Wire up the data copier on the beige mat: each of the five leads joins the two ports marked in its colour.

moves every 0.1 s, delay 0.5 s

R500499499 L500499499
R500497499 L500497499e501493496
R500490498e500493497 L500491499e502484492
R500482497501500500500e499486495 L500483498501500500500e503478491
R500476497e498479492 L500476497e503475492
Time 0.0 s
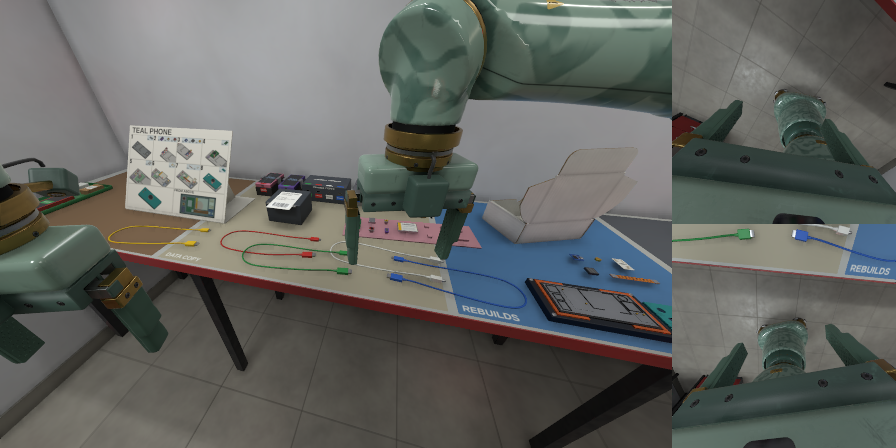C533 R522551306500600500600500508110e591503286 L440557279500600500600500508110e377515250

R500472498e498475491 L500472498e504473492
R501474500e498476491 L500474499e504474493
R501478500e498478492 L501478500e503476494
R500480500e498479493 L501479500e503477495
R500479500e498479493 L500479500e503477494
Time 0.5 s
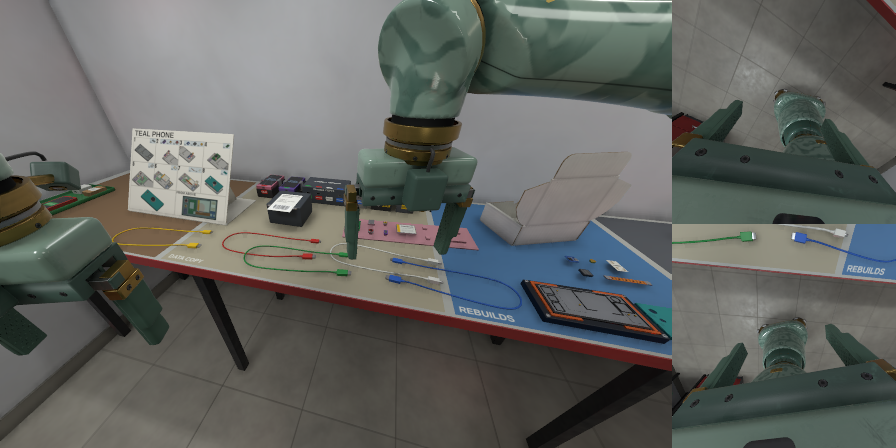C533 R521550308500600501600500508110e591504287 L440556281501600500600499508110e377513249

R500481500e498481494 L499481500e503479495
R500482500e498481494 L500482500e503479495
R500482501e497481494 L500482500e503478496
R500484501e498482496 L500485500e503480497
R500492501e499488498 L500491501500500500500e502485498
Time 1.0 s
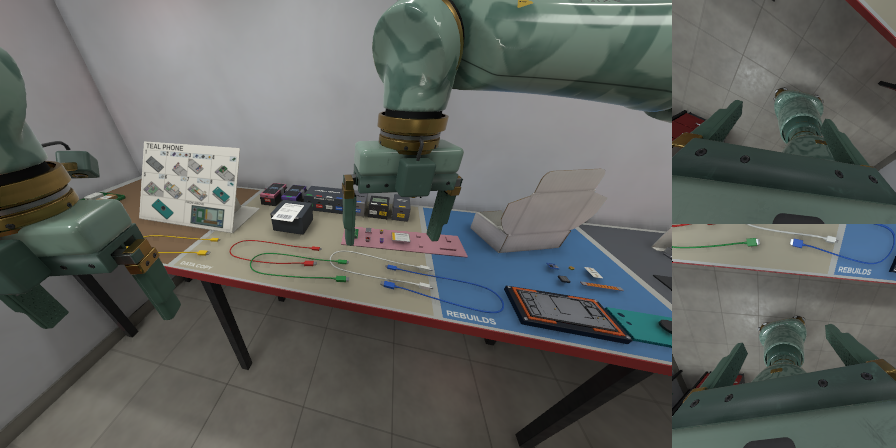C533 R521549314500600500600500508110e589504289 L440555288501600500600499508110e378512252

R500499501499500500500 L500498501
hold
R500499500
hold
hold
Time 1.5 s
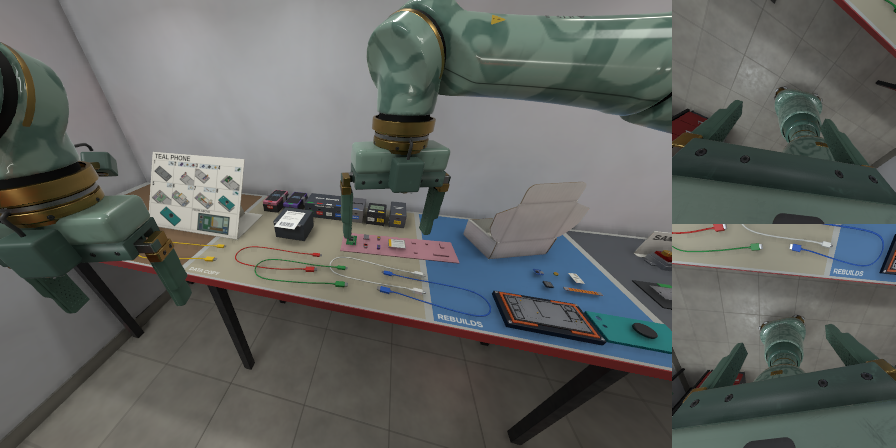C533 R521551320500600501600500508110e587505292 L439558294501600500600499508110e379511255

hold
B502502498
B504504496
B506505494
B508507492
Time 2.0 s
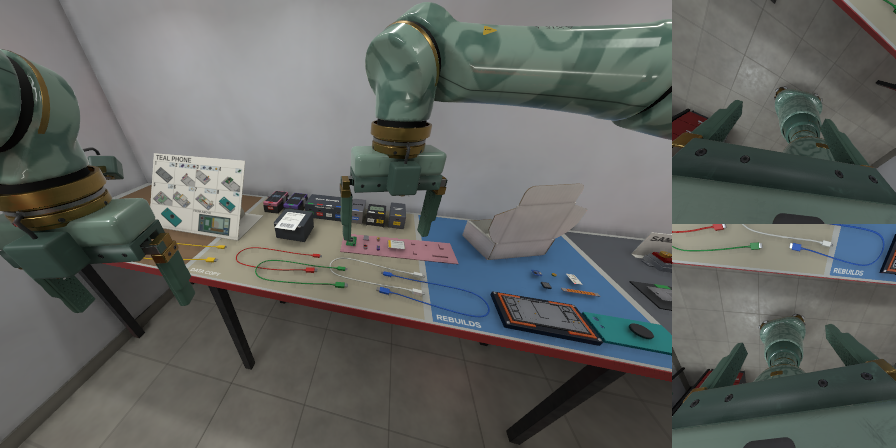C533 R521552321500600500600500508110e587505292 L439558294501600500600499508110e380511255

B511509489
B513511487
B515512486
B516514484
B518516482
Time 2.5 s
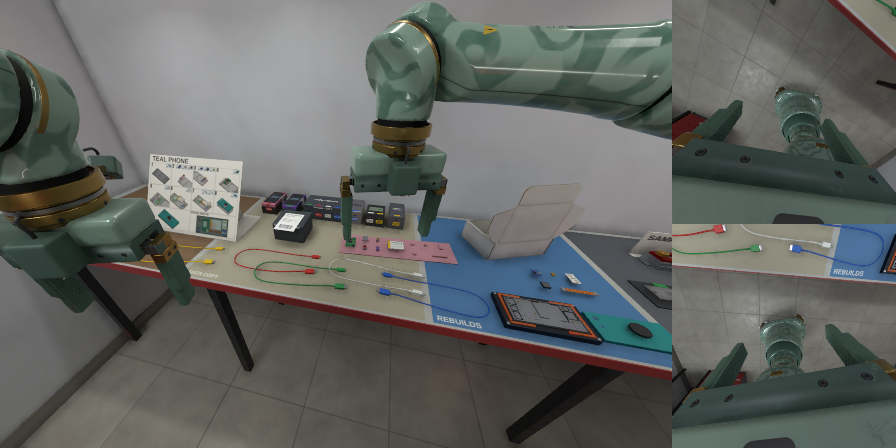C533 R521552321500600500600500508110e587505292 L439558294501600500600499508110e380511254

B519517481
B521518480
B522519478
B524520477
B525520476
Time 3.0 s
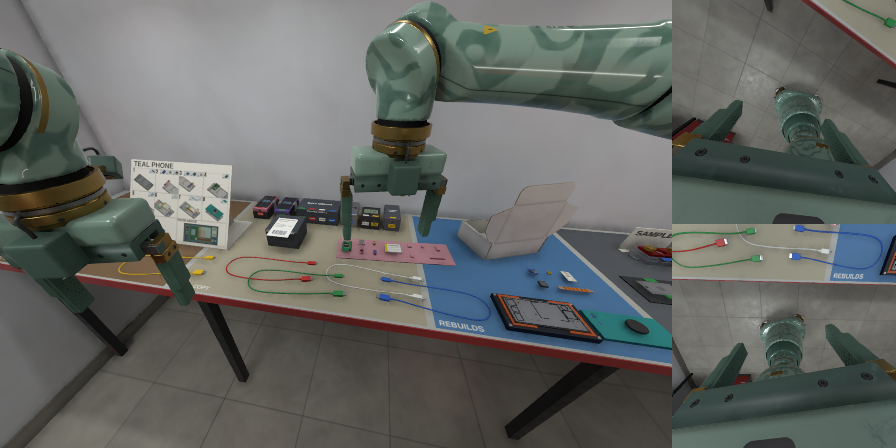C533 R521552321500600500600500508110e587505292 L439558294501600500600499508110e380510253

B526521475
B526522475
B527523474
B527523474
B527523473
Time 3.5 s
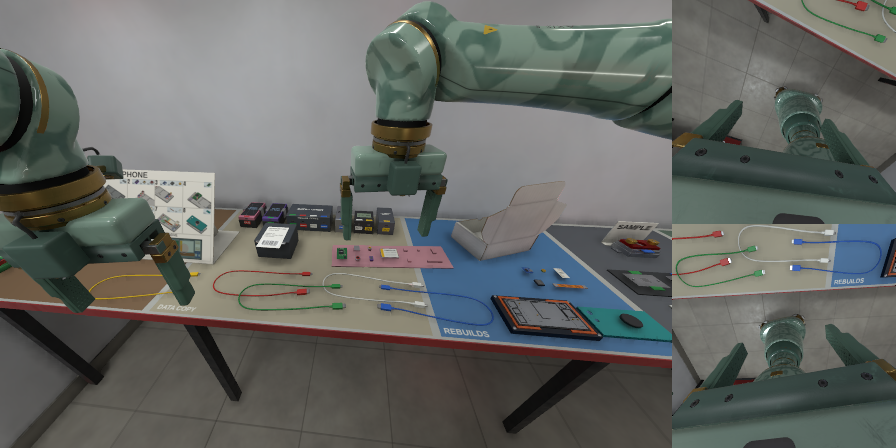C533 R521552321500600500600500508110e587505292 L439558294501600500600499508110e380511253

B527522473
B527522474
B527522474
B526522475
B525522476
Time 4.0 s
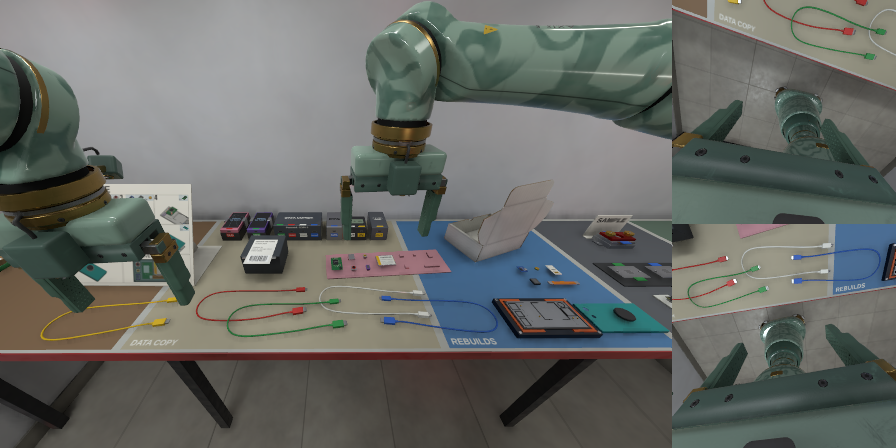C533 R521552321500600500600500508110e587505291 L439558294501600500600499508110e381510252

B524521476
B523519477
B522518478
B521517480
B519516482
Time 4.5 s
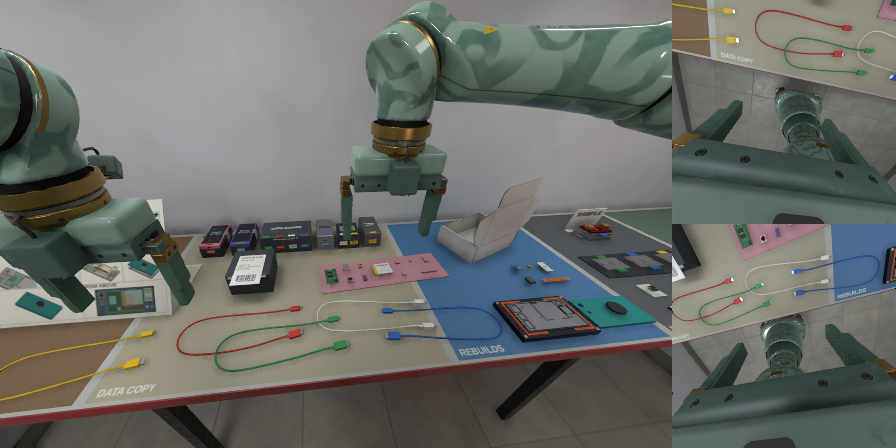C533 R521552321500600500600500508110e587505291 L439558294501600500600499508110e381510253

B517515483
B515514485
B514512487
B512510488
B510508490
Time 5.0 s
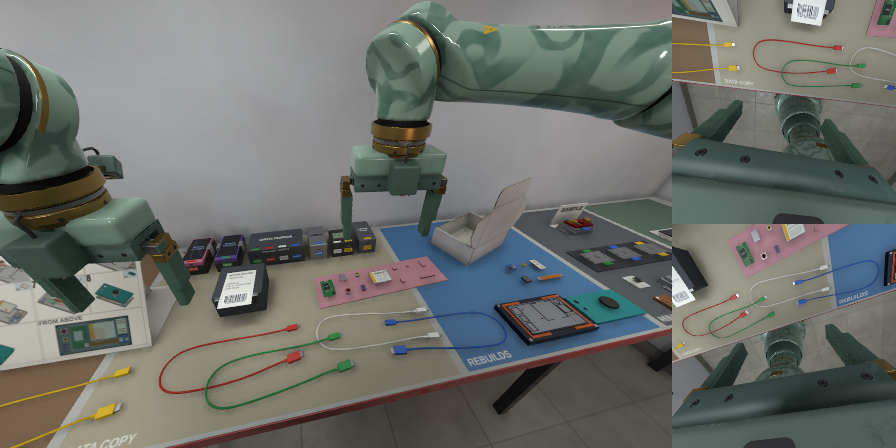C533 R521552321500600500600500508110e587504291 L439558294501600500600499508110e380510253

B507506492
B505505495
B503503497
hold
hold
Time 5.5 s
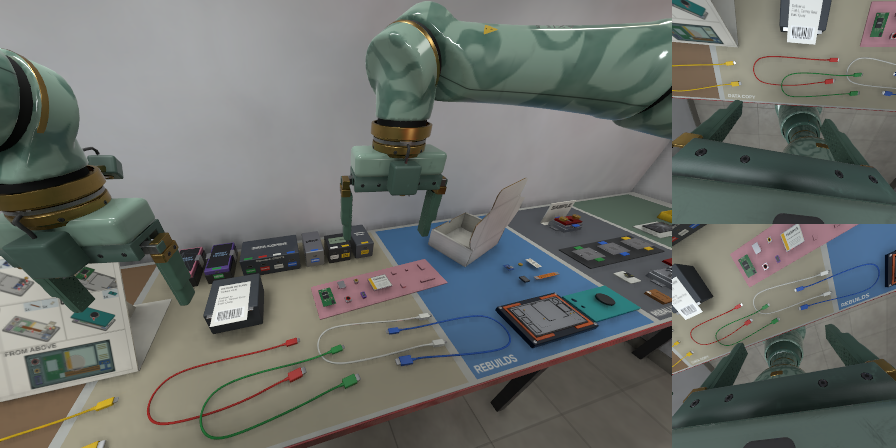C533 R521552321500600500600500508110e587504292 L439558294501600500600499508110e380510254

hold
hold
hold
hold
hold
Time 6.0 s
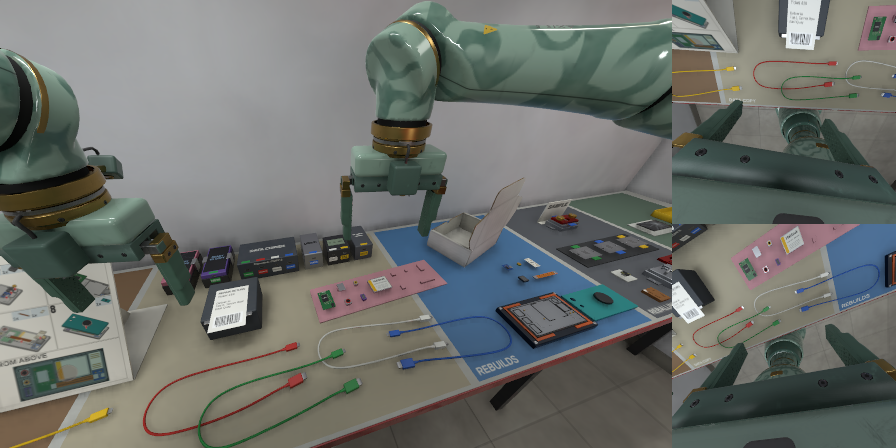C533 R521552321500600500600500508110e587504292 L439558294501600500600499508110e380510255

L498507520500499500494
L496515542500497500487
L495519551500496500500
L495518551501497500494
L496517549501497500500
L496517550501497500493
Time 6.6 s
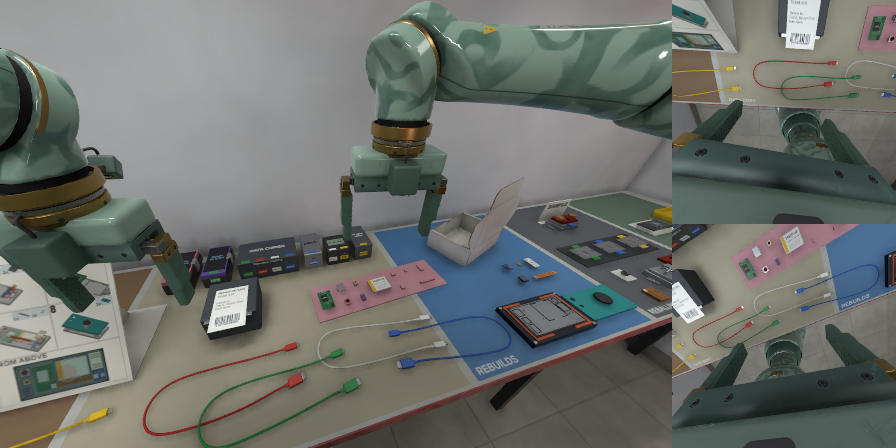C533 R521552321500600500600500508110e587505292 L439558294501600500600499508110e380510255

L495518551501497500500
L495519551501496500494
L495518550501496501500
L495518549501497501493
L496522548502497500500
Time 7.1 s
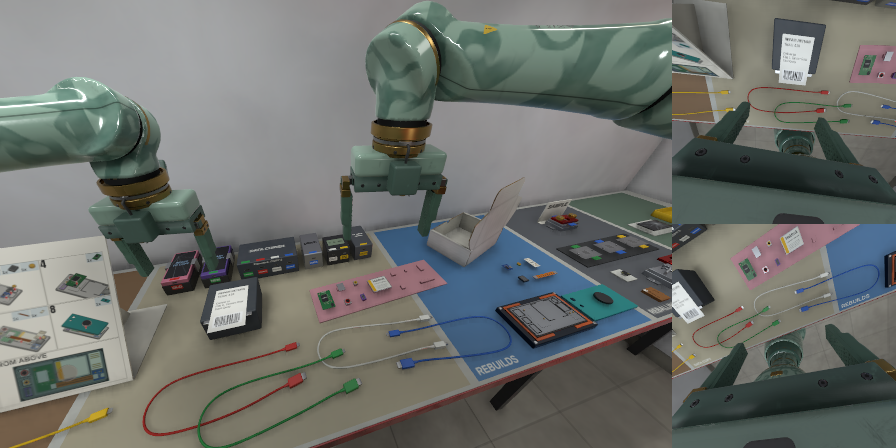C533 R521552321500600500600500508110e587504292 L437567319501600499599499514091e387516269

L497526544502496500500
L497530532
L498533520
L499536510
L500537504
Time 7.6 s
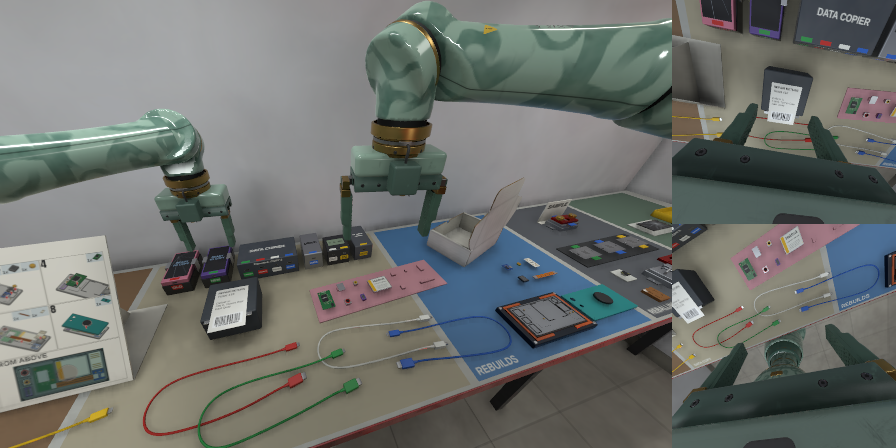C533 R521552321500600500600500508110e587504292 L433577346500600498598500521071e401524284

L500537501
L501534500
L501521499
hold
hold
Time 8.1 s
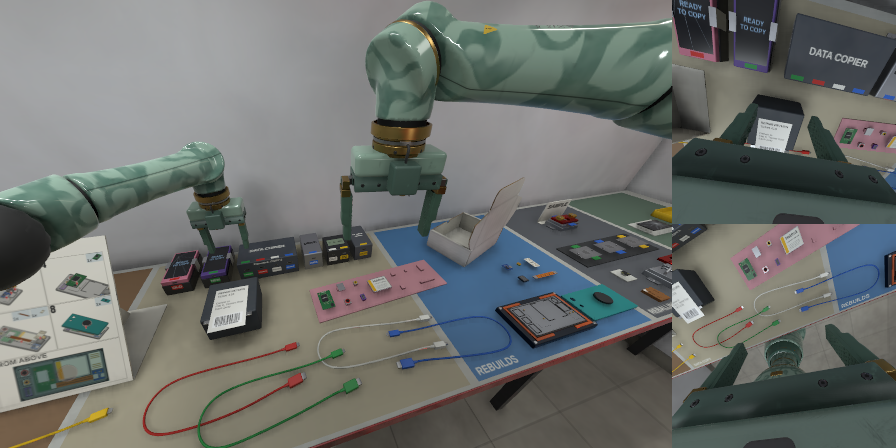C533 R521552321500600500600500508110e587504292 L432594362500600499597500524071e413536293

hold
hold
hold
hold
hold
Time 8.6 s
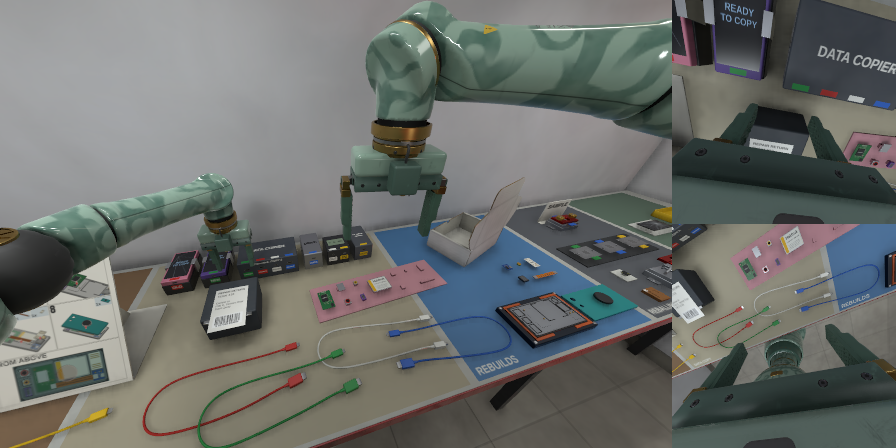C533 R521552321500600500600500508110e587504292 L432608362500600500597500524071e413544293

hold
L498514499
L496529498
L496534498
L499529498
L501521494e498507499
L502513490500500500500
L503505487
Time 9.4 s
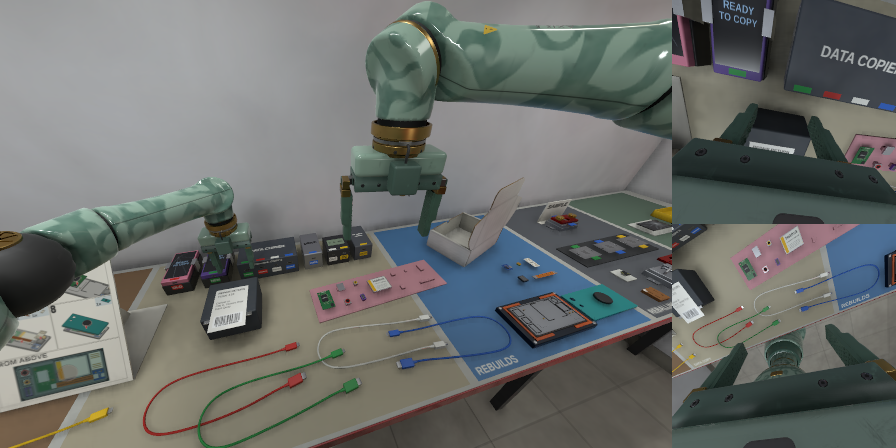C533 R521552321500600500600500508110e587505292 L431612362500600500597500524071e413545293

L503501486
L503499487
L503499487
L504499484
L505500481
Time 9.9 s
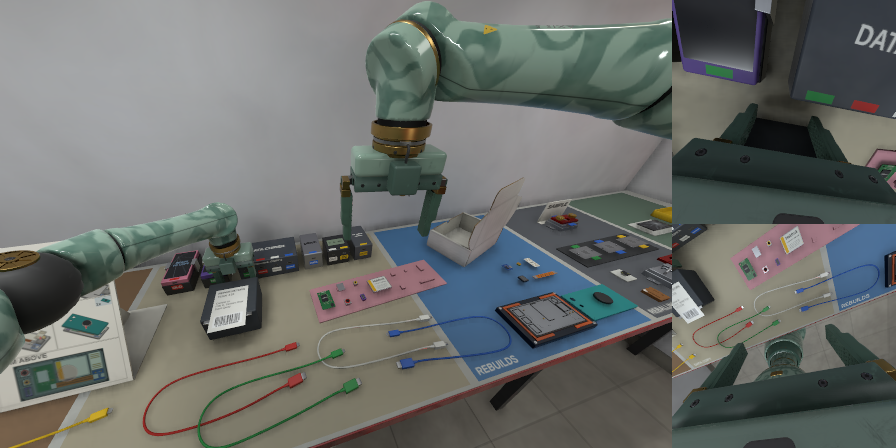C533 R521552321500600500600500508110e587505292 L431624359500600500597500524071e412551293

L506501479
L505499480
L504488488
L502474495
L500459499
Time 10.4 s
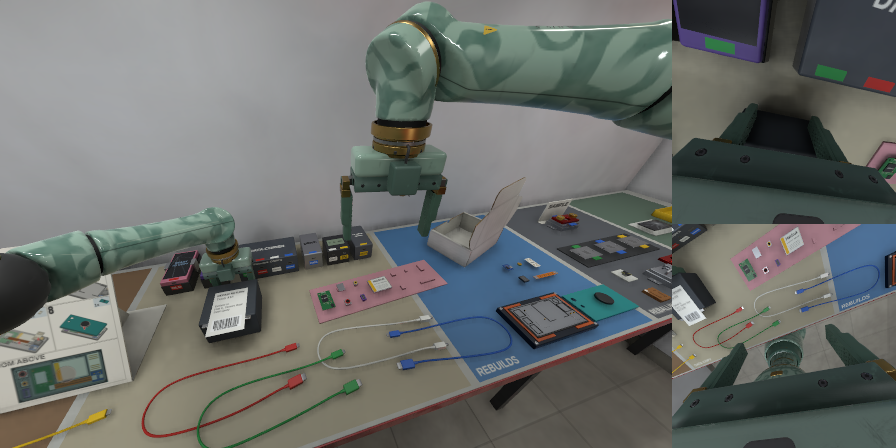C533 R521553321500600499600500508110e587504291 L433623353500600500597500525071e406549289

L500452500
L500452500
L500452500e500471496
L501453497
L503454491500500500491
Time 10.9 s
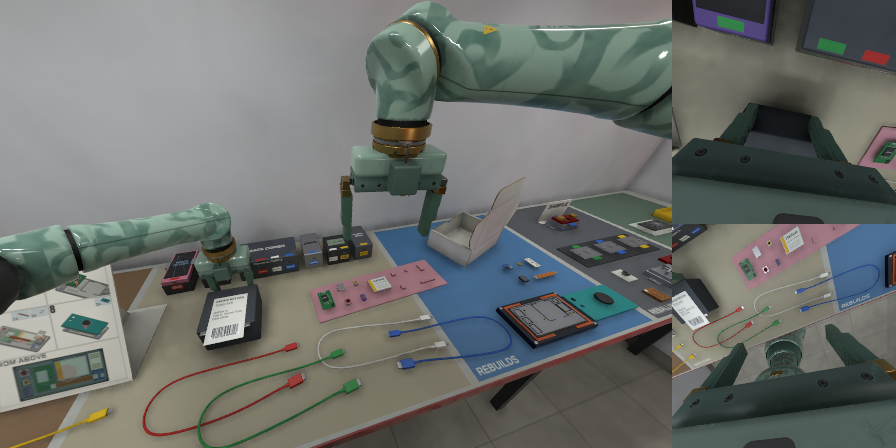C533 R521552321500600500600500508110e587505292 L434616349500600500597500524071e402546288

L508462479500502500500
L513472468501504500489
L516483459501505500500
L518491455501505500492
L519495453501506500500
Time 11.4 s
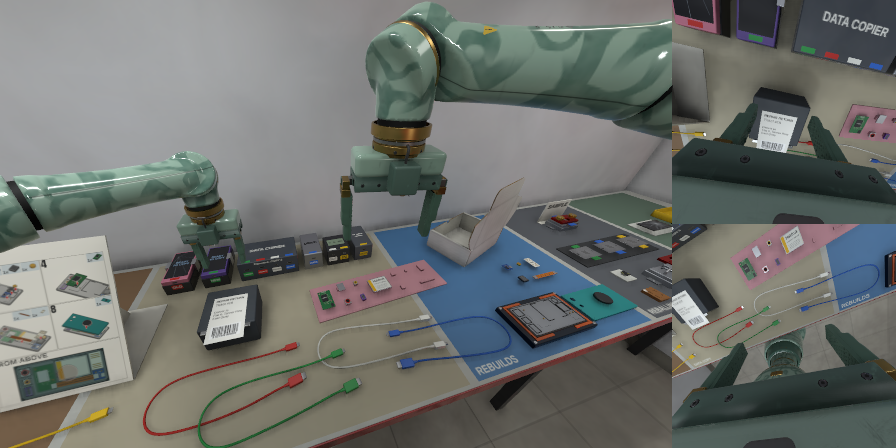C533 R521552321500600500600500508110e587505292 L434590349500600500597500524071e401531286

L519495453501506500491
L519495453501505500500
L518496456501505500500
L511498472
hold
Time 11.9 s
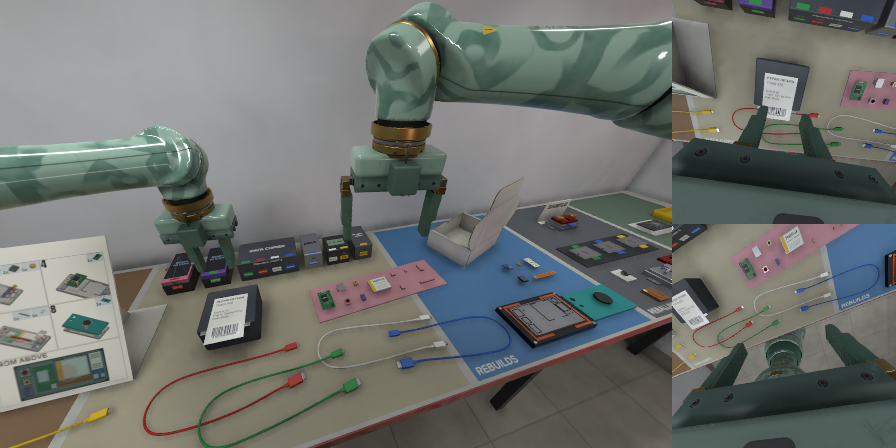C533 R521552321500600500600500508110e587505292 L442579329500600503599500516045e393522278

hold
hold
L501500499
hold
L501500499
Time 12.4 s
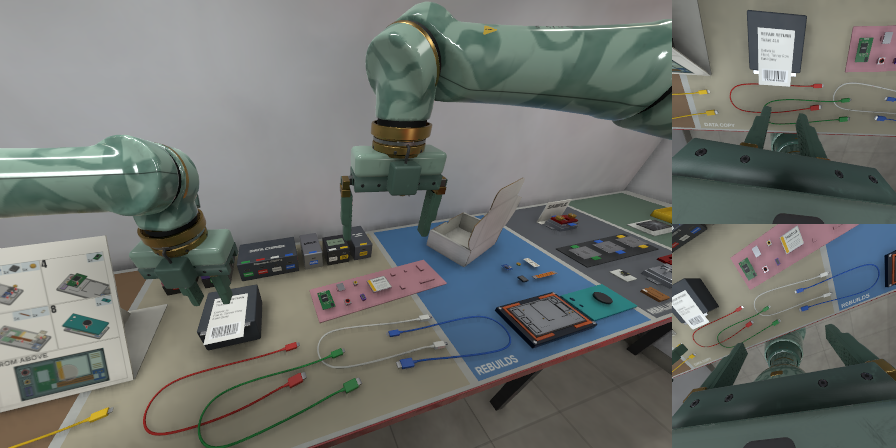C533 R521552321500600500600500508110e587505292 L450577310499600506600500509036e388517272

L501500499
hold
hold
hold
R516513490500511500488 L516510501502511499497
R532526481500523500475 L531520503503522498496
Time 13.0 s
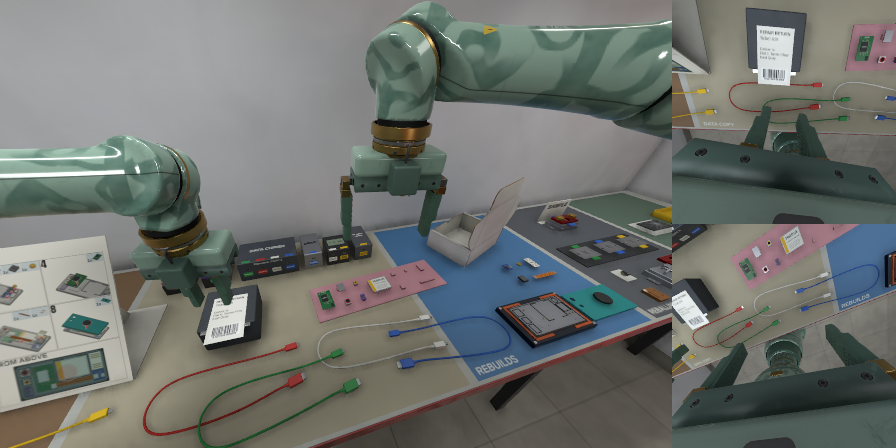C533 R521552321500600500600500508110e587505292 L450578310500600505600500509036e389517271

R539531477500527500500 L538523503503525498500
R538531477500528500488 L538523503504525498500
R537530476500528500500 L536523503504525497500
R537530477500527500488 L536523503504525497496
R538530477499527500500 L537523503504525497500
R537531477499528500487 L537523502504526497500
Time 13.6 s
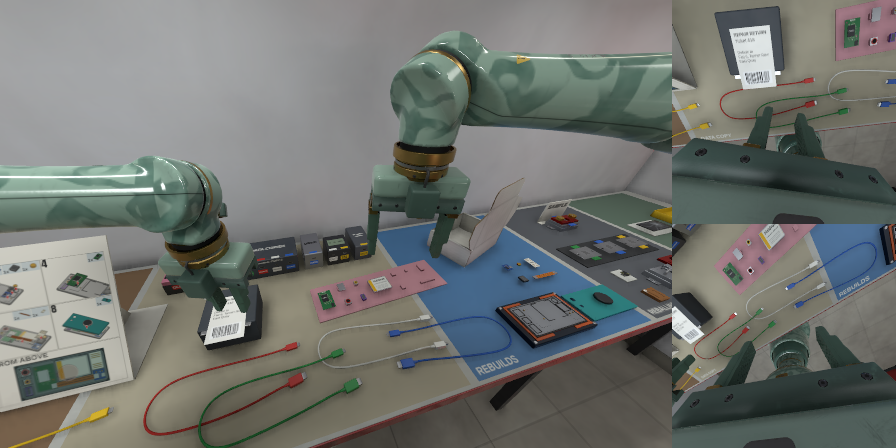C533 R529560316500600500599500486085e595508290 L458583311503600507599498488032e391520276

R537531477500528499500 L536523503505526497500
R537530477500527499488 L536523503505525497496
R537530477499527500500 L536523502504525497500
R534528478499525500500 L535524502504524498500
R521517486500515499500 L529526502504520498500
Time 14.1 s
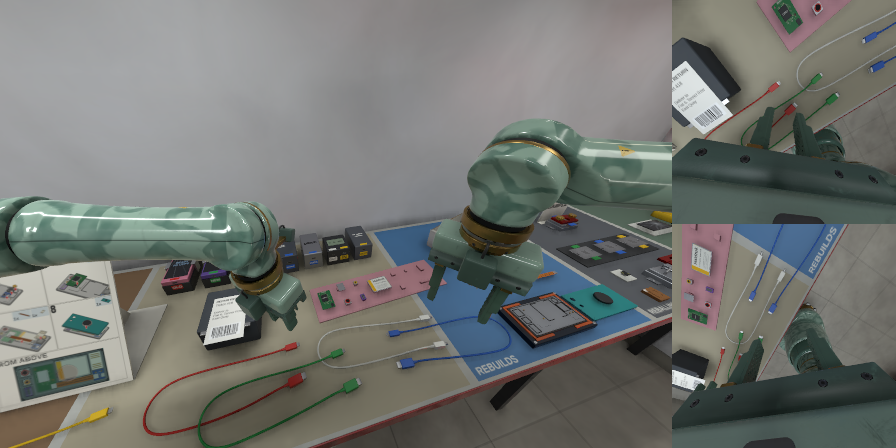C533 R550577303499600500579501439049e616521280 L478596313511599511583497444028e402532287

R507505495500505499500 L521528502503515498500
L510531501502508498500
L503531500
L500520500
L500506500500500500500
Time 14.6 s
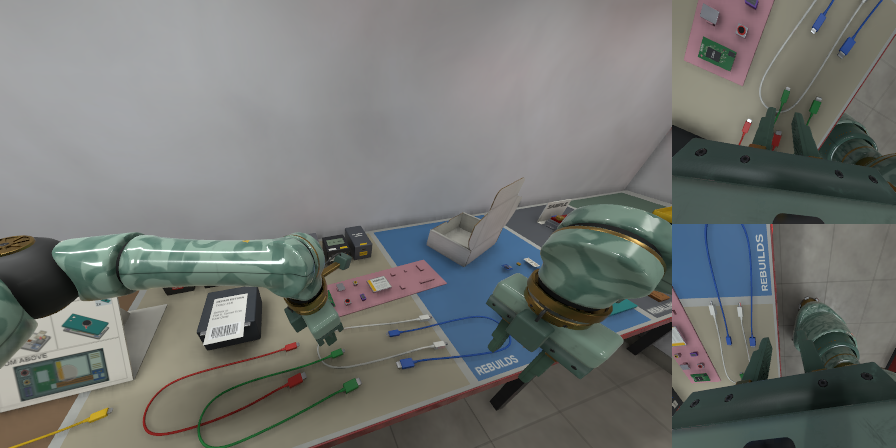C533 R568593291499600500541500409036e633536260 L497609314520597510549499413024e415547294

hold
hold
hold
hold
L499500500
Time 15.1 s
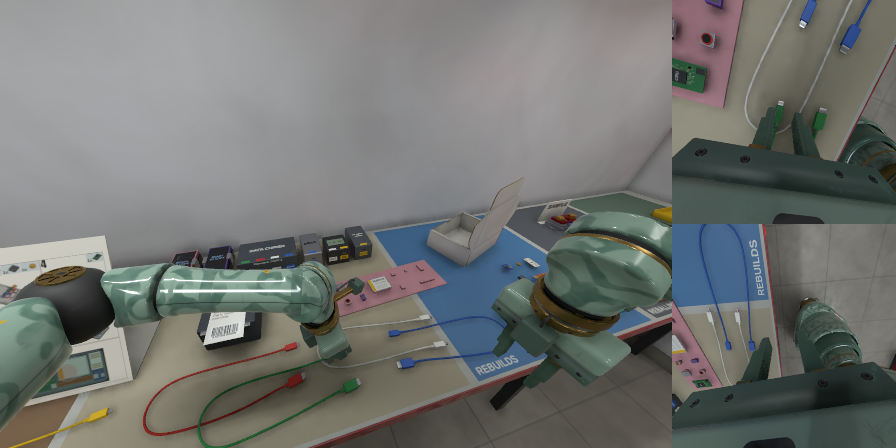C533 R569593291500600500540500408036e634537258 L501623315523597510539500408024e420559294

L498500501
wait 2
L500499499
hold
L498501500500500500497
L496505501500500501497
L496506501
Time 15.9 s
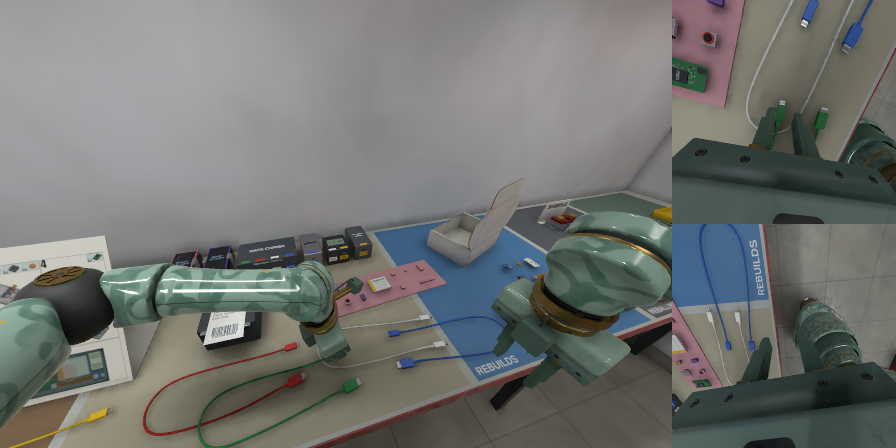C533 R569593291500600500540500408036e634537258 L501623315523597510539500408024e420559294

hold
hold
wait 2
L500500500
hold
hold
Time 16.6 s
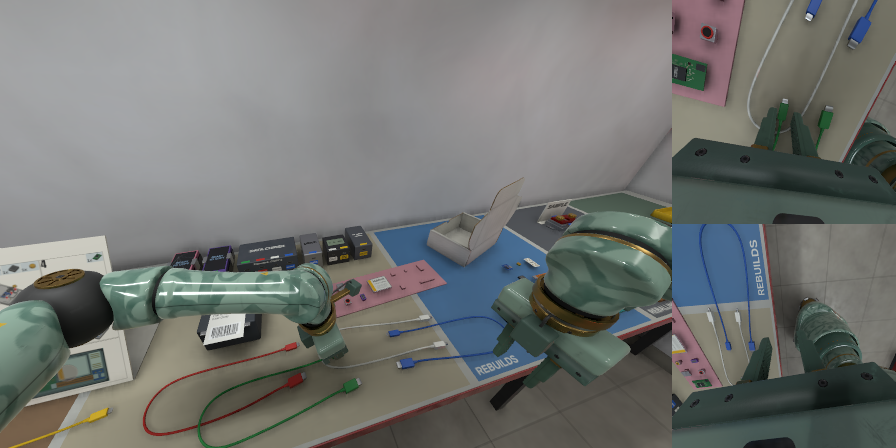C533 R569593291500600500540500408036e634537258 L500625316522597510539500408021e419560294

hold
L500501499
L500503499500501499500
L500504500
L499505500
L500505499
L500505500
L500505500
L500505500
L500505499
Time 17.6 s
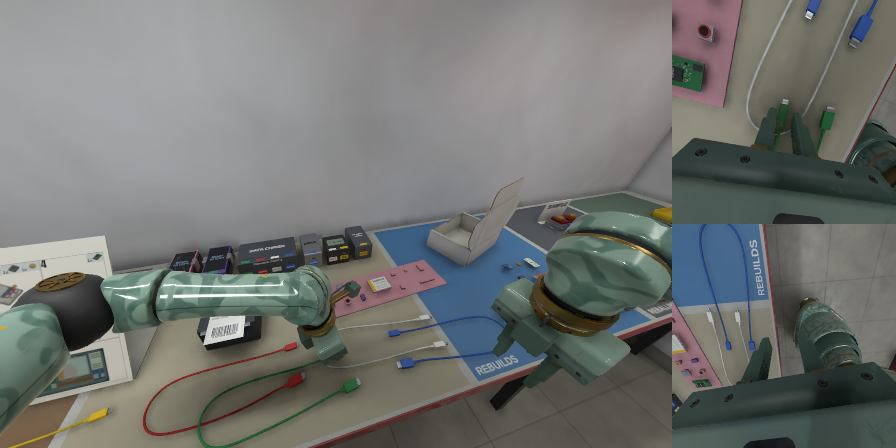C533 R569593291500600500540500408036e634537258 L500626316523597509538500408021e419561293

L500505499
L500505500
L500505500
L500500500
hold
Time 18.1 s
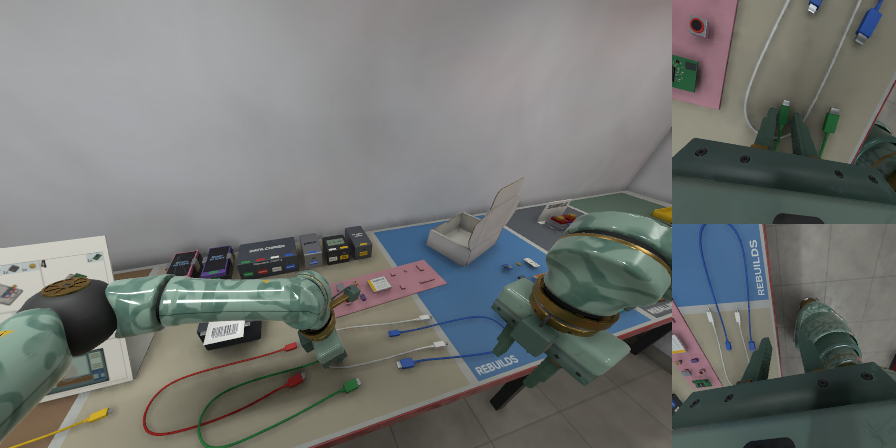C533 R569593291500600500540500408036e634537258 L500629316523597509538500408021e419563293

hold
hold
hold
hold
L500500500500500500479
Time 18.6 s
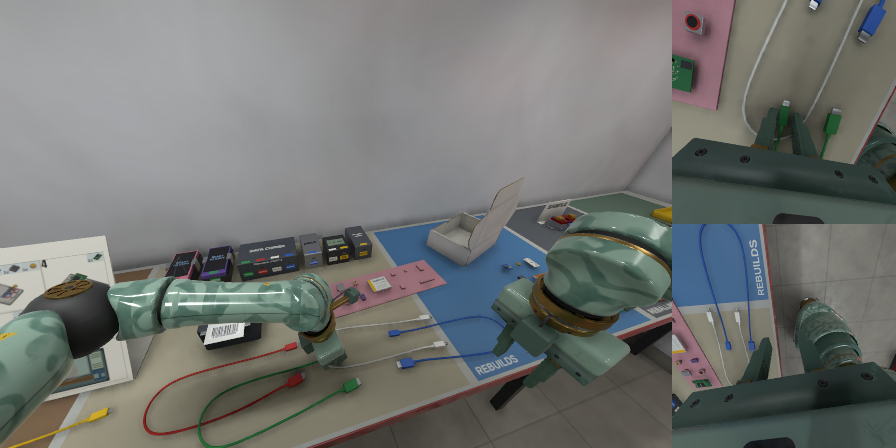C533 R569593291500600500540500408036e634537258 L500630316523597509538500408021e419564293

hold
hold
L500500499
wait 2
L499487500
R497500500500500500503 L498476504
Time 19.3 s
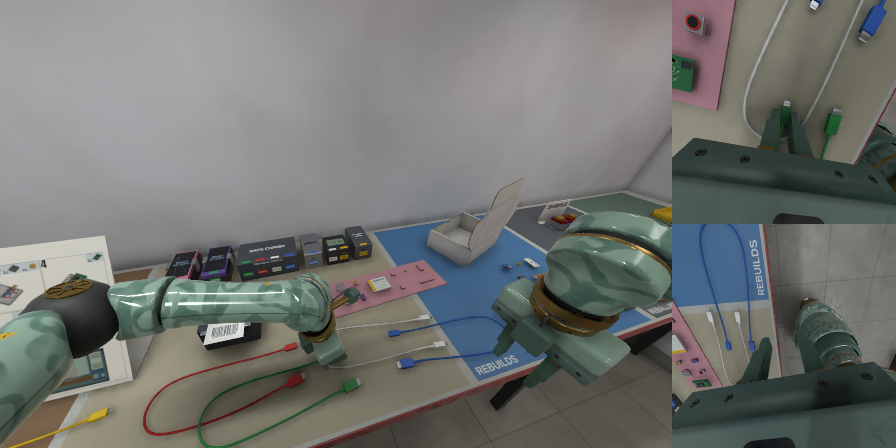C533 R569593291500600500540500408036e634537258 L500630316523597509538500408012e419564293

R479502502 L494477514
R461506505500500500503 L489484524
R451507507 L485489531
R450507506 L485491533501500500500
R450507505 L485491532
R450507506501500501505 L486492530
R450507506 L491496519
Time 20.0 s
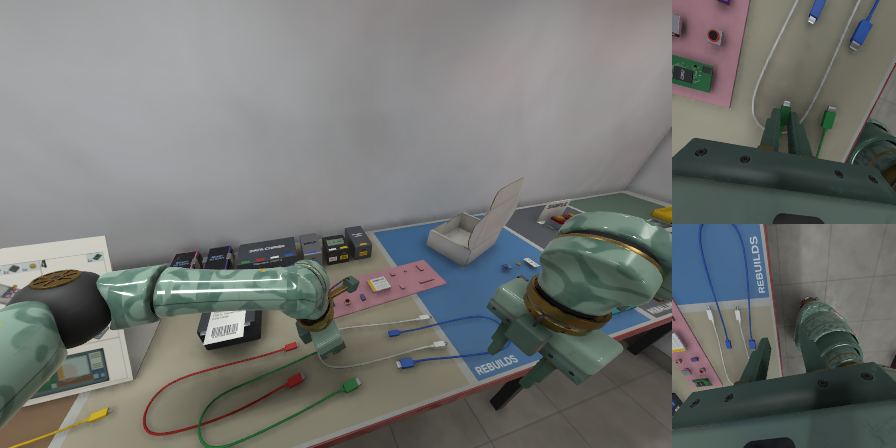C533 R565593292500600500540500408039e631536263 L498623318523597509538500408012e418559294

R450507506500501501503 L497498506
R451507506
R452508506
R457514505
R465520504501500500500
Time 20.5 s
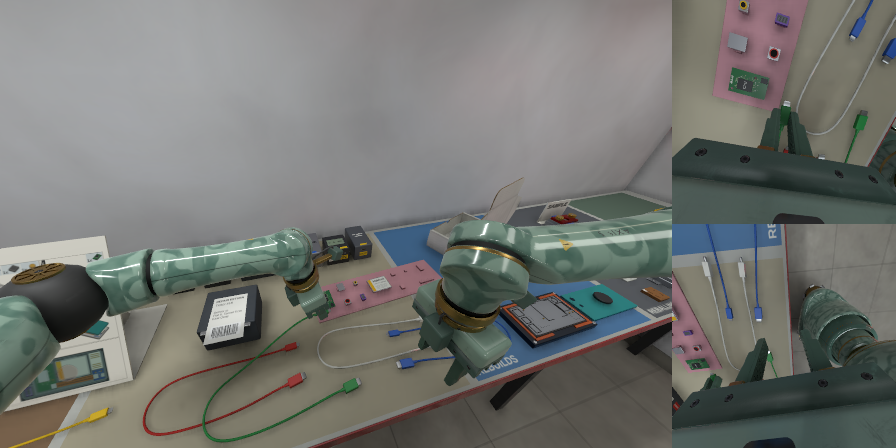C533 R539597295501600500540500408047e611533289 L491618335523597510538500408012e417557294

R480527503
R492529501501500501503
R499520500
hold
hold
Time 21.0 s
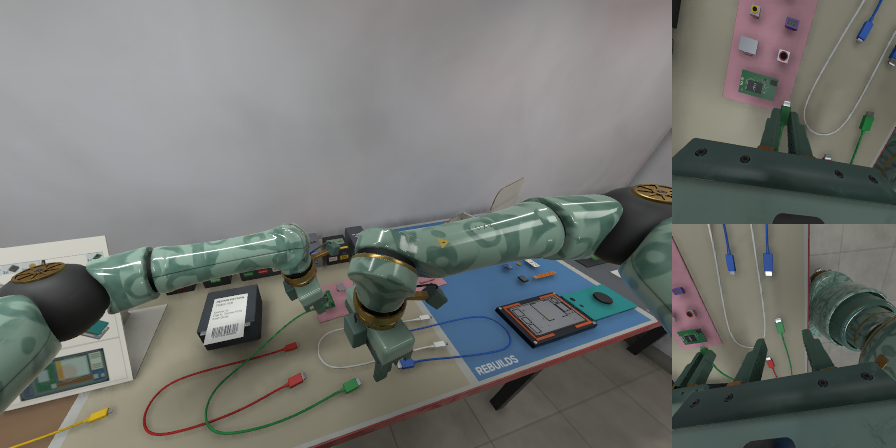C533 R514603298500600499539499408050e585537304 L490618337523597510538500408012e417557294

hold
hold
hold
R500509500500500500494
R500518499500500500488
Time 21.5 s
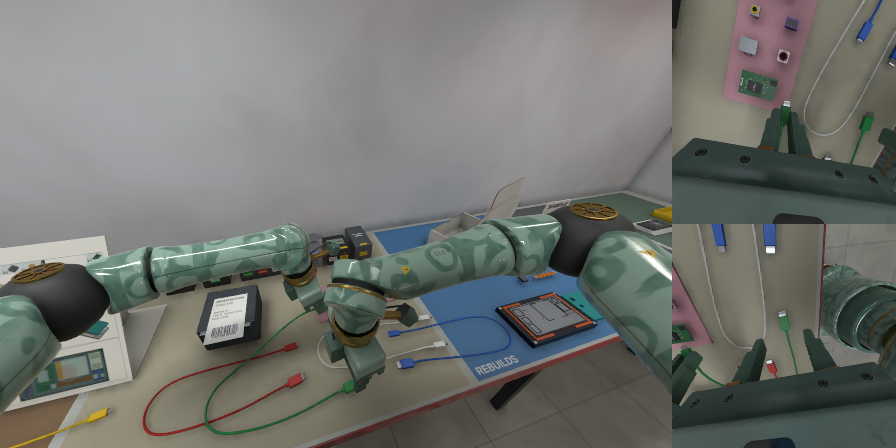C533 R508613299500600500539500408053e579543306 L490618337523597510538500408012e417557294

R500521499
R500520499500500500495
R501520500
R501519499
R500512499
hold
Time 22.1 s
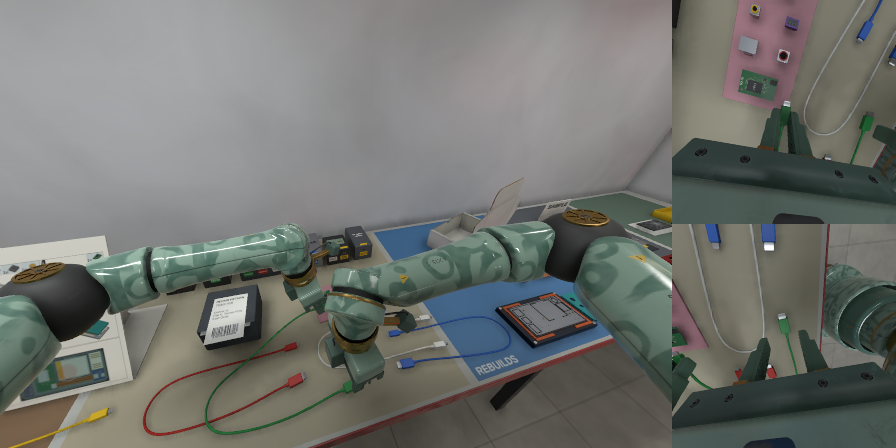C533 R508619299500600500539500408041e579546306 L490618337523597510538500408012e417557294

hold
hold
hold
hold
R500501500500499500500
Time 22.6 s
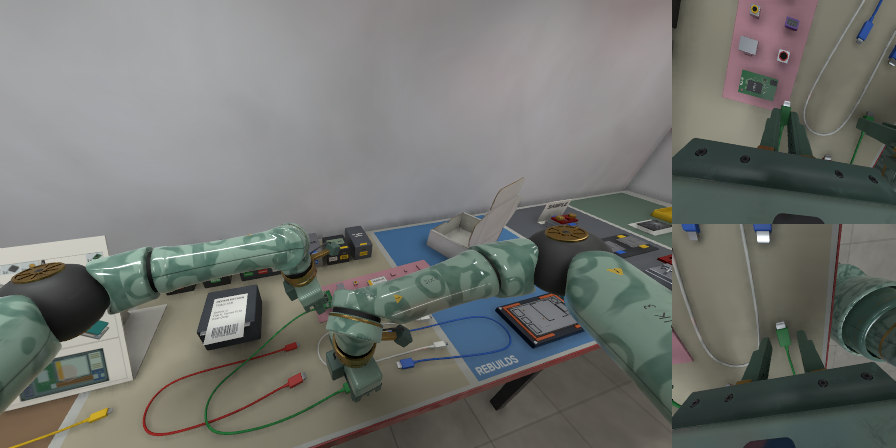C533 R508627299500600500539500408036e578552305 L490618337523597510538500408012e417557294

R500504500
R500505499
R499505499
R499505499
R500506499
R501506500
R501505500
R500500500
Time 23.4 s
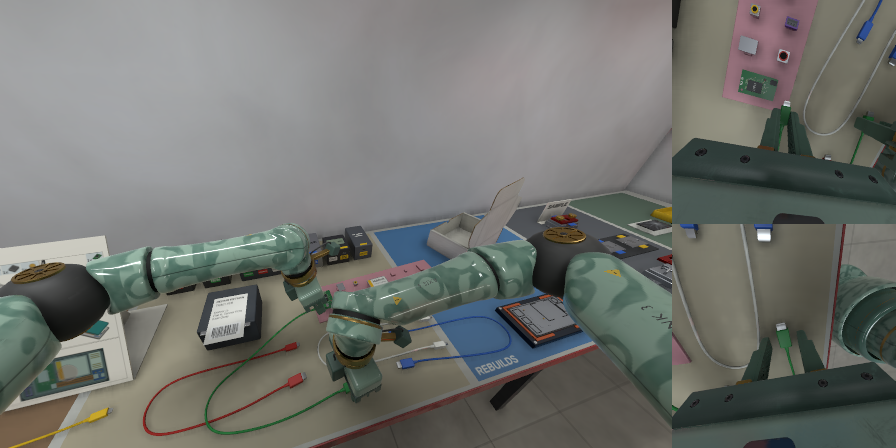C533 R508629299500600500540500408036e578553305 L490618337523597510538500408012e417557294

hold
hold
hold
hold
hold
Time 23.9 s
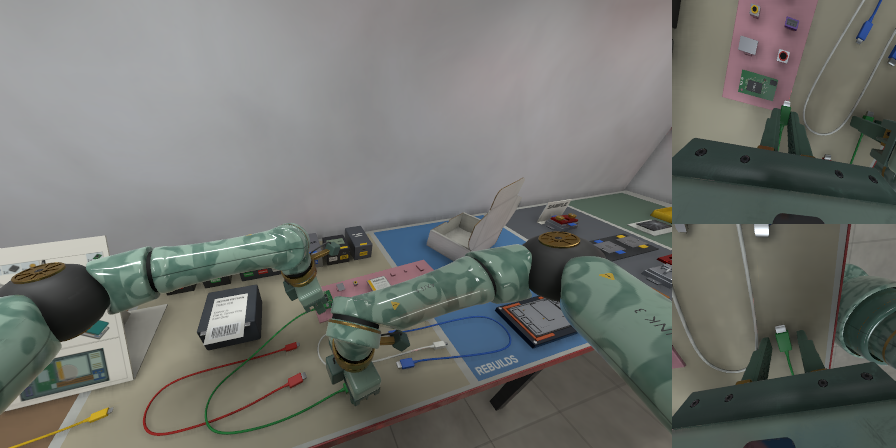C533 R508631299500600500540500408036e577554306 L490618337523597510538500408012e417557294

R500500499500500500464
hold
hold
R501500500
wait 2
R500500500500500499500
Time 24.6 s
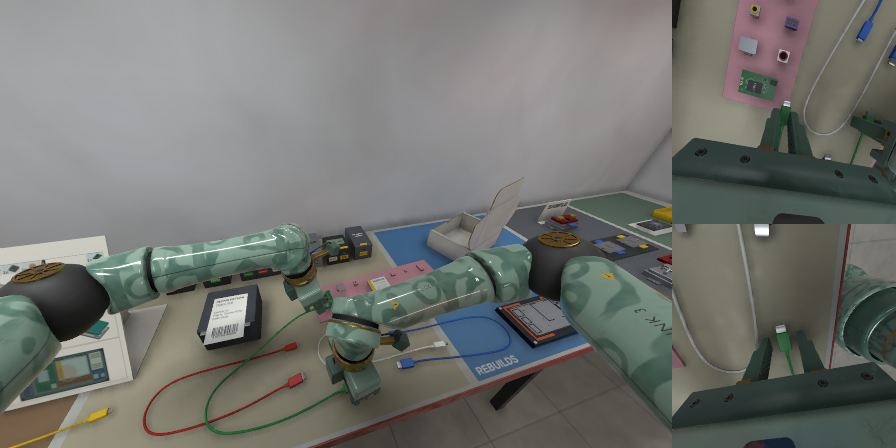C533 R508631299500600500540500408022e577554305 L490618337523597510538500408012e417557294

hold
hold
R500478500 L493481496
R500455499 L487462493
R499445498 L484453491
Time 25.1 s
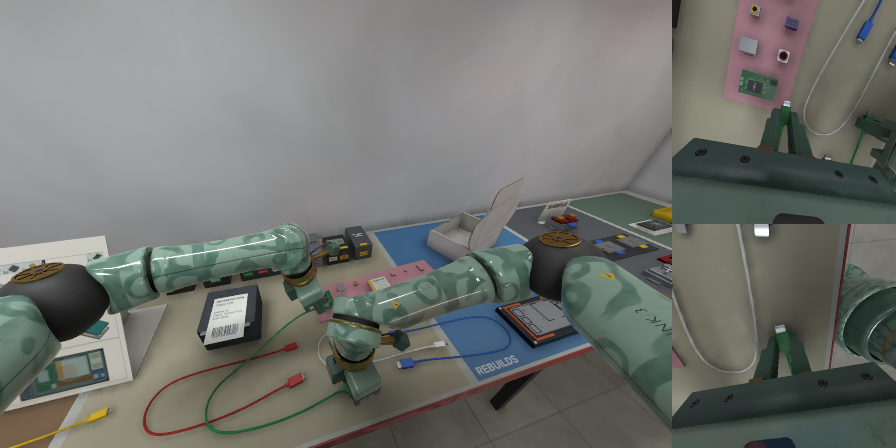C533 R508631299500600500540500408016e578554305 L490618337523597510538500408012e417557294

R499447498 L484454491
R500448500 L483456491
R502448501 L482457490
R504448503 L482459490499496500500
R507450506500499500500 L482463490499491500500
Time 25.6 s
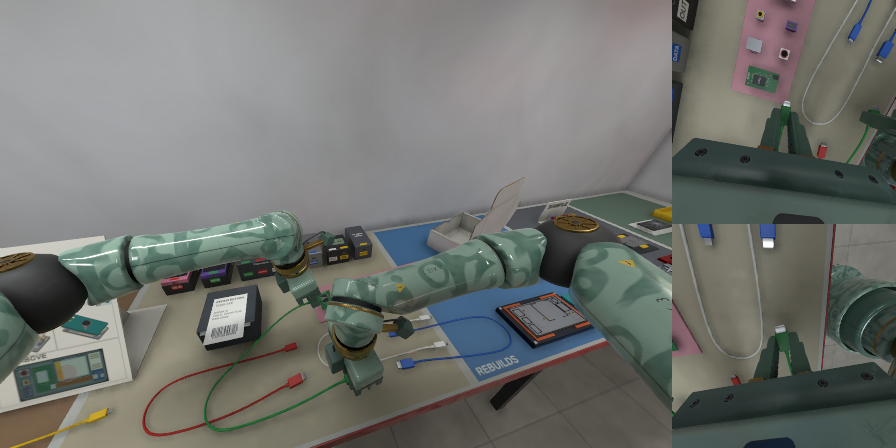C533 R508619299500600500540500408016e578548306 L486607335523597511538501408012e413552293

R510457510501491499500 L483469492500484500500
R512465512504481498500 L484475493500478500500
R513471514505475497500 L484477493500474500500
R515474515506473496500 L484478493500474500500
R517475517506472496500 L483478493500474500500
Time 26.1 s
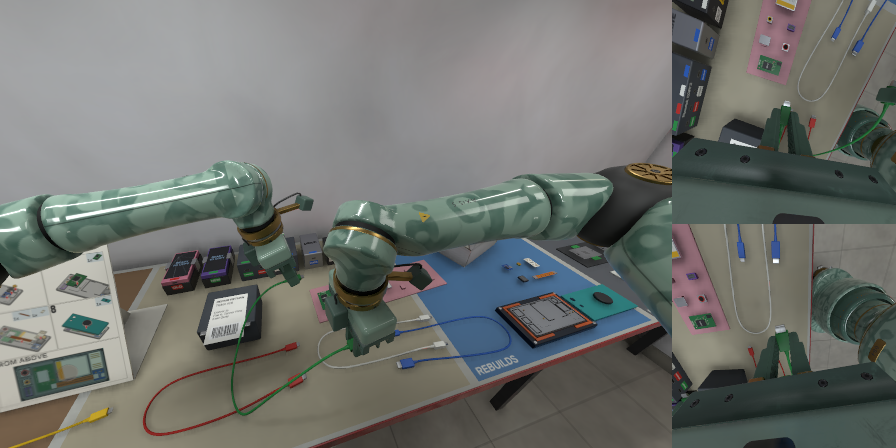C533 R510591300500600500540500408016e581530304 L477585330523597511542500409012e404538289

R518476519506472496500 L482479492500474500500
R518477520506472497500 L482479492500474500500
R519477520506472497500 L482479492500474500500
R519477520506472496500 L482479492500474500500
R519477520506472496500 L482479491500474500500
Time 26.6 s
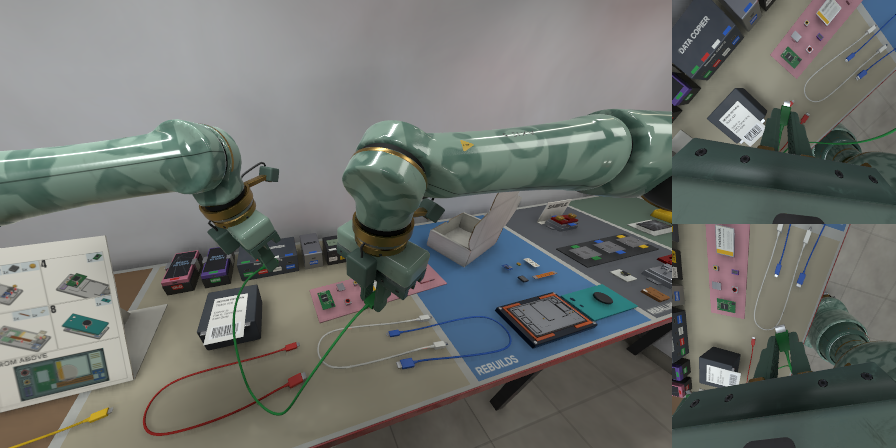C533 R517573308503600509572504431016e587516298 L468572326517596521576500435012e397525282

R518477520506472496500 L481479491500473500500
R517479519506474497500 L483480492500475500500
R511487511504484498500 L490487495500485500500
R504495503501494499500
L499500500
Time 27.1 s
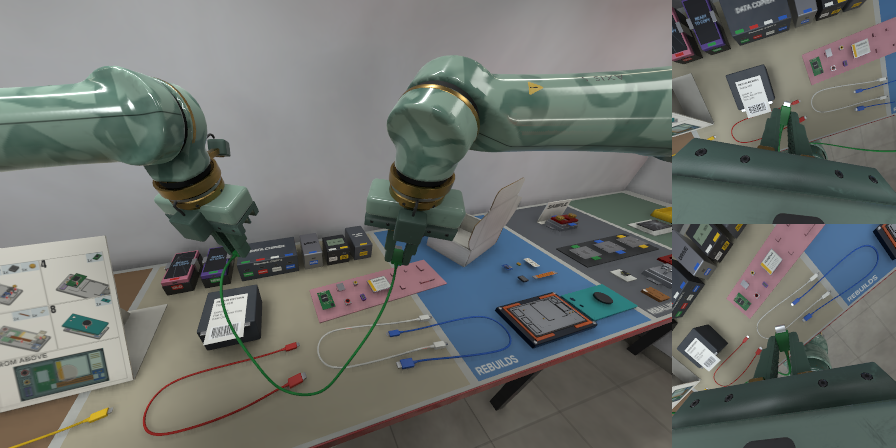C533 R527561319501598521597503477016e596508290 L459560322506596527598500479012e393513274

R499500500 L499500499500500500500
hold
hold
hold
hold
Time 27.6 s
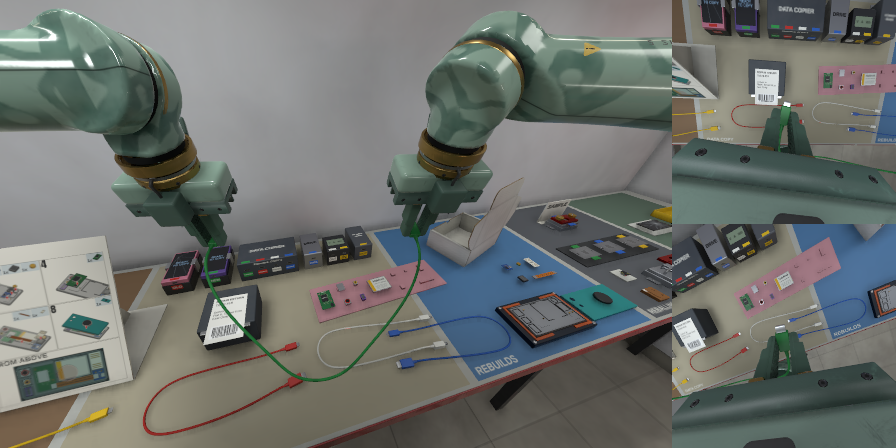C533 R533554325497596527600500508016e602506285 L453554319498596527600500508012e393505268

R500499498
R500499498
hold
hold
hold
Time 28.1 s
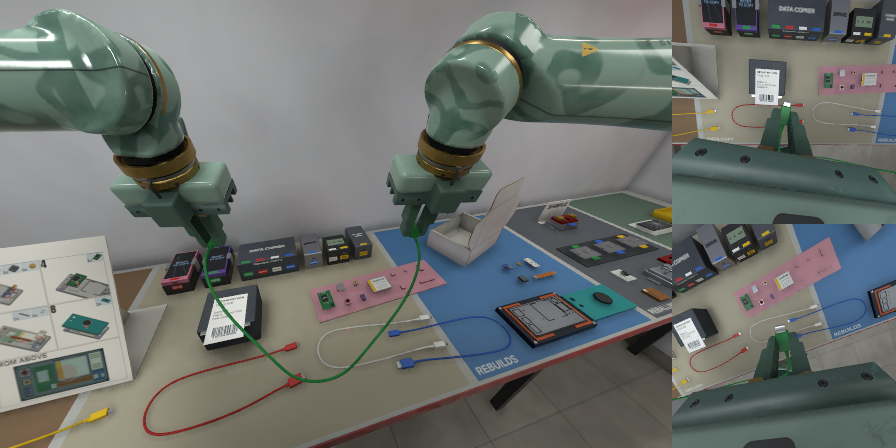C533 R533554325498596527600500508016e602506285 L453554319498596527600500508012e393505268

hold
hold
hold
B502500505
B506501514
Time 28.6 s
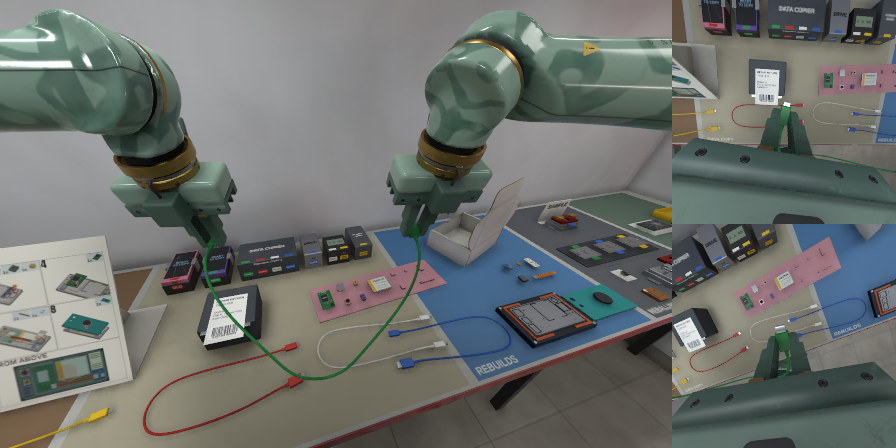C533 R533554325498596527600500508016e602506285 L453554319498596527600500508012e393505268

B511502523
B515502532
B518502539
B520503545
B522504549
B523504551
R499500500 B523504550
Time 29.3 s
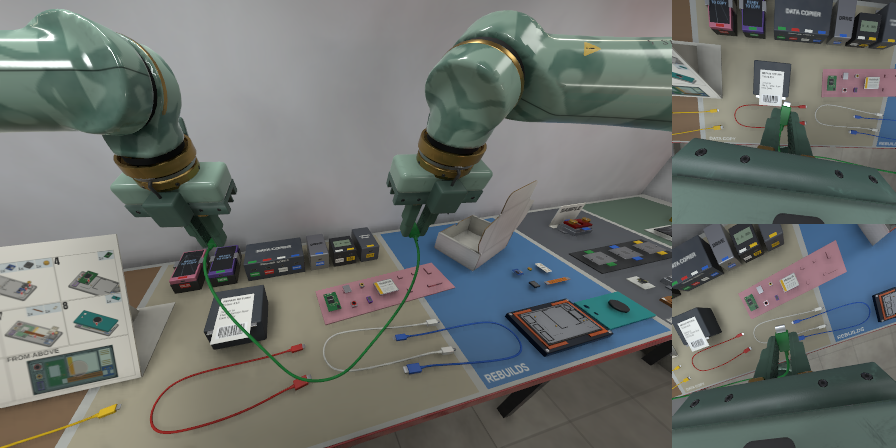C533 R533554325497596527600500508016e602506285 L453554319498596527600500508012e393505268

B522503548
L501499499 B520503545
B518503539
B515502531
B510501522
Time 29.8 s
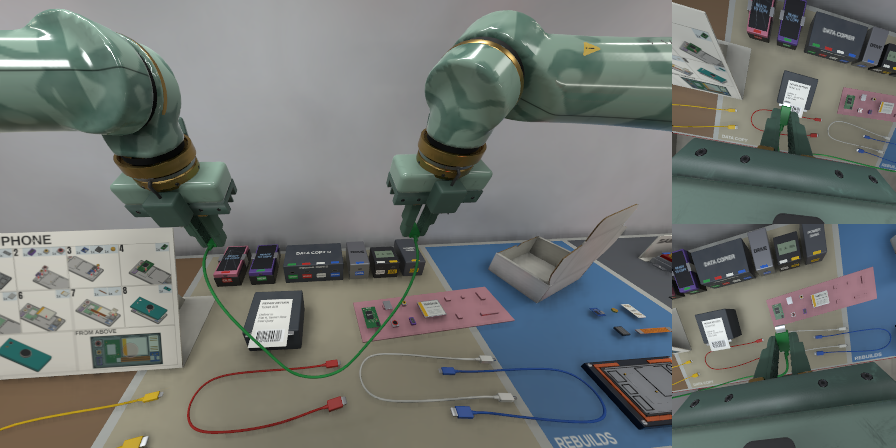C533 R533554325498596527600500508016e602506285 L453554319498596527600500508012e393505268

B506501513
R501498498501500500500
hold
R500500499
hold
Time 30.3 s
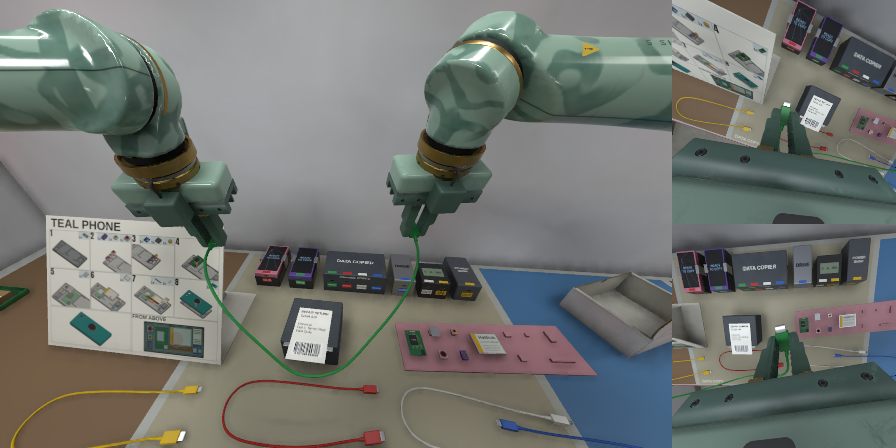C533 R533554325498596527600500508016e602506284 L453554319498596527600500508012e393505268

hold
hold
hold
hold
hold
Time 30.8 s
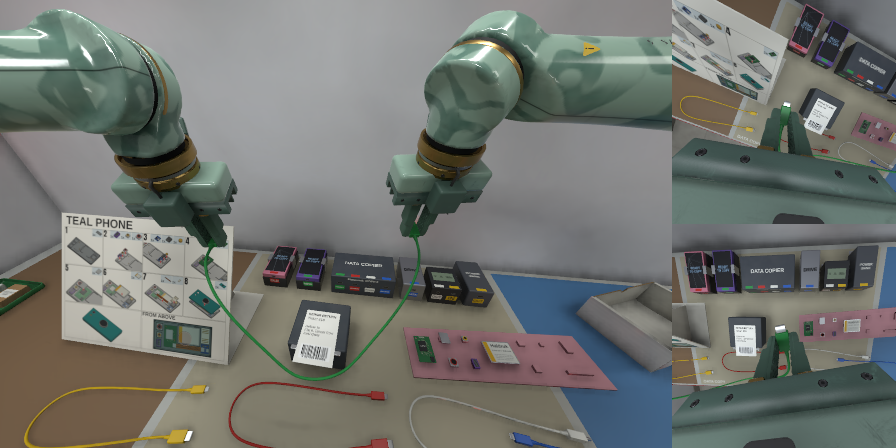C533 R532554325498596528600500508016e602506285 L453554319498596527600500508012e393505268

R496514506497502500500 L509517511500502500500
R492530512494504500500 L518535522501504500500
R491537517493505500500 L522544528501505500500
R491536516493506500500 L522542527501505499500
R491534514493506500500 L522541525501505499500
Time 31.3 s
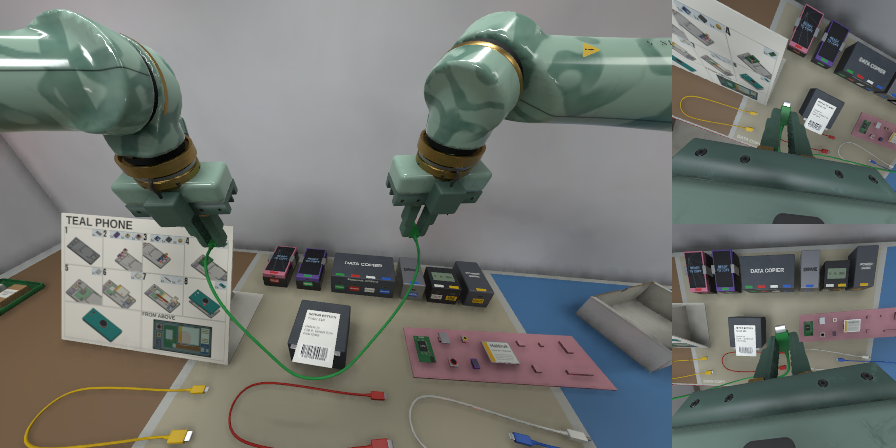C533 R532554325498596528600500508016e602506285 L453554319498596527600500508012e393505268

R491534514493505500500 L521541525502505499500
R491535515493505501500 L522542526502505499500
R491535515493505501500 L522542526501505500500
R491534514494505500500 L522542526501506500500
R492532513494505500500 L521542525502505499500
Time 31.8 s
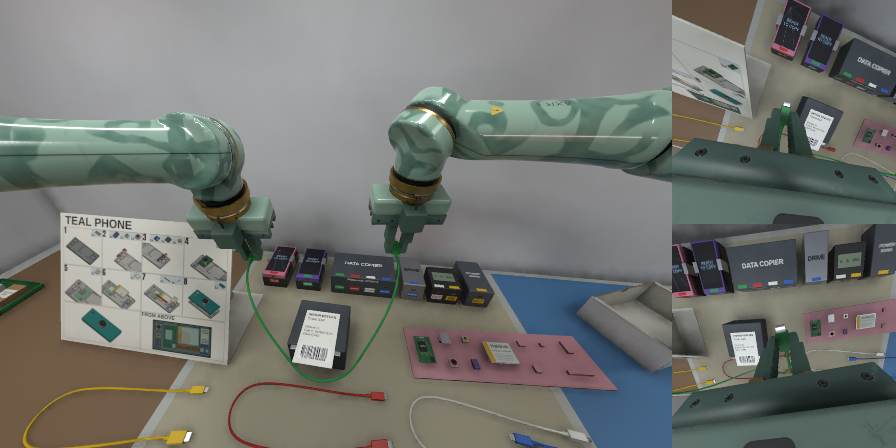C533 R528570332500599516600500499016e596513292 L462573331500596527600500501012e400514279

R495520508 L518541521502504499500
R498506503 L514539516501503500500
L508536509501502500500
L503532505
L501528505
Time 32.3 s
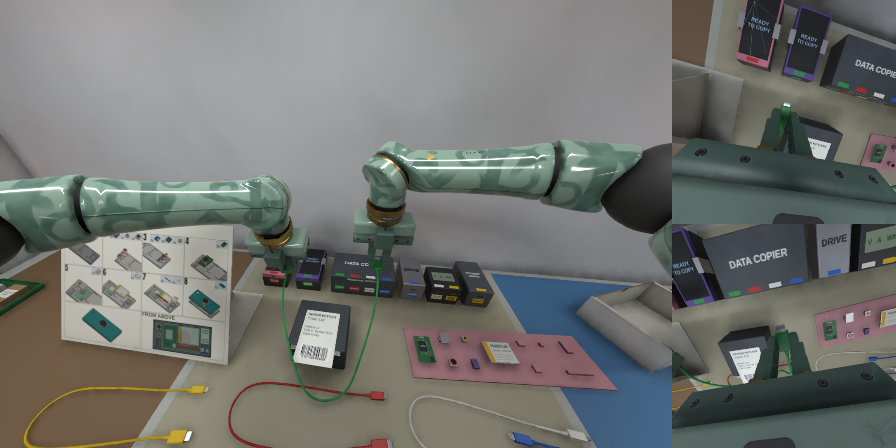C533 R523589340501600503599500490016e586524301 L474595346502596528600500492012e412529291

L501522505
L501512503
hold
hold
hold
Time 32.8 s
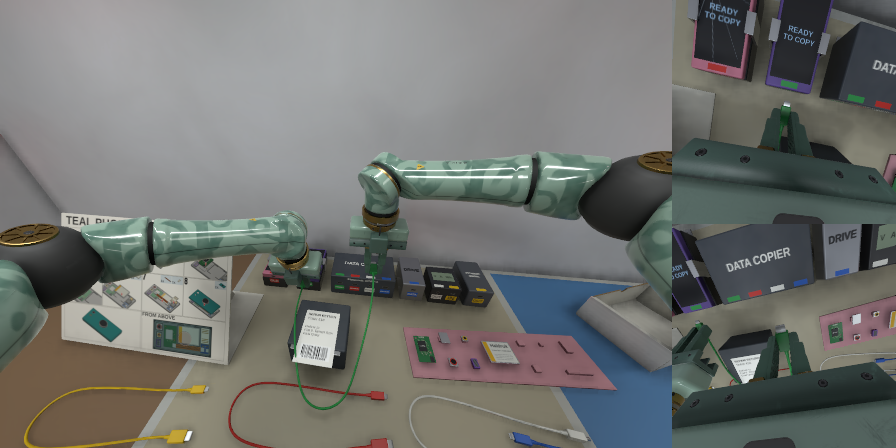C533 R522593342500600501599500488016e583527303 L478615353504596529599500488012e420544296

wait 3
L500499500
L500500502501500500500
L500500504
L500500505
L500499505
L501499505
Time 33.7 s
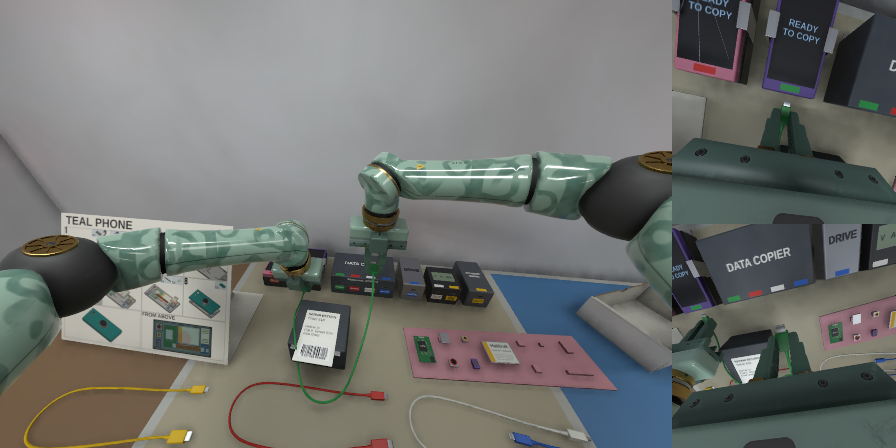C533 R522593342500600501599500488016e583527303 L479620354504595530599500488012e422548296

L500499506
L500499507
L500500508
L501500510
L501500512
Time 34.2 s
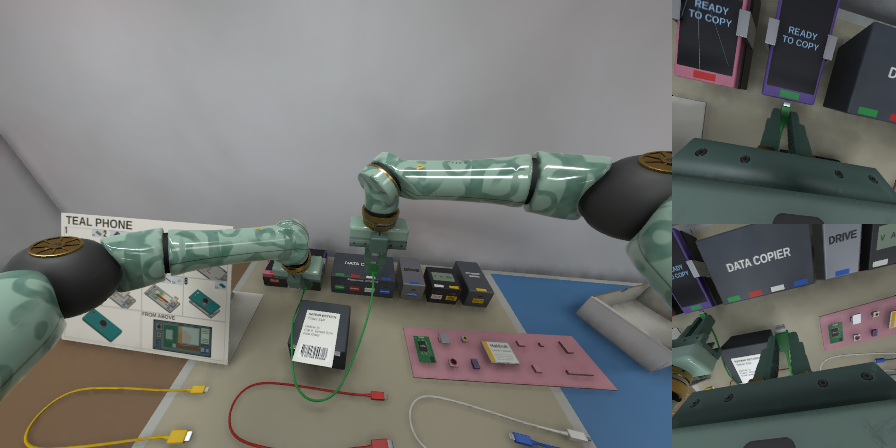C533 R522593342500600501599500488016e583527303 L479620356504595530599500488012e423549296

L501500513
L501500511
hold
L501500510
L500500508
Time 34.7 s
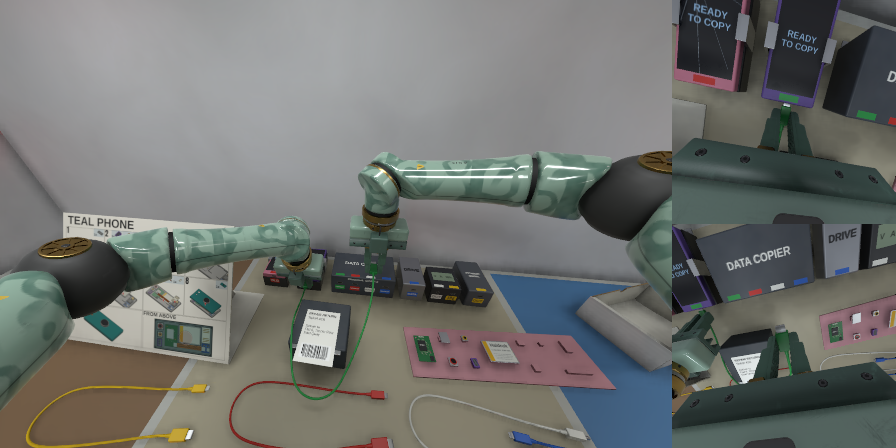C533 R522593342500600501599500488016e583527303 L479620358503596529599500488012e425550297

L500500505
L500500503
L500500500
L500500499
hold
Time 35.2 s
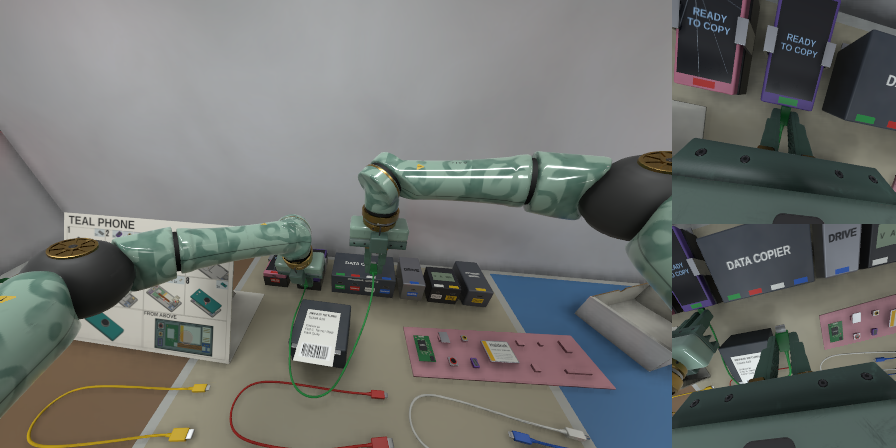C533 R523593342500600501599500488016e583527304 L479620359503596528599500488012e426550298

hold
hold
hold
L500500498
hold
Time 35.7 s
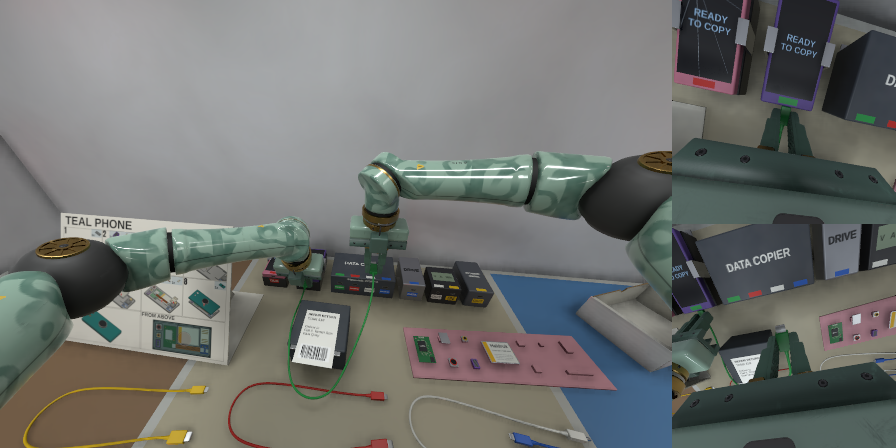C533 R522593342500600501599500488016e583527303 L479620358504595530599500488012e424549296

hold
L500500499500500500516
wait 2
L500498500
L500492500
L500484500
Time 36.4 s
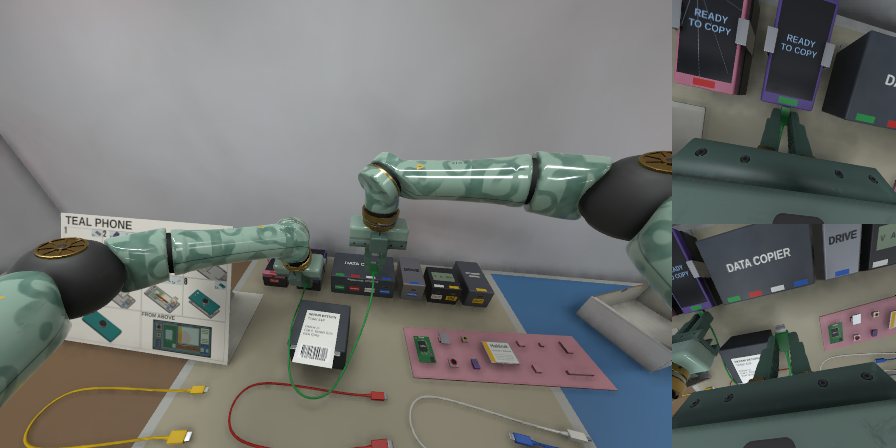C533 R522593342500600501599500488016e583527302 L479620358504595531599500488012e424549296

L499469499
R497501500 L498456498e495471499
R484510504 L491453490498499500500
R469520508500501500500 L482459480496497501503
R462526510 L471468472495496500500
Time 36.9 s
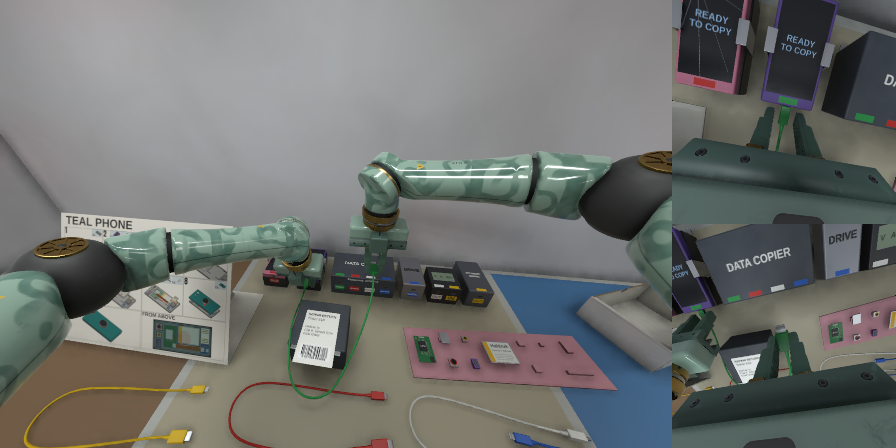C533 R522593342500600501599500488016e583527303 L479619358504595531599500488028e424549296

R463527509 L465476465494495500500
R472529507 L464480461494495500500
R482530506 L464481460493495501500
R491529504 L464481461493495501500
R497528503 L464481461493495501504
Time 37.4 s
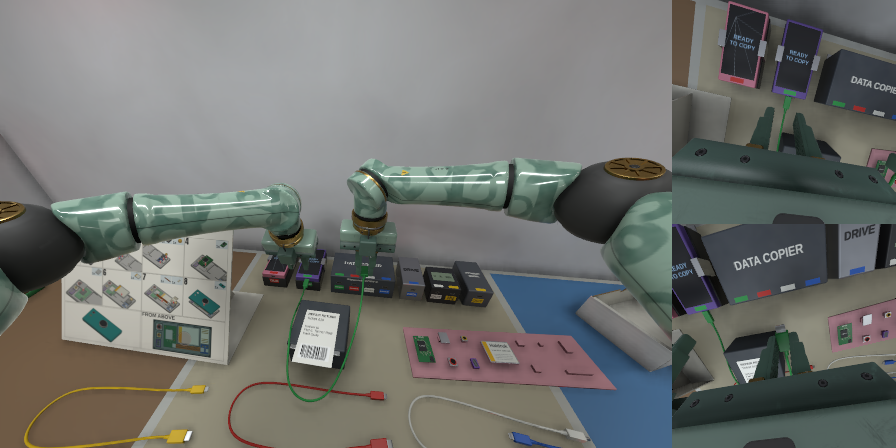C533 R516597344500600500599500488016e575530305 L475599354503596529599500490031e418535294

R500524504 L463482461493495501500
R501518505 L463481461493495501504
R501510504 L463481461493495501500
L466482463493496500500
L479489476496497500500
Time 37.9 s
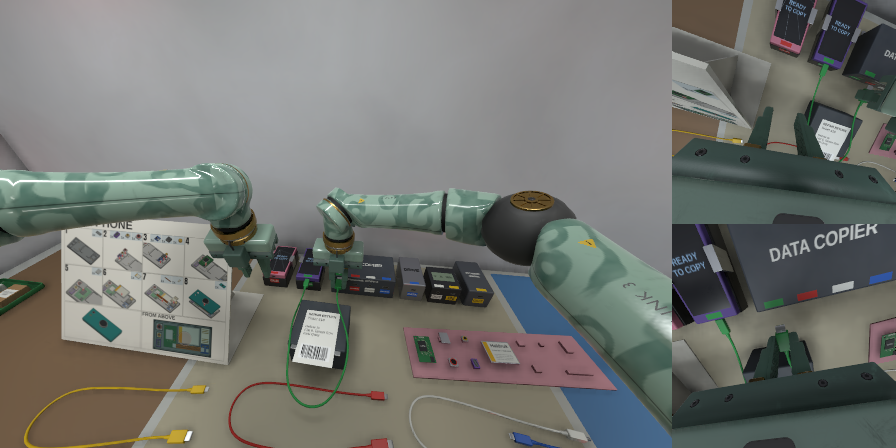C533 R503613348500600500599500487016e561541308 L457587334501598519600499499031e398525283

hold
hold
L500500500499500501500
hold
hold
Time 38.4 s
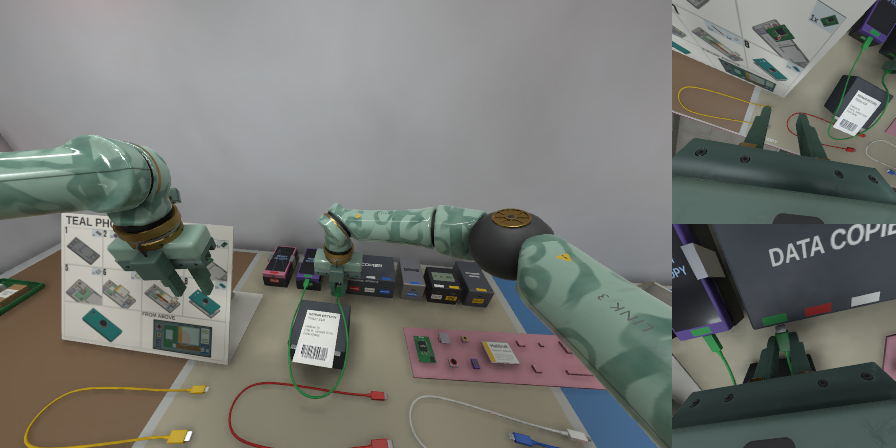C533 R503621350500600500599500487016e559546308 L438577313500600508600499507036e381520265

hold
L501499500
hold
L500499500
hold
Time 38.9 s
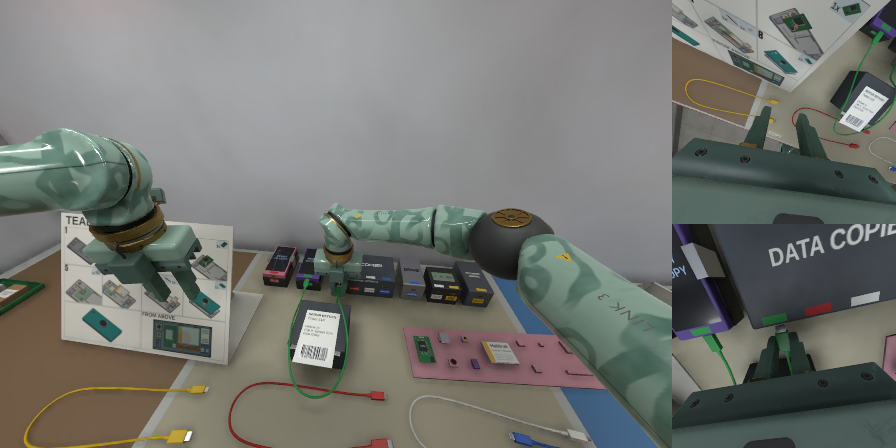C533 R503621350500600500599500487016e559546308 L436576311499600507600500508036e380520263

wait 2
R500500500
R500500502
R500500504
R501500505
R501500504
R501500504
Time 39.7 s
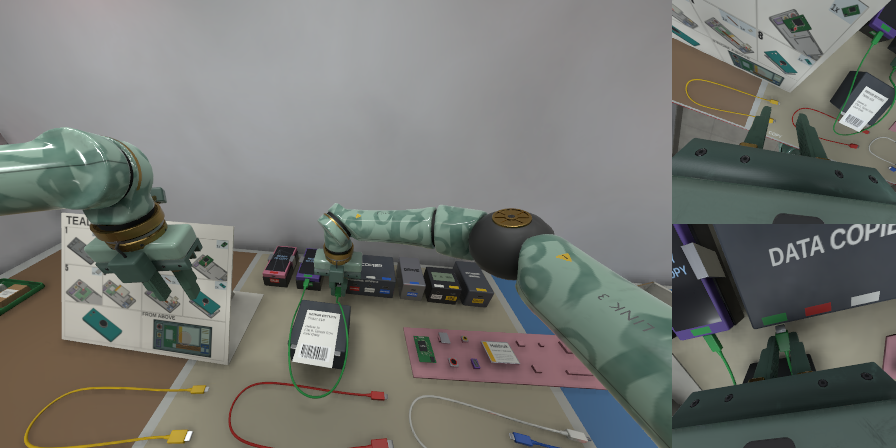C533 R503621350500600500599500487016e559546308 L436576311499600507600500508036e381519263

R501499505
R501500505
R501500506
R501500508
R502500510
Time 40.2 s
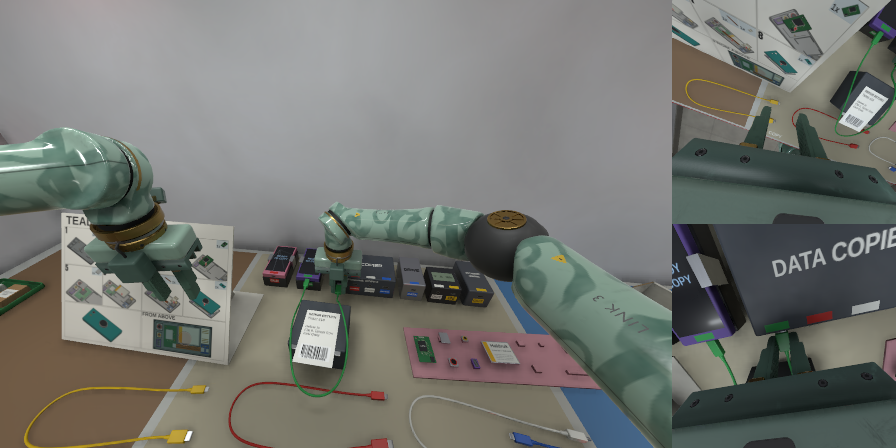C533 R503622352500600500599500487016e557547308 L436576311499600507600500508036e381519263

R502500510
R502500512
R502500512
R502500511
hold
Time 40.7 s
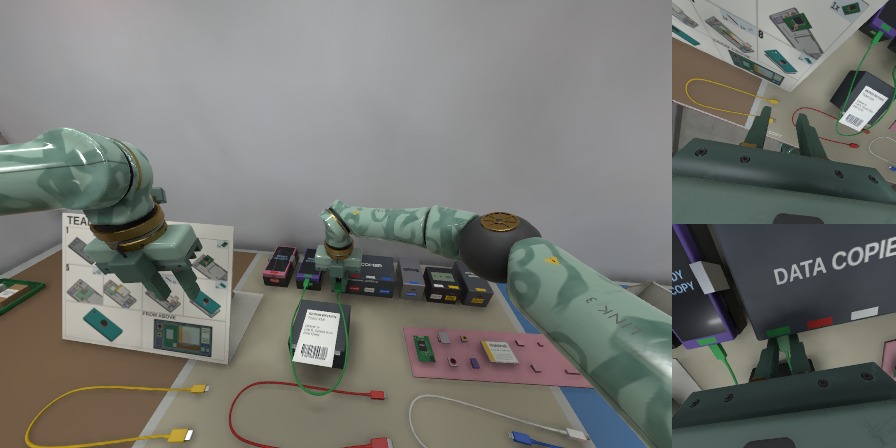C533 R503621354500600499599500487016e555548308 L436576311499600507600500508036e380520264

R502500510
R501500508
R501500505
R501500503
R500500500
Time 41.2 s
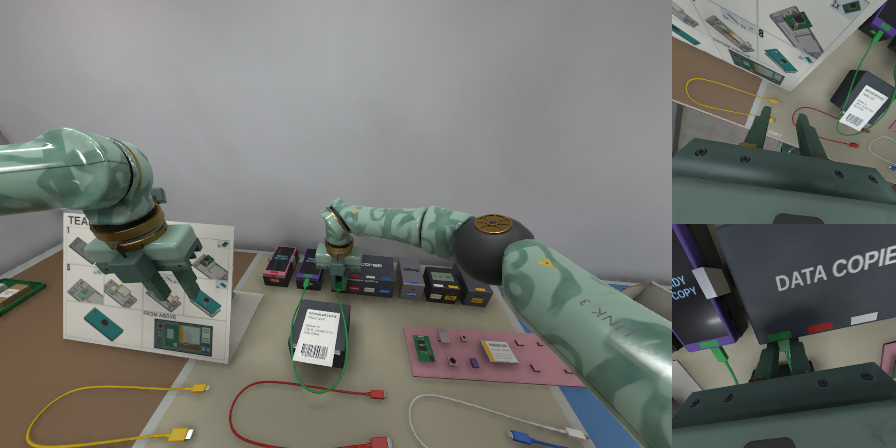C533 R503622355500600498599499487016e554548308 L436576311499600507600500508036e381520264

R500500499
hold
hold
R500500500500500500516
hold
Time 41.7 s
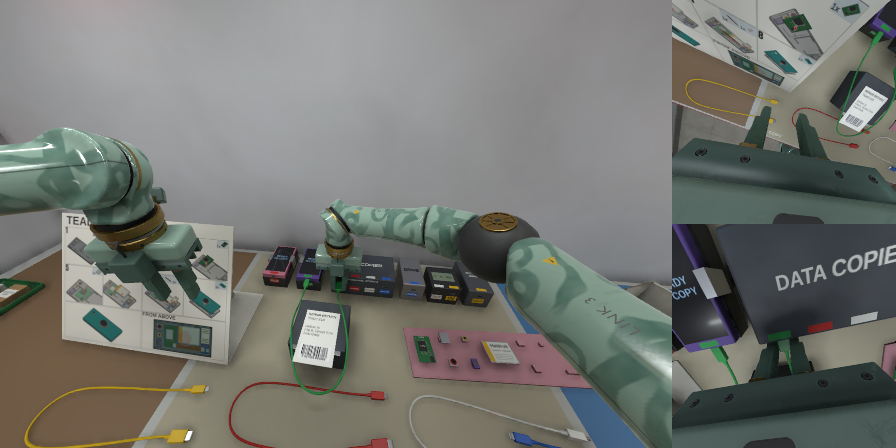C533 R503621354500600500599500487016e555548308 L436576311499600507600500508036e381519263

hold
R500498500
R500492500
R500484499 L502498500
R500470499 L508489500503500500500
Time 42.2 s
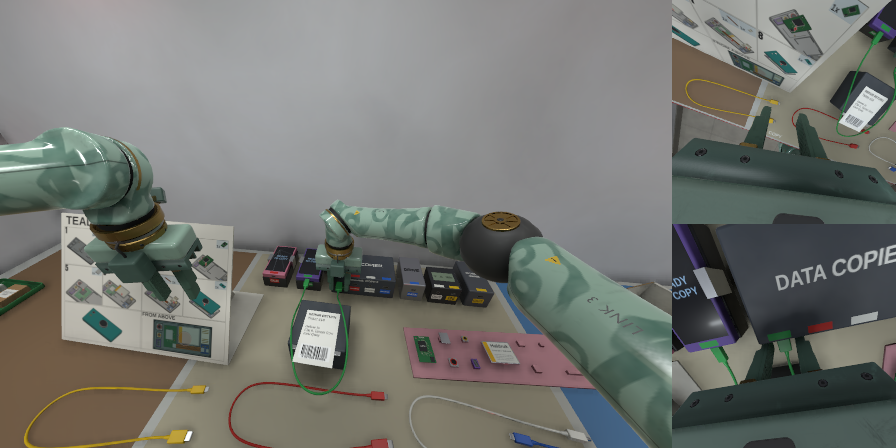C533 R503622354500600500599500487032e556547307 L436576311499600507600500508036e381519263

R501459498 L514478499506500500500
R505454494501500501500 L517473499507500500500
R511455489502499500500 L518473499507500501500
R517459483504497500500 L519474500507500501500
R522463477505496500500 L518474500507500500500
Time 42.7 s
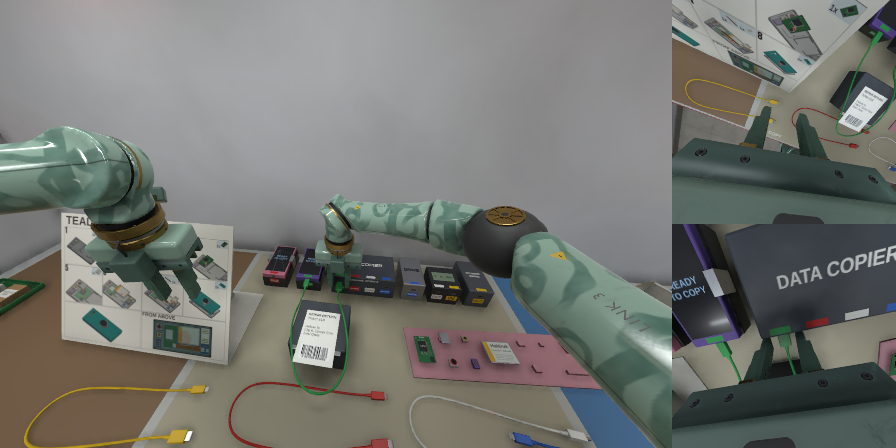C533 R503617354500600500599500487032e556545307 L436575311499600507600500508036e381519263

R525465474505496500500 L517474500507500500500
R525465473505496500503 L516475499507500500500
R525467473505496499500 L510485499
R525467473505496499500
R525466473505496500500 L500499500
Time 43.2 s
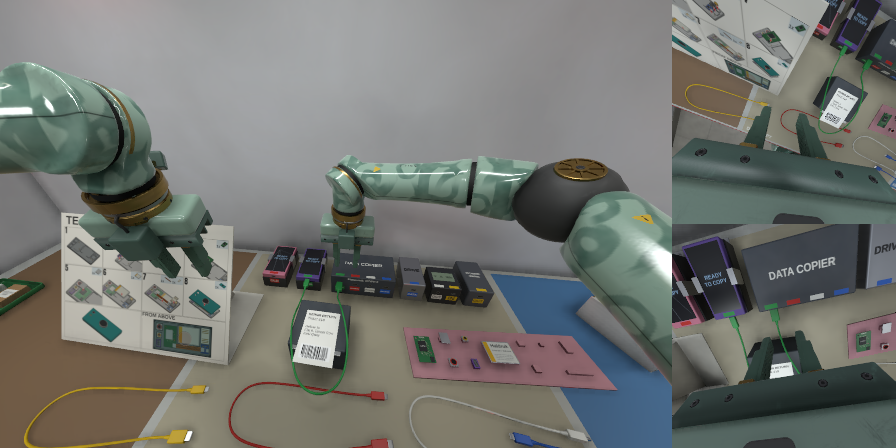C533 R509594349500600506600501490032e567530306 L446562311498598520600500508036e385511264

R526466473505495500500e532484478
R526466473505495499500e530486477
R526466473505496499500
R525466473505496500500
R523469475505496500500
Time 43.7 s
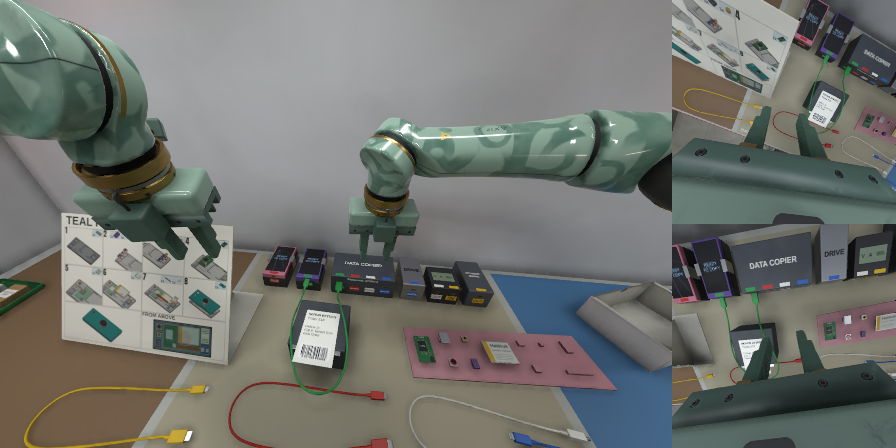C533 R522575335499599517600501498035e587516298 L451553311498596527600500508036e389505263

R514481485
R505493494
hold
R500500500500500499500
hold
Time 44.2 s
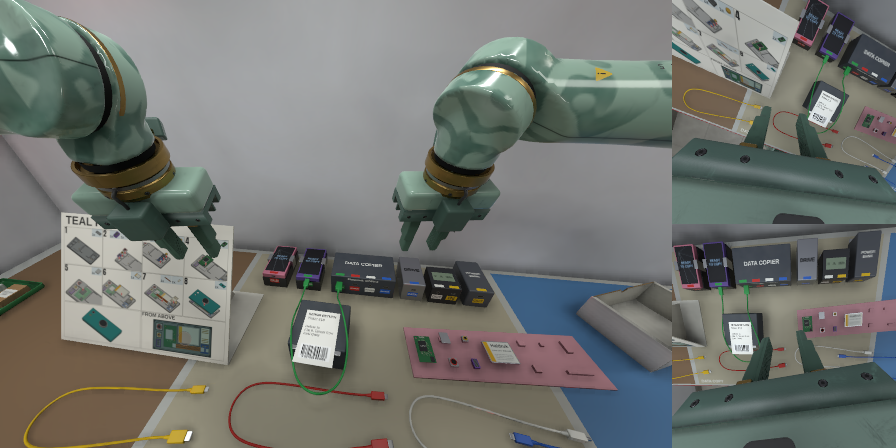C533 R536557320497596527600501506035e605508284 L451553311498596527600500508036e389505263

hold
hold
L500500500 B499501497
B496505488
B492510474
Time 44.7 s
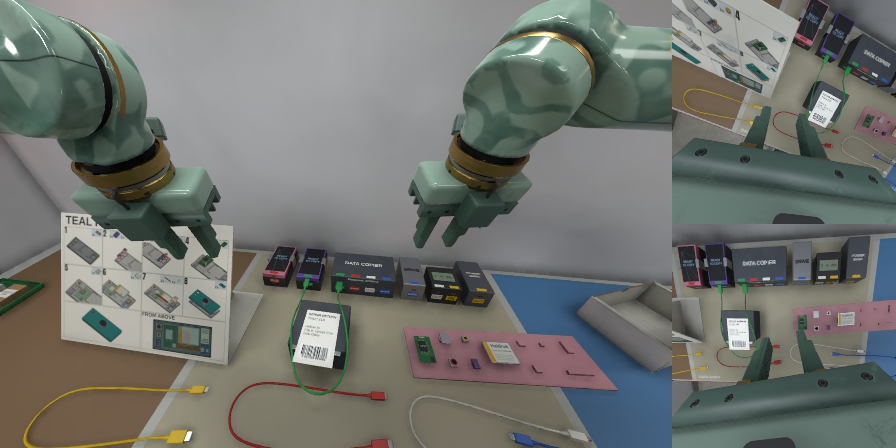C533 R538554318498596529600500507035e608507280 L451553311498596527600500508036e389505263

L500499498501500500500 B488514461
B485519450
B482523440
B480526432
B478528428
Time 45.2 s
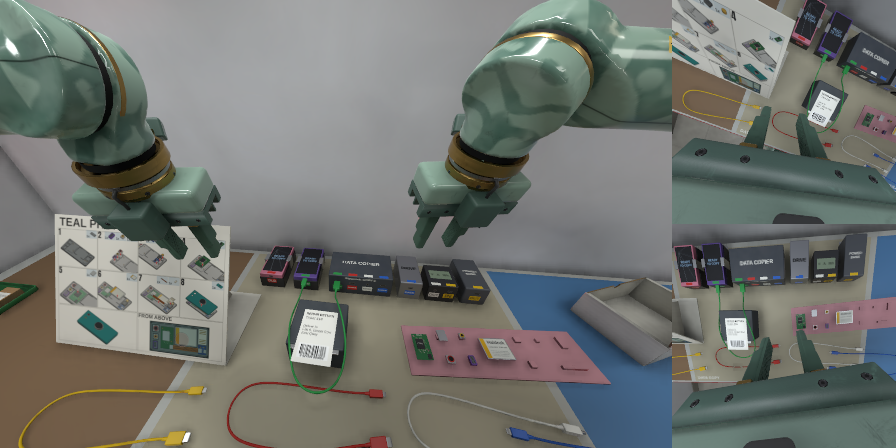C533 R538554318498596528600500507035e608507281 L451553311498596527600500508036e389505262

B478528426
B478528426
B479527429
B481525435
B483522443
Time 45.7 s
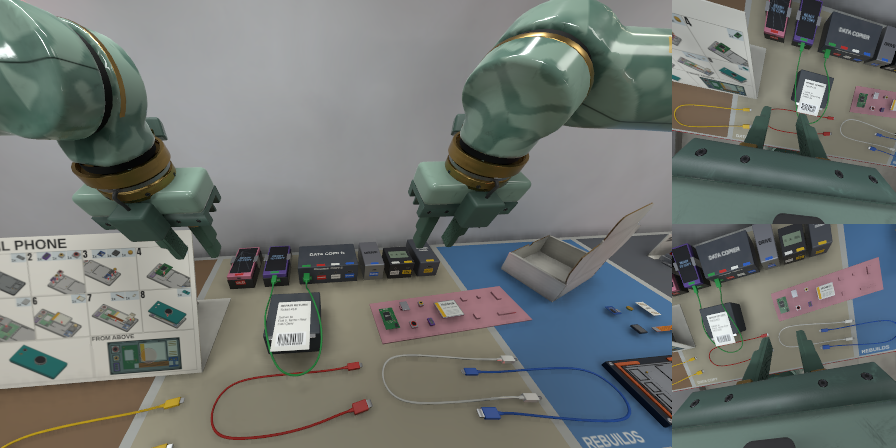C533 R538554318498596529600500507035e607507284 L451553311498596528600500508036e389505261

B486518453
B489513464
R500500501 B493508477
hold
hold
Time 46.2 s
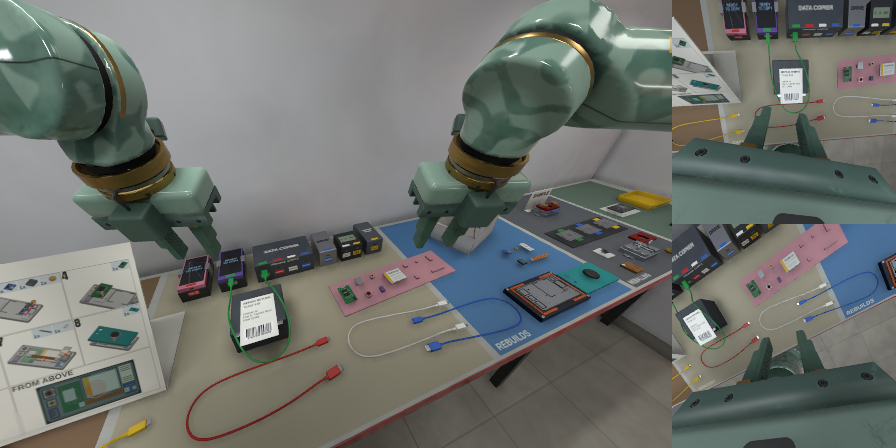C533 R538554318498596529600500507035e608507283 L451553312498596528600500508036e389505262

hold
hold
hold
R485517497497509501500 L492513498495510503500
R470535495495519502500 L483526497489519506500
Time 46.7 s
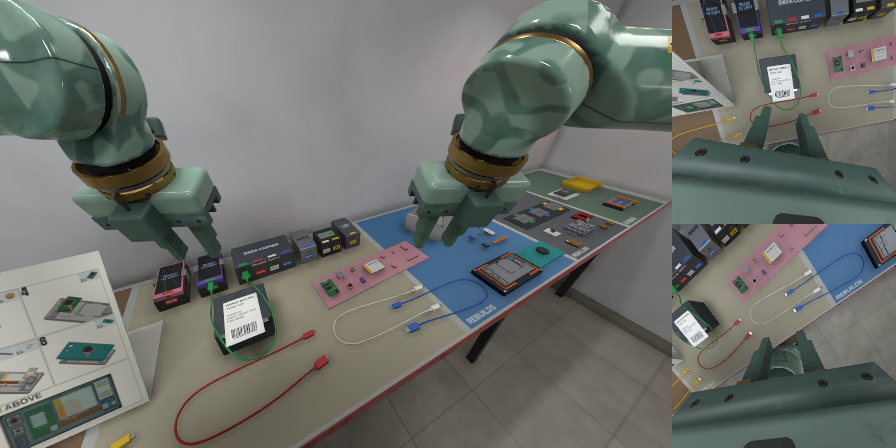C533 R538554318498596529600500507035e608507280 L451553312498596528600500508036e389505264

R463543495494523502500 L478532497486523506500
R464542494494522503500 L479531496486523506497
R465541492494522504500 L480529495487523507500
R465541492494523504500 L480529495488523508500
R464542493494523503500 L479530496487523507500
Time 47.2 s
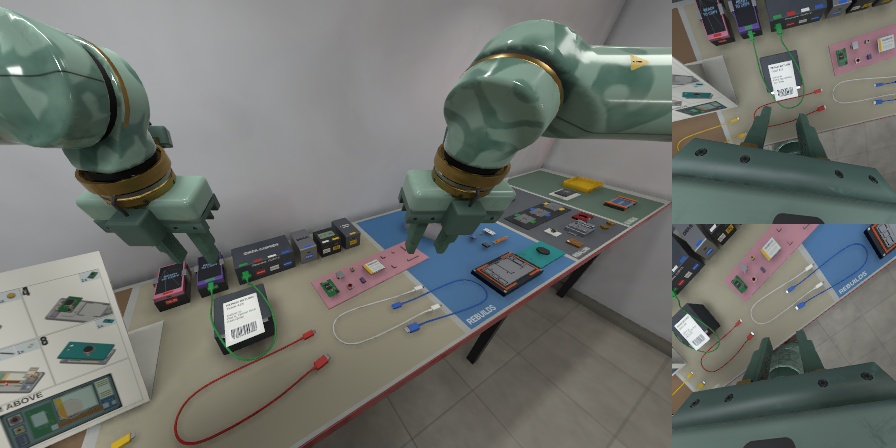C533 R534559317499597526600501498035e605507283 L449557311498597523600503498036e388506264

R463542494494522503500 L478530496487523507500
R463542494494522504500 L478530496487523507500
R465541493494522504500 L479529496487523507500
R469541494495520503500 L479528497487523507500
R474542496496516502500 L480526497488521507500
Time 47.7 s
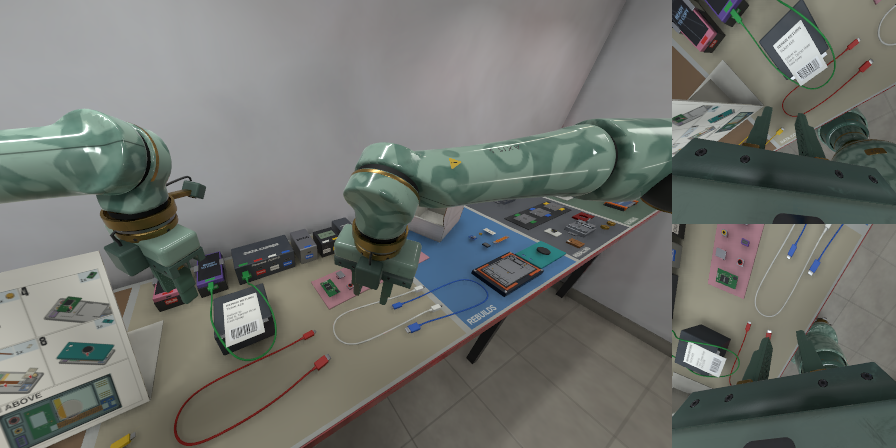C533 R514582314503599514590503456035e586517298 L437574309491600501588509454033e384518267

R485541498498509502500 L488516498493513504500
R495536499 L496505499
R500521500
R501507500
R501500500500500500500
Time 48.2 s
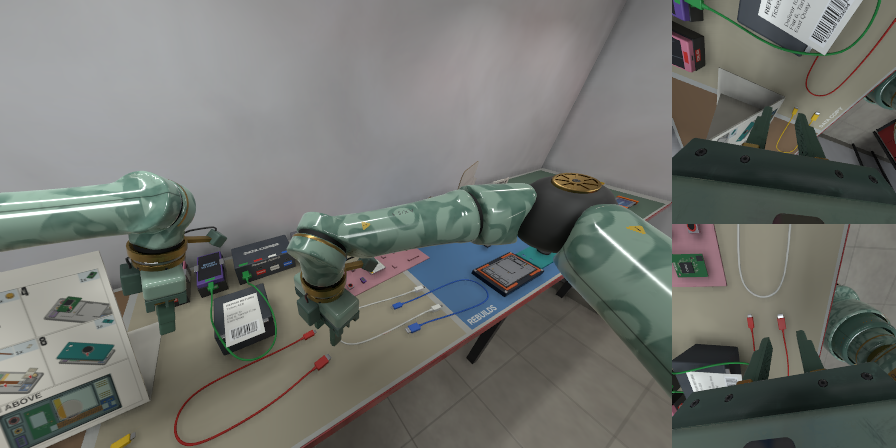C533 R496605310501600502566500425035e568534307 L426590307475595483560502420033e384528272

hold
R500501500
R500510500
R500520499
R500526499
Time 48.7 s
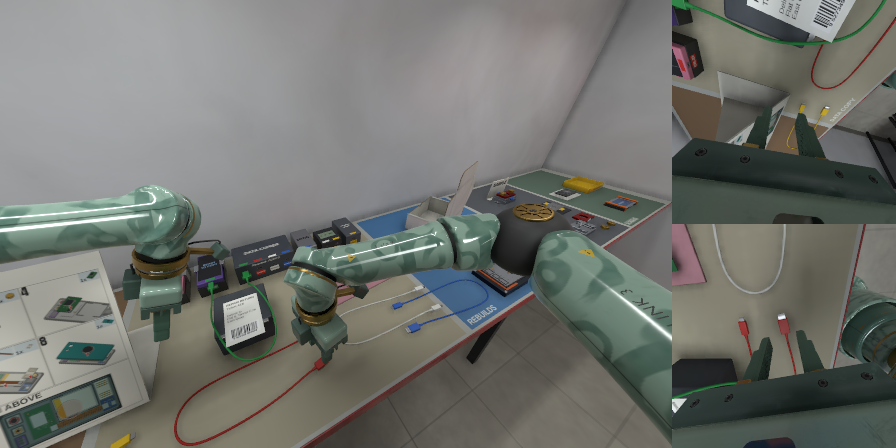C533 R493617310500600500562500422035e564545308 L423593307471594482554500416033e385530273

R500524500
R500514499
R501505499
hold
R500499500
hold
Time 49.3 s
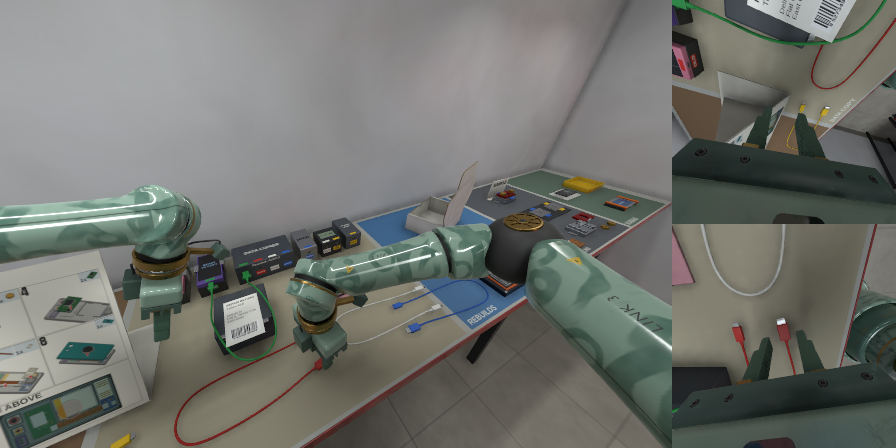C533 R493625310500600500562500422035e563549307 L423593307471594482554500416033e385530273

hold
R500499500
hold
R500499500
hold
R500499500
hold
R500500499
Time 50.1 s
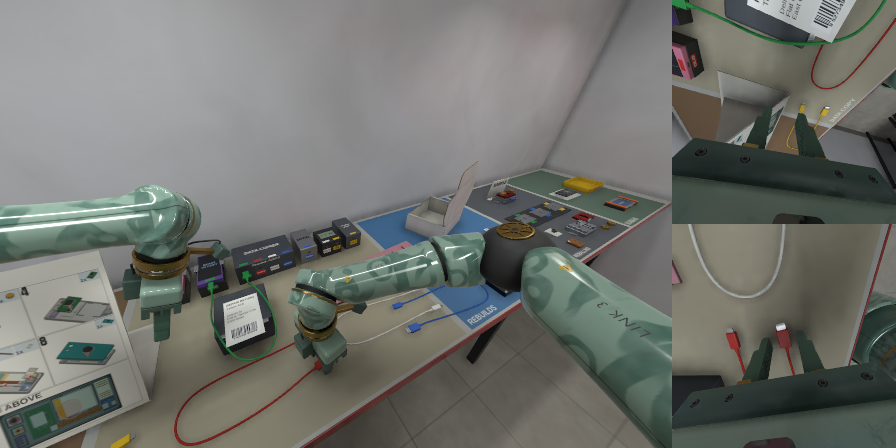C533 R493629310500600500562500422035e562552307 L423593307471594482554500416033e385530273

R501503499
R501505499
R500505499
R500505499
R500505499
R500505500
R500500500
hold
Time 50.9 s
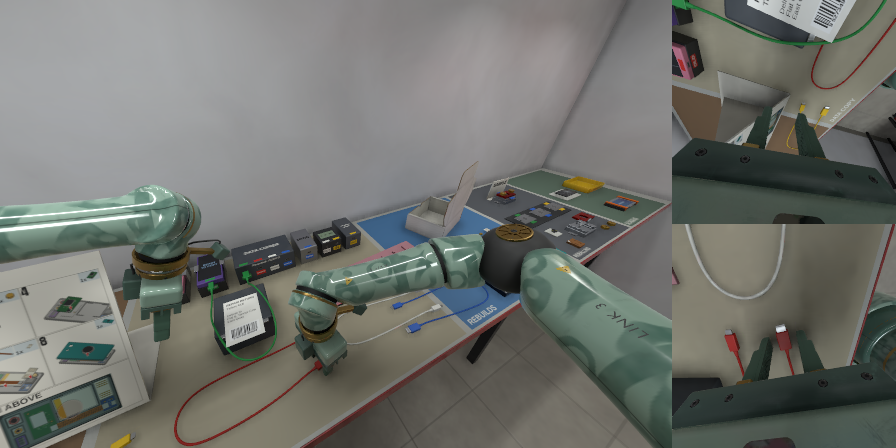C533 R493630310500600500562500422035e562552307 L423593307471594482554500416033e385530273

hold
hold
hold
hold
R500500499500500500465
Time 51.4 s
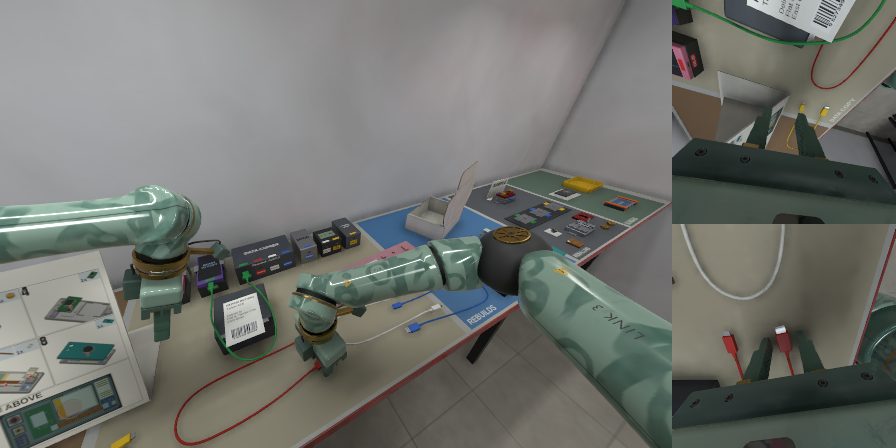C533 R493631310500600500562500422035e562553307 L423593307471594482554500416033e385530273

hold
hold
hold
hold
hold
R501487498
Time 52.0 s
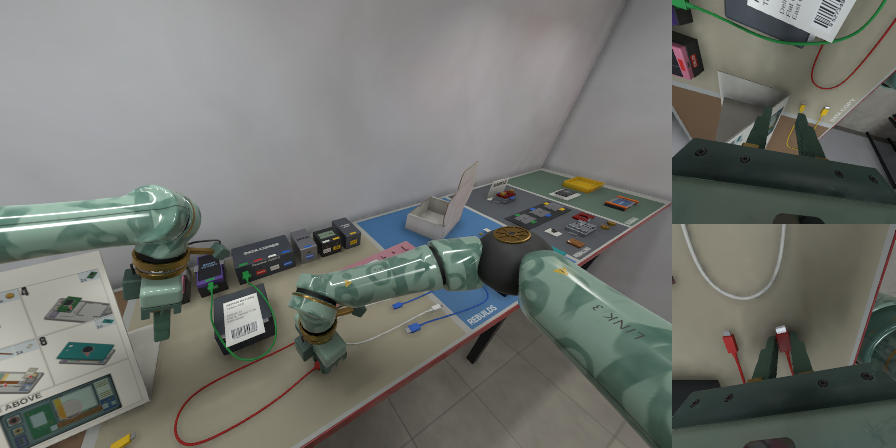C533 R493631310500600500562500422016e562553307 L423593307471594482554500416033e385530273

R503476496 L503500500
R510476488 L520502505
R517484478 L539505510500500500504
R521489474 L549507513
R522491472 L549507513500500500503
R521492471 L548507512
R520493473 L548507512501500499503
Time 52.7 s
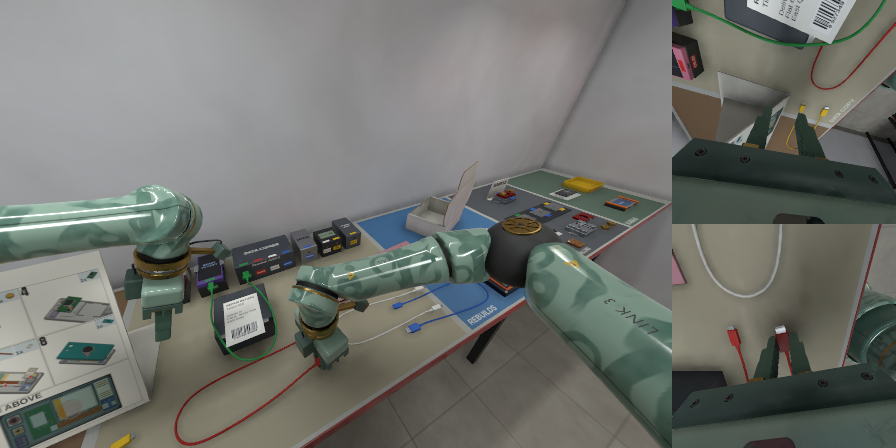C533 R494625309500600500562500422016e564550308 L425593308471594482554500416033e385530273

R513496483 L548507513
L548507513500501499503
R500500499 L548507513e546512516
L547508513
L542513511501500500500
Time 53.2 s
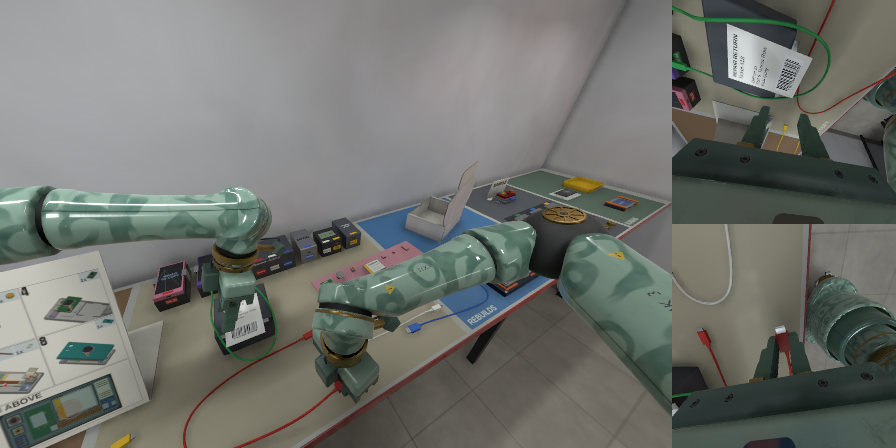C533 R505619294500600501562501422016e573545307 L450597315471594481554500416043e404530288

L534519508
L520527505
L507530502
L500520500
hold
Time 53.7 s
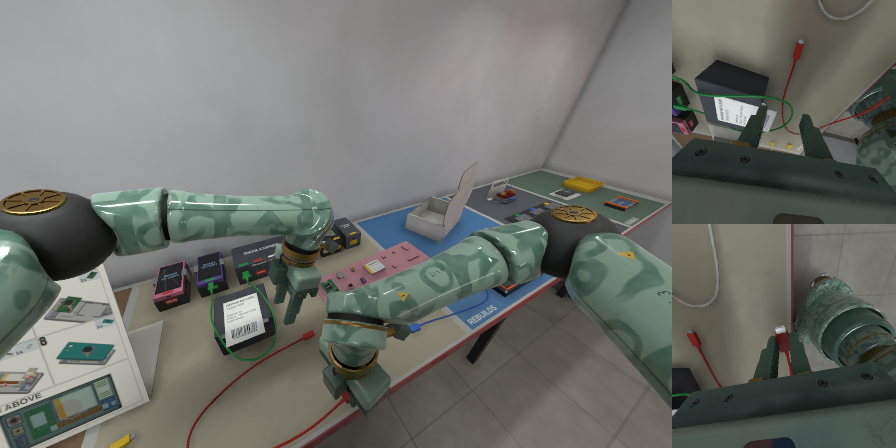C533 R507619291500600500562500422016e576545306 L475601322471594481553499415046e429534297

hold
L500499500
hold
hold
hold
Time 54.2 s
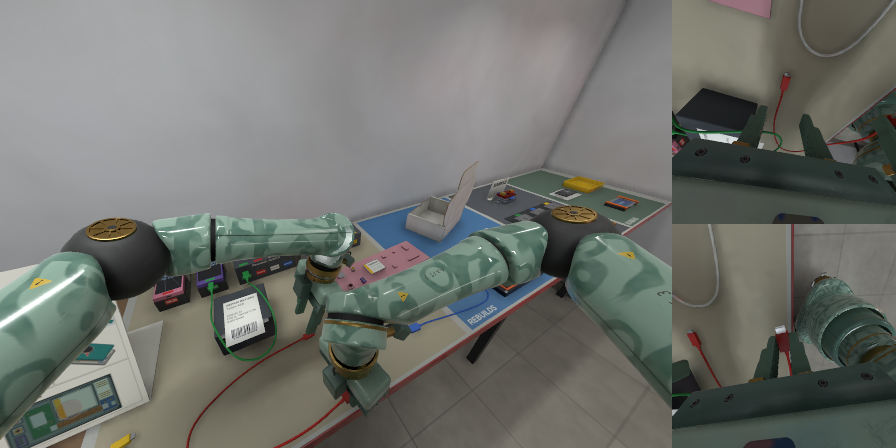C533 R507619291500600500562500422016e576545306 L482613324470594481553500415046e440544298

R500500499
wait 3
L500509500500500500497
L499519500
L498523501500501500494
L498522501500501499489
L498522500500501499500
L498521501
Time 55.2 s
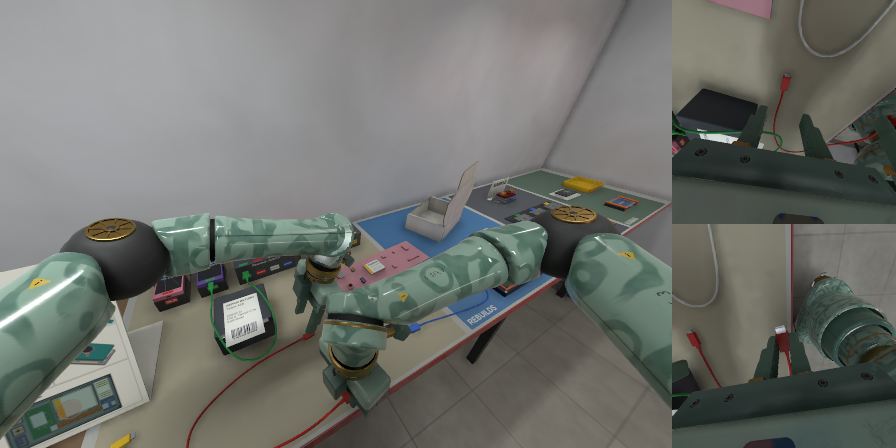C533 R507619291500600500562500422016e576545306 L482613324471594482553500415046e439544298

L499513500
L500504500
hold
hold
hold
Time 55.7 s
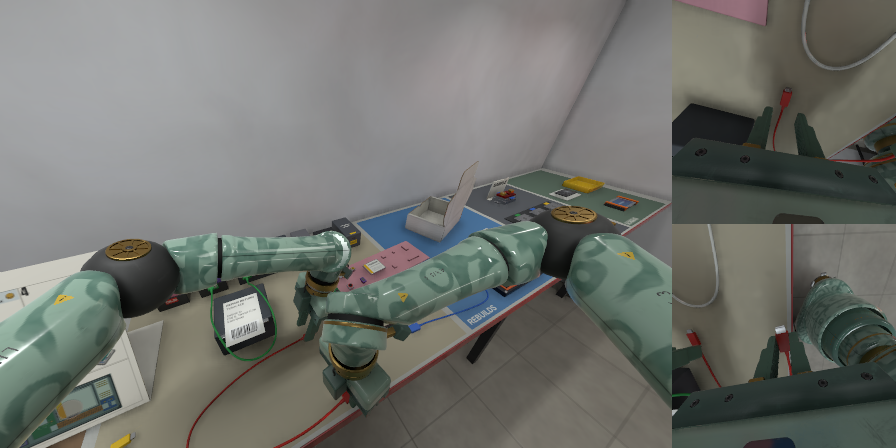C533 R507619291500600500562500422016e576545306 L481624325471594482552499415032e440552298

L500502500
L500504500501501500500
L500505499
L500505499
L500505500
L500499500
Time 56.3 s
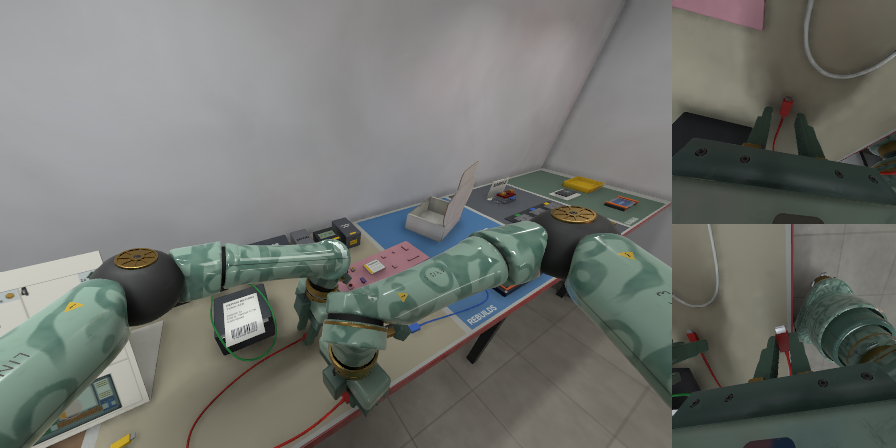C533 R507619291500600500562500422016e576545306 L481628325471594482552500415032e440555298

hold
hold
hold
hold
hold
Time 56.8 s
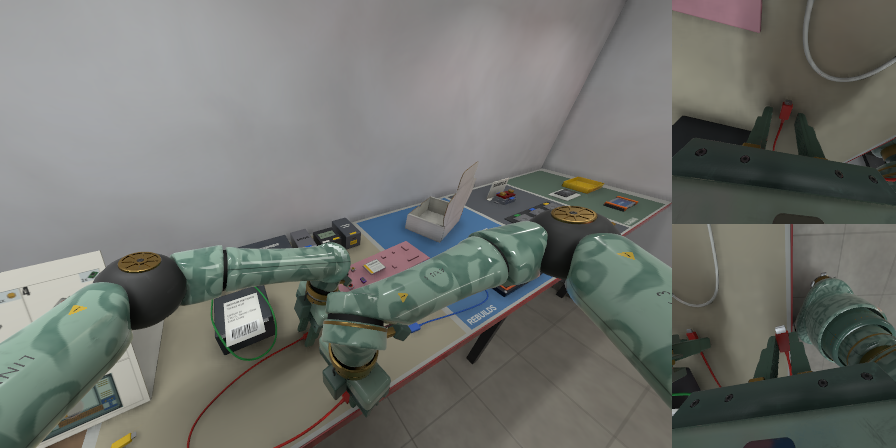C533 R507619291500600500562500422016e576545307 L481630326471594483551500414032e441556298

L500500500500500500468
hold
hold
hold
hold
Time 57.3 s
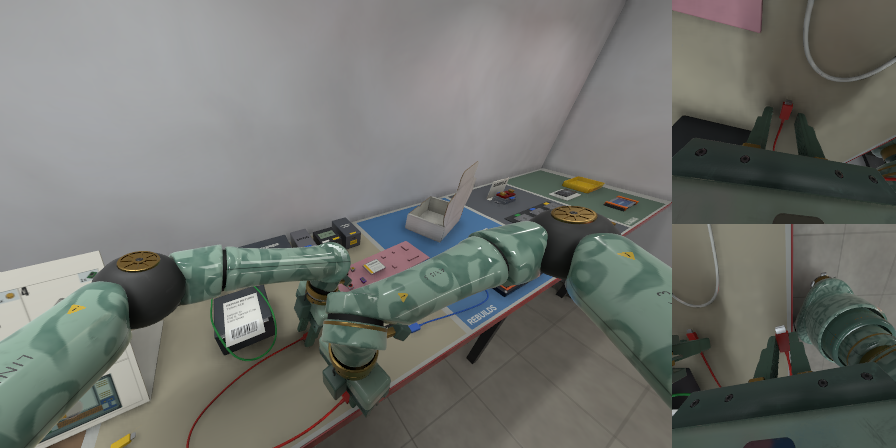C533 R507619291500600500562500422016e576545306 L481630325471594483551500414032e440556298

hold
R518492499 L507483499
R536484499 L516467499
R544479499 L530465498
R542477499500498500500 L539471498500499501500
R533470500500490499500 L540470499500498500500
R522461500500482498500 L535464499501495499500
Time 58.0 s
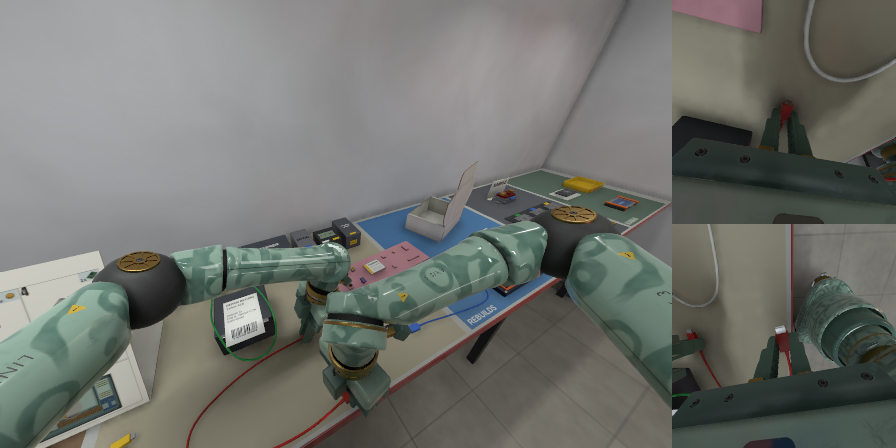C533 R508619291500600500562500422016e576545306 L481629325471594483551500414012e441556298

R511455504501476498500 L523456499503487496500
R504454510501473498500 L510451499506480494500
R502459522501473498500 L493453499507475493500
R503467533502473499500 L479459497507474493500
R504475541502473500500 L464471494507475495500
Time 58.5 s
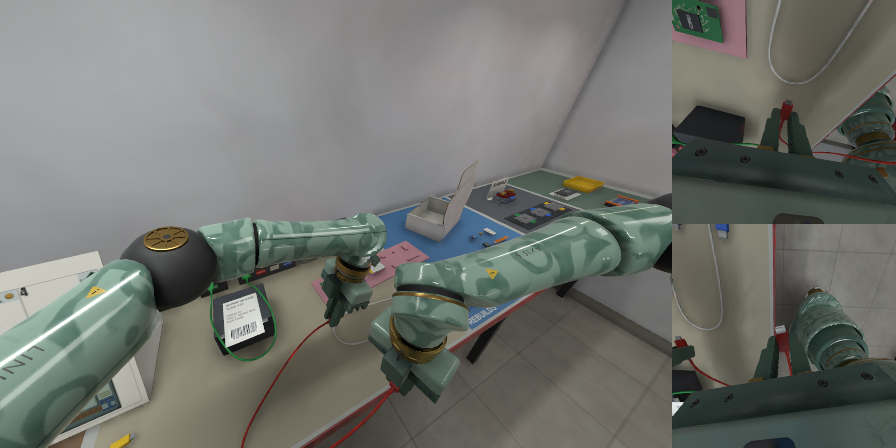C533 R528605291500600501570501428016e597535298 L499611325471594482553500415012e454546297

R505479547502474499500 L453481492508476497500
R505480549503474499500 L448486492508477497500
R505481546503475499500 L447487492508477497500
R503488528502484499500 L447487492508477497500
R501496510 L446487492508478498500
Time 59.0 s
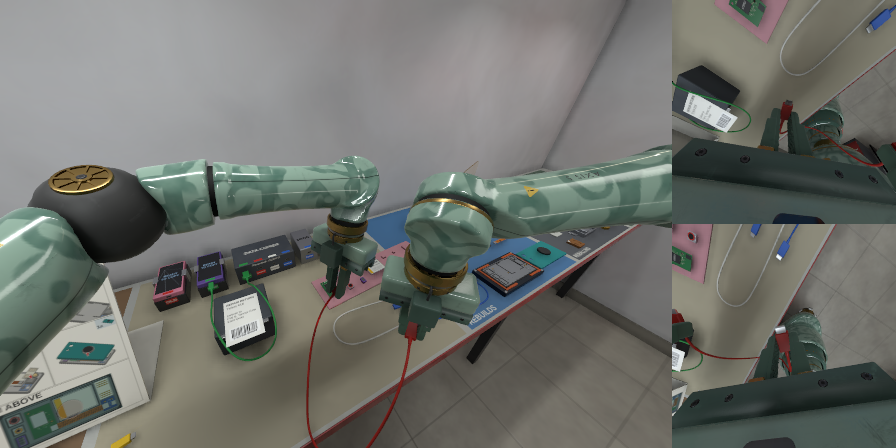C533 R531584303500600504595501470016e602520292 L498587324488598486582502443012e446528297

R500499501501499500500 L446487491507478498500
L450488492507479498500
L469493495504487499500
L488498498501495500500
hold
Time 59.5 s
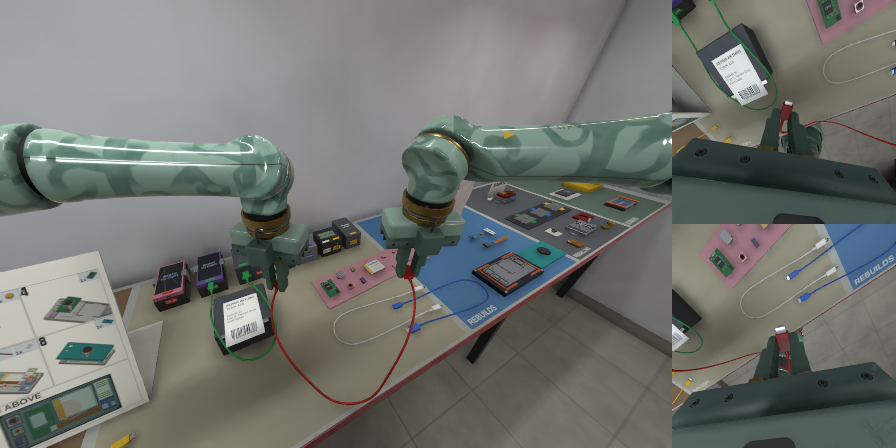C533 R534576323500600506600500508016e600515291 L470580320497600499599503484012e413517288

L500500500
hold
hold
hold
hold
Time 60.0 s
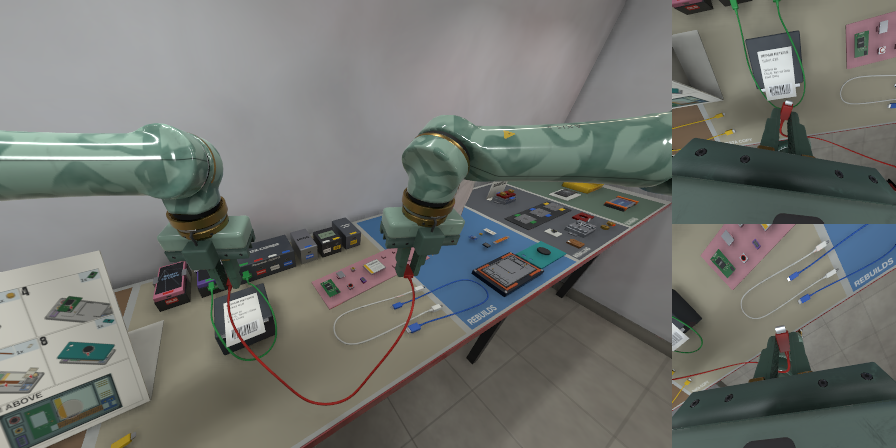C533 R534576324499600507600500508016e600515291 L454576317499600507600500508012e395514275

R500496499e500497499 L500496499e500496499
R500489498e500491497 L500489499501500500500e501489496
R500481498501500500500e499486496 L500481498e502482495
R500475498e499481495 L500475498e503477494
R500473499e498477494 L500472499e504474494
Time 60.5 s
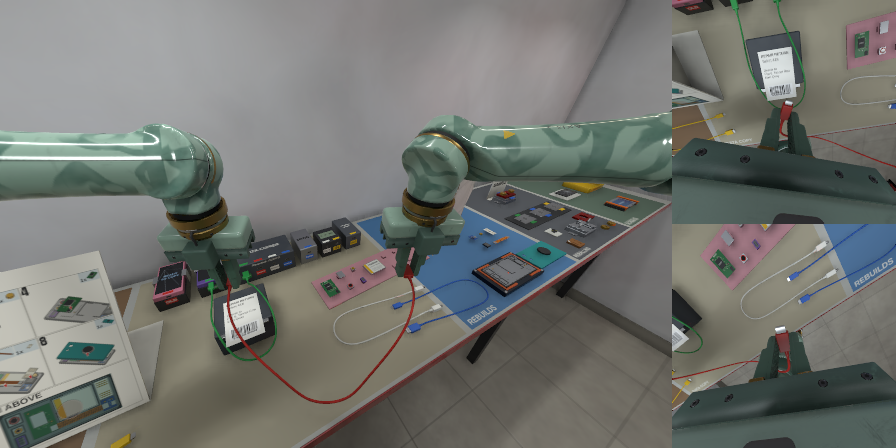C533 R534576324499600507600500508016e600515291 L454576317499600507600500508012e395514275

R500476499e498477495 L500476499e504476495
R500478500e498478495 L500478500e504478495
R500481500e498481496 L500481500e503481496
R500481500e498482496 L500481499e503482497
R500481500e498482497 L500482500e503482497
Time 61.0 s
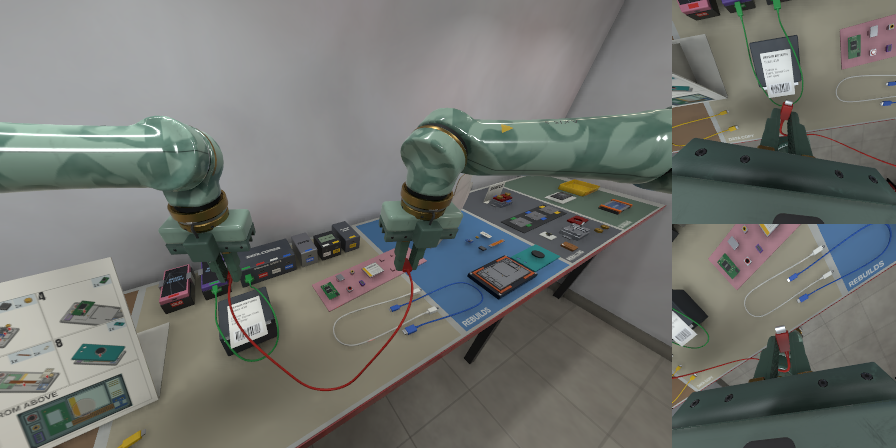C533 R533574326499600508600500508016e600517292 L454574320499600508600500508012e395514277

R500481499e498482497 L500481500e503481497
R500482500e498482497 L500481500e503482498
R501485500e498483498 L500485500e502484499
R500492500e499488499 L500492500e502489500
R500498500
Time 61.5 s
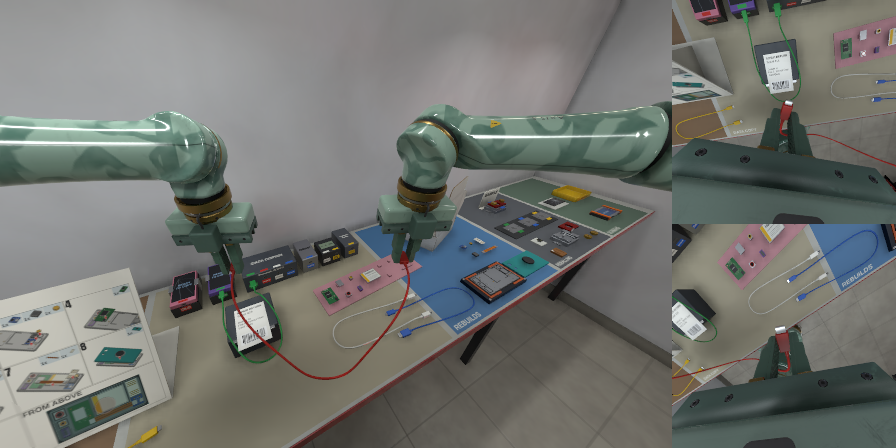C533 R533574331499600508600500508016e598516294 L454574324499600508600500508012e397513278

L500500500
R500499500499500500500
hold
hold
hold
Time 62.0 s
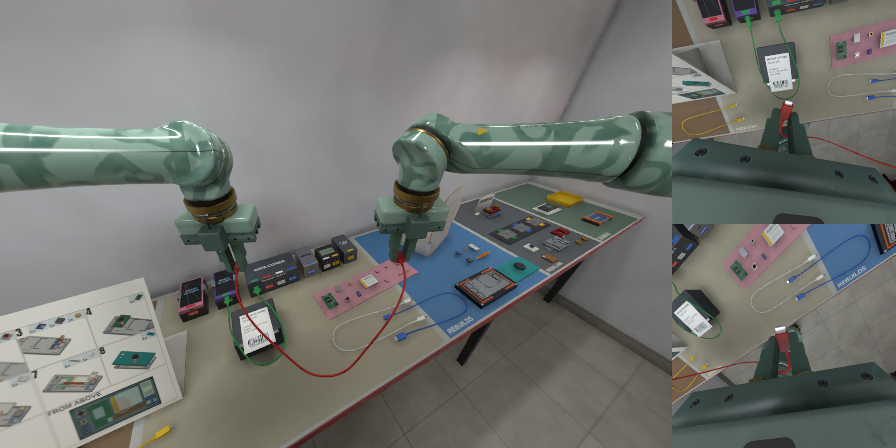C533 R533577334500600508600500508016e597517296 L453577328499600508600500508012e398514281

hold
hold
hold
B502501500
B505502500
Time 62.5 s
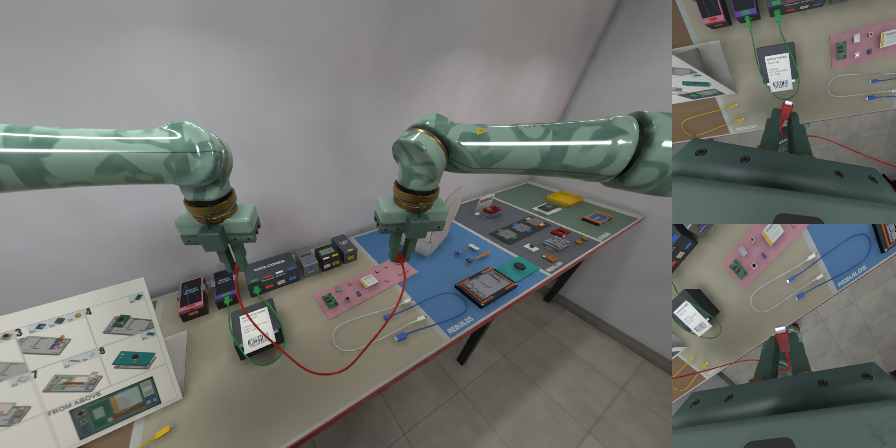C533 R533577334500600507600500508016e597517296 L453577328499600508600500508012e398514281

L500500500499500500500 B508503500
B511504500
B514505500
B517506500
B519507501
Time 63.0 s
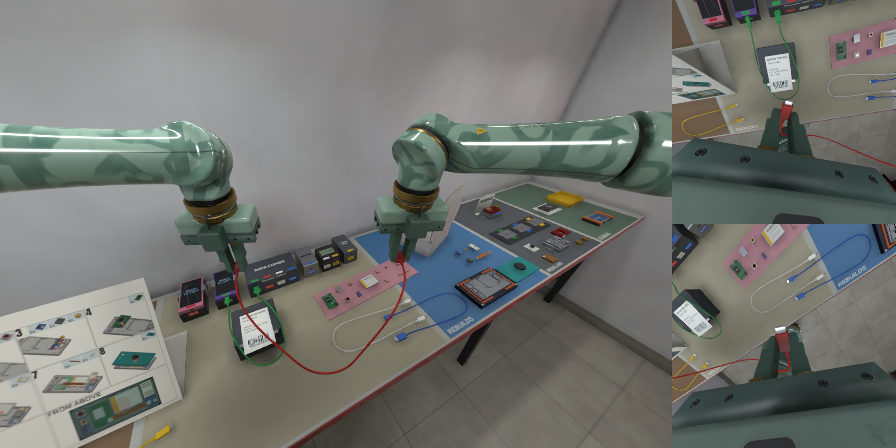C533 R533577334499600507600500508016e597517296 L453576328499600508600500508012e398514281

B521507501
B523508500
L500499500 B525509500
B525509500
B526509501
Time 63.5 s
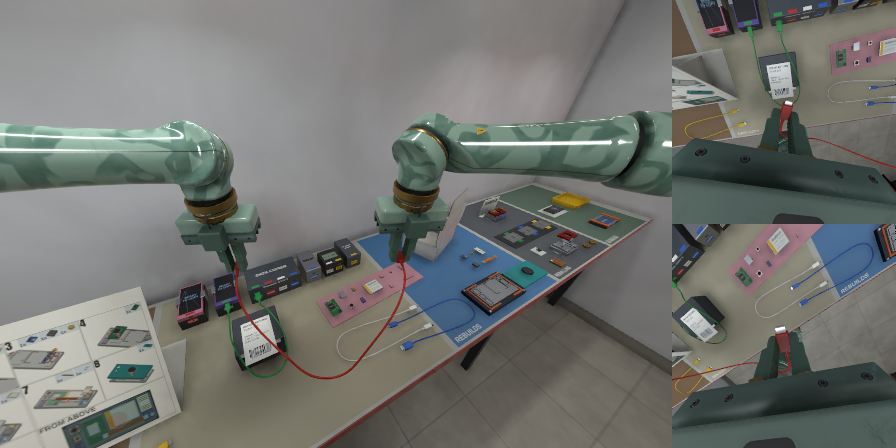C533 R533577334499600507600500508016e597517295 L453576328499600507600500508012e398514280

B526509501
B526509500
B525509500
B524509500
B523508500
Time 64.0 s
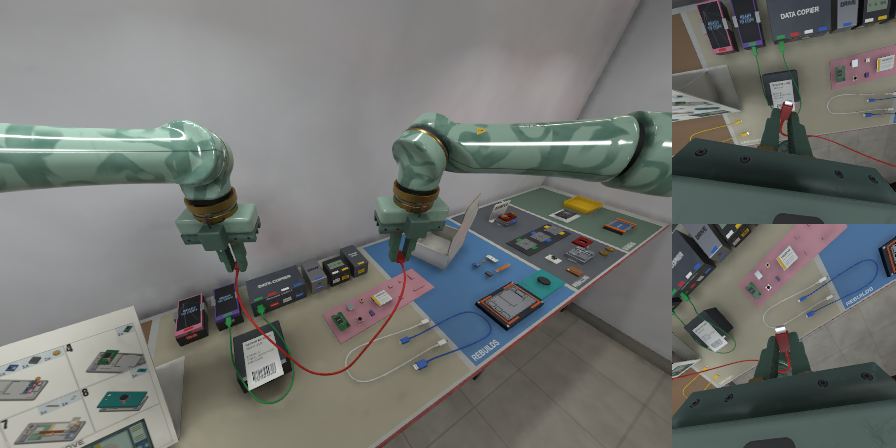C533 R533577334500600507600500508016e598517294 L453577328499600507600500508012e399514279

B521507500
B519507501
B517506501
B514505500
B511504500
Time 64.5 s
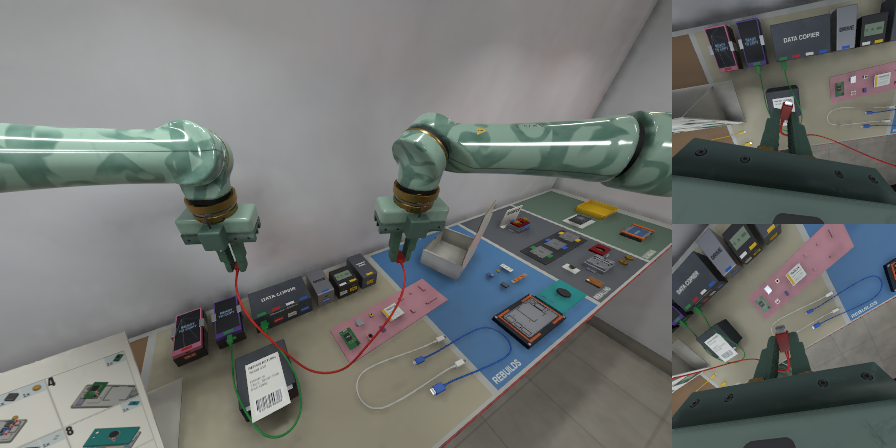C533 R533577334500600507600500508016e597517295 L453577328499600507600500508012e399514279

B508503500
B505502500
hold
hold
hold
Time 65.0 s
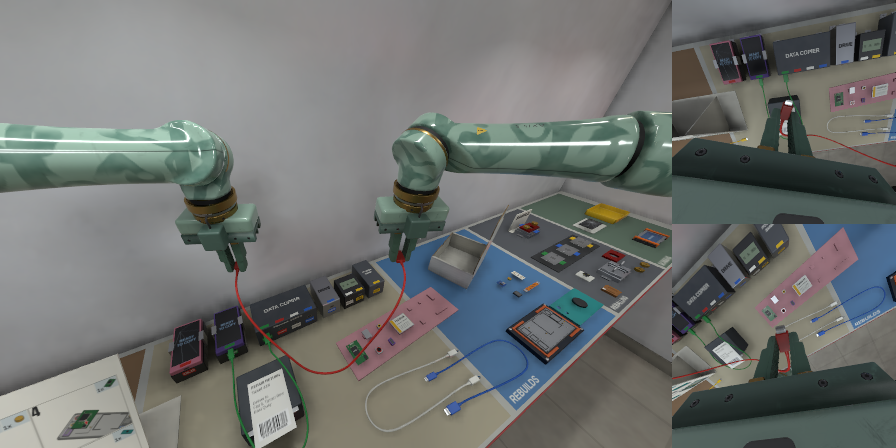C533 R533577334500600507600500508016e597517295 L453577328499600507600500508012e398514280

hold
hold
R480504496500497500500 L480508489497497499500
R459509491499495500500 L460515478494494499500
R449510489499494499500 L450519474492492499500
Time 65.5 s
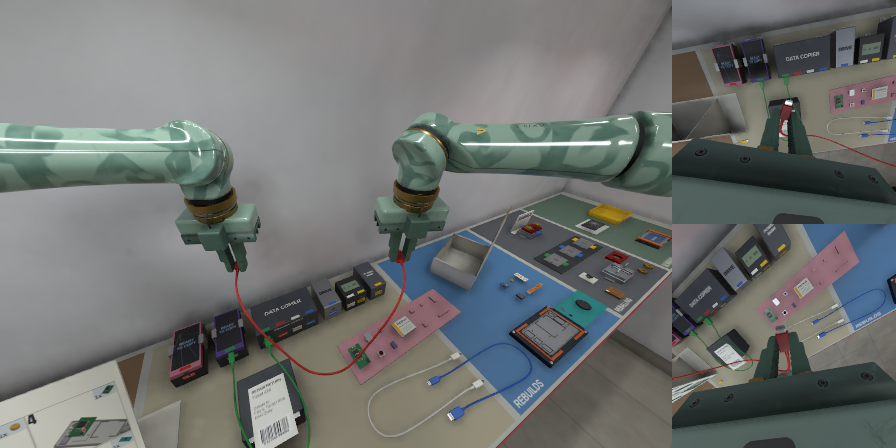C533 R533577334500600507600500508016e597517296 L453576328499600507600500508012e398514281

R450510489499494500500 L450520475491492499500
R453511490499494501500 L455523475491492499500
R454511490500494501500 L460528476492492499500
R452510489500494500500 L466536478492492499500
R452511490499493500500 L473544481491492498500
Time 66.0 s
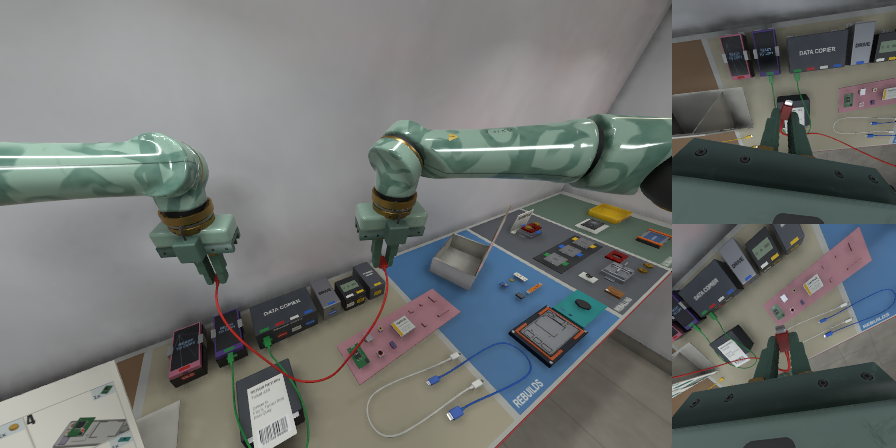C533 R521579332500600506599500513016e590517299 L442581322500600502599500514012e391517276

R454516491499493500500 L482549485491492497500
R457521493499493501500 L490552488493492497500
R463529495499493501500 L494554489493492497500
R469536497499493500500 L496553489494493497500
R476542500500494500500 L497550492495494498500
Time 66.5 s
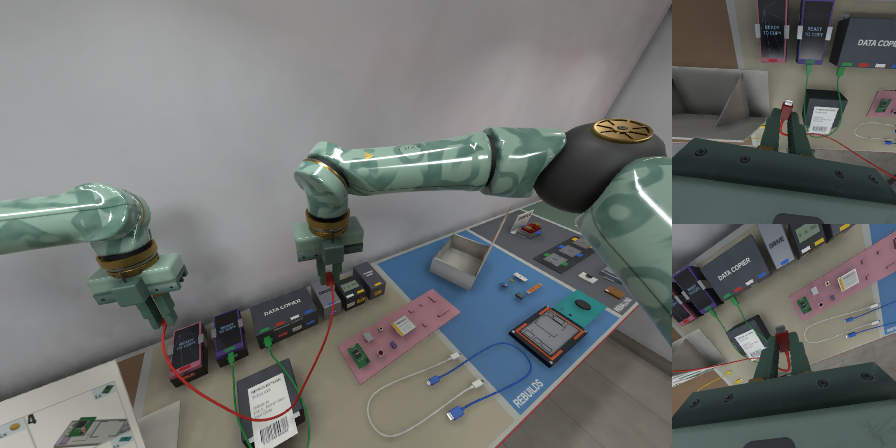C533 R495585327500600504597499524016e568520306 L421597310505599486596500529012e376527263

R482546502500494500500 L497547494496495498500
R486548503500494500500 L499541497498497499500
R488545504500494500500 L499535500e507515509
R493527503500496500500 L499528503
R498510501 L498522505
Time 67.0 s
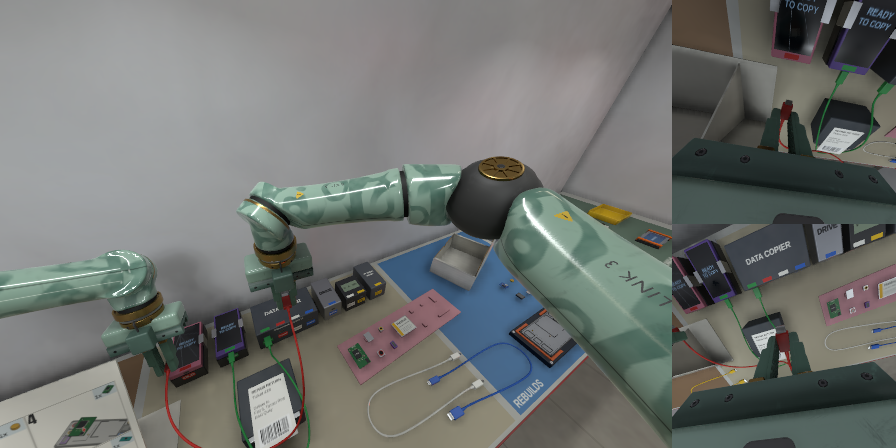C533 R474600323500600501593500537016e546529307 L416626303513595473591500542012e374541264

L499512503
hold
hold
R501499500 L500499500
hold
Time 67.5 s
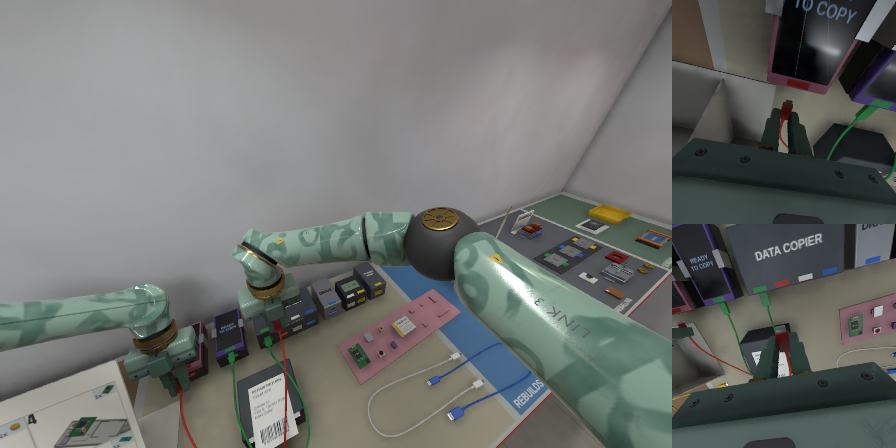C533 R468620325500600501589500545016e535544305 L415646303515594470589500546012e378551269

hold
hold
R501499500
hold
hold
hold
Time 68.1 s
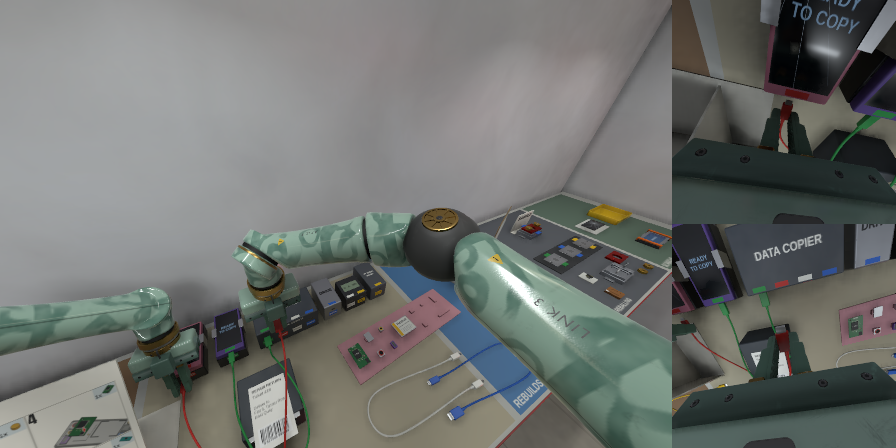C533 R468621325500600501589500545016e535544306 L414648304515594471589500546012e379553270

L501498502499500499500
L502498504
hold
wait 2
L500499500
L499498501
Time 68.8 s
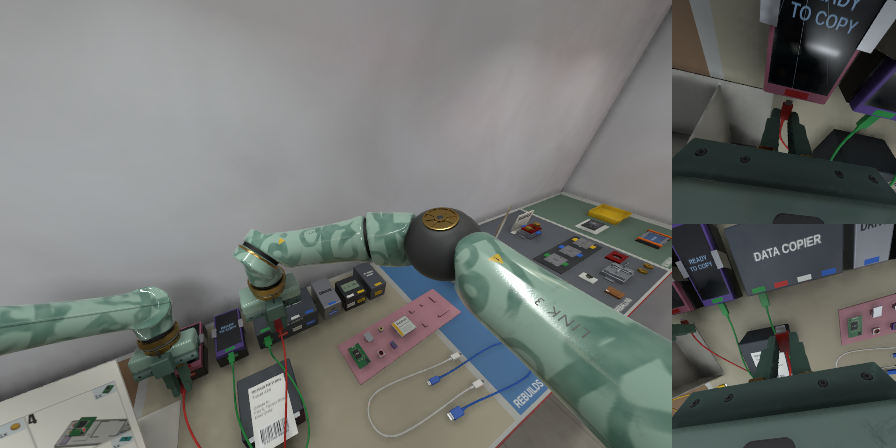C533 R468620325500600501589500545016e535544306 L415648304515594470589500546012e379553270

L498498503
L498499503
L498500503
L498500504
L498499505
L498499505
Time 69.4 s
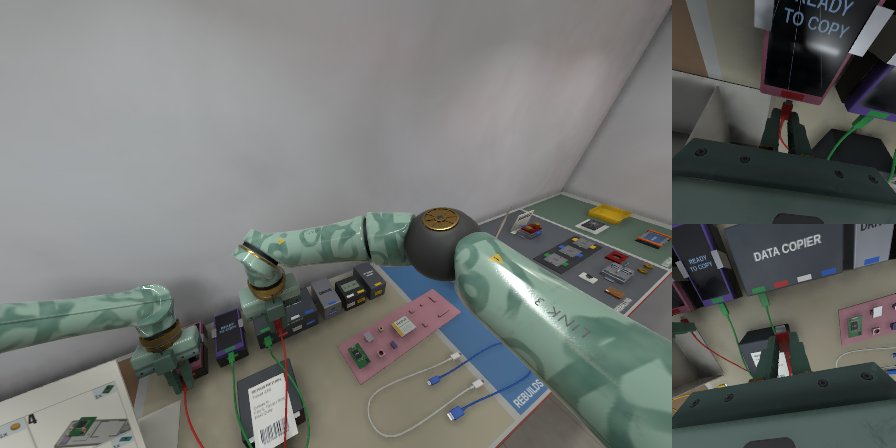C533 R468620325500600501589500545016e535544306 L415647305516594470589500546012e380553271

L497499507
L496499508
L495500509501499501500
L495500510
L495500509
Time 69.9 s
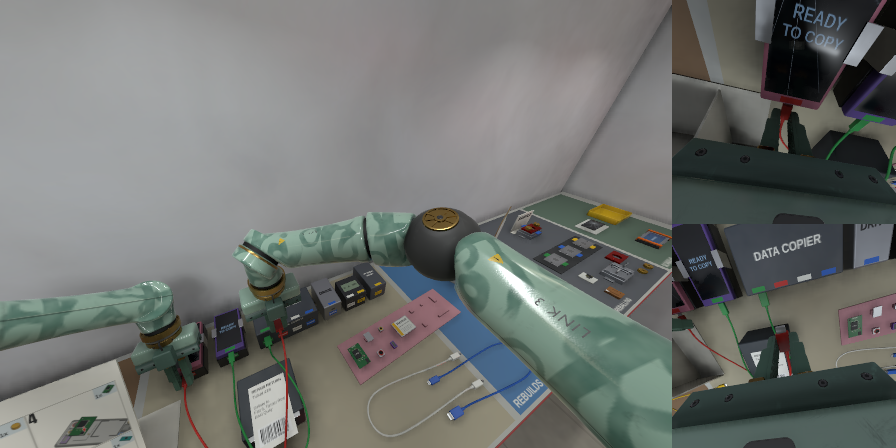C533 R468620325500600501589500545016e535544306 L414647307516594469589500546012e380554272

L494500510
L495500509
L496500507
L497500505
L498500503
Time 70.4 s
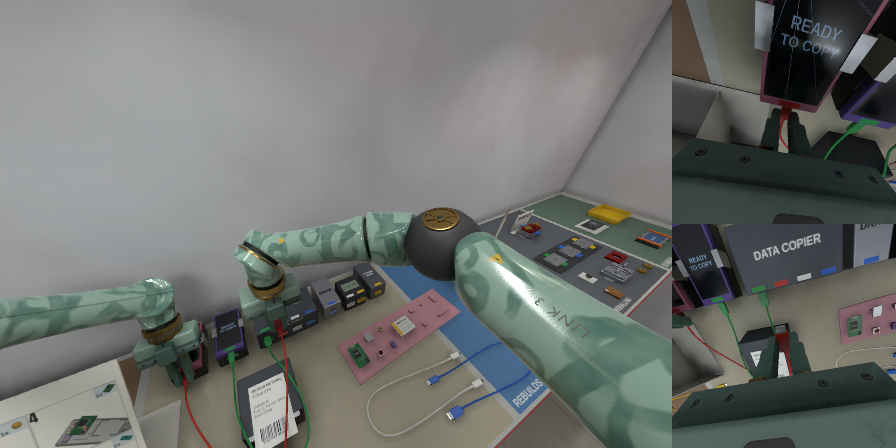C533 R468620325500600501589500545016e535544306 L413647309517593468589500546012e381555274

L499499501502500501500
L500499499
L501499499
hold
hold
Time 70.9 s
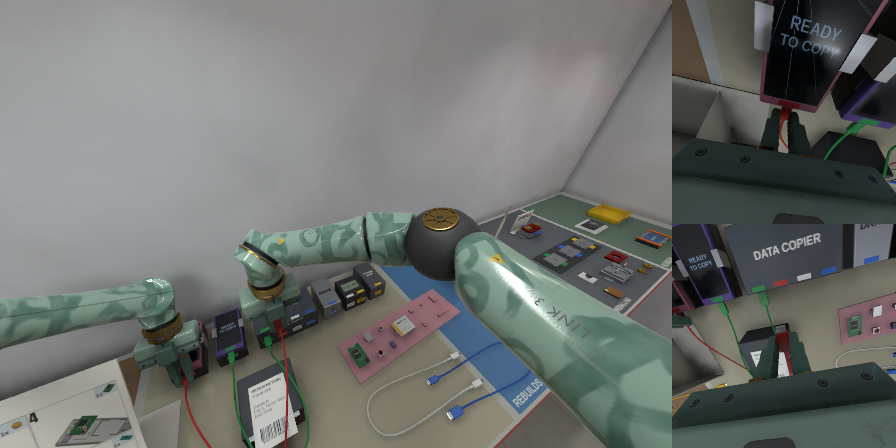C533 R468620325500600501589500545016e535544306 L413647309517593468589500546012e381554273

L500499499500500500516
L500499500
hold
L500498500
L500493500
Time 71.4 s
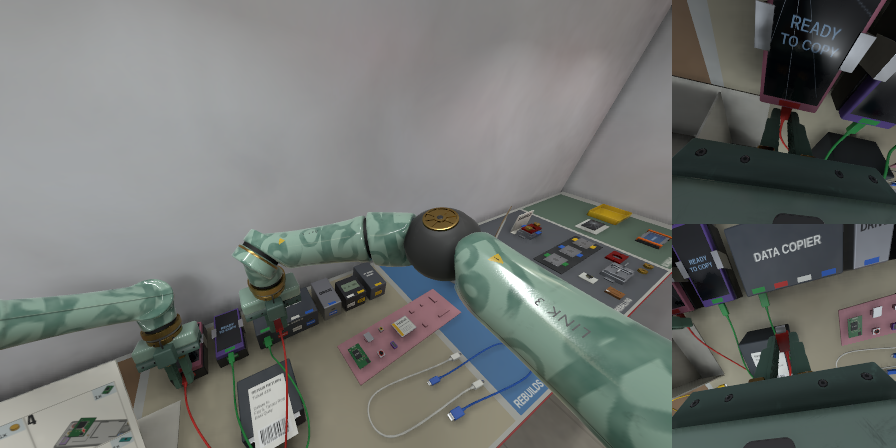C533 R468620325500600501589500545016e535544306 L414647308516594469589500546012e381554272

L500484499
L500469499
L500456500
L504450503502502501500
L509450505504505501503e496472494
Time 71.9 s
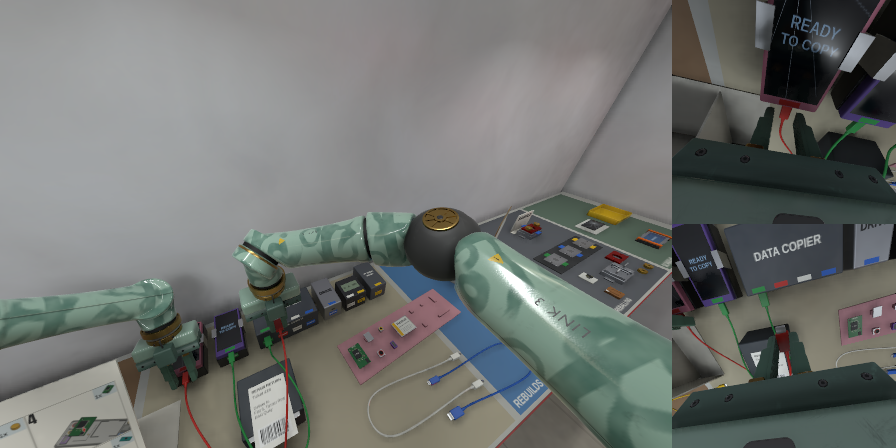C533 R468620325500600501589500545016e535544306 L413647308516594469589500546028e381554272

L515451509506508502500
L519452512509510503500
L521453513510512503500
L522453513510512503503
L523453514510512503500
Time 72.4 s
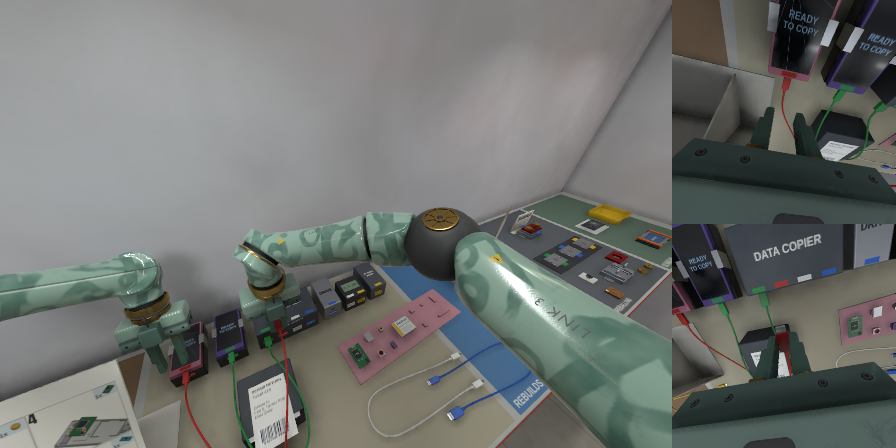C533 R468620325500600501589500545016e535544306 L415627309514595472590499544029e377545268

L523454514510512503500
L523454514511512503500
L521456513510511503500
L513473508506506502500
L505491503502502500503
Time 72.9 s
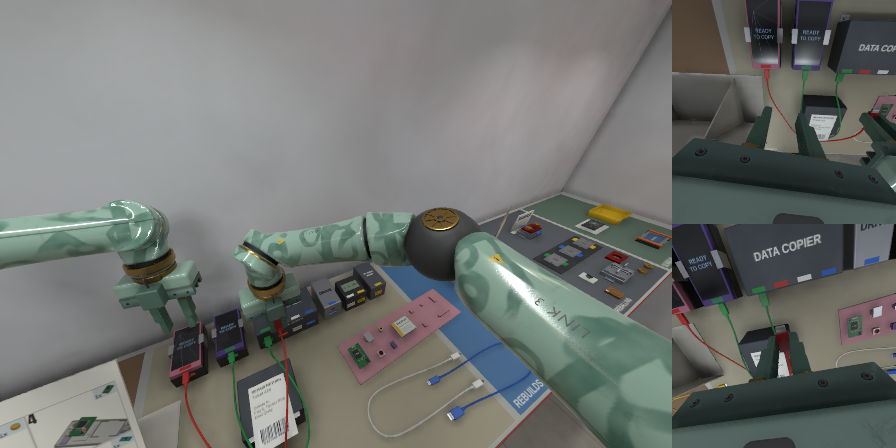C533 R468620325500600501589500545016e535544306 L425601316505599487597498525034e379531268

hold
L499500499
hold
hold
hold
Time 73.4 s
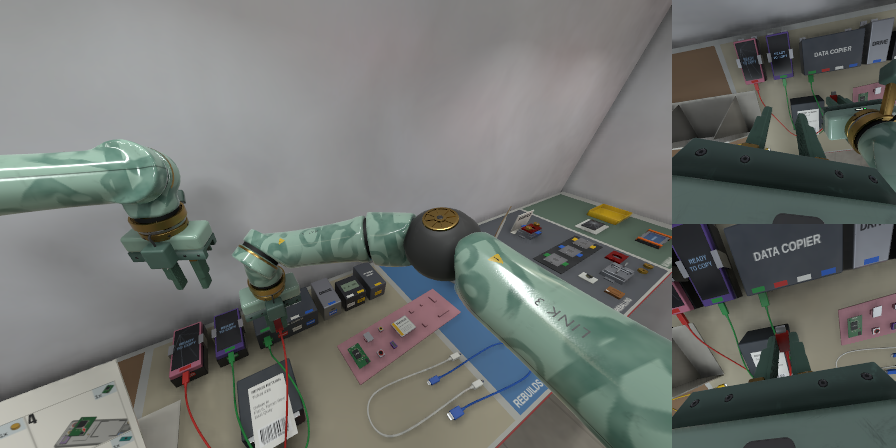C533 R468620325500600501589500545016e535544306 L434581322499600503600501508035e384520271

hold
B500499504
B499495515
B498490531
B497486547
B496483558
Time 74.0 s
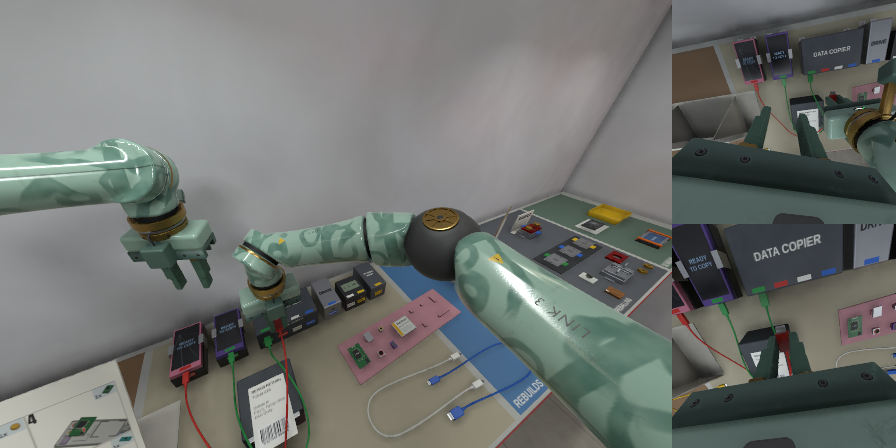C533 R468620325500600501589500545016e535544306 L434582322500600502600500508037e384520271

B496480565
B496479568
B496480567
B496482560
B497485550
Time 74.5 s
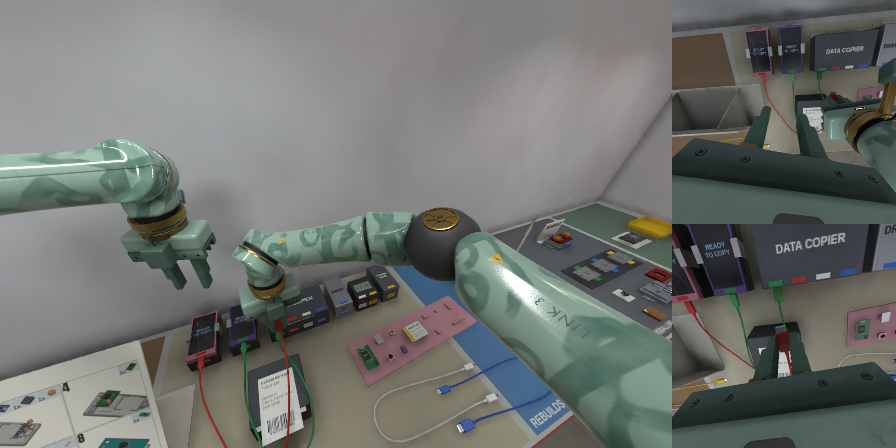C533 R468620325500600501589500545016e536544305 L434582322500600502600500508037e384520273

B498489536
B499494519
hold
hold
hold
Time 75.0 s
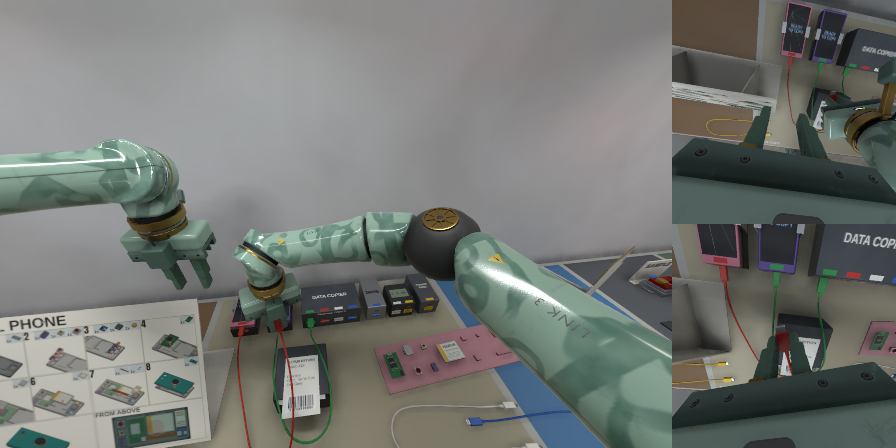C533 R468620325500600501589500545016e536544305 L434582322500600503600500508037e384520273

hold
hold
R518507508500506500500
R535515516500513500500
R543518520500515501500
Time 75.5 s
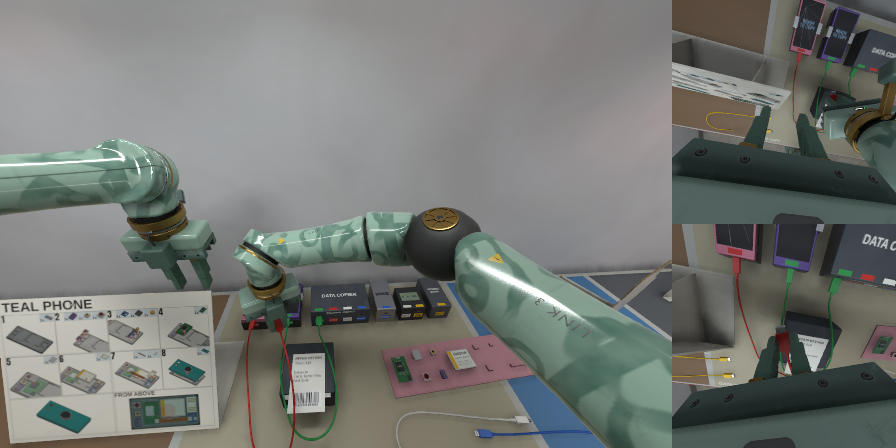C533 R468620325500600501589500545016e535544306 L434582322500600502600500508037e384520270

R543518520500515500500
R541518519500515500500
R539519519500514500500
R533522516500512500500
R524527512500509500500
R513529508
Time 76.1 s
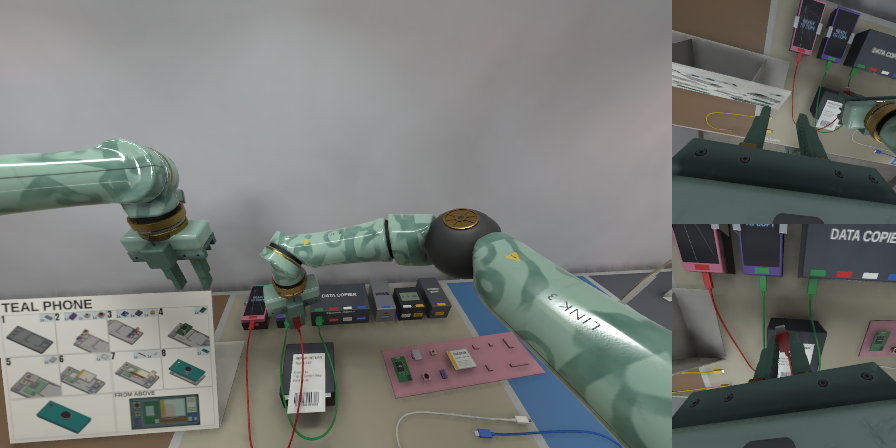C533 R480626331499600501595500531016e545547308 L434582322500600502600500508037e384520271

R504528505
R500524504
R500519505
R500510503
R500503501
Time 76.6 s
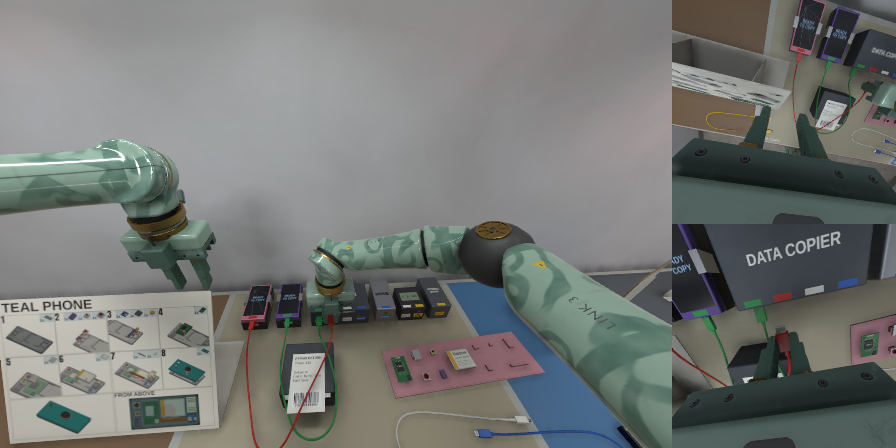C533 R499638340499600500600500508016e558553310 L434582322500600502600500508037e384520271

R500500500500501500500
hold
hold
hold
hold
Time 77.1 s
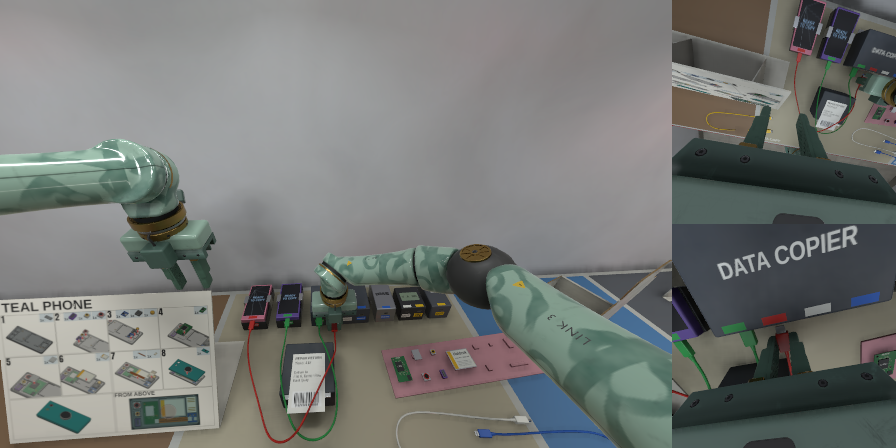C533 R500649342500600500600500507016e555561308 L434582322500600502600500508037e384520271

hold
R500499499
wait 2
R500499500
R500499501501500500500
R499499503
R500499504
R500500505
R499500505
R499499505
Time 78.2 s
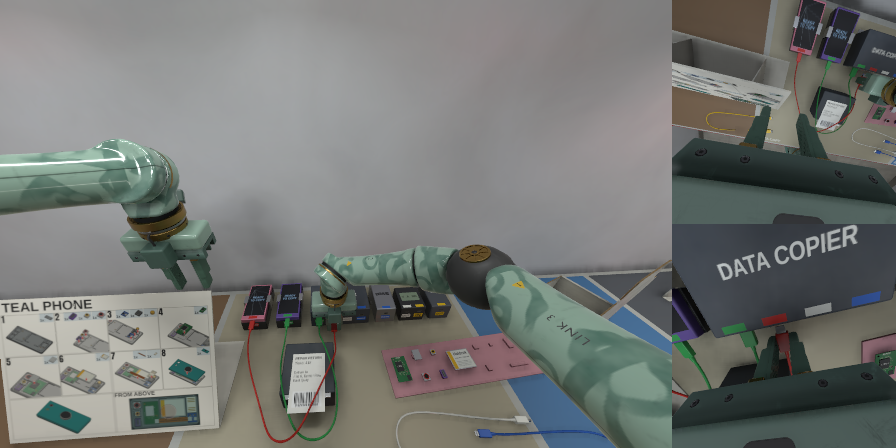C533 R500649342500600500600500506016e555562308 L434582322500600502600500508037e384520271

R499499504
R500499506
R500499507
R499499509
R499499510
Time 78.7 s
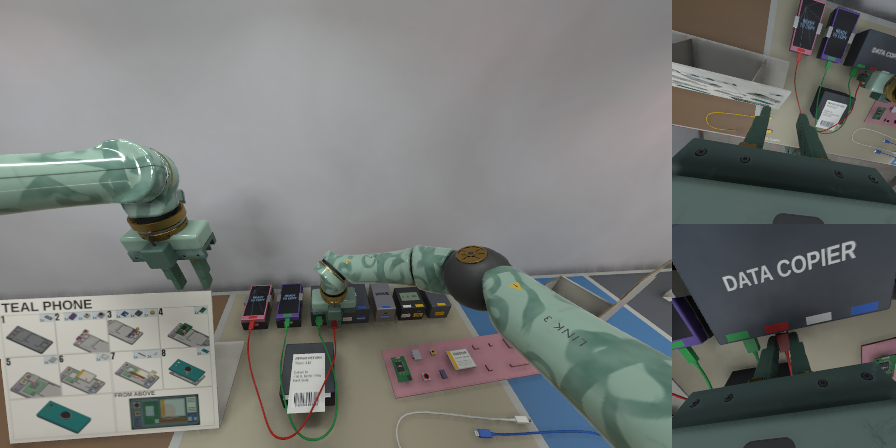C533 R499649345500600501600500506016e554562308 L434582322500600502600500508037e384520271

R499499511
R499499513
R499499512
R499499511
hold
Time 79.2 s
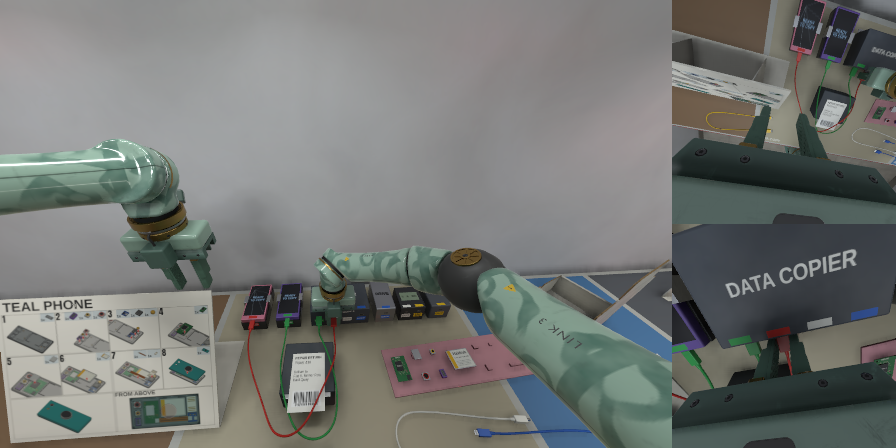C533 R499649347500600499600500506016e551563308 L434581322500600503600500508037e384520271

R499499509
R500499506
R500499504
R500499501
R500499499
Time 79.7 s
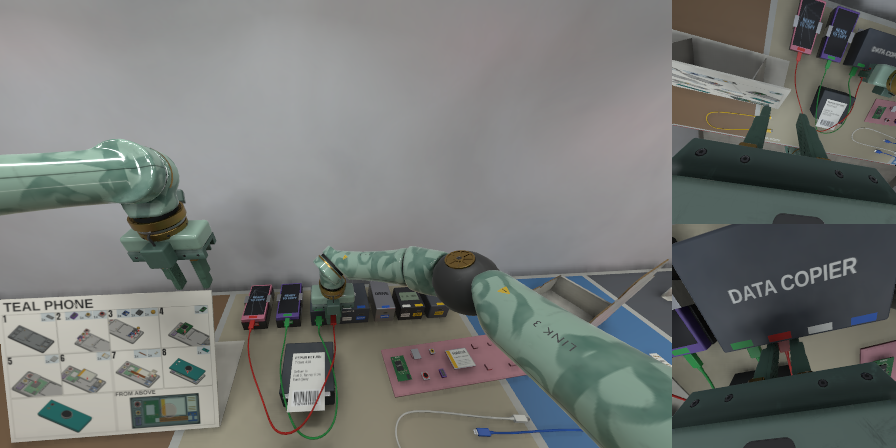C533 R499649348500600499600500506016e549563308 L434581322500600503600500508037e384520272

hold
hold
hold
R499499499500500500516
R499499500
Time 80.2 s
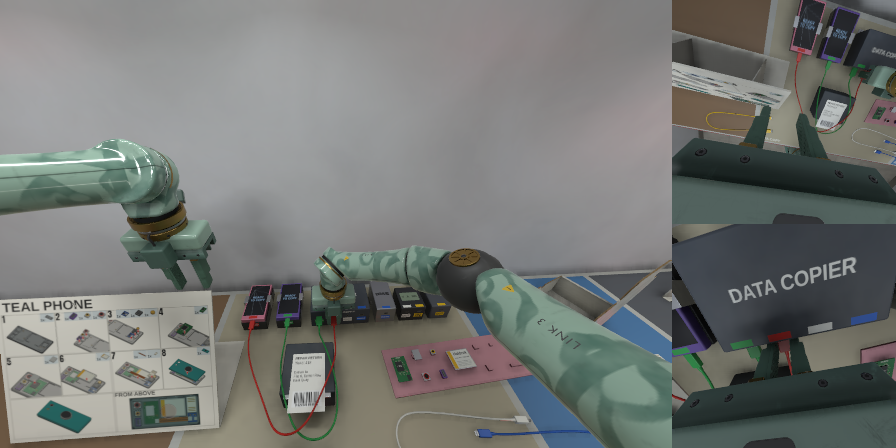C533 R499649347500600500600500506016e551563308 L434582322500600502600500508037e384520271

hold
R501498500
R501493500
R501484500
R500470499
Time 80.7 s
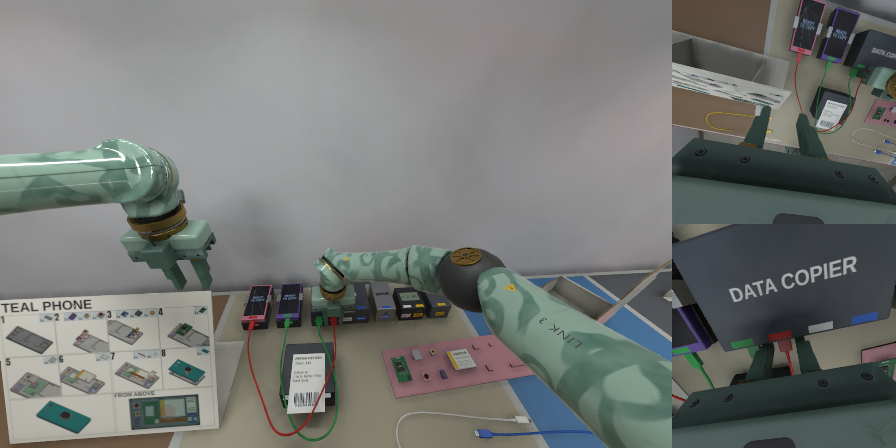C533 R499649347500600501600500506032e552562307 L434582322500600502600500508037e384520271

R501456498
R506451495
R514451492
R523455488
R529458485500499500503
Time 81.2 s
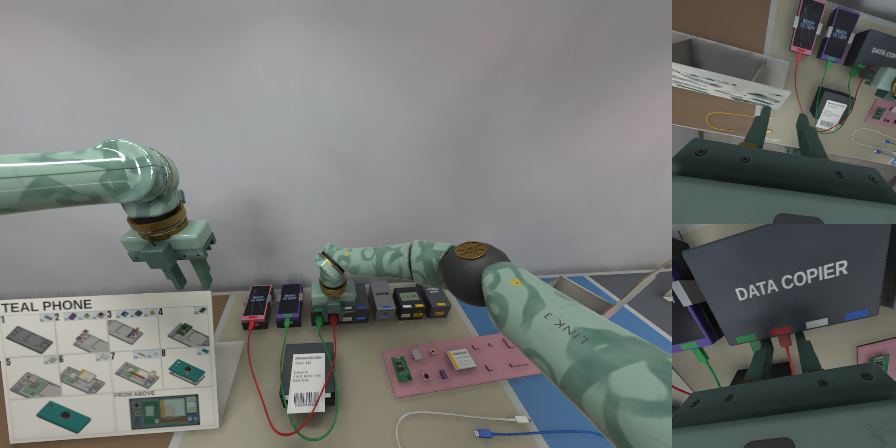C533 R499644347500600501600500506032e553560308 L434582322500600502600500508037e384520271

R532460483e541475494
R533460482e541474490
R533460482e539474487
R532460482e537475485
R532461482e535476482
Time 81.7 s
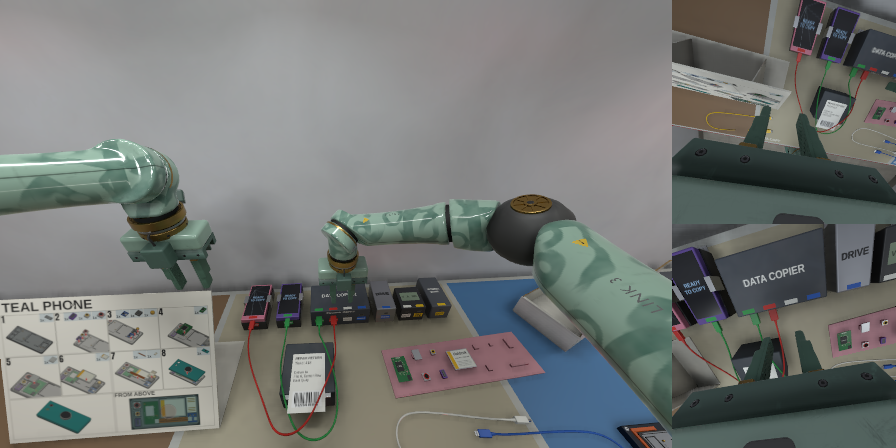C533 R507620343500600502600500507033e565542310 L434582322500600502600500508037e384520271

R533461482500500500500
R533461482
R531462483
R519477488
R507492496
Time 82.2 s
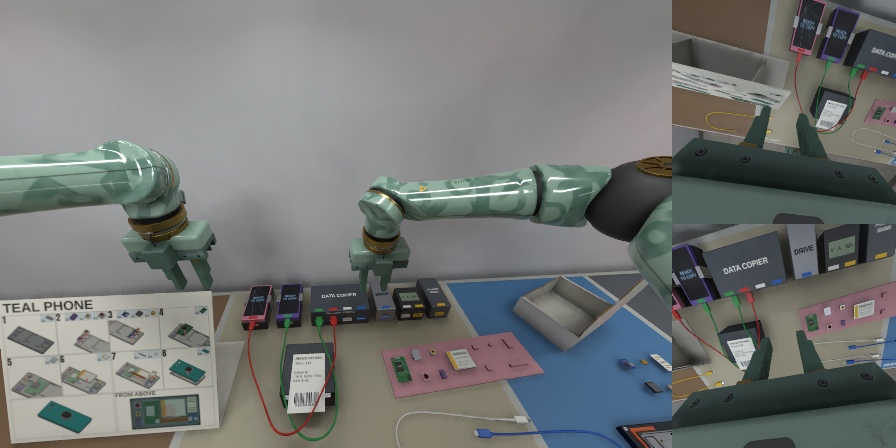C533 R524599335499600503600501508035e587529304 L434582322500600502600500508037e384520271

hold
hold
R500499499
B499496497
B496490491
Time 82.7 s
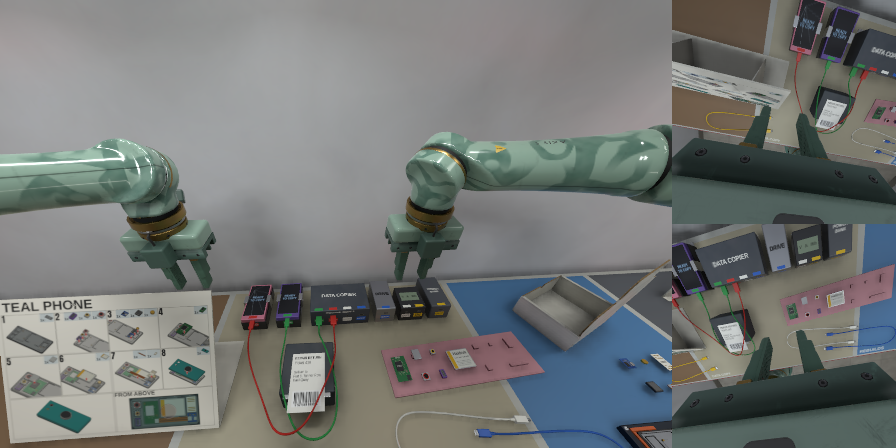C533 R537582327499600503600501508035e602518294 L434581322500600503600500508037e384520271

B492484485
B489477479
B487471474
B484466469
B482462465
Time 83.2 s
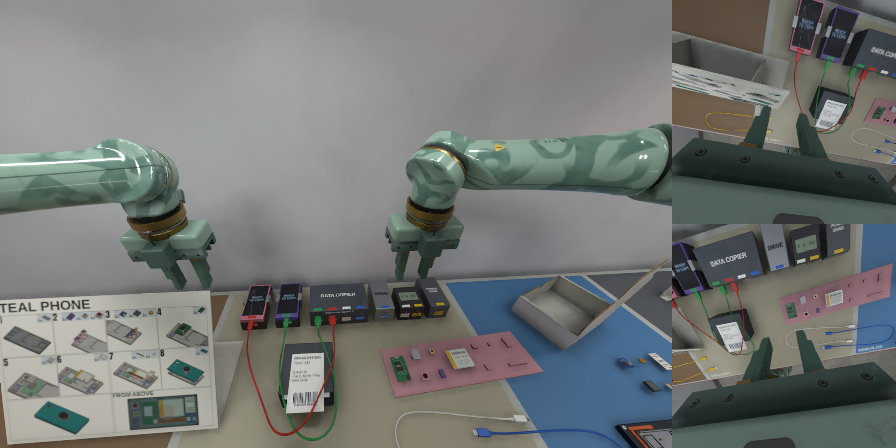C533 R538581327500600503600500507035e602518294 L435582322500600502600500508037e384520270

B480459461
B479456459
B478454458
B478454458
B479455458
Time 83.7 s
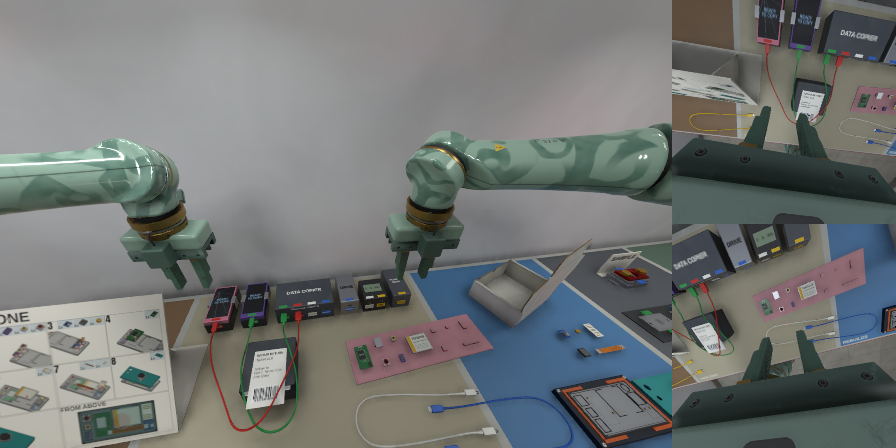C533 R538582327500600503600500507035e599518295 L434582322500600502600500508037e381520269

B480457460
B481460463
B482464466
B484468470
B488473475
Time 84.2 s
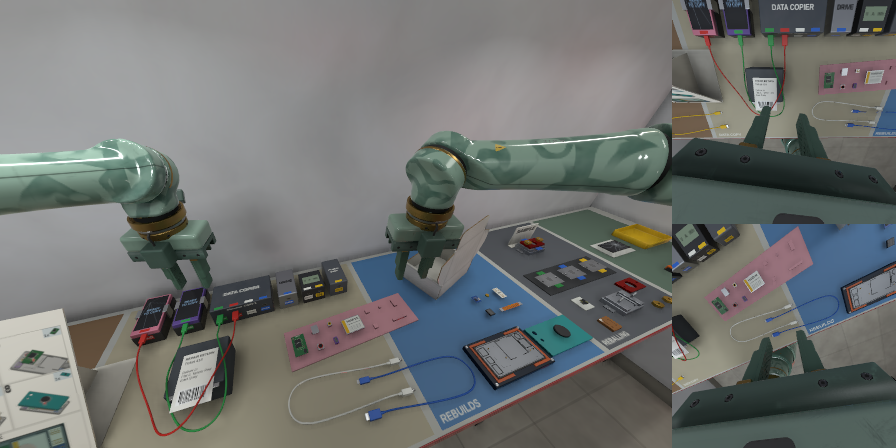C533 R537582327499600503600500507035e598518295 L434581322500600502600500508037e380520269

B491479480
B493485486
B496492493
hold
hold
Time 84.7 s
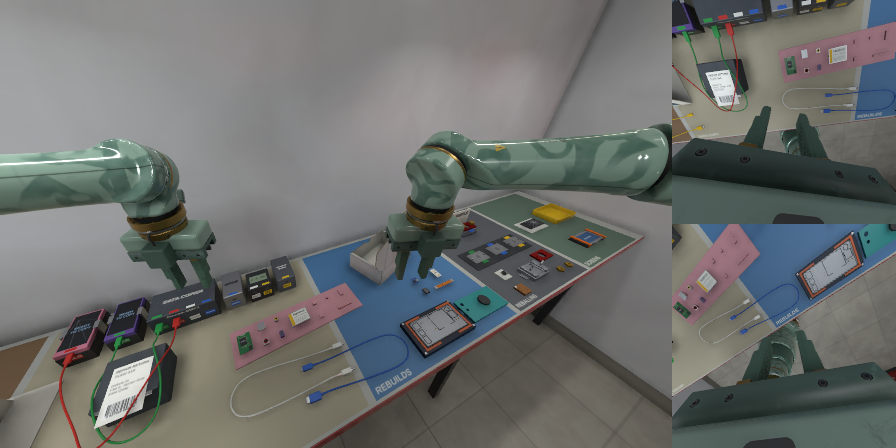C533 R537582327499600503600501507035e599518295 L434581322500600502600500508037e381520270

hold
hold
hold
hold
hold
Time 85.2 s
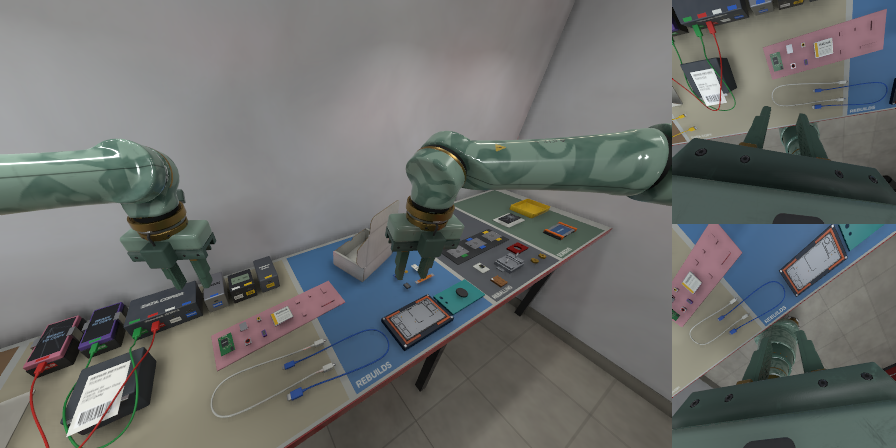C533 R537581327499600503600500507035e602518293 L434581322500600503600500508037e384520271

R488518498500511500500 L499513499500512500496
R476536496500521500497 L498525498500524500493
R471544495499524500500 L497531498499528500500
R470543495500525501500 L497531498499528501497
R471543495500525501500 L498530497500528501500
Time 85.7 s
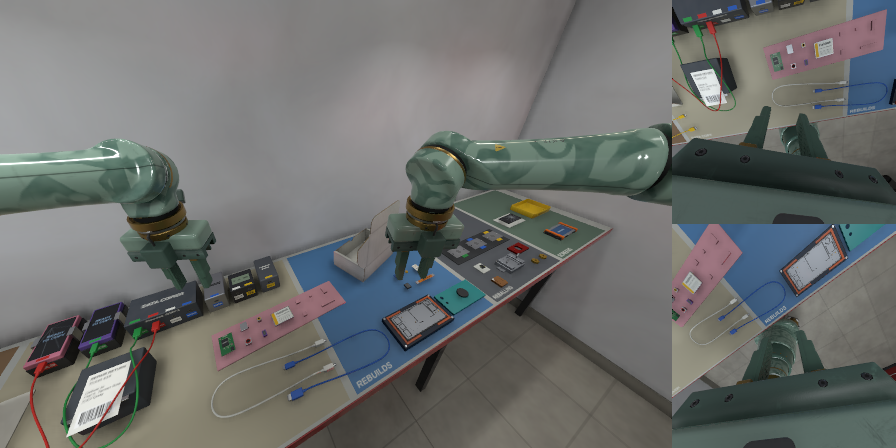C533 R537581327499600503600500507035e602518293 L434581322500600502600500508037e384520271

R472543494500525501500 L498530497500528500496
R472543494500525501496 L497530498500527500500
R471543495500525501497 L497530498500527500497
R471543495500525500500 L498530497500528500500
R472542495500525500500 L498530497500528500497
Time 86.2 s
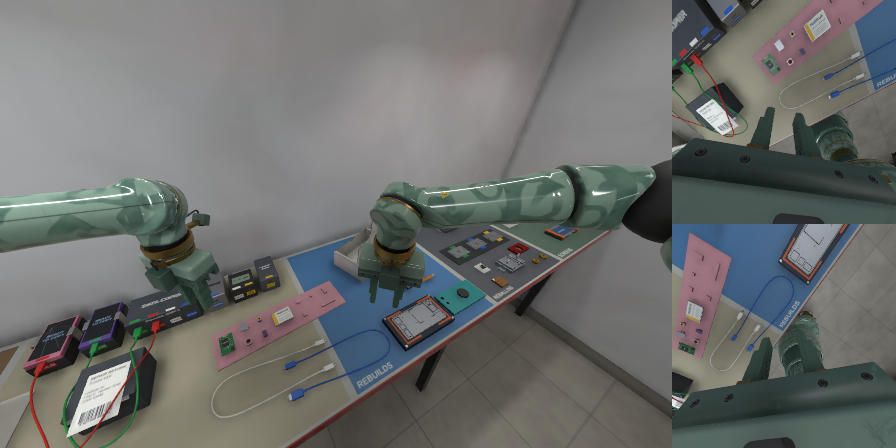C533 R525601325501600502595500469035e593527301 L433595321500600501593500464027e382529272

R472543495501525501500 L497531497500528501500
R472543496501524501497 L498528498500526501500
R476542497500521501500 L499517499500516500500
R482541497500516501500 L500505499500506500500
R491539498501509500500 L500499499
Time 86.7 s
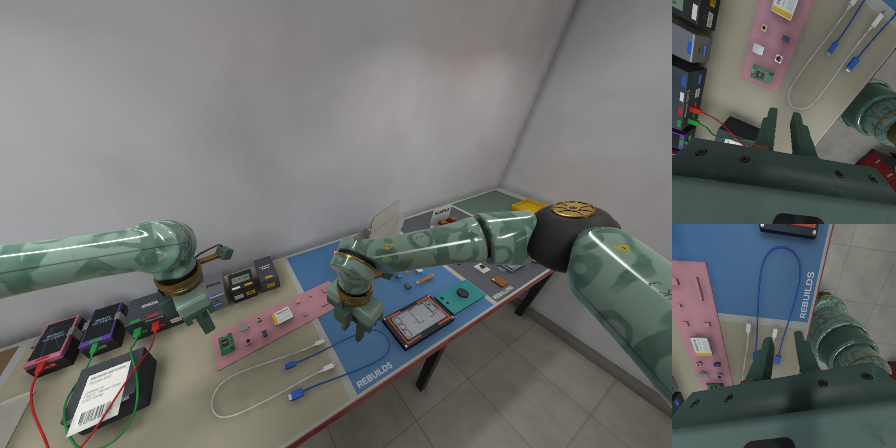C533 R509625322501600500571499429029e578544308 L432612320501600501563500422017e380541272

R497534499501503500500
R500521500
hold
hold
hold
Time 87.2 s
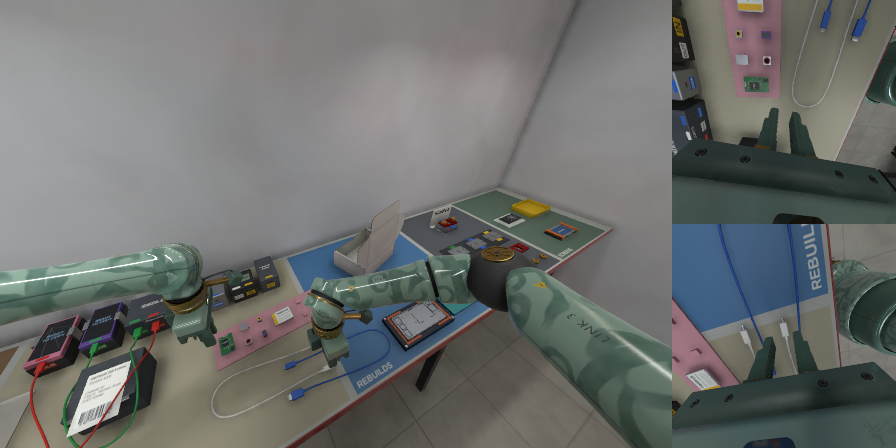C533 R497648320500600499540499408026e563563308 L431622319500600500536500407017e381548272

hold
hold
R500502500
R500504500
R499505499500500501500
R499505499
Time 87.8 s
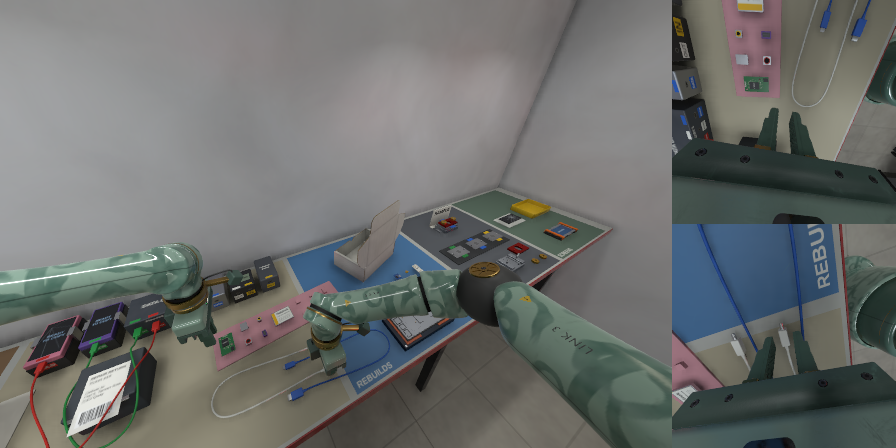C533 R496655320500600500539500408026e560569306 L431622319500600500537500407017e380548272

R500505499
R501505499
R501505500
R500506500
R500506500
R500500500
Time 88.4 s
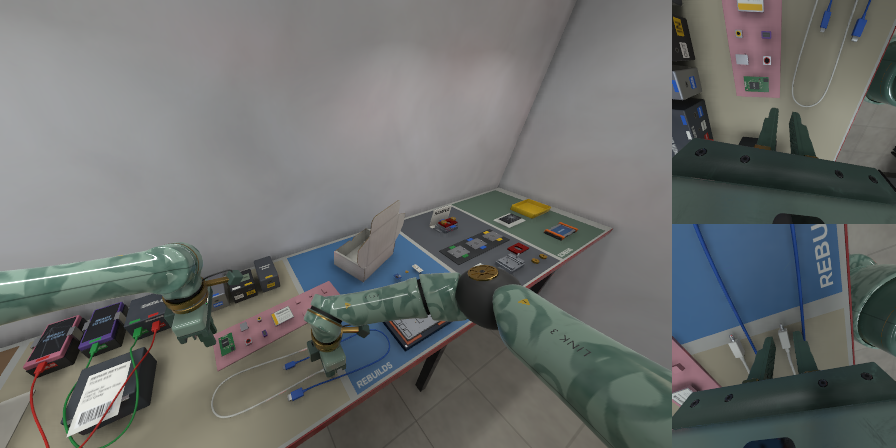C533 R496657320499600500539500408026e560570306 L431622319500600500537500407017e380548272

hold
hold
R500500499
hold
hold
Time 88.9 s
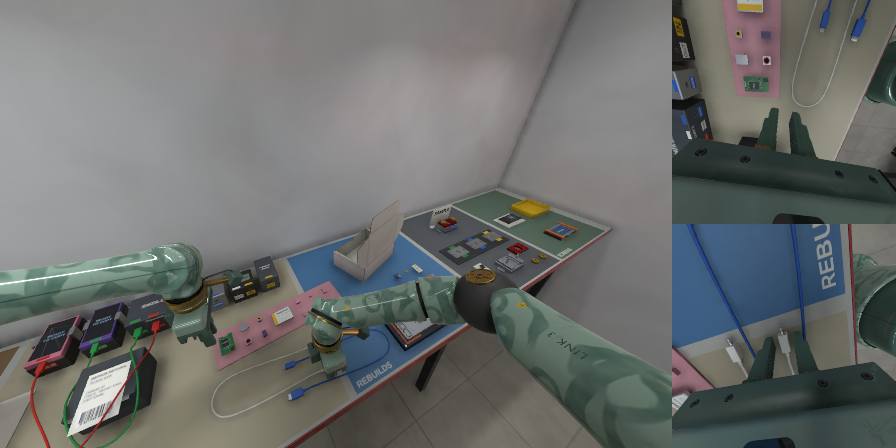C533 R496659320500600500538500408026e559572306 L431622319500600500537500407017e380548273

R500500499500500500474
hold
hold
hold
hold
hold
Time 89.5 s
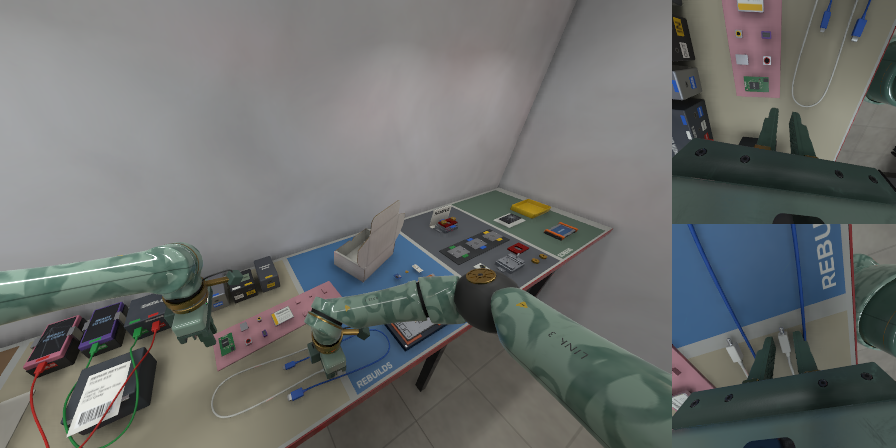C533 R496659320500600500539500408026e560571305 L431622319500600500537500407017e380548272

R500487498
R499475496 L503500500500500500505
R499472488 L520502505
R498475477 L539505510500500500509
R498477472 L548506513500499500500
R498479470 L549507513500499500505
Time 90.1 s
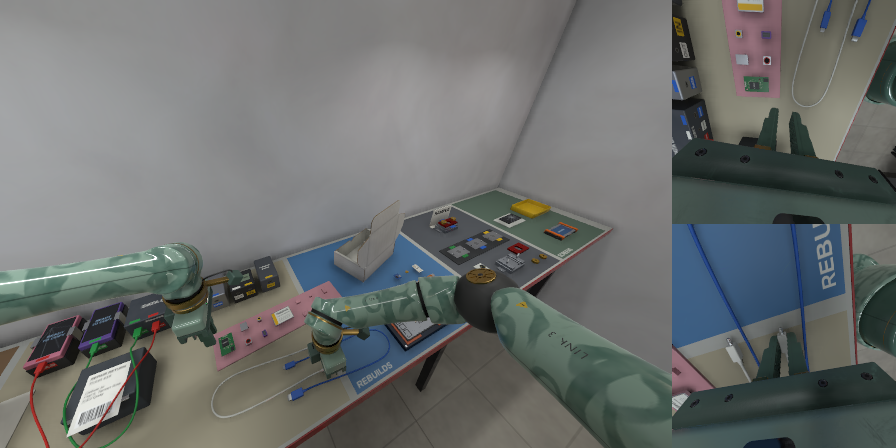C533 R496659320500600500539500408011e560571305 L431622319500600500537500407017e380548272

R497480469 L548507512
R496480469 L548506512501500499506
R496479469 L548506513501499499500
R497481471 L548506513500499500505
R499488482 L548506513
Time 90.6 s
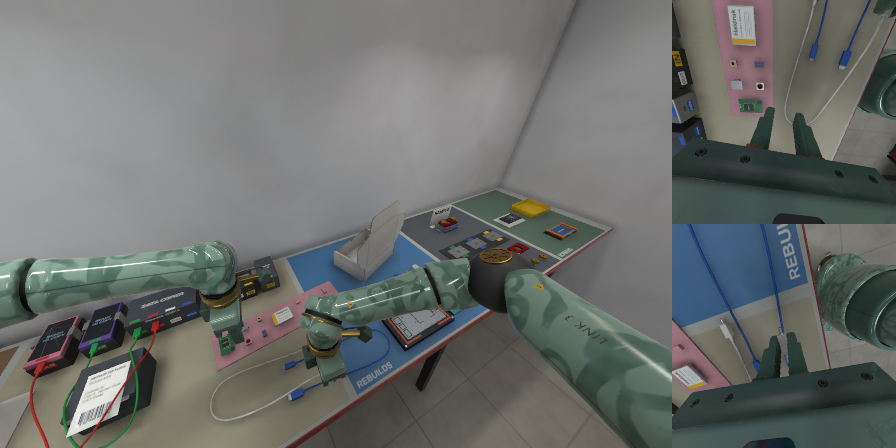C533 R495645310499600500539501408011e563563308 L447624324500600500538500407032e390550282

L547507513501500500504
L542513511
L534519509501499499500
L519526505
L506529502
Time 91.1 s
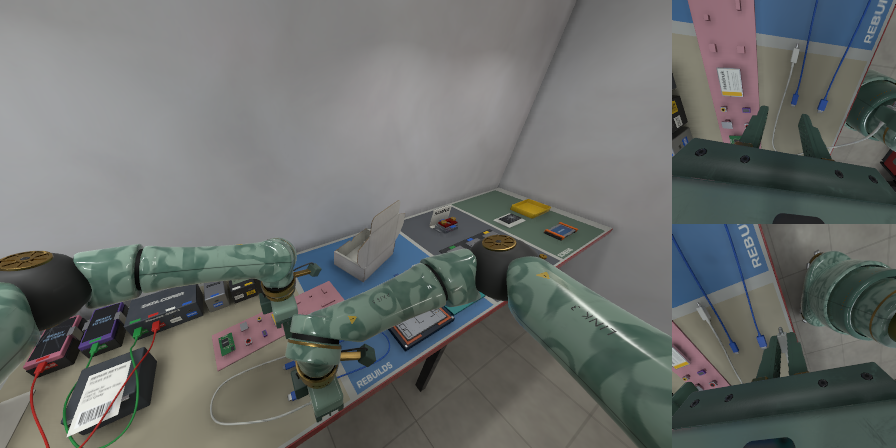C533 R493634294499600500539501408011e562558309 L473628331500600499538499408043e412553295

L500520500
L499507500
hold
hold
L496517500500500500473
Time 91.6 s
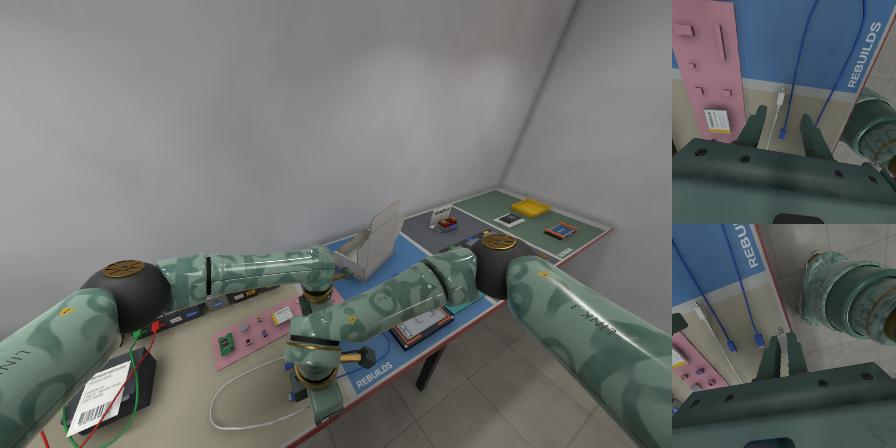C533 R493634294499600500538500408011e561558309 L490638336500600499539500408047e433561299

L493533501500501500470
L494535501
L497528500
L500516499
hold
hold
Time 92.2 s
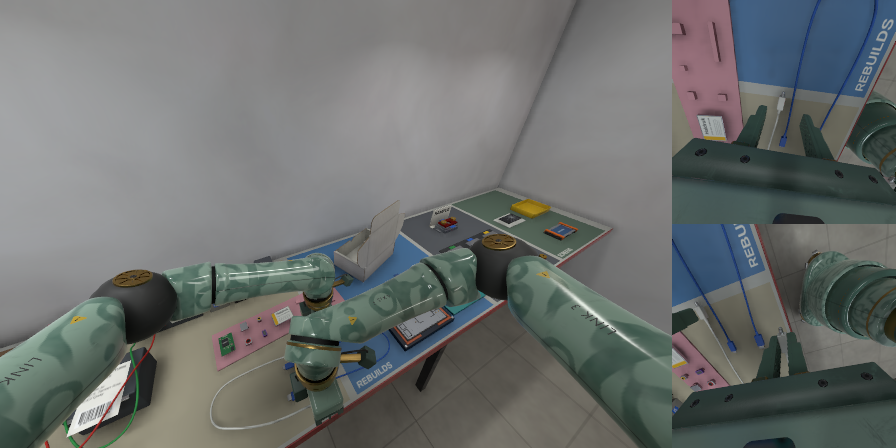C533 R493634294499600500539500408011e561558309 L489644337500600500539500408036e434566298

L499499500
hold
hold
L500501500
L500503500500499500500
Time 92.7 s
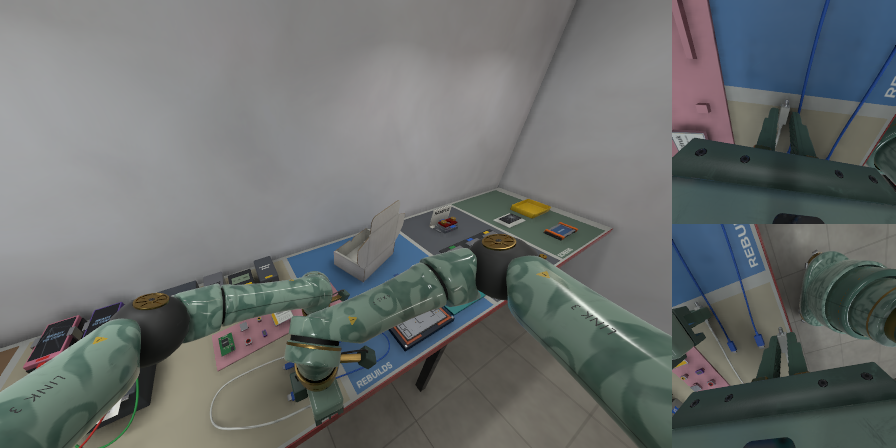C533 R493634294499600500539500408011e561558309 L488657337500600500539500408017e437573295

L500504500
L500505500
L501505500e504500500
L501505500
L500500500
hold
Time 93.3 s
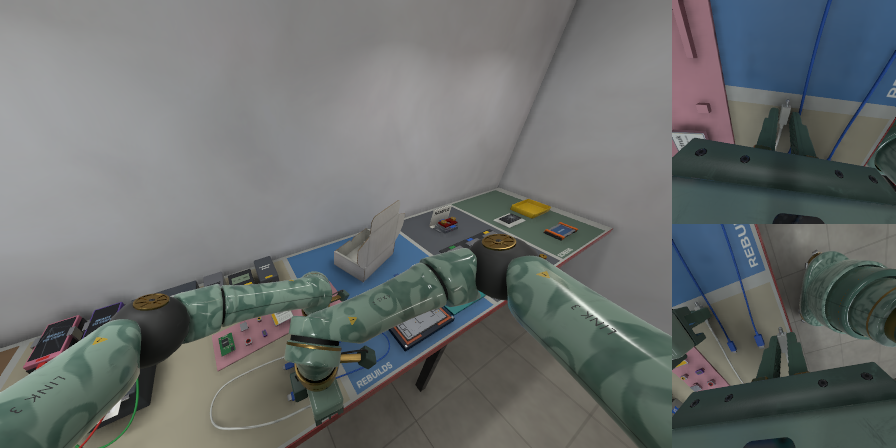C533 R493634294500600500539500408011e561558309 L487657337500600500539500408017e437574295

hold
hold
hold
hold
L500500500500500500483
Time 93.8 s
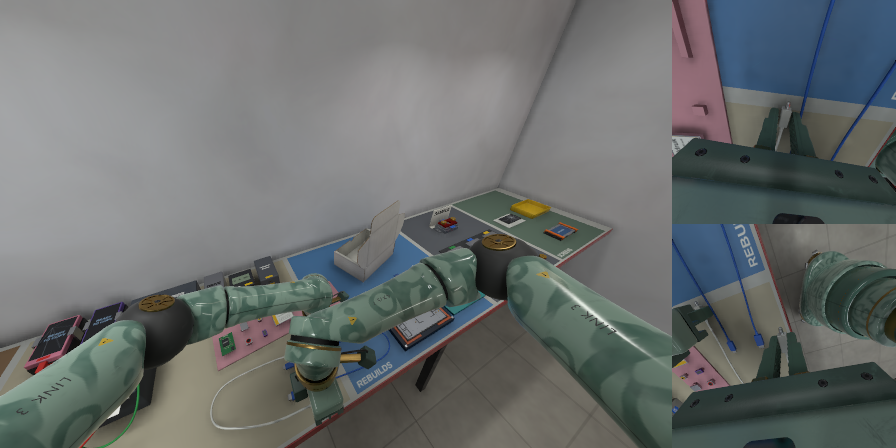C533 R493634294500600500539500408011e561558309 L487659337500600500539500408017e438574295

hold
hold
hold
hold
hold
R500478499 L495478498
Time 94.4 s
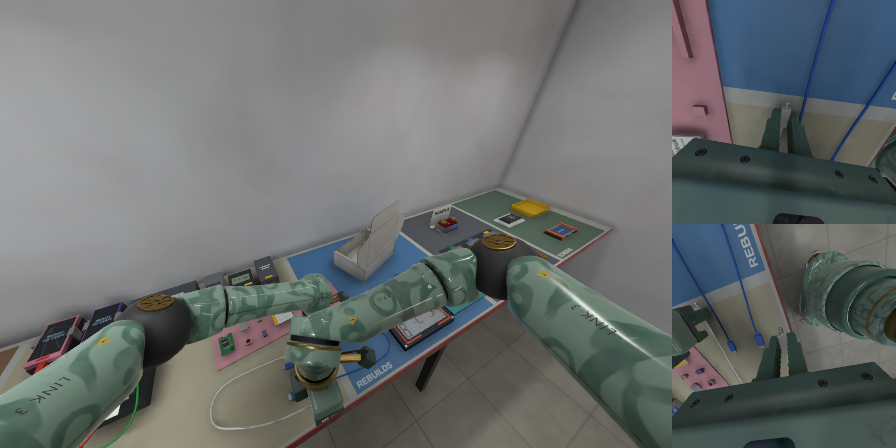C533 R493634294500600500539500408011e561558309 L487659337500600500539500408011e438574295

R500457500 L490457497
R503449503 L486447496
R507452506500498500500 L486448496
R514459513500489500500 L487447497
R520469519499479499500 L487449497
R525475525499474499500 L485449496
R528479529500473500500 L483450495500498501500
R530481530500472500500 L483457495500492501500
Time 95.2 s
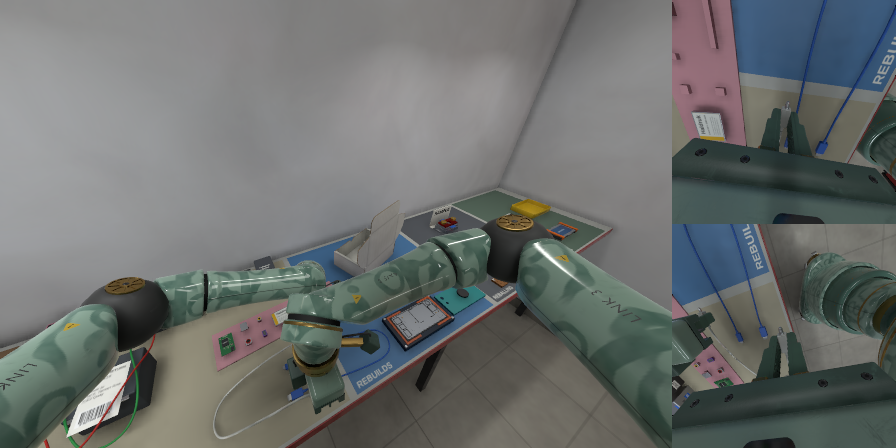C533 R494620294499600500539501408011e564548310 L484645336500600500539500408011e429565297

R531481531500472500500 L483465495499484500500
R531481531500472499500 L484472496499477500500
R530481531501472499500 L484476496499473500500
R530482531501472500500 L484478496500471500500
R531481531500472500500 L483479495500471500500
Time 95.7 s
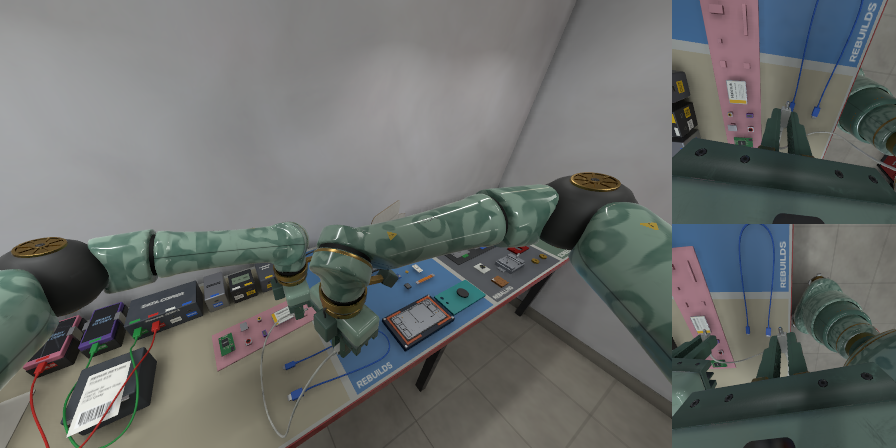C533 R505603306499600500569500428011e577534308 L476617334500600501540501408011e417548297

R531481530500472499500 L483480495500471500500
R528482528500473499500 L482480495500471500500
R517489518501483500500 L481480495500471500500
R506496506501494500500 L481480495499471500500
L481480495499471500500
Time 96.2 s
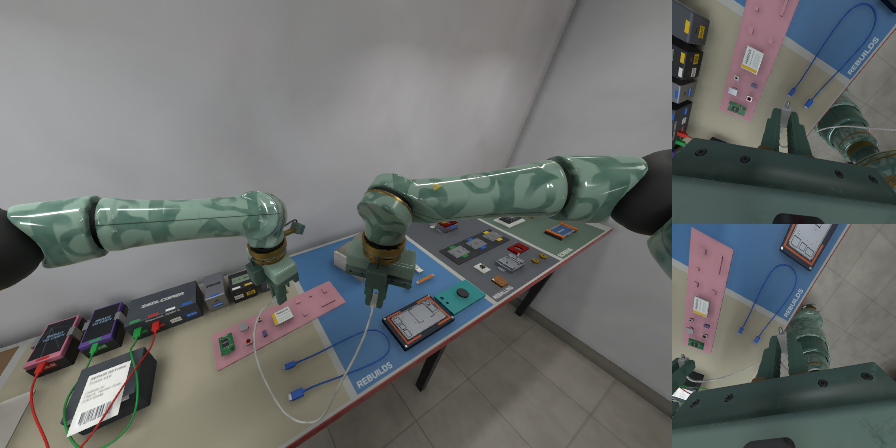C533 R522593323499600500596501472011e591525302 L467602332500600501575500433011e408535293

L483482496500474500500
L490489497500484500500
L497496499500494500500
hold
hold
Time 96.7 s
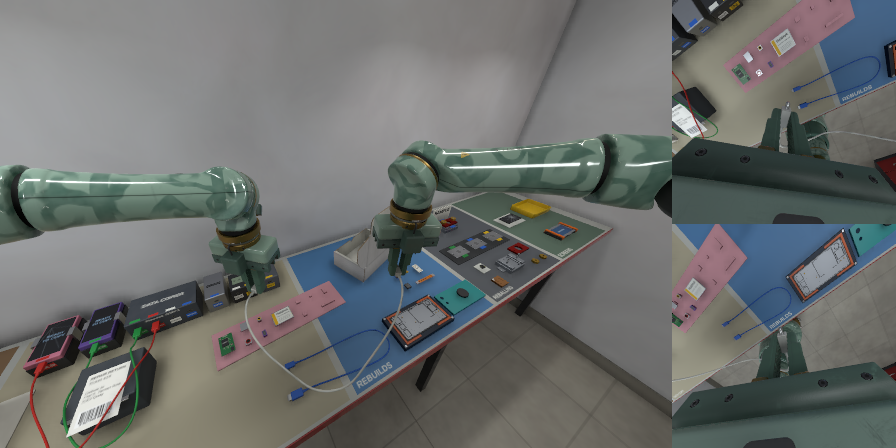C533 R533587334499600500600501507011e596521298 L458591329500600501598500482011e401525287

L500499499
hold
B502501503
B505503508
B508505513
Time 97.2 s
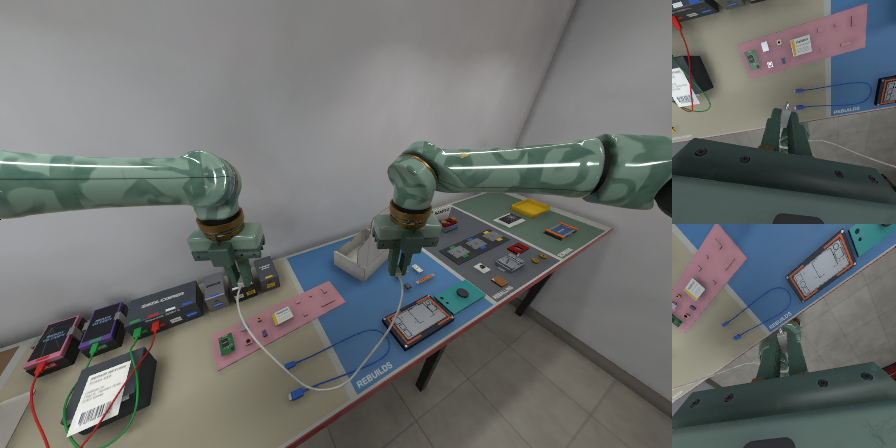C533 R533587334500600500600500507011e596521298 L453587328500600500600500508011e398520284

B511506518
B515508523
B518510527
B520511531
B521512534
B523514536
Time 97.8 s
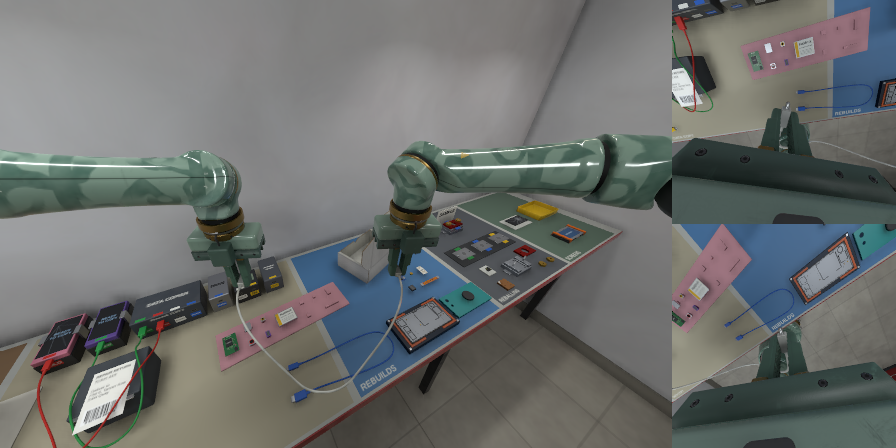C533 R533587334499600500600500507011e595521298 L453586328500600501600500508011e398520284

B524515538
B524515539
B524514539
B524514538
B523514537
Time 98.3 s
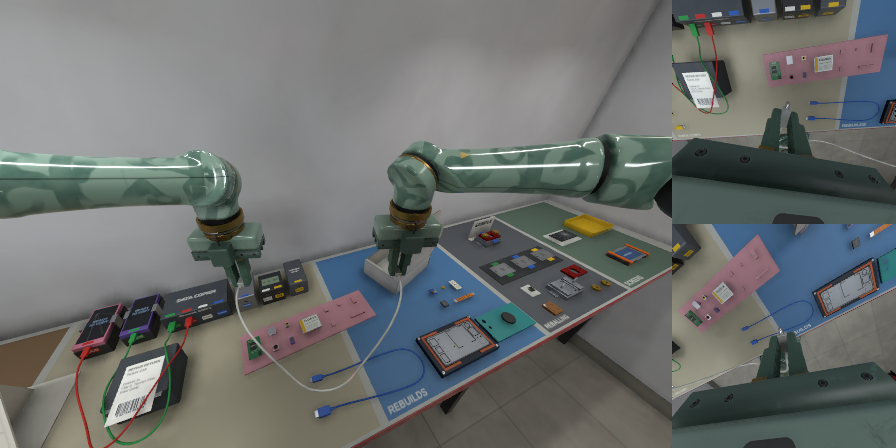C533 R533587334500600500600500507011e596521298 L453587328500600500600500508011e398520284

B522513535
B520511532
B518510528
B515509524
B512507519
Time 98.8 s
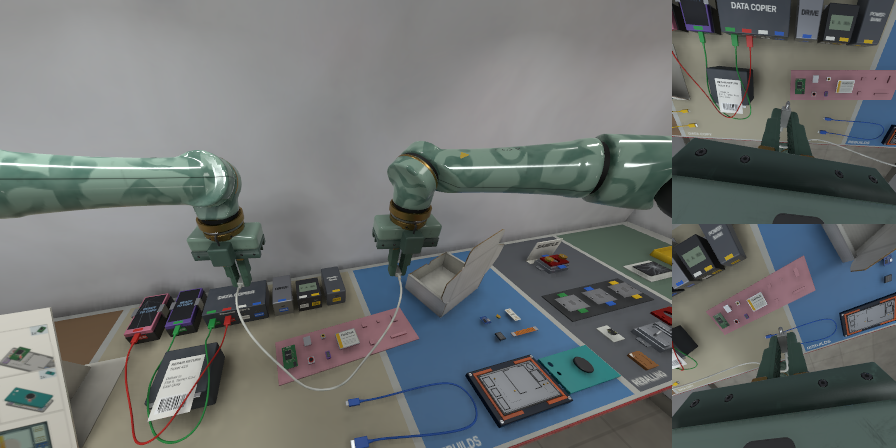C533 R533587334500600500600500507011e596521298 L453587328500600500600500508011e398520284

B509505514
B506503509
hold
hold
hold
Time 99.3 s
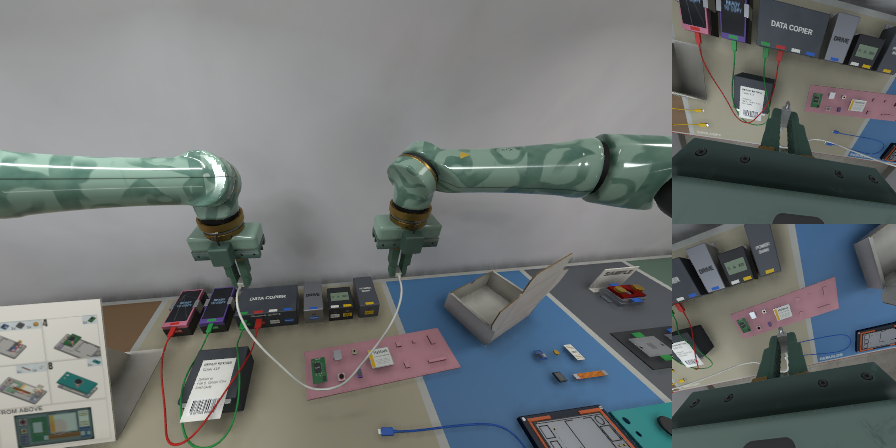C533 R533587334500600500600500507011e596521298 L453587328500600500600500508011e398520283

hold
hold
hold
R489516496 L507519497
R478533492 L514538494
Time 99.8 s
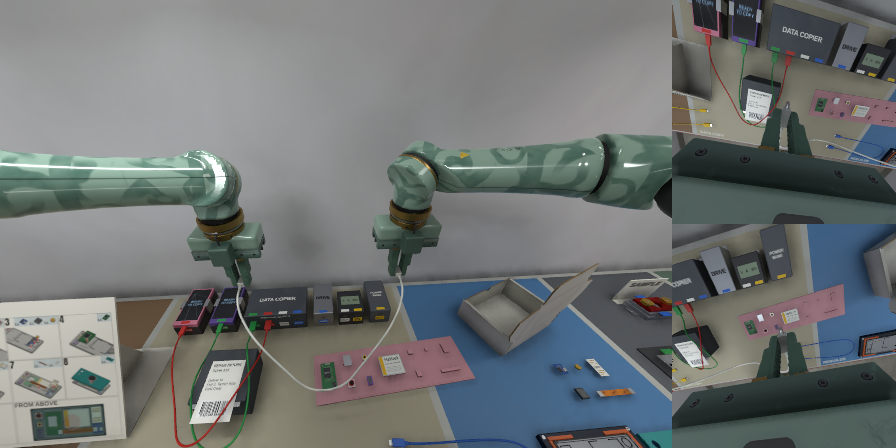C533 R533587334500600500600500507011e596521298 L453587328500600500600500508011e398520284

R473540492 L516547494
R473538493 L516546494500500499500
R473539491500499500500 L516546493
R473539491 L516545493
R474539494 L514546496
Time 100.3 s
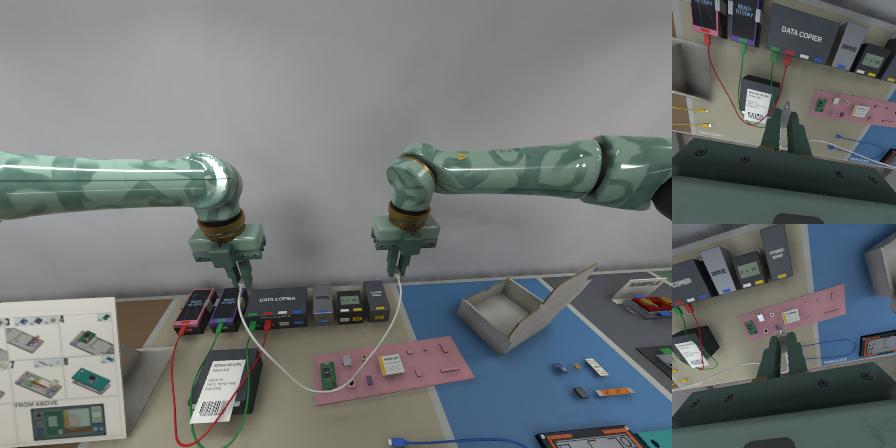C533 R531589334500600500600500507011e594522300 L454590328500600501600500508011e399521285

R476539499 L512546500
R483537509 L507544506
R490533517 L501541513
R495530523 L496538518
R497526525501500500500 L494535522
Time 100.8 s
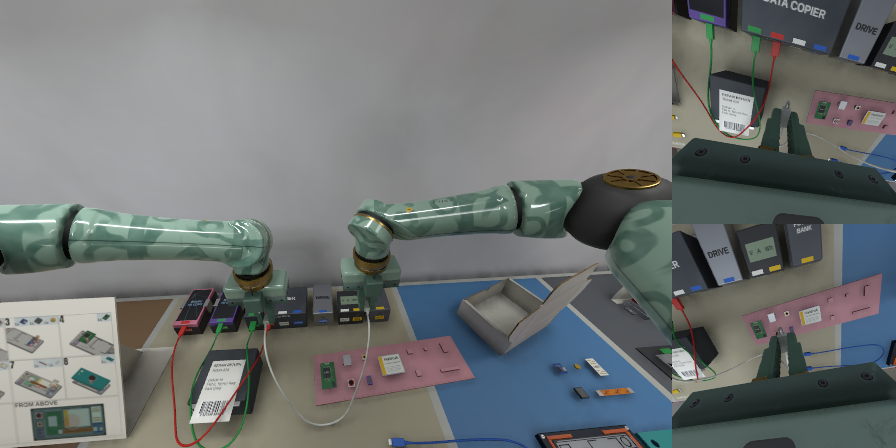C533 R517611329500600500600500508011e582534307 L463615324500600500600500508011e405535292

R499515517 L493528522
L494519521
L496509517
L498503513
L499500508500500500500
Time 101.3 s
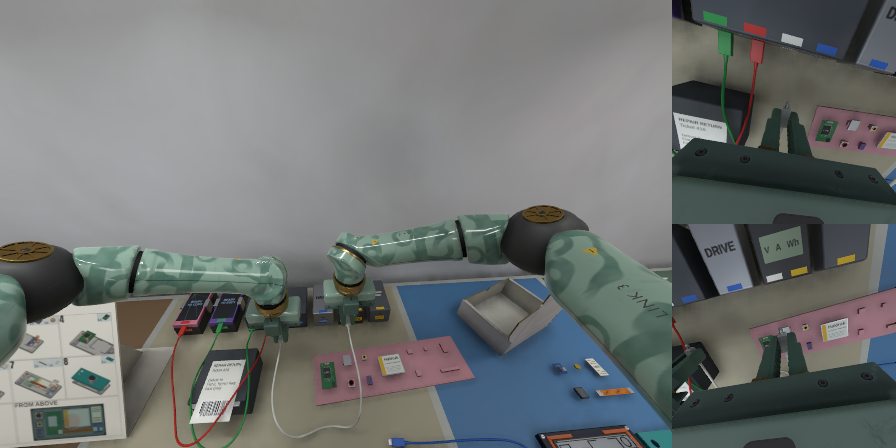C533 R508631335500600499600500508011e570547310 L465639329500600499600500508011e412551295

hold
hold
hold
L497500501501500500500
L496501503
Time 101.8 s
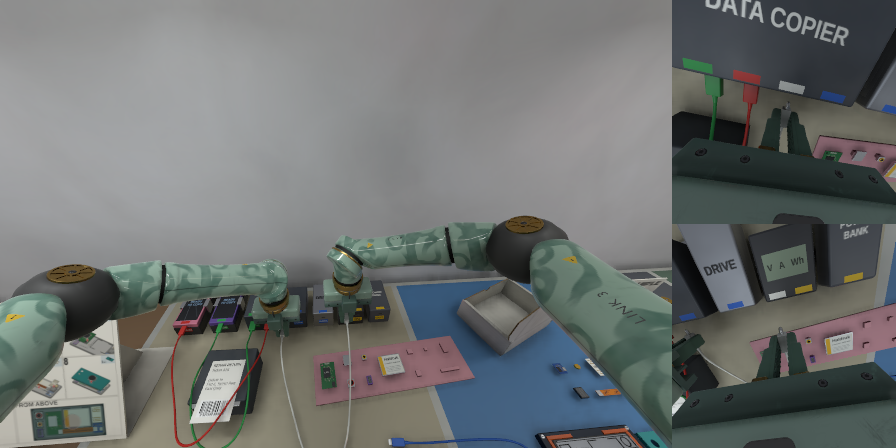C533 R508635339500600500600500508011e568550310 L463648339500600500600500508011e417560296

L497501502
hold
hold
hold
L501500501500500501500
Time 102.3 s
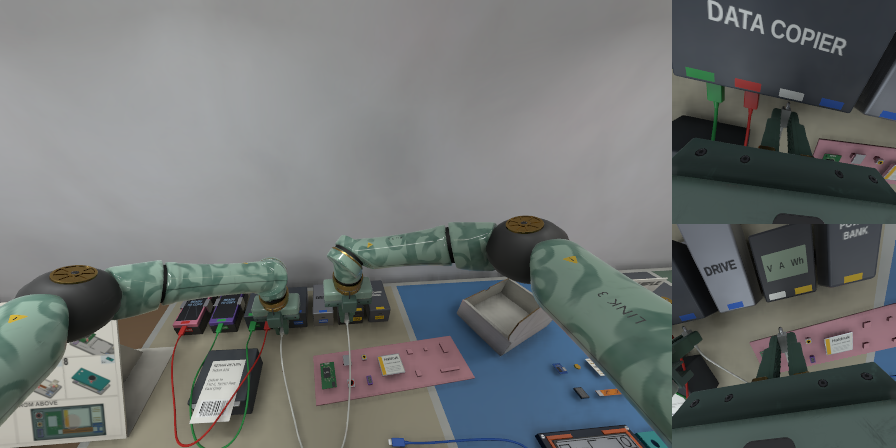C533 R508635339500600500600500508011e568550310 L462649340500600500600500508011e417560296

L501500503
L500500504
L499499505
L500499505501500500500
L500500506
R500500500 L500500506
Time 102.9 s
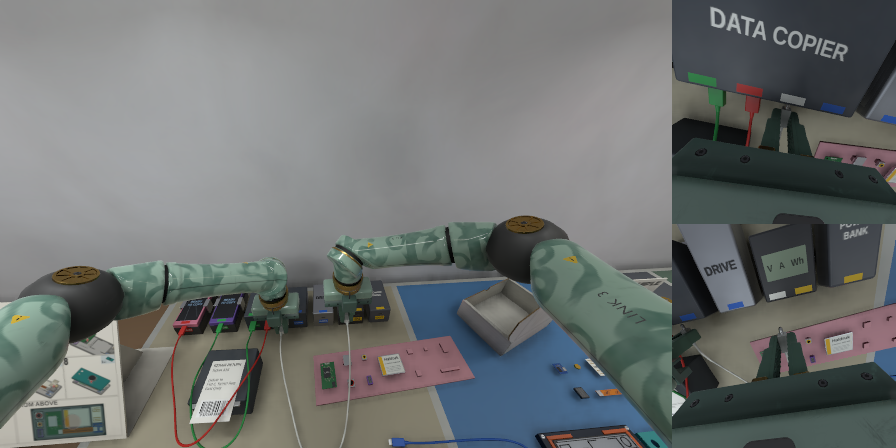C533 R508634339500600500600500508011e568550310 L462649341499600500600501508011e418561296

L499500507
L499500509
L499500510
L499500509
L499500510
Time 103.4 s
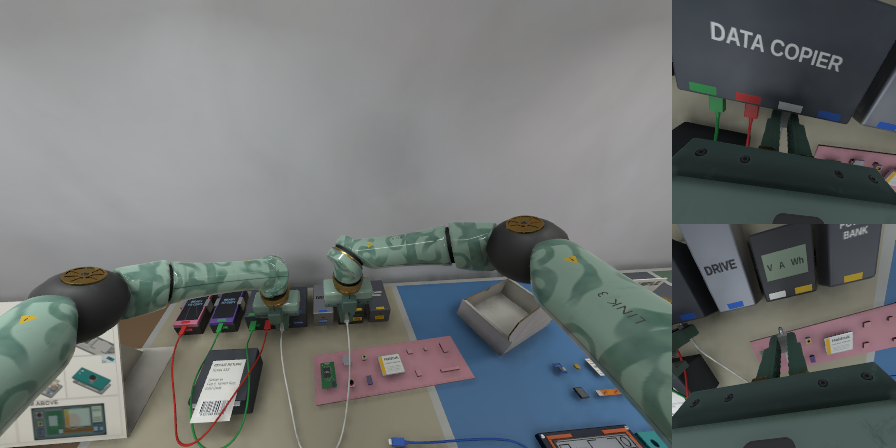C533 R508634339500600500600500508011e568550310 L462649344499600500600501508011e420561296

L499500511
L499500510
L499500508
L499500506
L500500503
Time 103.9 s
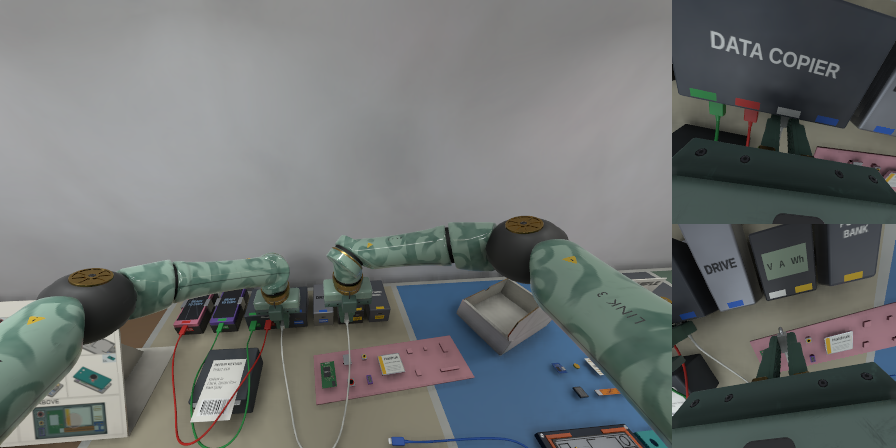C533 R508634340500600500600500508011e568550311 L462649346499600500600501508011e421562297

L500500501
L500500499
L500499498
hold
hold
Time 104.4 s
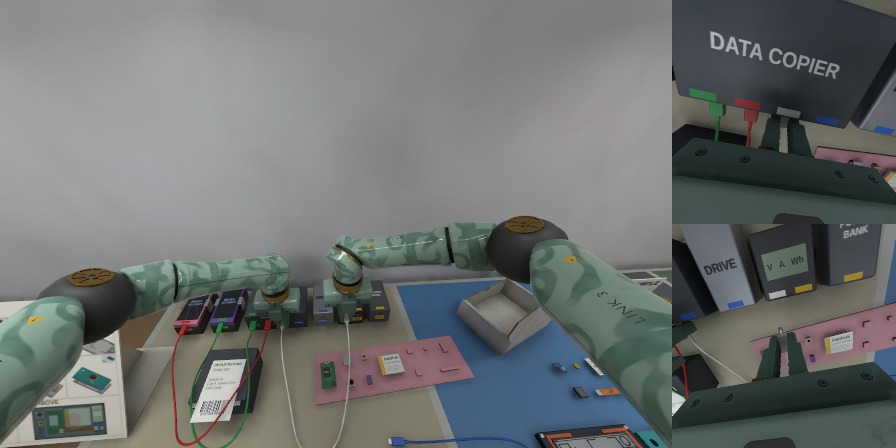C533 R508634339500600500600500508011e568550310 L462649345499600499600501508011e421562297

L500499499500500500516
L500499500
hold
R500502500 L501499500
R501513502 L500493500
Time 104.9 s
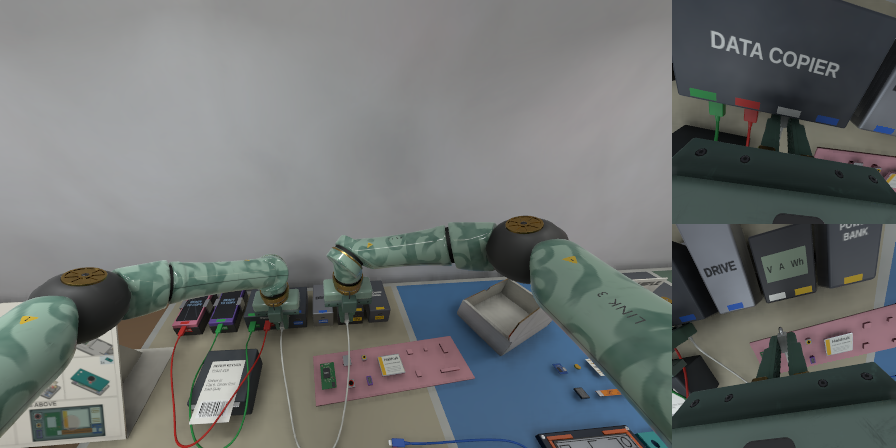C533 R508635339500600500600500508011e568550309 L461649344499600501600501508011e420561296

R501524504501501500500 L500484500
R501528504 L499469500e493477502
R500525503 L498456498
R500519504 L491451492
R500514504 L483453486499500500504
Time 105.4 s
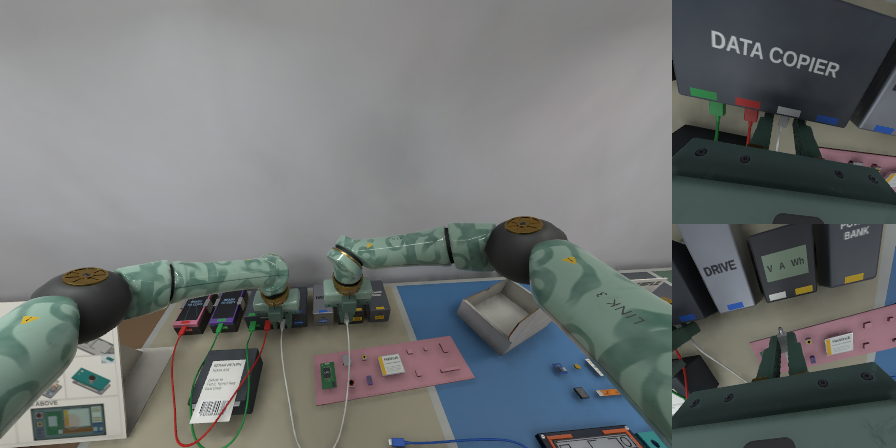C533 R508636340500600500600500508011e567551310 L462649345499600501600501508027e420562296

R499506503 L474460479
R500501501 L467465473499500500503
L464468470
R500499499 L464469469498500500503
L464468469
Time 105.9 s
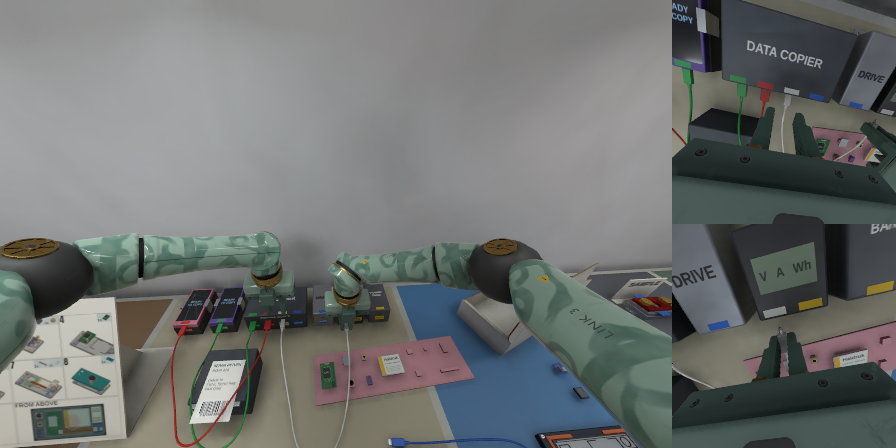C533 R508649342500600501600500507011e564559309 L459629343499600502600501508027e414549296

L467470472
L479482482
hold
hold
hold
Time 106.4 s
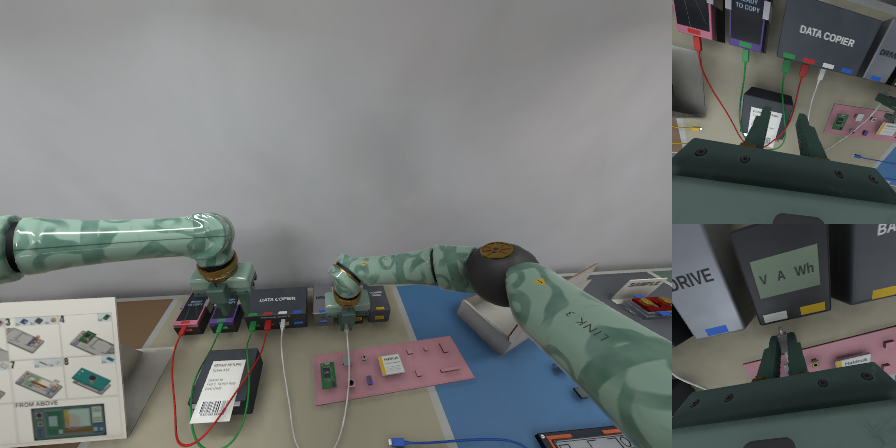C533 R508650343500600501600500507011e563561308 L442610328500600501600500508036e393536284

hold
hold
R500500501500501501500
R501500504
R501500505
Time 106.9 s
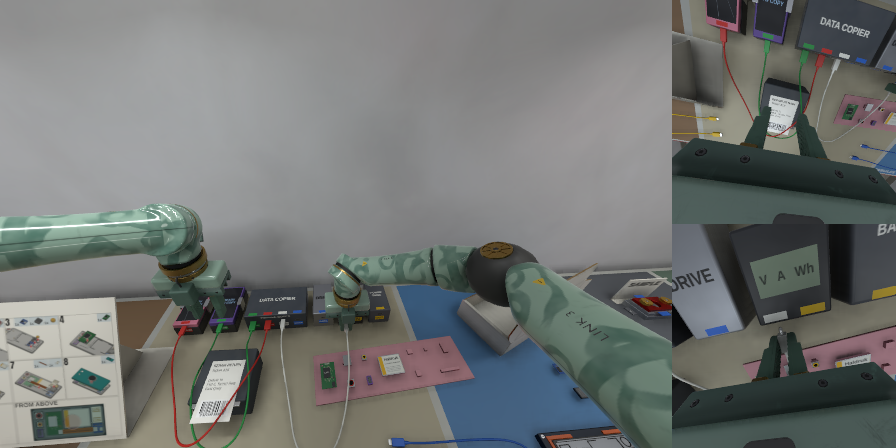C533 R508650342500600501600500507011e563561308 L435604322500600500600500508036e384532275

R500500504 L500499499
R499499504
R499499505
R500500505
R500499506
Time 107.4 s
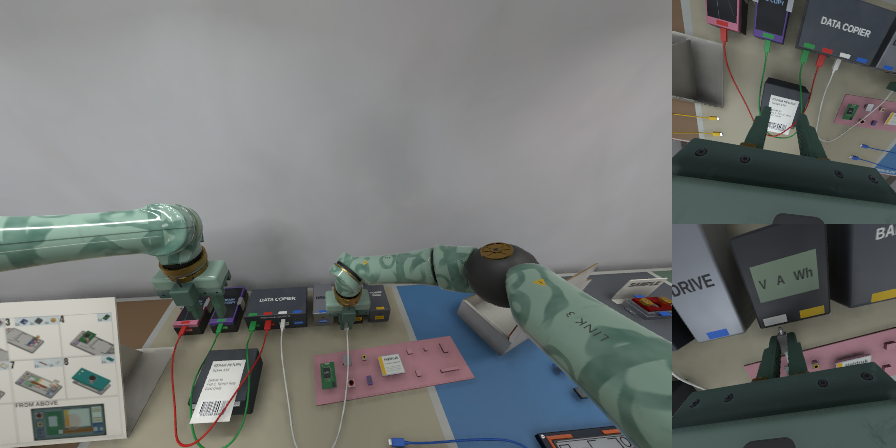C533 R508650344499600501600501507011e563561308 L435604322500600500600500508036e384532275

R500499507
R500499508
R500500509
R500500511
R500500512
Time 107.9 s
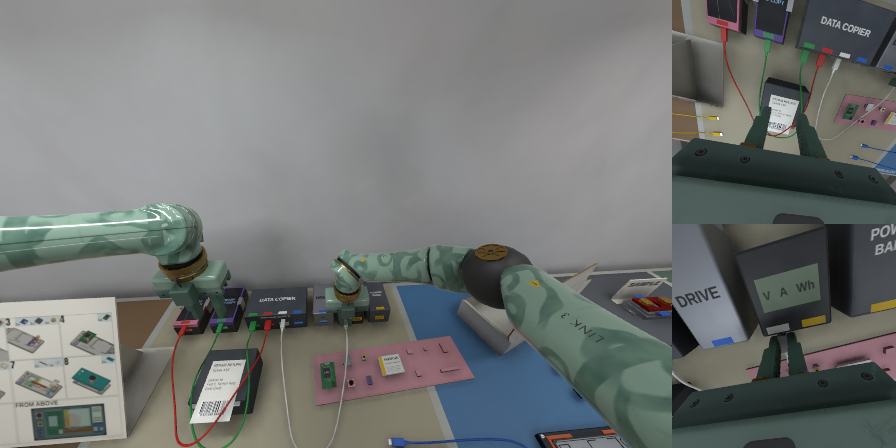C533 R508650346499600500600501507011e561562308 L435604322500600500600500508036e384532275

R500500512
hold
hold
R500500509
R500500507
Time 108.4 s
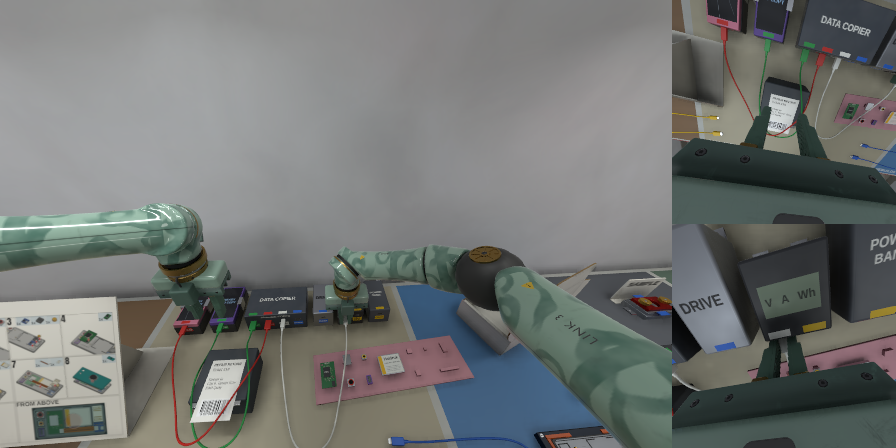C533 R508650348499600499600501506011e559562309 L435604322500600500600500508036e384532276

R500500504
R500500502
R500500500
R500499499
hold
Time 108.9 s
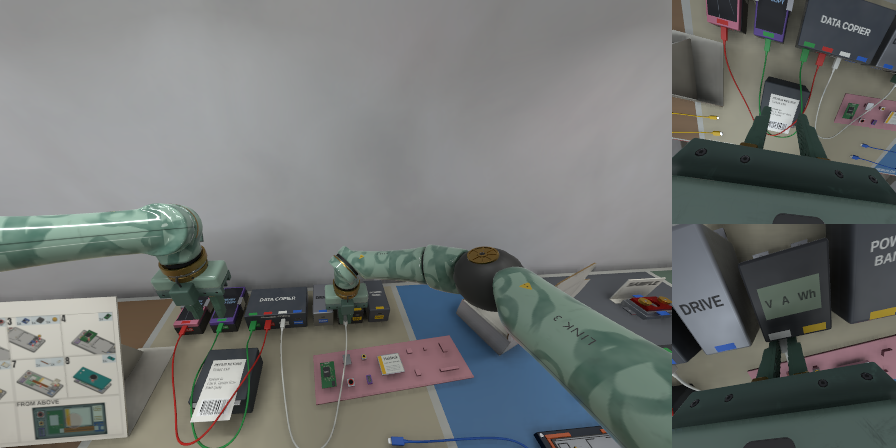C533 R508650348500600499600500507011e558563309 L435604322500600500600500508036e384532276

hold
R500499500500500500516
hold
hold
R500499500
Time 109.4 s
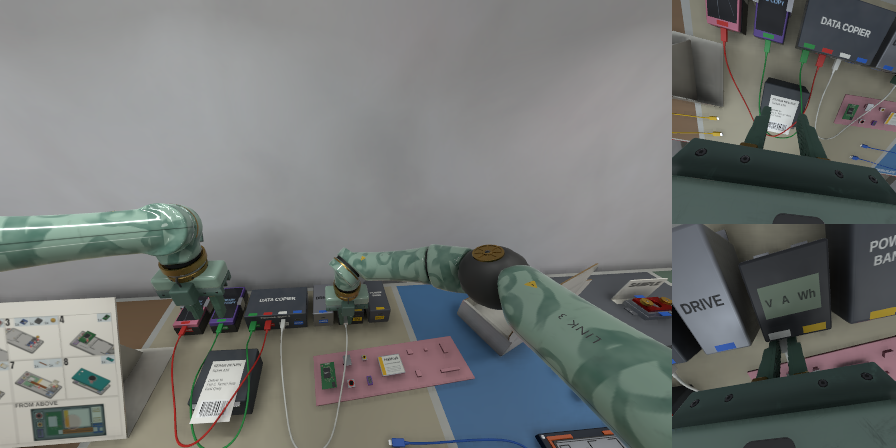C533 R508650347499600501600501507011e560562308 L435604322500600500600500508036e384532275

R500493500
R500484500
R501468499
R502455498
R509451493
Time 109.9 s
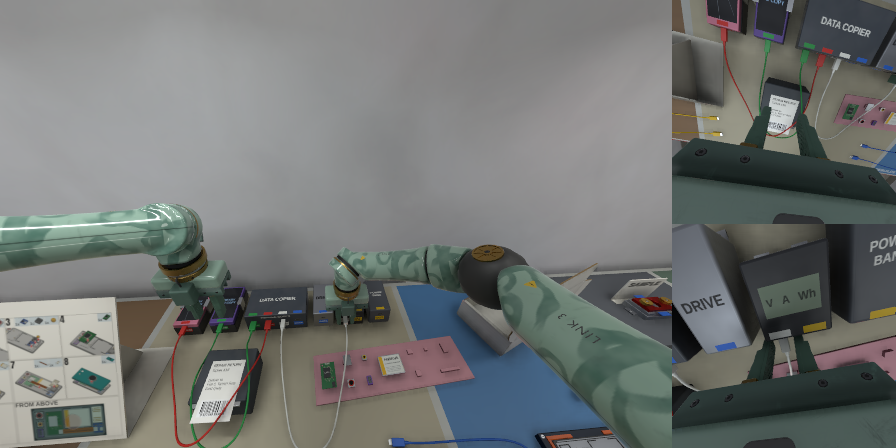C533 R508650348499600500600501507027e560562308 L435604322500600500600500508036e384532275

R518453486500500500504
R528459480
R535465475499500500506
R538468473
R538468472499499499503
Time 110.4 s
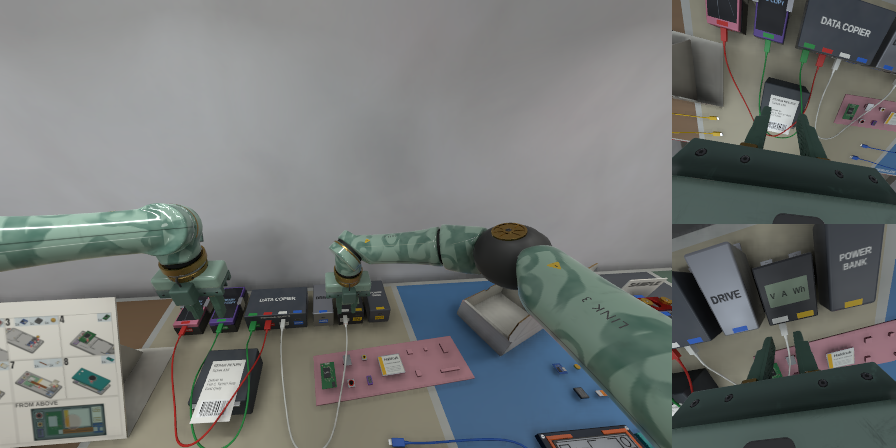C533 R509635347499600501600501507027e564553310 L435604322500600500600500508036e384532275

R538468472
R536471474
R523482483
hold
hold
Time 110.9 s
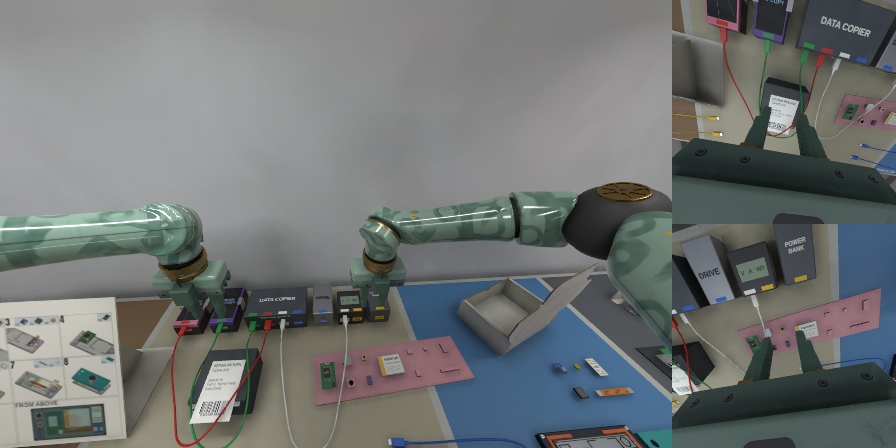C533 R525614336499600501600501507036e585537306 L435604322500600500600500508036e384532275

hold
hold
R501499499 B499498503
B496494507
B494489513
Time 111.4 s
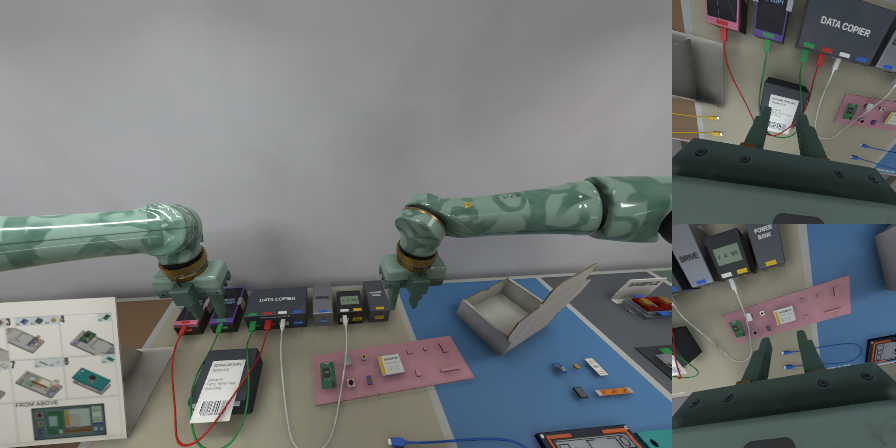C533 R537604327500600501600500508036e601529298 L435604322500600500600500508036e384532275

B492484518
B489479524
B487475529
B485471533
B484468537
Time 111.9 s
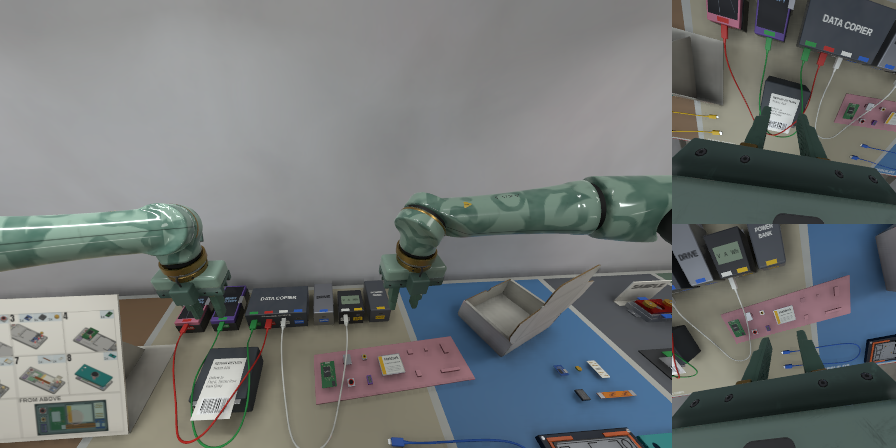C533 R537604327500600500600500508036e601529297 L435604322500600500600500508036e384532276

B482464541
B480461544
B479458547
B478456550
B478455552
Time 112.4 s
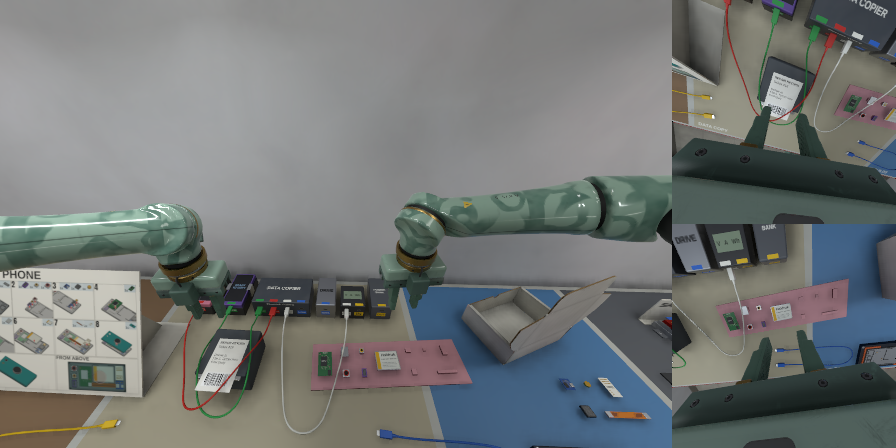C533 R537604327500600501600500508036e600529297 L435604322500600500600500508036e383532278

B477453554
B477452555
B476451555
B476452554
B477453554
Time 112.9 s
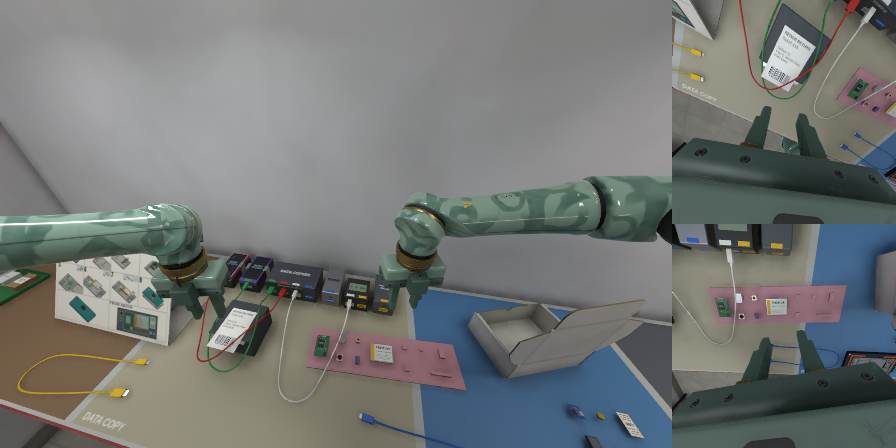C533 R537604327500600501600500508036e600529297 L435604322500600500600500508036e383532279

B478454553
B478455551
B478457549
B479459547
B481462544
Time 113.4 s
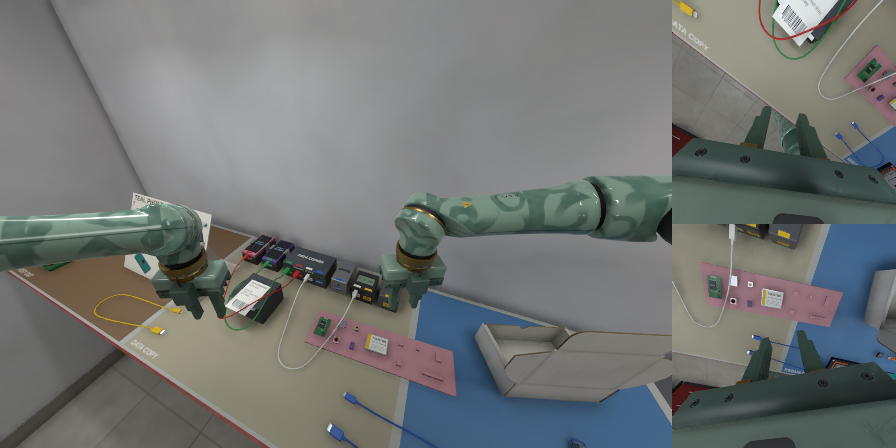C533 R537604327500600501600500508036e600529297 L435604322500600500600500508036e383532279

B483466539
B484469535
B486473531
B488477527
B490482521
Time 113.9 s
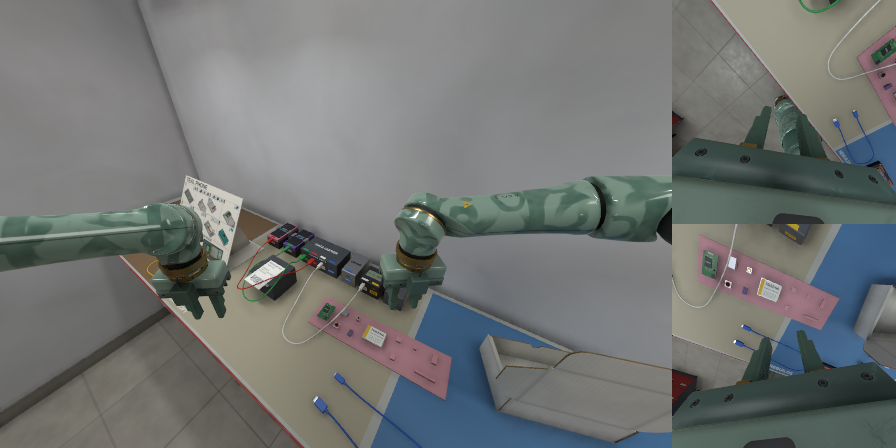C533 R537604327500600501600500508036e600529297 L435604322500600500600500508036e383532278

B493486516
B495491511
B497495506
hold
hold
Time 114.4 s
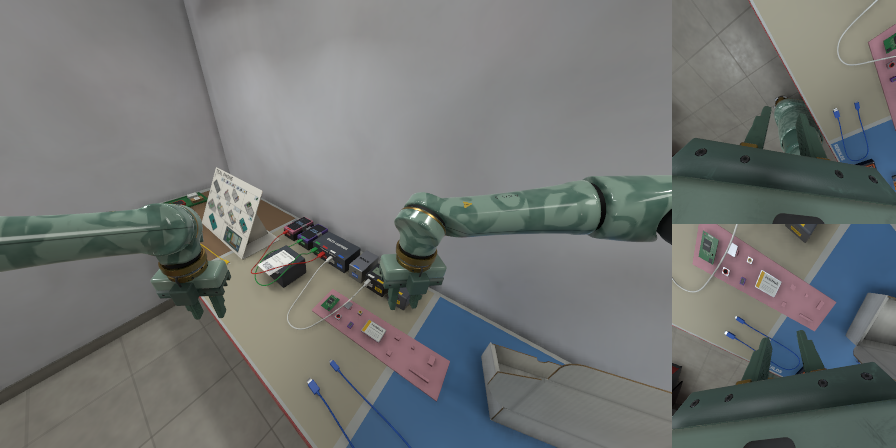C533 R537604327500600501600500508036e600529298 L435604322500600500600500508036e383532277

hold
hold
hold
R516511492504489502500 L518513496500494500500
R532522486509478503497 L536527492500488500500
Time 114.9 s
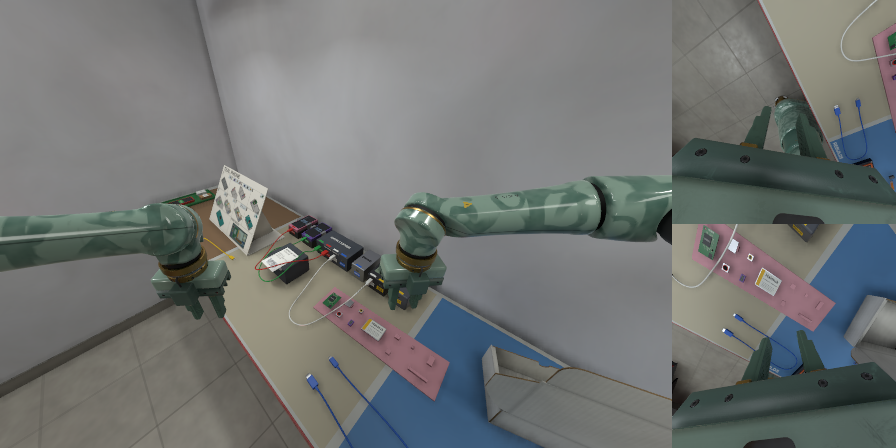C533 R537604327500600501600500508036e601529298 L435604322500600500600500508036e384532275

R539526483510474504500 L544531491500485500500
R539525482510474504500 L544530491501485499500
R536525481510474504500 L542531491501485499500
R532523482509475504500 L542532490500485499500
R520514489506485502500 L543531491500485499500
R508505496 L543531491501485499500
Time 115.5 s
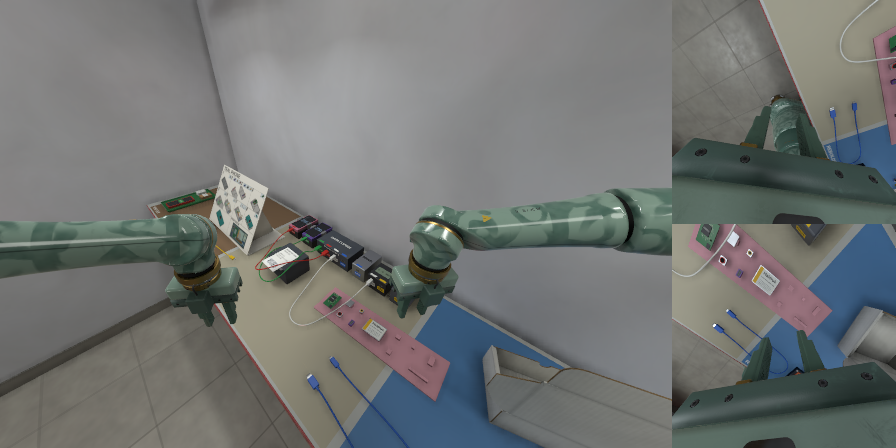C533 R544609324497600507597501523034e609531293 L442610320500600499599500516036e389534280

L541531492501486499500
L540532491500486499500
R500499499500500500500 L536533492500487499500
R500499499 L530534494501489499500
L517535497
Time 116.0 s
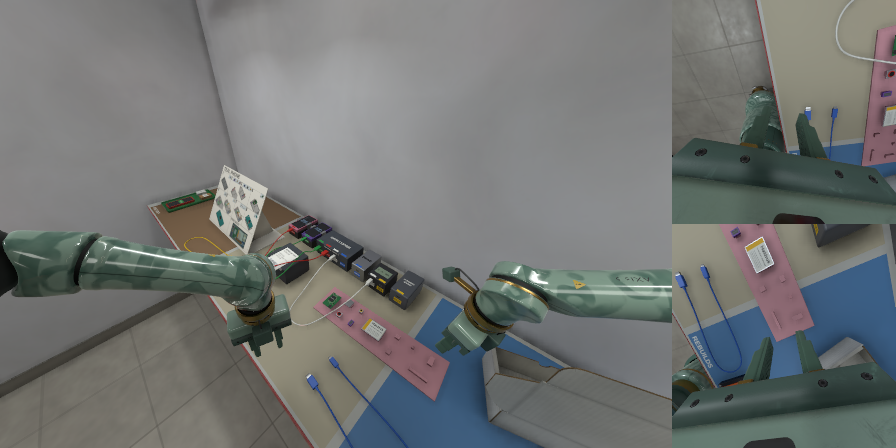C533 R561621316484597519578500562033e628540273 L465627316500600499590501544036e406541293

L506534499
L500521500500500500500
hold
hold
L499499500
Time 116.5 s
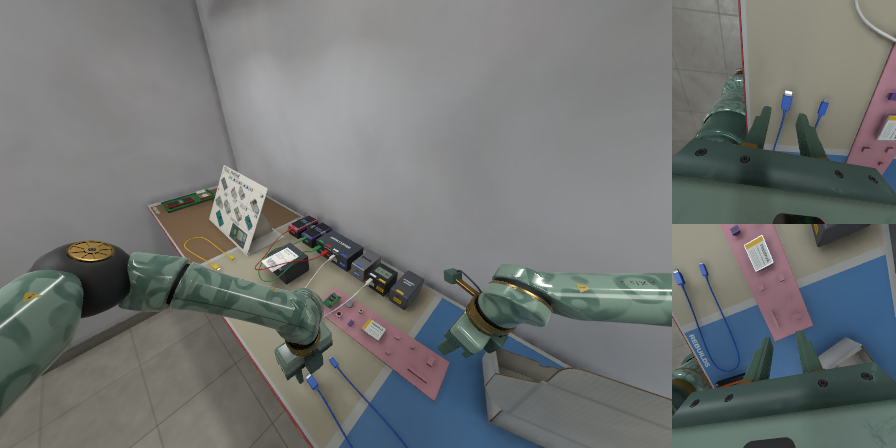C533 R561621316484597520578500563033e628540272 L485645312500600500576500565036e425554299

hold
hold
L496503502
L494506503
L495504502500499499500
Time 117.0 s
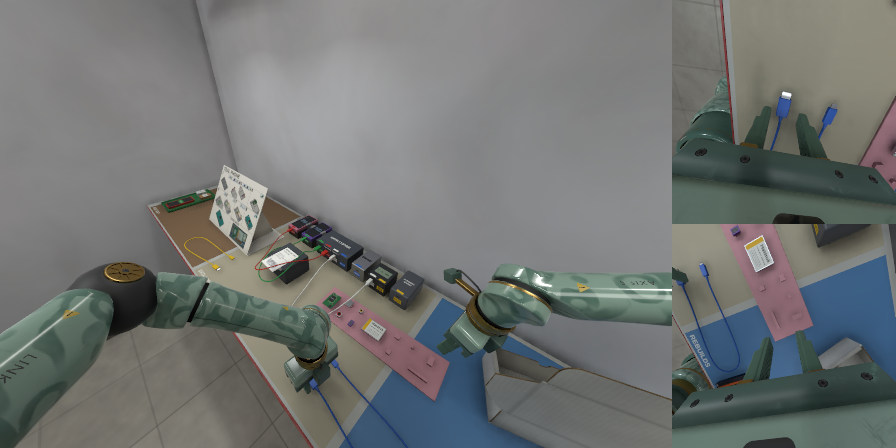C533 R561621316484597520578500563033e628540272 L487655312500600500575500566036e429561298

L498501501
hold
hold
L500501499
L500503499501500501500
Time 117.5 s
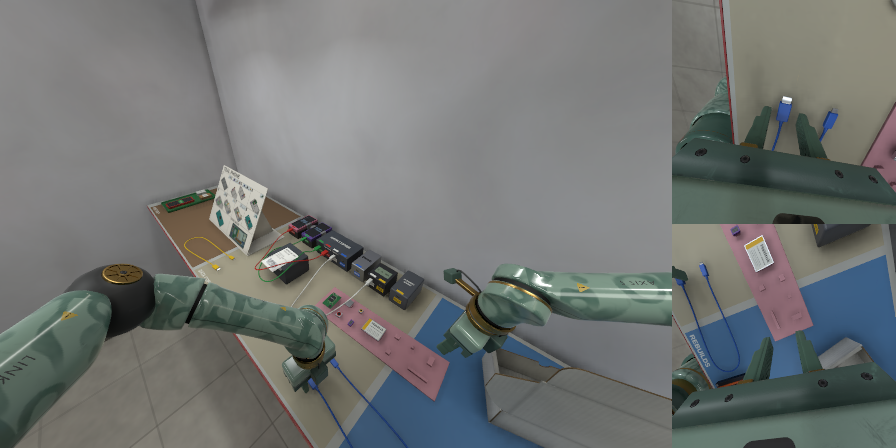C533 R561621316484597519578500563033e628540272 L485656313500600500575500566036e428562298

L501505500
L501505500
L500505499
L500505500
L500500500
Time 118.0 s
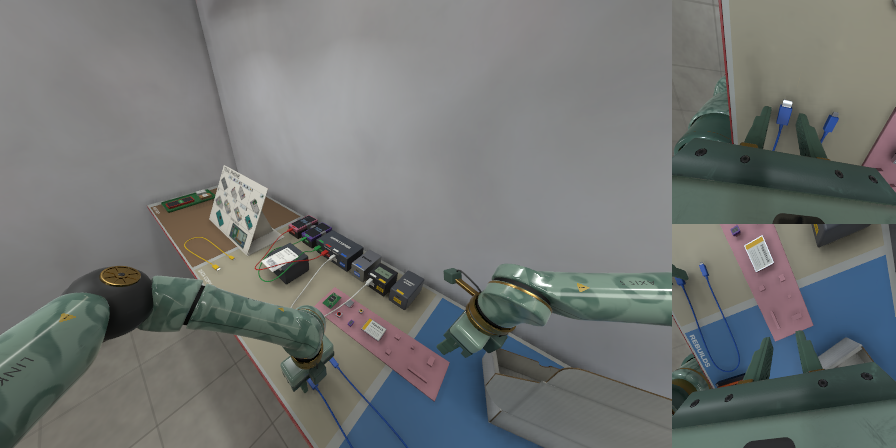C533 R561621316484597519578500563033e628540272 L485657313500600500575500566036e427562298

hold
hold
hold
hold
hold
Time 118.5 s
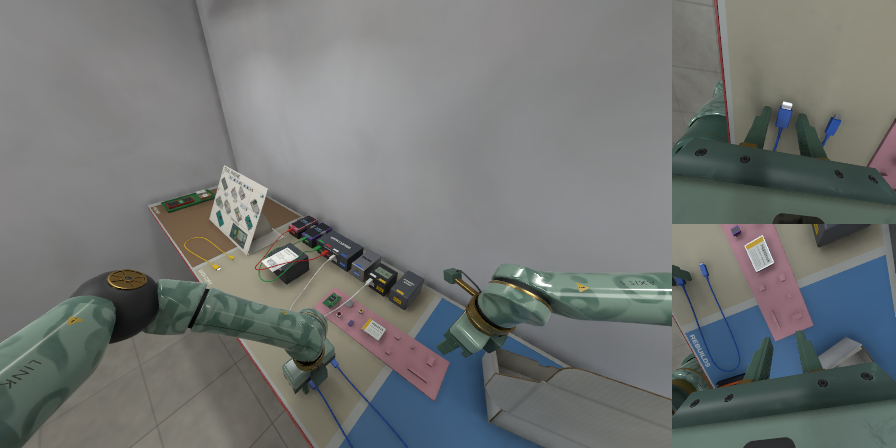C533 R561621316484597520578500562033e628540273 L485659313499600500575500566036e429564298

L500500500500500500464
hold
hold
hold
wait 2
L499487499
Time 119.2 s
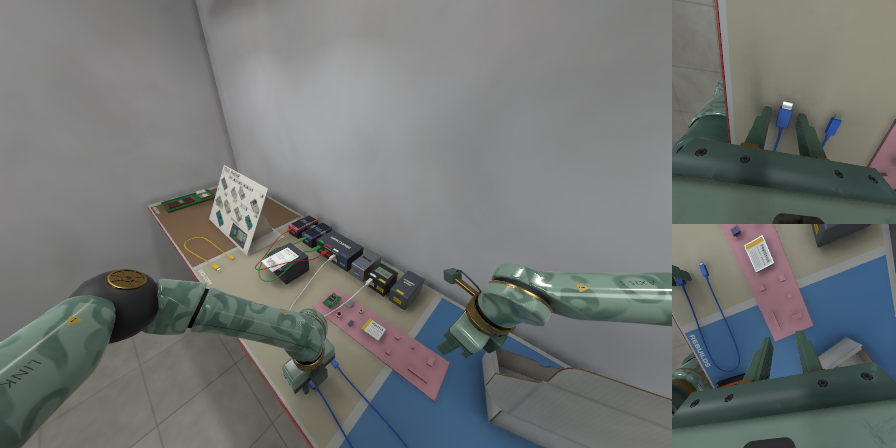C533 R561621316484597519578500562033e628540272 L485659313499600500575500566019e429563298

R497500500500500500503 L496476497
R479502502 L488477489
R460505505 L479484481
R451507507 L474490478
R451506507500499500504 L473492476
R451506506 L473492475
R452506506501500500503 L476493477
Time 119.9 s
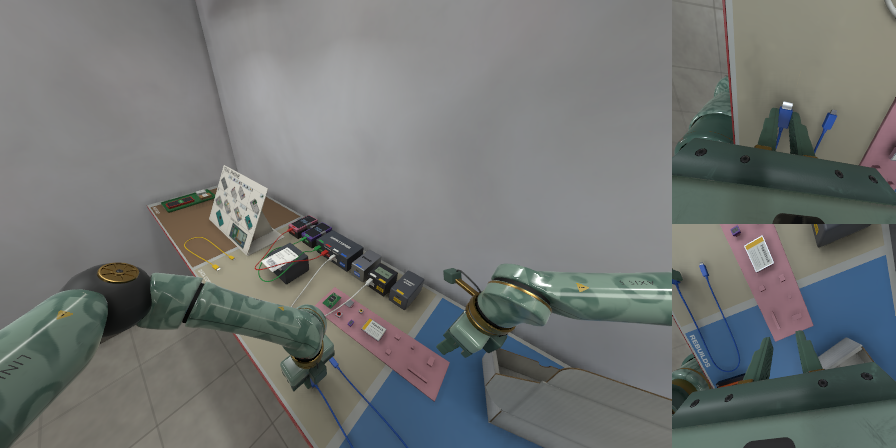C533 R560621316484597519578500562036e628540273 L484654312500600501575500566016e426560298

R451507506 L485496486
R451506507500499501503 L495499495
R451506507
R453508506
R458513505 L500499499
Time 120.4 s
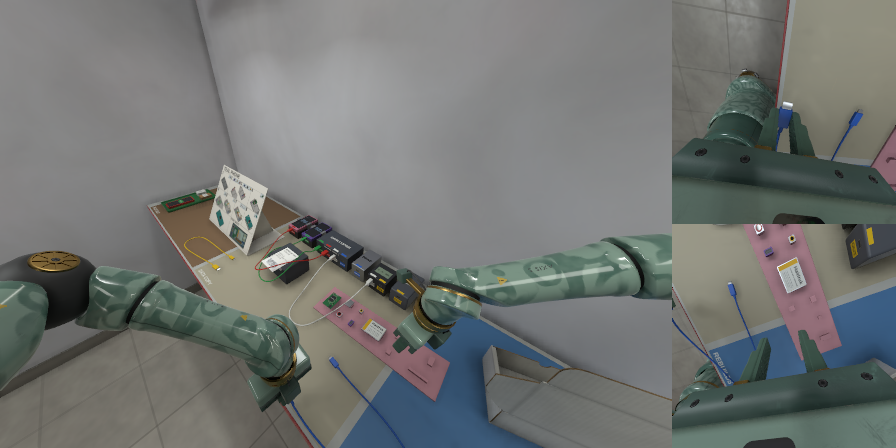C533 R536625319485597519578500563040e609541294 L472647301500600501575499566016e412553295

R466519505
R480526503
R494529501501500500503
R501519501
R501507500
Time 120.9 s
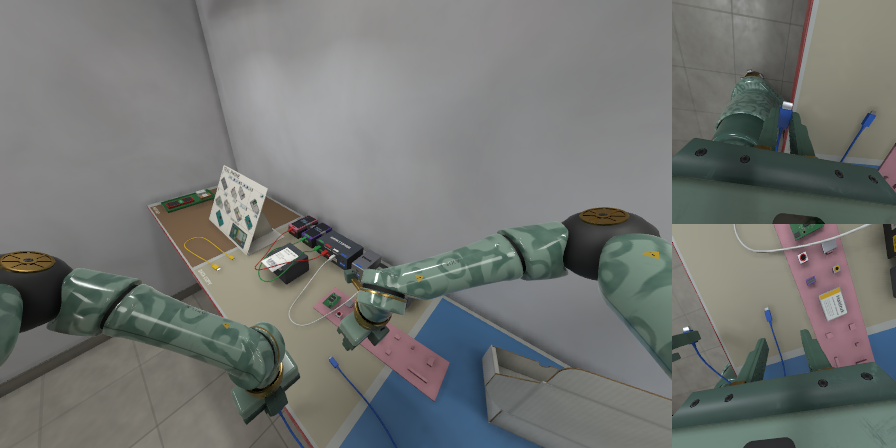C533 R510629323484597519577500564046e584546307 L468646297500600501575500566016e409552294

hold
hold
R501499500 L500500500
hold
hold
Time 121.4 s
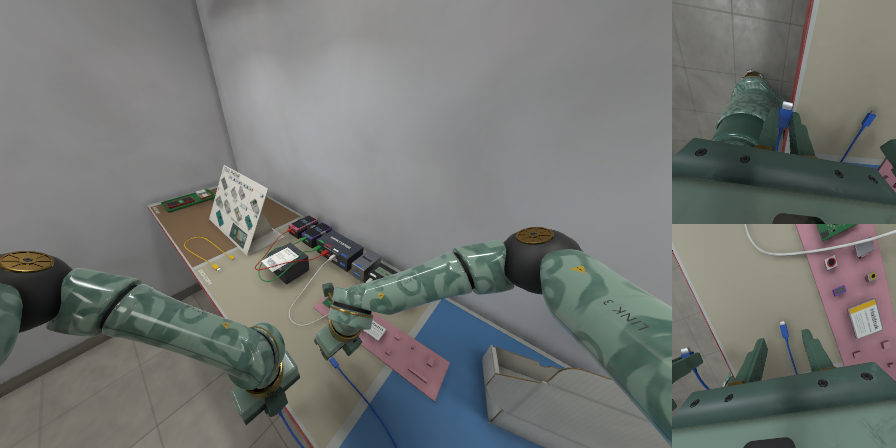C533 R500641324484597519577500564049e573555308 L468646297500600501575500566016e409552294

hold
R500509499500499500494
R499519499500499500488
R498523499500499500500
R499523499500499500495
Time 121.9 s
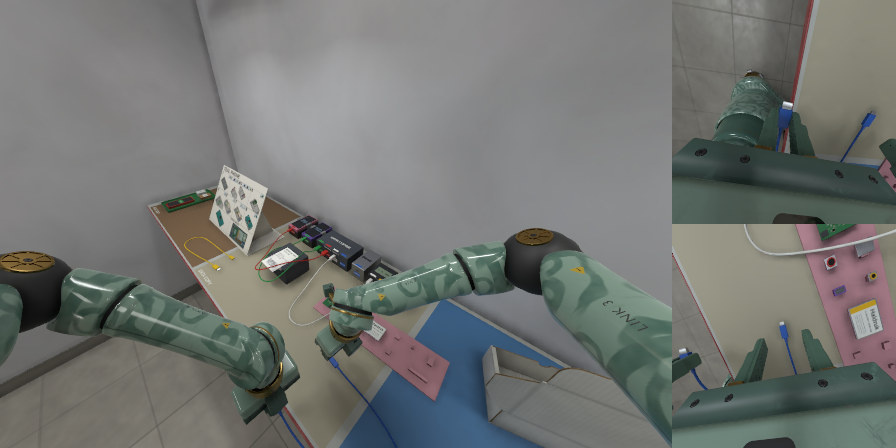C533 R500641324484597519577500564049e574555308 L468646297500600501575500566016e409552294

R500523499500499500500
R500521499500499500500
R499513499
hold
R500500499
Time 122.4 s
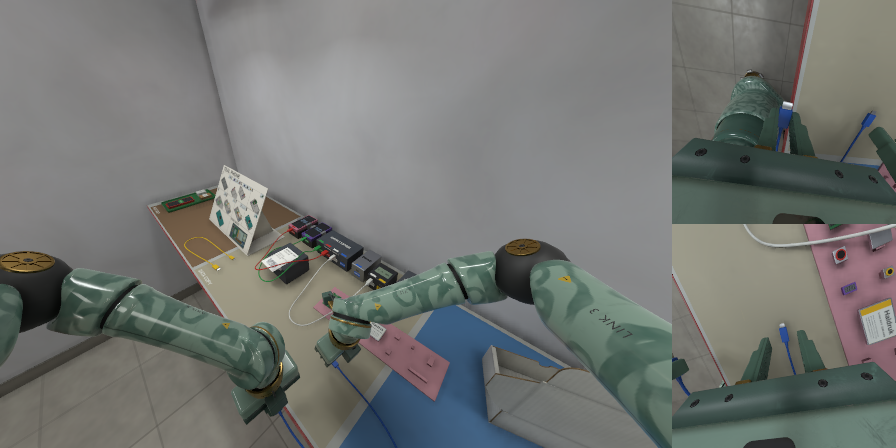C533 R500649324484597519576500565032e572559308 L468646297500600501575500566016e409552294

hold
hold
R500502499
R500504499
R500505499
R500505500
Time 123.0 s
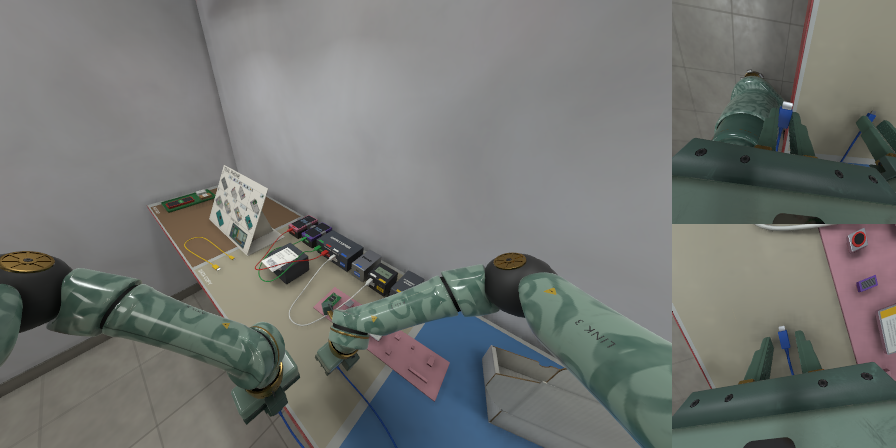C533 R499657323484597519576500566032e570565307 L468646297500600501575500566016e409552294

R500505500
R500505499
R500500499
hold
hold
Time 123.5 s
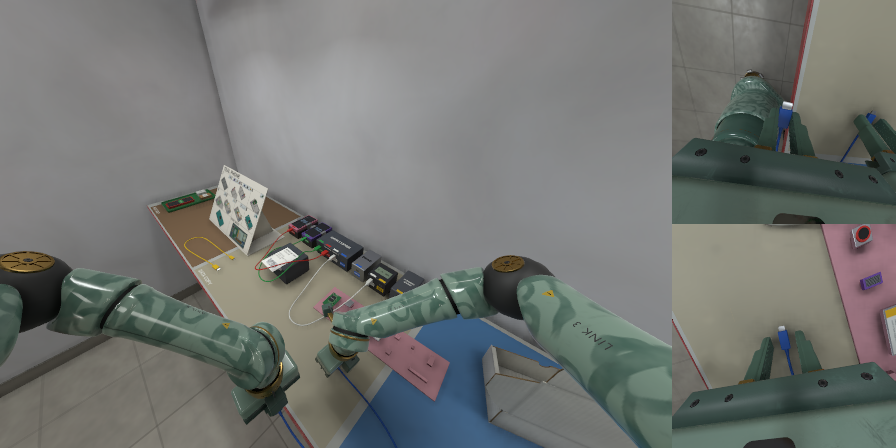C533 R499658323484597519576500565032e570566307 L468646297500600501575500566016e409552294

hold
hold
hold
R501500499500500500468
hold
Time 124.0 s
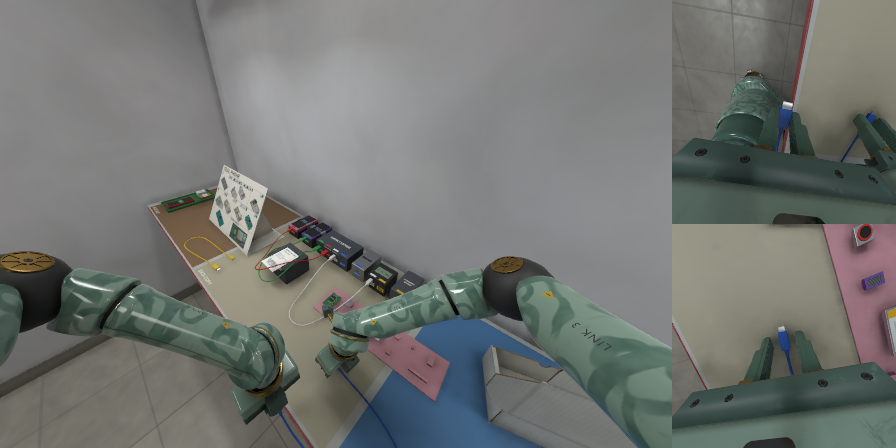C533 R499659323484597519576500566032e569566307 L468646297500600501575500566016e409552294

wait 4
R500479500 L500480500
R500458500 L500459500
R499448500 L499451500
R499450499 L499452500
R500450500 L498452504
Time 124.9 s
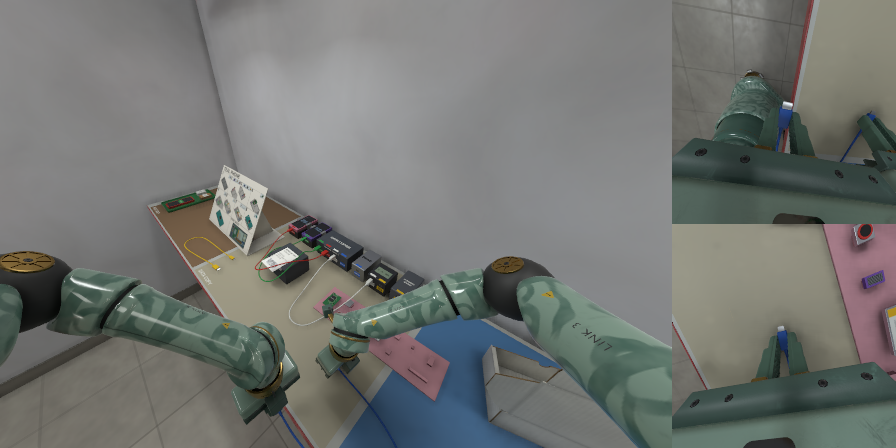C533 R500659323484597518576500566012e570566307 L468646297500600501575500566016e409552294

R501450500 L496453508500501501500
R504450501 L493455515500507501500
R509451503499501500500 L490458521499514501500
R516454505497507499500 L488462528499519501500
R523456508495513498500 L486466534500522501500
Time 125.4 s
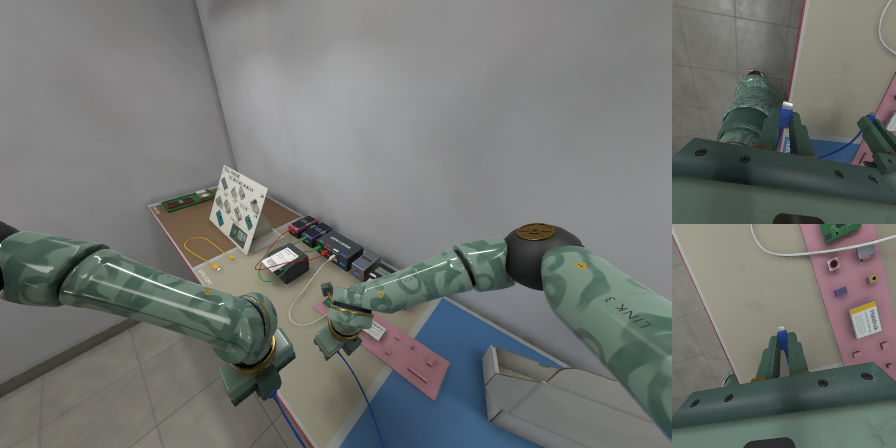C533 R500637323484597519576500565012e573553309 L468625298500600501575499566016e406538292

R530460510493519497500 L484469537500523500500
R536464512492523497500 L484471539500523500500
R540468513491523496500 L484472539500523501500
R542470513491523496500 L485473536500522501500
R543470514491523496500 L491483522501514501500
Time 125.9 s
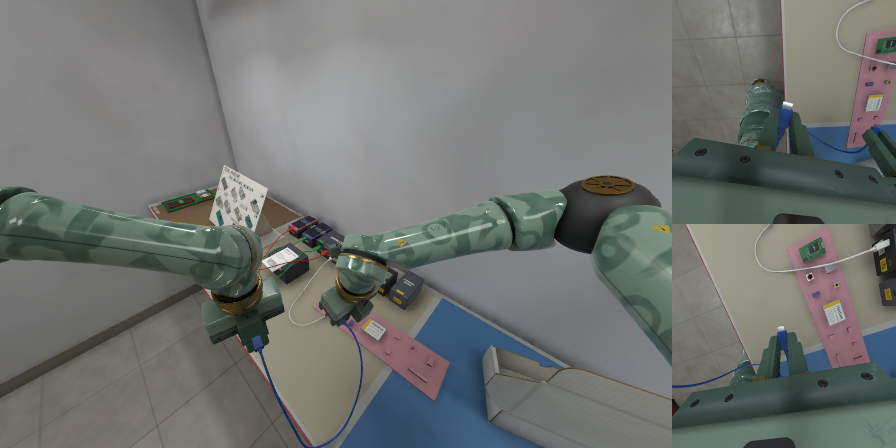C533 R505611325486597517580501560012e580535307 L463602308500600500588500548016e400524287

R540472513492522496500
R525483507495514498500
hold
R501499501 L499500499
R500499501500500499500
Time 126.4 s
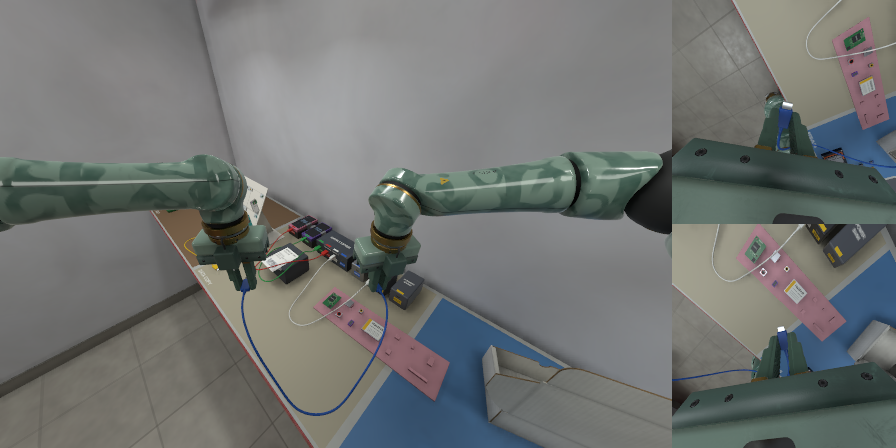C533 R525593332497600506597502523012e592524301 L455587328501600499600500508016e399523285

hold
R500500499
hold
hold
hold
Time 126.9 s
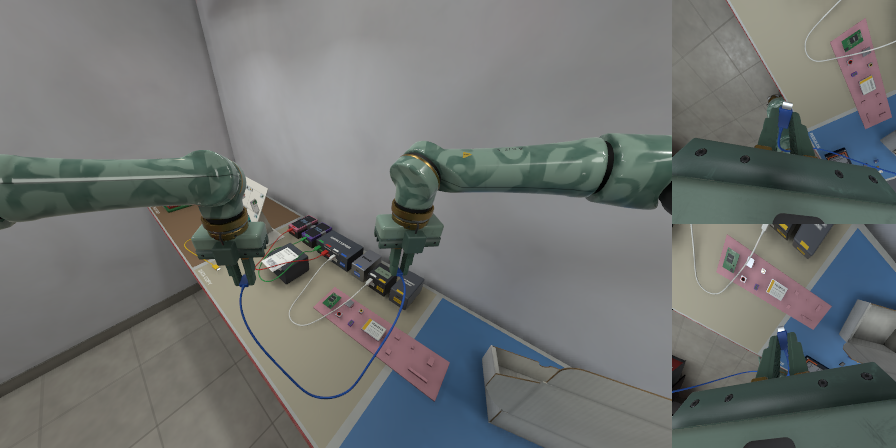C533 R534587335500600500600500507012e596521298 L454587329500600500600500507016e399522285

B501502498
B504505495
B506508490
L499500501 B509512486
B511515483
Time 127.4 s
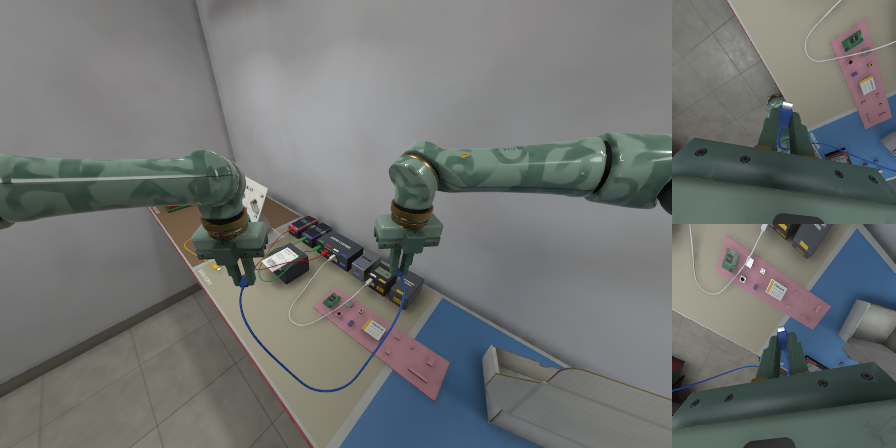C533 R534587335500600500600500507012e596520298 L454587329500600500600500507016e399522285

B514518480
B516521476
B518523473
B520526470
B522528468
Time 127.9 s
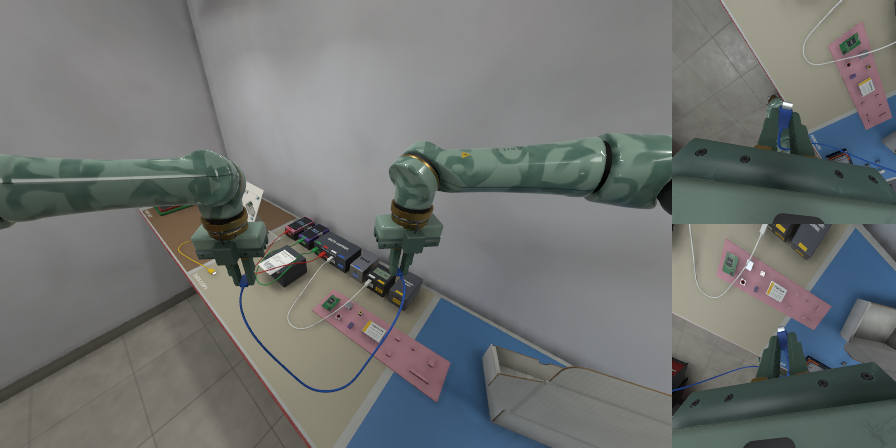C533 R534587335500600500600500507012e596521298 L454587329500600501600500507016e399522284

B524530466
B525531464
B526533462
B526533461
B527534460
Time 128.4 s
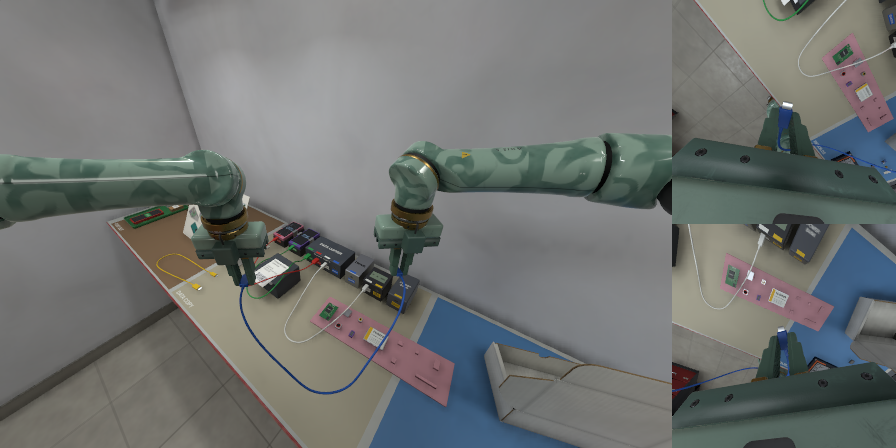C533 R534587335500600500600500507012e596521298 L454587329500600501600500507016e400522283

B528535460
B528535460
B527534460
B526533461
B525532463
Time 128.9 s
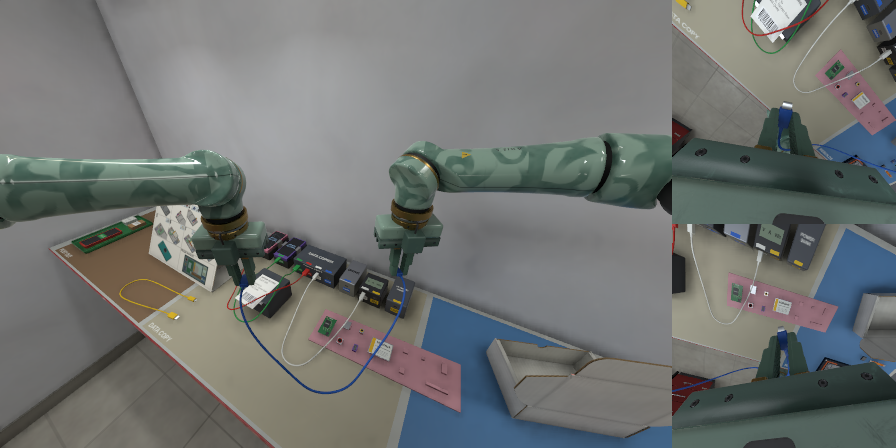C533 R534587335500600500600500507012e597520298 L454587329500600500600500507016e400522282

B524531464
B524529466
B522527469
B519525471
B517523473
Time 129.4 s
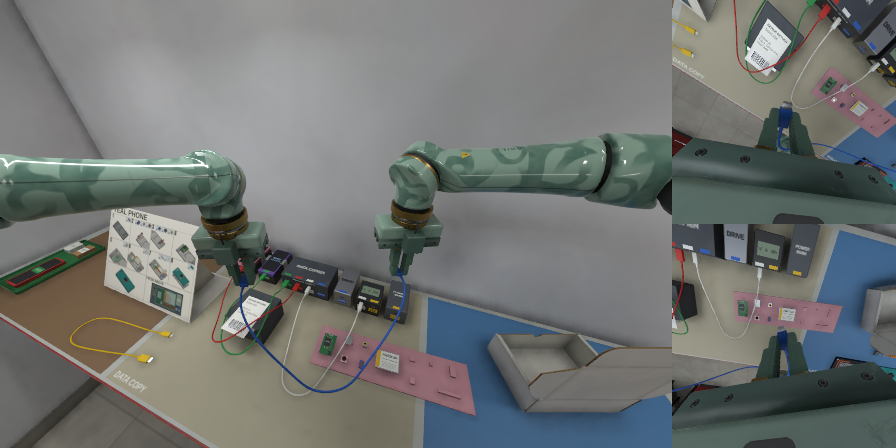C533 R534587335500600500600500507012e597520298 L454587329500600500600500507016e400522282

B515520477
B513517481
B511514484
B509511488
B506507492
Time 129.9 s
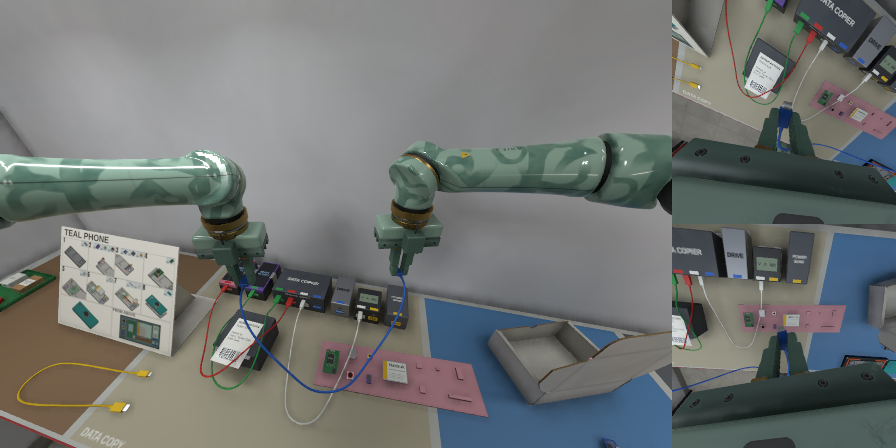C533 R534587334500600500600500507012e596520298 L454587329500600500600500507016e400522283

B503504496
hold
hold
hold
hold
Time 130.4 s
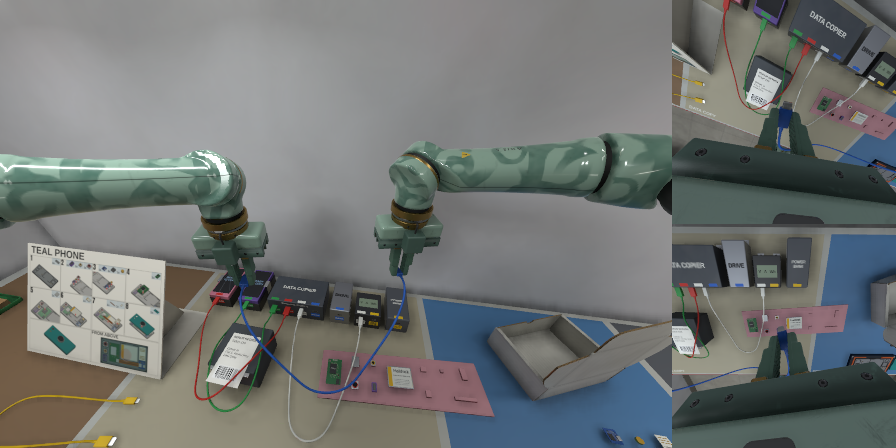C533 R534587334500600500600500507012e596520298 L454587329500600500600500507016e399522284

hold
R485516498503503500500 L501520506500505500500
R470533497506505500500 L503540513500511500500
R463541498507506500500 L503549517501513500500
R463540498508506500500 L502549518501512500500
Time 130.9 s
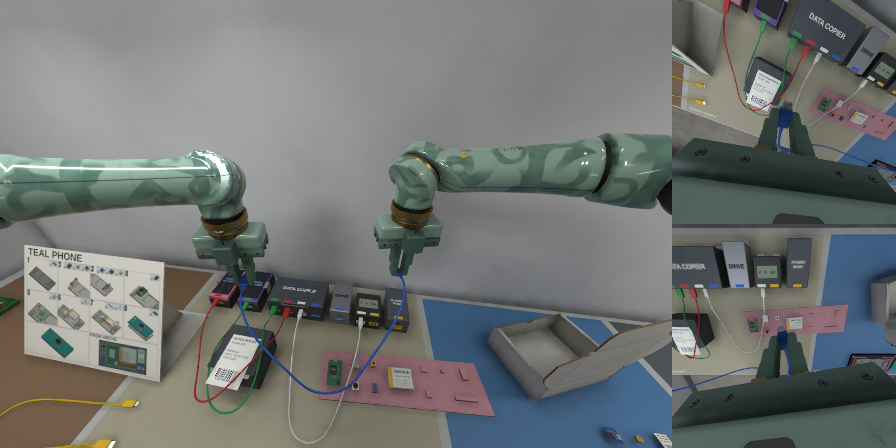C533 R534587335500600500600500507012e596520298 L454587329500600501600500507016e399522285

R464539496508506500500 L503546517501510500500
R465539496508506500500 L505541518501507499500
R465540497508507500500 L504539520
R465541498508506500500 L503535519501501500500
R470542500507505501500 L502521512
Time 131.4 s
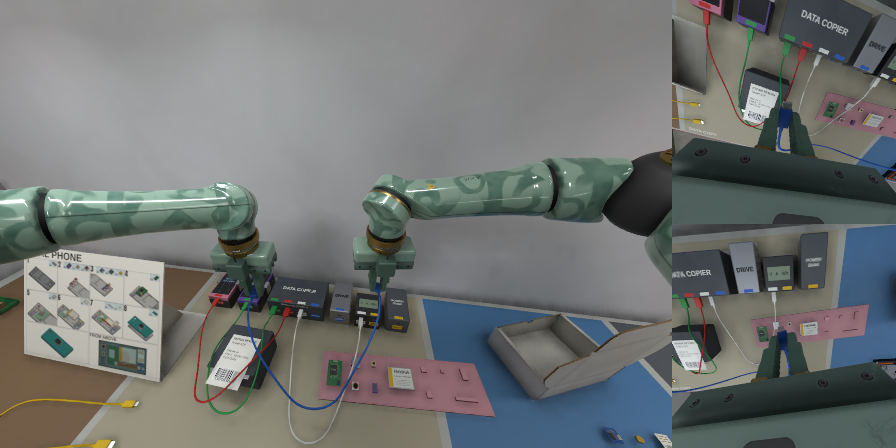C533 R522600334501600508600499499012e589526303 L455603334499600500600501492016e401532289

R478544504506505501500
R491545510 L501499500
R501545514
R507540516501500500500 L501500500
R509533516
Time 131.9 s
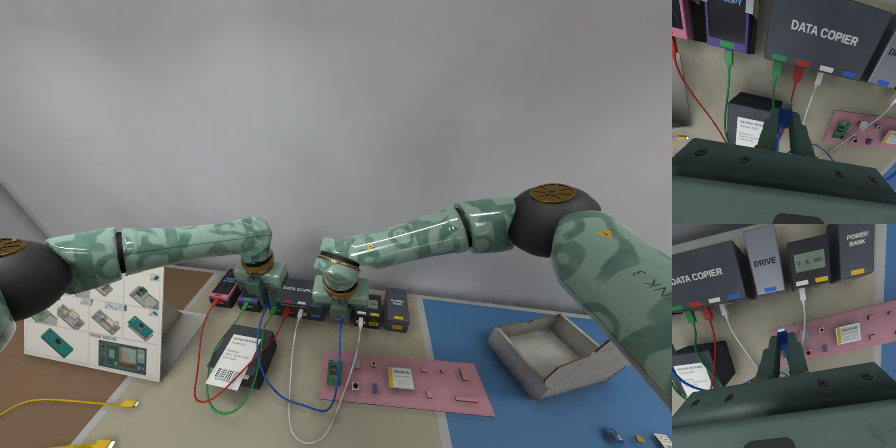C533 R503622332503598521599499488012e569538309 L457624344500600500599500484016e409548294

R507519515
R504507513
R502501508
hold
hold
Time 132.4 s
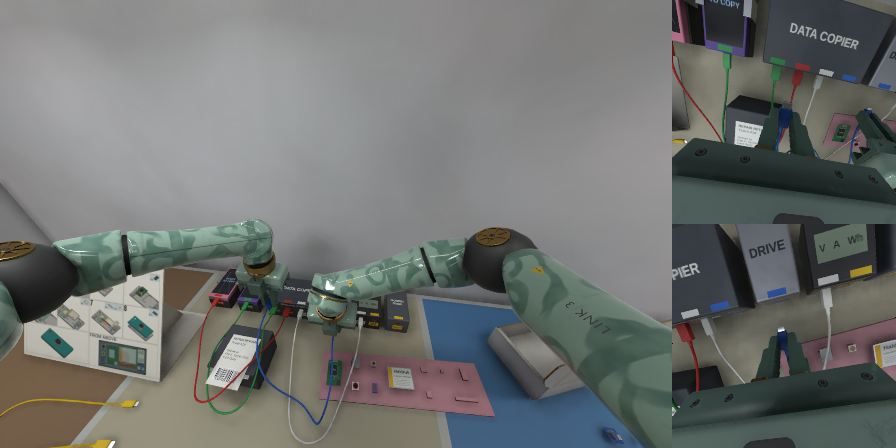C533 R501645339504597525599500484012e560555309 L457625345500600501599500484016e410549294

hold
R501499501
R501499502
R501499504
R501499504
R501499504
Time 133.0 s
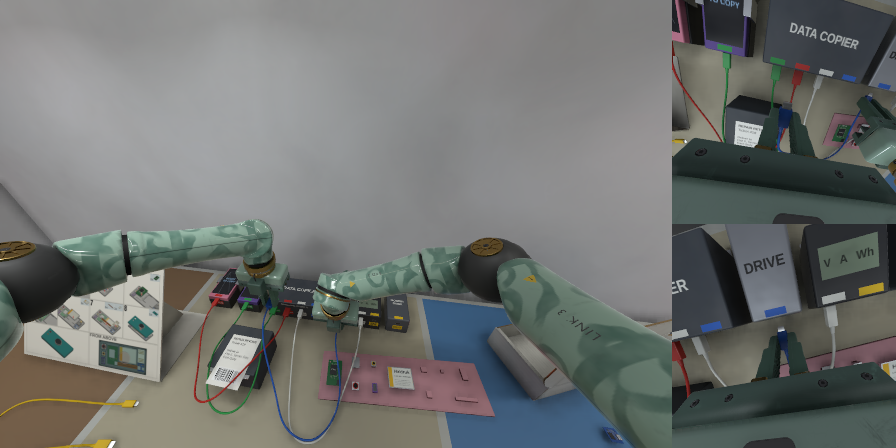C533 R502649344504597525599500484012e559559309 L457625345500600501599500484016e410549295

R500499504
R500499504
R501499505
R501499506
R502499507
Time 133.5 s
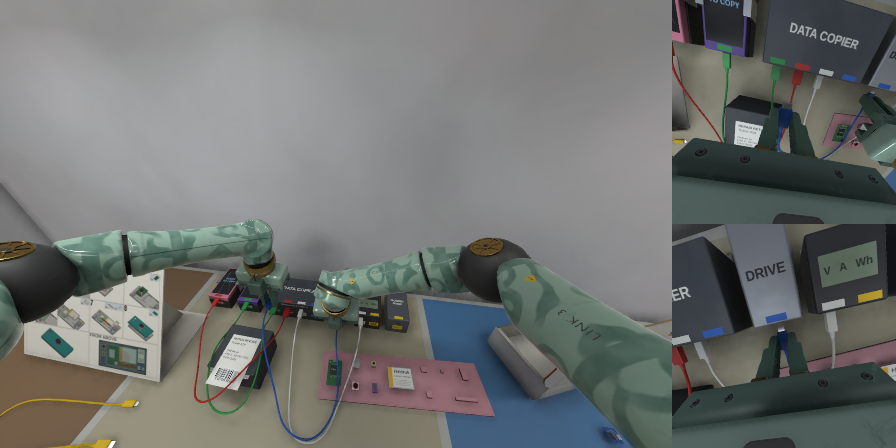C533 R503649345504597525599500484012e559559309 L457625345500600501599500484016e410549295

R502499508
R502499510502500500500
R502499512
R502499513
R502499511
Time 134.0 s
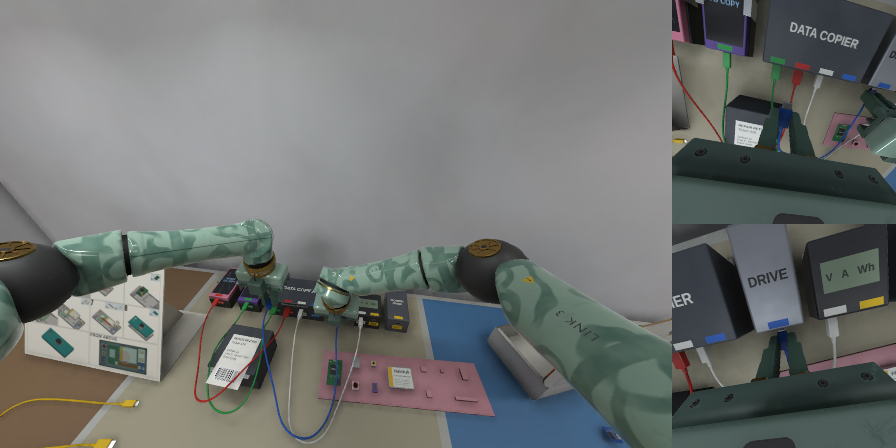C533 R503649347504597524599500484012e559559309 L457625345500600501599500484016e410549295

hold
R502499510
R502499507
R501499505
R501499503
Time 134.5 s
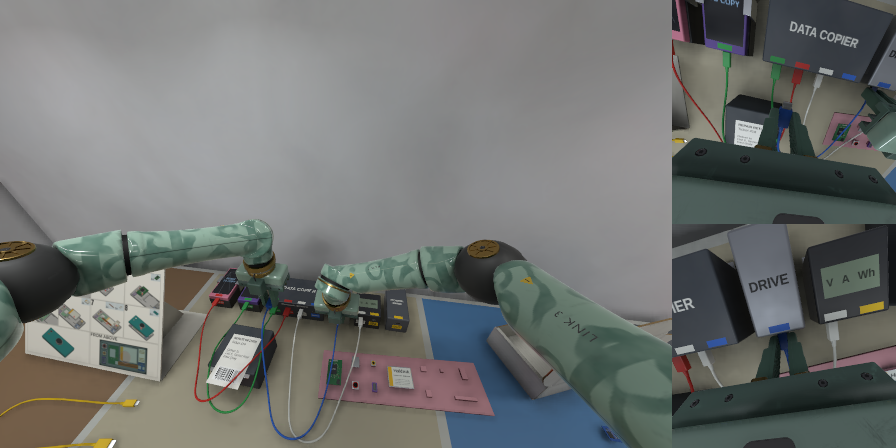C533 R503649349504597523599500484012e558560309 L457625345500600501599500484016e410550295

R500499500
R500499499
hold
hold
R500499499501500500516
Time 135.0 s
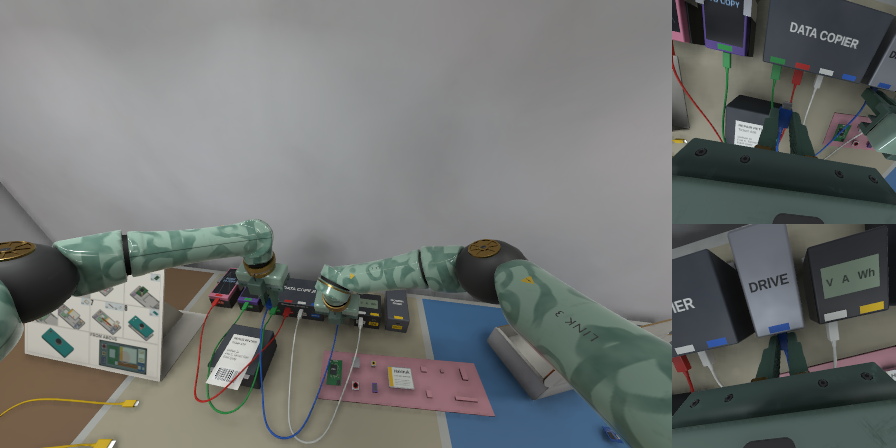C533 R503649348504597524599500484012e558559309 L457625345500600501599500484016e410549295

R500499500
R501499500500500500500
R500498500
R500493500
R500484499
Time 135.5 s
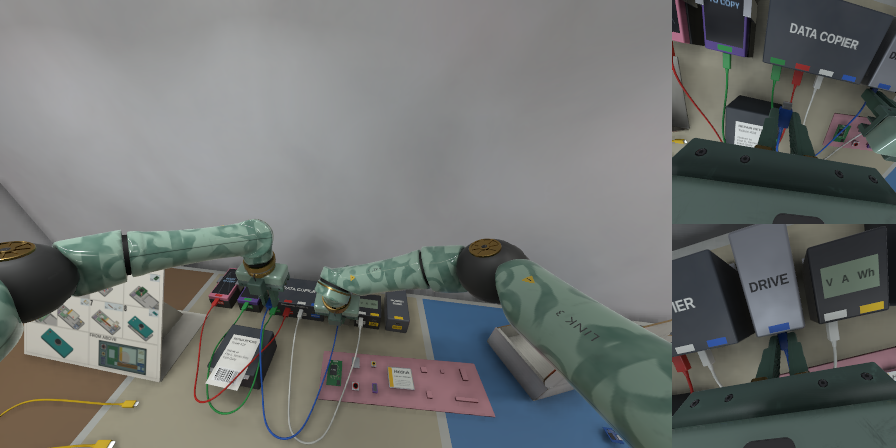C533 R503649348504597525599500484013e559559309 L457625345500600501599500484016e410549294

R501468499
R503455498e514473503 L504500499
R513453495498498500500 L521507495
R525457490496496500503 L540516491500499500500
R537465486494495500500 L550520489
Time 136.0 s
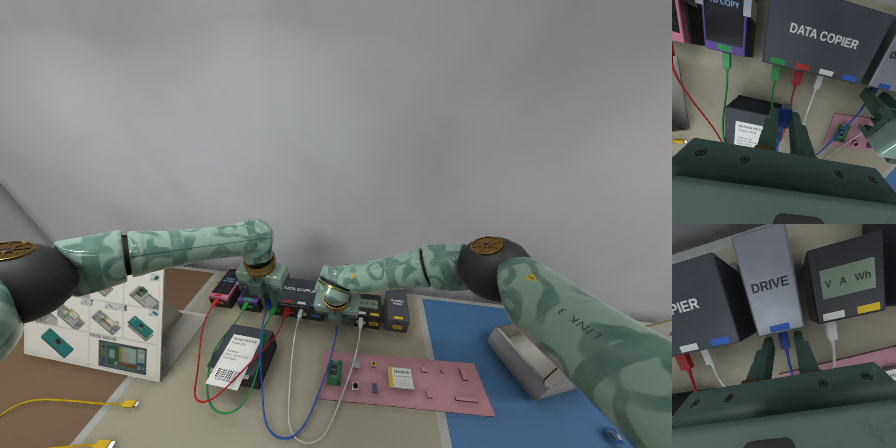C533 R503647348504597526599500484028e559558309 L457625345500600501599500484016e410549294

R545472483492494500500 L549521490
R548476482491493500500 L536526495500500499500
R548477481492493500503 L522530500
R548477481492494500500 L511531504
R549477481492494500500 L504529507
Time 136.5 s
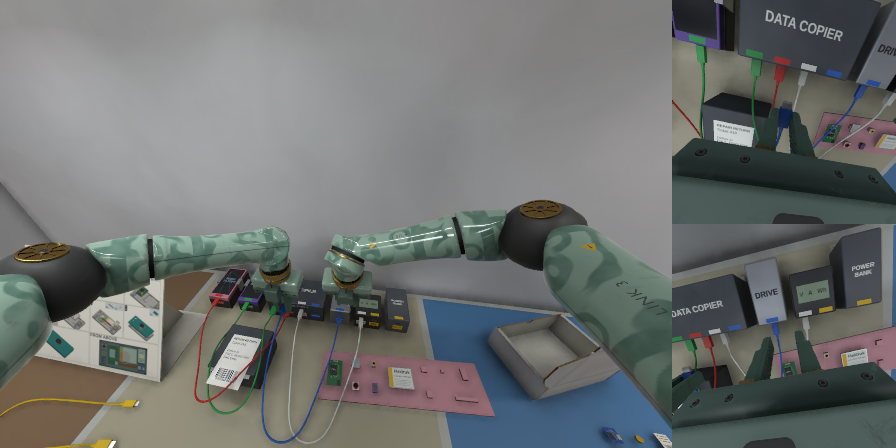C533 R510625345502597523599500488031e570544310 L468630343500600501599501485016e416552297

R550477482492493500500 L501519510
R546478483492493499500 L501508512
R528486488494496499500 L500501508
R510496495497499500503
hold
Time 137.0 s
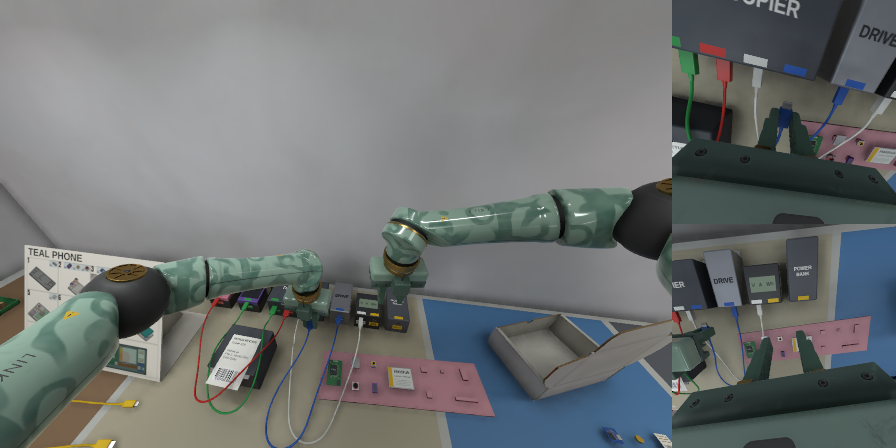C533 R536612336500600510600500500034e595533302 L482645342500600500599500485016e432562298

R500500500500500499500
L501499500
hold
hold
hold
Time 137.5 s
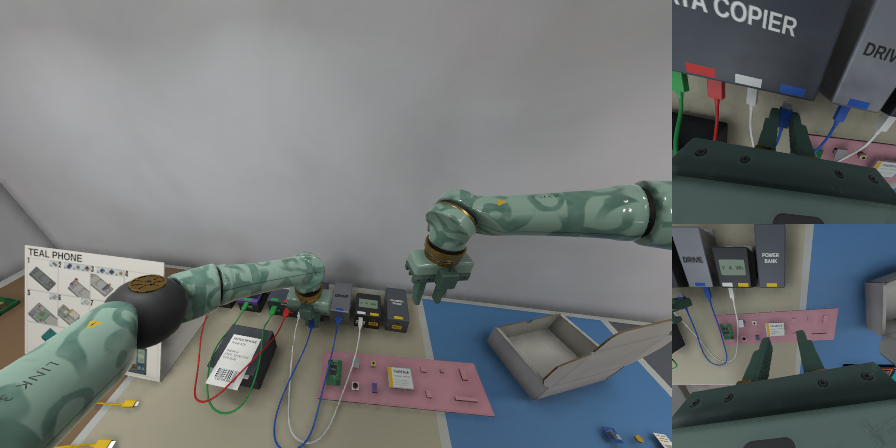C533 R551604330499600501600501508037e610529291 L483649346500600501599500485016e437567298

L499500500
L499500502500499500500
L500500504
L500500504
L500500504
L500500505
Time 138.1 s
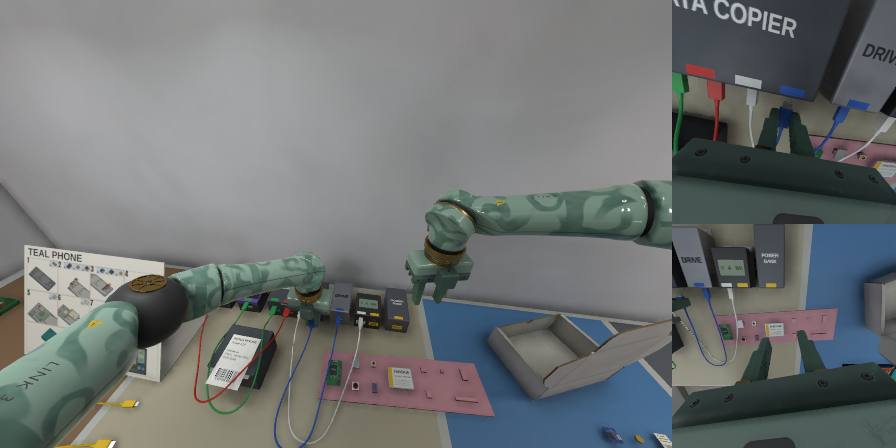C533 R551605330500600501600500508037e609529292 L483649346500600501599500485016e437567298

L501500505
L501499504
L500499504500500501500
L500500505
L501500506
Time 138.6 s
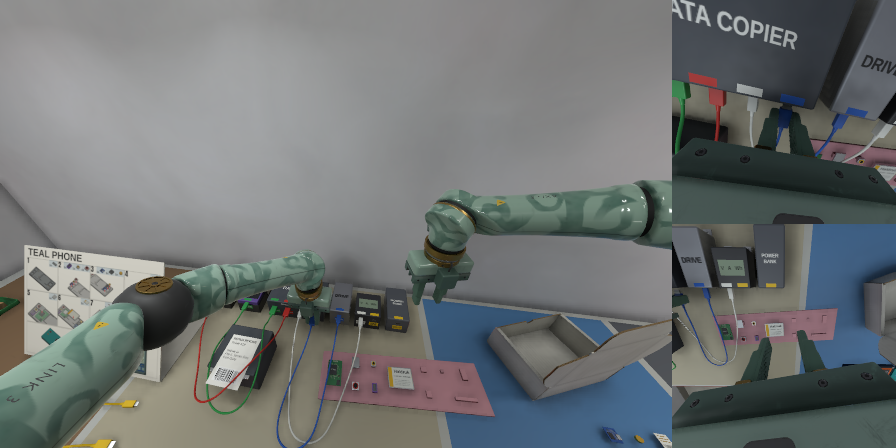C533 R551605330500600501600500508037e609529292 L483649349500600500599500486016e439567298

L501500506
L501500507
L501500508
L501500508
L501500510
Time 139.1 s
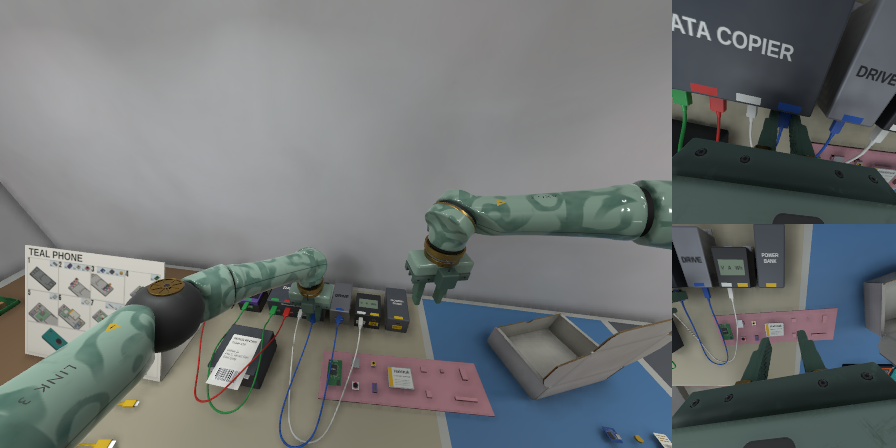C533 R551604331500600501600500508037e609529292 L483649351499600500599501485016e443568298

hold
L501500510
L501500509
L500500507
L500500505
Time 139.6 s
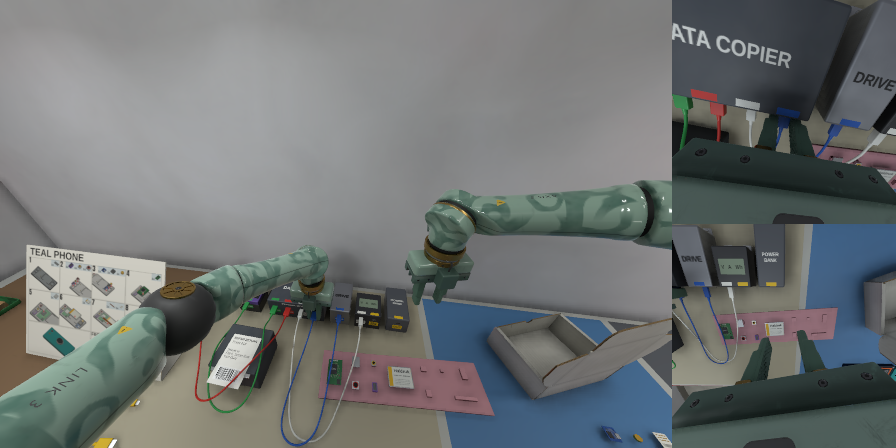C533 R551604331500600501600500508037e610529293 L483649353499600499599501485016e447569298

L500500502
R500500501 L500500500
L500500499
hold
hold
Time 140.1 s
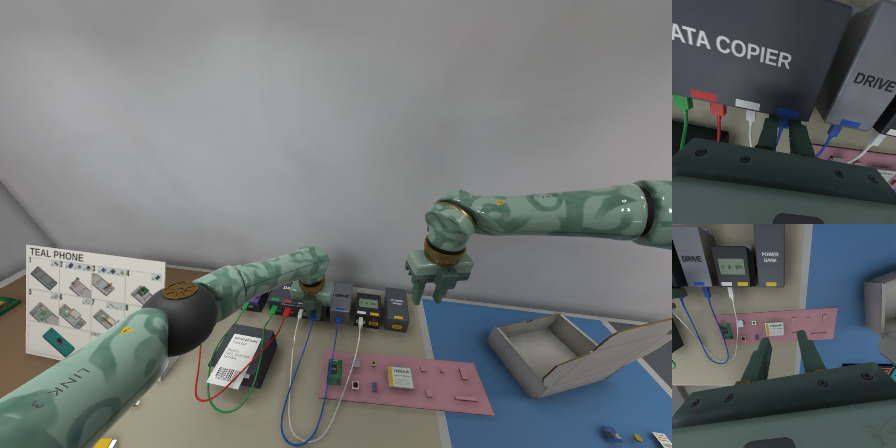C533 R551604331500600501600500508037e609529292 L483649353499600498599501485016e448569297

hold
hold
L500499499500500500516
L500499500
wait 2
L500493499
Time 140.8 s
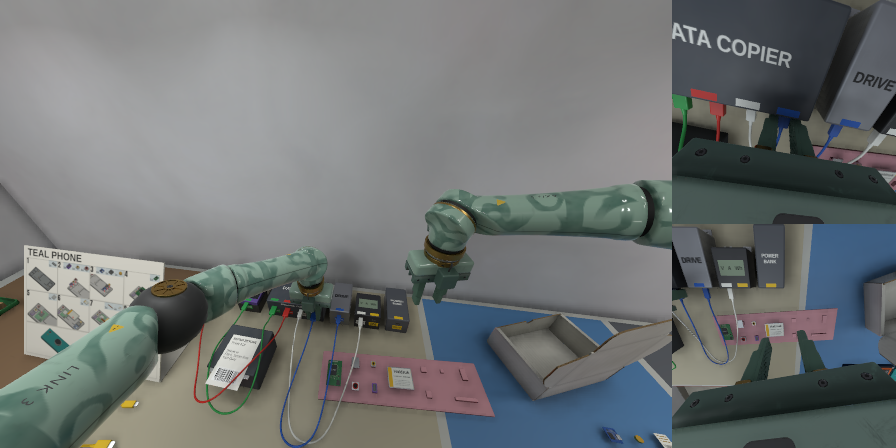C533 R551604330500600501600500508037e609529292 L483649352499600500599501486016e444568297

R499498499 L500484499e492487504
R493488498 L499468500e487477507
R486478497 L497456499e482471507
R483474496 L493450494500499500500
R482474495501500500500 L486451488500497500500
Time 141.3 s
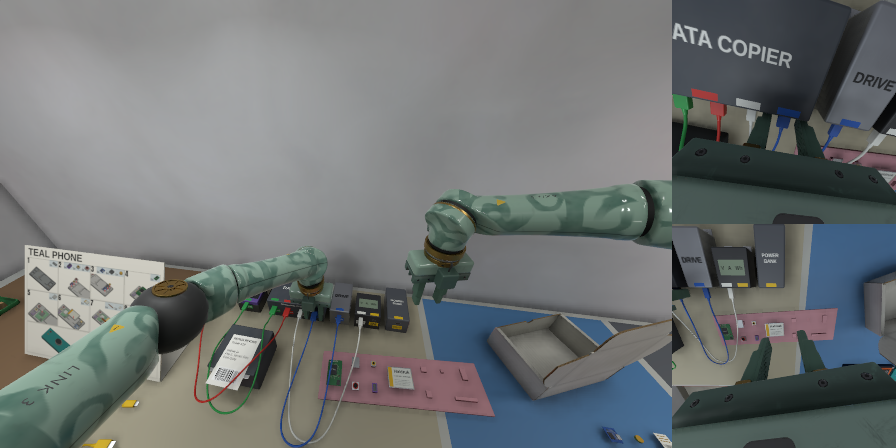C533 R551604330500600501600500508037e609529292 L483649352499600500599501486032e444568297

R482474495 L479455482499496499500
R483474496 L474459476499495499503
R483474496 L471461474500494500500
R484476496 L470461473500494500500
R490484497 L470461473499495500500
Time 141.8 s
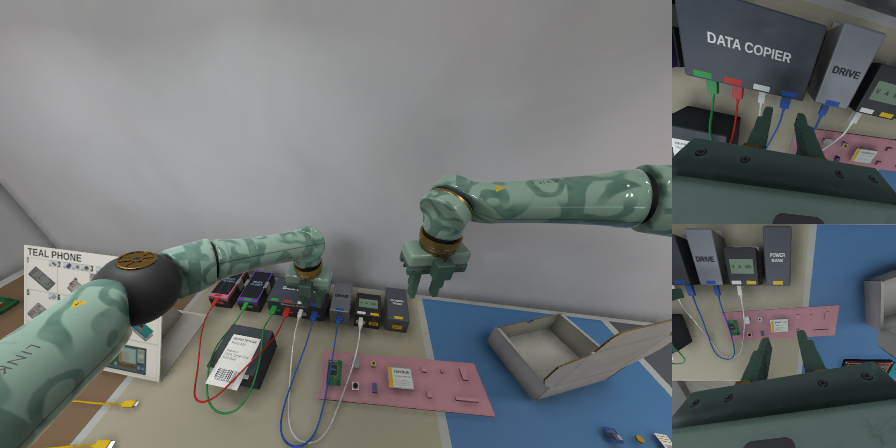C533 R546597329500600501600500508037e607524292 L482631351499600501599501486032e436556300

L470461473499495500500
L471461473499494500500
L471461473499494501500
L470461474500494501500
L472463475500495500500
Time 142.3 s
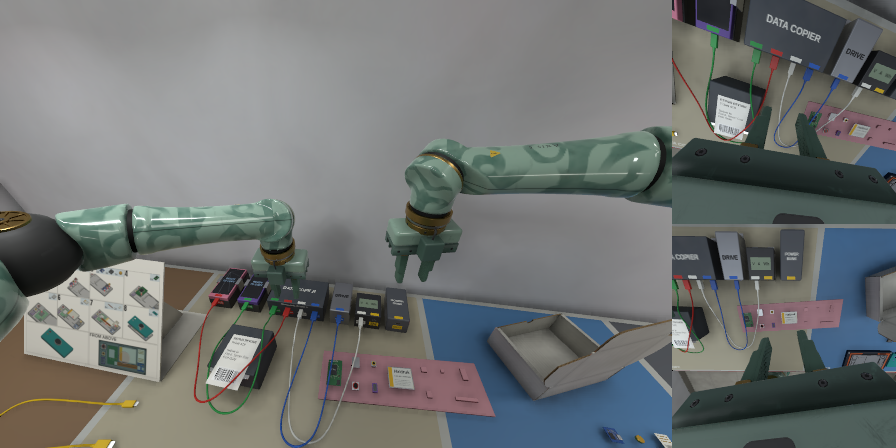C533 R537583328500600502600500508037e601517293 L469608339500600502600500495035e413539296

L483477484499497500500
L494492494
hold
hold
hold
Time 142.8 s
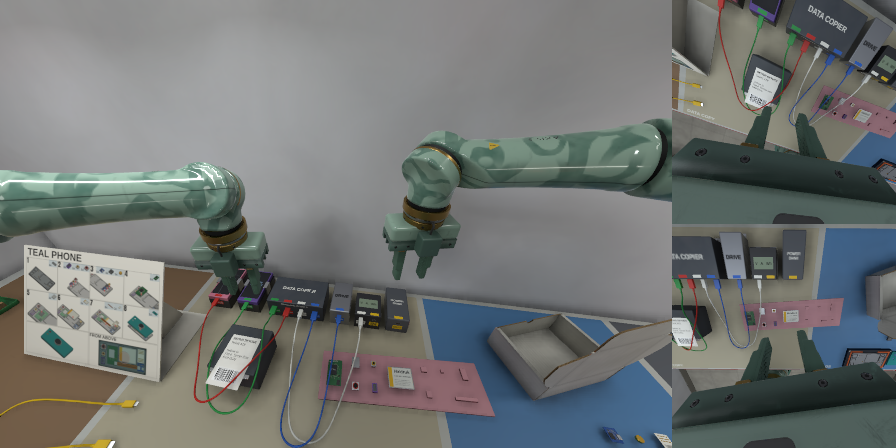C533 R536582327500600502600500508037e601517294 L453588324500600503600500505035e395525283

B500503501
B499509502
B498516504
B498522505
B497528507
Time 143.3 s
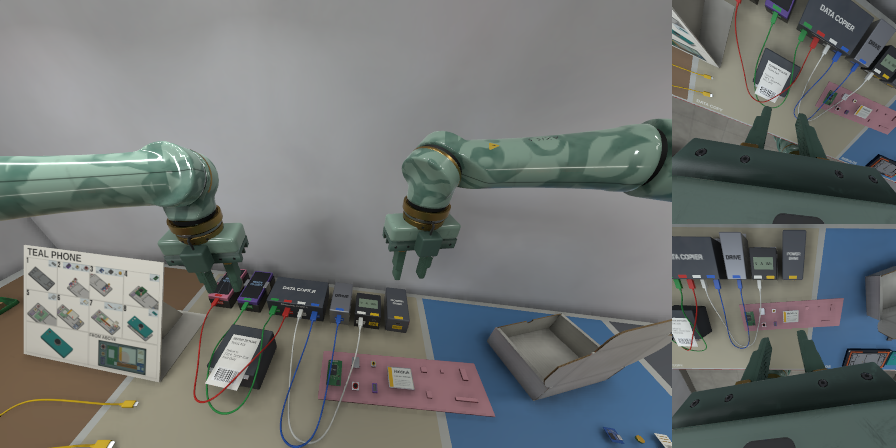C533 R536582327500600502600500508037e601517293 L449582320500600502600500508035e391521278

B497534508
B496539509
B496543510
B495547511
B495551512
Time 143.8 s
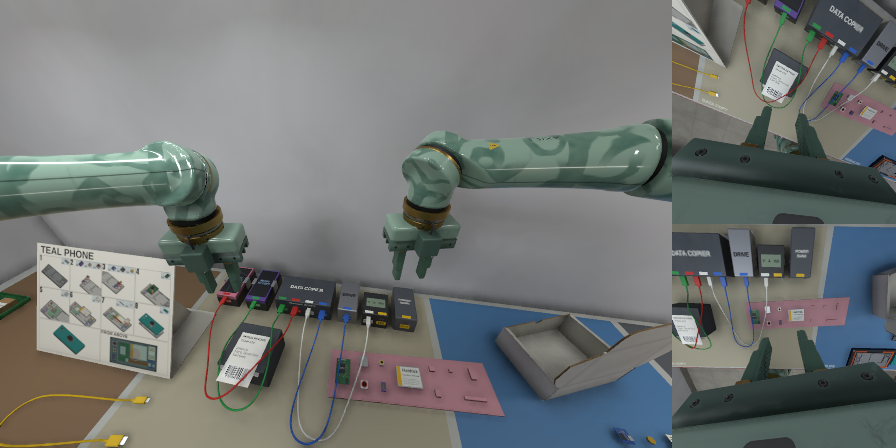C533 R536582327500600502600500508037e600517294 L449582320500600502600500508035e391521278

B494554513
B494555514
B494556514
B494556513
B494556513
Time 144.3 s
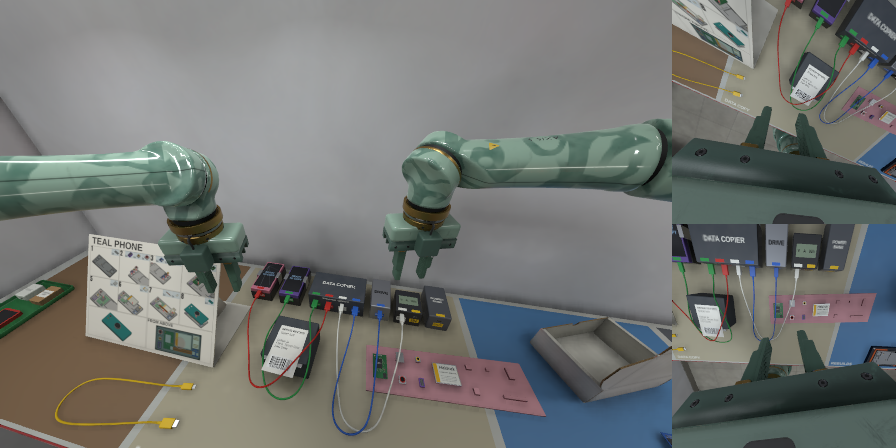C533 R536582327500600502600500508037e600517293 L449582320500600502600500508035e391521278

B494555513
B495553513
B495550512
B495546511
B495542510
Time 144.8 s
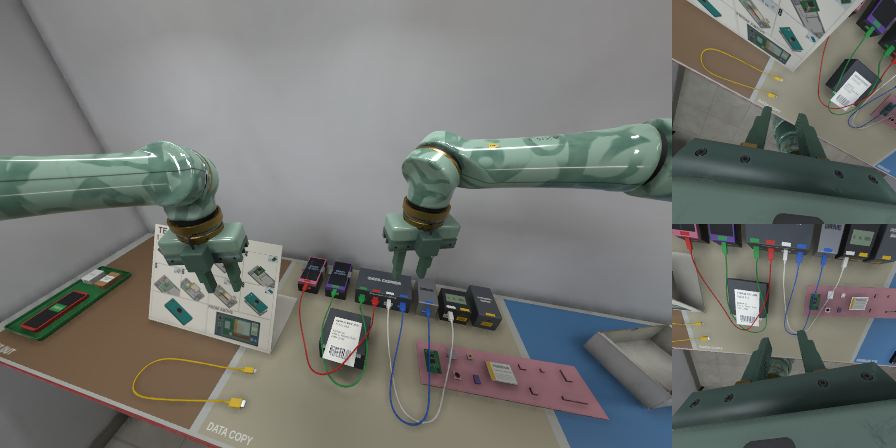C533 R536582327500600502600500508037e601517294 L449582320500600502600500508035e391521278

B496538509
B497533508
B497527507
B498521505
B499514503
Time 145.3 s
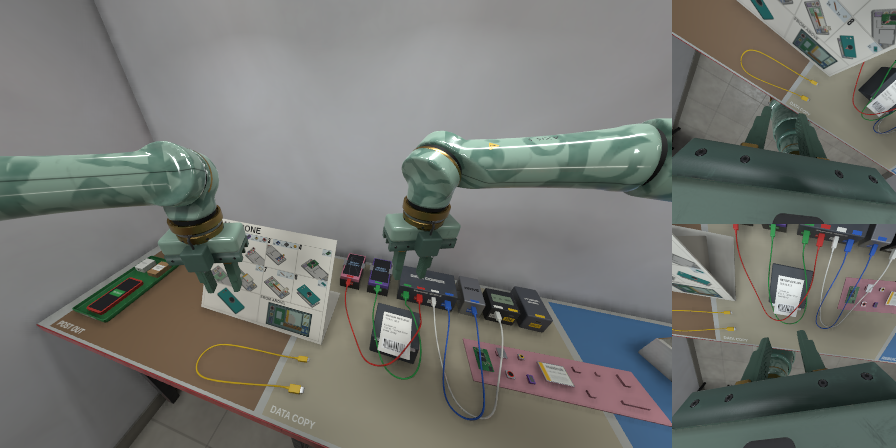C533 R537582327500600502600500508037e601517293 L449582320500600502600500508035e391521278

B499508502
hold
hold
hold
hold
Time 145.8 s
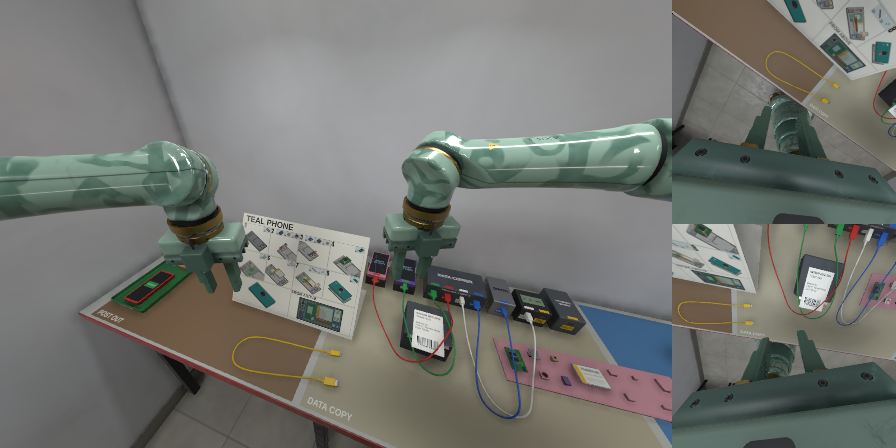C533 R537582327500600502600500508037e601517294 L449582320500600502600499508035e391521278

hold
hold
hold
R492514496500512500500 L500508498501511499500
R484528493500524500500 L498516497502522498500
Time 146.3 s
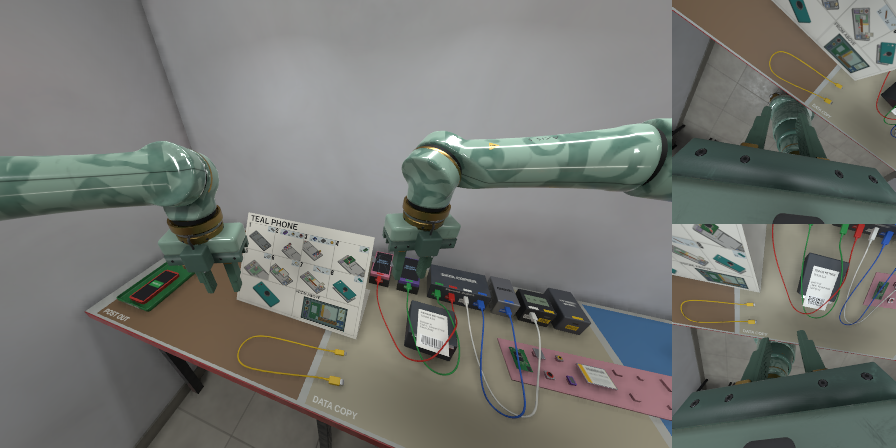C533 R536582327500600502600500508037e600517294 L449582320500600502600500508035e391521278

R480533492500528500500 L497520497503527497500
R480532492500528500500 L498520497503527497500
R481532492500527501500 L499520496503527497500
R482532492500528501500 L499519496503526497500
R481532492500528501500 L499519496502526497500
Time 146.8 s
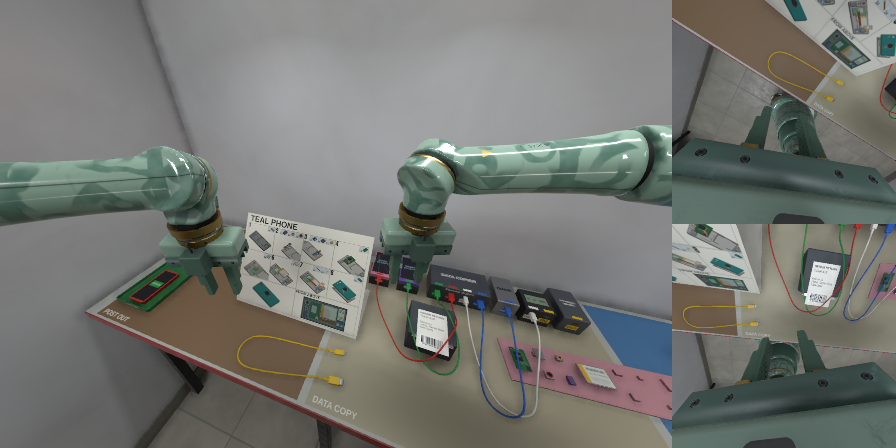C533 R534586326500600501600500496037e599518295 L449584320501600503600499497035e390523279

R481532492500528500500 L498519496502527497500
R481532492500528500500 L498520496503527497500
R481532492500528500500 L499520496503527497500
R481533492501528501500 L499519496503526497500
R481533492501528501500 L498519496503526497500
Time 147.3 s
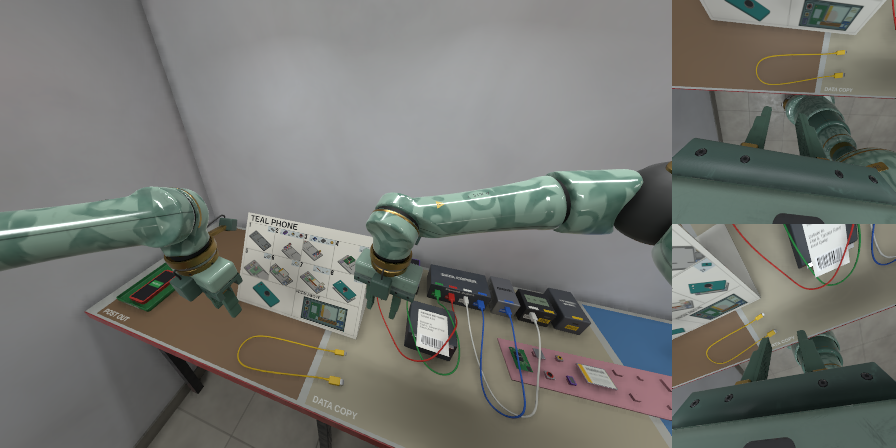C533 R524604322500600501584500446037e592529302 L448595318509599505586495449035e384535276

R482532492500528501500 L498520495503527497500
R481531492500528501500 L498519496503527497497
R481532493500528500500 L498519496503526497500
R482533493500527500500 L498519495503526498500
R485534493501524500500 L498520495503527498500
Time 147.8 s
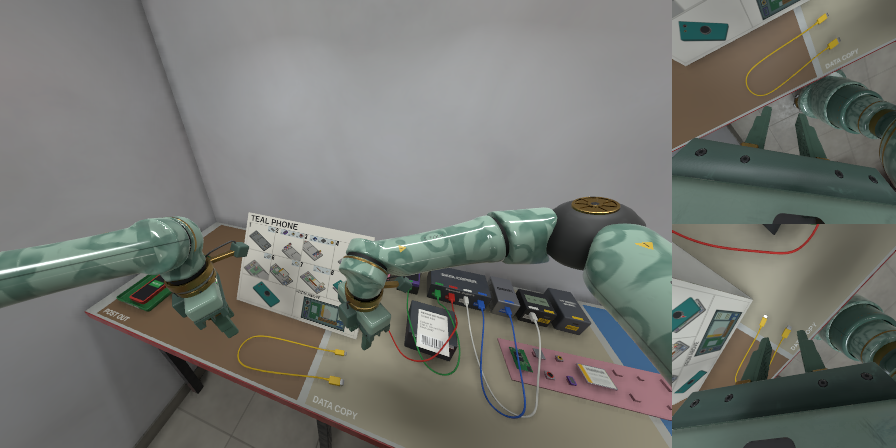C533 R513622318500600500546500411037e582542307 L447606316517598503550494413035e381546273

R488534494501519501500 L499518496503525497500
R493535497500510501500 L499511497502515498500
R498534499500503500500
R500521499
L500499500500500500500
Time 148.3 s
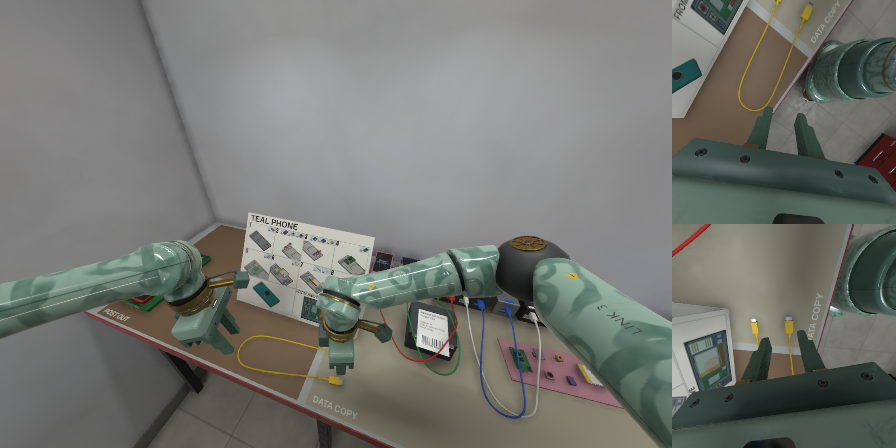C533 R503640314500600499496499400037e572558308 L446617314523597498501498400032e379555270

hold
hold
R500500500
R500502500
R500504499501500500500
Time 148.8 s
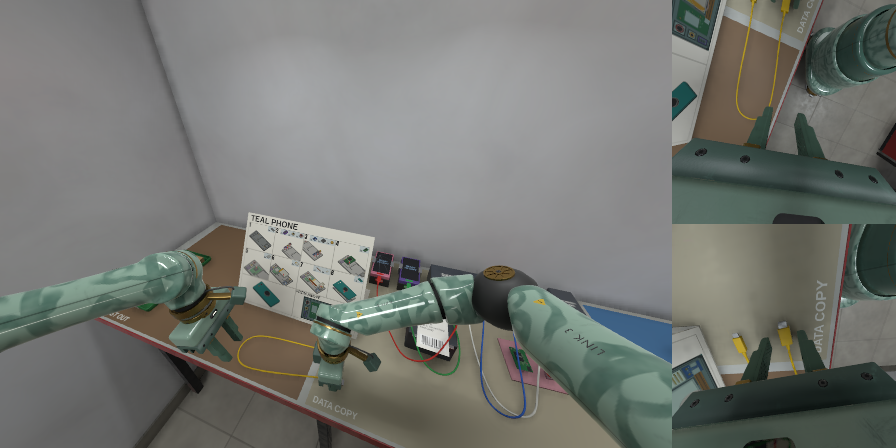C533 R500655313500600500482500402037e566570306 L445621313524597496483500401032e379559269

R499505498
R499505498
R500505499
R500505500
R500505500
R501505500
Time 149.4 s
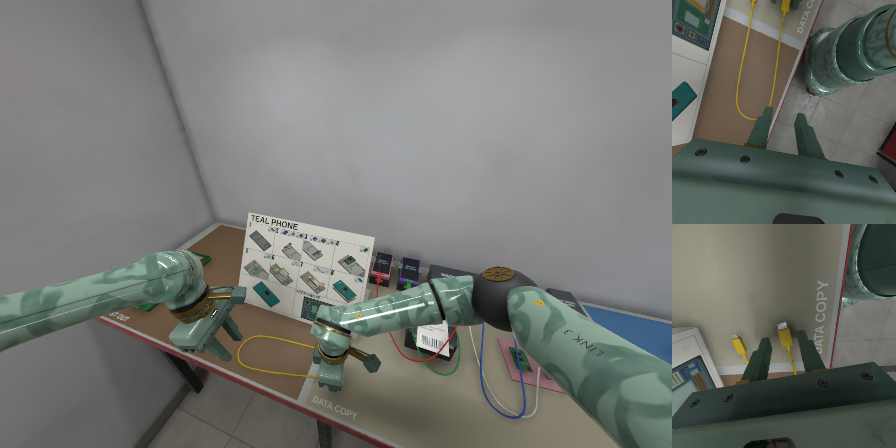C533 R500656313500600500483500402037e566571305 L445621313524597496483500402032e379559269

R501505499
R500500499
hold
R500500500
hold
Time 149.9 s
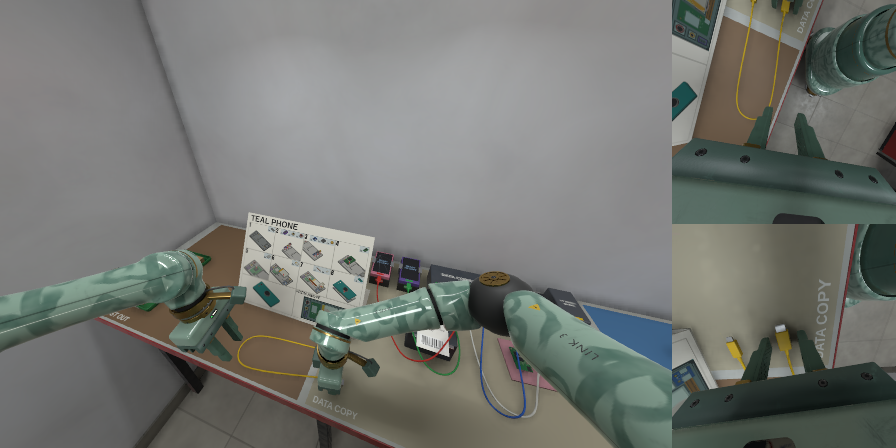C533 R500659313500600501483501402037e565573305 L445621313524597496483500402032e379559269

hold
hold
R501500500500500500463
hold
hold
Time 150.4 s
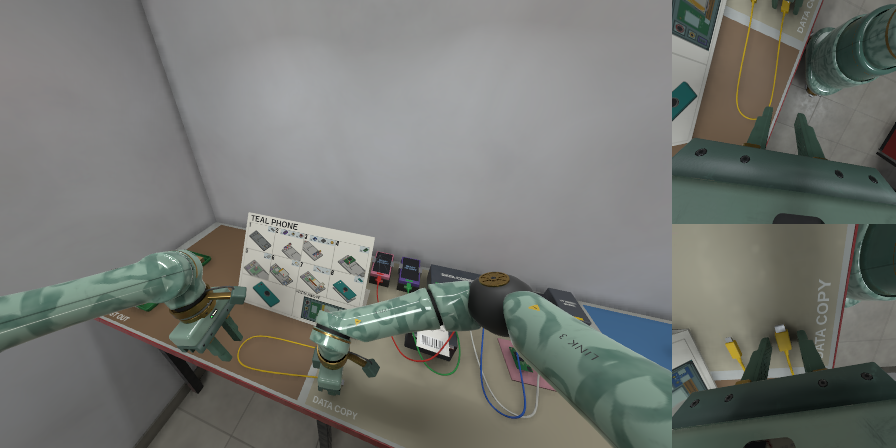C533 R500659312500600500483500402037e565573305 L445621313524597496483500402032e379559269

hold
hold
hold
R500487498
R499476495 L504500501500500500503
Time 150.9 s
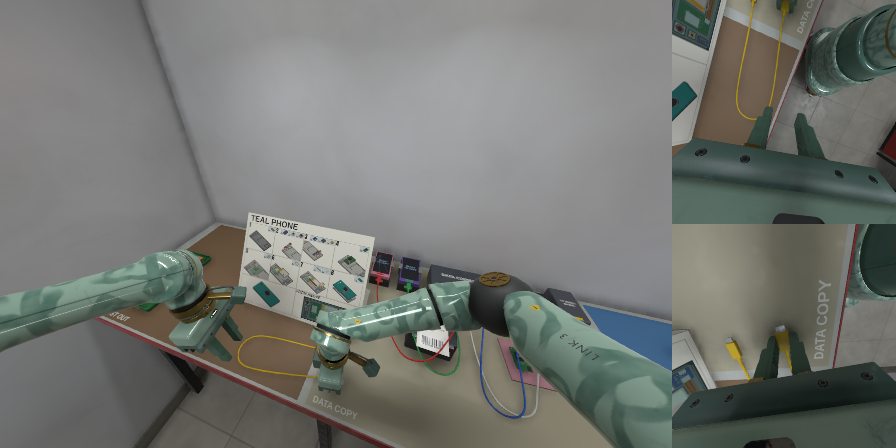C533 R500659313500600500483500402016e565573305 L445621313524597496483500402032e379559269

R497477485 L520502505
R495484473 L538505510
R494489467 L548507513500500500503
R493491465 L549506513500500500505
R492492465 L548506512
R493493467 L548506512501500500503
R496496479 L548506513
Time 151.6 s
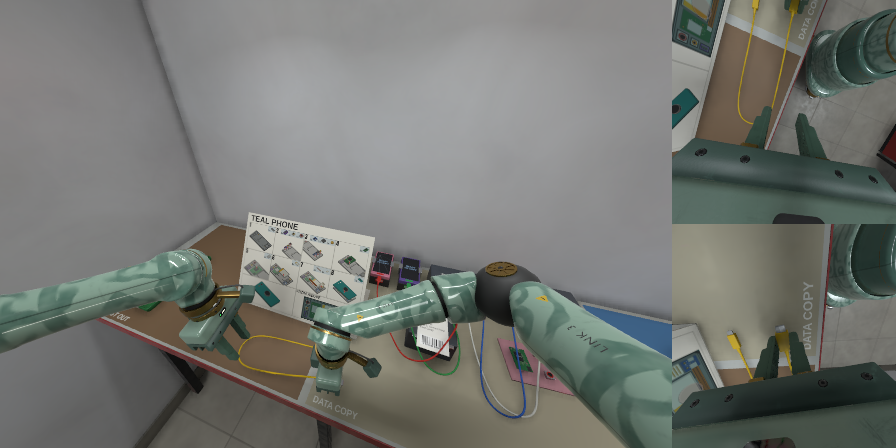C533 R499651308500600501483501402016e567569306 L451622315524597495483500402035e382559271

R499498492 L549506513501500499503
L549507513
L547508513
L541512511
L533519509
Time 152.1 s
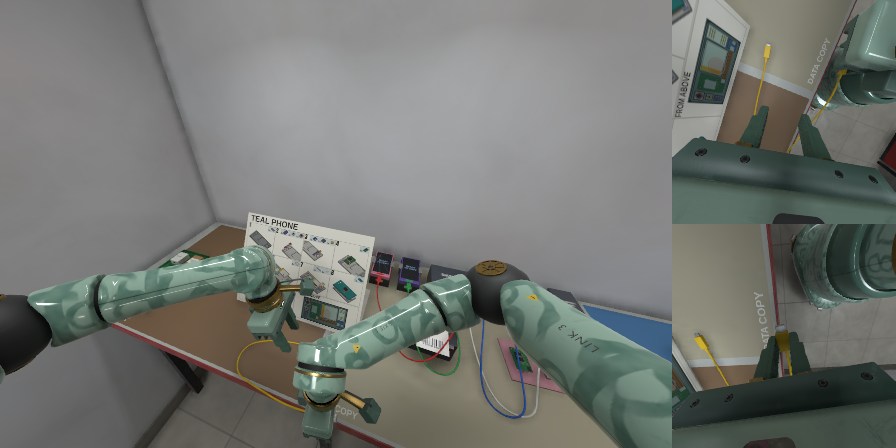C533 R495647290500600501483501402016e563568306 L477626322524597495482499402043e401564287

L520527505
L507529502501500500503
L500519500
hold
hold
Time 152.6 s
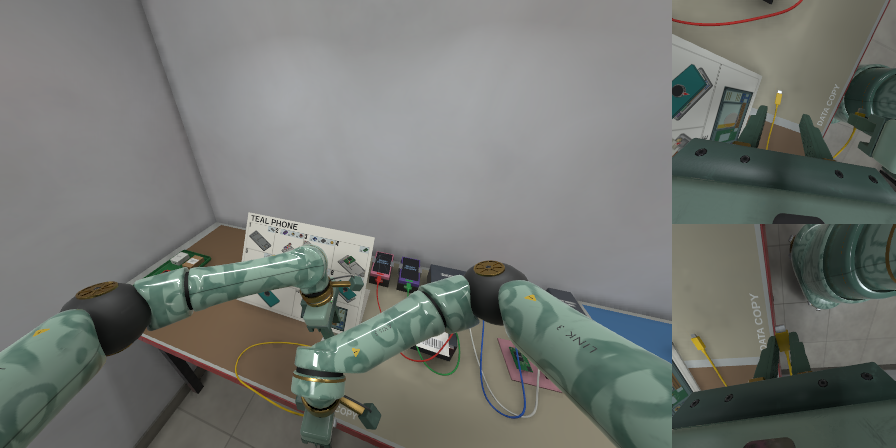C533 R495647290500600500483500402016e562568306 L501631329524597495482500402046e425568296

L500500500
hold
hold
hold
L496516499500499500484
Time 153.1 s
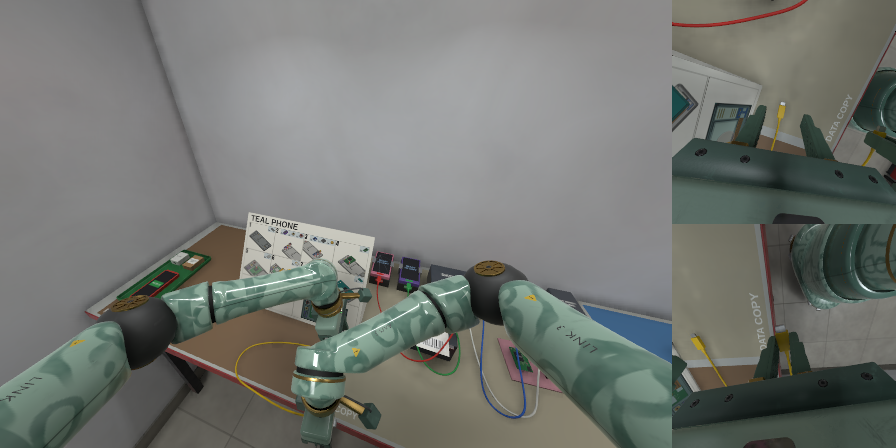C533 R495647290500600500483500402016e562568306 L504641330524597496482500402049e432574295

L493532500500499500483
L494535500
L497528500
L499516499500500500500
hold
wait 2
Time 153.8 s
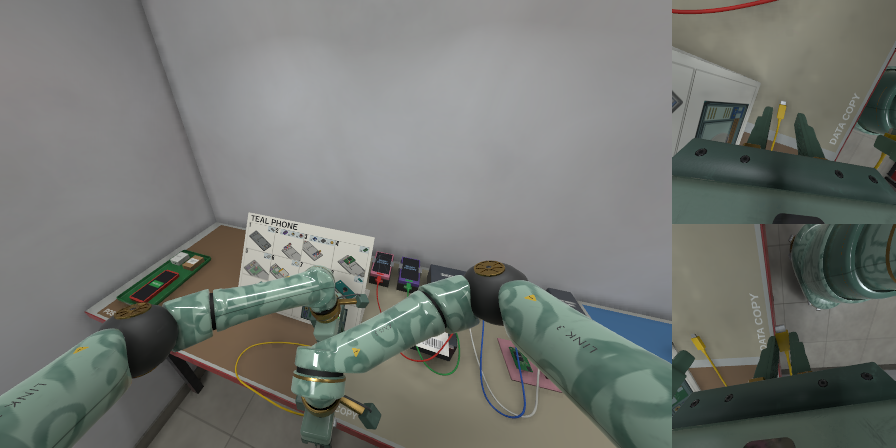C533 R495647290500600500483500402016e562568306 L502648331524597496483500401032e432578293

L500500500
L500503501
L500505501
L500505500
L500504499
L500505499
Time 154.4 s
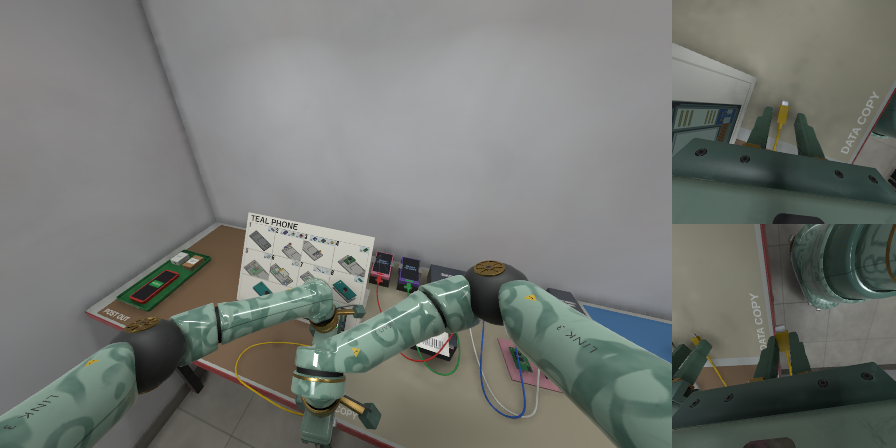C533 R495647290500600500483500402016e562568306 L502656330524597496483500401032e434582291

L500505500
L500500500
hold
hold
hold
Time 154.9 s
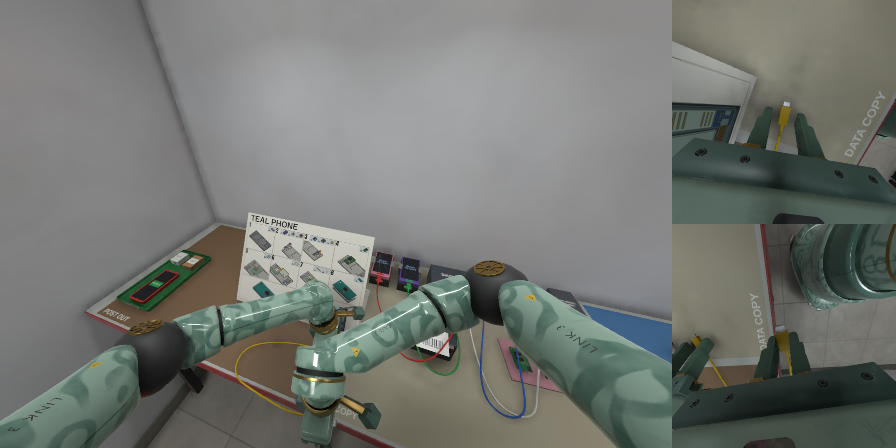C533 R495647290500600500483500402016e562568306 L502658331524597496483500401032e435583291

hold
hold
L500500499501500500468
hold
L501500500
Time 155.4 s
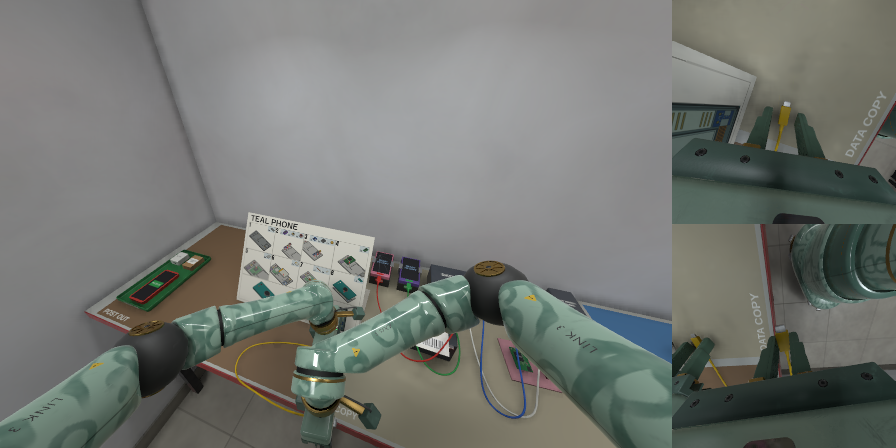C533 R495647290500600500483500402016e562568306 L501658331524597495483499401032e435583290

hold
hold
hold
R500479500 L493479499
R500457500 L486459499
R500449499 L482449500
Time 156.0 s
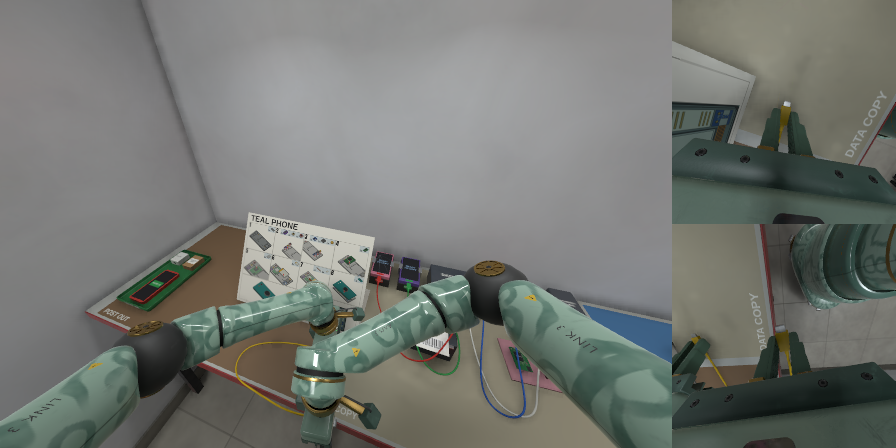C533 R495647290500600500483500402016e562568307 L501658331524597496483500401012e435583291

R500450499 L482450499499500500500
R503450503 L483450499
R507453508500498500500 L483451499
R510460511500491499500 L481451499
R512467513500483499500 L479452499499499500500
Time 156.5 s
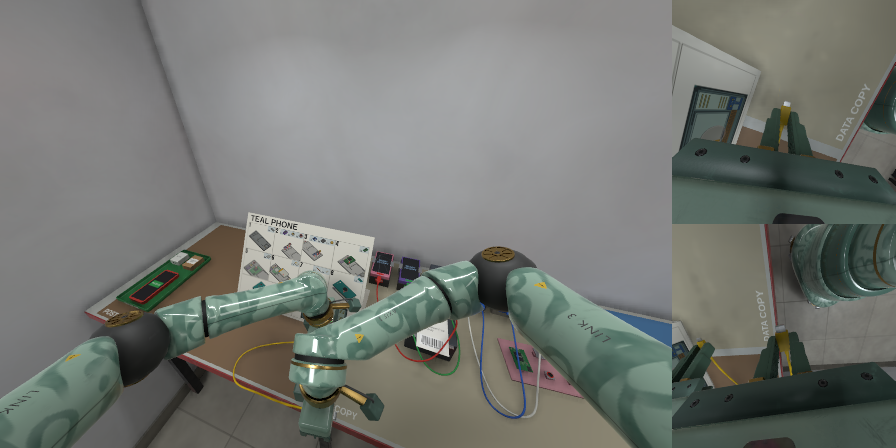C533 R495635290499600501483501402016e563563308 L498647330524597497483501401012e429579292

R513473516500477499500 L479457500499494501500
R515476518501474499500 L481464500498488501500
R518479520501473499500 L483471500498481502500
R519481521501472498500 L484476500498475502500
R519481523501472498500 L485479500497472502500e489475497
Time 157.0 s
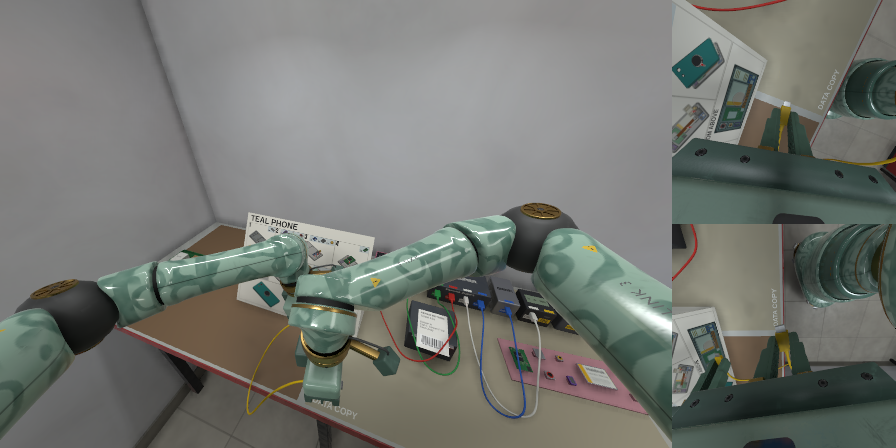C533 R499611294500600501492501400016e567546310 L488621330525597497484501401012e416565294

R519481523501473499500 L485480500497472502500
R520481523501473499500 L484480500497472502500
R520481523501473498500 L484481499497472502500
R520482523501473498500 L483481500498472503500
R520482523501472499500 L482481500498472503500
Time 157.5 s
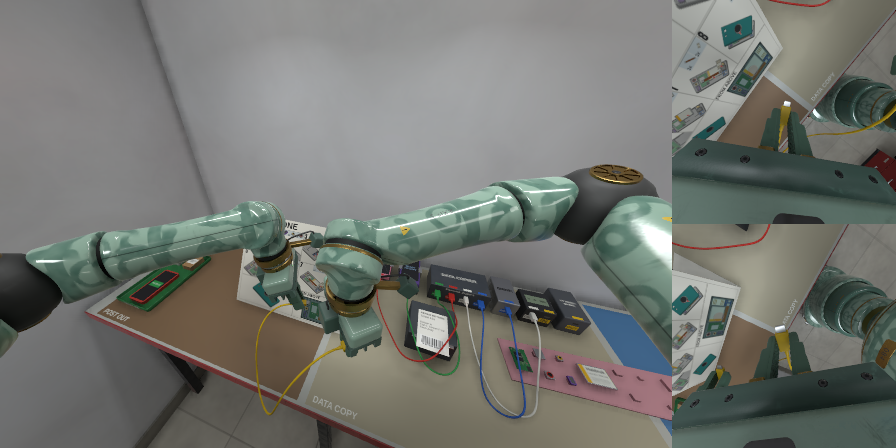C533 R508599304501600503541502409016e577532307 L479604330523597502516498401012e406552293

R520481523501472499500 L482481499497472502500
R520481523501472498500 L483481499497472502500
R519481524501472498500 L482481499498472503500
R519482523501473499500 L482481499498472503500
R520482523501473499500 L482481499498472502500
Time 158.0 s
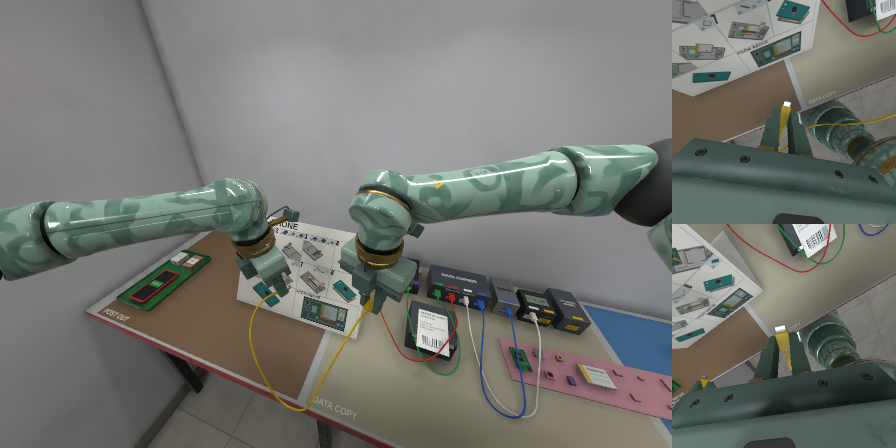C533 R519589317501600505580502440016e588523302 L470594330516598508564496424012e401539290

R519483522501474499500 L482481499498472502500
R511489513501484499500 L482480499497472502500
R503496504501494499500 L483482499497474502500
L490489499499484502500
L497496499500494501500
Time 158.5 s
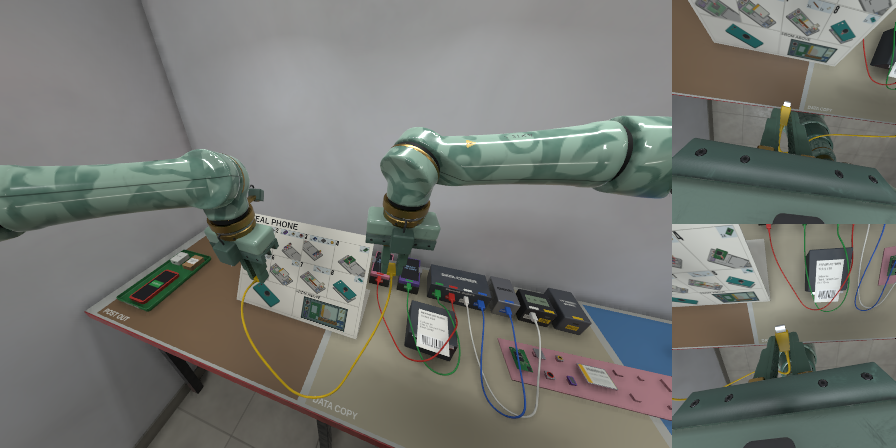C533 R529579330500600507599501488016e595517297 L461584330507599510594497467012e398527286

hold
hold
R500499499
hold
hold
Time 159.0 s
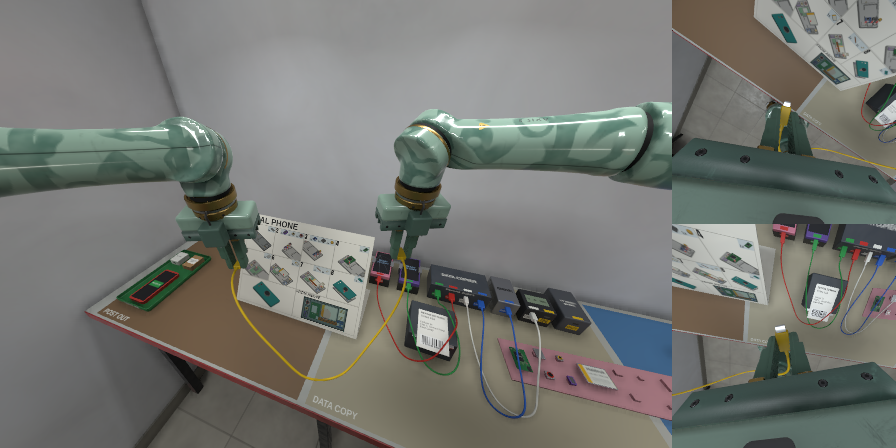C533 R533575335500600508600500508016e597515295 L453576329500600508600499508012e397517281

hold
hold
B501495498
B502487494
B504479489
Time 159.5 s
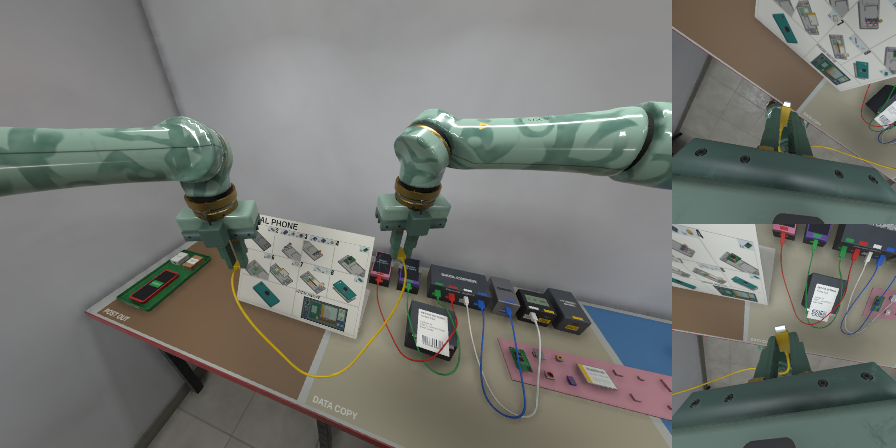C533 R533575335499600508600500508016e597515295 L453576329500600508600499508012e397517281

B505471485
B506464482
B507457479
B508451476
L501499500 B508445473
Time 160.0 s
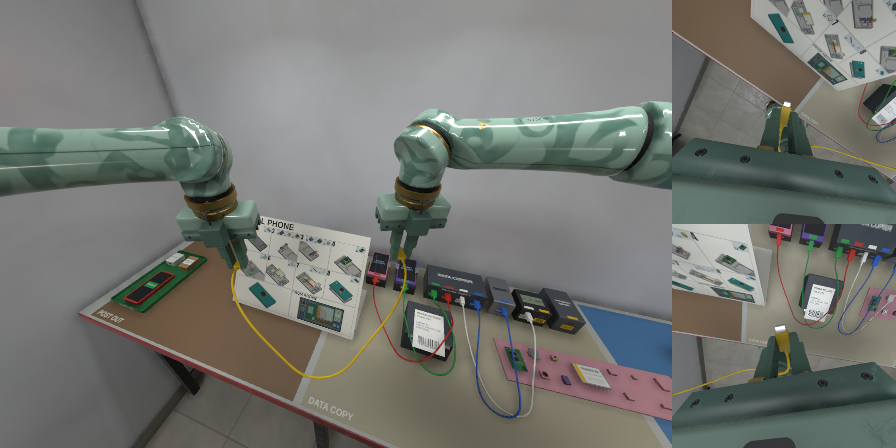C533 R534575335500600508600499508016e596515295 L454576329500600508600499508012e397517281

B509441470
B510437469
B510435468
B510434467
B510434467
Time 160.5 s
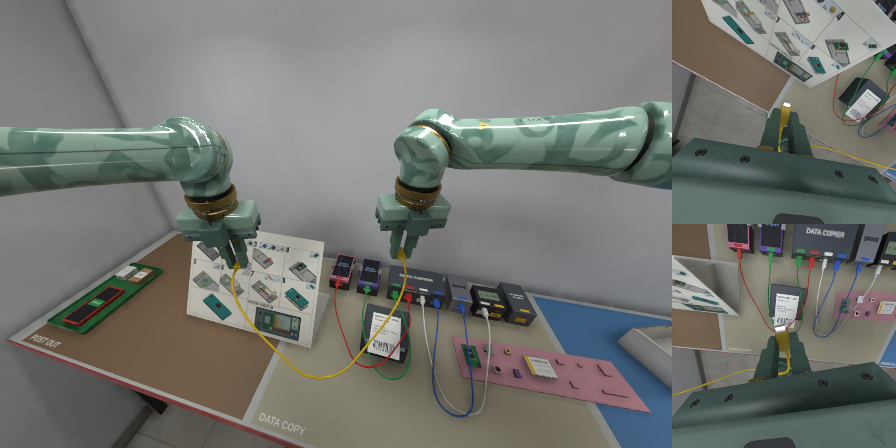C533 R533575335500600508600500508016e594515295 L453576329500600508600499508012e394517280

B510434467
B509437469
B509440470
B509444472
B508449474
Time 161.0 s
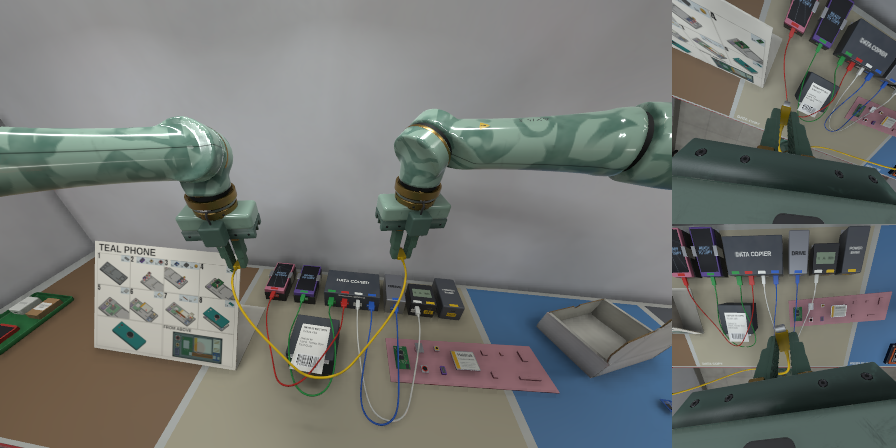C533 R533575335499600508600500508016e592515295 L453576329500600508600499508012e393517279

B507455478
B507462481
B506469484
L498500499 B504477488
B502484493
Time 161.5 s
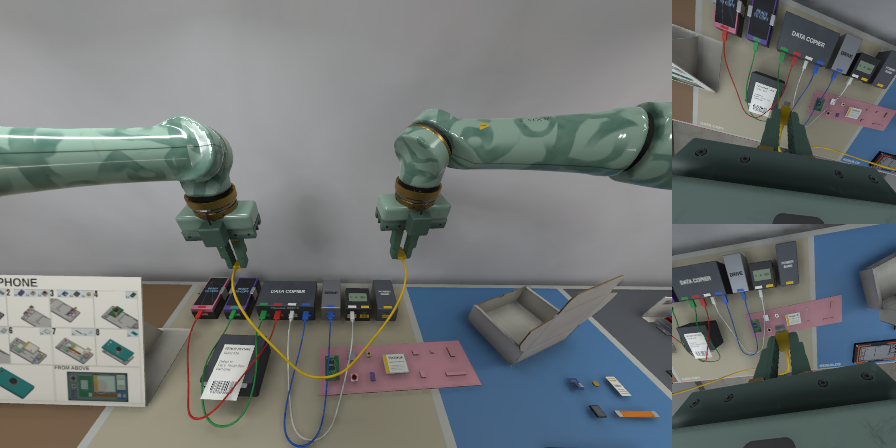C533 R533575335499600508600500508016e593515295 L453576329500600508600500508012e394517280

hold
hold
hold
hold
hold
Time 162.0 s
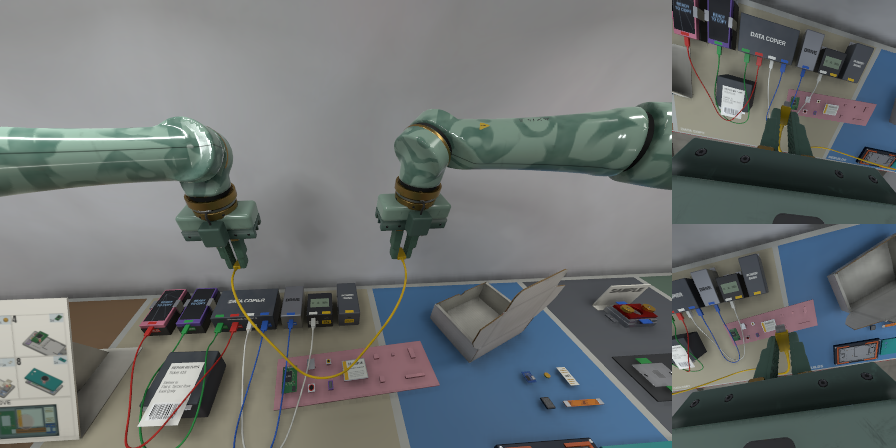C533 R533576335499600508600500508016e595515295 L453576329500600508600500508012e396517281

hold
hold
hold
hold
hold
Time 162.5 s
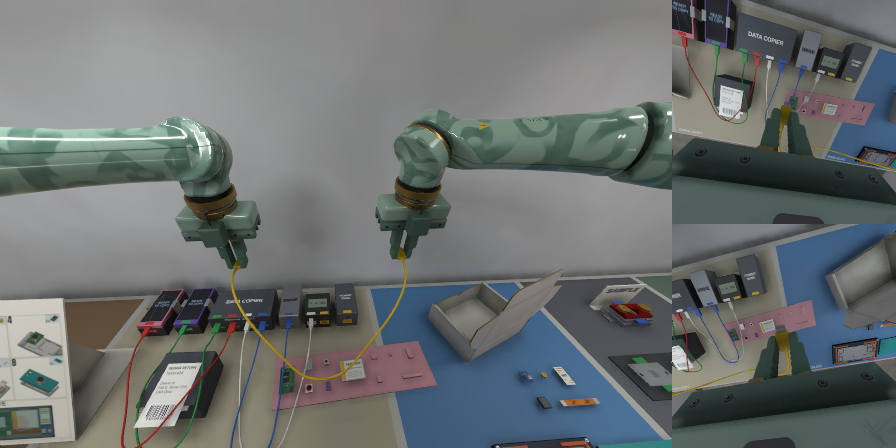C533 R533575335500600508600500508016e597515295 L453576329500600508600499508012e397517281

hold
hold
R493519495499500500500 L508519496502500500500
R486539491 L517538494504501500500
R483548489498501500500 L520546493505501500500
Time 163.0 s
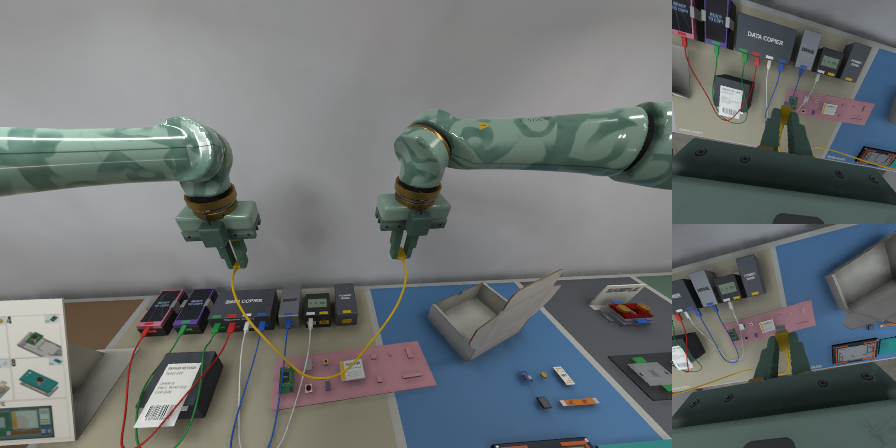C533 R533575335500600508600500508016e597515295 L453576329500600508600499508012e397517281

R483548489498501500500 L520546492505501500500
R483547489 L520545492505501500500
R483546489499500500500 L520544492505501500500
R483546489498500501500 L520545492505501500500
R483546490498501501500 L520545493505501500500
R484547492498501500500 L518546495505501500500
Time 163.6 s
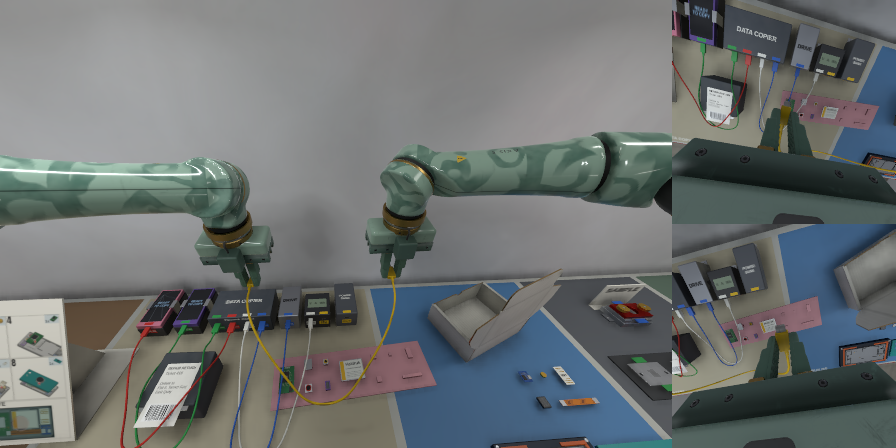C533 R528589332500600506600500507016e594521299 L459589327499599512600500507012e399522285

R485547495 L514545499505500499500
R487545503 L504541508
R489542511 L494535517502500500500
R491540517 L487531523
R493537521 L485526524
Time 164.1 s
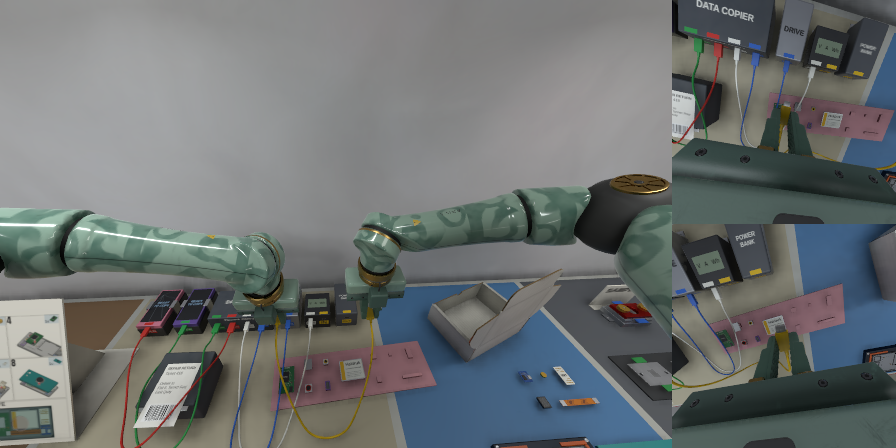C533 R519615326500600502600500506016e585536306 L469614324498598521600501506012e407535292

R494530523 L489515516500500500500
R494521522
R496510518
R498503514
R500500508
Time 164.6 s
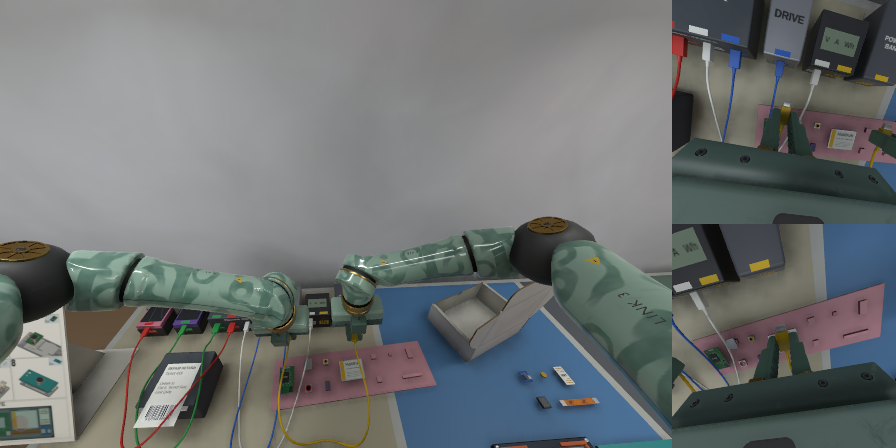C533 R512639329500600501600500506016e574552309 L470635330498597526600500506012e411551295

hold
hold
hold
R500498501
R500498503499500500500
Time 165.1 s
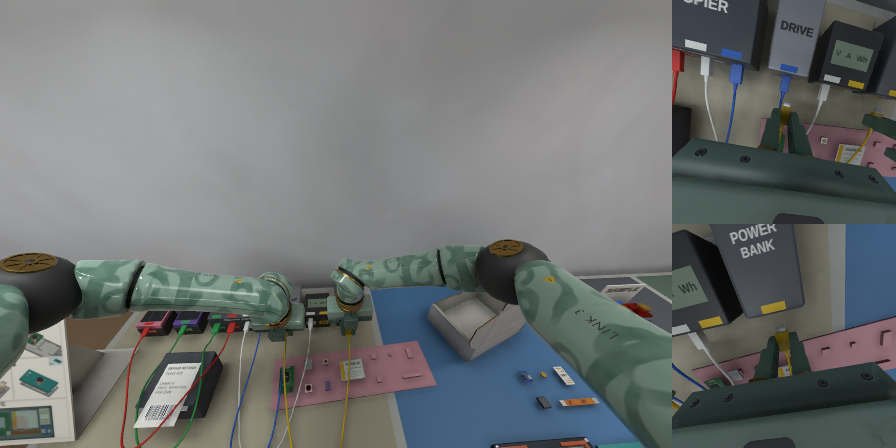C533 R509650340500600501600500506016e566560309 L467639334498597526600500506012e410554294

R500498504
R500499504
R500499505
R500499505
R500499505
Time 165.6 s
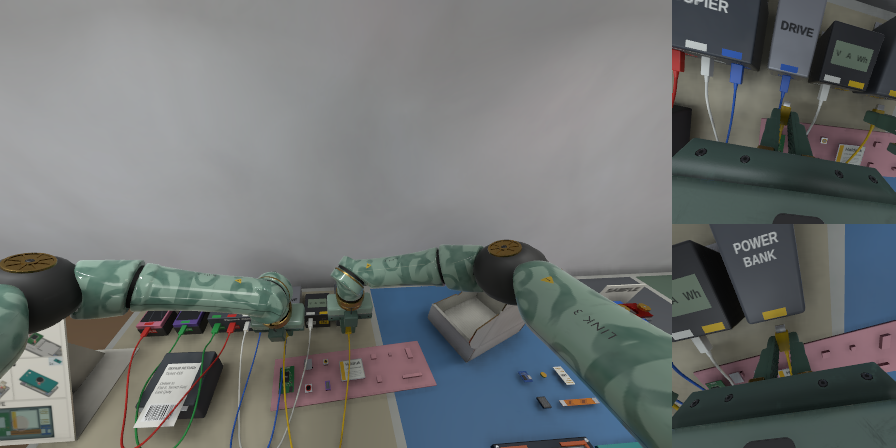C533 R510649341500600501600500506016e566560308 L467639334498597526600500506012e410554294

R500499504
R500499505
R500499506
R500499507
R500499509
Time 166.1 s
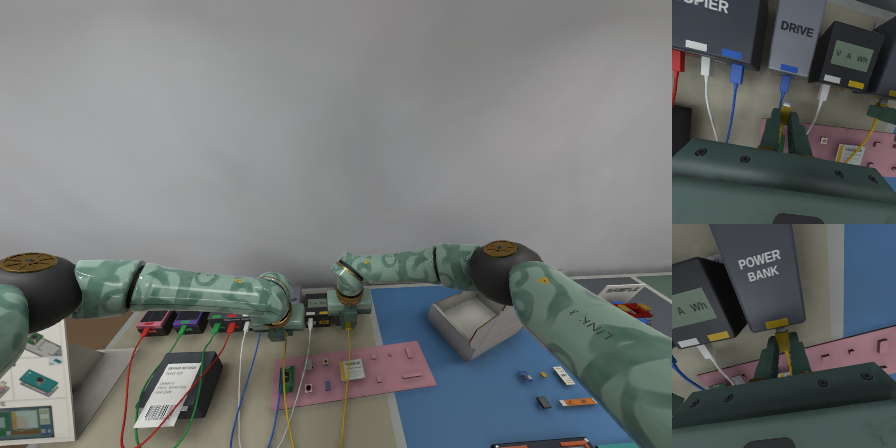C533 R510649344500600500600500506016e564560308 L467639334498597526600500506012e410554294

R500499510
R500499512
R500499513503500501500
R500499514
R500499512
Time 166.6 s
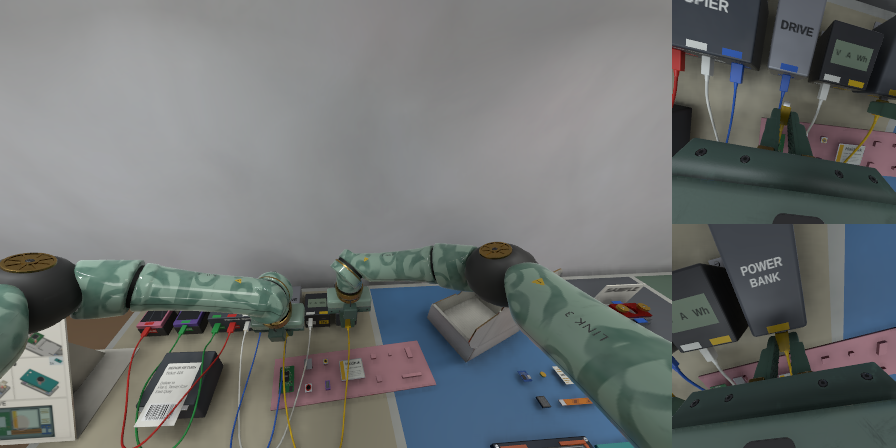C533 R509649345500600499600500506016e562561309 L467639334498597526600500506012e410554295

hold
R500499511
R500499509
R500499506
R500499504
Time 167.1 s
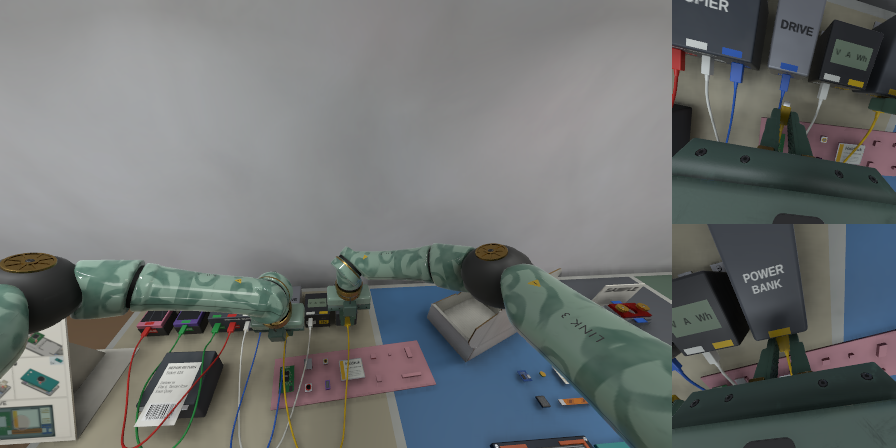C533 R509649347500600498600501506016e561561309 L467639334498597526600500506012e410554295

R500499501
R500499500
hold
hold
R500499501500500500516
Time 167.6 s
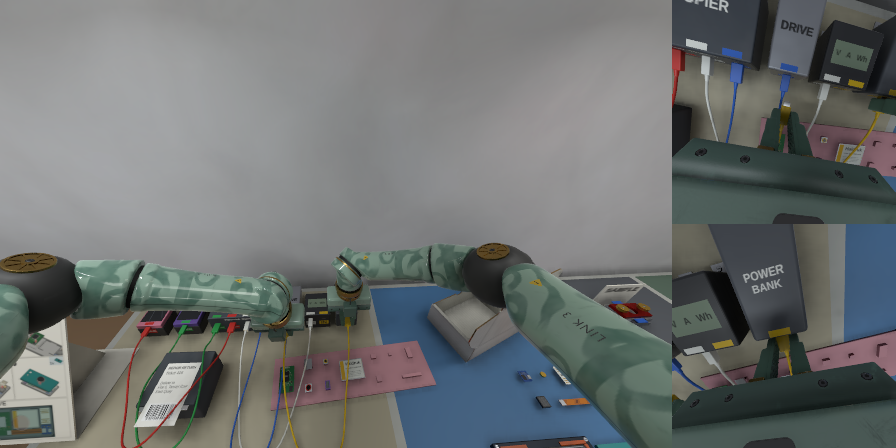C533 R509649346499600499600501506016e561561309 L467639334498597526600500506012e410554295

hold
hold
R500498500
R501493500
R501484499
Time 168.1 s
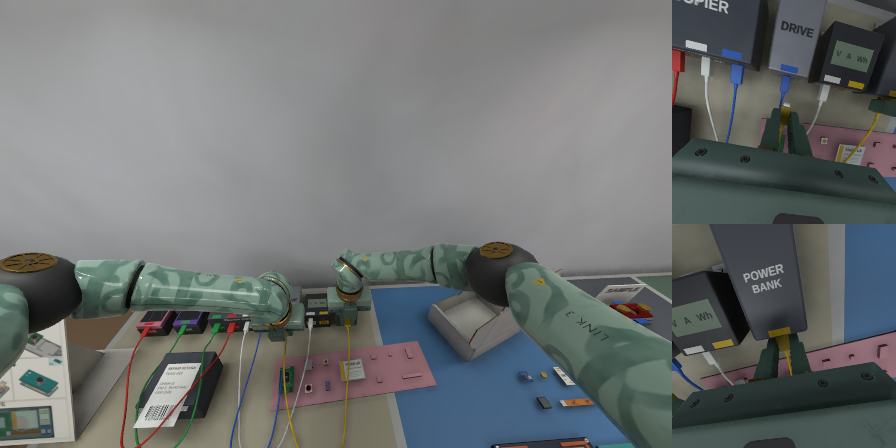C533 R509649346499600500600501506016e563561308 L467639334498597526600500506012e410554294

R500470499
R501458498 L502500500
R509454496 L514501503
R520457492 L527503505
R532464489 L533504507
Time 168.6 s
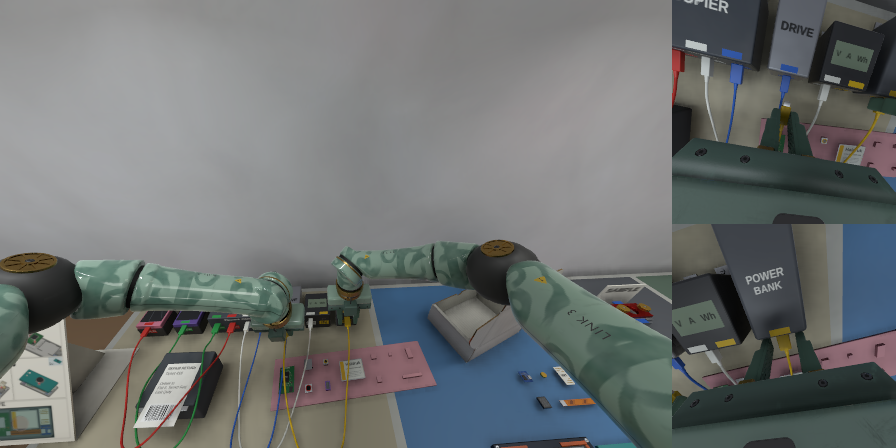C533 R510647346499600500600501506032e563560309 L467639334498597526600500506012e411554294

R540471486499500500503 L533504507500499500500
R543474484 L532504507
R544475483499499499500 L531505507
R544475483 L524507507
R544476483 L516509506
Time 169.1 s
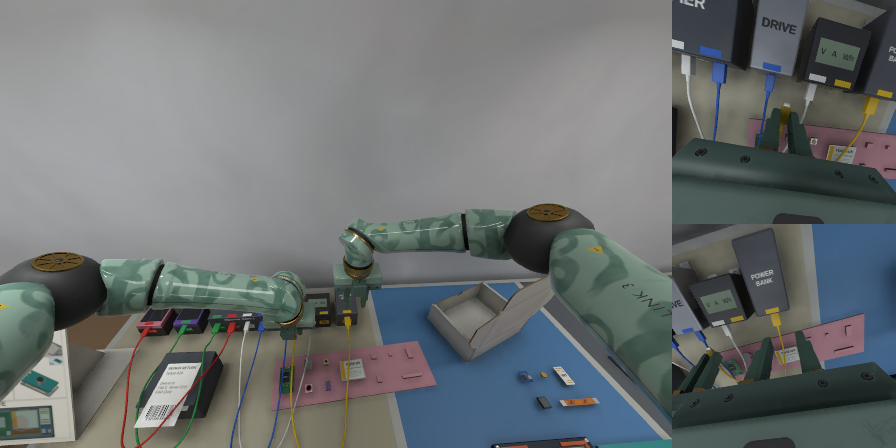C533 R515625344499600501600501506032e572545309 L475641336498597525600501506012e416555296

R544476483 L507511506
R541477485499499499500 L502511505
R526486490 L500507502
hold
hold
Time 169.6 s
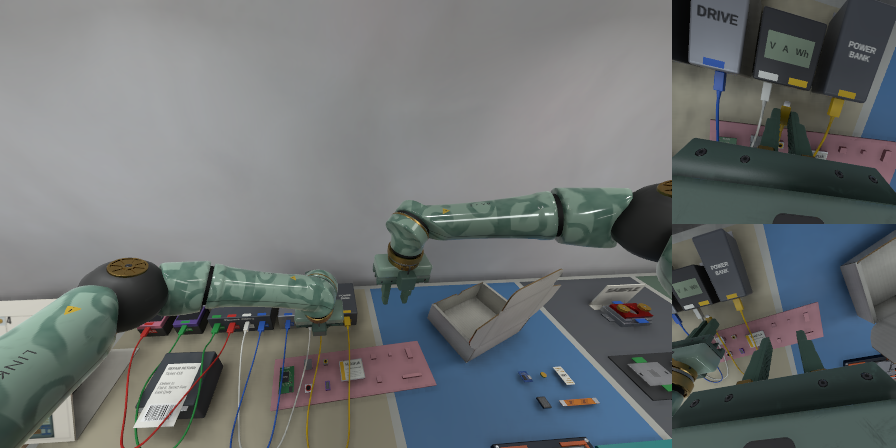C533 R538611336499600501600501507035e595534301 L490644340497597525600501507012e432560299

hold
hold
R501499499
L499499501
L498499503501499500500
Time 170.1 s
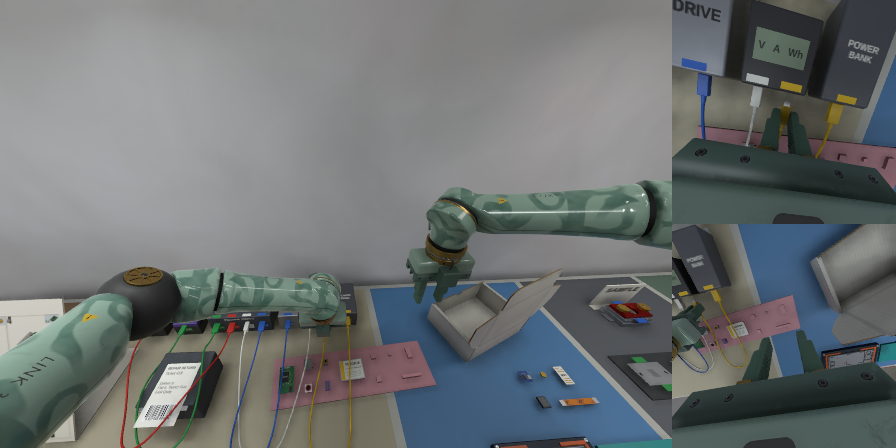C533 R552604331500600500600500508035e610529291 L491648342498597526600501507012e435563299

L499499505
L499500505
L500500504
L500499504
L500499504
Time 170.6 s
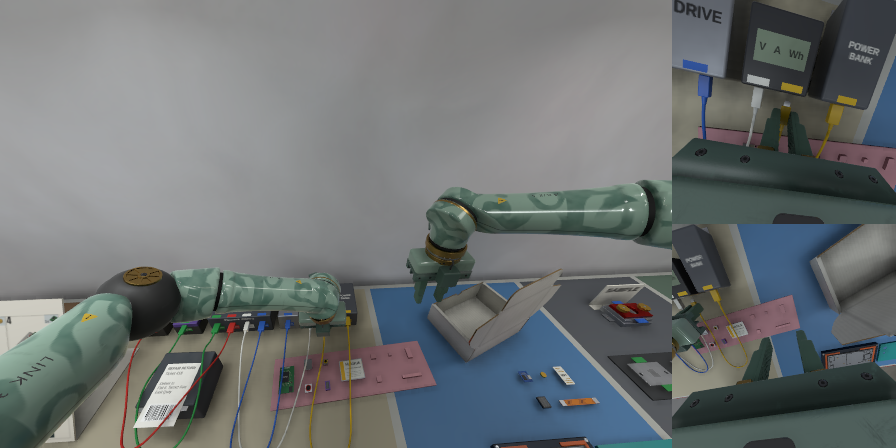C533 R552604331500600500600500508035e610529291 L491648342498597526600501507012e435563298

L499499505
L499499506
L499499507
L498499508
L498499509
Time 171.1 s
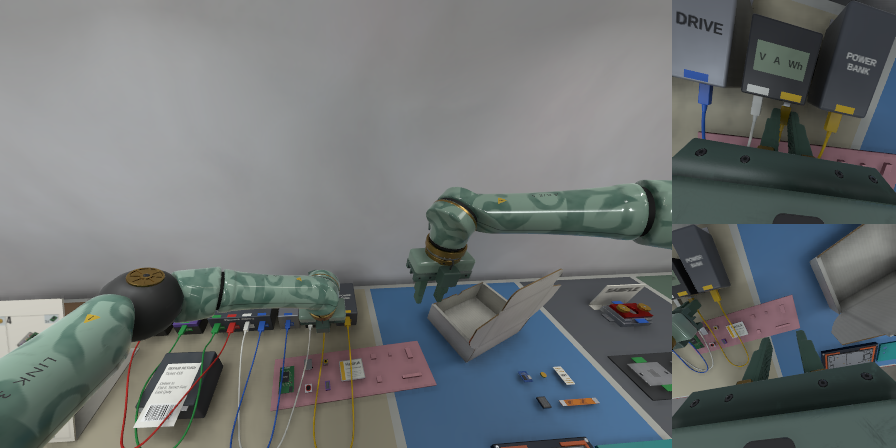C533 R552604331500600500600500508035e610529291 L490648345498597526600501507012e436564298

L498499509
L498499511
hold
hold
L498500509
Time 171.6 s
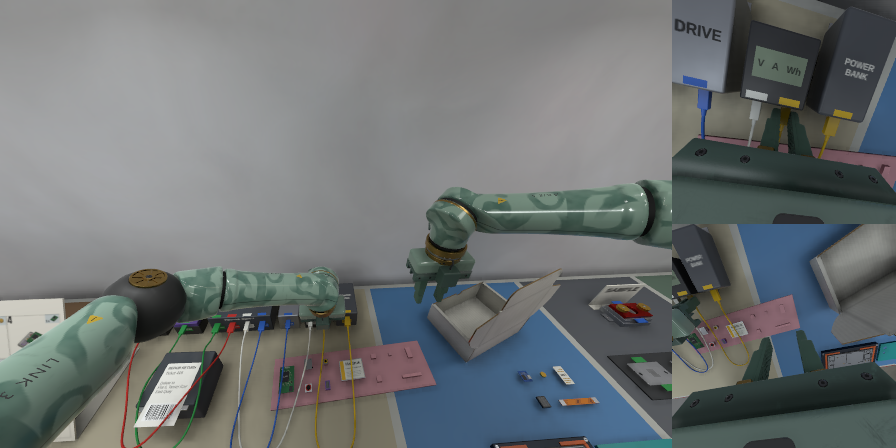C533 R552604331500600500600500508035e610529292 L490648347498597525600500507012e437564299

L498500506
L499500504
L499500502
L499500499
hold
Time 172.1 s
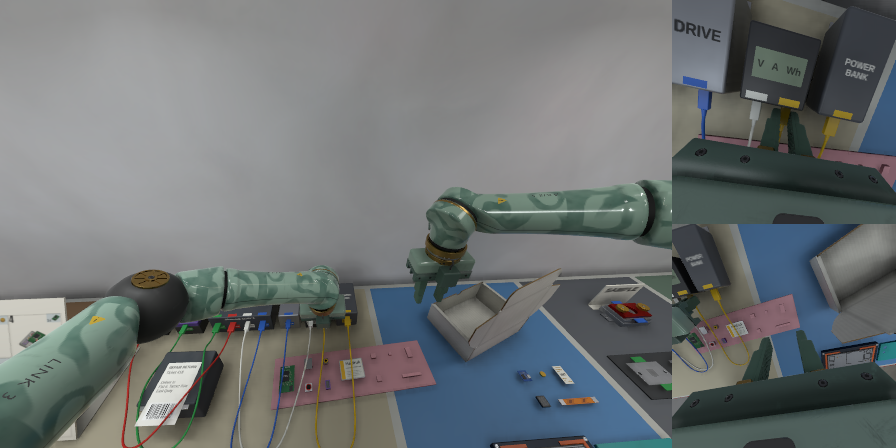C533 R552604331500600500600500508035e610529292 L491648347498597524600501507012e438565299

hold
hold
L499499500500500500516
hold
L500499500
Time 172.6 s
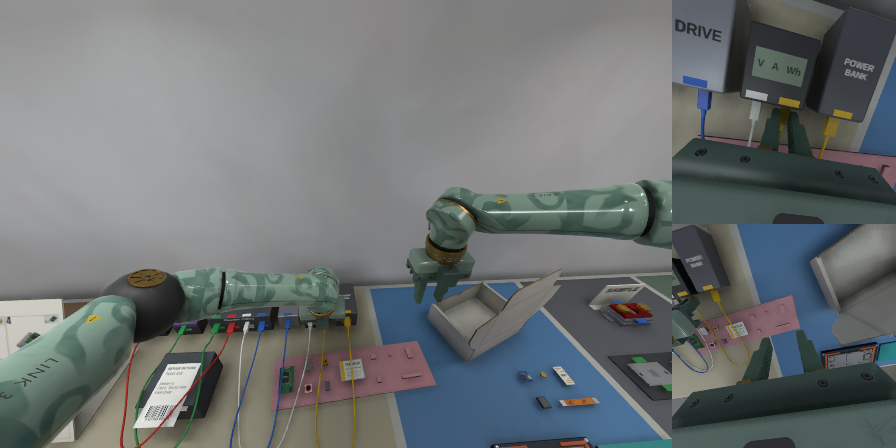C533 R552604331500600500600500508035e610529291 L490648346498596526600500507012e437564298

hold
L500493500e501492502
L500484500
L500469499
L498457498
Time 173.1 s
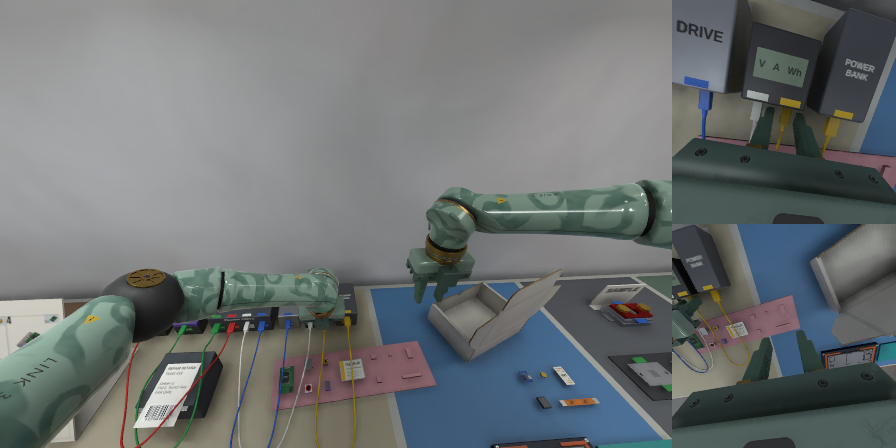C533 R552604331500600500600500508035e610529291 L490648346498596526600500507028e436564298

L490454494498500501500
L481458488496500500503
L469465482494499500500
L461472477492499500500
L458475474491500500500
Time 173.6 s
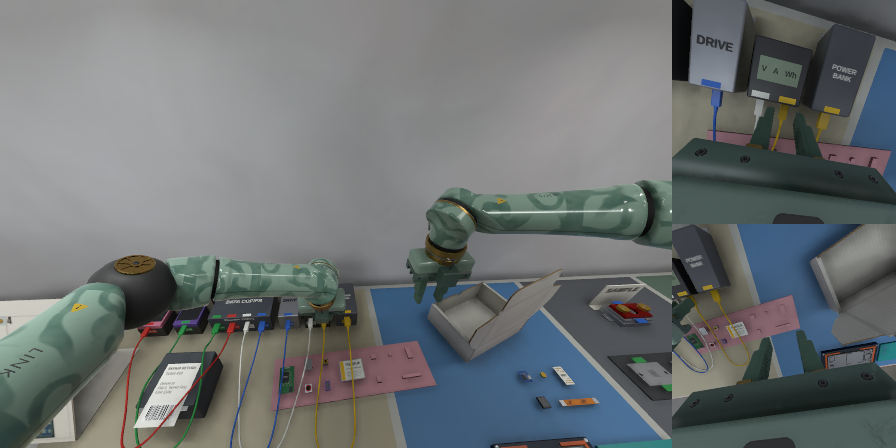C533 R552604331500600500600500508035e610529291 L490638346498596527600500507028e435559299

L458476474491500500503
L458476473491500500500
L458477473492500500500
L457476474492500500500
L460478475491499500500
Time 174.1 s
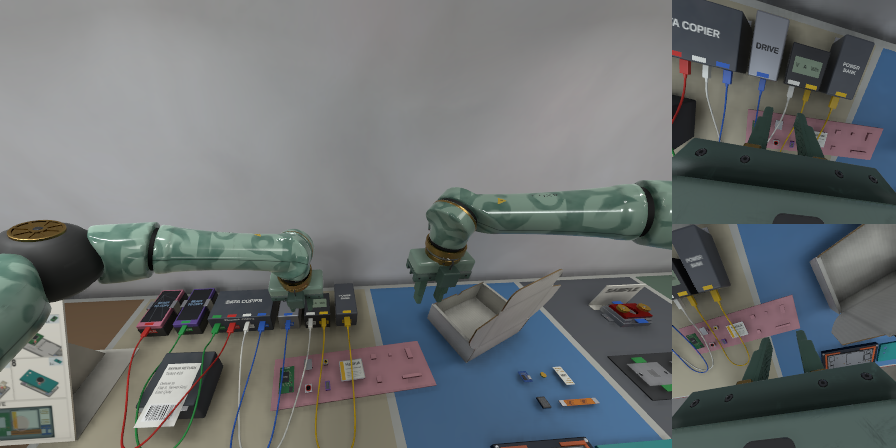C533 R552604331500600500600500508035e610529291 L476619338498598518600500508031e419544298

L475486484
L491495494497500500503
hold
R500500500
hold
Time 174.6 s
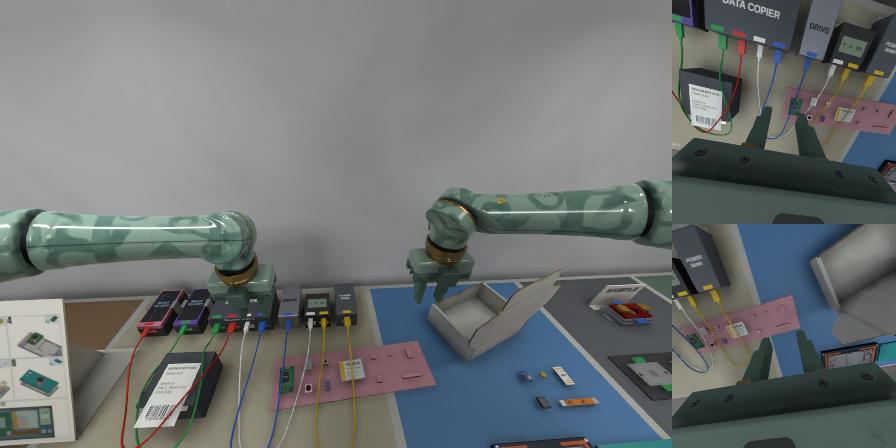C533 R552604331500600500600500508035e610529292 L454606324500600504600500507034e397535287

hold
hold
hold
hold
hold
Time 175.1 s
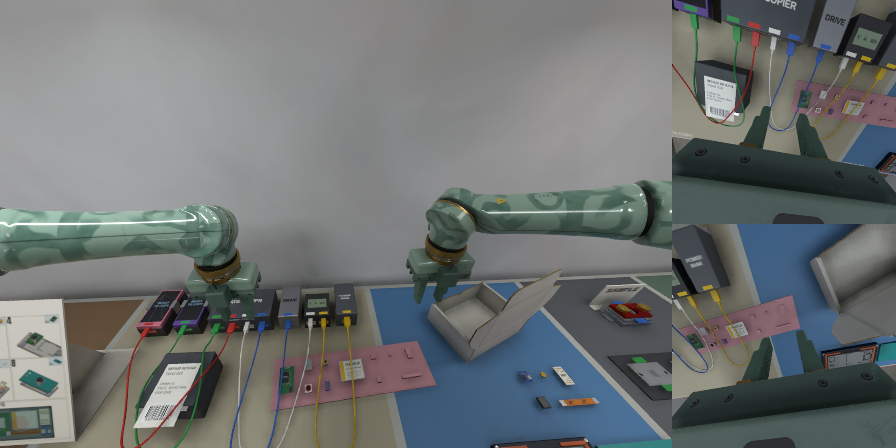C533 R552604331500600500600500508035e609529291 L450604321500600499600500507037e392533283

hold
hold
hold
hold
hold
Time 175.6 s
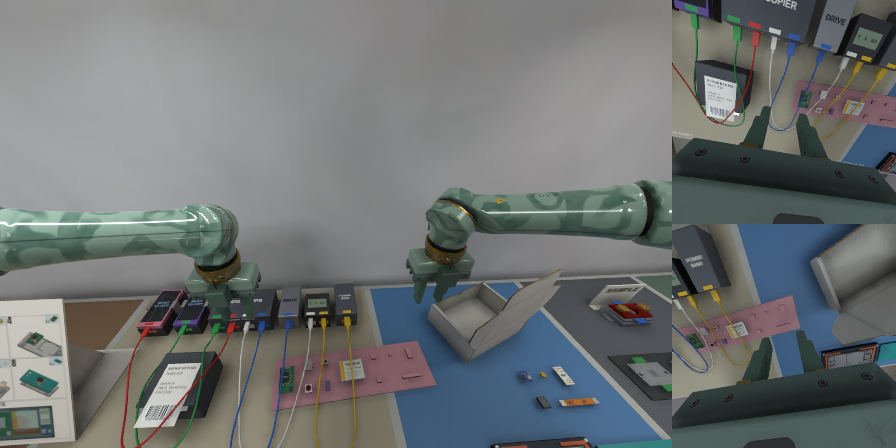C533 R552604331500600500600500508035e610529292 L450604321500600499600500508037e392533283

hold
hold
hold
hold
hold
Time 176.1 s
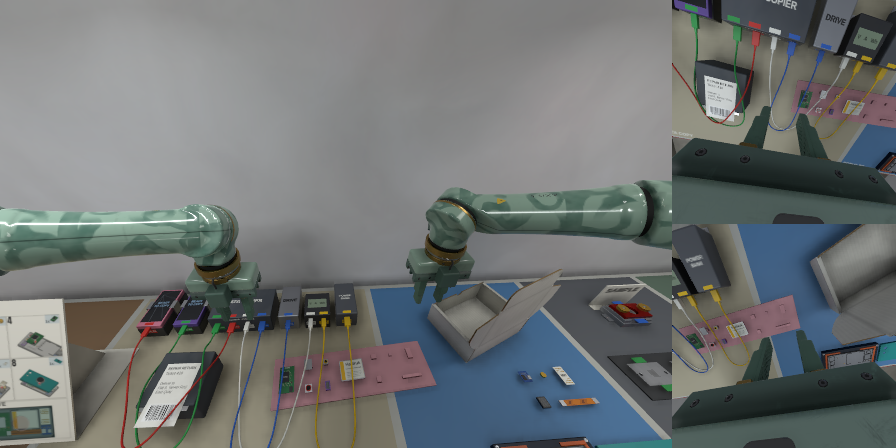C533 R552604331500600500600500508035e610529292 L450604321500600499600500508037e392533283

done
